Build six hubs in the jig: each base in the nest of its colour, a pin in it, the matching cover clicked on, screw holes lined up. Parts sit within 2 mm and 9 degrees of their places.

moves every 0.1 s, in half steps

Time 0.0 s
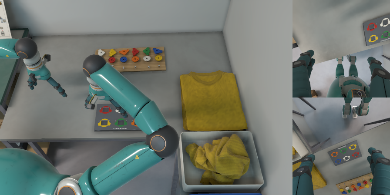C554 R459712389500600500406500535126t500425646i512574647m488574647e507673337 L393722422500600501594500466126t500575645i512426647m488426647e320679426

hold
B502501496
B507502485
B515503471
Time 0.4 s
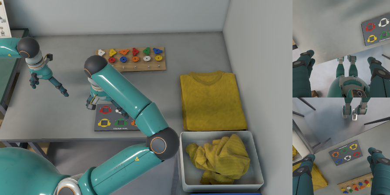C554 R461712388500600500407500538126t500425646i512574647m488574647e508673336 L396722423500600501593500463126t500575645i512426647m488426647e322679428

B522505457
B527506446
B532506437
B535507431
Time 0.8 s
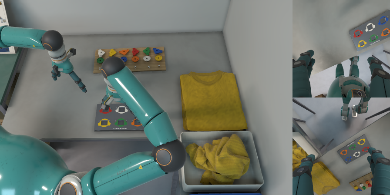C554 R475712386500600500415500553126t500425646i512574647m488574647e512673327 L418722432500600501585500448126t500575645i512426647m488426647e343679447

B536507429
B535507429
B533507433
B530506440
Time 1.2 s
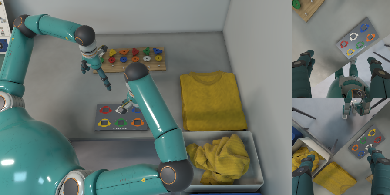C554 R492712380500600500428500570126t500425646i512574647m488574647e515673314 L445722436500600500572500431126t500575645i512426647m488426647e375679467

B525505449
B519504461
B512503475
B505501489
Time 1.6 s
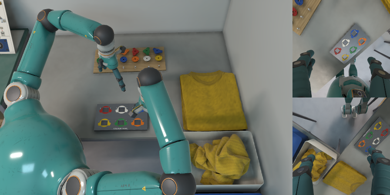C554 R499712375500600500436500577126t500425646i512574647m488574647e515673306 L459723436500600500564500424126t500575645i512426647m488426647e396679476

hold
hold
hold
hold
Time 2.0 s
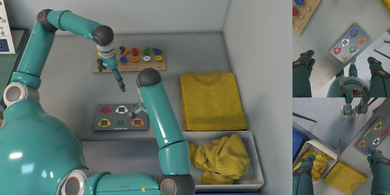C554 R499712375500600500436500577126t500425646i512574647m488574647e515673306 L459722436500600500565500424126t500575645i512426647m488426647e397679476

R507500484 L498502507500496500500t500497500i500503500m500503500
R511500463 L495504515501492502500t500488500i500512500m500512500
R519500439 L492508524501488502500t500488500i500512500m500512500
R525500423 L492510533501484502500t500490500i500511500m500511500
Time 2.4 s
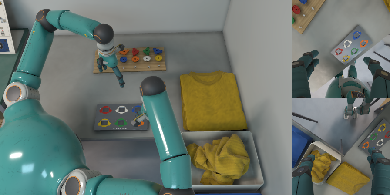C554 R502712365500600500436500577126t500425646i512574647m488574647e515676298 L458724440499600501570501428108t500564646i512438647m488438647e395680477

R529498415 L489514543501484502500t500493500i500511500m500511500
R527498416 L486516551501484502500t500494500i500511500m500511500
R519500434 L485518555500484500500t500495500i500511500m500511500
R515500455 L484518558500482500500t500494500i500511500m500511500
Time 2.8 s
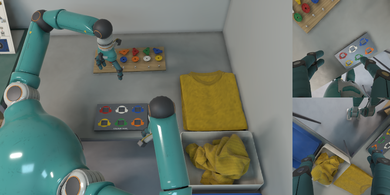C554 R507712349500600501436499577126t500425646i512574647m488574647e512683282 L455727452499600501578501438088t500556646i512451647m488451647e389683480

R509500479 L484518558500484500500t500493500i500511500m500511500
R502500495 L484518558502484499500t500492500i500511500m500511500
L484518558502484499500t500491500i500512500m500512500e466506507
L484520558500484500500t500491500i500512500m500512500
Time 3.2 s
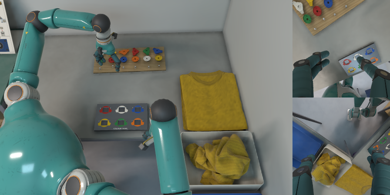C554 R508712347500600500436500577126t500425646i512574647m488574647e511684280 L451731465499600501586502448064t500546646i512465647m488465647e381686482

L484518558500484500500t500491500i500505500m500505500
L484520558500484500500t500491500i500504500m500504500
L486520557500484500500t500489500
L486520557500482500500t500496499i500505499m500505499
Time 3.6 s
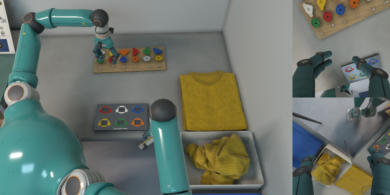C554 R508712347500600500436500577126t500425646i512574647m488574647e512684280 L448736477499600500591501459047t500535646i512470647m488470647e375689484

L484520558502482499500t500485496i500514497m500514497
L483522556503484501500t500496499i500503499m500503499
L483522556501484502500t500499501i500496501m500496501
L484522558500484500500
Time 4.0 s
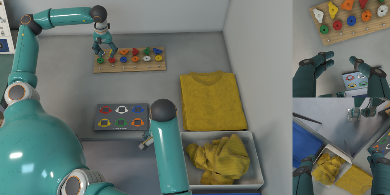C554 R508712347500600500436500577126t500425646i512574647m488574647e512684280 L444740490498600500596502472039t500529645i512474646m488474646e371692485

L486522557500484500500
L485522555502484499500
L485522555502484499500e492504501
L483524556500484500500e494502500
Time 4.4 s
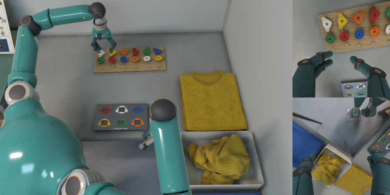C554 R508712347500600500436500577126t500425646i512574647m488574647e512684280 L441746503498600500599502484042t500530646i512471647m488471647e369694485

L485524555500484500500
L485526555500484500500
L485528555502484499500
L486528553502484499500
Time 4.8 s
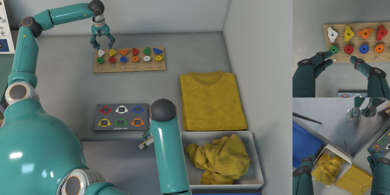C554 R508712347500600500436500577126t500425646i512574647m488574647e512684280 L437751515498600500600502496042t500530646i512471647m488471647e369696486

L488528550500482500500
L489532548500482500500
L489530539502484499500
L491526527503486501500
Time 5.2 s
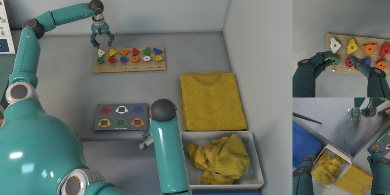C554 R508712347500600500436500577126t500425646i512574647m488574647e512684280 L435758524499600500600502509042t500530646i512471647m488471647e370699487

L494522517501488502500
L497518510500490500500
L499510503
L500504500
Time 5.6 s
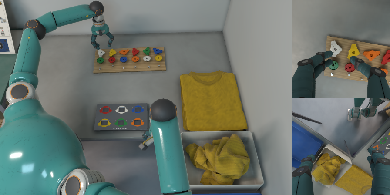C554 R508712347500600500436500577126t500425646i512574647m488574647e512684280 L434761526498600500599502515042t500530646i512471647m488471647e371701487

hold
hold
L496504500
L492512501500498500500
L486518501500496500500
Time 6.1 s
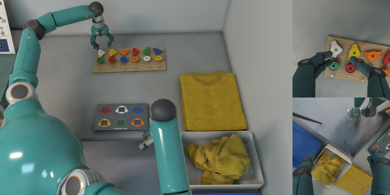C554 R508712347500600500436500577126t500425646i512574647m488574647e512684280 L433763526498600500599502515042t500530646i512471647m488471647e370701487

L485522500500496500500
L483526500500496500500
L486530501
L490534502500498500500
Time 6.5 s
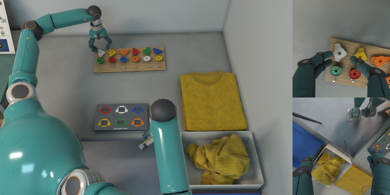C554 R508712347500600500436500577126t500425646i512574647m488574647e512684280 L430768526498600500598502518042t500530646i512471647m488471647e367702488

L494534500
L496526500
L498514501
hold
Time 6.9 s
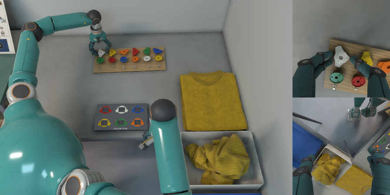C554 R508712347500600500436500577126t500425646i512574647m488574647e512684280 L429774527498600500598502519042t500530646i512471647m488471647e367704488

hold
hold
L500502500
L500506500
L500508500
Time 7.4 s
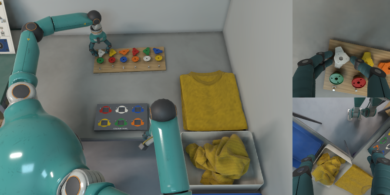C554 R508712347500600500436500577126t500425646i512574647m488574647e512684280 L429774527498600500598502519042t500530646i512471647m488471647e367705488

L500500500
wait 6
L500502500
Lt500500499
hold
L500502500
hold
L500502500
Lt500497501i500505500m500505500
Lt500496501i500506500m500506500
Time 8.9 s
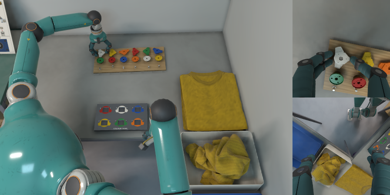C554 R508712347500600500436500577126t500425646i512574647m488574647e512684280 L429775527498600500598502519041t500530645i512472647m488472647e367705488

hold
Lt500495500i500504500m500504500
Lt500496499i500503499m500503499
Lt500495499i500504499m500504499
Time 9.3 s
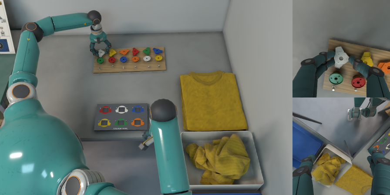C554 R508712347500600500436500577126t500425646i512574647m488574647e512684280 L429774527499600500598501519032t500526646i512477647m488477647e367705488

Lt500495499
hold
hold
L498498501
L499494498500498500500
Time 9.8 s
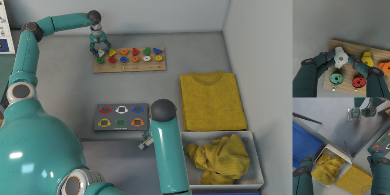C554 R508712347500600500436500577126t500425646i512574647m488574647e512684280 L429774527498600500598502519030t500525646i512478646m488478646e367705488

L502480495500494500500
L504466488500488500500
L514460464500476500500
L522458437500466500500
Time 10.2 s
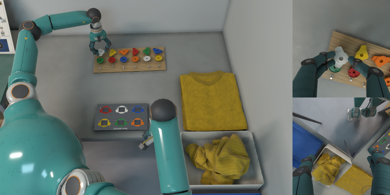C554 R508712347500600500436500577126t500425646i512574647m488574647e512684280 L431767521499600500595501532030t500525646i512478646m488478646e365702487

L528464420498464501500
L533474409498462501500
L534482407498462501500
L535484404498462501500
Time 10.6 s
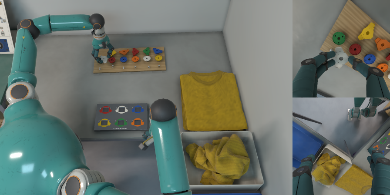C554 R508712347500600500436500577126t500425646i512574647m488574647e512684280 L438761501499600499582501557030t500525646i512478646m488478646e365699487

L533490405498462501500e523482497
L533492405500462500500e527484498
L535494404500462500500e530490499
L535496404498462501500
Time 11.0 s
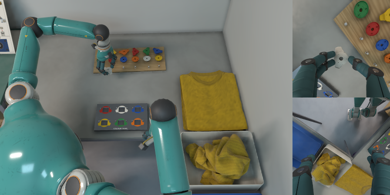C554 R508712347500600500436500577126t500425646i512574647m488574647e512684280 L446760480499600500562501578030t500525646i512478646m488478646e371696486

L533498405498462501500
L533500405498462501500
L535504404498462501500
L534506407500462500500e562488488
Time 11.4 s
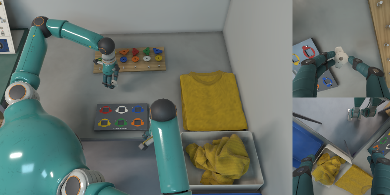C554 R508712347500600500436500577126t500425646i512574647m488574647e512684280 L454760458499600499538502593030t500525646i512478646m488478646e382695485

L534510407500462500500
L534514407498462501500
L532520412498462501500
L527524422500464500500
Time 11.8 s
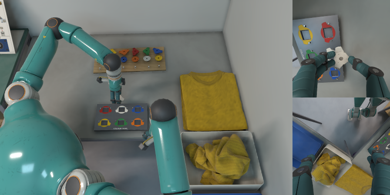C554 R508712347500600500436500577126t500425646i512574647m488574647e512684280 L461764438499600499510501599030t500525646i512478646m488478646e398694481

L520528442499472498500
L511528468499480498500
L504518488
hold
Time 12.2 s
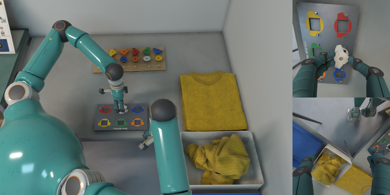C554 R508712347500600500436500577126t500425646i512574647m488574647e512684280 L463768432500600498498502600030t500525646i512478646m488478646e405696479

L501500502500500500500
hold
L500500500
L502504499
L502508499500498500500
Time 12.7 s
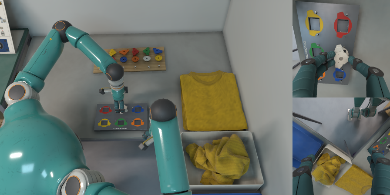C554 R508712347500600500436500577126t500425646i512574647m488574647e512684280 L463769432500600499498501600030t500525646i512478646m488478646e406696479

L502512499e502498499
L501512497
L501512497
L500512500
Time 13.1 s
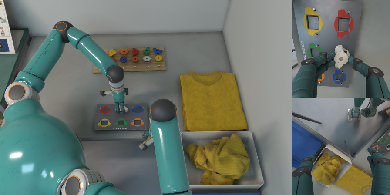C554 R508712347500600500436500577126t500425646i512574647m488574647e512684280 L464772432500600499497501600030t500525646i512478646m488478646e407696479

hold
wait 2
L500502500
L500506500
L500508500
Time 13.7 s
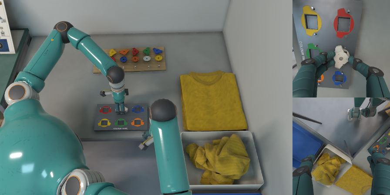C554 R508712347500600500436500577126t500425646i512574647m488574647e512684280 L464773432500600499497501600030t500525646i512478646m488478646e407697479

L500510500
L500500500
hold
hold
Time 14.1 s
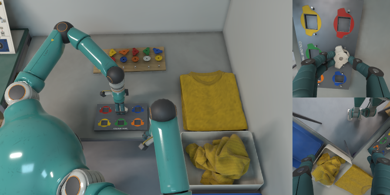C554 R508712347500600500436500577126t500425646i512574647m488574647e512684280 L464773432500600499497501600030t500525646i512478647m488478647e407697479

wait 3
Lt500497499
Lt500499500i500501500m500501500
Lt500501500i500499500m500499500
Lt500502500i500497500m500497500
Lt500504500i500496500m500496500
Lt500505500i500495500m500495500
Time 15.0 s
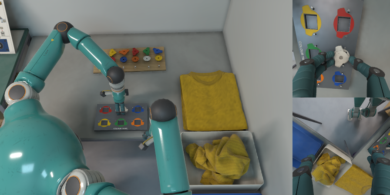C554 R508712347500600500436500577126t500425646i512574647m488574647e512684280 L464773432500600499497501600036t500528646i512475647m488475647e407697479

Lt500505500i500496500m500496500
Lt500504500m500497500
hold
Lt500499500i500499500
hold
Lt500498500
hold
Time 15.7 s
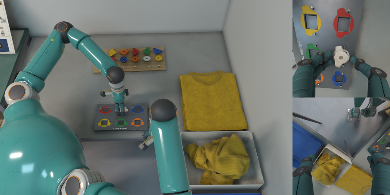C554 R508712347500600500436500577126t500425646i512574647m488574647e512684280 L464773432500600499497501600043t500531646i512471647m488471647e407697479

L500496500
L500484500500502500500
L501472508500510500500
L498462529500534500500
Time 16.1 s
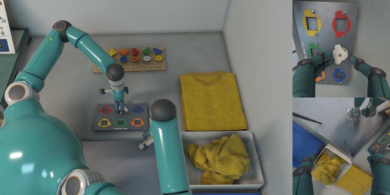C554 R508712347500600500436500577126t500425646i512574647m488574647e512684280 L464769433500600499504501600042t500530646i512471647m488471647e406696479

L499460552500560500500
L498466572500570500500
L498474582500572500500
L498480587500574500500
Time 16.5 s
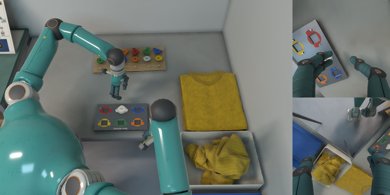C554 R508712347500600500436500577126t500425646i512574647m488574647e512684280 L463761449499600499554502584042t500530646i512471647m488471647e397696482

L499486589500574500500e466504511
L499490591500574500500e473504508
L499492591500574500500e475506508
L497496591501574497500
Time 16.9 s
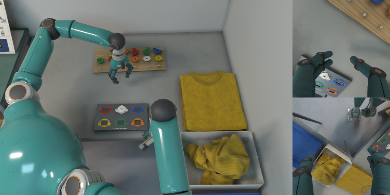C554 R508712347500600500436500577126t500425646i512574647m488574647e512684280 L463759470498600499590502544042t500530646i512471647m488471647e391697484

L497498589501574497500
L499498589502574499500
L499502591502574499500
L499504591502574499500
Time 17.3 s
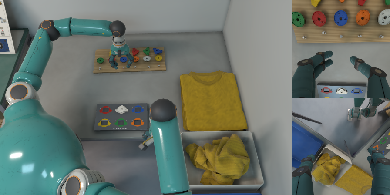C554 R508712347500600500436500577126t500425646i512574647m488574647e512684280 L462759490498600500599502489042t500530646i512471647m488471647e388700486

L499506589502574499500
L499506589502574499500
L499510589502572499500e516508498
L499514589502572499500
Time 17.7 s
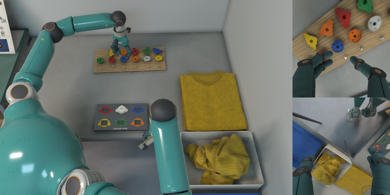C554 R508712347500600500436500577126t500425646i512574647m488574647e512684280 L462761509499600501579502439042t500530646i512471647m488471647e390703486

L499516589502574499500
L498522581502576499500
L499526567502570499500
L501526545502554499500
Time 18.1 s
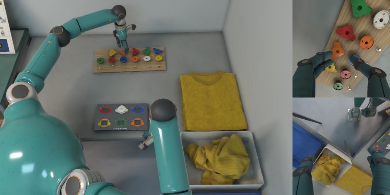C554 R508712347500600500436500577126t500425646i512574647m488574647e512684280 L461766526499600501538501408042t500530646i512471647m488471647e398708484

L501524523502536499500
L499514509502520499500
L499504503
hold
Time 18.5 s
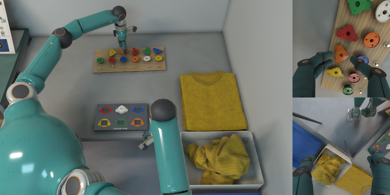C554 R508712347500600500436500577126t500425646i512574647m488574647e512684280 L461769528500600502526502403042t500530646i512471647m488471647e399710484

hold
L499508498
L499518498
L499522498
L502520499
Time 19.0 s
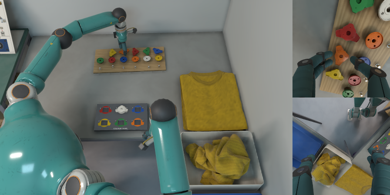C554 R508712347500600500436500577126t500425646i512574647m488574647e512684280 L461772527500600502526502403042t500530646i512471647m488471647e399711484

L500516500
L500512500
L500506500
hold
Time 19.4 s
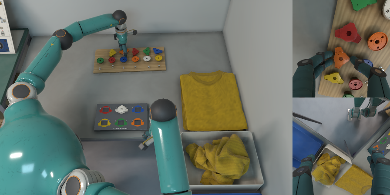C554 R508712347500600500436500577126t500425646i512574647m488574647e512684280 L461775527500600502526502403042t500530645i512471647m488471647e399713485

hold
L500502500
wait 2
Lt500495500i500505500m500505500
hold
Lt500495500i500505500m500505500
Lt500499500i500501500m500501500
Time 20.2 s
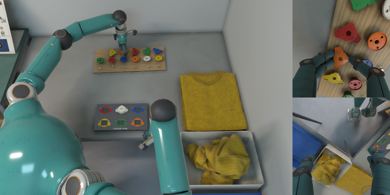C554 R508712347500600500436500577126t500425646i512574647m488574647e512684280 L461775527500600502526502403034t500526646i512476647m488476647e399713485

Lt500495499i500504499m500504499
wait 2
Lt500496499
L500500500
L500494500
L499482498500494500500
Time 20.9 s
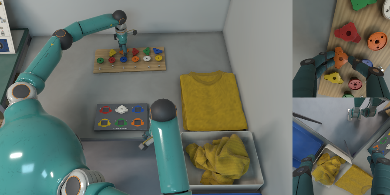C554 R508712347500600500436500577126t500425646i512574647m488574647e512684280 L461774527500600502526502403030t500524645i512477646m488477646e399713485

L502470493500484500500
L506462472500466500500
L512460444498446501500
L516464421498434501500
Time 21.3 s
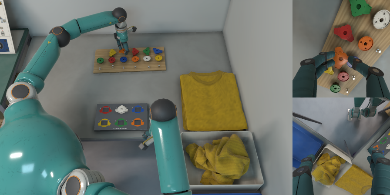C554 R508712347500600500436500577126t500425646i512574647m488574647e512684280 L462767521499600501549502413030t500524645i512477646m488477646e396708485

L519472406500430500500
L518478400498430501500e487474501
L518484398498430501500e499478496
L520486399498428501500e502482495
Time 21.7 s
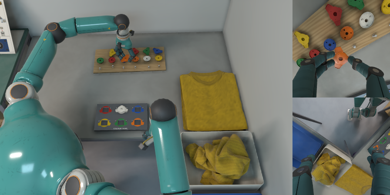C554 R508712347500600500436500577126t500425646i512574647m488574647e511684280 L467761499499600501586502449030t500524645i512477646m488477646e393703485

L520492398498428501500e510486494
L520492398498428501500e518482491
L520494398498428501500e526488490
L520494398498430501500e530490488
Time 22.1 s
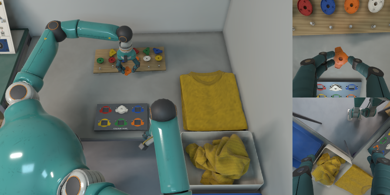C554 R508712347500600500436500577126t500425646i512574647m488574647e512684280 L471759477499600500600501501030t500524645i512477646m488477646e397699483

L520500398498430501500e537492485
L520500399500428500500e538488483
L520502399500428500500e543488479
L520502398498428501500e546488475
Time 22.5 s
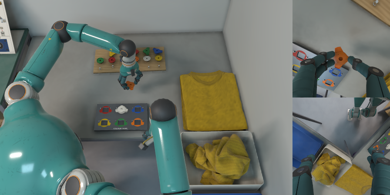C554 R508712347500600500436500577126t500425646i512574647m488574647e511684280 L475759454499600500586501552030t500524645i512477646m488477646e405697479

L520506398498430501500e547490473
L520508399498430501500e553488466
L518512400500428500500
L519516402500428500500
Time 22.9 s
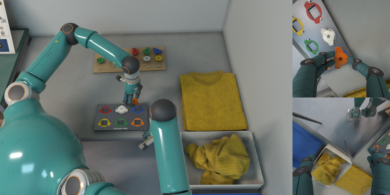C554 R508712347500600500436500577126t500425646i512574647m488574647e512684280 L480761432499600499548501588030t500524645i512477646m488477646e417694472

L519520406498428501500
L514526426498438501500
L509528453500454500500
L506522476500472500500
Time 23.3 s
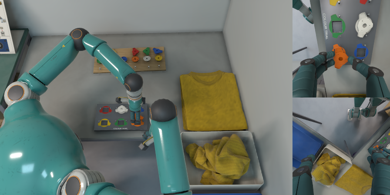C554 R508712347500600500436500577126t500425646i512574647m488574647e512684280 L483767415500600499504501600030t500524645i512477646m488477646e427695464

hold
hold
hold
hold
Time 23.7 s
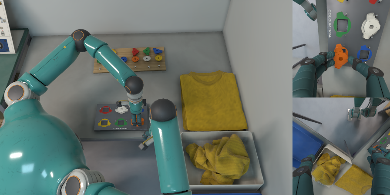C554 R508712347500600500436500577126t500425646i512574647m488574647e512684280 L483768414500600498499502600030t500524645i512477646m488477646e428695463

L500506500
L497514499
L497518499
L499518498
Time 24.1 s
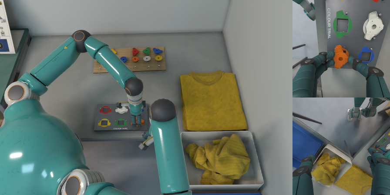C554 R508712347500600500436500577126t500425646i512574647m488574647e512684280 L483771414500600498499502600030t500524645i512477646m488477646e428696464

L500514500
L500512500
hold
hold
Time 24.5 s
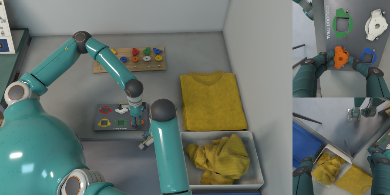C554 R508712347500600500436500577126t500425646i512574647m488574647e512684280 L483773414500600498499502600030t500525645i512477647m488477647e428698464

hold
Lt500498500i500502500m500502500
Lt500499500i500501500m500501500
Lt500502500i500498500m500498500
Lt500503500i500497500m500497500
Lt500504500i500496500m500496500
Li500496500m500496500
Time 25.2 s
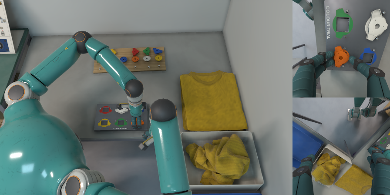C554 R508712347500600500436500577126t500425646i512574647m488574647e512684280 L483773414500600498499502600037t500528645i512474647m488474647e428698464

Lt500502500
Li500498500m500498500
Lt500501500
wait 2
L499482503500504500500
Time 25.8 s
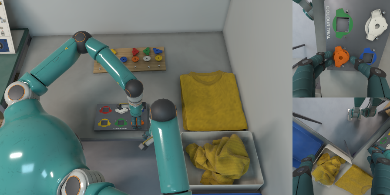C554 R508712347500600500436500577126t500425646i512574647m488574647e512684280 L483773414500600498500502600041t500530645i512471647m488471647e428698464

L496464512500508500500
L486456540500522500500
L475460568500534500500
L471466589500540500500
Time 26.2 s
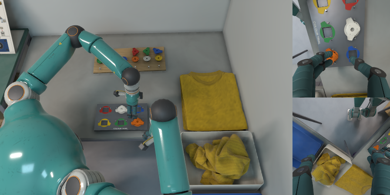C554 R508712347500600500436500577126t500425646i512574647m488574647e512684280 L479763425500600498519502598041t500530645i512471647m488471647e421694469

L467476597500540500500e433492544
L466484599500540500500
L466486599500540500500
L465490602500540500500
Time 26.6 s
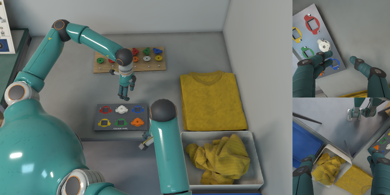C554 R508712347500600500436500577126t500425646i512574647m488574647e512684280 L472760447500600498548502588041t500530645i512471647m488471647e406694478

L468494603500540500500
L468496603500540500500
L467498601502540499500
L465500602502542499500e449502514
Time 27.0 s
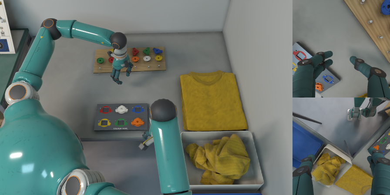C554 R508712347500600500436500577126t500425646i512574647m488574647e512684280 L464759470499600498572502570041t500530645i512471647m488471647e392697484

L466500599500542500500
L466502599500540500500
L467504601502540499500
L468506603502540499500
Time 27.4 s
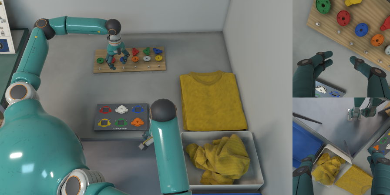C554 R508712347500600500436500577126t500425646i512574647m488574647e512684280 L456759492499600499589502545041t500530645i512471647m488471647e383699486

L467508601502540499500
L465512602502542499500
L466516599502542499500
L467522597503542501500
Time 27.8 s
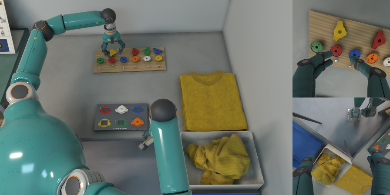C554 R508712347500600500436500577126t500425646i512574647m488574647e512684280 L449763515498600499599502515041t500530645i512471647m488471647e380702487

L472526586503540501500e512514502
L481528561502530499500e509510501
L488526535502520499500
L495516515500512500500
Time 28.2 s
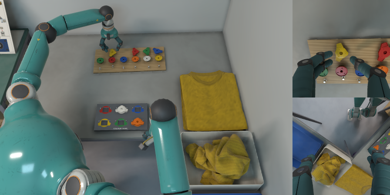C554 R508712347500600500436500577126t500425646i512574647m488574647e512684280 L445768527498600500600502495041t500530645i512471647m488471647e382705488

L500504504
hold
hold
L500510500
L500520500
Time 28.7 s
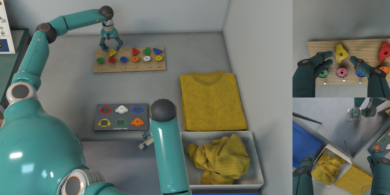C554 R508712347500600500436500577126t500425646i512574647m488574647e512684280 L445769527498600500600502494041t500530645i512471647m488471647e382706488

L503524501
L503522501
L500518500
L500512500
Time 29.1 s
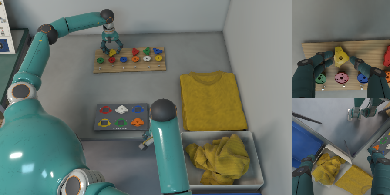C554 R508712347500600500436500577126t500425646i512574647m488574647e512684280 L445774527498600500600502494041t500530645i512471647m488471647e383708488

L500506500
hold
hold
Lt500495500i500505500m500505500
hold
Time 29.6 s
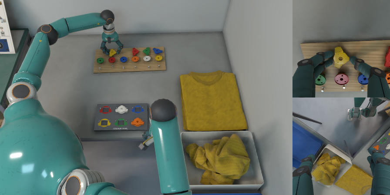C554 R508712347500600500436500577126t500425646i512574647m488574647e512684280 L445775527498600500600502494040t500529645i512472647m488472647e383708488

Lt500495500i500505500m500505500
Lt500498500i500501500m500501500
Lt500496499i500503499m500503499
Li500503499m500503499
Lt500496499i500503499m500503499
hold
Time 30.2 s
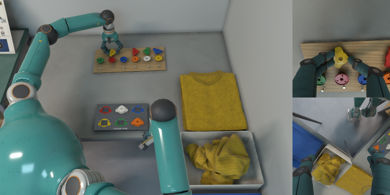C554 R508712347500600500436500577126t500425646i512574647m488574647e512684280 L445775527498600500600502494030t500524645i512477646m488477646e383708488

L500498500
L500494500
L501484497502498499500
L502472493502492499500
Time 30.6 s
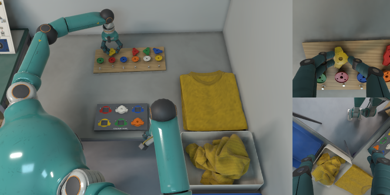C554 R508712347500600500436500577126t500425646i512574647m488574647e512684280 L445772527499600500600502495030t500524645i512477646m488477646e382707488

L504464473500480500500
L508460443498468501500
L510464421498462501500
L510470406500462500500
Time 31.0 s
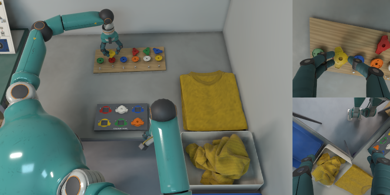C554 R508712347500600500436500577126t500425646i512574647m488574647e512684280 L447764513499600500598501519030t500524645i512477646m488477646e378703488

L510478399498460501500
L510484399498460501500
L506488396498460501500e494480496
L504488397498460501500
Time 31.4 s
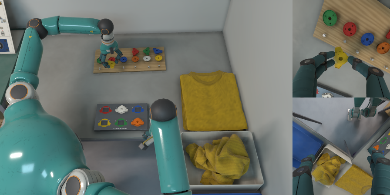C554 R508712347500600500436500577126t500425646i512574647m488574647e512684280 L449761490499600500588501547030t500524645i512477646m488477646e375699487

L502492396498458501500
L503496398498460501500
L501496399498460501500
L497496396498458501500
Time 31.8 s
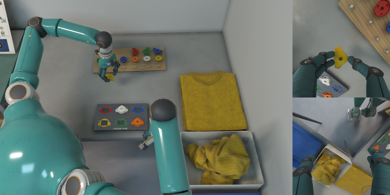C554 R508712347500600500436500577126t500425646i512574647m488574647e512684280 L449759468499600499570501572030t500524645i512477646m488477646e376696486

L496498398498460501500
L495500396498460501500e533480491
L494504397498460501500e538484492
L492504398500460500500e544490491
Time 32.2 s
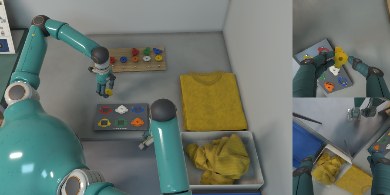C554 R508712347500600500436500577126t500425646i512574647m488574647e512684280 L448760445499600499545501589030t500524645i512477646m488477646e383693485

L490508399498458501500e552488486
L488512399499458503500
L488516404499460503500
L488520410500460500500
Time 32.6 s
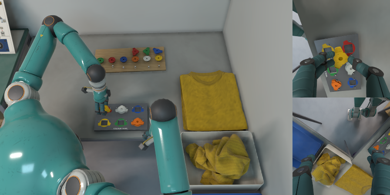C554 R508712347500600500436500577126t500425646i512574647m488574647e512684280 L445763423499600499516501599030t500524645i512477646m488477646e396690481

L490526426500464500500
L492528454498474501500
L496522478498484501500
L499510492
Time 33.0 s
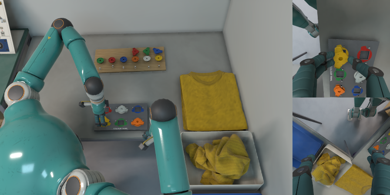C554 R508712347500600500436500577126t500425646i512574647m488574647e512684280 L444768414499600498499502600030t500524645i512477646m488477646e406691477

hold
hold
L501500502
hold
hold
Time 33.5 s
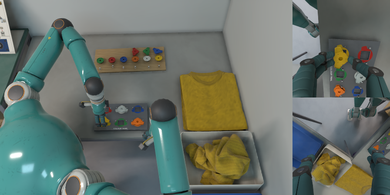C554 R508712347500600500436500577126t500425646i512574647m488574647e512684280 L444768414499600498500502600030t500524645i512477646m488477646e407692477

L501500502
hold
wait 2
L501508502
L501514502499498498500
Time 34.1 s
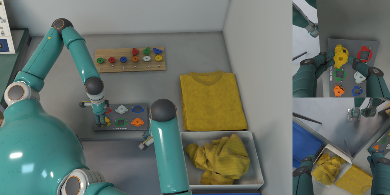C554 R508712347500600500436500577126t500425646i512574647m488574647e512684280 L444769414500600498499502600030t500524645i512477646m488477646e407692477

L501518502
L501518502
L500516500
L502512499
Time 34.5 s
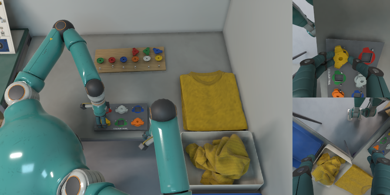C554 R508712347500600500436500577126t500425646i512574647m488574647e512684280 L444772414500600498499502600030t500524645i512477646m488477646e407695478

L500506500
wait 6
L499500498
hold
hold
hold
Lt500498500i500501500m500501500
Lt500501500i500501500m500501500
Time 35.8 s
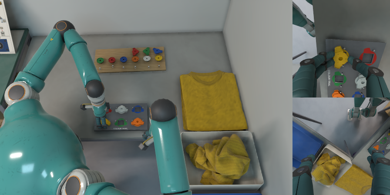C554 R508712347500600500436500577126t500425646i512574647m488574647e512684280 L444773414500600498499502600031t500525645i512476646m488477646e407695478

Lt500502500i500498500m500498500
Lt500503500i500497500m500497500
Lt500504500i500496500m500496500
Lt500503500
Lm500498500
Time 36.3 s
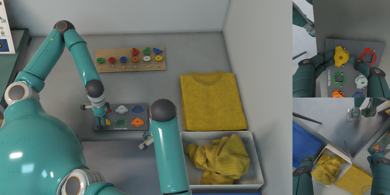C554 R508712347500600500436500577126t500425646i512574647m488574647e512684280 L444773414500600498499502600039t500529645i512473646m488473646e407695478

Lt500502500
hold
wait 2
L500490500e497484497
L501478504500502500500e492480497
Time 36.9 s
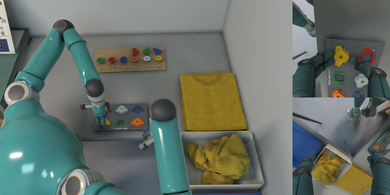C554 R508712347500600500436500577126t500425646i512574647m488574647e512684280 L444771414500600498499502600041t500530645i512472646m488472646e407694477

L504466516500516500500i500499500
L509462533500532500500m500499500
L514466552500550500500
L518474566500562500500
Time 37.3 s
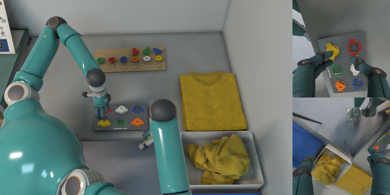C554 R508712347500600500436500577126t500425646i512574647m488574647e512684280 L446764423499600498528502596041t500530645i512472646m488472646e400691480

L518480572500566500500
L517486575500568500500
L518490577501570497500e463504510
L519494576501570497500
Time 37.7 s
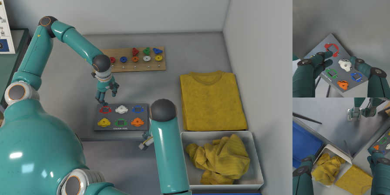C554 R508712347500600500436500577126t500425646i512574647m488574647e512684280 L450761440499600498571502570041t500530645i512472646m488471646e391693483

L521494575502568499500
L519496576500568500500
L519498576500568500500
L519498574501568497500
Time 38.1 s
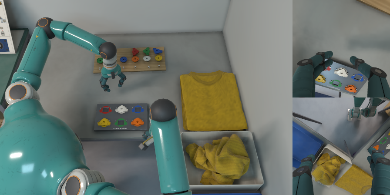C554 R508712347500600500436500577126t500425646i512574647m488574647e512684280 L455760457498600499596502527041t500530645i512472646m488471646e387696485

L516500567501568497500
L515500559502566499500e494504502
L511500545502554499500
L507500528500536500500
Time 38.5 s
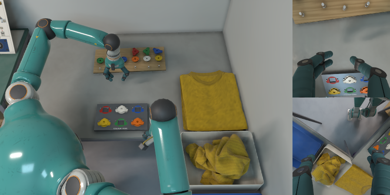C554 R508712347500600500436500577126t500425646i512574647m488574647e511684280 L457760468498600500599502483041t500530645i512472646m488471646e385698486

L503502514500518500500
hold
hold
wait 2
B501500500
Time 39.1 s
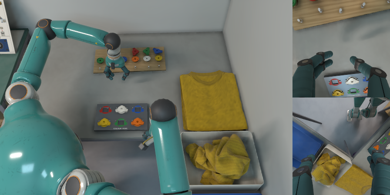C554 R508712347500600500436500577126t500425646i512574647m488574647e512684280 L458760469498600500598502479041t500530645i512472646m488471646e385699486

B508496499
B521489498
B534482497
B543478496
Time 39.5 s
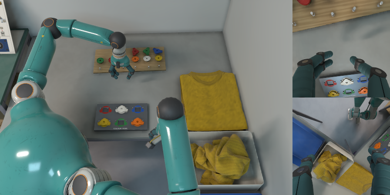C554 R516712349500600500436500577126t500425646i512574647m488574647e520684282 L467760471499600500598501478041t500530645i512472646m488471646e395699488

B547476495
B545477495
B537481497
L497498499 B525488498
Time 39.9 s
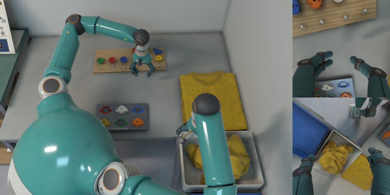C554 R539712352500600500437500578126t500425646i512574647m488574647e540684285 L491761475498600500597502477041t500530645i512472646m488471646e418699493

B511495499
hold
hold
hold
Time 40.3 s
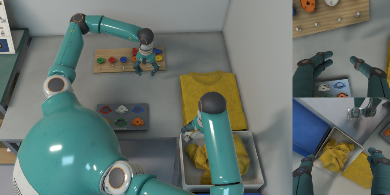C554 R540712352500600500438500578126t500425646i512574647m488574647e543684285 L493760475498600500597502477041t500530645i512472646m488471646e421699493

hold
hold
hold
hold
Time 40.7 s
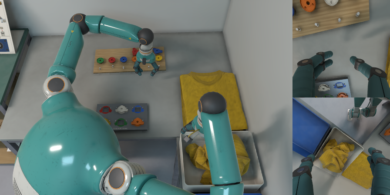C554 R541712352500600500438500578126t500425646i512574647m488574647e543684285 L493760475498600500597502477041t500530645i512472646m488471646e421699493

L503500512500516500500
L508500527500534500500
L512500542500550500500
L516500556500560500500
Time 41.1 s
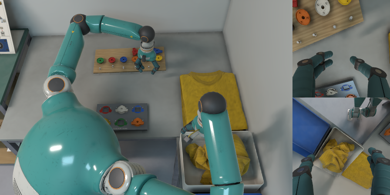C554 R541712352500600500438500578126t500425646i512574647m488574647e543684285 L495760481498600500589502455041t500530645i512472646m488471646e422700494

L519500570500566500500
L522502577501568497500
L521504580501568497500
L522504582502568499500e524504495
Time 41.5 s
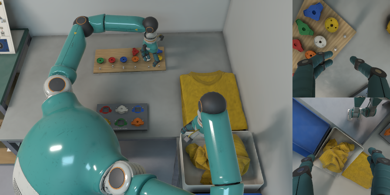C554 R541712352500600500438500578126t500425646i512574647m488574647e543684285 L499761497499600501557501418041t500530645i512472646m488471646e425703494

L522506582502568499500
L524506581502568499500
L524510581502570499500
L522514577502568499500
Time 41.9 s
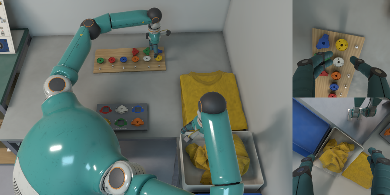C554 R541712352500600500438500578126t500425646i512574647m488574647e543684285 L504762515499600501509501400041t500530645i512472646m488471646e433705492

L518518572502568499500
L515522561502566499500
L511524539502554499500
L506522521502538499500
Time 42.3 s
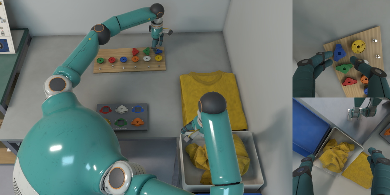C554 R541712352500600500438500578126t500425646i512574647m488574647e543684285 L507767527500600501463501407041t500530645i512472646m488471646e443710488

L502512510502520499500
hold
hold
L500508500500500500500
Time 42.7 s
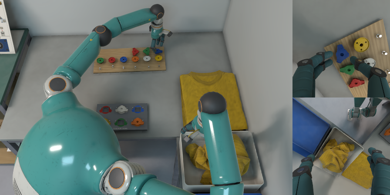C554 R541712352500600500438500578126t500425646i512574647m488574647e543684285 L507769529501600502455502411041t500530645i512472646m488471646e444711488

L501518497
L500524496500502500500
L499522496
L497518499
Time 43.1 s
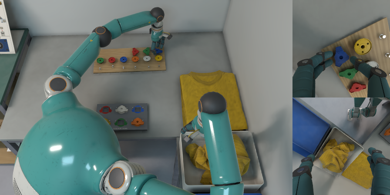C554 R541712352500600500438500578126t500425646i512574647m488574647e543684285 L507773528500600502454502411041t500530645i512472646m488471646e443713488

L500512500
hold
L500502500
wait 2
Lt500496500i500505500m500505500
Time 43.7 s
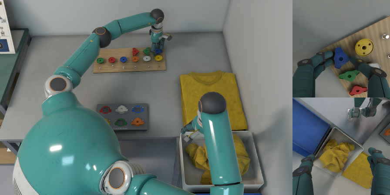C554 R541712352500600500438500578126t500425646i512574647m488574647e543684285 L507775528501600502454502411041t500530645i512472646m488472646e443714488

hold
Lt500496500m500505500
Lt500496500i500503500m500503500
hold
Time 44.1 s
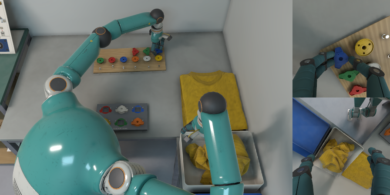C554 R541712352500600500438500578126t500425646i512574647m488574647e543684285 L507775528501600502454502411032t500526645i512477646m488477646e443714488

Lt500496499i500503499m500503499
Lt500496499i500503499
Lm500504499
L500498500m500503500
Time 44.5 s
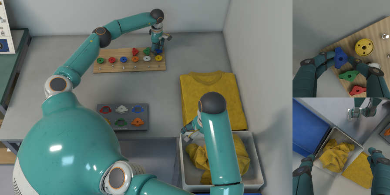C554 R541712352500600500438500578126t500425646i512574647m488574647e543684285 L507775528501600502454502411030t500525645i512477646m488477646e443714488

L500494500
L500488500
L501480497500498500500
L497472488500480500500
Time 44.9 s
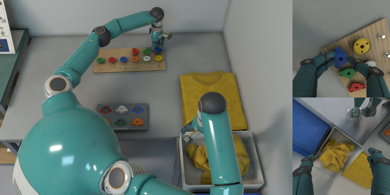C554 R541712352500600500438500578126t500425646i512574647m488574647e543684285 L507771527500600502456502410030t500525645i512477646m488477647e443713488

L493466472500450500500
L489464455500430500500
L485470439498424501500
L483476429498424501500
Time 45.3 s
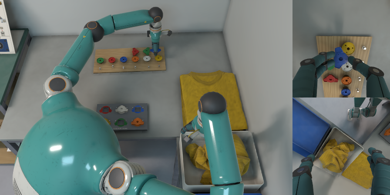C554 R541712352500600500438500578126t500425646i512574647m488574647e543684285 L505764517500600502506502400030t500525645i512477646m488477647e435708491

L481480426498424501500e459474510
L481484424498424501500
L481488424500422500500
L481492424498422501500
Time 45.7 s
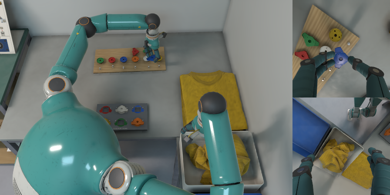C554 R541712352500600500438500578126t500425646i512574647m488574647e543684285 L500761500499600502560502420030t500525645i512477646m488477647e427703493

L481492424498422501500
L481494424498424501500
L481494424498424501500
L482496421498422501500e495484498
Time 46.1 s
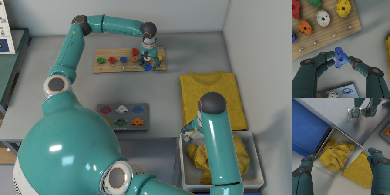C554 R541712352500600500438500578126t500425646i512574647m488574647e543684285 L496760483498600501594502466030t500525645i512477646m488477647e423701494

L482498423498422501500e499482496
L481500424500424500500e499484496
L479502425499422503500
L481502424499422503500
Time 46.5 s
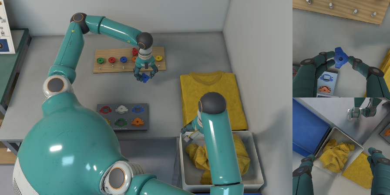C554 R541712352500600500438500578126t500425646i512574647m488574647e543684285 L492760466498600500597502523030t500525645i512477646m488477647e422697493

L481502424500422500500
L481504424500424500500
L481508424498424501500e517488493
L481512426498424501500e522488491
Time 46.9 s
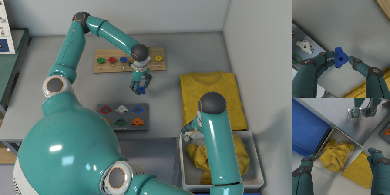C554 R541712353500600500438500578126t500425646i512574647m488574647e543684285 L488761449499600499569501572030t500525645i512477646m488477647e426695492

L481514426498422501500e528490489
L483518431499422503500e530492490
L485520441501422502500e532496489
L488522458500432500500e524498490
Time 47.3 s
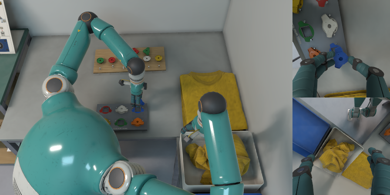C554 R541712352500600500438500578126t500425646i512574647m488574647e543684285 L484765435500600499518501598030t500525645i512477646m488477647e432693489

L492522475498450501500e515500494
L497516488498470501500
L500508496
L500502500500498500500
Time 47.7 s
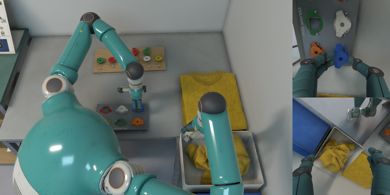C554 R541712352500600500438500578126t500425646i512574647m488574647e543684285 L484768432500600498500502600030t500525645i512477646m488477647e435693488

hold
hold
L500508500
L499514498
L497518499
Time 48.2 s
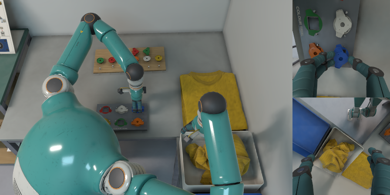C554 R541712352500600500438500578126t500425646i512574647m488574647e543684285 L483770432500600498500502600030t500525645i512477646m488477647e435694488

L497518499
L499514498i500502500m500504498
L500510500
L501506502
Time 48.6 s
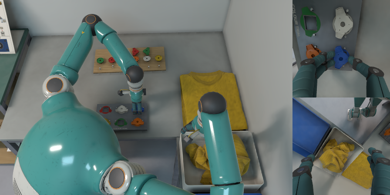C554 R541712352500600500438500578126t500425646i512574647m488574647e543684285 L483773432500600498500502600030t500525645i512477646m488478646e436696489

hold
hold
Lt500498500i500501500m500501500
Lt500499500i500500499m500500501
Lt500502500i500498500m500499500
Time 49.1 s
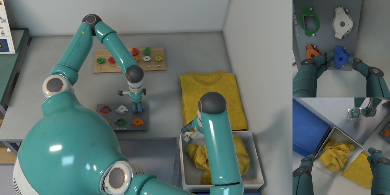C554 R541712352500600500438500578126t500425646i512574647m488574647e543684285 L483773432500600498500502600031t500525645i512477646m488477646e436696489

Lt500503500i500497500m500498500
Lt500505500i500496500m500496499
hold
hold
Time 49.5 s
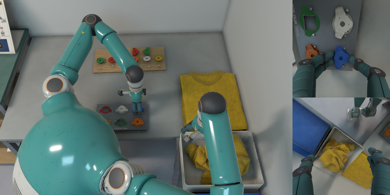C554 R541712352500600500438500578126t500425646i512574647m488574647e543684285 L483773432500600498500502600038t500529645i512473646m488474646e436696489

Lt500502500m500499500
hold
hold
L500492500
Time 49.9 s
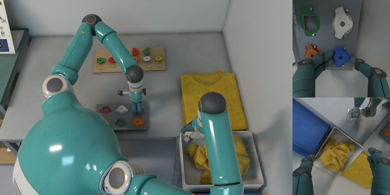C554 R541712352500600500438500578126t500425646i512574647m488574647e543684285 L483773432500600498500502600040t500530645i512472646m488473646e436696489

L500484500
L500482500t500499500i500499500
L501484502m500499500
Lm500499501
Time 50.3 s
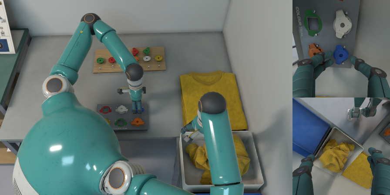C554 R541712352500600500438500578126t500425646i512574647m488574647e543684285 L483770432500600498500502600040t500530645i512472646m488473646e435694489

hold
hold
L500500500t500492500i500508500m500508500
Lt500489500i500511500m500512500
Lt500489500i500511500m500512500
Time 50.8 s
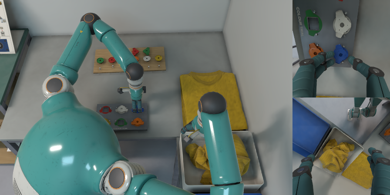C554 R541712352500600500438500578126t500425646i512574647m488574647e543684285 L483769432500600498500502600029t500523645i512477646m488478647e435694489

Lt500498500i500502500m500502500
Lt500496499i500503499m500503499
Lt500499500i500501500m500501500
Lt500496499i500503499m500504499
hold
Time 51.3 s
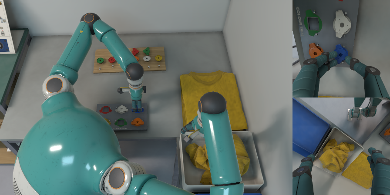C554 R541712352500600500438500578126t500425646i512574647m488574647e543684285 L483769433500600498500502600017t500517645i512483646m488484646e435694489

Lt500501500i500499500m500500501
Lt500498500i500501500m500501500
Lt500500501i500501501m500500501
Li500500501m500502499
Lt500498499i500502500m500503499
Lt500500501i500501500m500499500
hold
Lt500501501m500498501
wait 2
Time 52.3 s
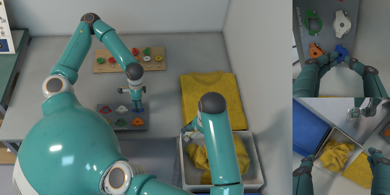C554 R541712352500600500438500578126t500425646i512574647m488574647e543684285 L483769433500600498500502600014t500516646i512485646m488485647e435694489

L500502500
L500506500
L500508500
L500510500
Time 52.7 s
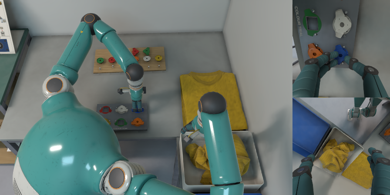C554 R541712352500600500438500578126t500425646i512574647m488574647e543684285 L483771433500600498500502600014t500516646i512485646m488484647e435695489

L500510500
L500508500
L500506500
L500504500
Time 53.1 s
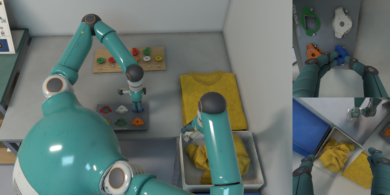C554 R541712352500600500438500578126t500425646i512574647m488574647e543684285 L483772432500600498500502600014t500516646i512485646m488485647e435696489

L500500500
hold
hold
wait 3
L497502499
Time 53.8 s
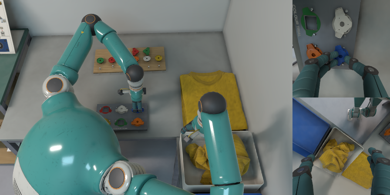C554 R541712352500600500438500578126t500425646i512574647m488574647e543684285 L483772432500600498500502600014t500516646i512485646m488485647e435696489

L497504499
hold
L499506498
hold
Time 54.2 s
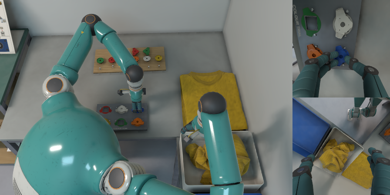C554 R541712352500600500438500578126t500425646i512574647m488574647e543684285 L483772432500600498500502600013t500516646i512485646m488486646e436696489

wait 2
L498498501
L498488501t500504499i500495501m500494501
L500482500t500513499i500487500m500486500
L502484499t500504500i500496500m500496500
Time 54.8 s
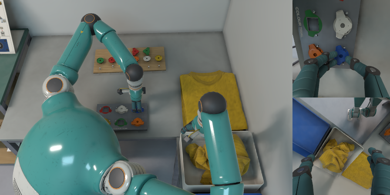C554 R541712352500600500438500578126t500425646i512574647m488574647e543684285 L483770432500600498500502600023t500521645i512480647m488480647e435695489

L502490499t500508500i500492500m500492500
Lt500507500i500492500m500493500
hold
Lt500504500
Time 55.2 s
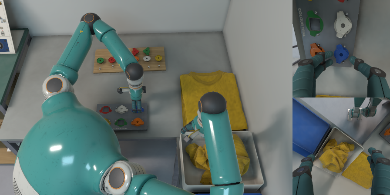C554 R541712352500600500438500578126t500425646i512574647m488574647e543684285 L483769432500600498500502600041t500530645i512471647m488471647e435694489

hold
hold
hold
L500482504500506500500
L501464514500514500500m500501500
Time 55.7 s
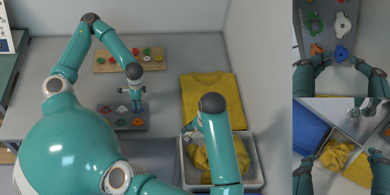C554 R541712352500600500438500578126t500425646i512574647m488574647e543684285 L483767432500600498502502600044t500531645i512470647m488470647e434694489

L506456543500528500500t500496499i500503499m500504499
L508458574500542500500t500500501i500501500m500501500
L510470595499548498500t500497500i500503500m500503500
L512480605499550498500t500501500i500500501m500499500
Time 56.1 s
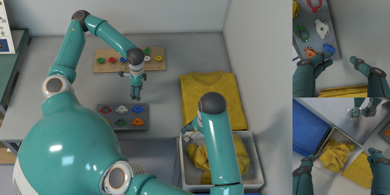C554 R541712352500600500438500578126t500425646i512574647m488574647e543684285 L485758447500600498529502596041t500530646i512471646m488472647e424693491

L511488610500550500500e454504510
L512494611502550499500t500501500i500499500
L513498609502550499500
L513502609502550499500
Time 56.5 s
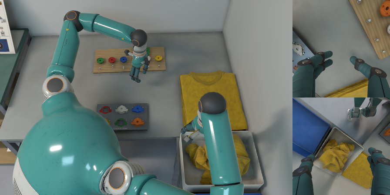C554 R541712352500600500438500578126t500425646i512574647m488574647e543684285 L487757471499600498562502578042t500530645i512471647m488471646e416695493

L513504609502550499500
L510506608502550499500
L511510610502552499500
L512512607502550499500
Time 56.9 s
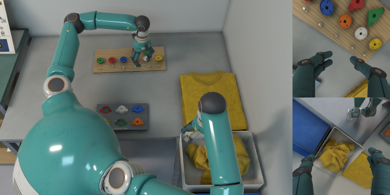C554 R541712352500600500438500578126t500425646i512574647m488574647e543684285 L489758495498600498587502550042t500530645i512471647m488471646e415699494

L512516607502550499500
L512520607501550497500
L513528603501552497500
L512532590502548499500
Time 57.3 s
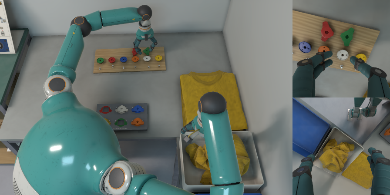C554 R541712352500600500438500578126t500425646i512574647m488574647e543684285 L492763519498600498599502514042t500530645i512471647m488471646e422704494

L509534565504538499500
L504532537504528499500
L502518516502514499500
hold
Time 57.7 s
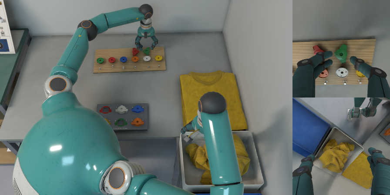C554 R541712353500600500438500578126t500425646i512574647m488574647e543684285 L493769529498600499600502494042t500530645i512471647m488471646e427708494

L502500499
hold
hold
hold
L500508500
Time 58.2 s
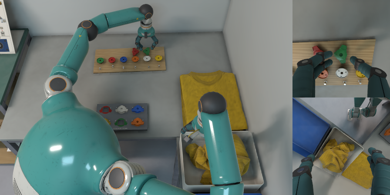C554 R541712352500600500438500578126t500425646i512574647m488574647e543684285 L493769529498600500600502494042t500530645i512471647m488471646e427708494

L500518500500498500500e500502500
L500522500e502500499
L502520499500498500500e502504499
L500518500
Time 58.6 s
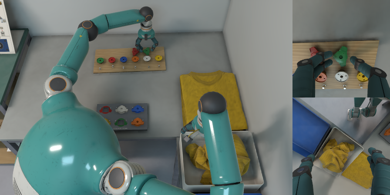C554 R541712352500600500438500578126t500425646i512574647m488574647e543684285 L493773529498600500600502495042t500530645i512471647m488471646e428709494

L500514500
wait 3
L500502500
hold
hold
Lt500496500i500505500m500505500
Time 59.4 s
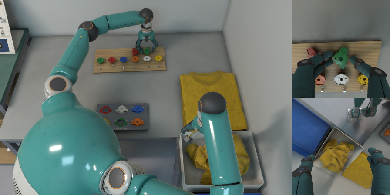C554 R541712352500600500438500578126t500425646i512574647m488574647e543684285 L493775529498600500600502495042t500530645i512471647m488471646e428710494

hold
Lt500495500i500505500m500505500
Lt500496500i500504500m500504500
Lt500498500i500502500m500502500
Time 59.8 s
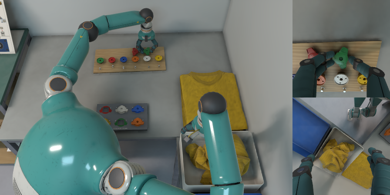C554 R541712352500600500438500578126t500425646i512574647m488574647e543684285 L493775528499600500600501495032t500526645i512476647m488477647e428710494

Lt500496499i500503499m500503499
Lt500495499i500503499
hold
L500500500t500496499
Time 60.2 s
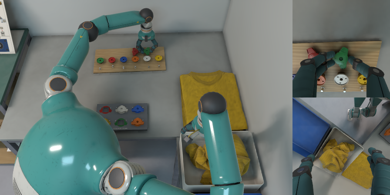C554 R541712352500600500438500578126t500425646i512574647m488574647e543684285 L493775528498600500600502495031t500525645i512477646m488477646e428710494

L500494500
L499482498500504500500
L500468494500510500500
L498460473500518500500
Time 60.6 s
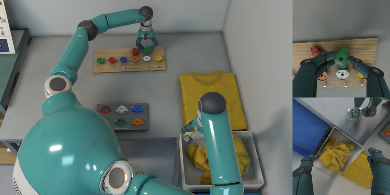C554 R541712353500600500438500578126t500425646i512574647m488574647e543684285 L493770527498600500599502490030t500525645i512477646m488477646e427708494

L496458441500528500500
L493462417500534500500
L490470403500536500500
L489480397498536501500
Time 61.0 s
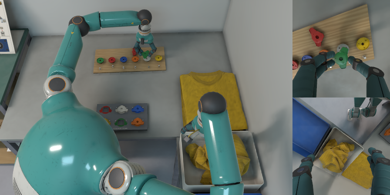C554 R541712352500600500438500578126t500425646i512574647m488574647e543684285 L491762509499600501594502465030t500525645i512477646m488477646e419703495

L490488394498534501500
L489492397498534501500
L491494400498536501500
L492498415498532501500
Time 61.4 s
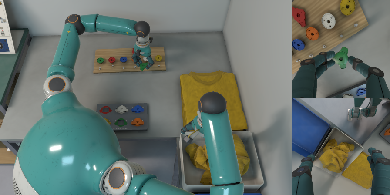C554 R541712352500600500438500578126t500425646i512574647m488574647e543684285 L489761486499600502581502441030t500525645i512477646m488477646e415701495

L493500438498522501500e501488497
L497500465498514501500e499490498
L499500487e502498499
Le500500500
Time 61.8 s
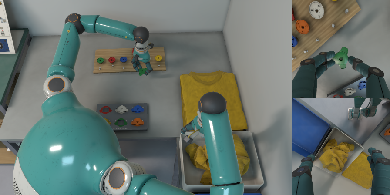C554 R541712352500600500438500578126t500425646i512574647m488574647e543684285 L488761480498600501575502434030t500525645i512477646m488477646e416699494

hold
L500500500
B496501497
B485506488
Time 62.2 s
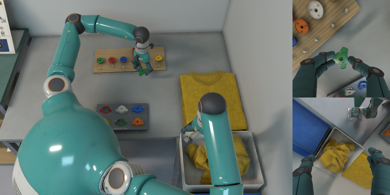C554 R540712351500600500438500579126t500425646i512574647m488574647e542684285 L489761479498600501575502434030t500525645i512477646m488477646e416699494

B471512477
B459518467
B452521461
B452521461
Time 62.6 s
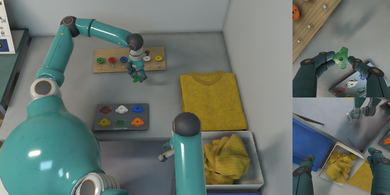C554 R519712334500600500447500585126t500425646i512574647m488574647e518684270 L481761467498600501568502426030t500525645i512477646m488477646e411699490

B458518466
B468513474
B483507485
L504502500500500500500
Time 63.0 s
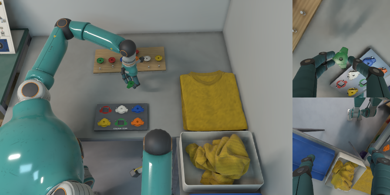C554 R504712324500600500452500588126t500425646i512574647m488574647e496684258 L475760459499600501563502422030t500525645i512477646m488477646e407699487

hold
hold
hold
hold
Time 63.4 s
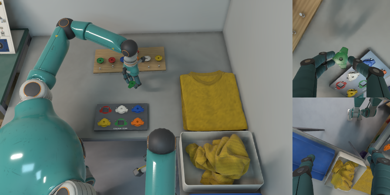C554 R506712325500600500452500588126t500425646i512574647m488574647e497684259 L476761459499600501563502422030t500525645i512477646m488477646e408699487

hold
hold
hold
L500500500
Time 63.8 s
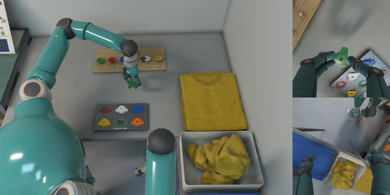C554 R506712325500600500452500588126t500425646i512574647m488574647e496684259 L476761459499600501563502422030t500525645i512477646m488477646e407699487

hold
L497500493500504500500
L493500477500512500500
L488500453500522500500
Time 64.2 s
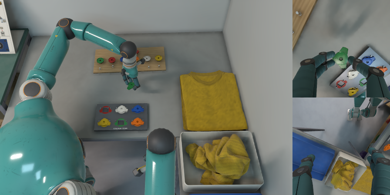C554 R506712325500600500452500588126t500425646i512574647m488574647e496684259 L475761456499600502558502418030t500525645i512477646m488477646e408699487

L481500430500530500500
L476500417500534500500
L475502409500534500500
L473506405498534501500
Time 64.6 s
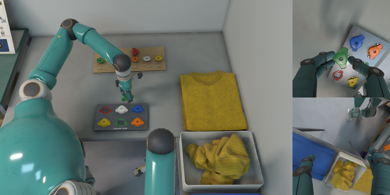C554 R506712325500600500452500588126t500425646i512574647m488574647e496684259 L470761437500600502535502406030t500525645i512477646m488477646e412699485

L473508405498534501500e542492481
L474512407498536501500e549494476
L475518415500534500500
L480524433500530500500
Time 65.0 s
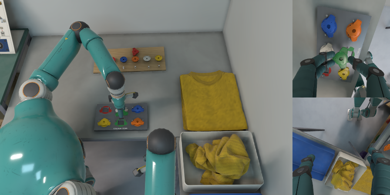C554 R506712325500600500452500588126t500425646i512574647m488574647e496684259 L465765418500600502509502400030t500525645i512477646m488477646e423698480

L487524456498522501500
L493520477498514501500
L497510493
hold
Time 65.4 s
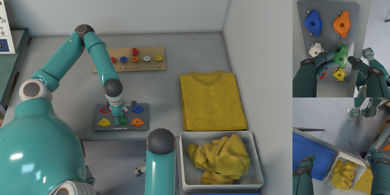C554 R506712325500600500452500588126t500425646i512574647m488574647e496684259 L463768413500600502501502400030t500525645i512477646m488477646e428701478

hold
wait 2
L503508501
L503514501500498500500
L501518502500496500500
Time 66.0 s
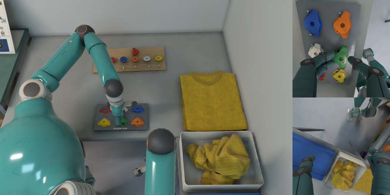C554 R506712325500600500452500588126t500425646i512574647m488574647e496684259 L464769413500600502501502400030t500525645i512477646m488477646e428702478

L501518502
L500516500
L500512500
hold
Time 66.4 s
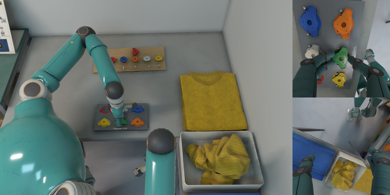C554 R506712325500600500452500588126t500425646i512574647m488574647e496684259 L464773414500600502503502400030t500525645i512477646m488477646e428704478

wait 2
Lt500498500i500501500m500501500
Lt500499500i500501500m500501500
Lt500502500i500498500m500498500
Lt500503500i500497500m500497500
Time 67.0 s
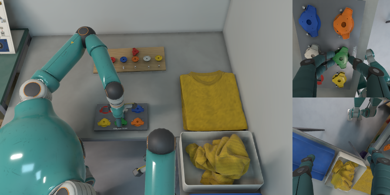C554 R506712325500600500452500588126t500425646i512574647m488574647e496684259 L464773413500600502503502400032t500526645i512476646m488477646e428704478

Lt500504500i500496500m500496500
Li500496500m500496500
hold
Lm500498500
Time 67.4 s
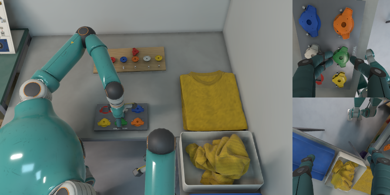C554 R506712325500600500452500588126t500425646i512574647m488574647e496684259 L464773413500600502503502400041t500530645i512472647m488472646e428704478

Li500499500
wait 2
L501484502500496500500
L502466510500490500500
L505456539500480500500
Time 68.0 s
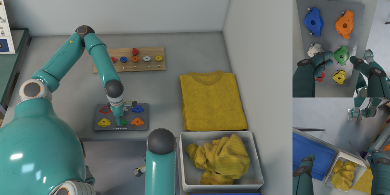C554 R506712325500600500452500588126t500425646i512574647m488574647e496684259 L464769414500600502506501400041t500530645i512471647m488472646e427702478

L508458570501468502500
L512466590501462502500e434480528
L513476598500462500500e429486528
L512482601500462500500e434494524
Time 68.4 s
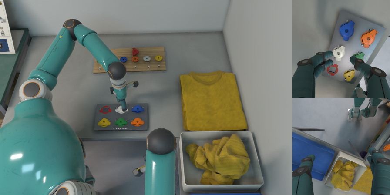C554 R506712325500600500452500588126t500425646i512574647m488574647e496684259 L466762433499600501532501405041t500530645i512471647m488472646e413698484

L513486603502460499500e443496518
L513490604502460499500
L514494606500462500500
L513496604501462502500
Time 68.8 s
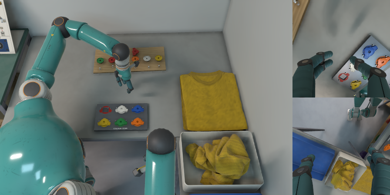C554 R506712325500600500452500588126t500425646i512574647m488574647e496684258 L469759456499600501559501419041t500530645i512471647m488472646e402698488

L513496604503462501500
L513500603502462499500
L513502603502462499500
L513504603502462499500e500500500
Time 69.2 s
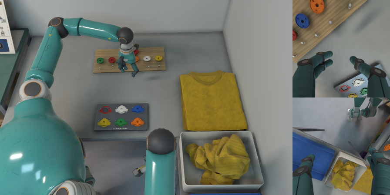C554 R506712325500600500452500588126t500425646i512574647m488574647e496684258 L472759479498600500580502440041t500530645i512471647m488472646e398700489

L513504604502462499500
L513504604502462499500
L513508604502462499500
L513512603502462499500
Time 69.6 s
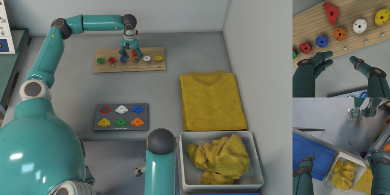C554 R506712325500600500452500588126t500425646i512574647m488574647e496684259 L474760502498600500594502466041t500530645i512471647m488472646e402701489

L515516602502462499500
L513522598502462499500
L511524588502464499500
L508528564503470501500
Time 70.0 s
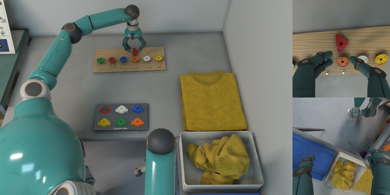C554 R506712325500600500452500588126t500425646i512574647m488574647e496684259 L477765523498600499600502494041t500530645i512471647m488472646e413706486

L506528536503480501500
L502516516502490499500
hold
hold
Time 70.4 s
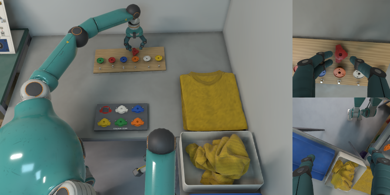C554 R506712325500600500452500588126t500425646i512574647m488574647e496684259 L477768528498600499600502504041t500530645i512471647m488472646e417709485

L502500499
L502502499
L500510500
L498518501
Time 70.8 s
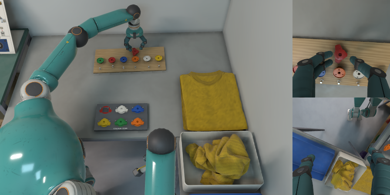C554 R506712325500600500452500588126t500425646i512574647m488574647e496684259 L477769528498600500600502503041t500530645i512471647m488472646e417710485

L498522501500498500500
L500522500
L500518500500498500500
L500512500
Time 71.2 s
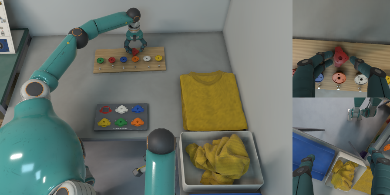C554 R506712325500600500452500588126t500425646i512574647m488574647e496684259 L477774528498600500600502505041t500530645i512471647m488472646e417712485

L500506500
hold
hold
Lt500495500i500505500m500504500
hold
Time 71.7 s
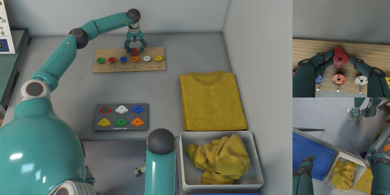C554 R506712325500600500452500588126t500425646i512574647m488574647e496684259 L477775528498600500600502505037t500528645i512473647m488473646e417712485

Lt500495500i500505500m500504500
Lt500499500i500501500m500501500
Lt500496499i500503499m500503499
hold
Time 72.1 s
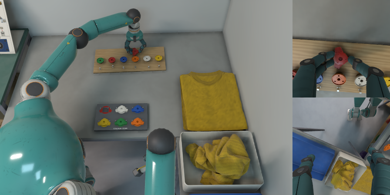C554 R506712325500600500452500588126t500425646i512574647m488574647e496684259 L477775528498600500600502505031t500524645i512477646m488476646e417712485

Lt500496499m500503500
hold
L500498500
L500494500
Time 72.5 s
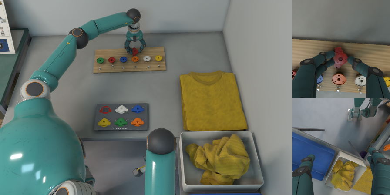C554 R506712325500600500452500588126t500425646i512574647m488574647e496684259 L477774528498600500600502505030t500524645i512477646m488476647e417712485

L501484497500496500500i500503500
L499470492500490500500
L495460472500482500500
L491456439500472500500
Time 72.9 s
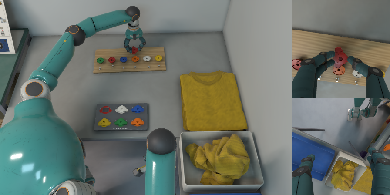C554 R506712325500600500452500588126t500425646i512574647m488574647e496684259 L477767524498600500599502515030t500524645i512477647m488476647e414709486

L488462415500464500500e439460514
L484472401498462501500e439464509
L484482394498464501500
L483488393498464501500
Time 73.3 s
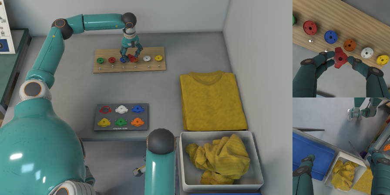C554 R506712325500600500452500588126t500425646i512574647m488574647e496684259 L473762502498600500591501542030t500524645i512477647m488476647e401701489

L484492394498462501500
L485496398498462501500
L488498415498468501500
L490498437498476501500
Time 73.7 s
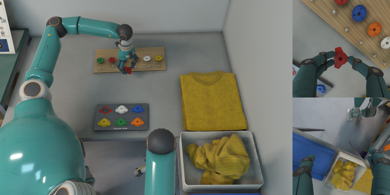C554 R506712325500600500452500588126t500425646i512574647m488574647e496684259 L470761482499600500577501563030t500524645i512477647m488476647e396699489

L495500461498486501500
L498500484498494501500
hold
hold
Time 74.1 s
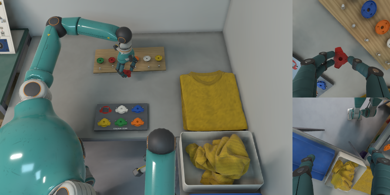C554 R506712325500600500452500588126t500425646i512574647m488574647e496684259 L470761478499600499574502567030t500524645i512477647m488476647e396698489

Lm500503499 B500500501
B497498511
B491494528
B486490543
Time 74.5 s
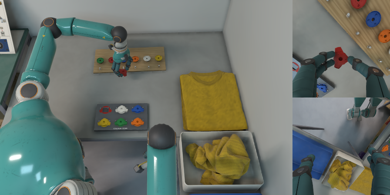C554 R506712329500600500447500585126t500425646i512574647m488574647e499684261 L461761480498600499570502571030t500524645i512477647m488477646e390698487

B484488550
B486490546
B490493531
B496497513
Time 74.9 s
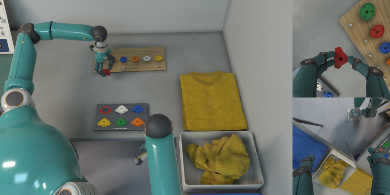C554 R504712336500600500438500578126t500425646i512574647m488574647e506684269 L442761481499600499562502579030t500524645i512477647m488477646e369698479

hold
hold
hold
hold
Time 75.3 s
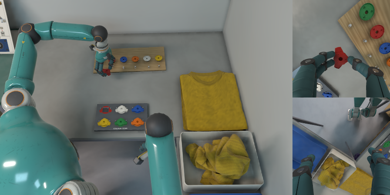C554 R505712336500600500438500578126t500425646i512574647m488574647e507684269 L443761481499600499562502579030t500524645i512477647m488477646e369698479

hold
hold
L501500497500498500500
L500500483500492500500
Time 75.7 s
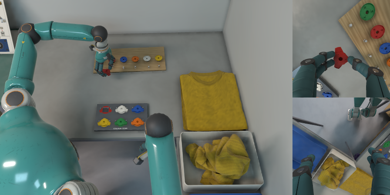C554 R505712336500600500438500578126t500425646i512574647m488574647e507684269 L443761480499600499561502580030t500524645i512477647m488477646e369698479

L500500463500484500500
L501500442500474500500
L501500420500466500500
L501502405500464500500
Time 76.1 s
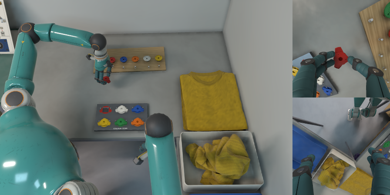C554 R505712336500600500438500578126t500425646i512574647m488574647e507684269 L443761466499600499543501590030t500524645i512477647m488477646e369698479

L501504400498464501500
L501506400498464501500
L501510400498464501500e539488495
L502516407498464501500
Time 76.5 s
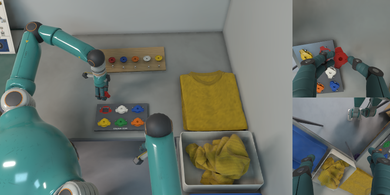C554 R505712336500600500438500578126t500425646i512574647m488574647e507684269 L443763444500600499517501599030t500524645i512477647m488477646e376696478

L502520418498464501500
L501524442500472500500
L499524466500480500500
L500516485
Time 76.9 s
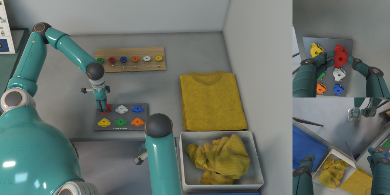C554 R505712336500600500438500578126t500425646i512574647m488574647e507684269 L444768432500600499498501600030t500524645i512477647m488477646e384697477

hold
L500502500498500501500
hold
hold
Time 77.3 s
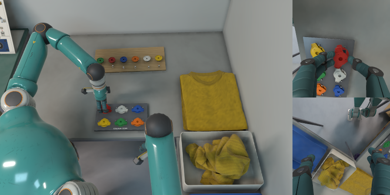C554 R505712336500600500438500578126t500425646i512574647m488574647e507684269 L444768432500600498498502600030t500524645i512477647m488477646e385697477

L501506502
L501514502500498500500
L500518500
L500516500
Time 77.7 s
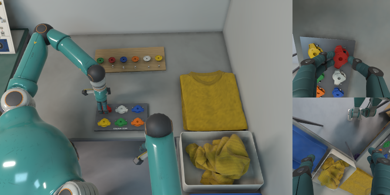C554 R505712336500600500438500578126t500425646i512574647m488574647e507684269 L444771432500600498497502600030t500524645i512477647m488477646e385698478

L500514500
L500512500
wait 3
Lt500498500i500502500m500502500
Lt500499500i500501500m500501500
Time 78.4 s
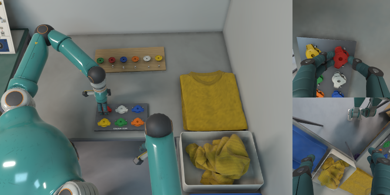C554 R505712336500600500438500578126t500425646i512574647m488574647e507684269 L444773432500600498497502600031t500524645i512477647m488476647e385700478

Lt500502500i500498500m500498500
Lt500503500i500497500m500497500
Lt500504500i500496500m500496500
Li500496500
hold
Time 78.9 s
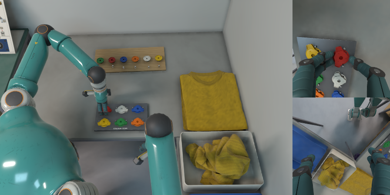C554 R505712336500600500438500578126t500425646i512574647m488574647e507684269 L444773432500600498497502600038t500528645i512473647m488473647e385700478

hold
Lt500501500
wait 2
L501482502
L502464510502504499500t500496500i500505500m500504500
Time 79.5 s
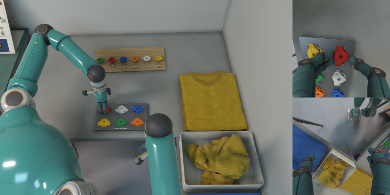C554 R505712336500600500438500578126t500425646i512574647m488574647e507684269 L444770433500600498498502600040t500529645i512472647m488472647e385699478

L508452536503512497500t500488500i500513500m500512500
L514450563502518495500t500488500m500512500
L521460586504520494500t500498499i500503499m500502499
L524474598506520493500t500496499i500504499m500504499
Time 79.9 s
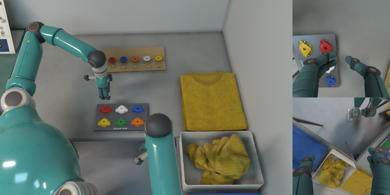C554 R504712336500600500438500578126t500425646i512574647m488574647e507684269 L447761448503600500511499599021t500520645i512482647m488481646e378696478

L526484604506520493500t500499500i500502500m500501500e473500502
L524492604504520494500t500495499i500505499m500504499e481500501
L524498604502520495500i500503499e490506502
L524504604501522497500e505510502
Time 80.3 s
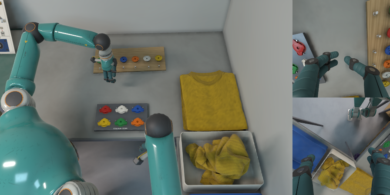C554 R504712336500600500438500578126t500425646i512574647m488574647e507684269 L453759471507600501526497597013t500515644i512486646m488485645e374697478

L527510606502522499500t500500501i500499501m500501501
L526516604502520499500t500501501i500500501m500499501
L523524596502520499500t500499500i500502500m500501500
L521530586502520499500t500500501i500501500m500501500
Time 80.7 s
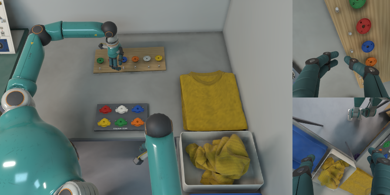C554 R505712336500600500438500578126t500425646i512574647m488574647e507684269 L458763493507600500541497591012t500515645i512486646m488485646e379701479

L515534561502516499500i500499500
L509534533502512499500t500501501m500500501
L503522514
L501506502502502499500
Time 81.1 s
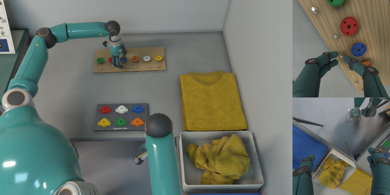C554 R505712336500600500438500578126t500425646i512574647m488574647e507684269 L460769500507600500547497588014t500516646i512485646m488485647e384705479

hold
hold
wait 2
L501508502
L503516501
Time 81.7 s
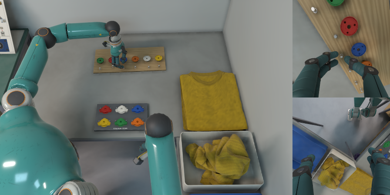C554 R505712336500600500438500578126t500425646i512574647m488574647e507684269 L460769500508600500547496588014t500516646i512485646m488485647e383705479

L503520501
L501518502
L500516500
L500512500
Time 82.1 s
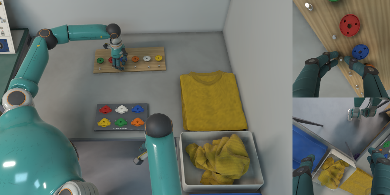C554 R505712336500600500438500578126t500425646i512574647m488574647e507684269 L460774500507600500547496588014t500516646i512485646m488485647e384707479

hold
L500502500
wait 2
Lt500494500i500504501m500506500
hold
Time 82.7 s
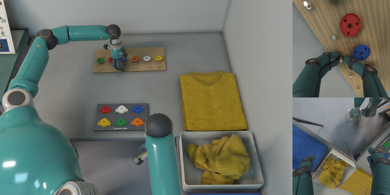C554 R504712336500600500438500578126t500425646i512574647m488574647e507684269 L460774500507600500547496588009t500513646i512486647m488488647e384707479

Lt500494500i500505500m500506500
Lt500494500i500506500m500506500
Lt500495500i500506500m500506500
Lt500500499i500506499m500501499
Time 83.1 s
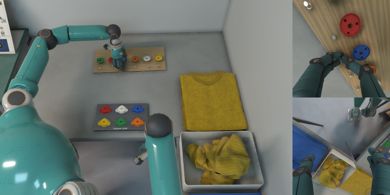C554 R505712336500600500438500578126t500425646i512574647m488574647e507684269 L460774500507600500547496588000t500509647i512493647m488491648e384707479

Lt500497498i500501499m500504498
Lt500496498
hold
Lt500497499
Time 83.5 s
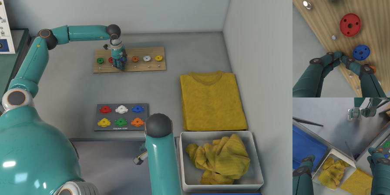C554 R505712336500600500438500578126t500425646i512574647m488574647e507684269 L460774500507600500547496588000t500508646i512493646m488491647e384707479

hold
hold
L500496500
L500490500
L500476496
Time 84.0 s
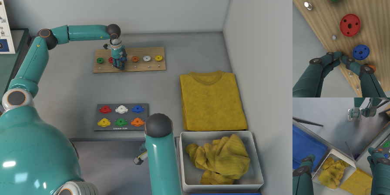C554 R505712336500600500438500578126t500425646i512574647m488574647e507684269 L460773500507600500547496588000t500508646i512493646m488491648e384707479

L501462487
L503454460500500504500
L506452429498500507500
L507460409499500509500e510468492
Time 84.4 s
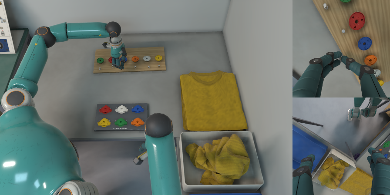C554 R505712336500600500438500578126t500425646i512574647m488574647e507684269 L461764491505600500547498588000t500508646i512493646m488491648e384703479

L506470401500500511500
L507480394500500511500
L507488392499500509500
L507494394
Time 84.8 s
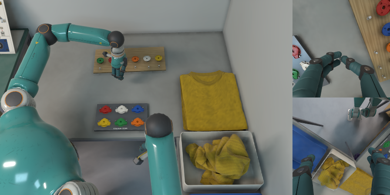C554 R505712336500600500438500578126t500425646i512574647m488574647e507684269 L462759468498600501547500588000t500508646i512493646m488491648e389698477

L507498392
L507504392498500501500
L506510395
L505520399e543498485
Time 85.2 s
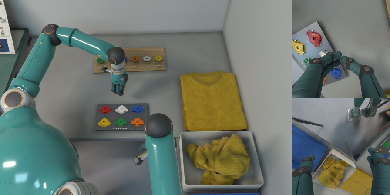C554 R505712336500600500438500578126t500425646i512574647m488574647e507684269 L463760445497600500547501588000t500508646i512493646m488491648e396697474

L505528410e545498482
L504532438e534510489
L501532465e521514494
L501518487
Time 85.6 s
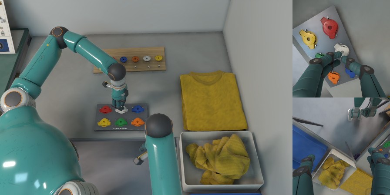C554 R505712336500600500438500578126t500425646i512574647m488574647e507684269 L464766430497600500547501588000t500508646i512493646m488491648e404698472

hold
hold
L500500500
hold
L497504503
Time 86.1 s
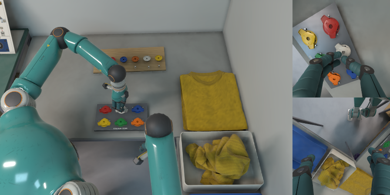C554 R505712336500600500438500578126t500425646i512574647m488574647e507684269 L464767430497600500547501588000t500508646i512493646m488491648e404698472

L495506509
L492508512
L489510511
L490512508
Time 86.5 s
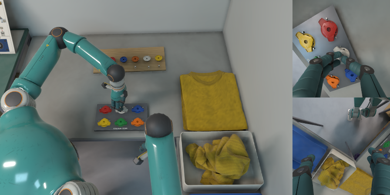C554 R505712336500600500438500578126t500425646i512574647m488574647e507684269 L463769432497600500547501588000t500508646i512493646m488491648e402699473

L496512506
L499512503
L501510502
L503506501
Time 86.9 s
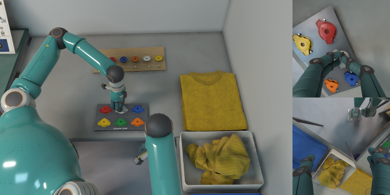C554 R505712336500600500438500578126t500425646i512574647m488574647e507684269 L462771433497600500547501588000t500508646i512493646m488491647e402701473

L504502500
L506502500
L506502500
L504500500
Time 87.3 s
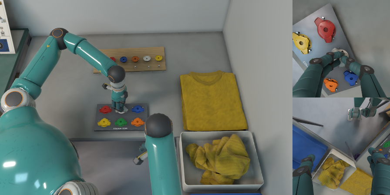C554 R504712336500600500438500578126t500425646i512574647m488574647e507684269 L463771433497600500547501588000t500508646i512493646m488491647e402701473

hold
hold
Lt500498500
Lt500499500m500501500
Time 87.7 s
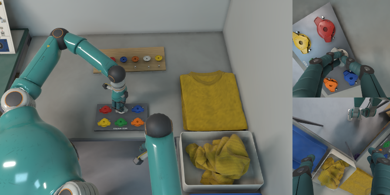C554 R505712336500600500438500578126t500425646i512574647m488574647e507684269 L463771433497600500547501588000t500508646i512493646m488491647e403701473

Lt500501500i500499500m500499500
Lt500502500i500497500m500498500
Lt500504500i500496500m500496500
L500502500t500504500i500495500m500495500
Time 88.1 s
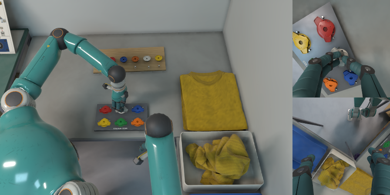C554 R505712336500600500438500578126t500425646i512574647m488574647e507684269 L463771433497600500547501588003t500511646i512491646m488489648e403701473

Lt500508499i500494500m500493499
Lt500508499
hold
Lt500501500m500499500
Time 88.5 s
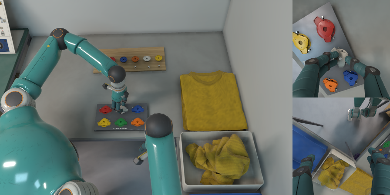C554 R505712336500600500438500578126t500425646i512574647m488574647e507684269 L463772433497600500547501588017t500519645i512485646m488483647e403701473

Lm500501500
L500496500t500498500i500499500
L500492500
L500492500
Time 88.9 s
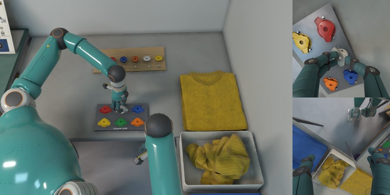C554 R505712336500600500438500578126t500425646i512574647m488574647e507684269 L463771433497600500547501588016t500517645i512484646m488484647e403701473

hold
hold
hold
L501484502
L497466508t500501500i500499500
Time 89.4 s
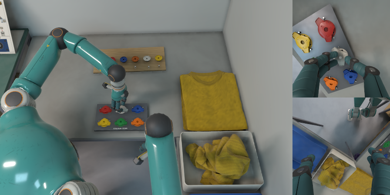C554 R505712336500600500438500578126t500425646i512574647m488574647e507684269 L463769433497600500547501588016t500517645i512484646m488484647e402700473

L485456527500504496500t500499500i500501500m500502500
L471454552499508492500m500501500
L460462572499510492500i500501500m500501500
L454476585501510491500t500499500i500501500m500501500
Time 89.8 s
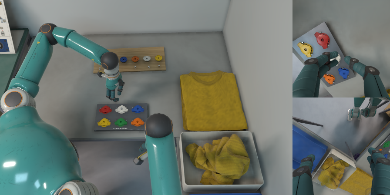C554 R504712336500600500438500578126t500425646i512574647m488574647e507684269 L458760443502600500552499586014t500516645i512485646m488485647e389696476

L454486589501510491500e405494514
L453492588499508492500m500499500
L452498590500508496500m500499500
L454504589501508497500
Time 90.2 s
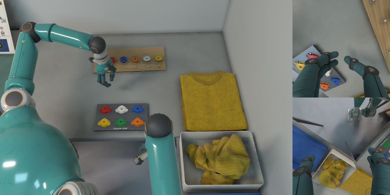C554 R504712336500600500438500578126t500425646i512574647m488574647e507684269 L447758463508600499557496582013t500516645i512485646m488485647e369696478

L456506589500510500500
L454510589500510500500
L453514588500508500500
L453520588502508499500
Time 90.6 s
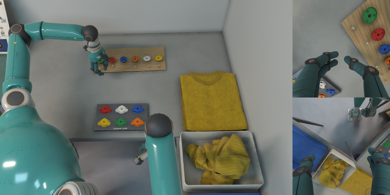C554 R505712336500600500438500578126t500425646i512574647m488574647e507684269 L437760483508600498563497578014t500516645i512485646m488485647e357698478

L457528582503510501500
L464532572501510502500
L475534551500506500500
L485532527502504499500e497498499
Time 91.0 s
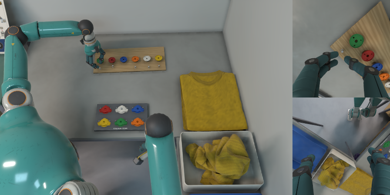C554 R505712336500600500438500578126t500425646i512574647m488574647e507684269 L429767498508600498568497574014t500516645i512485646m488485647e353701477

L494518511e502494499
L501504502
hold
hold
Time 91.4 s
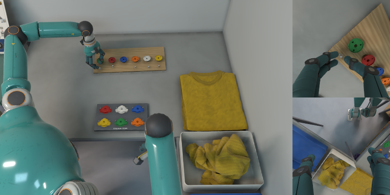C554 R505712336500600500438500578126t500425646i512574647m488574647e507684269 L428769500508600498568496573014t500516645i512485646m488485647e353700477

hold
hold
hold
L502498499
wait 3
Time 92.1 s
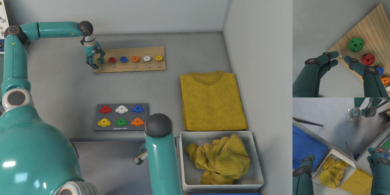C554 R505712336500600500438500578126t500425646i512574647m488574647e507684269 L428769499508600498568496573014t500516645i512485646m488485647e353700477

L500508500
L500516500
L500520500
L500520500
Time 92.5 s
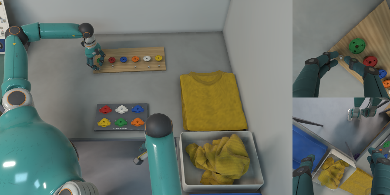C554 R505712336500600500438500578126t500425646i512574647m488574647e507684269 L429772499507600498568496573014t500516645i512485646m488485647e354701478

L500516500
L500512500
hold
L500502500
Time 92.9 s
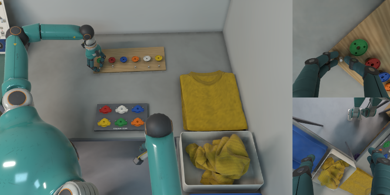C554 R505712336500600500438500578126t500425646i512574647m488574647e507684269 L429774499508600498568496573014t500516645i512485646m488485647e354701478

hold
hold
L500502500
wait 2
Li500499501
hold
Lt500496501i500504501m500505500
hold
Lt500495500i500505500m500505500
Lt500494500i500506500m500505500
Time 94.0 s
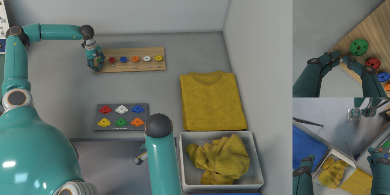C554 R504712336500600500438500578126t500425646i512574647m488574647e507684269 L429774499507600499568496573006t500512646i512489647m488489647e354701478

Lt500494500i500506500m500505500
Lt500497500i500505500m500505500
Lt500498498i500500499m500503498
Lm500502498
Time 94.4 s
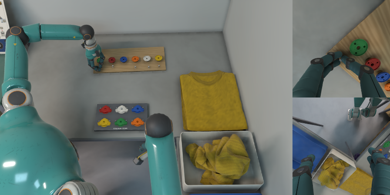C554 R505712336500600500438500578126t500425646i512574647m488574647e507684269 L429774499508600499568496573000t500509646i512494647m488491647e354701478

Li500499499
hold
hold
L500496500
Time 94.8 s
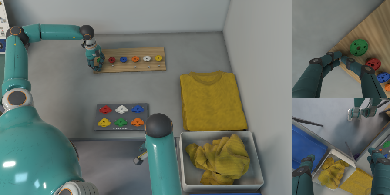C554 R505712336500600500438500578126t500425646i512574647m488574647e507684269 L429774499508600498568496573000t500508645i512493646m488491646e354701478

L500488500
L500474496500498500500
L503462486500496500500
L512454459500494504500
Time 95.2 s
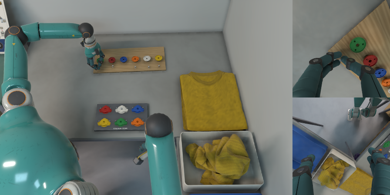C554 R505712336500600500438500578126t500425646i512574647m488574647e507684269 L429769498508600499567496574000t500508645i512493646m488490647e353700477

L517452429501492508500
L524460409502490510500
L525470400501490508500
L525482395499490509500
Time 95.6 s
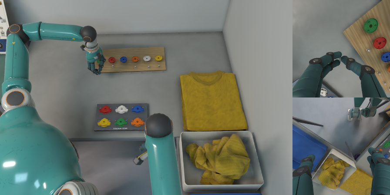C554 R505712336500600500438500578126t500425646i512574647m488574647e507684269 L433761479502600500562499579000t500508645i512493646m488490647e357698478

L524488393499490509500
L524494393498490507500e553488503
L524496393499490503500e556486499
L523504394500490500500e559492498
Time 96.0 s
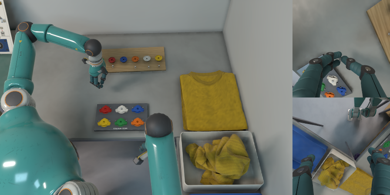C554 R505712336500600500438500578126t500425646i512574647m488574647e507684269 L439759456497600501556501583000t500508645i512493646m488490647e369695478

L523510394498490501500
L525518400498490501500
L522526409500490500500
L514532437500492500500
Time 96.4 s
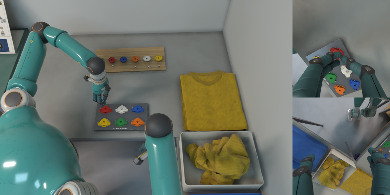C554 R505712336500600500438500578126t500425646i512574647m488574647e507684269 L444763434497600501550501587000t500508645i512493646m488490647e385696477

L506532465497494499500
L503520486
hold
hold
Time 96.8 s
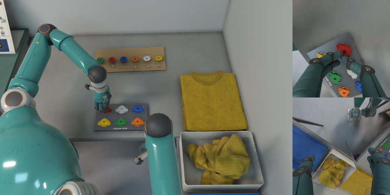C554 R505712336500600500438500578126t500425646i512574647m488574647e507684269 L445767429497600500547501588000t500508645i512493646m488490647e389698477

hold
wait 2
L499500503
hold
hold
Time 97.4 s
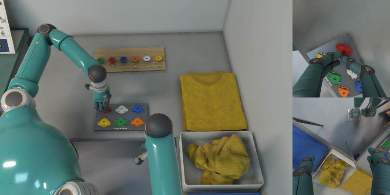C554 R505712336500600500438500578126t500425646i512574647m488574647e507684269 L445767429498600500547502588000t500508645i512493646m488490647e389698477

hold
L497504503
L495506509
L493508514
L491510514
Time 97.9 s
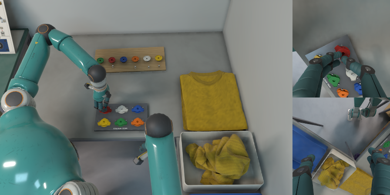C554 R505712336500600500438500578126t500425646i512574647m488574647e507684269 L444768431498600500547502588000t500508645i512493646m488490647e387699477

L492512512
L495512509
L497512503
L500510500
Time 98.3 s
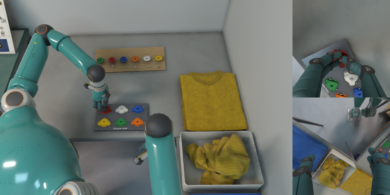C554 R505712336500600500438500578126t500425646i512574647m488574647e507684269 L442771433497600500547502588000t500508645i512493646m488490647e385700478

L504506500
L507502502
L506500500e506494498
L506500500
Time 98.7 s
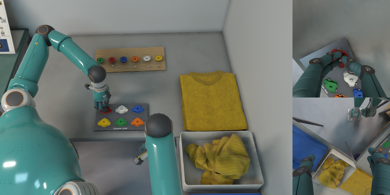C554 R505712336500600500438500578126t500425646i512574647m488574647e507684269 L443772433497600500547502588000t500508645i512493646m488490646e386700478

hold
hold
L500500500
hold
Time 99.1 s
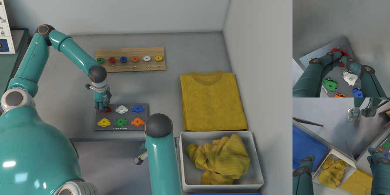C554 R505712336500600500438500578126t500425646i512574647m488574647e507684269 L444772433497600500547502588000t500508645i512493646m488490647e386700478

Lt500499500
Lt500499500m500501500
Lt500501500i500499500m500499500
Lt500502500i500497500m500498500
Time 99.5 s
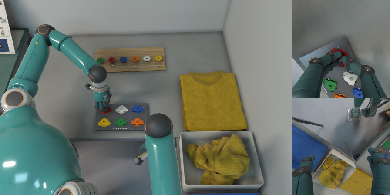C554 R505712336500600500438500578126t500425646i512574647m488574647e507684269 L444772433498600500547502588000t500509645i512493646m488490647e386700478

Lt500504500i500496500m500496500
Lt500505500i500495500m500495500
Lt500506500i500494501
Li500495501
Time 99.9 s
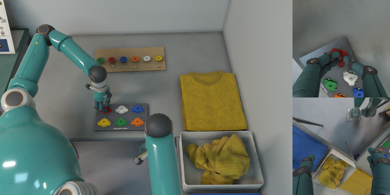C554 R505712336500600500438500578126t500425646i512574647m488574647e507684269 L444772433498600500547501588010t500514645i512488646m488485647e386700478

hold
hold
Li500499500
L500496500i500499500
L500492500
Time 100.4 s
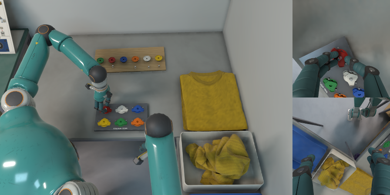C554 R505712336500600500438500578126t500425646i512574647m488574647e507684269 L444771433497600500547502588015t500516645i512485646m488484647e386700478

hold
hold
hold
L500488500501500497500t500503500i500498500m500498500
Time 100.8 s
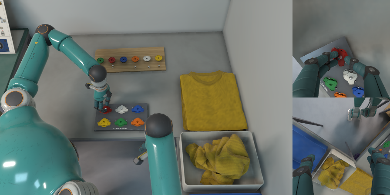C554 R505712336500600500438500578126t500425646i512574647m488574647e507684269 L444771433498600500547501588015t500516645i512484646m488484647e386699478

L501478504500496496500
L510482520500482496500i500498500
L518494536499464498500
L520504533500450500500
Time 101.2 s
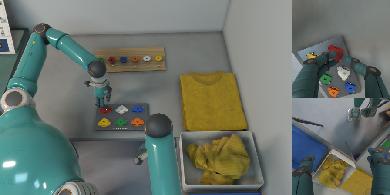C554 R504712336500600500438500578126t500425646i512574647m488574647e507684269 L446767437500600500534500594020t500519645i512482646m488482647e384698478

L513510523501450502500
L507508512501468502500
hold
hold
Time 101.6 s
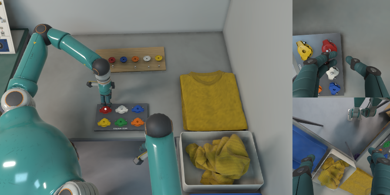C554 R505712336500600500438500578126t500425646i512574647m488574647e507684269 L448769440499600500510500599020t500519645i512482646m488482647e384699478

hold
hold
L499508498
L499514496
L500514494
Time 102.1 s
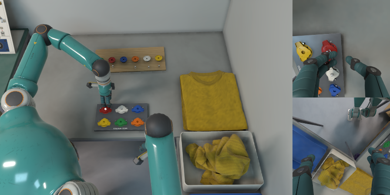C554 R505712336500600500438500578126t500425646i512574647m488574647e507684269 L448770440499600500511500599020t500519645i512482646m488482647e385700478

L500508494e504496499
L500504496
L500500496
L500500496
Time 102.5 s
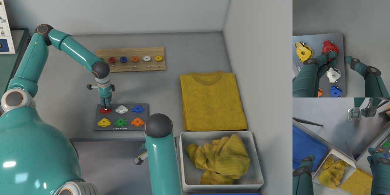C554 R505712336500600500438500578126t500425646i512574647m488574647e507684269 L448771439499600500511500599020t500519645i512482646m488482647e386699478

L499500496
L499500496
hold
L501500502
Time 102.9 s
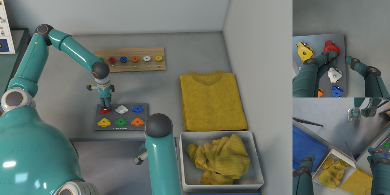C554 R505712336500600500438500578126t500425646i512574647m488574647e507684269 L448771438500600500511500599020t500519645i512482646m488482647e386699478

L500498506
L500492506
L500488504
L501486502
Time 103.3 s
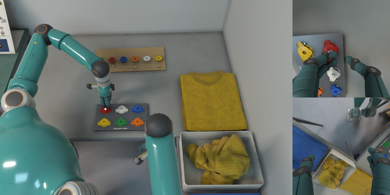C554 R505712336500600500438500578126t500425646i512574647m488574647e507684269 L448770439500600500511500599020t500519645i512482646m488482647e385699478

L500486500
L495490487
L490494474
L487498468
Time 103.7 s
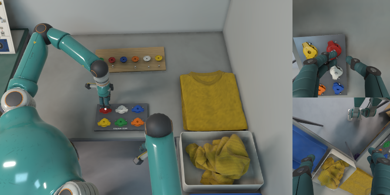C554 R505712336500600500438500578126t500425646i512574647m488574647e507684269 L447768436500600500511500599020t500519645i512482646m488482647e385698477

L488502470
L493502481
hold
hold
hold
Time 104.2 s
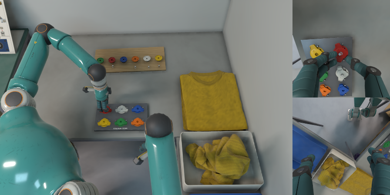C554 R505712336500600500438500578126t500425646i512574647m488574647e507684269 L445768432500600500511500599020t500519645i512482646m488482647e386698477

L504498505500506500500
L510496513499514498500
L516498524499518498500
L519502531500518500500
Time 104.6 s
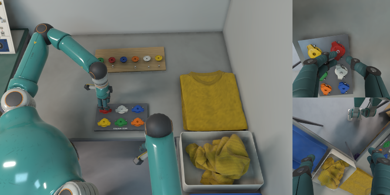C554 R505712336500600500438500578126t500425646i512574647m488574647e507684269 L447767435500600500519500598020t500519645i512482646m488482647e386698477

L517506526500518500500
L511508517502518499500
L506506509
L501502504500504500500
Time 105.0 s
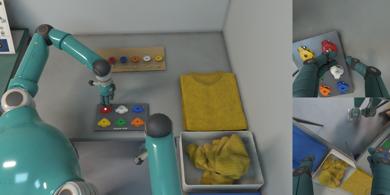C554 R505712336500600500438500578126t500425646i512574647m488574647e507684269 L450769439500600500530500595020t500519645i512482646m488482647e386699478

hold
hold
L499508498
L499514496
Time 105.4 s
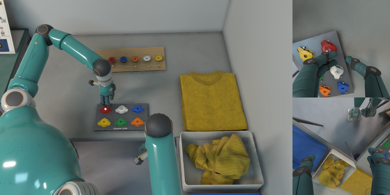C554 R505712336500600500438500578126t500425646i512574647m488574647e507684269 L450769439500600500531500595020t500519645i512482646m488482647e386700478

L499512496
L499506496e502496499
L498502494e503490497
L500500494e504498499
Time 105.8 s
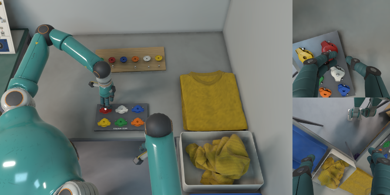C554 R504712336500600500438500578126t500425646i512574647m488574647e507684269 L449771438500600500531500595020t500519645i512482646m488482647e387699478

L498502494e502500499
L498500494e500498500
L498500494
L500498496
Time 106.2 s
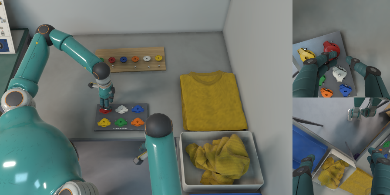C554 R504712336500600500438500578126t500425646i512574647m488574647e507684269 L449771437500600500531500595020t500519645i512482646m488482647e387699477

L499500496
L499498496
L499498496
L499498496
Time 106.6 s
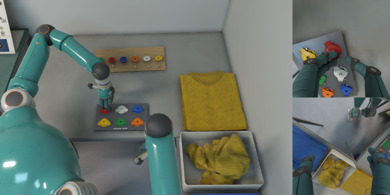C554 R505712336500600500438500578126t500425646i512574647m488574647e507684269 L449771436500600500531500595020t500519645i512482646m488482647e387699477

L501496502
L502492506
L501490502
L499492496
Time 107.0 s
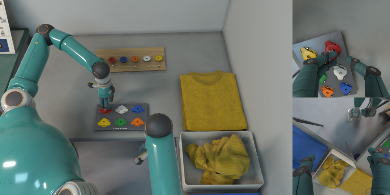C554 R505712336500600500438500578126t500425646i512574647m488574647e507684269 L449769436500600500531500595020t500519645i512482646m488482647e387699477

L498498494
L498504494
L499508496
L500508500
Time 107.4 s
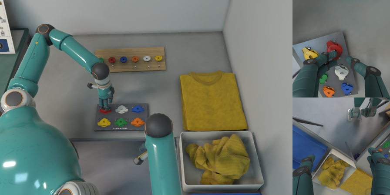C554 R505712336500600500438500578126t500425646i512574647m488574647e507684269 L448770435500600500531500595020t500519645i512482646m488482647e387699477

L501508502
L501506502
L501504502
L501502504
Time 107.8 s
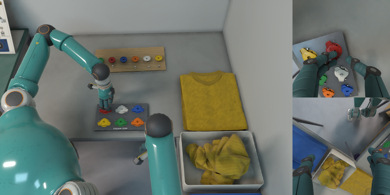C554 R505712336500600500438500578126t500425646i512574647m488574647e507684269 L449771436500600500531500595020t500519645i512482646m488482647e387700477

L500502504
L500502504
L501502504
L502502506
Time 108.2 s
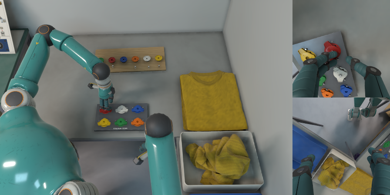C554 R505712336500600500438500578126t500425646i512574647m488574647e507684269 L449771437500600500531500595020t500519645i512482646m488482647e387700478

L502502506
L502500506
L502500506
L502498506
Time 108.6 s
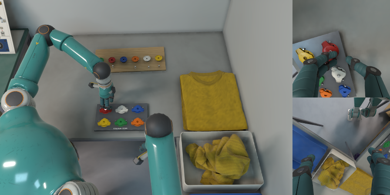C554 R505712336500600500438500578126t500425646i512574647m488574647e507684269 L449772438500600500531500595020t500519645i512482646m488482647e387700478

L501496504
L501492504
L501488502
L499484498
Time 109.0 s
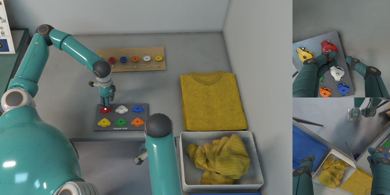C554 R505712336500600500438500578126t500425646i512574647m488574647e507684269 L449770439500600500531500595020t500519645i512482646m488482647e386699478

L490486487
L483490474
L481496469
L482500471
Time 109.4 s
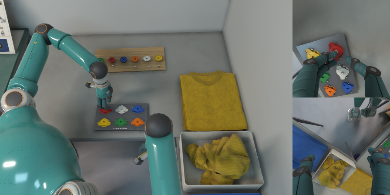C554 R505712336500600500438500578126t500425646i512574647m488574647e507684269 L446768434500600500531500595020t500519645i512482646m488482647e386698477

L489502483
hold
hold
L505496507500498500500
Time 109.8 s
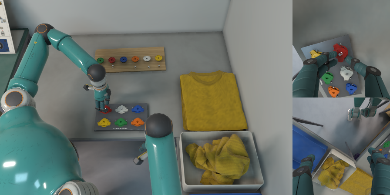C554 R505712336500600500438500578126t500425646i512574647m488574647e507684269 L445768432500600500531500595020t500519645i512482646m488482647e386698477

L508494514
L514498525500498500500
L519504531
L516506528500498500500
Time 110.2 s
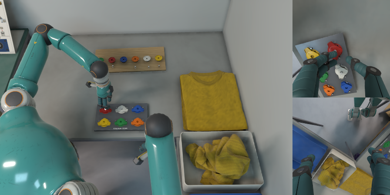C554 R505712336500600500438500578126t500425646i512574647m488574647e507684269 L448768437500600500530500596020t500519645i512482646m488482647e386699478

L509508518
L506506509500498500500
hold
L500500500
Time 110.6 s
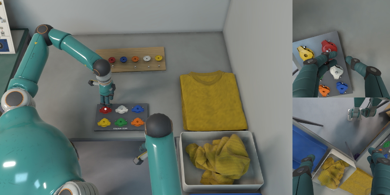C554 R505712336500600500438500578126t500425646i512574647m488574647e507684269 L449769439500600500528500596020t500519645i512482646m488482647e386700478

hold
L500502500
L499508498e502498499
L499514496e506498498
L500512494
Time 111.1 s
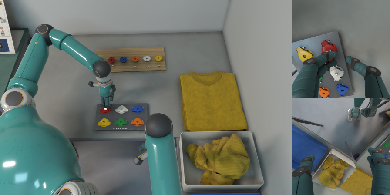C554 R505712336500600500438500578126t500425646i512574647m488574647e507684269 L449771439500600500528500596020t500519645i512482646m488482647e386699478

L498508494
L499504496
L499502496
L498500494
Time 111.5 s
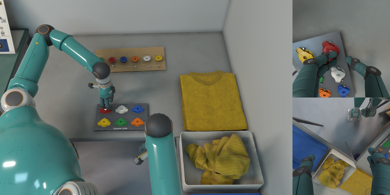C554 R505712336500600500438500578126t500425646i512574647m488574647e507684269 L449772438500600500528500596020t500519645i512482646m488482647e386700478

L498500494
hold
hold
L501498502
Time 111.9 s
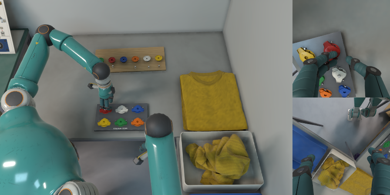C554 R505712336500600500438500578126t500425646i512574647m488574647e507684269 L449772437500600500528500596020t500519645i512482646m488482647e387700478

L502496506
L502492506
L502488506
L501488504
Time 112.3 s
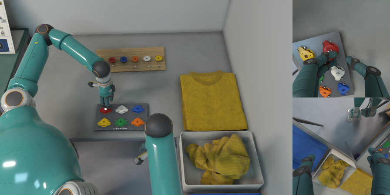C554 R505712336500600500438500578126t500425646i512574647m488574647e507684269 L449769438500600500528500596020t500519645i512482646m488482647e386699478

L499488498
L490490487
L484494476
L482498471
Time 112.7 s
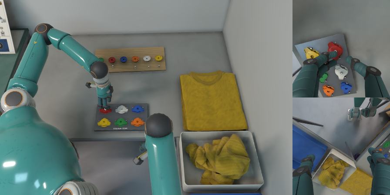C554 R505712336500600500438500578126t500425646i512574647m488574647e507684269 L447768435500600500528500596020t500519645i512482646m488482647e386698477

L484500472
L491500482
hold
hold
hold
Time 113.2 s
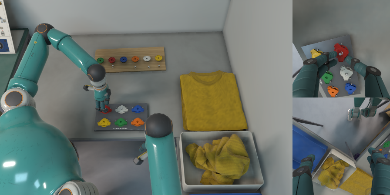C554 R505712336500600500438500578126t500425646i512574647m488574647e507684269 L445768432500600500528500596020t500519645i512482646m488482647e386698477

L497502499501502502500t500504500i500496500m500496500
L497504497
L496506495500504500500
L493508494500508500500
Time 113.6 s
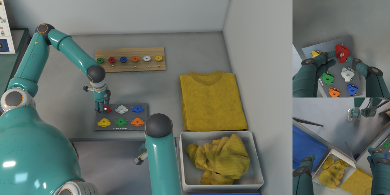C554 R505712336500600500438500578126t500425646i512574647m488574647e507684269 L444769431500600500531500595027t500523645i512479646m488479647e387698477

L493510494500508500500
L496510495500506500500
L497508497500506500500
L497506499
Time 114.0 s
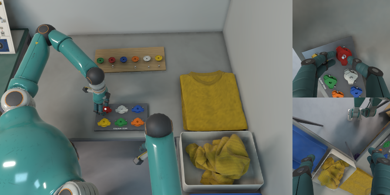C554 R505712336500600500438500578126t500425646i512574647m488574647e507684269 L443771430500600500536500593028t500523645i512478646m488479647e387699477

L499504498
hold
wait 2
L500502500
L500506500
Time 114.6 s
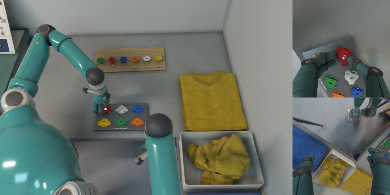C554 R505712336500600500438500578126t500425646i512574647m488574647e507684269 L443771430500600500536500593028t500523645i512478646m488479647e387700477

L500508500500502500500
L500508500
L500500500500500500500
Lt500499501
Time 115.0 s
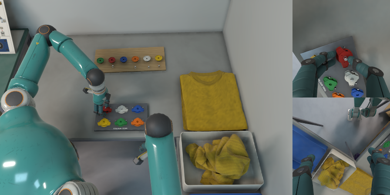C554 R505712336500600500438500578126t500425646i512574647m488574647e507684269 L443772430500600501536500593028t500524645i512478646m488479647e387700478

hold
hold
hold
hold
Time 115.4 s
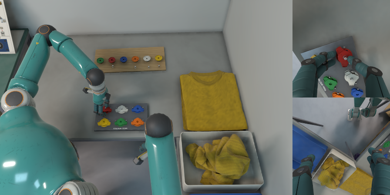C554 R505712336500600500438500578126t500425646i512574647m488574647e507684269 L443772430500600501536500593028t500524646i512478646m488479647e387700478

L499500496
L497500493t500499499
L497500493
L498502494
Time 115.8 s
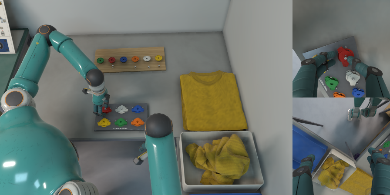C554 R505712336500600500438500578126t500425646i512574647m488574647e507684269 L443772429500600501536500593027t500523645i512478646m488479647e388700477

hold
L499500496
hold
hold
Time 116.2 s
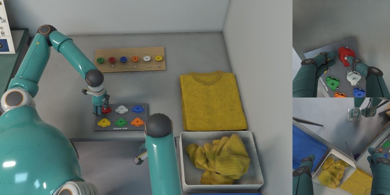C554 R505712336500600500438500578126t500425646i512574647m488574647e507684269 L443772428500600500536500593028t500523645i512478646m488479647e388700477

L501500502
L501500504
L502498506t500500501
L503496507
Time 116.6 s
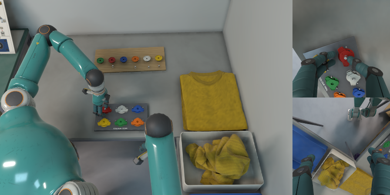C554 R505712336500600500438500578126t500425646i512574647m488574647e507684269 L443772429500600500536500593027t500523645i512478646m488479647e388700477

L502494506
L501494504
L501496502t500500499
hold
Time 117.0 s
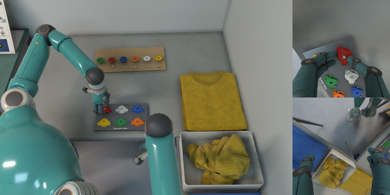C554 R505712336500600500438500578126t500425646i512574647m488574647e507684269 L443770430500600500536500593027t500523646i512478646m488479647e387699477

hold
hold
L499484503500502500500
L499466509499506498500t500497500i500504500m500505500
L502456533499514496500t500496500i500505500m500506500
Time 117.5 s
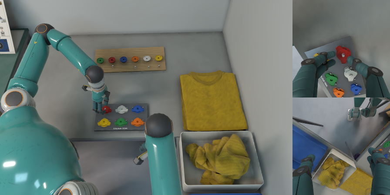C554 R505712336500600500438500578126t500425646i512574647m488574647e507684269 L443767430500600500538500592026t500523645i512479646m488479647e385698477

L505456561500522496500t500496500
L504466580502526493500t500496500i500504500
L504476591501528491500t500499500i500501500m500502499
L503486600500528494500t500499500i500501500m500503499
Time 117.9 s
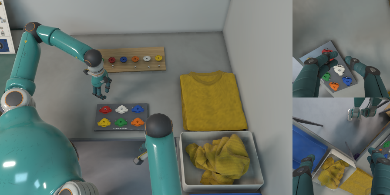C554 R505712336500600500438500578126t500425646i512574647m488574647e507684269 L444759447505600500554497584017t500518645i512484646m488484647e373697478

L503494600500528494500m500501500
L503498600500528496500t500499500i500501500m500501500e470502499
L505502599501526497500t500499500m500501500e485502500
L507506598502526499500t500499500m500499500e496508501
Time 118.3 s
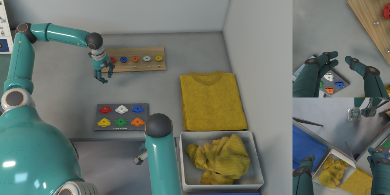C554 R504712336500600500438500578126t500425646i512574647m488574647e507684269 L445758469508600497570496571015t500517645i512484646m488486646e366698479

L505512599502528499500t500499500i500501500m500501500e503512503
L505516599502528499500t500499500e508514503
L504520597502528499500m500501500e517516504
L503528589502528499500m500499500e521518505
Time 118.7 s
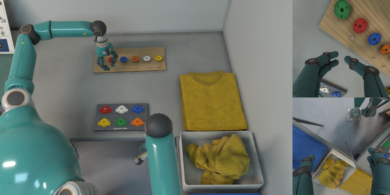C554 R505712336500600500438500578126t500425646i512574647m488574647e507684269 L446762491507600496583496555013t500516645i512485646m488487646e368701479

L505532578502526499500
L504534554502520499500
L501530530502514499500
L500516511502508499500
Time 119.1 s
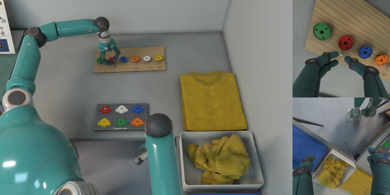C554 R505712336500600500438500578126t500425646i512574647m488574647e507684269 L446769504506600495591496541014t500516645i512485646m488486646e372705480

L501506502
hold
hold
hold
hold
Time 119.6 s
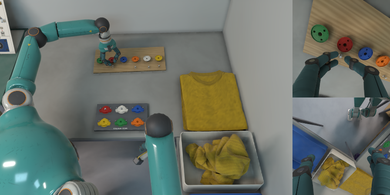C554 R505712336500600500438500578126t500425646i512574647m488574647e507684269 L446769504507600495591496540014t500516645i512485646m488485646e372705480

L500506500
L500514500
L499518498
L500516500
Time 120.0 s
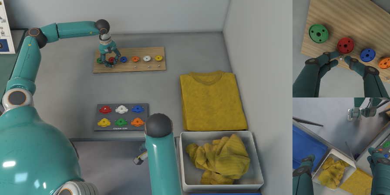C554 R505712336500600500438500578126t500425646i512574647m488574647e507684269 L446772504507600495591496540014t500516645i512485646m488485646e372706480

L500514500
L500512500
hold
hold
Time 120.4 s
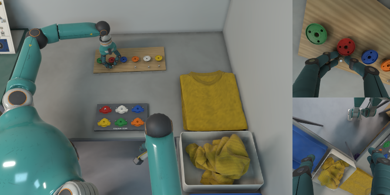C554 R505712336500600500438500578126t500425646i512574647m488574647e507684269 L446774504507600495591496540014t500516645i512485646m488485646e372707480

hold
Lt500496500i500504500m500504500
hold
Lt500496500i500505500m500505500
Lt500496500i500505500m500505500
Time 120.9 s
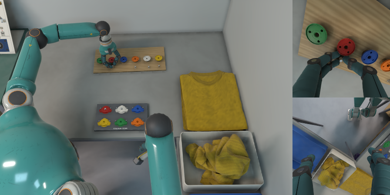C554 R505712336500600500438500578126t500425646i512574647m488574647e507684269 L446774504507600495591496540005t500512645i512490646m488490646e372707480

Lt500496500i500505500m500505500
Lt500496500i500505500m500505500
Lt500499500i500501500m500501500
Lt500499499i500500499m500501499
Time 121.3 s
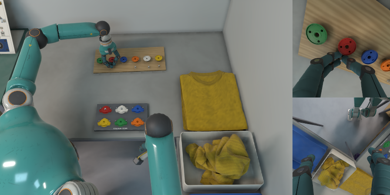C554 R505712336500600500438500578126t500425646i512574647m488574647e507684269 L446774504507600495591496540000t500510646i512494647m488492647e372707480

hold
Lt500497499i500501500m500504499
hold
hold
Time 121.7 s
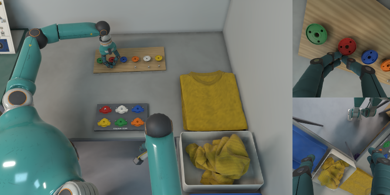C554 R505712336500600500438500578126t500425646i512574647m488574647e507684269 L446774504507600495591496540000t500509645i512494646m488492647e372707480

hold
L500496500
L500490500
L503476497500498500500
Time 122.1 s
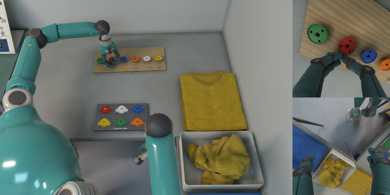C554 R505712336500600500438500578126t500425646i512574647m488574647e507684269 L446773504506600495591496540000t500509645i512495646m488492647e372707480

L506464487501496502500
L519456462501494504500
L533454435502492506500
L542462417506492509500
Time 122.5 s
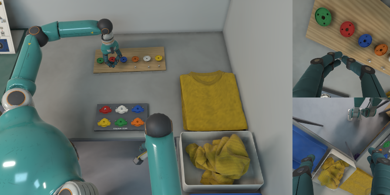C554 R504712336500600500438500578126t500425646i512574647m488574647e507684269 L451763493504600498589498545000t500509645i512495646m488492647e375703480

L546472409506492509500e548478492
L548480404504492509500
L548486404503492507500
L548490404501492504500
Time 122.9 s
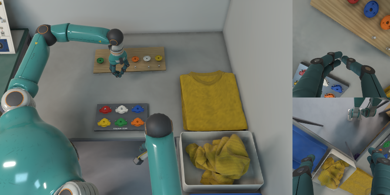C554 R505712336500600500438500578126t500425646i512574647m488574647e507684269 L462759472498600501586501550000t500509645i512495646m488492647e386700478

L547494406501490502500
L549500405500490500500
L548504404498492501500e566496476
L548506404498492501500e568494471
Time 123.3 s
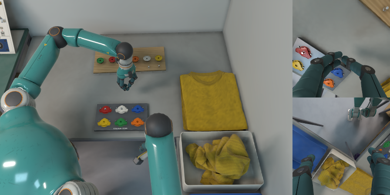C554 R504712336500600500438500578126t500425646i512574647m488574647e507684269 L472759451497600501583502556000t500509645i512495646m488492647e400699473

L547512406499492498500
L543520412499492498500
L539526420500492500500
L529530443500492500500
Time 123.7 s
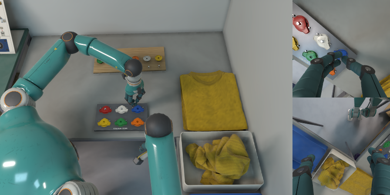C554 R505712336500600500438500578126t500425646i512574647m488574647e507684269 L482764432497600501579501561000t500509645i512495646m488492647e415700466

L517530467
L506518487
L501506497
hold
hold
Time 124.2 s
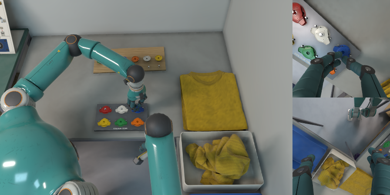C554 R504712336500600500438500578126t500425646i512574647m488574647e507684269 L483767430498600501578501562000t500509645i512495646m488492647e418702464

L497504508
L493510516500498500500
L493516516
L494518513
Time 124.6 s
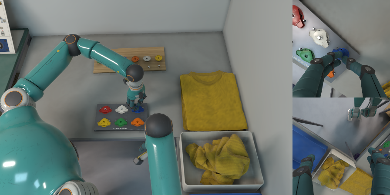C554 R504712336500600500438500578126t500425646i512574647m488574647e506684269 L482769432498600501578501563000t500509645i512495646m488492647e417703465

L496514506
L498510501
L504506499
L506502498
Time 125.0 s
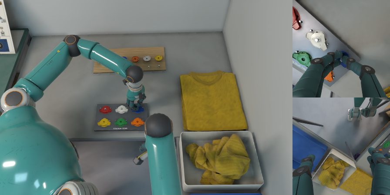C554 R504712336500600500438500578126t500425646i512574647m488574647e506684269 L482771433498600501578501563000t500509645i512495646m488492647e417705466

L506502498
L506502498
hold
hold
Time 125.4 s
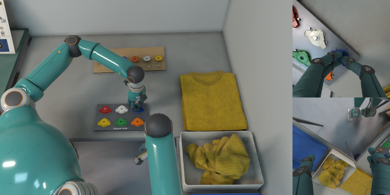C554 R504712336500600500438500578126t500425646i512574647m488574647e506684269 L483771432498600501578501563000t500508645i512495646m488493647e417705465

L503500501
hold
L500500500
hold
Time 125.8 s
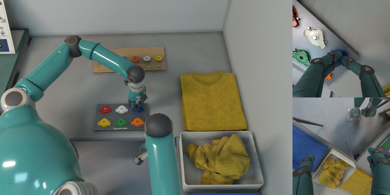C554 R505712336500600500438500578126t500425646i512574647m488574647e507684269 L483771432498600501578501563000t500508645i512495646m488494647e418705465

Lt500502500i500498500m500498500
Lt500506501i500493500m500493500
Lt500509501i500490500m500490500
hold
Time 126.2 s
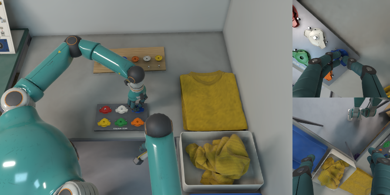C554 R505712336500600500438500578126t500425646i512574647m488574647e507684269 L483771432498600501578501563007t500513645i512489646m488489646e418705465

hold
hold
hold
hold
L500496500
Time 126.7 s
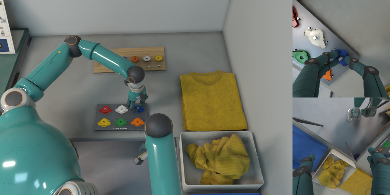C554 R505712336500600500438500578126t500425646i512574647m488574647e507684269 L483771432498600501578501563015t500517646i512484646m488484647e418705465

L500492500
hold
hold
hold
L500494500499500496500t500502500i500498500m500498500
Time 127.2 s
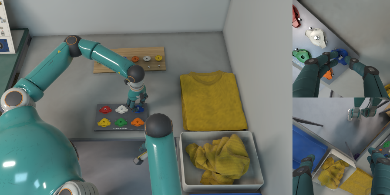C554 R505712336500600500438500578126t500425646i512574647m488574647e507684269 L483770432498600501578501563015t500517646i512484646m488484647e417704465

L500490500498500494500
L500486500t500502500i500498500m500498500
L501484502499498498500
L504488511500484500500
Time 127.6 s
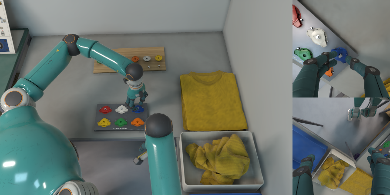C554 R505712336500600500438500578126t500425646i512574647m488574647e506684269 L483768433500600500577500563019t500519646i512482646m488482647e416703466

L508494520500464500500
L510500524500444500500e500490500
L510502524500432500500
L509504522500426500500
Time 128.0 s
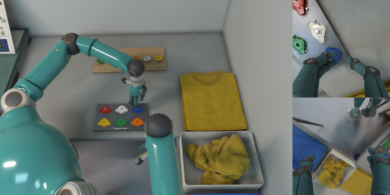C554 R505712336500600500438500578126t500425646i512574647m488574647e507684269 L485767437500600500548500588020t500519646i512482646m488482647e416702466

L507504519500428500500
L504508511501442502500
L503508507500460500500
L501504504500480500500
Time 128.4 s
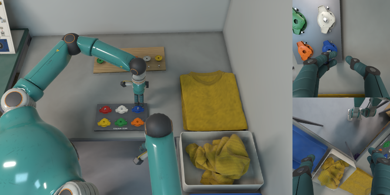C554 R505712336500600500438500578126t500425646i512574647m488574647e507684269 L486768440500600500506500600020t500519646i512482646m488482647e416702466

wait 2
L500500500500500500500
hold
L499506498
L501512497
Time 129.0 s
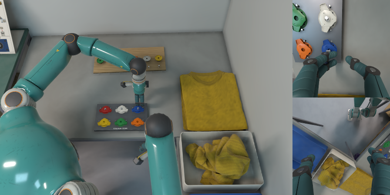C554 R505712336500600500438500578126t500425646i512574647m488574647e507684269 L486769440500600500503500600020t500519646i512482646m488482647e416702466

L500514496
L500508496
L500504494
L500500494
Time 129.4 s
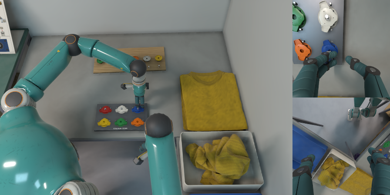C554 R505712336500600500438500578126t500425646i512574647m488574647e507684269 L486771439500600500503500600020t500519646i512482646m488482647e416703466

L500500494
L500500494
L500500494
L500498496
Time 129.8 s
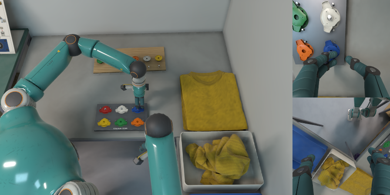C554 R505712336500600500438500578126t500425646i512574647m488574647e507684269 L486771438500600500503500600020t500519646i512482646m488482647e417703465

L501494497
L500490500
L500492496
L499496492
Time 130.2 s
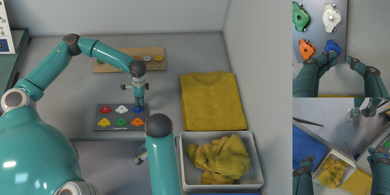C554 R505712336500600500438500578126t500425646i512574647m488574647e507684269 L486769438500600500503500600020t500519646i512482646m488482647e417702465

L499502492
L501506497
L501508502
L499506503
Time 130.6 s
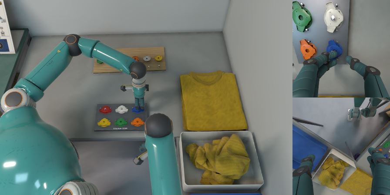C554 R505712336500600500438500578126t500425646i512574647m488574647e507684269 L486770437500600500503500600020t500519646i512482646m488482647e417703465

L499504503
L499504503
L501504504i500499501
L501504504
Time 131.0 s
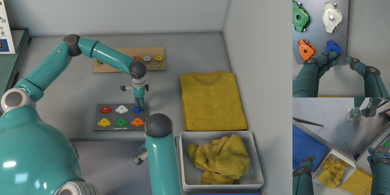C554 R505712336500600500438500578126t500425646i512574647m488574647e507684269 L486771437500600500503500600019t500519646i512483646m488482647e417703465

L500502504i500498501
L500502504
L500502506
L500502506
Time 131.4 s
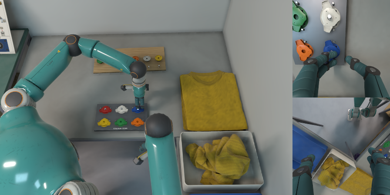C554 R505712336500600500438500578126t500425646i512574647m488574647e507684269 L486772438500600500503500600020t500519646i512482647m488482647e417703465

L500500506i500500499
L500498504i500501500
L500496504
L500492504
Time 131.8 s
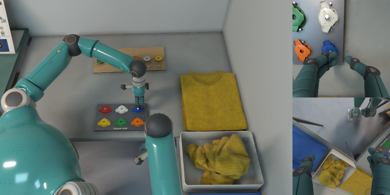C554 R505712336500600500438500578126t500425646i512574647m488574647e507684269 L486771440500600500503500600020t500519646i512482647m488482647e416703466

L501486504
L499482498
L496486484
L493492471
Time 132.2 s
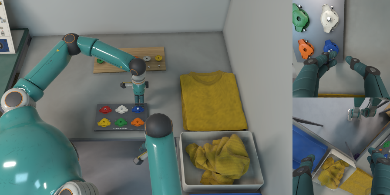C554 R505712336500600500438500578126t500425646i512574647m488574647e507684269 L486768438500600500503500600020t500519646i512482647m488482647e416702466

L490498465
L489500468
L494500481
hold
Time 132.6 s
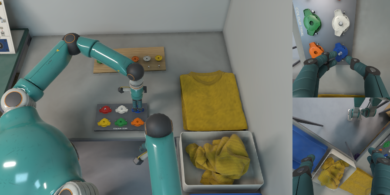C554 R505712336500600500438500578126t500425646i512574647m488574647e507684269 L484768432500600500503500600020t500519646i512482647m488482647e417701465

L500502500
hold
hold
L500500500
L501498504500502500500
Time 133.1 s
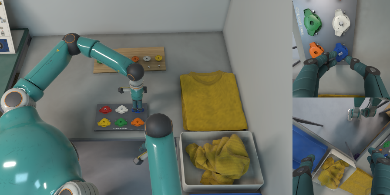C554 R505712336500600500438500578126t500425646i512574647m488574647e507684269 L484768432500600500503500600020t500519646i512482647m488482647e417701465

L504494511500508500500
L510496520500512500500
L514500529500514500500
L514506529500514500500
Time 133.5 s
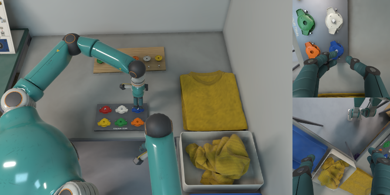C554 R505712336500600500438500578126t500425646i512574647m488574647e507684269 L486767436500600500511500599020t500519646i512482647m488482647e417702465

L509508522500514500500
L505508513500510500500
hold
hold
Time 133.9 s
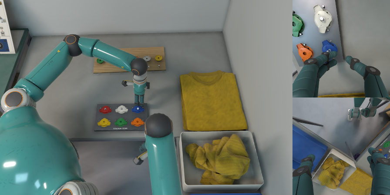C554 R505712336500600500438500578126t500425646i512574647m488574647e507684269 L487769440500600500518500598020t500519646i512482647m488482647e417703465

hold
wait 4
L501506497
L501512497500502500500
L499512496
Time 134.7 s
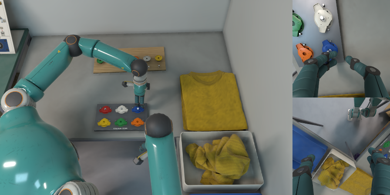C554 R505712336500600500438500578126t500425646i512574647m488574647e507684269 L487770439500600500518500598020t500519646i512482647m488482647e417704465

L499508496
L499504496
L498502494
L500500494
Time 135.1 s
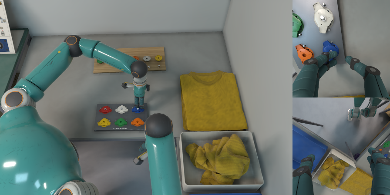C554 R505712336500600500438500578126t500425646i512574647m488574647e507684269 L487771438500600500519500598020t500519646i512482647m488482647e418704465

L500500494
hold
L499498496
L498498494
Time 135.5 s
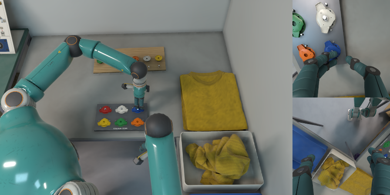C554 R505712336500600500438500578126t500425646i512574647m488574647e507684269 L487771437500600500519500598020t500519646i512482647m488482647e418704465

L500498494
L500498496
L499498498
L499496503
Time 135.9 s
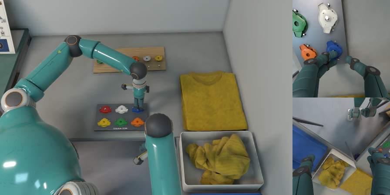C554 R505712336500600500438500578126t500425646i512574647m488574647e507684269 L487771436500600500519500598020t500519646i512482647m488482647e418704465

L500492506e499488498
L501490502
L500492496
L500500494
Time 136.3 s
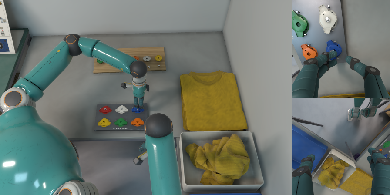C554 R504712336500600500438500578126t500425646i512574647m488574647e506684269 L487769436500600500518500598020t500519646i512482647m488482647e418702464

L500502496
L499508496
L499510498
L500506500
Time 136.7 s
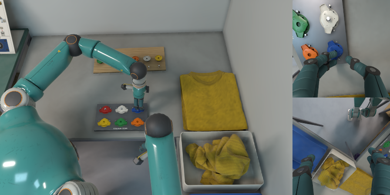C554 R505712336500600500438500578126t500425646i512574647m488574647e506684269 L487770435500600500519500598020t500519646i512482647m488482647e418703464

L501504502
L501504504
L501504504i500499500
L500504504
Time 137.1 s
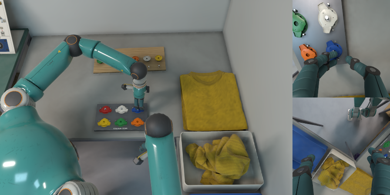C554 R505712336500600500438500578126t500425646i512574647m488574647e506684269 L487771436500600500518500598019t500519646i512483647m488482647e418703464

L500504504
L500502504
L501502504
L502502506
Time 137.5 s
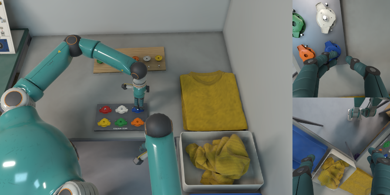C554 R505712336500600500438500578126t500425646i512574647m488574647e506684269 L487771437500600500519500598020t500519646i512482647m488482647e418703465

L502500506
L500498506
L500498506
L501496504
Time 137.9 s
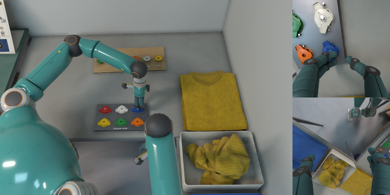C554 R505712336500600500438500578126t500425646i512574647m488574647e506684269 L487771438500600500519500598020t500519646i512482647m488482647e418703465

L501492504
L501486502
L499484498
L492486486
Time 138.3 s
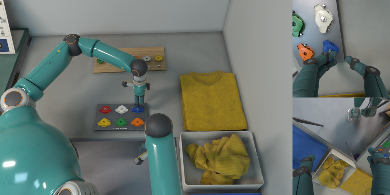C554 R505712336500600500438500578126t500425646i512574647m488574647e506684269 L487769439500600500518500598020t500519646i512482647m488482647e417702465

L487492473
L485496467
L486500469
L491502482
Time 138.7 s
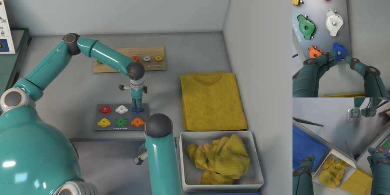C554 R505712336500600500438500578126t500425646i512574647m488574647e506684269 L484768432500600500518500598020t500519646i512482647m488482647e417701465

hold
L500500500
hold
L500498500
L500484500
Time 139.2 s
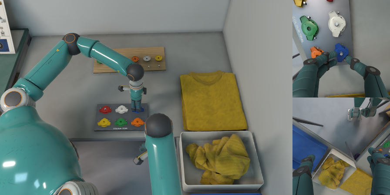C554 R505712336500600500438500578126t500425646i512574647m488574647e506684269 L484767432500600500519500598020t500519646i512482647m488482647e417701465

L498468507499502498500t500497500i500503500m500503500
L491458532500510496500t500497499i500502499m500502499
L481460559503516492500t500498500i500503500m500502500
L474470581503518490500t500498499
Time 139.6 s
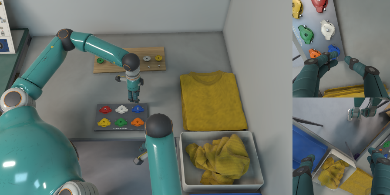C554 R505712336500600500438500578126t500425646i512574647m488574647e506684269 L481759441504600501527498596015t500516645i512484646m488484646e411698468

L472484591503520490500t500499500
L472494593502520493500m500501500
L475500583499518498500
L480500564500514500500
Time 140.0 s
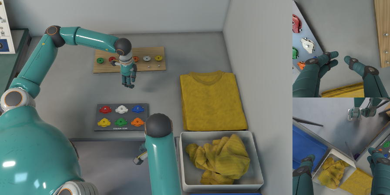C554 R504712336500600500438500578126t500425646i512574647m488574647e506684269 L475758460508600500540497592013t500516645i512485647m488485646e398699474

L487502542501510502500
L495500521
L500500504500502500500
L500500500
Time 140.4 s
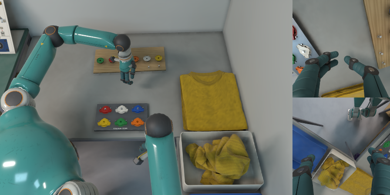C554 R505712336500600500438500578126t500425646i512574647m488574647e506684269 L474758464508600500543497590013t500516645i512485647m488485646e395699475

hold
B501500500
B509498500
B522494501
B532491501
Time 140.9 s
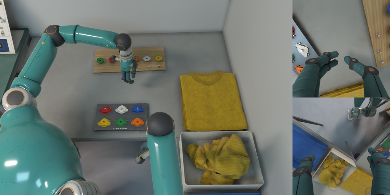C554 R507711338500600500438500578126t500425646i512574647m488574647e510684271 L477757465508600500543496590013t500516645i512485647m488485646e399699477

B531492501
B518495500
hold
hold
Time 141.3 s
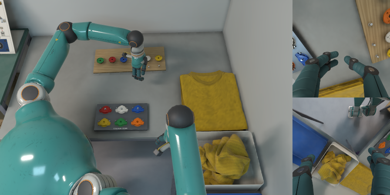C554 R518712342499600500438500578126t500425646i512574647m488574647e519684274 L487758470507600500543497590013t500516645i512485647m488485646e408699481

hold
hold
hold
hold
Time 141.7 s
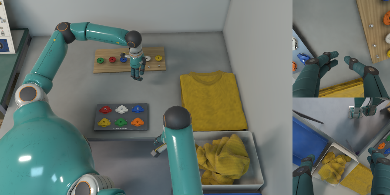C554 R517712342500600500438500578126t500425646i512574647m488574647e518684274 L486758469508600500543497590013t500516645i512485647m488485646e407699480

hold
hold
hold
L495500515500504500500
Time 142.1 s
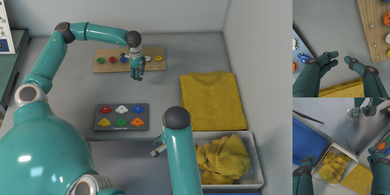C554 R516712341500600500438500578126t500425646i512574647m488574647e519684274 L486758469508600500543497590013t500516645i512485647m488485646e407699480

L489502532500508500500
L483504556500512500500
L479508573500516500500
L477514582500518500500
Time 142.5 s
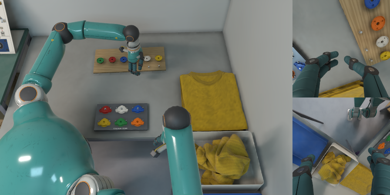C554 R516712341500600500438500578126t500425646i512574647m488574647e519684274 L482759480508600499551497586013t500516645i512485647m488485646e403701482

L474520588500516500500
L477528582502516499500
L480534570502516499500
L488534546500514500500
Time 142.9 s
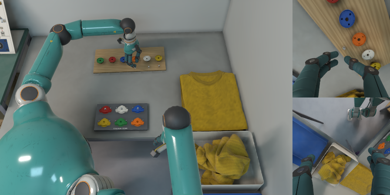C554 R516712341500600500438500578126t500425646i512574647m488574647e519684274 L477765498507600498561497579013t500516645i512485647m488485646e399705484

L494530524500510500500
L498518507
hold
hold
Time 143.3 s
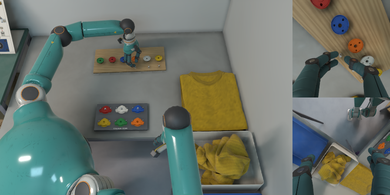C554 R516712341500600500438500578126t500425646i512574647m488574647e519684274 L476769501507600498565497576013t500516645i512485647m488485646e400707484

L500500500
L500502500
L499508498
L499516498502500499500
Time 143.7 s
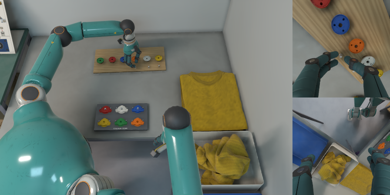C554 R516712341500600500438500578126t500425646i512574647m488574647e519684274 L476770501507600498565497576013t500516645i512485647m488485646e399707484

L499518498
L499518498
L500516500
L500514500
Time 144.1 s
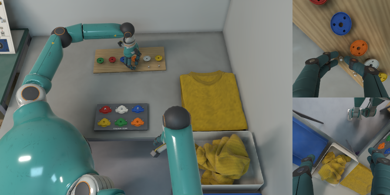C554 R516712341500600500438500578126t500425646i512574647m488574647e519684274 L476774501508600499565496576013t500516645i512485647m488485646e399709484

hold
hold
hold
Lt500496500i500505500m500505500
hold
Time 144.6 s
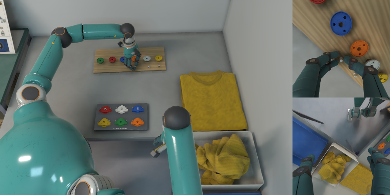C554 R516712341500600500438500578126t500425646i512574647m488574647e519684274 L476774501508600499565496576009t500514645i512487647m488487647e399709484

Lt500496500i500505500m500505500
Lt500496500i500505500m500505500
Lt500496500i500505500m500505500
Lt500496500i500505500m500505500
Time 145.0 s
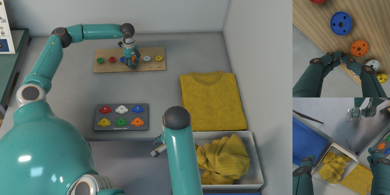C554 R516712341500600500438500578126t500425646i512574647m488574647e519684274 L476774501508600499565496576000t500510646i512493647m488491647e399709484

Lt500499499i500501499m500502499
Lt500499499
hold
Lt500497499i500501500m500503499
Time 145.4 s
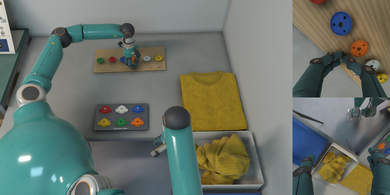C554 R516712341500600500438500578126t500425646i512574647m488574647e519684274 L476774501508600499565496576000t500510645i512494646m488491647e399709484

hold
hold
L500496500
L500488500
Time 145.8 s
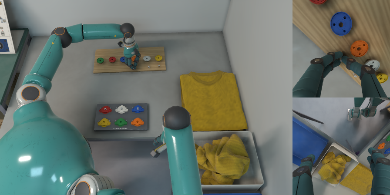C554 R516712341500600500438500578126t500425646i512574647m488574647e519684274 L476774501508600499565496576000t500509645i512495646m488491647e399709484

L500476496
L501466487
L504458462500500504500e505472496
L507456435501500508500
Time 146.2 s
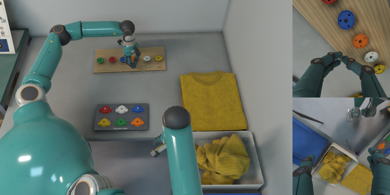C554 R516712342500600500438500578126t500425646i512574647m488574647e519684274 L477766495506600499565497576000t500509645i512495646m488491647e399705484

L508464413502500510500
L508474402501500508500
L510480399501500508500
L508484400499500509500
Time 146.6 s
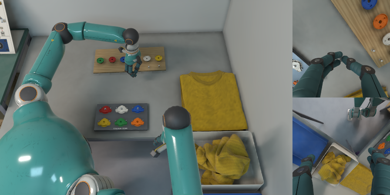C554 R516712341500600500438500578126t500425646i512574647m488574647e519684274 L479760473499600501565500576000t500509645i512495646m488491647e403701482

L509488398498500507500
L507492398
L509496398e533486485
L509500398
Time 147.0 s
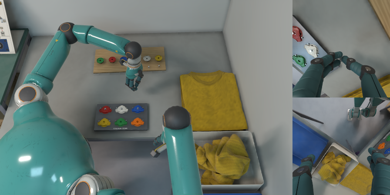C554 R516712341500600500438500578126t500425646i512574647m488574647e519684274 L480759451497600500565501576000t500509645i512495646m488491647e411699479

L507502398
L507502398
L507508398
L508514400
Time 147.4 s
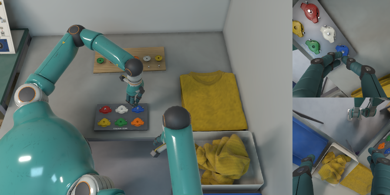C554 R516712341500600500438500578126t500425646i512574647m488574647e519684274 L482760428497600500565501576000t500509645i512495646m488491647e422698474

L509520404
L507524415
L503528443
L502528467
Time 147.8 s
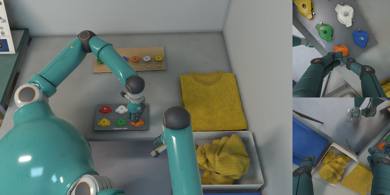C554 R516712341500600500438500578126t500425646i512574647m488574647e519684274 L483766412497600500565501576000t500509645i512495646m488491647e432700467

L501518487
hold
L500500500500500500500
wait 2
L498504505
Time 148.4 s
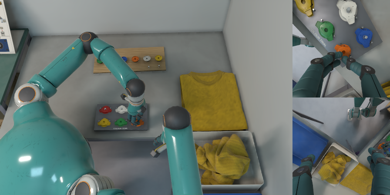C554 R516712341500600500438500578126t500425646i512574647m488574647e519684274 L483767411497600500565501576000t500509645i512495646m488491647e434701466

L495506509
L494508511e491494506
L494510513e491496506
L494512511e492506507
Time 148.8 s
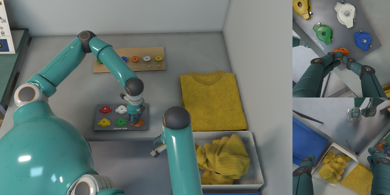C554 R516712341500600500438500578126t500425646i512574647m488574647e518683274 L482769414497600500565501576000t500509645i512495646m488491647e432700467

L495514509
L500512504
L500508500
L504506499
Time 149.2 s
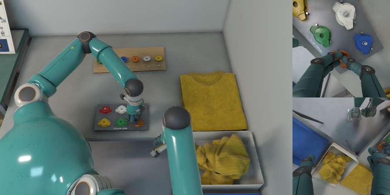C554 R516712341500600500438500578126t500425646i512574647m488574647e519684274 L482771415498600500565501576000t500509645i512495646m488491647e431702468

L506502498
L506502500
L506500500
hold
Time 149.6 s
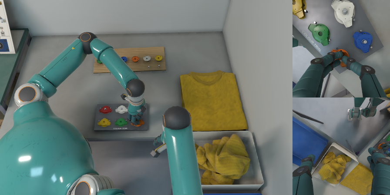C554 R516712341500600500438500578126t500425646i512574647m488574647e519684274 L483771414497600500565502576000t500509645i512495646m488491647e432703468

L502500499
hold
hold
Lt500499500
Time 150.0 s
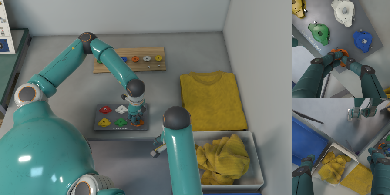C554 R516712341500600500438500578126t500425646i512574647m488574647e519684274 L483771414497600500565502576000t500509645i512495646m488491647e432703467

Lm500501500
Lt500501500i500499500m500499500
Lt500502500i500497500m500498500
Lt500504500i500496500m500496500
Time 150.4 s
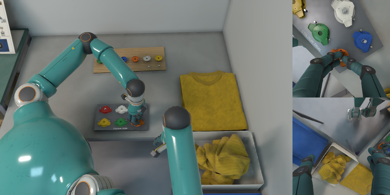C554 R516712341500600500438500578126t500425646i512574647m488574647e519684274 L483771414497600500565501576002t500511646i512494646m488490647e432703467

Lt500504500i500495500m500495500
Lt500505500i500492501m500494500
Li500493501
hold
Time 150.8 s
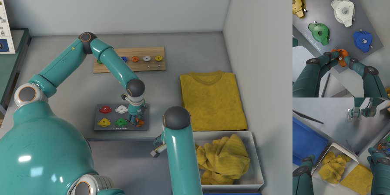C554 R516712341500600500438500578126t500425646i512574647m488574647e519684274 L483771414497600500565501576014t500516646i512486647m488484647e432703467

Lt500501500i500497500
hold
L500496500m500500499
L500492500
L500492500
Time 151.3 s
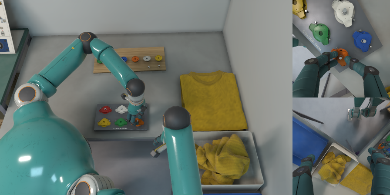C554 R516712341500600500438500578126t500425646i512574647m488574647e519684274 L483770414497600500565502576016t500517646i512484647m488484646e432702467

hold
hold
hold
L501484502
L501466508t500499500
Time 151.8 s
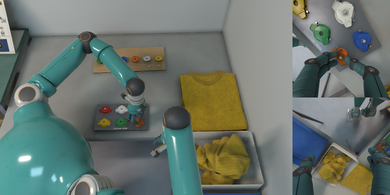C554 R516712341500600500438500578126t500425646i512574647m488574647e519684274 L483769414497600500565502576016t500517646i512484647m488484646e432701467

L504456533500500496500i500501500m500501500
L507456562499500492500
L509464582499500492500
L512476594499500492500
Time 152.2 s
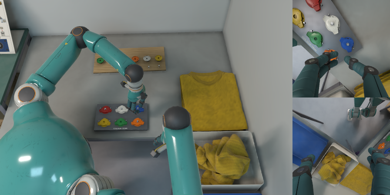C554 R516712341500600500438500578126t500425646i512574647m488574647e519684274 L485760426502600500565499576014t500516646i512485647m488484646e424698472

L512486601499500492500
L512492601499500492500
L514494600500500494500
L514498600e475504512
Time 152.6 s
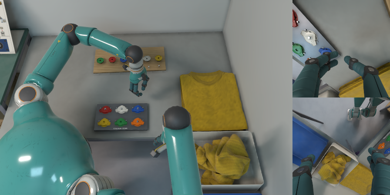C554 R516712341500600500438500578126t500425646i512574647m488574647e519684274 L488757449508600498565496576014t500516646i512485647m488485646e414699478

L515504602e481502507
L514506600
L512510601
L514508600
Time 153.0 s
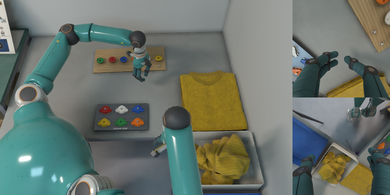C554 R516712341500600500438500578126t500425646i512574647m488574647e519684274 L490758471507600498565497576014t500516646i512485647m488485646e411701479

L514516600
L513520598
L513526592
L510530580
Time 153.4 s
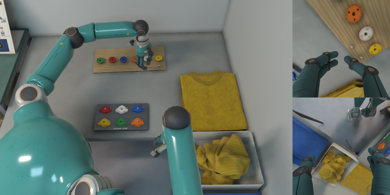C554 R516712341500600500438500578126t500425646i512574647m488574647e519684274 L493763493507600498565497576014t500516646i512485647m488485646e415706478

L509532555
L505530530
L503518514
hold
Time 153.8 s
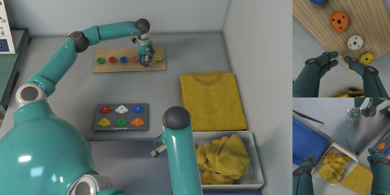C554 R516712341500600500438500578126t500425646i512574647m488574647e519684274 L494769501507600498565497576014t500516646i512485647m488485646e419710477

hold
hold
L500508500
L499516498
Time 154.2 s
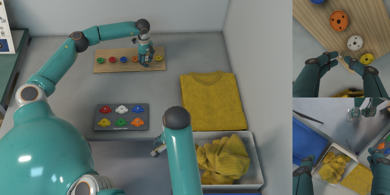C554 R516712341500600500438500578126t500425646i512574647m488574647e519684274 L494769501507600498565496576014t500516646i512485647m488485646e419710477

L499520498
L501518497
L501516497
L500512500
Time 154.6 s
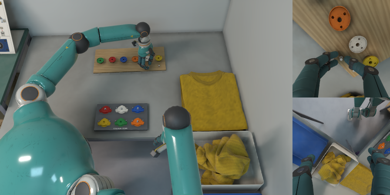C554 R516712341500600500438500578126t500425646i512574647m488574647e519684274 L494773500507600499565496576014t500516646i512485647m488485646e419712477

L500506500
L500502500
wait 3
L500502500
hold
hold
Lt500495500i500505500m500504500
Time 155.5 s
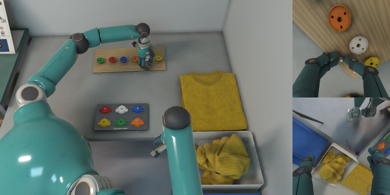C554 R516712341500600500438500578126t500425646i512574647m488574647e519684274 L494774500507600498565496576013t500516646i512485646m488485646e419712477

hold
Lt500495500i500505500m500504500
Lt500495500i500505500m500504500
Lt500495500i500505500m500504500
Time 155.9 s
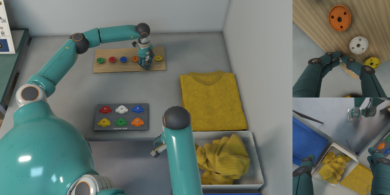C554 R516712341500600500438500578126t500425646i512574647m488574647e519684274 L494774500507600498565496576002t500509646i512491647m488489646e419712477

Lt500495500i500505500m500504500
Lt500498499i500500499m500501500
Li500499500m500502499
Li500499500
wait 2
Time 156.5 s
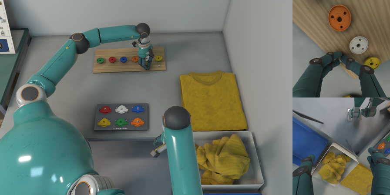C554 R516712341500600500438500578126t500425646i512574647m488574647e519684274 L494774500507600498565496576000t500508646i512493646m488490647e419712477

L500496500
L500488500
L499476496
L494464485
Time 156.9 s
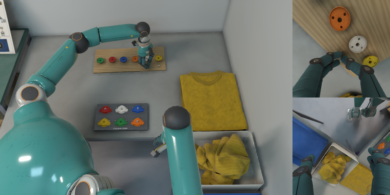C554 R516712341500600500438500578126t500425646i512574647m488574647e519684274 L494772500507600498565496576000t500508646i512493646m488490647e418711478

L486458458501500504500
L479456431500500506500
L472464412501500508500
L469472405502500510500
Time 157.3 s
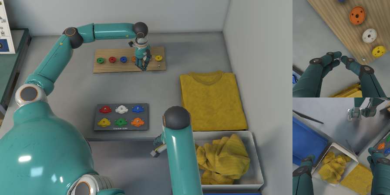C554 R516712341500600500438500578126t500425646i512574647m488574647e519684274 L490763486504600500565498576000t500508646i512493646m488490647e413705479

L465482402500500511500e486472501
L467486399499500509500
L465490400498500507500
L464494398
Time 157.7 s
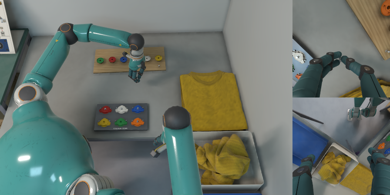C554 R516712341500600500438500578126t500425646i512574647m488574647e518683274 L482760464498600501565501576000t500508646i512493646m488490647e410700480

L467494399
L467498399
L467500399
L467504399e519484488
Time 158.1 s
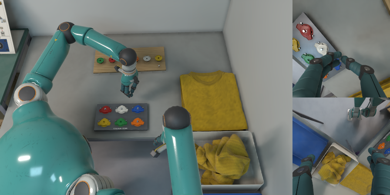C554 R516712341500600500438500578126t500425646i512574647m488574647e518683274 L474759442498600501565501576000t500508646i512493646m488490647e411698479

L465508400e526486485
L465512402
L468518407
L471526415
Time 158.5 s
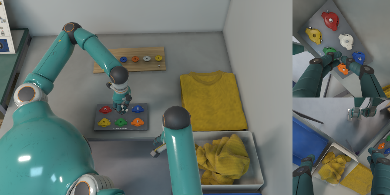C554 R516712341500600500438500578126t500425646i512574647m488574647e518683274 L467762420498600501565501576000t500508646i512493646m488490647e418696475

L480528439
L489528466
L495518487
hold
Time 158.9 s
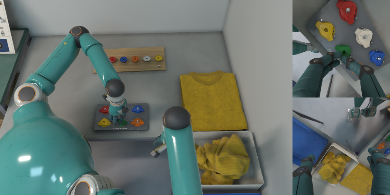C554 R516712341500600500438500578126t500425646i512574647m488574647e518683274 L464767411498600500565501576000t500508646i512493646m488490647e424699473

L500500500
hold
hold
L498502505
L497506510
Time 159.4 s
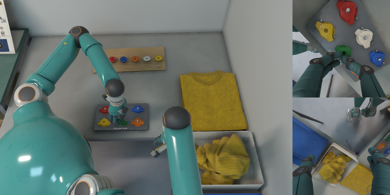C554 R516712341500600500438500578126t500425646i512574647m488574647e518683274 L463767412498600500565501576000t500508646i512493646m488490647e423699473

L495508515
L495510515
L496512512
L497514508
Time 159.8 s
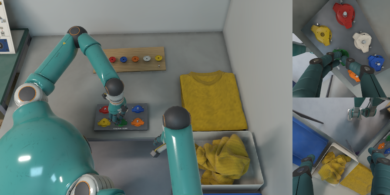C554 R516712341500600500438500578126t500425646i512574647m488574647e518683274 L463770415498600500565502576000t500508646i512493646m488490647e421700475

L498512505
L499508503
L502506499
L506504498
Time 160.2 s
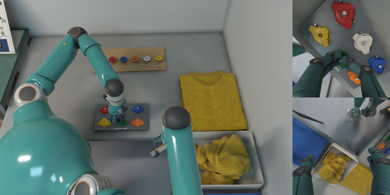C554 R516712341500600500438500578126t500425646i512574647m488574647e518683274 L463772415498600500565501576000t500508645i512493646m488490647e421702475

L508500499
L506500500
L504500499
hold
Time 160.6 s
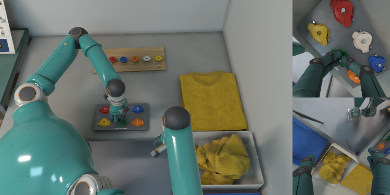C554 R516712341500600500438500578126t500425646i512574647m488574647e518683274 L464772415498600500565501576000t500508645i512493646m488490647e421702475

hold
Lt500499500
Lt500499500m500501500
Lt500501500i500499500m500499500
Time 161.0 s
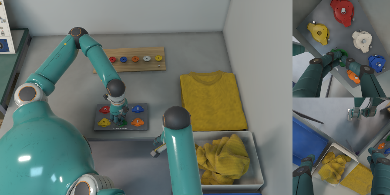C554 R516712341500600500438500578126t500425646i512574647m488574647e518683274 L464772415498600500565501576000t500508646i512493646m488489647e422702475

Lt500502500i500497500m500498500
Lt500504500i500496500m500496500
Lt500505500i500495500m500495500
Lt500507500i500494500
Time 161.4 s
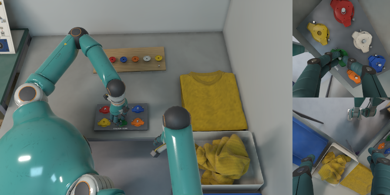C554 R516712341500600500438500578126t500425646i512574647m488574647e518683274 L464772415498600500565501576008t500512646i512489646m488485647e422702475

Li500495500m500498500
hold
hold
hold
L500496500
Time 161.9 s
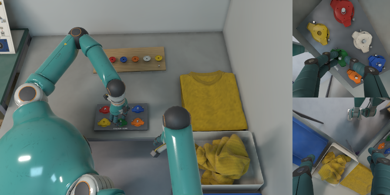C554 R516712341500600500438500578126t500425646i512574647m488574647e518683274 L464772415498600500565501576015t500517646i512485646m488484647e422702475

L500492500
hold
hold
hold
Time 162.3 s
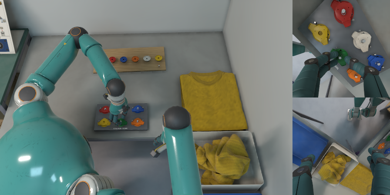C554 R516712341500600500438500578126t500425646i512574647m488574647e518683274 L464771415498600500565501576015t500517646i512485646m488484647e421701475

Re500502500 L501484502e499482496
L503466507t500499499m500501499
L508456531500500496500t500499500m500501500
L515456559498500490500
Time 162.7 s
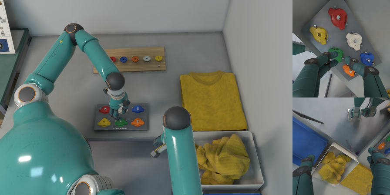C554 R517712341500600500438500578126t500425646i512574647m488574647e518683274 L465763419500600500565500576014t500516645i512485646m488485647e418697475

L521466580497500486500
L523480592497500486500
L525490596499500492500
L527494595
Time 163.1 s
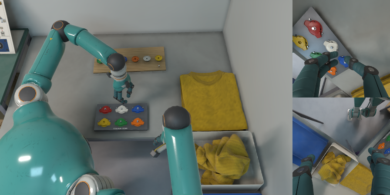C554 R516712341500600500438500578126t500425646i512574647m488574647e518683274 L471759440507600498565497576014t500516646i512485646m488485647e404697481

L527498590
L524500583
L518502566e488498503
L511502545e492496501
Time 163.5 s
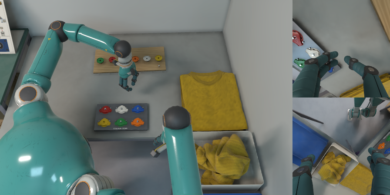C554 R516712342500600500438500578126t500425646i512574647m488574647e518684274 L475759456507600498565497576014t500516646i512485646m488485647e400699482

L506500521
L502502506
hold
hold
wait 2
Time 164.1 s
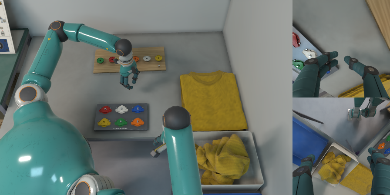C554 R516712341500600500438500578126t500425646i512574647m488574647e519684274 L476759458507600498565496576014t500516646i512485646m488485647e400699482

B503498500
B513491500
B526483500
B535477501
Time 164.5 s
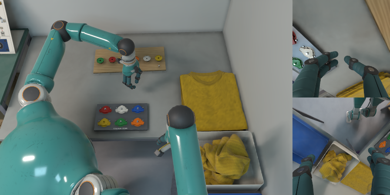C554 R522711342500600500438500578126t500425646i512574647m488574647e525684275 L481759458508600499565496576014t500516646i512485646m488485647e407699483

B536476501
B529481501
B515490500
hold
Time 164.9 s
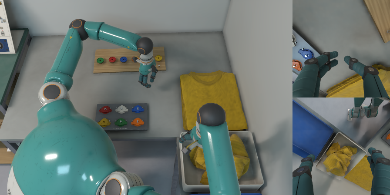C554 R539713344499600500438500578126t500425646i512574647m488574647e540684276 L498760460507600498565497576014t500516646i512485646m488485647e421699484

hold
L496498500
hold
hold
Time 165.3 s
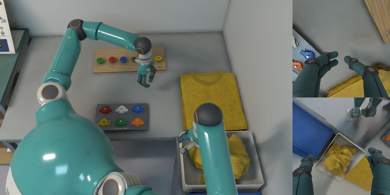C554 R537712344500600500438500578126t500425646i512574647m488574647e539684276 L496759460507600499565496576014t500516646i512485646m488485647e421699484

hold
hold
hold
L501500502
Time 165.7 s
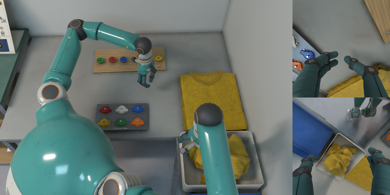C554 R537712344500600500438500578126t500425646i512574647m488574647e540684276 L496759460507600499565496576014t500516646i512485646m488485647e421699484

L504500516
L508500531
L516500552
L522500571
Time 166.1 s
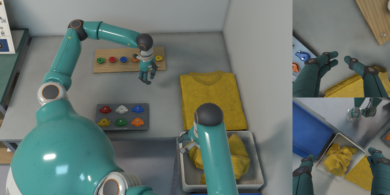C554 R537712344500600500438500578126t500425646i512574647m488574647e540684276 L498759466507600498565497576014t500516646i512485646m488485647e421700484

L525504585
L527506590
L528510592
L527516590
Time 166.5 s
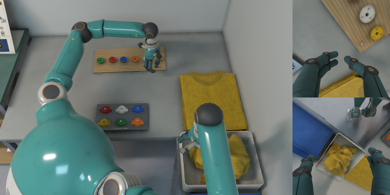C554 R537712344500600500438500578126t500425646i512574647m488574647e540684276 L504760486507600498565497576014t500516646i512485646m488485647e425703484

L524524583
L519530570
L514532546
L508530525
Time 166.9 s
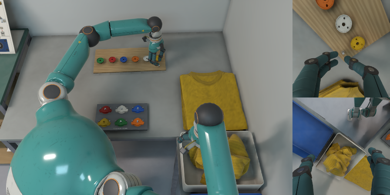C554 R537712344500600500438500578126t500425646i512574647m488574647e540684276 L508767500507600498565498576014t500516646i512485646m488485647e432708482

L502518510
L501506502502500499500
hold
hold
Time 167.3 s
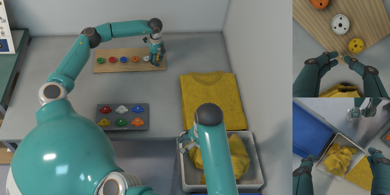C554 R537712344500600500438500578126t500425646i512574647m488574647e540684276 L508769502507600498565497576014t500516646i512485646m488485647e432709482

L500506500
L499514498
L499520498
L497520499
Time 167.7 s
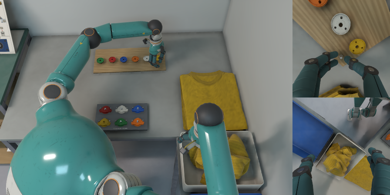C554 R537712344500600500438500578126t500425646i512574647m488574647e540684276 L508772502507600499565497576014t500516646i512485646m488485647e432710483

L499516498
L500510500
L500506500
hold
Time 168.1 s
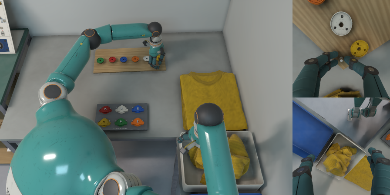C554 R537712344500600500438500578126t500425646i512574647m488574647e540684276 L508774502507600499565497576014t500516646i512485646m488485647e432711483

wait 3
L500502500
hold
hold
Lt500496500i500503501m500505500
Lt500495500i500504501m500506500
Lt500495500m500506500
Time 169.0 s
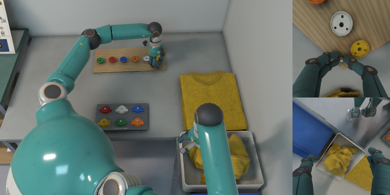C554 R537712344500600500438500578126t500425646i512574647m488574647e540684276 L508774501507600498565497576008t500513646i512486647m488488647e432711483

Lt500495500i500506500m500506500
Lt500495500i500506500m500506500
Lt500499500i500506500m500501500
Lt500498499i500501499m500503498
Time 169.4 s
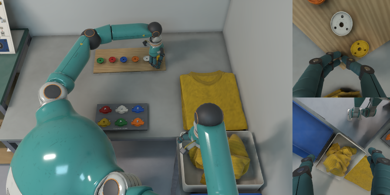C554 R537712344500600500438500578126t500425646i512574647m488574647e540684276 L508774501507600498565497576000t500509646i512492647m488491648e432711483

Lt500497498m500505497
Li500500499m500505498
Lt500497499
Lm500504499
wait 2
L500496500
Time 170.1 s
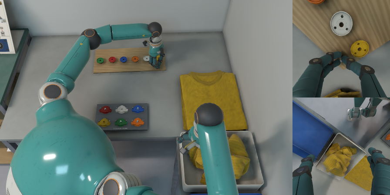C554 R537712344500600500438500578126t500425646i512574647m488574647e540684276 L508774501507600498565497576000t500509646i512493646m488491647e432711483

L500488500
L500476496
L497466488e496472500
L490458463501500504500e492468501
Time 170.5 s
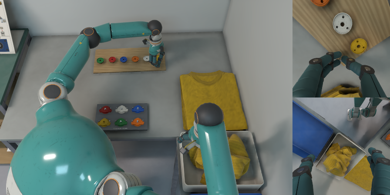C554 R537712344500600500438500578126t500425646i512574647m488574647e540684276 L508770500507600498565497576000t500509646i512493646m488491648e431708483

L481456435502500510500
L475466415501500514500
L473476405501500514500
L470484402
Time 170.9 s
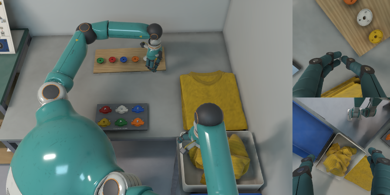C554 R537712344500600500438500578126t500425646i512574647m488574647e540684276 L503762483498600501565501576000t500509646i512493646m488491648e429702483

L470488402
L471492404
L474496413
L480498433499500503500e501490497
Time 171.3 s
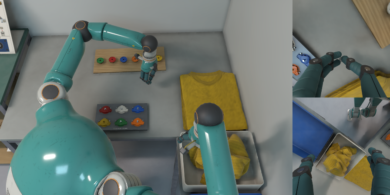C554 R537712344500600500438500578126t500425646i512574647m488574647e540684276 L496760462498600501565501576000t500509646i512493646m488491648e426700483

L487500456e505488496
L493500477
hold
L500502500
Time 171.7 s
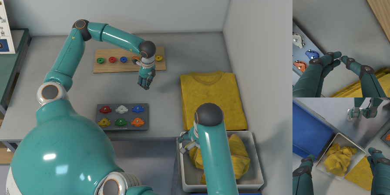C554 R537712344500600500438500578126t500425646i512574647m488574647e540684276 L494760456497600501565501576000t500509646i512493646m488491648e426698483

hold
hold
hold
B496502504
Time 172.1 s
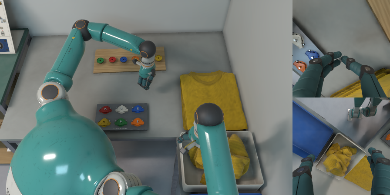C554 R537712344500600500438500578126t500425646i512574647m488574647e540684276 L494760456497600500565502576000t500509646i512493646m488491648e426698483

B484506516
B469510531
B458513542
B454515546
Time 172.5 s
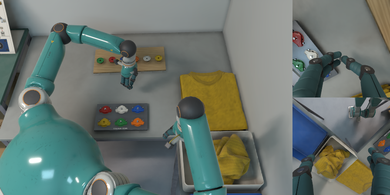C554 R523712350500600500430500571126t500425646i512574647m488574647e534684282 L469760458497600500557502582000t500509646i512493646m488491648e404698478

B458514542
B470510531
L505502502500500500500 B486505515
L507502502
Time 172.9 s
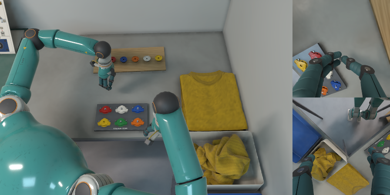C554 R511712353500600500425500566126t500425646i512574647m488574647e526683288 L449760456498600500550501586000t500509646i512493646m488491648e377698470

hold
hold
hold
hold
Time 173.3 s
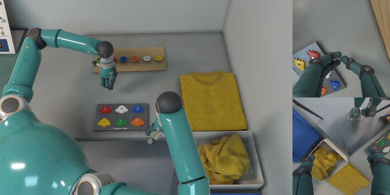C554 R512712353500600500425500566126t500425646i512574647m488574647e526684288 L450760457497600500550501586000t500509646i512493646m488491648e378698471

hold
hold
L498500484
L495500465
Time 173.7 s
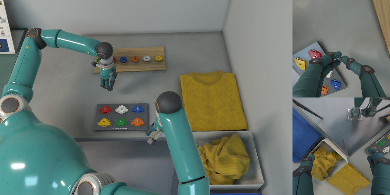C554 R512712353500600500425500566126t500425646i512574647m488574647e526684287 L450760454497600500550501586000t500509646i512493646m488491648e378698471

L492500443
L491500424
L489502412
L489504407
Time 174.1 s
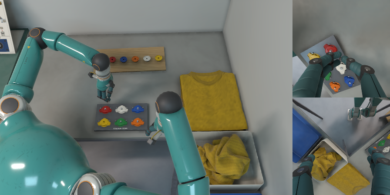C554 R512712353500600500425500566126t500425646i512574647m488574647e526684287 L448761437498600500550501586000t500509646i512493646m488491648e381697470

L488506406
L488510406e544488487
L488516410
L489520423
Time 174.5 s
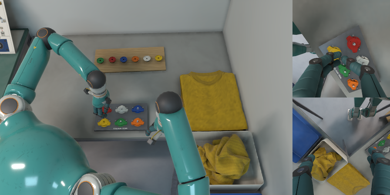C554 R512712353500600500425500566126t500425646i512574647m488574647e526684288 L445763417498600501550501586000t500509646i512493646m488491648e391696468

L493522445
L496522469
L499514487
L499506496
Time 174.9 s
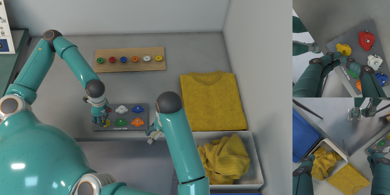C554 R512712353500600500425500566126t500425646i512574647m488574647e526684288 L445767411498600500550501586000t500509646i512493646m488491648e397697466

hold
hold
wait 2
L498502505
L495506509
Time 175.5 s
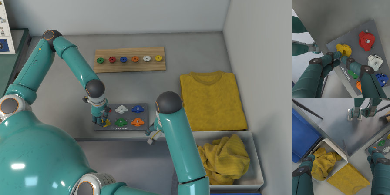C554 R512712353500600500425500566126t500425646i512574647m488574647e526684288 L444767411498600500550501586000t500509646i512493646m488491648e396698466

L492508512
L491510514
L494512511
L497512508
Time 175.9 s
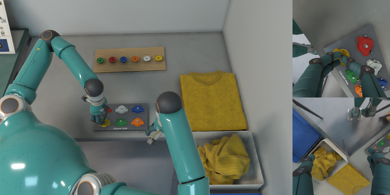C554 R512712353500600500425500566126t500425646i512574647m488574647e526684288 L443770414498600500550501586000t500509646i512493646m488491648e393699468

L497512503
L500510500
L504506500
L506502500
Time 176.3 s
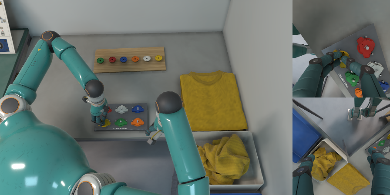C554 R512712353500600500425500566126t500425646i512574647m488574647e526684288 L443771414498600500550501586000t500509646i512493646m488491648e393700468

L506502500
L507502502
hold
L502502499
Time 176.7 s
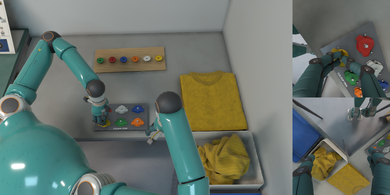C554 R512712353500600500425500566126t500425646i512574647m488574647e526684288 L444771415498600500551501586000t500509646i512493646m488491647e394700468

hold
hold
hold
Lt500499500m500503499
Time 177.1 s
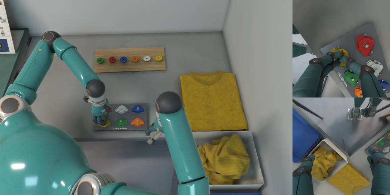C554 R512712353500600500425500566126t500425646i512574647m488574647e526684288 L444771414498600500550501586000t500509646i512493646m488492647e394700468

Lt500499500m500501500
Lt500502500i500498500m500498500
Lt500503500i500497500m500497500
Lt500504500i500495500m500496500
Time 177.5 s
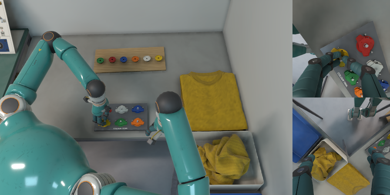C554 R512712353500600500425500566126t500425646i512574647m488574647e526684288 L444772414498600500550501586003t500511646i512491646m488490647e394700468

L500500500t500507500i500493501m500491500
Lt500508500
Lt500507500
Lt500502500m500499500
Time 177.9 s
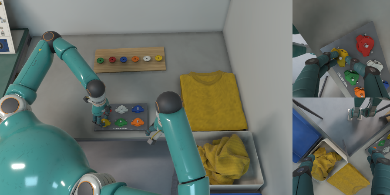C554 R512712353500600500425500566126t500425646i512574647m488574647e526684288 L444772414498600500550501586018t500519646i512485647m488482647e394700468

Lt500499500i500499500m500501499
L500498500
L500492500
L500492500m500501500
L500496500
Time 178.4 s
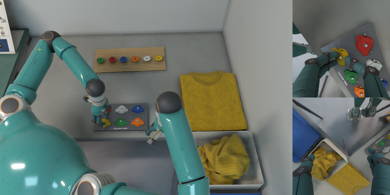C554 R512712353500600500425500566126t500425646i512574647m488574647e526684288 L444770414498600500550501586016t500517646i512484647m488484646e394700468

hold
hold
L500480504
L498462512t500504500i500495500m500496500
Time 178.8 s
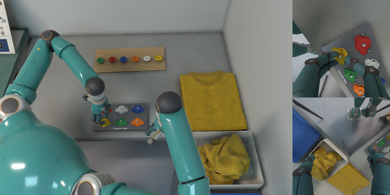C554 R512712353500600500425500566126t500425646i512574647m488574647e526684288 L444767415498600500550501586016t500518646i512484647m488484646e393699468

L493456542500498500500t500512500i500487500m500487500
L488456574498498501500t500514500i500485500m500485500
L484464597497498499500e418486511
L484478605
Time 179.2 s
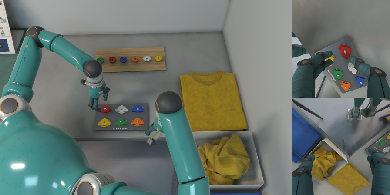C554 R512712353500600500425500566126t500425646i512574647m488574647e526684287 L441759432498600499549502587044t500531646i512470647m488470647e380695470

L483486608499500498500
L483492608t500501500
L483494610
L483498610500498500500
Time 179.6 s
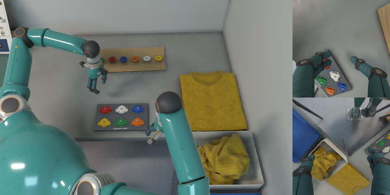C554 R512712353500600500425500566126t500425646i512574647m488574647e526684287 L437757456499600498549503587047t500532646i512469647m488469647e365697471

L485500609
L483504610
L483506608502498499500e482502498
L483510608
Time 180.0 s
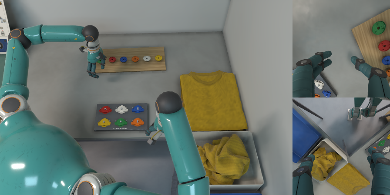C554 R512712353500600500425500566126t500425646i512574647m488574647e526684287 L433758480499600497548503588047t500532646i512469647m488469647e360699471

L485512609
L484518607
L485524603
L486530594504498500500
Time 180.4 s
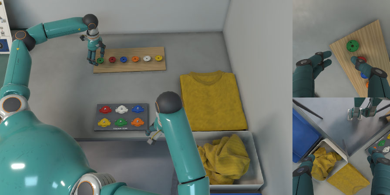C554 R512712353500600500425500566126t500425646i512574647m488574647e526684287 L430762504499600497547503588047t500532646i512469647m488469647e362702472

L490532566
L494530539502500499500
L498520516
L500506504
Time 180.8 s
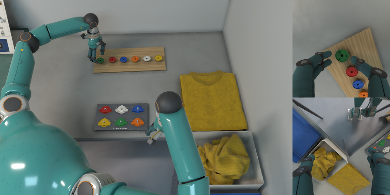C554 R512712353500600500425500566126t500425646i512574647m488574647e526684287 L428768511499600498547502588047t500532646i512469647m488469647e366706473

hold
hold
hold
L503508501
L504516500
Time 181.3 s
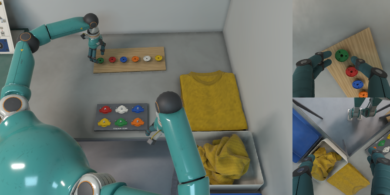C554 R512712353500600500425500566126t500425646i512574647m488574647e526684287 L429768511499600498547502588047t500532646i512469647m488469647e366706473

L504520500
L503520501
L503518501
L501512502
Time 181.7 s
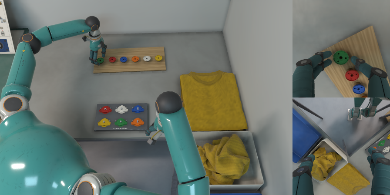C554 R512712353500600500425500566126t500425646i512574647m488574647e526684287 L429772511499600498547502588047t500532646i512469647m488469647e367708473

L500506500
hold
hold
hold
Lt500495500i500505500m500505500
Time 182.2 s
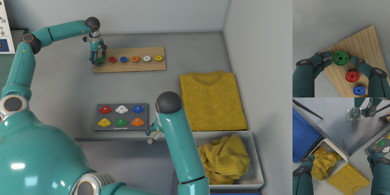C554 R512712353500600500425500566126t500425646i512574647m488574647e526684287 L429773511499600498547502588046t500532646i512469647m488469647e367708473

hold
Lt500494500i500505500m500505500
Lt500498500i500501500m500501500
Lt500495499i500503500m500503500
Lt500498500i500502500m500501500
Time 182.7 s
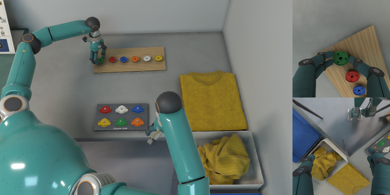C554 R512712353500600500425500566126t500425646i512574647m488574647e526684287 L429773511499600498547502588036t500526646i512473647m488474647e367708473

Lt500496499i500503499m500503499
Li500503499
Lt500495499i500504499m500503499
hold
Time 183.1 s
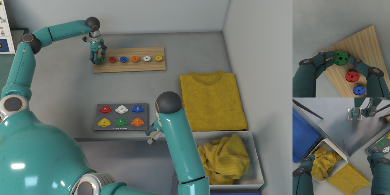C554 R512712353500600500425500566126t500425646i512574647m488574647e526684287 L429773512499600498547502588034t500525646i512474646m488474646e367708473

L500498500t500496499
L500492500
L501482497500498500500
L503470492500496500500
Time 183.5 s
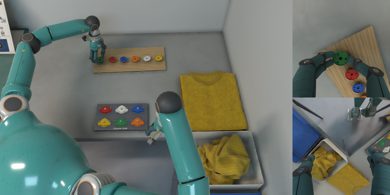C554 R512712353500600500425500566126t500425646i512574647m488574647e526684287 L429770511499600498546502589034t500525646i512474646m488474646e366707473

L511462474500494500500
L522460446500490500500
L530462424500488500500e496472495
L534470411498486501500e500474496
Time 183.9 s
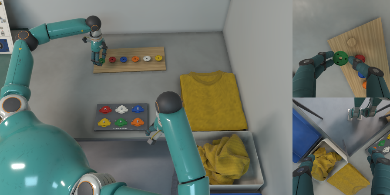C554 R512712353500600500425500566126t500425646i512574647m488574647e526684288 L435762498499600499539502592034t500525646i512474646m488474646e365702472

L538478405498486501500
L540484405500488500500
L538488401498488501500
L538488401498486501500
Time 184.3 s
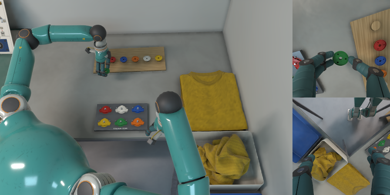C554 R512712353500600500425500566126t500425646i512574647m488574647e526683287 L443758477499600498530502595034t500525646i512474646m488474646e368699472

L541492402498486501500
L540496405500486500500e539486495
L539498403500486500500
L537500404498486501500
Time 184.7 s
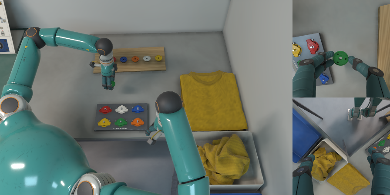C554 R512712353500600500425500566126t500425646i512574647m488574647e526683287 L452758455499600499520501598034t500525646i512474646m488474646e377697471

L539502403497488499500
L539504403499488498500
L539508403500486500500
L539512403498486501500e574492475
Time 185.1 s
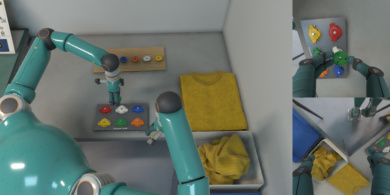C554 R512712353500600500425500566126t500425646i512574647m488574647e526683287 L461759433499600498510502600034t500525646i512474646m488474646e391696468

L537516408498486501500
L534520413500488500500
L528526431499490498500
L516530455500492500500
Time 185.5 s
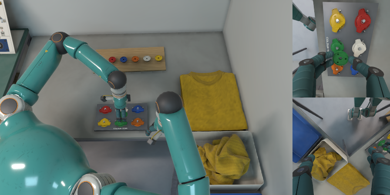C554 R512712353500600500425500566126t500425646i512574647m488574647e526684288 L467764416500600498501502600034t500525646i512474646m488474646e406696462

L508524477500494500500
hold
L500502500
hold
hold
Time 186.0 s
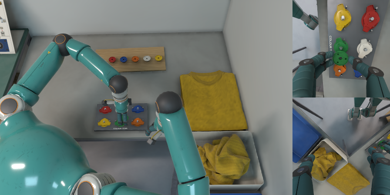C554 R512712353500600500425500566126t500425646i512574647m488574647e526684288 L468766414500600498499502600034t500525646i512474646m488474646e409698460

L494502500
L487504499500502500500
L480508499500504500500
L480510499498504501500
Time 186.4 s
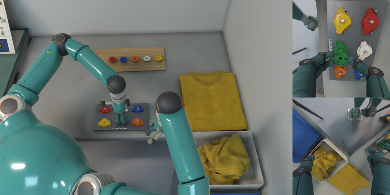C554 R512712353500600500425500566126t500425646i512574647m488574647e526684288 L465767414500600498501502600034t500525646i512474646m488474646e407698461

L485510500
L489510500500502500500
L494510500
L500508500
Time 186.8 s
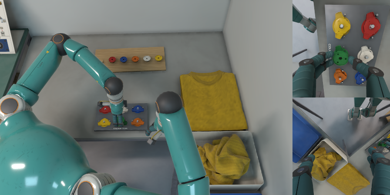C554 R512712353500600500425500566126t500425646i512574647m488574647e526684288 L463769414500600498502502600034t500525646i512474646m488474646e406699463

L503506501
L502504499
L502504499
hold
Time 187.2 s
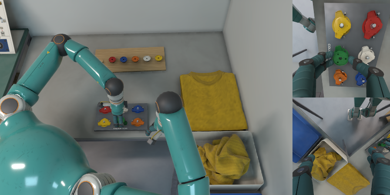C554 R512712353500600500425500566126t500425646i512574647m488574647e526684288 L463770414500600498502502600034t500525646i512474646m488474646e406700462

L500502500
L500502500
hold
hold
hold
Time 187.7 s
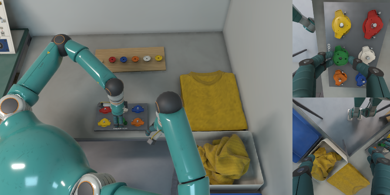C554 R512712353500600500425500566126t500425646i512574647m488574647e526684288 L463771414500600498502502600034t500525646i512474646m488474646e406700462

L500502500
L500504500t500497499i500502500m500502500
L500504500t500499500i500501500m500501500
Lt500501500i500499500m500499500
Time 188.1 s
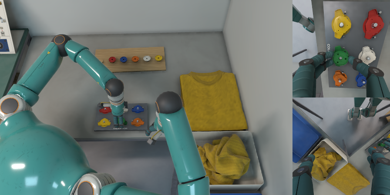C554 R512712353500600500425500566126t500425646i512574647m488574647e526684288 L463772414500600498502502600035t500526646i512474647m488474646e406701462

Lt500502500i500498500m500498500
Lt500503500i500497500m500496500
Lt500503500i500497500
Lt500503500i500498500m500499500
hold
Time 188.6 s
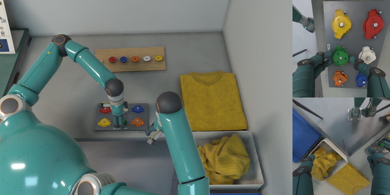C554 R512712353500600500425500566126t500425646i512574647m488574647e526684288 L463772414500600498502502600042t500530646i512471647m488471646e406701462

L500498500
L500486500
L500474500
L500480500
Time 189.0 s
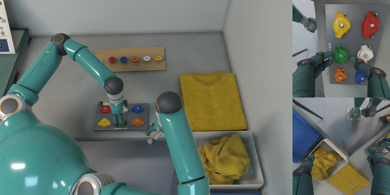C554 R512712353500600500425500566126t500425646i512574647m488574647e526684288 L464768414500600498502502600043t500530646i512470647m488471646e406699462

hold
hold
Lt500495500i500505500m500504500
Lt500488500i500512500m500512500
Lt500487500i500512500m500512500
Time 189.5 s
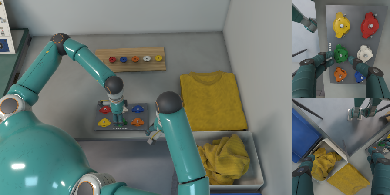C554 R512712353500600500425500566126t500425646i512574647m488574647e526684288 L463768414500600498502502600028t500523646i512478647m488478647e406699462

Lt500498500i500501500m500501500
Lt500495498i500504499m500503499
Lt500497500i500504500m500504500
Lt500497499i500503499m500502499
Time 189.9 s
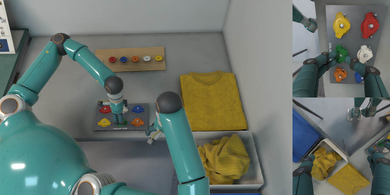C554 R512712353500600500425500566126t500425646i512574647m488574647e526684288 L463768414500600498502502600017t500517645i512483647m488482646e406699462

Lt500497499i500502499m500502499
Lt500499500i500502500m500502500
Lt500499500m500501500
Lt500498500i500502500m500501500
Lm500502500
L500502500t500501501m500501501
L501508502t500499500i500502500m500501500
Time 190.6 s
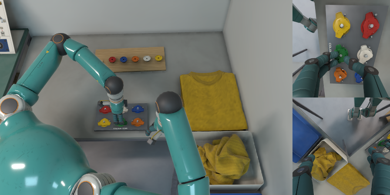C554 R512712353500600500425500566126t500425646i512574647m488574647e526684288 L463768414500600498502502600013t500515645i512485646m488485646e406699462

L501512502t500502501i500500501m500500501
L500512500
L498512501i500499500
L498514501
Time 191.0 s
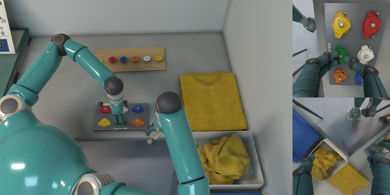C554 R512712353500600500425500566126t500425646i512574647m488574647e526684288 L464770414500600498502502600012t500515645i512486646m488485646e406700462

L498518501
Lt500502501i500498501
L498518501
Lt500502501
Li500497501
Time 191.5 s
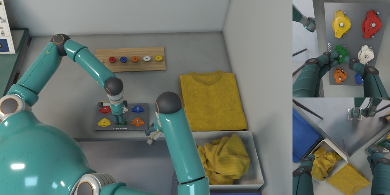C554 R512712353500600500425500566126t500425646i512574647m488574647e526684288 L464770414500600498502502600012t500515645i512486646m488486646e406700463

hold
Lt500503502m500499501
L498520501i500496502
L498522501
L499524503m500498501
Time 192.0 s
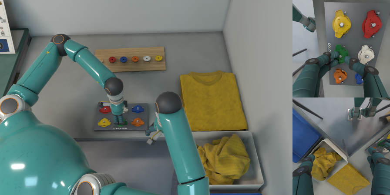C554 R512712353500600500425500566126t500425646i512574647m488574647e526684288 L464770414500600498502502600012t500515645i512487646m488486646e406700462

Li500495502
L498524501
Lt500504502
Lt500505502
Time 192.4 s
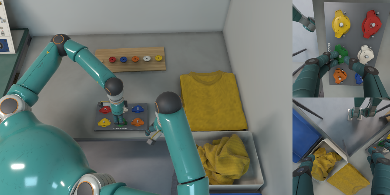C554 R512712353500600500425500566126t500425646i512574647m488574647e526684288 L464770414500600498502502600012t500515645i512486646m488485646e406700462

hold
Li500495502
Lt500506502
L498522501m500498502
L498508501t500506503
L498488505t500510503i500490503m500493502
L494464524t500520501i500481501m500483501
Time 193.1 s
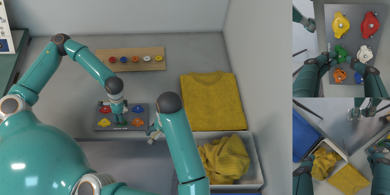C554 R512712353500600500425500566126t500425646i512574647m488574647e526684288 L463768415499600498502502600025t500522647i512479648m488481648e406699463

L491444547499502498500t500514499i500484499m500483499
L486450572t500507498i500492498m500489499
L485466592500502500500m500496499e437484521
L484480601i500501499
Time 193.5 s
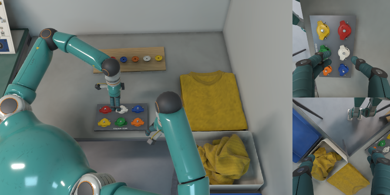C554 R512712353500600500425500566126t500425646i512574647m488574647e526684288 L460758432500600498504502600047t500533645i512468647m488468647e394695466

L482486602500502500500
L480494602
L480496602502502499500
L482498602502504499500
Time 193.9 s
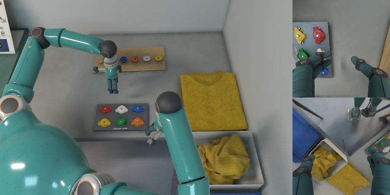C554 R512712353500600500425500566126t500425646i512574647m488574647e526684287 L456757455500600498505502600047t500533645i512469646m488469647e383696470

L482500602
L482504602
L480506602501502502500
L482508602
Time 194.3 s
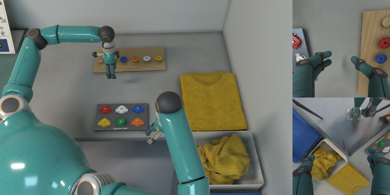C554 R512712353500600500425500566126t500425646i512574647m488574647e526684287 L452757478499600497507503600047t500533645i512469646m488469647e377699471

L483510604502502499500e496506501
L482514602502504499500
L482518600
L484526595502502499500
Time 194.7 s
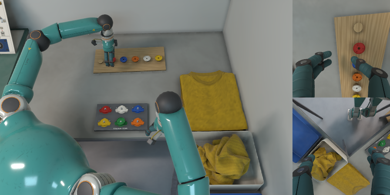C554 R512712353500600500425500566126t500425646i512574647m488574647e526683287 L447761500499600497509503600047t500533645i512469646m488469647e379702471

L485528586502502499500
L490530562502502499500
L493530537
L498520516
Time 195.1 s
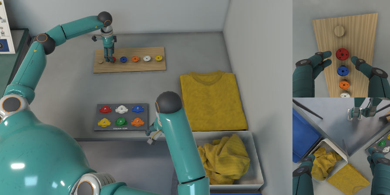C554 R512712353500600500425500566126t500425646i512574647m488574647e526683287 L445767512500600497510503599047t500533645i512469646m488469647e383707472

hold
L500500500
hold
L500500500
L501508502
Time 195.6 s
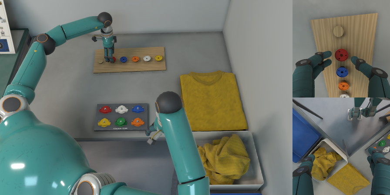C554 R512712353500600500425500566126t500425646i512574647m488574647e526683287 L445768512500600498510502599047t500533645i512469646m488469647e383707472

L501514502
L503518501
L503520501
L502518499
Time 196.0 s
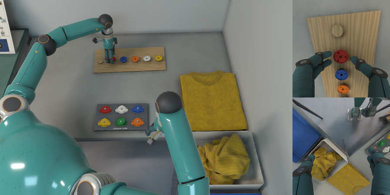C554 R512712353500600500425500566126t500425646i512574647m488574647e526683287 L446771513500600498510502599047t500533645i512469646m488469647e384709472

L500514500
hold
L500502500
hold
hold
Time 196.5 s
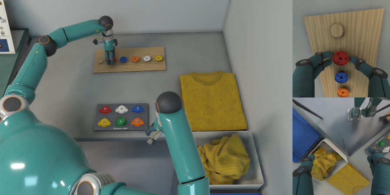C554 R512712353500600500425500566126t500425646i512574647m488574647e526683287 L446773513500600498510502599047t500533645i512469646m488469647e384710472

Lt500495500i500504500m500505500
hold
Lt500495500i500504500m500505500
Lt500496500i500504500m500504500
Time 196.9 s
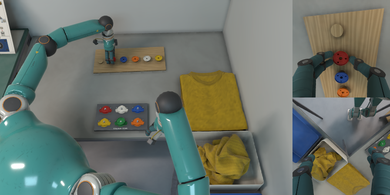C554 R512712353500600500425500566126t500425646i512574647m488574647e526683287 L446773513500600498510502599037t500528645i512473646m488474647e384710472

Li500502500
Lt500496499i500503500m500503499
Lt500496499m500504499
hold
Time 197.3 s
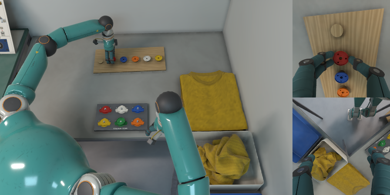C554 R512712353500600500425500566126t500425646i512574647m488574647e526683287 L446773513500600498510502599034t500526645i512474646m488475646e384710472

L500498500
L500494500i500503499
L501484497
L500472494
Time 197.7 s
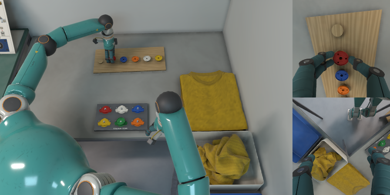C554 R512712353500600500425500566126t500425646i512574647m488574647e526683287 L446771512500600498510502599034t500526645i512475646m488475646e384709472

L499460477
L501454448500498500500
L503458421
L503468404
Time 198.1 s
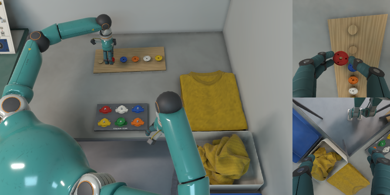C554 R512712353500600500425500566126t500425646i512574647m488574647e526683287 L446761499500600498509502600034t500526645i512475646m488475646e378704472

L503476398498498501500
L502482396498496501500e475478497
L503488393e488478496
L503494393498498501500
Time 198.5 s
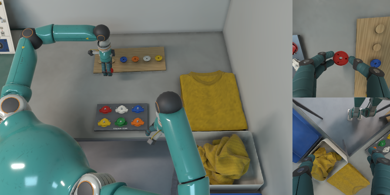C554 R512712353500600500425500566126t500425646i512574647m488574647e526684287 L447758476500600499507501600034t500526645i512475646m488475646e372699471

L503498393498498501500
L504498395498498501500
L504504395498498501500
L503510393498498501500
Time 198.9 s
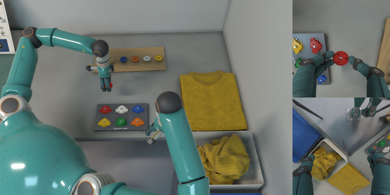C554 R512712353500600500425500566126t500425646i512574647m488574647e526684288 L448758453500600499506501600034t500526645i512475646m488475646e374697471

L503516398498498501500
L504522406498498501500e537498496
L504528423498498501500e537502496
L502532450e525508499
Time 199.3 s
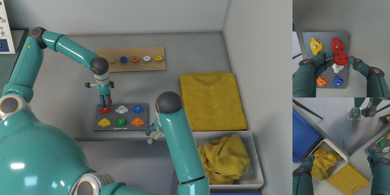C554 R512712353500600500425500566126t500425646i512574647m488574647e526683287 L448764434500600498504502600034t500526645i512475646m488475646e382697470

L499528475498498501500
L501512491
hold
hold
hold
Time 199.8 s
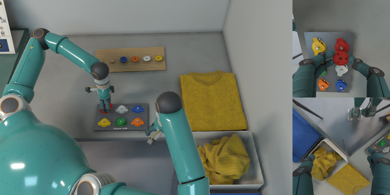C554 R512712353500600500425500566126t500425646i512574647m488574647e526683287 L448766432500600498504502600034t500526645i512475646m488475646e384698470

hold
hold
L501502502
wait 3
L494502500
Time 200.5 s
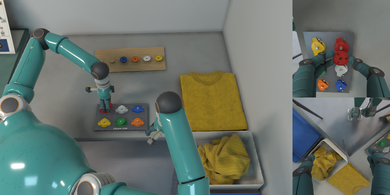C554 R512712353500600500425500566126t500425646i512574647m488574647e526683287 L448766432500600498504502600034t500526645i512475646m488475646e384698470

L487504501502502499500
L481506501
L481508501500502500500
L485510500
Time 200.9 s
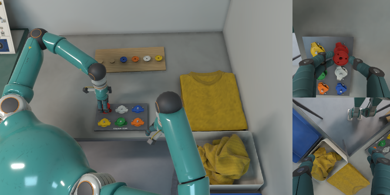C554 R512712353500600500425500566126t500425646i512574647m488574647e526683287 L445768432500600498505502600034t500526645i512475646m488475646e381699471

L489512500
L496510501
L500508500
L502506499
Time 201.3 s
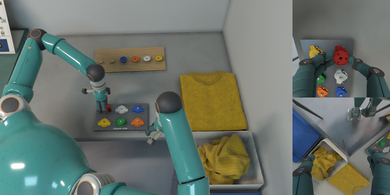C554 R512712353500600500425500566126t500425646i512574647m488574647e526683287 L444770432500600498505502600034t500526645i512475646m488475646e380700471

L502504499
L503504501
hold
L500502500
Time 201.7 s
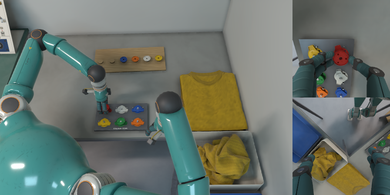C554 R512712353500600500425500566126t500425646i512574647m488574647e526683287 L444771432500600498505502600034t500526645i512475646m488475646e380700471

L500504500
hold
hold
hold
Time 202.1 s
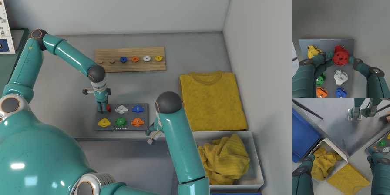C554 R512712353500600500425500566126t500425646i512574647m488574647e526683287 L444771432500600498505502600034t500526645i512475646m488475646e380700471

hold
L500492500
L502486499
L509482501
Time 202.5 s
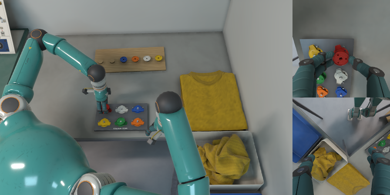C554 R512712353500600500425500566126t500425646i512574647m488574647e526683287 L444770432500600498505502600034t500526645i512475646m488475646e380700471

L517484500
L522488500
L520492501
L511496500
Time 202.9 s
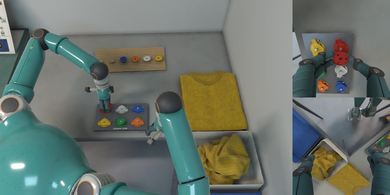C554 R512712353500600500425500566126t500425646i512574647m488574647e526683287 L448767432500600498505502600034t500526645i512475646m488475646e384699470

hold
hold
L494502500
L487506501500502500500
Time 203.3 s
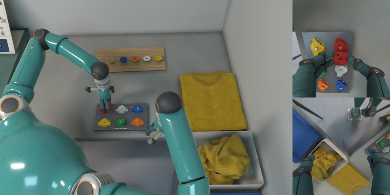C554 R512712353500600500425500566126t500425646i512574647m488574647e526683287 L448767432500600498505502600034t500526645i512475646m488475646e383699470

L483508500
L480510499500502500500
L485512500500502500500
L489512500
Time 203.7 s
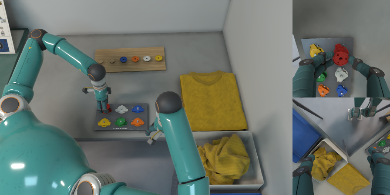C554 R512712353500600500425500566126t500425646i512574647m488574647e526683287 L444769432500600498507502600034t500526645i512475646m488475646e380700471

L496510500
L500508500
L502504499
hold
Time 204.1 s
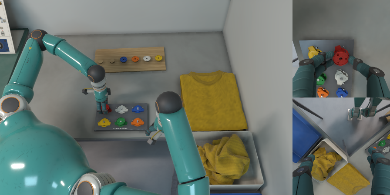C554 R512712353500600500425500566126t500425646i512574647m488574647e526683287 L444771432500600498507502600034t500526645i512475646m488475646e380701471

hold
L502502499
L502504499
L502504499
hold
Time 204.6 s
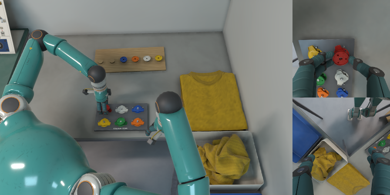C554 R512712353500600500425500566126t500425646i512574647m488574647e526683287 L444771432500600498507502600034t500526645i512475646m488475646e381701471

L500504500
Lt500496499i500501500
hold
hold
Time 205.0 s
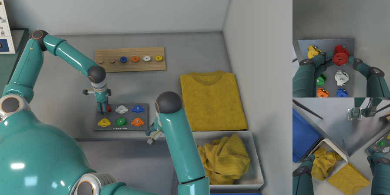C554 R512712353500600500425500566126t500425646i512574647m488574647e526683287 L444772432500600498507502600033t500526645i512476646m488475646e381701471

hold
L500492500
L502486499
L509482501
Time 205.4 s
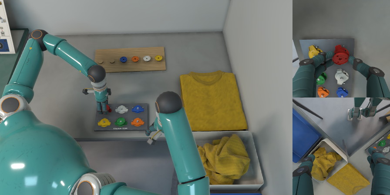C554 R512712353500600500425500566126t500425646i512574647m488574647e526683287 L444770432500600498507502600033t500526645i512476646m488475646e381700471

L515482500e509488496
L520484501e515486494
L520490501
L511494500
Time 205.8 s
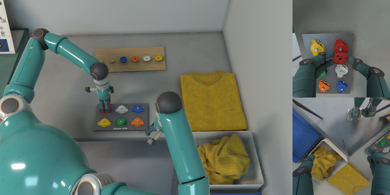C554 R512712353500600500425500566126t500425646i512574647m488574647e526684288 L448767432500600498507502600033t500526645i512476646m488475647e384698470

hold
hold
hold
L501482502
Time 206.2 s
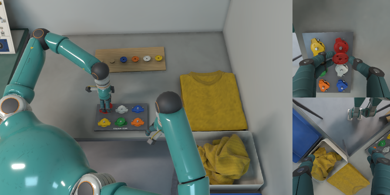C554 R512712353500600500425500566126t500425646i512574647m488574647e526684288 L448766432500600498507502600033t500526645i512476646m488475647e384698470

L500464511
L500456539
L499458569
L497468591
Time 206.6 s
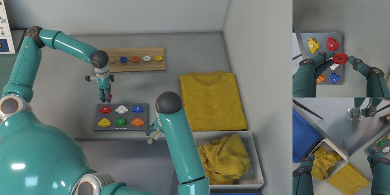C554 R512712353500600500425500566126t500425646i512574647m488574647e526684288 L448757443500600498507502600033t500526645i512476646m488475647e379695470

L496480603
L497492607
L497500607
L498504608502502499500e488506503
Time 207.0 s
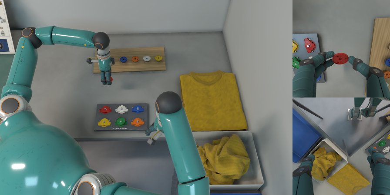C554 R512712353500600500425500566126t500425646i512574647m488574647e526684288 L447755466499600497507503600033t500526645i512476646m488475647e373697471

L497508607e496504501
L497512607
L496518605
L498520604
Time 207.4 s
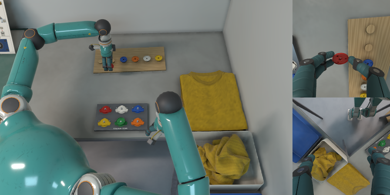C554 R512712353500600500425500566126t500425646i512574647m488574647e526684287 L447758490499600497508503600033t500526645i512476646m488475647e374699471

L498526604
L498530598
L497536585
L498538561
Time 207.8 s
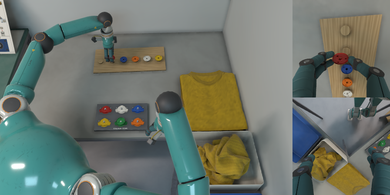C554 R512712353500600500425500566126t500425646i512574647m488574647e526684288 L446766510499600497508503600033t500526645i512476646m488475647e382705472

L499534535
L501518514
hold
hold
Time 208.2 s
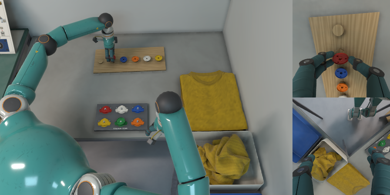C554 R512712353500600500425500566126t500425646i512574647m488574647e526684288 L446769513499600498508502600033t500526645i512476646m488475647e384708471

L500500500
L500502500
L500508500
L500514500501498497500
L500516500
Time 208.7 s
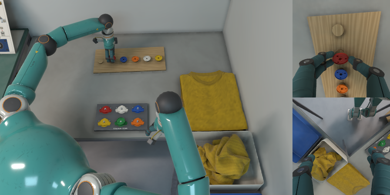C554 R512712353500600500425500566126t500425646i512574647m488574647e526684288 L446771513500600498507502600033t500526645i512476646m488475647e384709472

L500516500500500500500
L500514500
L500512500t500498500i500501500m500503500
Lt500499500m500501500
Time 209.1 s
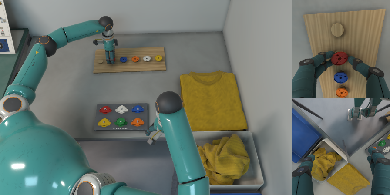C554 R512712353500600500425500566126t500425646i512574647m488574647e526684288 L446774513500600498507502600031t500524645i512476646m488476646e384710472

Lt500503500i500498500m500497500
Lt500508500i500493500m500492500
hold
Lm500495500
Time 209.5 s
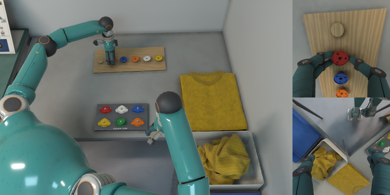C554 R512712353500600500425500566126t500425646i512574647m488574647e526684288 L446774513500600498507502600042t500530645i512471646m488471646e384710472

L500500500t500502500
hold
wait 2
L497498499
L497496499500498500500
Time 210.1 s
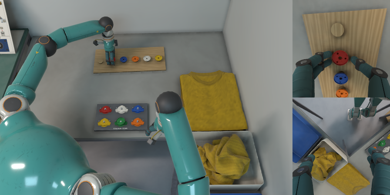C554 R512712353500600500425500566126t500425646i512574647m488574647e526684288 L446774513500600498507502600046t500532645i512469646m488469646e383710472

L497494499
L497494499500498500500
hold
hold
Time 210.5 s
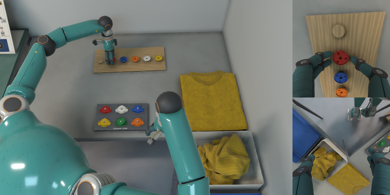C554 R512712353500600500425500566126t500425646i512574647m488574647e526684288 L445773512500600498506502600046t500532645i512469646m488469646e383710472

L500502500
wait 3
L498500501
Lt500497500i500503500m500504500
L497500499t500496500i500504500m500505500
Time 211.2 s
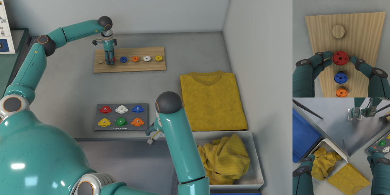C554 R512712353500600500425500566126t500425646i512574647m488574647e526684288 L445773513500600498506502600045t500531645i512470646m488469646e383710472

Lm500505500
Lt500496500i500504500m500504500
Lt500498500i500501500m500502500
Lt500497500i500502500m500503500
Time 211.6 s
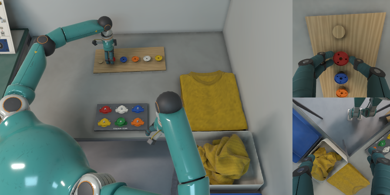C554 R512712353500600500425500566126t500425646i512574647m488574647e526684288 L445773512500600498506502600036t500527645i512474646m488474647e382710472

hold
Li500502500
Lt500497499m500503499
L501496502i500502500
L500488500
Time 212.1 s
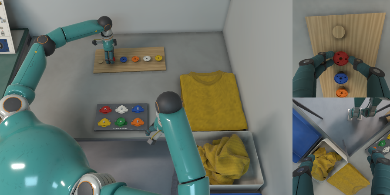C554 R512712353500600500425500566126t500425646i512574647m488574647e526684288 L445773513500600498506502600034t500526645i512475646m488475647e382710472

L500476496
L501466487500498500500
L502458461
L503454432498498501500
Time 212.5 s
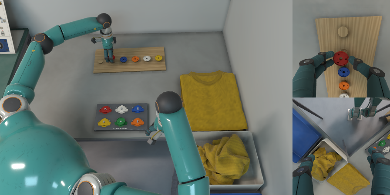C554 R512712353500600500425500566126t500425646i512574647m488574647e526684288 L445766508500600499505501600034t500526645i512475646m488475646e380706472

L503462411498496501500
L503470400500496500500e467472498
L504480397500496500500e475474497
L504486395498496501500e486480497
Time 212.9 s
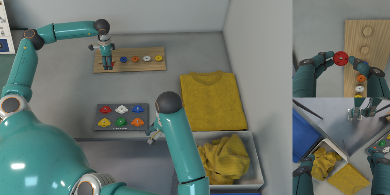C554 R512712353500600500425500566126t500425646i512574647m488574647e526683287 L446759488500600499502501600034t500526645i512475646m488475646e372700472

L505492393t500497500m500503500e492484497
L504496397498496501500
L504500395
L506502395498496501500
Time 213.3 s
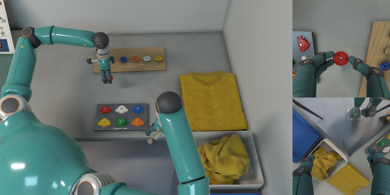C554 R512712353500600500425500566126t500425646i512574647m488574647e526684287 L447758464500600499500501600034t500526645i512475646m488475647e372697471

L506508395t500496499i500503500m500504499
L505512399498498501500
L503520404497496499500
L504526412
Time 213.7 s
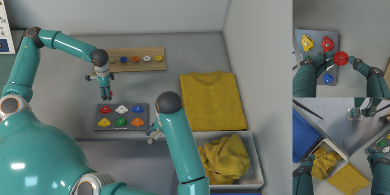C554 R512712353500600500425500566126t500425646i512574647m488574647e526684287 L448761442500600499497501600034t500526645i512475647m488475647e378697470

L504530438498498501500i500502499
L501530465t500497499m500503499
L499520487500498500500i500501499
hold
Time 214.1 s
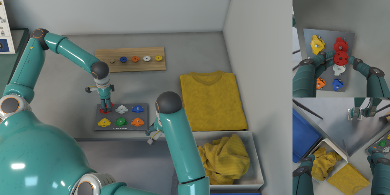C554 R512712353500600500425500566126t500425646i512574647m488574647e526684288 L449766433500600499496501600034t500526645i512475646m488475647e383699470

L500500500t500496499i500502499m500504499
hold
L499500498i500503500
L493502498500502500500
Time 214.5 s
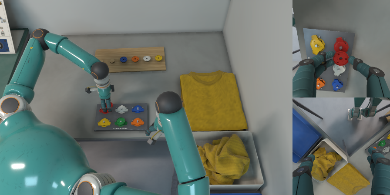C554 R512712353500600500425500566126t500425646i512574647m488574647e526684287 L448766432500600498495502600034t500526645i512475646m488475647e383699470

L487506499500504500500e491492499
L482508498498506501500e487496501
L480508497498506501500
L482510498500504500500
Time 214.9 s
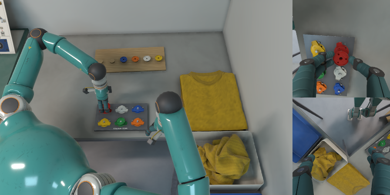C554 R512712353500600500425500566126t500425646i512574647m488574647e526684287 L445768432500600498499502600034t500526645i512476647m488475647e381698471

L489512500
L496510500500502500500
L500506500
L503504501
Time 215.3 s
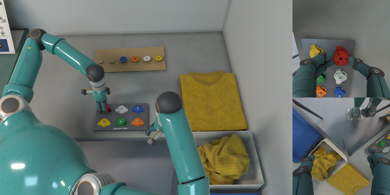C554 R512712353500600500425500566126t500425646i512574647m488574647e526684287 L443770432500600498501502600034t500526645i512476647m488475647e380699471

L503504501
L502504499
L502504499
hold
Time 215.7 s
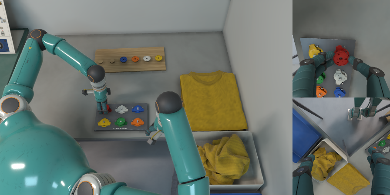C554 R512712353500600500425500566126t500425646i512574647m488574647e526684287 L444771432500600498501502600034t500526645i512476647m488475647e380700471

L500504500
hold
hold
Li500502499
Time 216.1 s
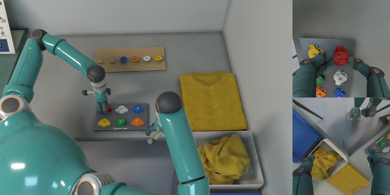C554 R512712353500600500425500566126t500425646i512574647m488574647e526684287 L444771432500600498501502600034t500526645i512476647m488475646e380700471

hold
hold
L500502500m500503500
hold
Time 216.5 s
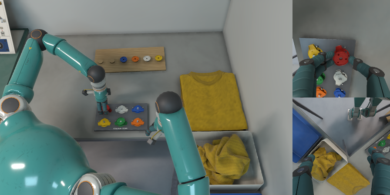C554 R512712353500600500425500566126t500425646i512574647m488574647e526684287 L444771432500600498501502600034t500526645i512475646m488475647e380700471

hold
hold
hold
L500502500
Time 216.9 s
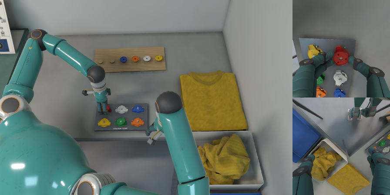C554 R512712353500600500425500566126t500425646i512574647m488574647e526684287 L444771432500600498501502600034t500526645i512475646m488475647e380700471

hold
hold
hold
L500492500
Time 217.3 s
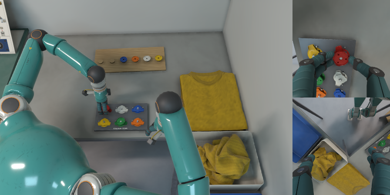C554 R512712353500600500425500566126t500425646i512574647m488574647e526684287 L444771432500600498501502600034t500526645i512475646m488475647e380700471

L502484499
L509482501
L516482502
L520486503
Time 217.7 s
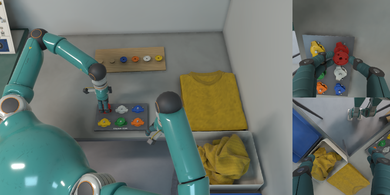C554 R512712353500600500425500566126t500425646i512574647m488574647e526684287 L446768432500600498501502600034t500526645i512475646m488475647e381699471

L521490505
L512496502
L504498500
L500500500
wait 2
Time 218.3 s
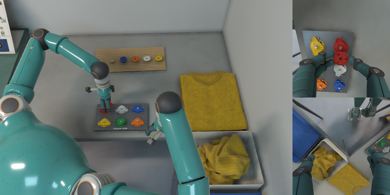C554 R512712353500600500425500566126t500425646i512574647m488574647e526684288 L448767433500600498501502600034t500526645i512475646m488475647e383699470

L494502500
L488506498500498500500
L484508498500496500500
L482510498500496500500
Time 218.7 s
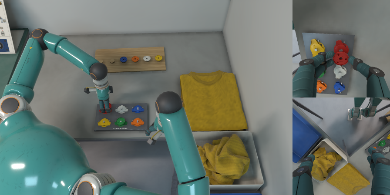C554 R512712353500600500425500566126t500425646i512574647m488574647e526684287 L446768432500600498499502600034t500526645i512475646m488475647e382699470

L485510500
L489512500
L496510500
L502508499
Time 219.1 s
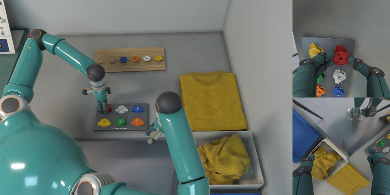C554 R512712353500600500425500566126t500425646i512574647m488574647e526684287 L444770432500600498498502600034t500526645i512475646m488475647e380700471

hold
L500502500
hold
hold
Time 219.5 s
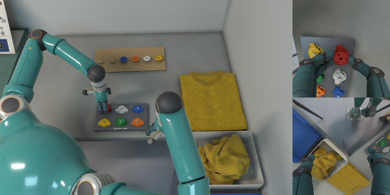C554 R512712353500600500425500566126t500425646i512574647m488574647e526684287 L444771432500600498498502600034t500526645i512475646m488475647e380700471

L500502500
L502504499
L502504499
L502504499
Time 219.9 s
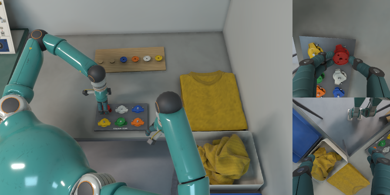C554 R512712353500600500425500566126t500425646i512574647m488574647e526684287 L444771432500600498498502600034t500526645i512476646m488475647e381701471

L500504500
hold
L500502500
Li500501500m500504498
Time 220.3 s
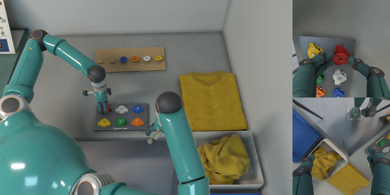C554 R512712353500600500425500566126t500425646i512574647m488574647e526684287 L444771432500600498498502600033t500526645i512476646m488475647e381701471

hold
hold
L500494500
L503486501
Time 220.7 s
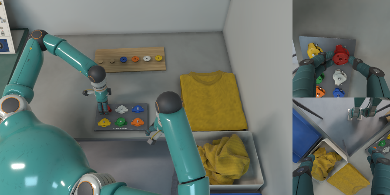C554 R512712353500600500425500566126t500425646i512574647m488574647e526684287 L444771432500600498498502600033t500526645i512476646m488475646e381701471

L509480501
L514482503
L519486503
L519490503
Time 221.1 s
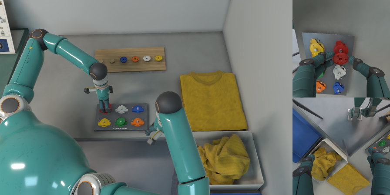C554 R512712353500600500425500566126t500425646i512574647m488574647e526684287 L447767432500600498498502600033t500526645i512476646m488475646e382699470

L512494502i500502500
hold
hold
L501482502500498500500i500501500m500505500
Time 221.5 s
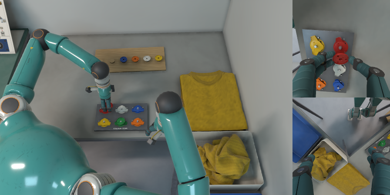C554 R512712353500600500425500566126t500425646i512574647m488574647e526684288 L449767433500600498498502600033t500526645i512476646m488475646e383699470

L499464509e491474495
L500456537e478476498
L499456567e462484502
L497470589
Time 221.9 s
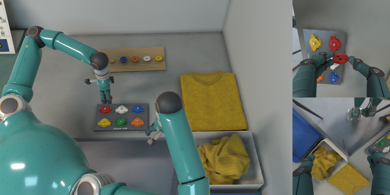C554 R512712353500600500425500566126t500425646i512574647m488574647e526683287 L449758441500600498498502600033t500526645i512476646m488475647e379695470

L496484603
L497492607m500504499
L496498605502500499500t500497500
L497504607i500500499m500503499
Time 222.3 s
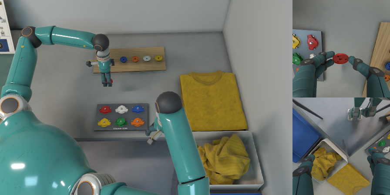C554 R512712353500600500425500566126t500425646i512574647m488574647e526684287 L448755464500600497498503600033t500526645i512476646m488475647e373696471

L497508607i500499500
L497512607t500498499
L497516607i500500501m500503499
L496522605
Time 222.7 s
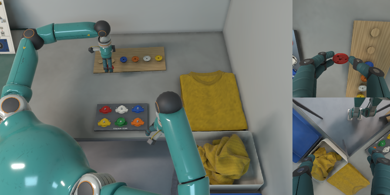C554 R512712353500600500425500566126t500425646i512574647m488574647e526684287 L447758487500600497497503600034t500526645i512475647m488475647e374700472

L497524602t500497499i500502499m500504499
L497530596t500496499
L497536585i500502499m500505499
L498540559
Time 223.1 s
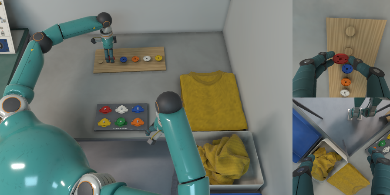C554 R512712353500600500425500566126t500425646i512574647m488574647e526684287 L446765508500600497497503600033t500526645i512476646m488475647e381706472

L501534534
L501520514i500501500
L501506504502500499500
hold
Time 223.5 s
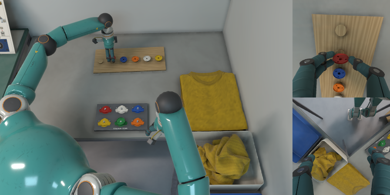C554 R512712353500600500425500566126t500425646i512574647m488574647e526684287 L446769513500600498498502600033t500526645i512476646m488475647e384709472

L499498498502500499500
hold
L500500500
hold
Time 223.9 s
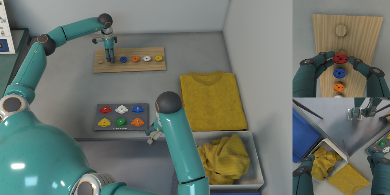C554 R512712353500600500425500566126t500425646i512574647m488574647e526684287 L446769512500600498498502600033t500526645i512476646m488475647e383708472

L500508500
L500514500
L500518500
L500518500
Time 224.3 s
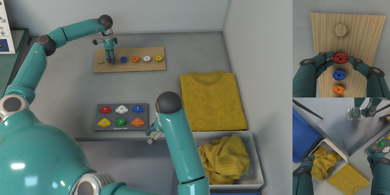C554 R512712353500600500425500566126t500425646i512574647m488574647e526684287 L446772513500600498498502600033t500526645i512476646m488475647e383710472

L500514500
L502510499m500504499
L502508499t500499500i500500501m500501500
L500502500t500504501i500497500m500495501
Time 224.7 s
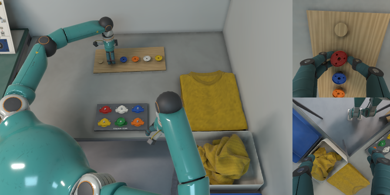C554 R512712353500600500425500566126t500425646i512574647m488574647e526684287 L446774512500600498498502600028t500523645i512477646m488478646e383711472

Lt500509501i500492500m500490501
hold
hold
hold
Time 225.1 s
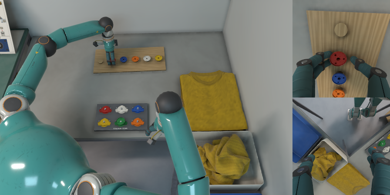C554 R512712353500600500425500566126t500425646i512574647m488574647e526684287 L446774512500600498498502600045t500531645i512470646m488469647e383711472

Lt500501500
Lt500501500
hold
hold
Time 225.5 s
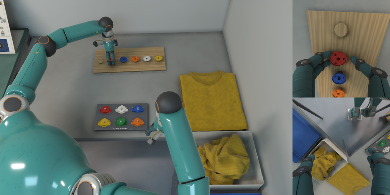C554 R512712353500600500425500566126t500425646i512574647m488574647e526684287 L446774512500600498498502600046t500532645i512469646m488469647e383711472

L500500500498510501500
L498498501498520501500
L498496501500526500500
L497496499502526499500e494492500
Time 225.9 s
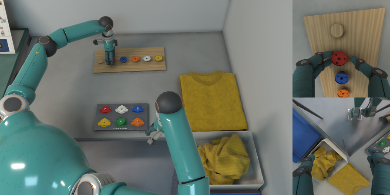C554 R512712353500600500425500566126t500425646i512574647m488574647e526684287 L446774512500600498513502599046t500532645i512469646m488469647e384711472

L497496499500522500500
L498496501500516500500
L500498500500508500500
L500500500
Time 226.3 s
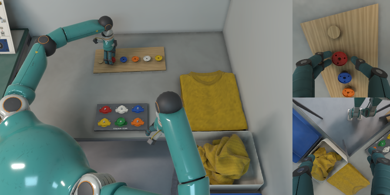C554 R512712353500600500425500566126t500425646i512574647m488574647e526684288 L445773512500600498522502597046t500532645i512469646m488469647e383710472

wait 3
L501502497
L500502496
L500500496
hold
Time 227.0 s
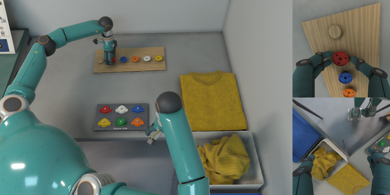C554 R512712353500600500425500566126t500425646i512574647m488574647e526684288 L445773512500600498522502597046t500532645i512469646m488469647e383710472

hold
hold
Lt500495500i500505500m500506500
hold
Lt500495500m500506500
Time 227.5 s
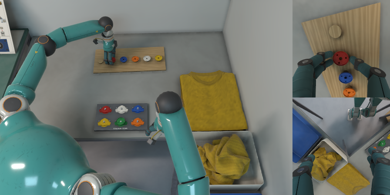C554 R512712353500600500425500566126t500425646i512574647m488574647e526684288 L445773512500600498522502597038t500528645i512473646m488473647e383710472

Lt500498500i500501500m500502500
Lt500496499i500503500m500504499
Lm500503499
Lm500503499
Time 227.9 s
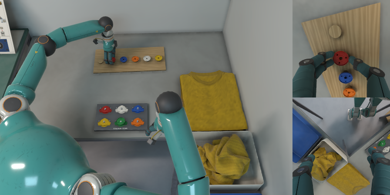C554 R512712353500600500425500566126t500425646i512574647m488574647e526684288 L445773512500600498522502597034t500526645i512475646m488475647e383710472

hold
L500498500
L500494500
L499482498
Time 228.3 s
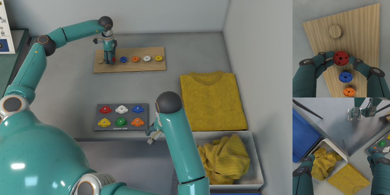C554 R512712353500600500425500566126t500425646i512574647m488574647e526684288 L445772512500600498522502597034t500526645i512475647m488475647e383709472

L500470494
L500460474
L502454445
L502458419
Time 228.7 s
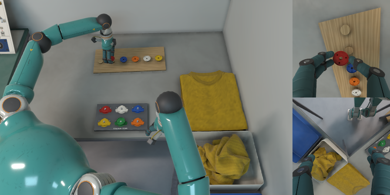C554 R512712353500600500425500566126t500425646i512574647m488574647e526684288 L446763503500600499522502597034t500526645i512475647m488475647e379705472

L503468404
L504476397498500501500
L504484397t500496499i500502499m500503499e481478497
L504490395
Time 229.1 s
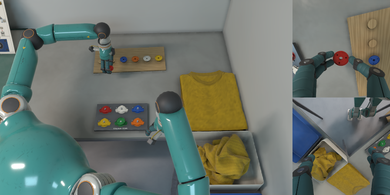C554 R512712353500600500425500566126t500425646i512574647m488574647e526684287 L447758481500600499522501597034t500526645i512475646m488475646e373700472

L504494395
L504496395m500503500
L505500393
L506504395
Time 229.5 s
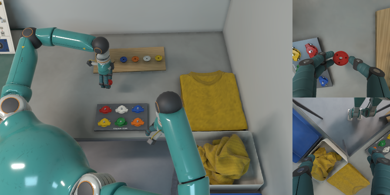C554 R512712353500600500425500566126t500425646i512574647m488574647e526684287 L447758457500600499522501597034t500526645i512475646m488475647e373698471

L504510395498500501500
L503516400e536492494
L504524406
L503528426
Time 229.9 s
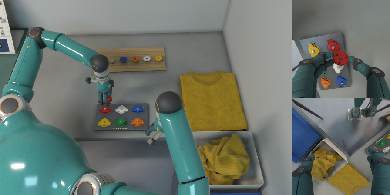C554 R512712353500600500425500566126t500425646i512574647m488574647e526683287 L448762436500600499523501597034t500526645i512475646m488475647e381696470

L501532454
L499526477
hold
hold
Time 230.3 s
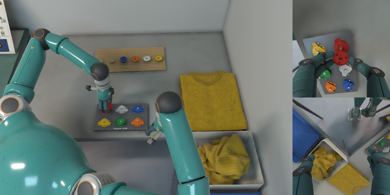C554 R512712353500600500425500566126t500425646i512574647m488574647e526684287 L448766431500600498522502597034t500526645i512475646m488475647e384699470

hold
L494502502
L488506503500502500500
L482508503500504500500
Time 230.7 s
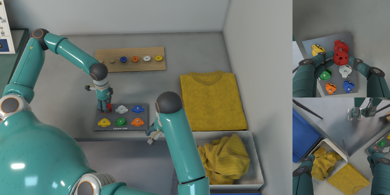C554 R512712353500600500425500566126t500425646i512574647m488574647e526684287 L447767431500600498523502597034t500526645i512475646m488475647e383699470

L481510501500504500500
L484510502500504500500
L490512502
L496510500
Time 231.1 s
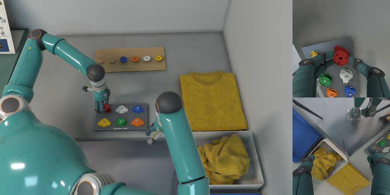C554 R512712353500600500425500566126t500425646i512574647m488574647e526684287 L444770432500600498526502597034t500526645i512475646m488475647e380700471

L502508499
L502506499
L502504499
L502504499
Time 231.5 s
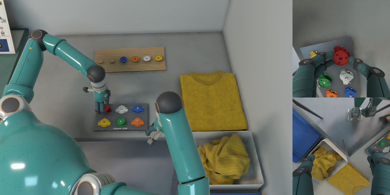C554 R512712353500600500425500566126t500425646i512574647m488574647e526684287 L444771432500600498525502597034t500526645i512475646m488475647e381701471

hold
L500502500
L500502500
hold
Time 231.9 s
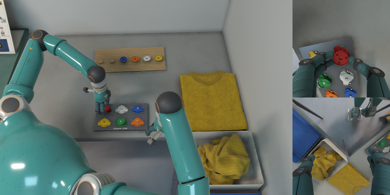C554 R512712353500600500425500566126t500425646i512574647m488574647e526684287 L444771432500600498525502597034t500526645i512475646m488475647e381701471

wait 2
L500502500
L500504500t500498500
Lt500499500i500501500m500501500
Lt500501500i500499500m500499500
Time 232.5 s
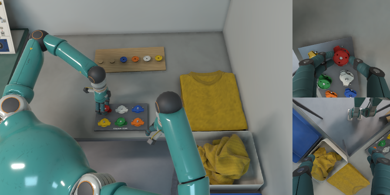C554 R512712353500600500425500566126t500425646i512574647m488574647e526684287 L444772432500600498525502597034t500527645i512475646m488476647e381701471

Lt500502500i500497500m500497500
Lt500503500i500496500m500496500
hold
Li500499500m500497500
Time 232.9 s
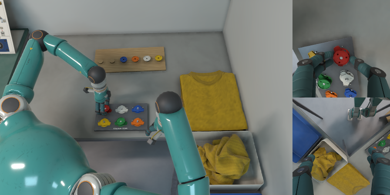C554 R512712353500600500425500566126t500425646i512574647m488574647e526684287 L444772432500600498525502597041t500530645i512471646m488472647e381701471

hold
L500498500
L500486500i500499500
L500474500
L500480500t500501500
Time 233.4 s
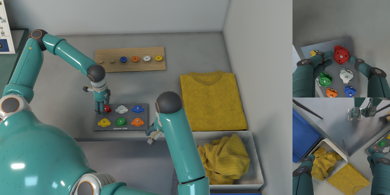C554 R512712353500600500425500566126t500425646i512574647m488574647e526684287 L444769432500600498525502597042t500530645i512471646m488470647e380700471

hold
hold
Lt500496500i500503500m500505499
Lt500488500i500511500m500513499
L500500500t500488500
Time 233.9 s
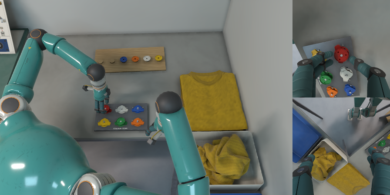C554 R512712353500600500425500566126t500425646i512574647m488574647e526684287 L444768432500600498525502597034t500526645i512474646m488475646e380700471

Lt500490500i500511500m500510500
Lt500497499i500502500m500502500
Lt500498500i500502500m500502500
Lt500498500
Lt500496499i500503499m500503499
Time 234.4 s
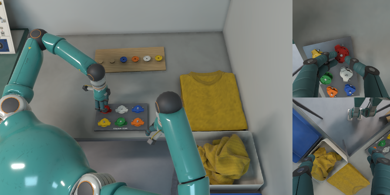C554 R512712353500600500425500566126t500425646i512574647m488574647e526684287 L444768432500600498525502597016t500516645i512483646m488484646e380700471

Lt500499500i500501500m500500501
Lt500497499i500502499m500502499
Lt500501501i500501501m500500501
L501506502t500499500i500501500m500502500
L500512504t500498500i500501500m500502500
L500514504t500501500i500501500m500500501
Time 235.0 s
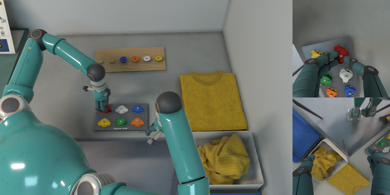C554 R512712353500600500425500566126t500425646i512574647m488574647e526684287 L444769432500600498526502597012t500514645i512485646m488486646e380700471

L501512502m500499500
L500514500t500503501
L500518500t500504502i500500501
L500520500m500498501
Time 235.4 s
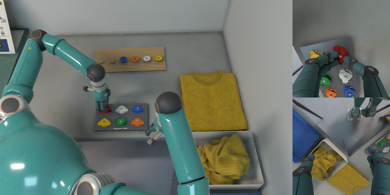C554 R512712353500600500425500566126t500425646i512574647m488574647e526683287 L444770432500600498525502597011t500514644i512485646m488486646e380701471

L498524501t500504502
Lt500504502m500497502
Lt500505502i500498502
Lm500496502
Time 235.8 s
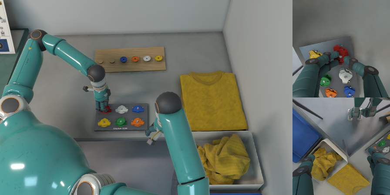C554 R512712353500600500425500566126t500425646i512574647m488574647e526684287 L444770432500600499525501597010t500514644i512486646m488487646e380701471

Li500497502
L498520501t500506503
L498504501m500495502
L498482505t500512503i500491502m500490502
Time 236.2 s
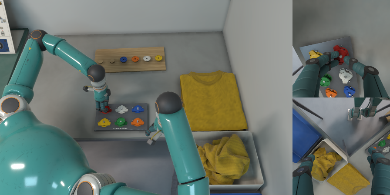C554 R512712353500600500425500566126t500425646i512574647m488574647e526684287 L444770432500600498525502597012t500515645i512486647m488485646e380701471

L497460529498494501500t500521501i500481501m500481501e476478499
L495446558500486500500t500516499e462472498
L493458585500480500500t500507498i500490499m500491499e454482499
L490478599500476500500i500497499e451494500
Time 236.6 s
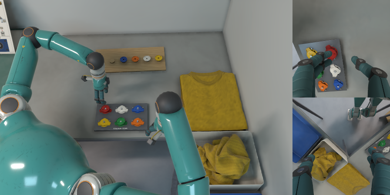C554 R512712353500600500425500566126t500425646i512574647m488574647e526683287 L443761444500600498516502599048t500534646i512469647m488468647e373697471

L489490603500472500500m500500499
L489496597500472500500t500499500
L492502576502478499500
L495504552502486499500
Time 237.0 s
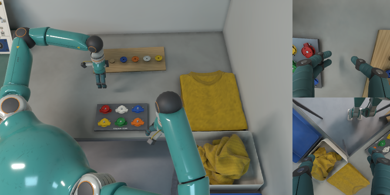C554 R512712353500600500425500566126t500425646i512574647m488574647e526684288 L441759464500600497497503600047t500533645i512469647m488469646e366697471

L499502524
L500500506501498502500
hold
hold
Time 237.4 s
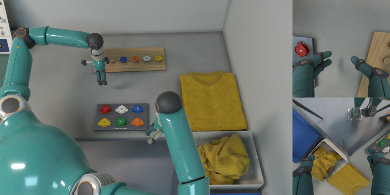C554 R512712353500600500425500566126t500425646i512574647m488574647e526684288 L440760467500600498494502600047t500533645i512469647m488469646e365698471

hold
hold
L501500497
hold
hold
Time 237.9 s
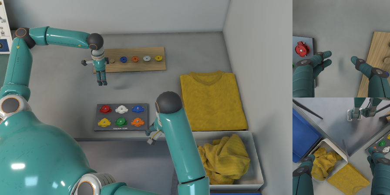C554 R512712353500600500425500566126t500425646i512574647m488574647e526684288 L440760467500600498494502600047t500533645i512469647m488469646e366698471

hold
B504498500
B515493500
B529486500
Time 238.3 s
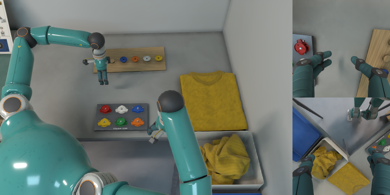C554 R515711355500600500425500566126t500425646i512574647m488574647e529684289 L444759469500600498494502600047t500533645i512469647m488469646e368698472

B540480500
B544479500
L502502499500500500500 B540481500
L496500500 B528486501
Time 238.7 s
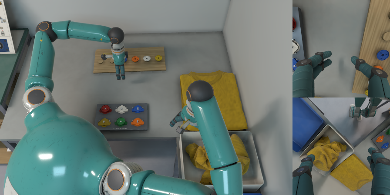C554 R536712364499600500425500566126t500425646i512574647m488574647e547684297 L464760477500600498494502600047t500533645i512469647m488469646e386698480

B513494501
hold
hold
hold
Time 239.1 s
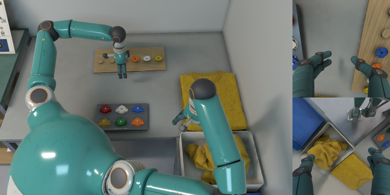C554 R536712364500600500425500566126t500425646i512574647m488574647e550684298 L464760478500600498494502600047t500533645i512469647m488469646e389698481

hold
hold
hold
hold
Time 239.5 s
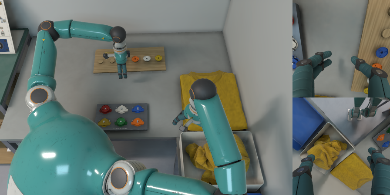C554 R536712364500600500425500566126t500425646i512574647m488574647e550684298 L464760478500600498494502600047t500533645i512469647m488469646e389698481

L498500516500496500500
L497502536500490500500
L495504558500484500500
L493504576500480500500
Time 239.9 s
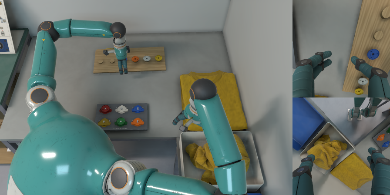C554 R536712364500600500425500566126t500425646i512574647m488574647e550684298 L464760487500600498485502599047t500533645i512469647m488468646e389698482

L492508589500478500500
L491512596500480500500
L491520592502480499500
L492524578503480501500
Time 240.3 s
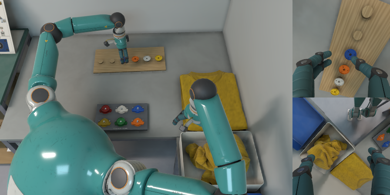C554 R536712364500600500425500566126t500425646i512574647m488574647e550684298 L462764507501600497469503595047t500533645i512469647m488468646e390702482

L495526553503484501500
L497526531502488499500
L499516513
hold
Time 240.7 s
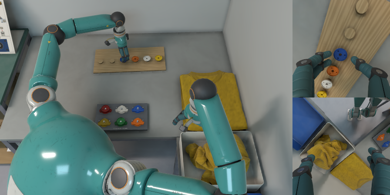C554 R536712364500600500425500566126t500425646i512574647m488574647e550684298 L461768513501600498463502593047t500533645i512469647m488469646e392704483

hold
hold
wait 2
L497498499
hold
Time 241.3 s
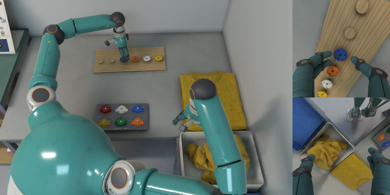C554 R536712364500600500425500566126t500425646i512574647m488574647e550684298 L461768513501600498463502593047t500533645i512469647m488468646e392704483

L500500500
hold
hold
L500508500
L501516497
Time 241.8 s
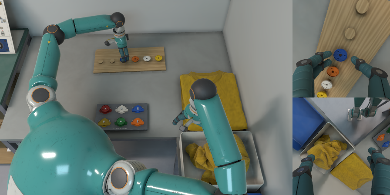C554 R536712364500600500425500566126t500425646i512574647m488574647e550684298 L461769513501600498463502593047t500533645i512469647m488469646e392704483

L501520497
L502518499
L502516499
L500512500
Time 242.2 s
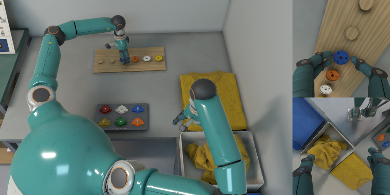C554 R536712364500600500425500566126t500425646i512574647m488574647e550684298 L461773512501600498463502593047t500533645i512469647m488468646e392706483

hold
L500502500
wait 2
Lt500496500i500505500m500504500
Lt500495500m500505500
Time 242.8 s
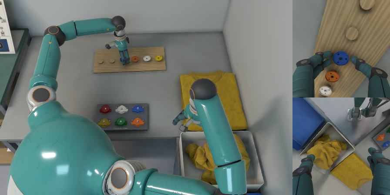C554 R536712364500600500425500566126t500425646i512574647m488574647e550684298 L461773512501600498463502593045t500532645i512469647m488469646e392706483

Lt500495500i500505500
Lt500499500i500501500m500501500
Lt500496499i500503499m500502499
Lt500498500i500502500m500503500
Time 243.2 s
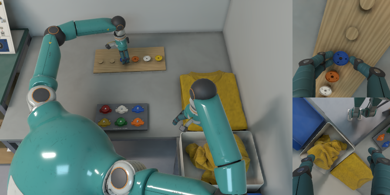C554 R536712364500600500425500566126t500425646i512574647m488574647e550684298 L461773512501600498463502593037t500527645i512474647m488473646e392706483

Lt500497500i500502500m500501500
Lt500497499i500503499m500502500
Lt500496499i500504499m500502500
Lm500503500
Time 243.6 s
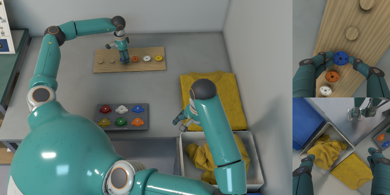C554 R536712364500600500425500566126t500425646i512574647m488574647e550684298 L461773512501600498463502593034t500526645i512475646m488474646e392706483

hold
L500496500
L500488500
L503476497500502500500
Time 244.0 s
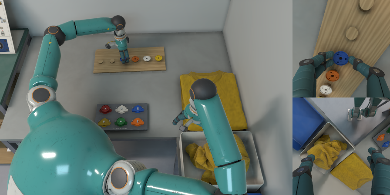C554 R536712364500600500425500566126t500425646i512574647m488574647e550684298 L461772512501600498463502593034t500526645i512475646m488475647e392706483

L505464485500506500500
L513456458500508500500e498470494
L522454431498510501500
L527462412498512501500
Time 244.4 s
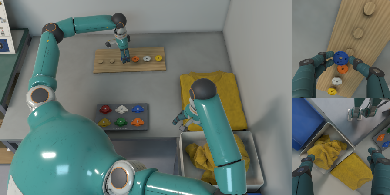C554 R536712364500600500425500566126t500425646i512574647m488574647e550684298 L464763504501600498468502595034t500526645i512475646m488475647e392701482

L532474401500512500500
L533482399500512500500
L533486399498512501500
L534492396498512501500
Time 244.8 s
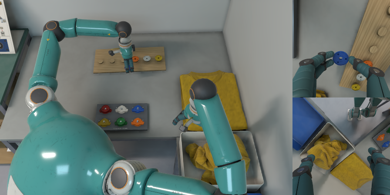C554 R536712364500600500425500566126t500425646i512574647m488574647e550684298 L471758482501600498477502597034t500526645i512475646m488475647e396698482

L534496396498512501500
L535500398498512501500
L535502398500514500500e556486489
L533506399500514500500
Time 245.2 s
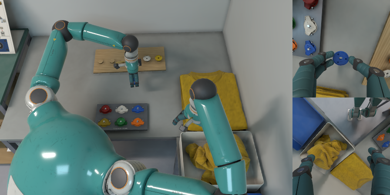C554 R536712364500600500425500566126t500425646i512574647m488574647e550684298 L479758459500600499487501599034t500526645i512475646m488475647e407696480

L532512397498512501500
L533520403498512501500
L530526413499512498500
L519530439499508498500
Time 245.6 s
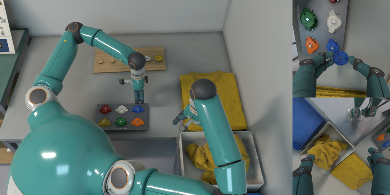C554 R536712364500600500425500566126t500425646i512574647m488574647e550684298 L486762437500600498496502600034t500526645i512475646m488475647e421697476

L510532466498506501500
L505520485
hold
hold
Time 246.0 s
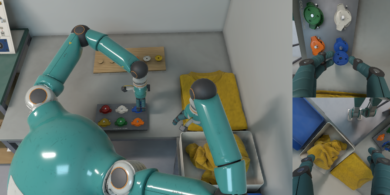C554 R536712364500600500425500566126t500425646i512574647m488574647e550684298 L488766433499600498499502600034t500526645i512475646m488475647e426699475

hold
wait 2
L499500503
hold
hold
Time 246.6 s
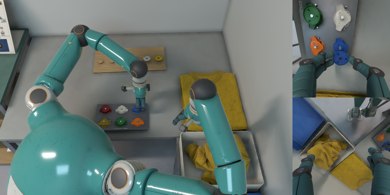C554 R536712364500600500425500566126t500425646i512574647m488574647e550684298 L487766433500600498499502600034t500526645i512475646m488475647e425699475

hold
L496502500502502499500
L488506498502504499500
L481508497500504500500
L480510497500504500500
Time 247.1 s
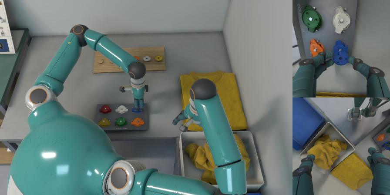C554 R536712364500600500425500566126t500425646i512574647m488574647e550684298 L485767433500600498501502600034t500526645i512475646m488475647e424699476

L484510498500504500500
L491512499
L496510500
L500508500
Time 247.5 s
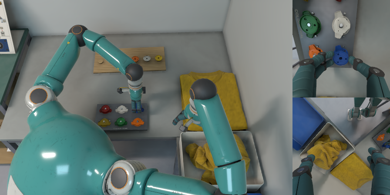C554 R536712364500600500425500566126t500425646i512574647m488574647e550684298 L483770432500600498503502600034t500526645i512475646m488475647e422700477

L502506499
L502504499
L503504501
hold
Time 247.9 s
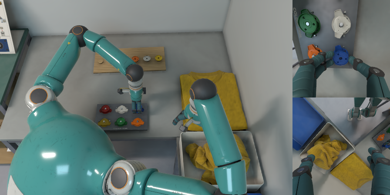C554 R536712364500600500425500566126t500425646i512574647m488574647e550684298 L483771432500600498503502600034t500526645i512475646m488475647e423701477

L500502500
L500502500
hold
hold
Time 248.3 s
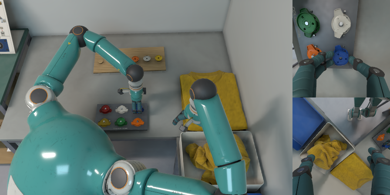C554 R536712364500600500425500566126t500425646i512574647m488574647e550684298 L483771432500600498503502600034t500526645i512475646m488475647e423701477

hold
L500502500
L500504500t500498500i500502500m500502499
L500504500t500499500i500501500m500501500
Lt500501500i500499500m500499500
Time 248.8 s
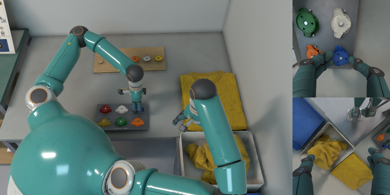C554 R536712364500600500425500566126t500425646i512574647m488574647e550684298 L483772432500600498503502600034t500526645i512475647m488475646e423702477

Lt500502500i500498500m500497500
Lt500503500i500497500m500496500
hold
Lt500502500i500498500
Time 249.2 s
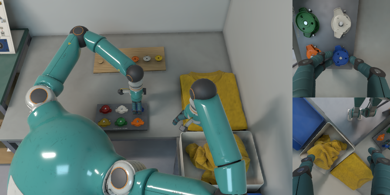C554 R536712364500600500425500566126t500425646i512574647m488574647e550684298 L483772432500600498503502600041t500530645i512471647m488471647e423702477

hold
L500498500
L500486500
L500474500
L500478500
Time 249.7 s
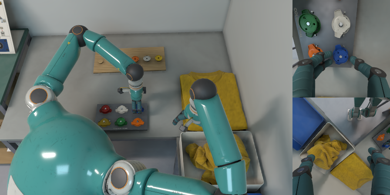C554 R536712364500600500425500566126t500425646i512574647m488574647e550684298 L483769432500600498503502600042t500530645i512471647m488471647e423700477

hold
hold
Lt500496500i500505500m500504500
Lt500488500i500512500m500512500
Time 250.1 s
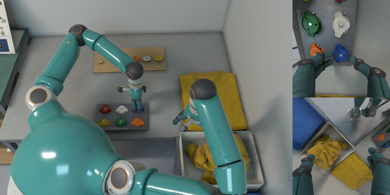C554 R536712364500600500425500566126t500425646i512574647m488574647e550684298 L483768433500600498503502600038t500528645i512473647m488473647e422700476

Lt500488500i500512500m500512500
Lt500498500i500501500m500501500
Lt500496499i500504499m500503499
Lt500496500i500504500m500504500
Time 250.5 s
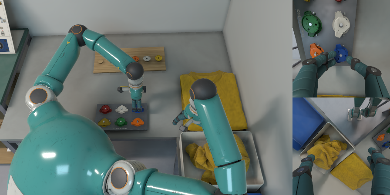C554 R536712364500600500425500566126t500425646i512574647m488574647e550684298 L483768432500600498503502600022t500519645i512481647m488480646e422700476

Lt500497499i500503499m500503499
Lt500497499i500503499m500503499
Lt500499500i500501500m500501500
Lt500497500i500502500m500502500
Li500502500
Lt500501501i500500501m500501501
L500502500t500499500i500501500m500501500
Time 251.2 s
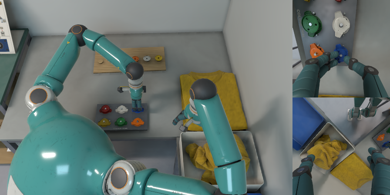C554 R536712364500600500425500566126t500425646i512574647m488574647e550684298 L483768432500600498503502600013t500515645i512485647m488485646e422700476

L499508503t500502500i500499500m500500501
L500512504t500501500
L500512504
L501510502
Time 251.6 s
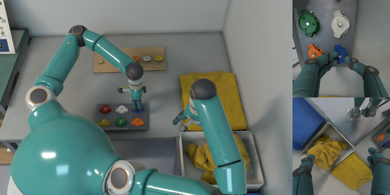C554 R536712364500600500425500566126t500425646i512574647m488574647e550684298 L483770433500600498503502600014t500516645i512485646m488485647e422701477

L498514501i500500501
L498518501i500500501
L499520503
L499524503
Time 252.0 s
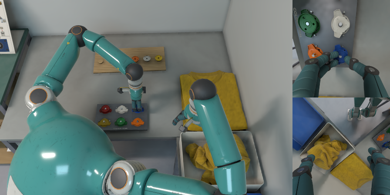C554 R536712364500600500425500566126t500425646i512574647m488574647e550684298 L483770433501600498503502600013t500516645i512485646m488485646e422701477

Lt500501501
hold
L500522504501500502500t500498500i500500501m500500501
Lt500497499i500501500m500502500
hold
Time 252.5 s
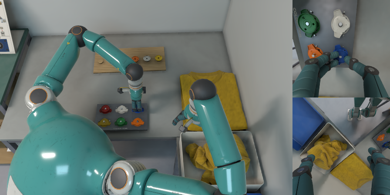C554 R536712364500600500425500566126t500425646i512574647m488574647e550684298 L483770433501600498503502600012t500515645i512486645m488487645e422701477

L499512503
L499492503e499486498
L498468516t500499500i500498501m500498501
L497444542t500508501i500492501m500491501
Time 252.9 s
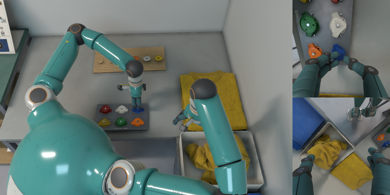C554 R536712364500600500425500566126t500425646i512574647m488574647e550683298 L483766436500600498503502600011t500514645i512486646m488487646e421699477

L494446571500498500500t500516501i500485501m500484501
L494460593500496500500t500517501i500484501m500484501
L494476604500494500500m500489500
L493486608
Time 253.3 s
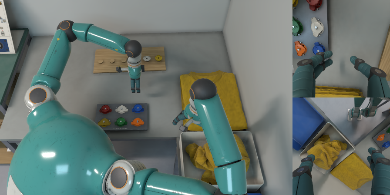C554 R536712364500600500425500566126t500425646i512574647m488574647e550683298 L481757456500600498500502600044t500531646i512470647m488470647e411696479

L493494608500496500500
L492498611502496499500
L492502609502496499500
L492506609502496499500
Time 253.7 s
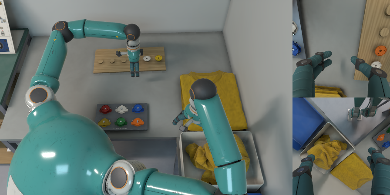C554 R536712364500600500425500566126t500425646i512574647m488574647e550683298 L479757481500600498497502600046t500532646i512469647m488469647e405698481

L493512608502496499500
L493516608502494499500
L494522604
L493530597501496502500
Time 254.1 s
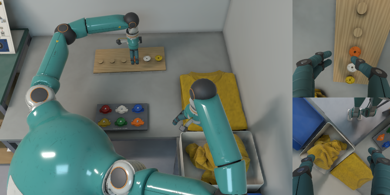C554 R536712364500600500425500566126t500425646i512574647m488574647e550683298 L478761504500600497494503600046t500532646i512469647m488469647e406702482

L496534577503496501500
L498536550502496499500
L499526524
L499512509
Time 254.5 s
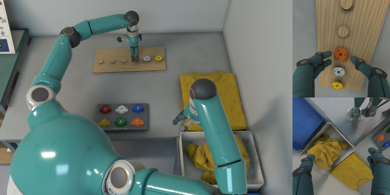C554 R536712364500600500425500566126t500425646i512574647m488574647e550683298 L477768513500600498491502600046t500532646i512469647m488469647e410707481

hold
L500500500
hold
L500504500
L499512498
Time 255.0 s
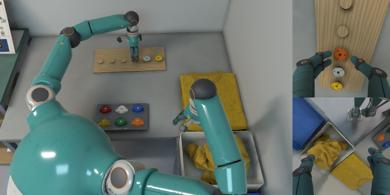C554 R536712364500600500425500566126t500425646i512574647m488574647e550683298 L477768514500600498491502600046t500532646i512469647m488469647e410707481

L499518498
L499518498
L501518497
L500516500
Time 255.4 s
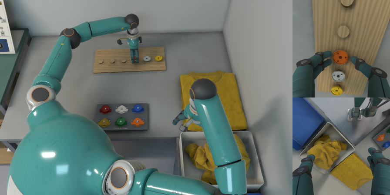C554 R536712364500600500425500566126t500425646i512574647m488574647e550683298 L477772513500600498491502600046t500532646i512469647m488469647e410709482

L500510500
hold
hold
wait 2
L500498500t500495500i500505500m500504500
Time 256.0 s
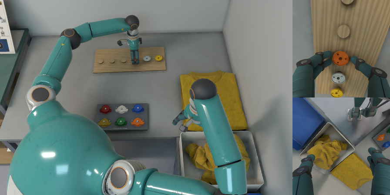C554 R536712364500600500425500566126t500425646i512574647m488574647e550683298 L477773513500600498491502600046t500532646i512469647m488469647e410710482

Lm500505500
Lt500494500i500506500m500505500
Lt500498500i500502500m500501500
Lt500495498i500504499m500503499
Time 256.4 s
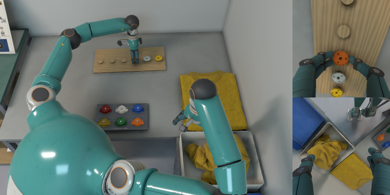C554 R536712364500600500425500566126t500425646i512574647m488574647e550683298 L477773513500600498491502600036t500527646i512474647m488473647e410709482

hold
Lt500496499i500504499m500503499
Lm500503500
hold
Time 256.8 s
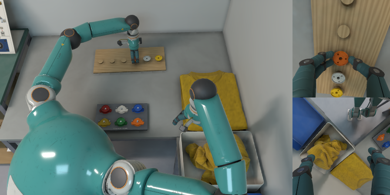C554 R536712364500600500425500566126t500425646i512574647m488574647e550683298 L477773513500600498491502600034t500526645i512475647m488474646e410709482

L500496500
L500490500
L500476496
L502464482500502500500
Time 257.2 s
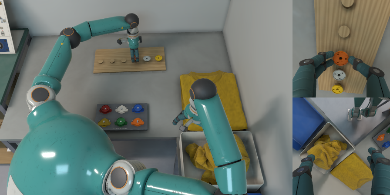C554 R536712364500600500425500566126t500425646i512574647m488574647e550683298 L477769512500600498492502600034t500526645i512475647m488475647e409708482

L505458453e485468500
L508456422500502500500
L510464401500504500500
L512472394500504500500
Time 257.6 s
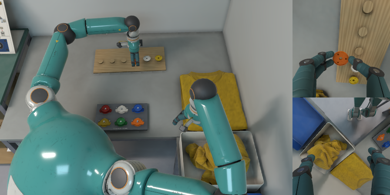C554 R536712364500600500425500566126t500425646i512574647m488574647e550684298 L479761495500600499494501600034t500526645i512475647m488475647e405702481

L510482390498504501500
L512486390
L511490388498502501500
L511494388498504501500
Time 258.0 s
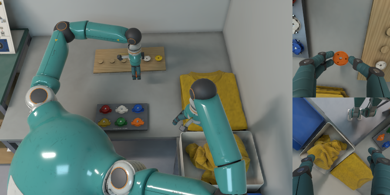C554 R536712364500600500425500566126t500425646i512574647m488574647e550684298 L482758470500600499496501600034t500526645i512475647m488475647e406698481

L511498392498504501500e530484490
L512498390498504501500
L512500390
L512504390498504501500
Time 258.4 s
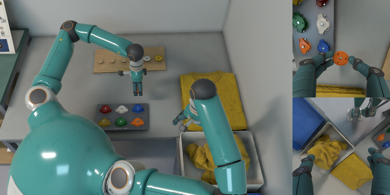C554 R536712364500600500425500566126t500425646i512574647m488574647e550684298 L484758446500600499499501600034t500526645i512475647m488475647e415695478

L510510390
L510512390500504500500
L511518397
L510526406498502501500
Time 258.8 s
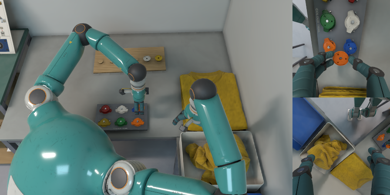C554 R536712364500600500425500566126t500425646i512574647m488574647e550684298 L487762422500600499501501600034t500526645i512475647m488475647e428695473

L508530432498502501500
L504528462499502498500
L500518485
L500506496
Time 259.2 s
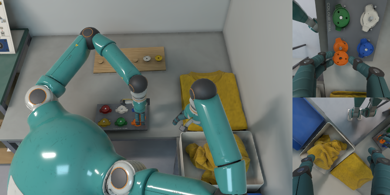C554 R536712364500600500425500566126t500425646i512574647m488574647e550684298 L487766414500600499502501600034t500526645i512475647m488475647e436697469

hold
L500500500
hold
L494502500
L487506499
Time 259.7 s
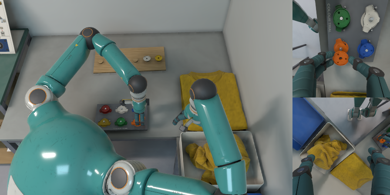C554 R536712364500600500425500566126t500425646i512574647m488574647e550684298 L487767414500600498503502600034t500526645i512475647m488475647e436698469

L482508498
L480508499
L485510500500498500500
L489512500e496498501
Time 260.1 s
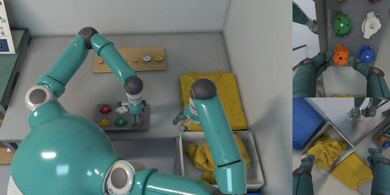C554 R536712364500600500425500566126t500425646i512574647m488574647e550684298 L483769414500600498502502600034t500526645i512475647m488475647e434698470

L496510500
L502506499
L502506499
L503504501
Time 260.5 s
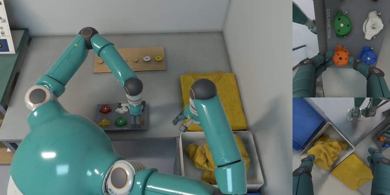C554 R536712364500600500425500566126t500425646i512574647m488574647e550684298 L483770414500600498502502600034t500526645i512475647m488475647e434698470

L503504501
L502504499
hold
L500502500
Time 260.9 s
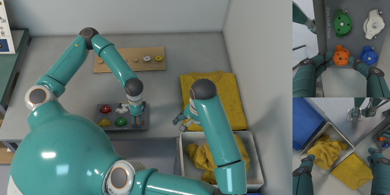C554 R536712364500600500425500566126t500425646i512574647m488574647e550684298 L483771414500600498502502600034t500526645i512475647m488475647e434699470

hold
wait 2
L500502500
L500504500t500498500i500502500
L500504500t500499500i500501500m500501500
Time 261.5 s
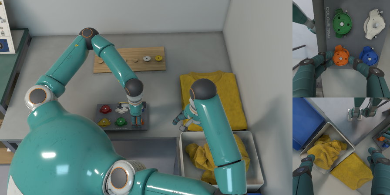C554 R536712364500600500425500566126t500425646i512574647m488574647e550684298 L483772414500600498502502600034t500526645i512475647m488475647e434699470

Lt500501500i500499500m500499500
Lt500502500i500498500m500497500
Lt500503500i500496500m500496500
hold
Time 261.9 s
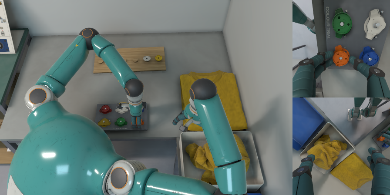C554 R536712364500600500425500566126t500425646i512574647m488574647e550684298 L483772414500600498502502600039t500528646i512473647m488472647e434699470

Lt500502500
hold
L500498500
L500484500
L500474500
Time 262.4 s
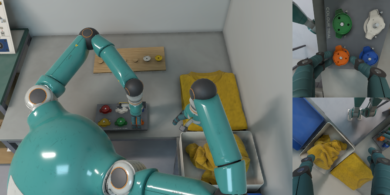C554 R536712364500600500425500566126t500425646i512574647m488574647e550684298 L483770414500600498502502600042t500530646i512471647m488471647e434699470

L500480500
hold
hold
Lt500496500i500505500m500504500
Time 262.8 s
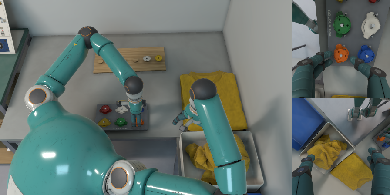C554 R536712364500600500425500566126t500425646i512574647m488574647e550684298 L483768414500600498502502600042t500530646i512471647m488471647e434697470

Lt500488500i500512500m500512500
Lt500488500i500512500m500512500
Lt500498500i500502500m500501500
Lt500495499i500504499m500504499
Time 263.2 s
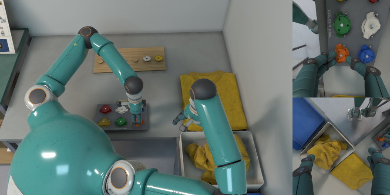C554 R536712364500600500425500566126t500425646i512574647m488574647e550684298 L483768414500600498502502600024t500521646i512480647m488479647e434697470

Lt500496500i500504500m500504500
Lt500497499i500503499m500503499
Lt500497499i500503499m500503499
L500502500t500499500i500501500m500501500
L501508502t500497500i500502500m500502500
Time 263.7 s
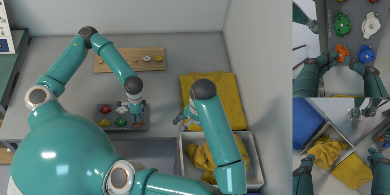C554 R536712364500600500425500566126t500425646i512574647m488574647e550684298 L483768414500600498502502600015t500516645i512484646m488484646e434697470

L500512504
L500512504t500501501i500501501m500501501
L500510500
L500514500t500503501
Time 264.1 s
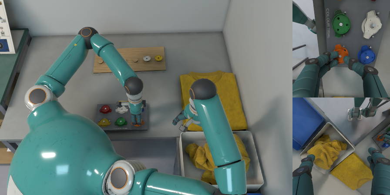C554 R536712364500600500425500566126t500425646i512574647m488574647e550683298 L483770414501600498502502600011t500514645i512486646m488485646e434698471

L498518501t500503501i500499501
L499522503t500503501
L499524503499500503500i500498501
L499524503t500503501i500497501
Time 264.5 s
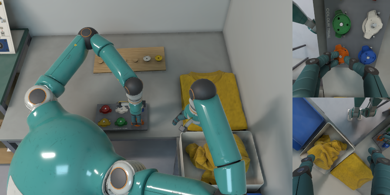C554 R536712364500600500425500566126t500425646i512574647m488574647e550683298 L483770414501600498502502600011t500515645i512487646m488486646e434699471

Lm500498501
Lt500504502
Li500496501
Li500496502
Lt500505503m500497502
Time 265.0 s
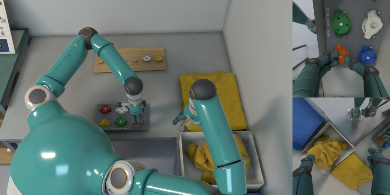C554 R536712364500600500425500566126t500425646i512574647m488574647e550684298 L483770414501600498502502600011t500515644i512486646m488486646e434699471

Lt500501501i500499501m500500501
Lt500499500i500501500m500502500
Lt500498500
hold
hold
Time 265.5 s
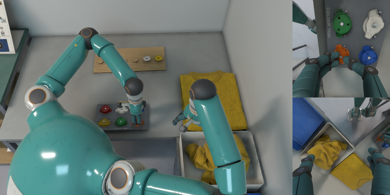C554 R536712364500600500425500566126t500425646i512574647m488574647e550684298 L483770414501600498502502600007t500513644i512488644m488489645e434699471

hold
hold
Lt500501500
Lm500498502
Lt500502501
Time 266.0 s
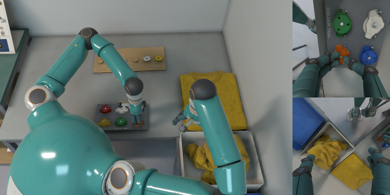C554 R536712364500600500425500566126t500425646i512574647m488574647e550684298 L483770414501600497502503600007t500513644i512489644m488489644e434699471

Lt500500501m500499501
hold
L499514503
L499498503t500501500m500498501
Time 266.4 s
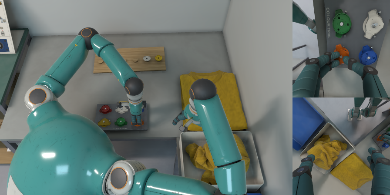C554 R536712364500600500425500566126t500425646i512574647m488574647e550684298 L483770414500600498502502600006t500512644i512488645m488489645e434699471

L500476511501498502500t500502500
L502454533500492500500t500507501i500493502m500493502
L506444558502488499500t500515501i500486501m500485501
L506456581500482500500t500517501i500483501m500483501
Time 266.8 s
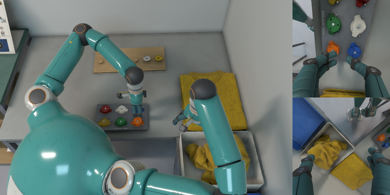C554 R536712364500600500425500566126t500425646i512574647m488574647e550684298 L484761423500600498495502600027t500523645i512479647m488479646e429695473

L510472597500478500500t500513500i500487500m500487500
L511484603500476500500
L511490603500476500500e460498514
L511492603500476500500
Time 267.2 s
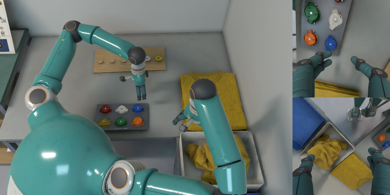C554 R536712364500600500425500566126t500425646i512574647m488574647e550684298 L486757446501600497477503597046t500532645i512469647m488469646e418695477

L511494603502476499500
L508500602503478501500
L509502604503478501500
L511504603502476499500
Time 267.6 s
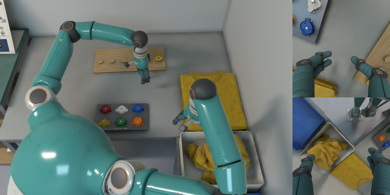C554 R536712364500600500425500566126t500425646i512574647m488574647e550684298 L488757469500600498460502592047t500533645i512469647m488469646e414696479

L511508603502476499500
L512510605502476499500
L511512603500478500500
L511516603500478500500
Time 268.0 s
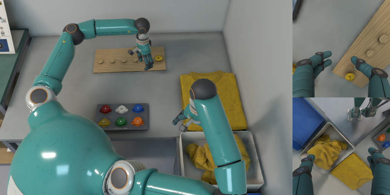C554 R536712364500600500425500566126t500425646i512574647m488574647e550684298 L491759492501600497445502583047t500533645i512469647m488469646e416700479

L512518601502476499500
L510524595502476499500
L508530581502478499500
L507532555502484499500
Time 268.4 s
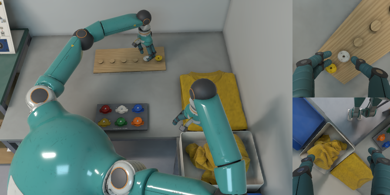C554 R536712364500600500425500566126t500425646i512574647m488574647e550684298 L492765511501600497431503573047t500533645i512469647m488469646e425706476

L505528530504490499500
L503514514
hold
L500500500500498500500
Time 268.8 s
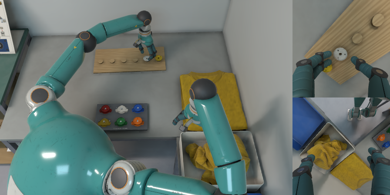C554 R536712364500600500425500566126t500425646i512574647m488574647e550684298 L493768514502600499429502570047t500533645i512469647m488469646e428708476

hold
hold
hold
L499508498
L501516497
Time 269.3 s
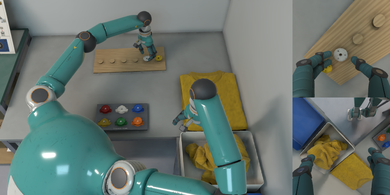C554 R536712364500600500425500566126t500425646i512574647m488574647e550684298 L493769514502600499428502570047t500533645i512469647m488469646e428709476

L500520500
L500520500
L499516498
L501512497
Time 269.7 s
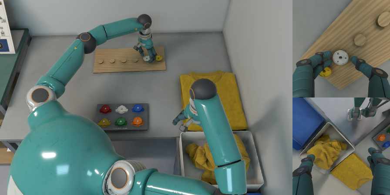C554 R536712364500600500425500566126t500425646i512574647m488574647e550684298 L493773513502600499428502570047t500533645i512469647m488469646e427711476

hold
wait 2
Lt500496500i500505500m500505500
hold
Lt500496500i500505500m500505500
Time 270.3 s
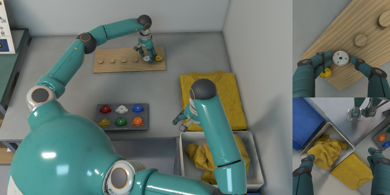C554 R536712364500600500425500566126t500425646i512574647m488574647e550684298 L493773513502600499428502570041t500530645i512472647m488472646e427711476

Lt500496500i500504500m500503500
hold
Li500501500
Li500502500m500502500
Lt500497499i500503499m500503499
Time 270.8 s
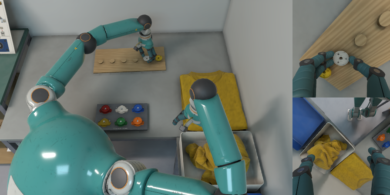C554 R536712364500600500425500566126t500425646i512574647m488574647e550684298 L493773513502600499428502570035t500527645i512475647m488475646e427711476

Lt500496499i500504499
hold
L500498500m500502500
L500494500
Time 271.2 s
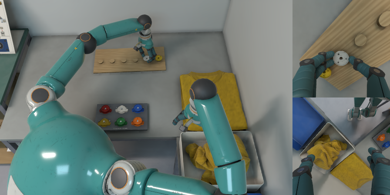C554 R536712364500600500425500566126t500425646i512574647m488574647e550684298 L493773513502600499428502570034t500527645i512476646m488475646e427711476

L499482498500504500500
L497468493500508500500
L492458473500514500500
L482456443500522500500e448460516
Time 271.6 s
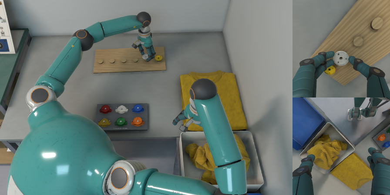C554 R536712364500600500425500566126t500425646i512574647m488574647e550684298 L492766509501600499435502576034t500527645i512476647m488475646e425707477

L473460416500526500500e434456518
L470468402498526501500
L468478397498526501500
L467484395498528501500
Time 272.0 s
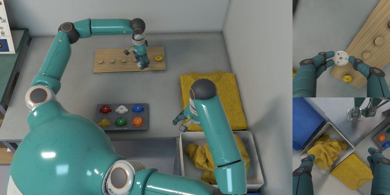C554 R536712364500600500425500566126t500425646i512574647m488574647e550683298 L485759488501600499451502587034t500527645i512476646m488475646e411699480

L467488395498528501500
L466494393498526501500
L468498392498526501500
L469500394498528501500e490486497
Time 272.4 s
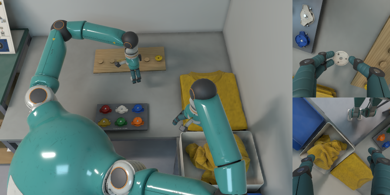C554 R536712364500600500425500566126t500425646i512574647m488574647e550683298 L478758464501600499471501596034t500527645i512476647m488475646e404697481

L469504394498528501500e499486496
L467510395499526503500
L469514400498526501500
L470524402498528501500
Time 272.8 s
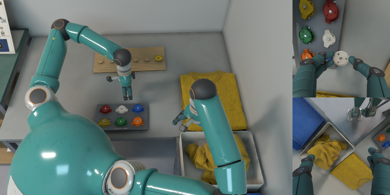C554 R536712364500600500425500566126t500425646i512574647m488574647e550684298 L471760442501600499491501600034t500527645i512476647m488475646e405695480

L475530422498524501500
L485532450498518501500
L493526477498510501500
L497512493
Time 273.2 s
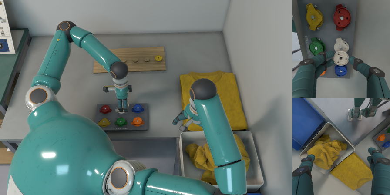C554 R536712364500600500425500566126t500425646i512574647m488574647e550684298 L468766432500600498503502600034t500527645i512476647m488475646e410697480

L499502498
hold
hold
L494502500
L487506501500498500500
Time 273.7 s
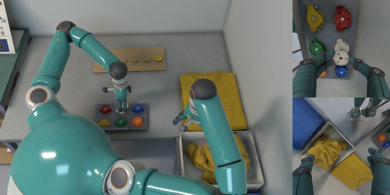C554 R536712364500600500425500566126t500425646i512574647m488574647e550684298 L467767432500600498502502600034t500527645i512476646m488475646e409697480

L484508502500496500500
L484508502
L486510501500498500500
L489512500e494500500
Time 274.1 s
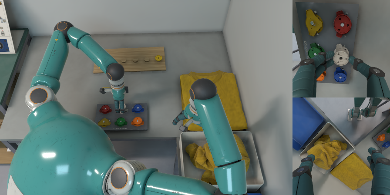C554 R536712364500600500425500566126t500425646i512574647m488574647e550684298 L464769432500600498500502600034t500527645i512476646m488475646e407698481

L496510500e498500501
L502506499e506500498
L504506500
hold
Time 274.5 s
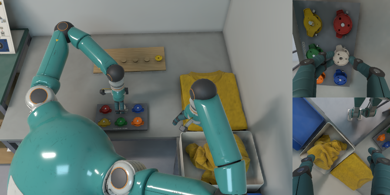C554 R536712364500600500425500566126t500425646i512574647m488574647e550684298 L464771432500600498500502600034t500527645i512476646m488475646e407698481

L503502501
L500504500
L500504500
hold
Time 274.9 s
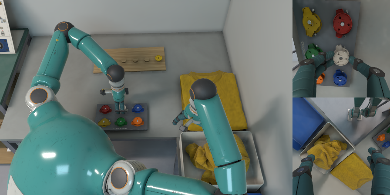C554 R536712364500600500425500566126t500425646i512574647m488574647e550684298 L464771432500600498500502600034t500527645i512476647m488475646e407699481

L500502500
hold
hold
hold
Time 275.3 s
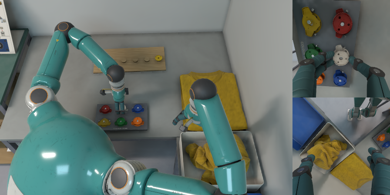C554 R536712364500600500425500566126t500425646i512574647m488574647e550684298 L464771432500600498500502600034t500527645i512476646m488475646e407699481

L500502500
L500504500t500497500i500502500
Lt500499500i500501500m500501500
Lt500501500i500499500m500499500
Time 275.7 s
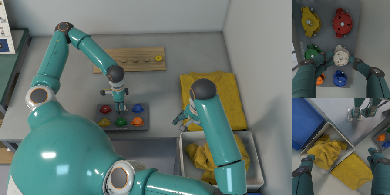C554 R536712364500600500425500566126t500425646i512574647m488574647e550684298 L464772432500600498500502600035t500527645i512475647m488475647e407699481

Lt500502500i500498500m500498500
Lt500503500i500497500m500496500
Lm500497500
Li500497500m500497500
hold
L500498500
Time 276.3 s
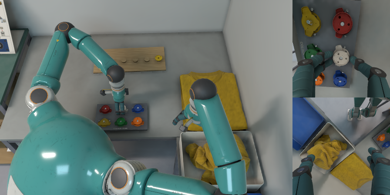C554 R536712364500600500425500566126t500425646i512574647m488574647e550684298 L464772432500600498500502600042t500530645i512471647m488471647e407699481

L500486500
L500474500
L500480500
hold
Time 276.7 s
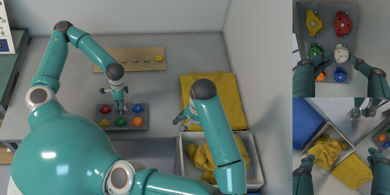C554 R536712364500600500425500566126t500425646i512574647m488574647e550684298 L464768432500600498500502600042t500530645i512471647m488470647e406697480

hold
Lt500496500i500505500m500504500
Lt500488500i500512500m500512500
Lt500488500i500512500m500512500
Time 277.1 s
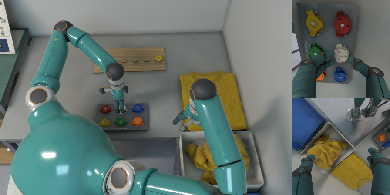C554 R536712364500600500425500566126t500425646i512574647m488574647e550684298 L464768432500600498500502600028t500523646i512478647m488477647e406697480

Lt500498500i500502500m500501500
Lt500496499i500504499m500504499
Lt500496500i500504500m500504500
Lt500497499i500503499m500503499
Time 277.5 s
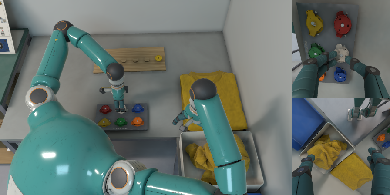C554 R536712364500600500425500566126t500425646i512574647m488574647e550684298 L464768432500600498500502600017t500517645i512483647m488482646e406697480

Lt500497499i500503499m500503499
Lt500499500i500501500m500501500
Lt500497500i500502500m500502500
hold
Lt500501501i500500501m500501501
Lt500499500i500501500m500501500
L499506503t500502500i500500501
L500512504t500501500
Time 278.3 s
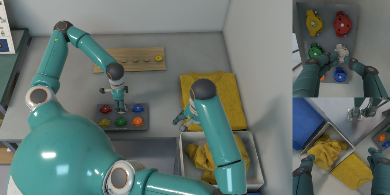C554 R536712364500600500425500566126t500425646i512574647m488574647e550684298 L464769432500600498500502600012t500515645i512485647m488485646e406698480

L500514504
L501512502i500500499m500500501
L500514500t500501501
L498518501i500499500
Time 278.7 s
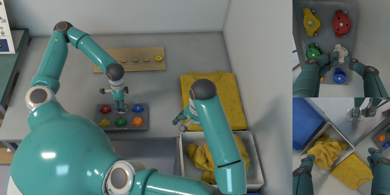C554 R536712364500600500425500566126t500425646i512574647m488574647e550684298 L464770433500600498500502600012t500515645i512486646m488486646e406698481

L498522501
L498524501m500499501
Lt500502501
Li500498502m500498501
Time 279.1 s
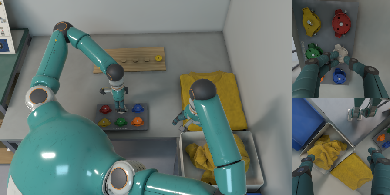C554 R536712364500600500425500566126t500425646i512574647m488574647e550684298 L464770433501600498500502600011t500515644i512486646m488486646e406699481

L498524501t500503502i500498502
Lm500497502
Lt500504503i500497502
L498520501
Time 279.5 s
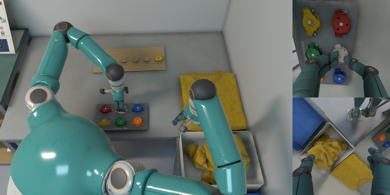C554 R536712364500600500425500566126t500425646i512574647m488574647e550684298 L464770433501600499500501600011t500514645i512486646m488486646e406699481

L498504501
L500486504t500511503i500491502m500491502
L503460525500506500500t500521502i500482501m500481501
L507444551500514500500t500516499i500485499m500484499
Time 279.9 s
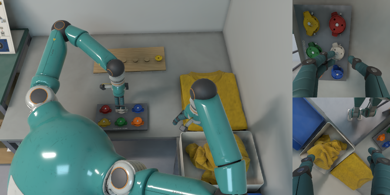C554 R536712364500600500425500566126t500425646i512574647m488574647e550684298 L464764437500600498503502600038t500529648i512474648m488474648e404697481

L512456575500522500500t500508498i500491499m500491499
L515476593500526500500i500497499m500497499e466492501
L516490599500526500500e473502502
L516496601500528500500e482508503
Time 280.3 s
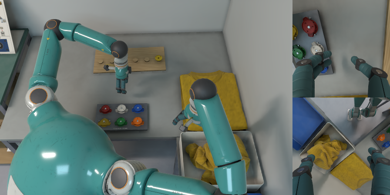C554 R536712364500600500425500566126t500425646i512574647m488574647e550684298 L467759457499600498522503597047t500533646i512469647m488468647e397696481

L516502595502528499500e493512503
L515502587502526499500
L511504565502522499500
L506504543502516499500
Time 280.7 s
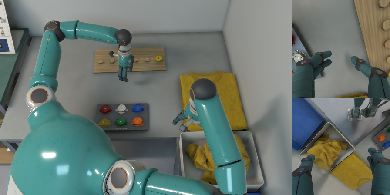C554 R536712364500600500425500566126t500425646i512574647m488574647e550684298 L470760474499600498539502592047t500533646i512469647m488468647e396698482

L504502520
hold
L500500500
hold
B500500498
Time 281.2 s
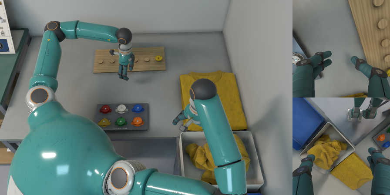C554 R536712364500600500425500566126t500425646i512574647m488574647e550684298 L470760475499600499541502591047t500533646i512469647m488468647e396699482

B504502487
B511505470
B517507455
B519508450
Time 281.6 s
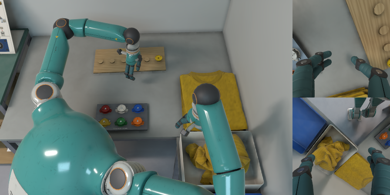C554 R538712359500600500430500572126t500425646i512574647m488574647e547684292 L482759475499600499548501588047t500533646i512469647m488468647e408699488

B516507456
B510504470
hold
hold
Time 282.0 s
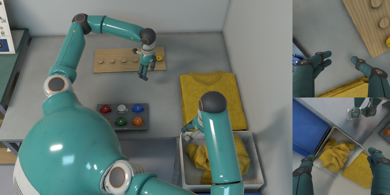C554 R541712353500600500437500578126t500425646i512574647m488574647e543684286 L496760474499600499556502583047t500533646i512469647m488468647e424699493

hold
hold
hold
hold
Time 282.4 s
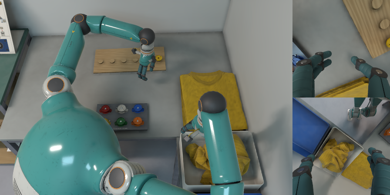C554 R541712353500600500437500578126t500425646i512574647m488574647e544684286 L495760474499600499556502583047t500533646i512469647m488468647e423699493

hold
L507500519500506500500
L516500541500514500500
L524502566500522500500
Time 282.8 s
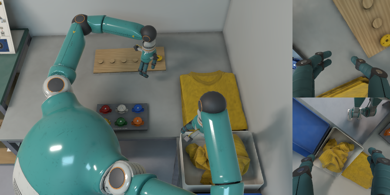C554 R541712353500600500437500578126t500425646i512574647m488574647e544684286 L497760480499600499562502579047t500533646i512468647m488468647e424699493

L532504586500526500500
L537506599500528500500
L538510601502528499500
L537518599502528499500
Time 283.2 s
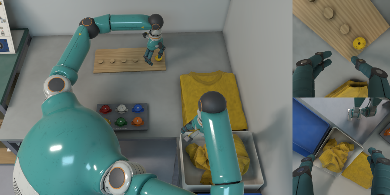C554 R541712353500600500437500578126t500425646i512574647m488574647e544684286 L505762501498600499577503564047t500533646i512468647m488468647e431703492

L534522590502526499500
L526528565501522497500
L515530537502516499500
L507520517504508499500
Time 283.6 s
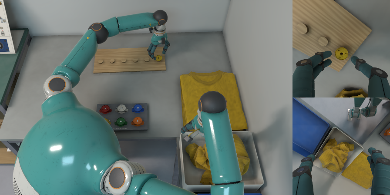C554 R541712353500600500437500578126t500425646i512574647m488574647e544684286 L510767514498600499585502552047t500533646i512468647m488468647e440708489

hold
L500500500
L500500500500500500500
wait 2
L500508500
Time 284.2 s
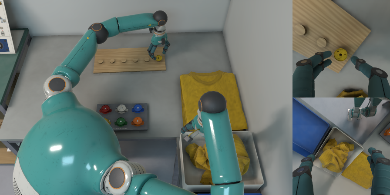C554 R541712353500600500437500578126t500425646i512574647m488574647e544684286 L510768514498600499585502552047t500533646i512468647m488468647e440709489

L500516500
L500520500
L500518500
L500516500
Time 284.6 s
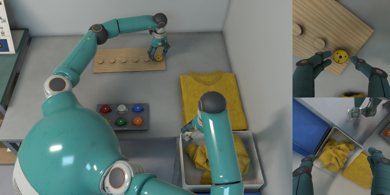C554 R541712353500600500437500578126t500425646i512574647m488574647e544684286 L510772514498600499585502552047t500533646i512468647m488468647e440710489

L500512500
L500506500
hold
hold
Lt500495500i500505500m500505500
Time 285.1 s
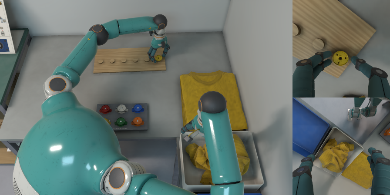C554 R541712353500600500437500578126t500425646i512574647m488574647e544684286 L510773514498600499585502552047t500533646i512468647m488468647e440711490

hold
Lt500495500i500505500m500505500
Li500502500m500502500
Lt500495499i500503499m500504499
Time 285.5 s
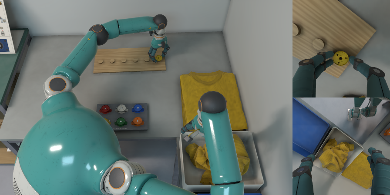C554 R541712353500600500437500578126t500425646i512574647m488574647e544684286 L510773514498600499585502552037t500527646i512474647m488473647e440711490

Lt500498500i500502500m500502500
Lt500496499i500503499m500503499
hold
Lt500496499i500503499m500503499
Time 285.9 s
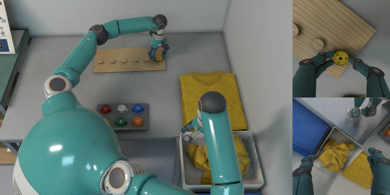C554 R541712353500600500437500578126t500425646i512574647m488574647e544684286 L510773514499600499585502552034t500526645i512475646m488475646e440711490

Li500503500
L500498500
L500494500
L499482496500496500500
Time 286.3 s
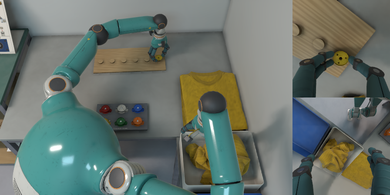C554 R541712353500600500437500578126t500425646i512574647m488574647e544684286 L509772514498600499585502552034t500526645i512475647m488475646e440711490

L499468492500492500500
L493458471500486500500
L482454438498478501500e465460510
L474460413498472501500e455462511
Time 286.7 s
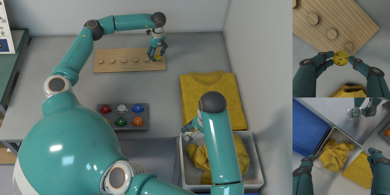C554 R541712353500600500437500578126t500425646i512574647m488574647e544684286 L507763504499600499577502563034t500526645i512475647m488475646e435705491

L471472400500472500500
L469482396498472501500
L471490400498472501500
L476494413498474501500
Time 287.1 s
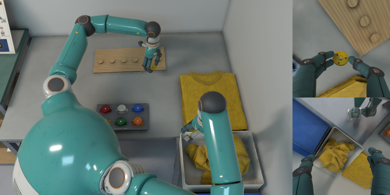C554 R541712353500600500437500578126t500425646i512574647m488574647e544684286 L501759482499600499562501578034t500526645i512475647m488475646e427700492

L481498435498480501500
L489500461498490501500
L496500484498496501500
hold
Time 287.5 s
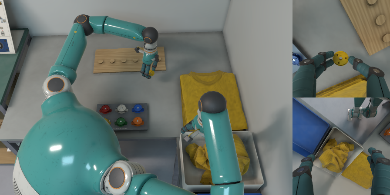C554 R541712353500600500437500578126t500425646i512574647m488574647e544684286 L499759475499600499556501583034t500526645i512475647m488475646e426699493

hold
B499500500
B492501500
B479503500
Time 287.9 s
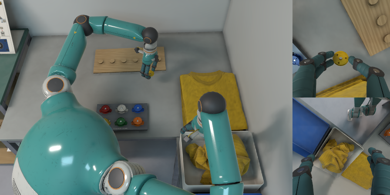C554 R540712352499600500437500578126t500425646i512574647m488574647e542684285 L497760474499600498556502583034t500526645i512475647m488475646e425700492

B465504499
B453506499
B445507499
B443507499
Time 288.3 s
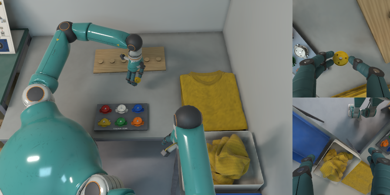C554 R521712340500600500437500578126t500425646i512574647m488574647e526684275 L479759463499600498557502582034t500526645i512475647m488475646e409700482

B444507499
B449506499
B459505499
B471504500
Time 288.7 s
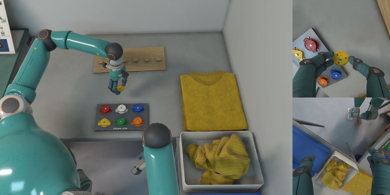C554 R502712328500600500438500578126t500425646i512574647m488574647e507684262 L461759451500600499557501582034t500526645i512475647m488475646e390700470

B486502500
hold
hold
hold
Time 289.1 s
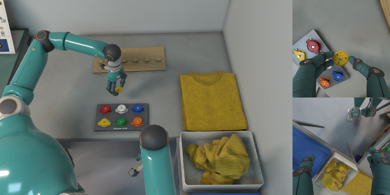C554 R502712328500600500438500578126t500425646i512574647m488574647e503684260 L460759450499600498557502582034t500526645i512475647m488475646e387700468

hold
hold
hold
hold
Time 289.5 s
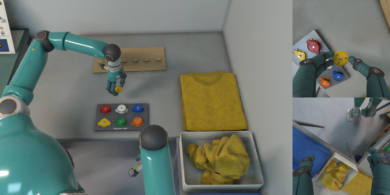C554 R501712328500600500438500578126t500425646i512574647m488574647e504684260 L460759450499600498557502582034t500526645i512475647m488475646e387700468

L495500483500494500500
L488500464500486500500
L483500440500480500500
L477504421500474500500
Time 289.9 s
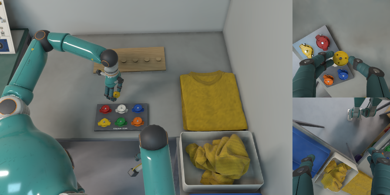C554 R501712328500600500438500578126t500425646i512574647m488574647e503684260 L457759440500600499547501588034t500526645i512475647m488475646e387699468

L472508408500472500500
L471510404498472501500
L474514407498472501500
L476520417499474503500e533492487
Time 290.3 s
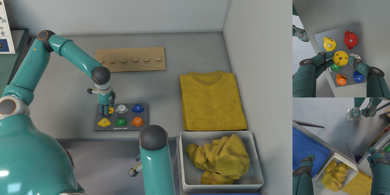C554 R501712328500600500438500578126t500425646i512574647m488574647e503684260 L451762420500600499527501596034t500526645i512475647m488475646e391698467

L483524440499480503500e525496492
L490524465498484501500
L494516485
L497508497500498500500
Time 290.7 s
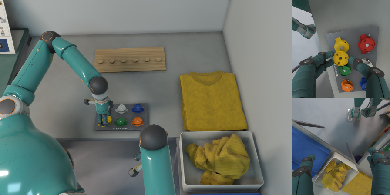C554 R501712328500600500438500578126t500425646i512574647m488574647e503683260 L449766413500600498518502598034t500526645i512475647m488475646e395698465

hold
hold
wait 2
L494502500
L486504503500502500500
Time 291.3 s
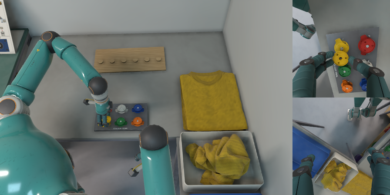C554 R501712328500600500438500578126t500425646i512574647m488574647e503683260 L448767413500600498518502598034t500526645i512475647m488475646e394698465

L483506505
L480508504500502500500
L482510503
L488512503
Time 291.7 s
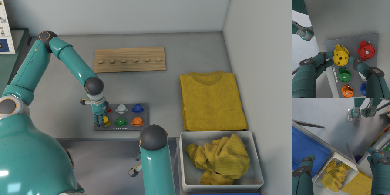C554 R501712328500600500438500578126t500425646i512574647m488574647e503684260 L444769414500600498520502598034t500526645i512475647m488475646e391699467

L496510501
L500506500
L502504499
hold
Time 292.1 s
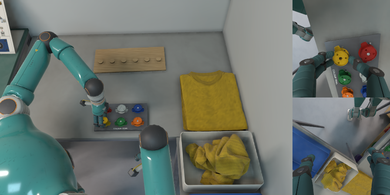C554 R501712328500600500438500578126t500425646i512574647m488574647e503683260 L444770414500600498520502598034t500526645i512475647m488475646e391700467

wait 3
L501502502
L501504502
L502504499
L502504499
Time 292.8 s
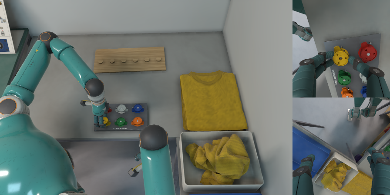C554 R501712328500600500438500578126t500425646i512574647m488574647e503683260 L444771414500600498520502598034t500526645i512475647m488475646e391700467

hold
hold
hold
L500502500
L500504500t500497499i500503499m500502500
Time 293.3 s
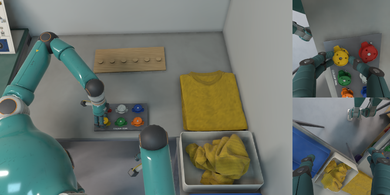C554 R501712328500600500438500578126t500425646i512574647m488574647e503683260 L444771414500600498520502598034t500526645i512475647m488475646e391701467

Lt500499500i500501500m500501500
Lt500501500i500499500m500499500
Lt500502500i500497500m500498500
Lt500503500i500496500m500496500
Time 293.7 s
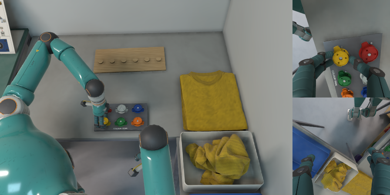C554 R501712328500600500438500578126t500425646i512574647m488574647e503683260 L444772414500600498520502598037t500528645i512473647m488473646e391701467

Lt500503500
Lm500499500
hold
L500498500m500499500
L500486500
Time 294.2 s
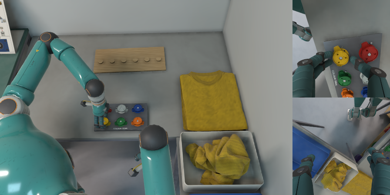C554 R501712328500600500438500578126t500425646i512574647m488574647e503683260 L444771414500600498520502598042t500530646i512471647m488471647e391701467

L500476500
L500482500
hold
hold
L500500500t500496500i500505500m500504500
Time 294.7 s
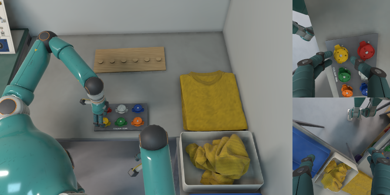C554 R501712328500600500438500578126t500425646i512574647m488574647e503683260 L444768414500600498520502598043t500530646i512471647m488470647e391699467

Lt500488500i500512500m500512500
Lt500488500i500512500m500512500
Lt500495500i500506500m500511500
Lt500495500i500505500m500505500
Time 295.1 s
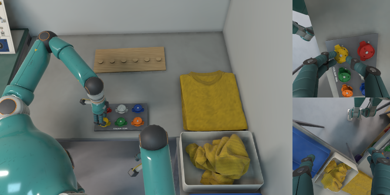C554 R501712328500600500438500578126t500425646i512574647m488574647e503683260 L444768414500600498520502598020t500519646i512482647m488482647e391699467

Lt500497499i500502499m500501499
Lt500495499i500504499m500501499
Lt500499500i500502500m500501500
Lt500497499i500503499m500503499
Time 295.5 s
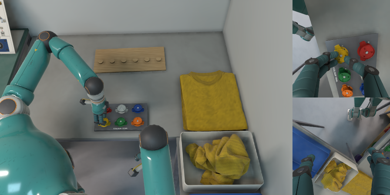C554 R501712328500600500438500578126t500425646i512574647m488574647e503683260 L444768414500600498520502598014t500516645i512485646m488484646e391699467

L501506502
L501512504t500501501i500499501m500500501
L503514503t500502501i500499501
L503512501i500499501
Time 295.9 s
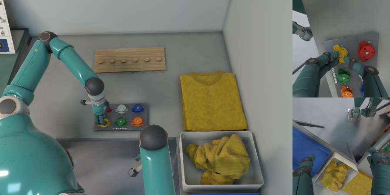C554 R501712328500600500438500578126t500425646i512574647m488574647e503683260 L445770415500600498520502598012t500514645i512486646m488485646e391700467

L500514500t500502501
L500518500
L500522500t500503502i500498501
L501524502
L501524502m500498501
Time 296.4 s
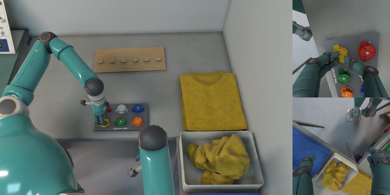C554 R501712327500600500438500578126t500425646i512574647m488574647e503683260 L445770414500600499520501598011t500515645i512487646m488486646e391700467

Li500497502
Lt500504502
Lt500505502i500497502m500498502
hold
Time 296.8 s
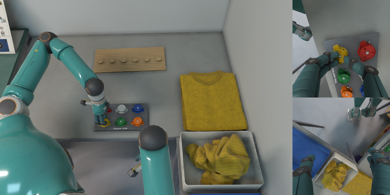C554 R501712327500600500438500578126t500425646i512574647m488574647e503684260 L445770414500600499520501598011t500514645i512486646m488486646e391700467

L498522501i500496502m500497502
L499516503t500506503
L499508503t500512503i500490502m500491502
L498498501t500522502i500479501m500480501
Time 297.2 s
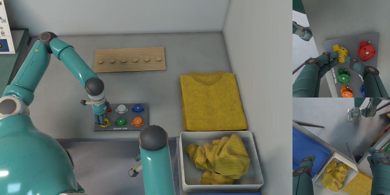C554 R501712328500600500438500578126t500425646i512574647m488574647e503684260 L445770415500600498520502598021t500521647i512483647m488483647e391700467

L500484500t500529500i500469500m500469500
L503468501t500525498i500466498m500466498
L507458502t500521498i500476498m500475498
L515456505t500512499i500489499m500488499e500472494
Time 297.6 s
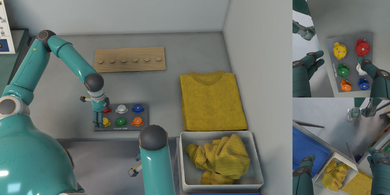C554 R501712328500600500438500578126t500425646i512574647m488574647e503683260 L446763415500600498520502598087t500551645i512447646m488448646e390698467

L520456507t500505500m500497500
L525456509i500500501
L532458509
L534462510
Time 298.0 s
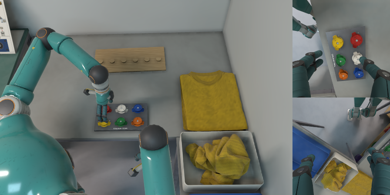C554 R501712328500600500438500578126t500425646i512574647m488574647e503684260 L452753417500600498520502598090t500554646i512446647m488447646e392693465

L537464513i500501500
L537466513
L537470513
L535472512
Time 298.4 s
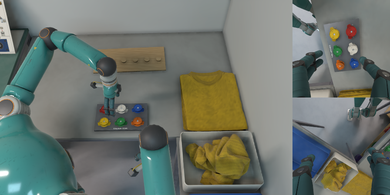C554 R501712328500600500438500578126t500425646i512574647m488574647e503684260 L460746420499600498520502598090t500554646i512447647m488447646e397691462

L532476511
L528480510
L523484508
L517490506
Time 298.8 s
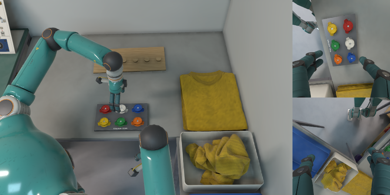C554 R501712328500600500438500578126t500425646i512574647m488574647e503684260 L465742422499600498520502598090t500554646i512447647m488447646e400690460

L512494504
L507496502
hold
hold
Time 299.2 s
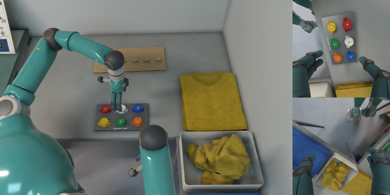C554 R501712328500600500438500578126t500425646i512574647m488574647e503684260 L467741422500600498520502598090t500554646i512447647m488447646e402689460

hold
hold
hold
hold
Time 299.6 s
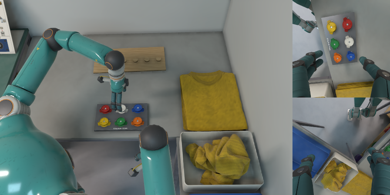C554 R501712328500600500438500578126t500425646i512574647m488574647e503684260 L467741422500600498520502598090t500554646i512447647m488447646e402689460

hold
hold
hold
hold
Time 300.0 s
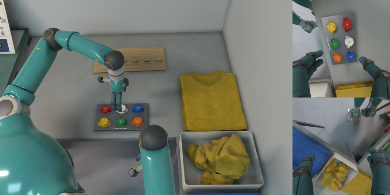C554 R501712328500600500438500578126t500425646i512574647m488574647e503684260 L467741422500600498520502598090t500554646i512447647m488447646e402689460

done
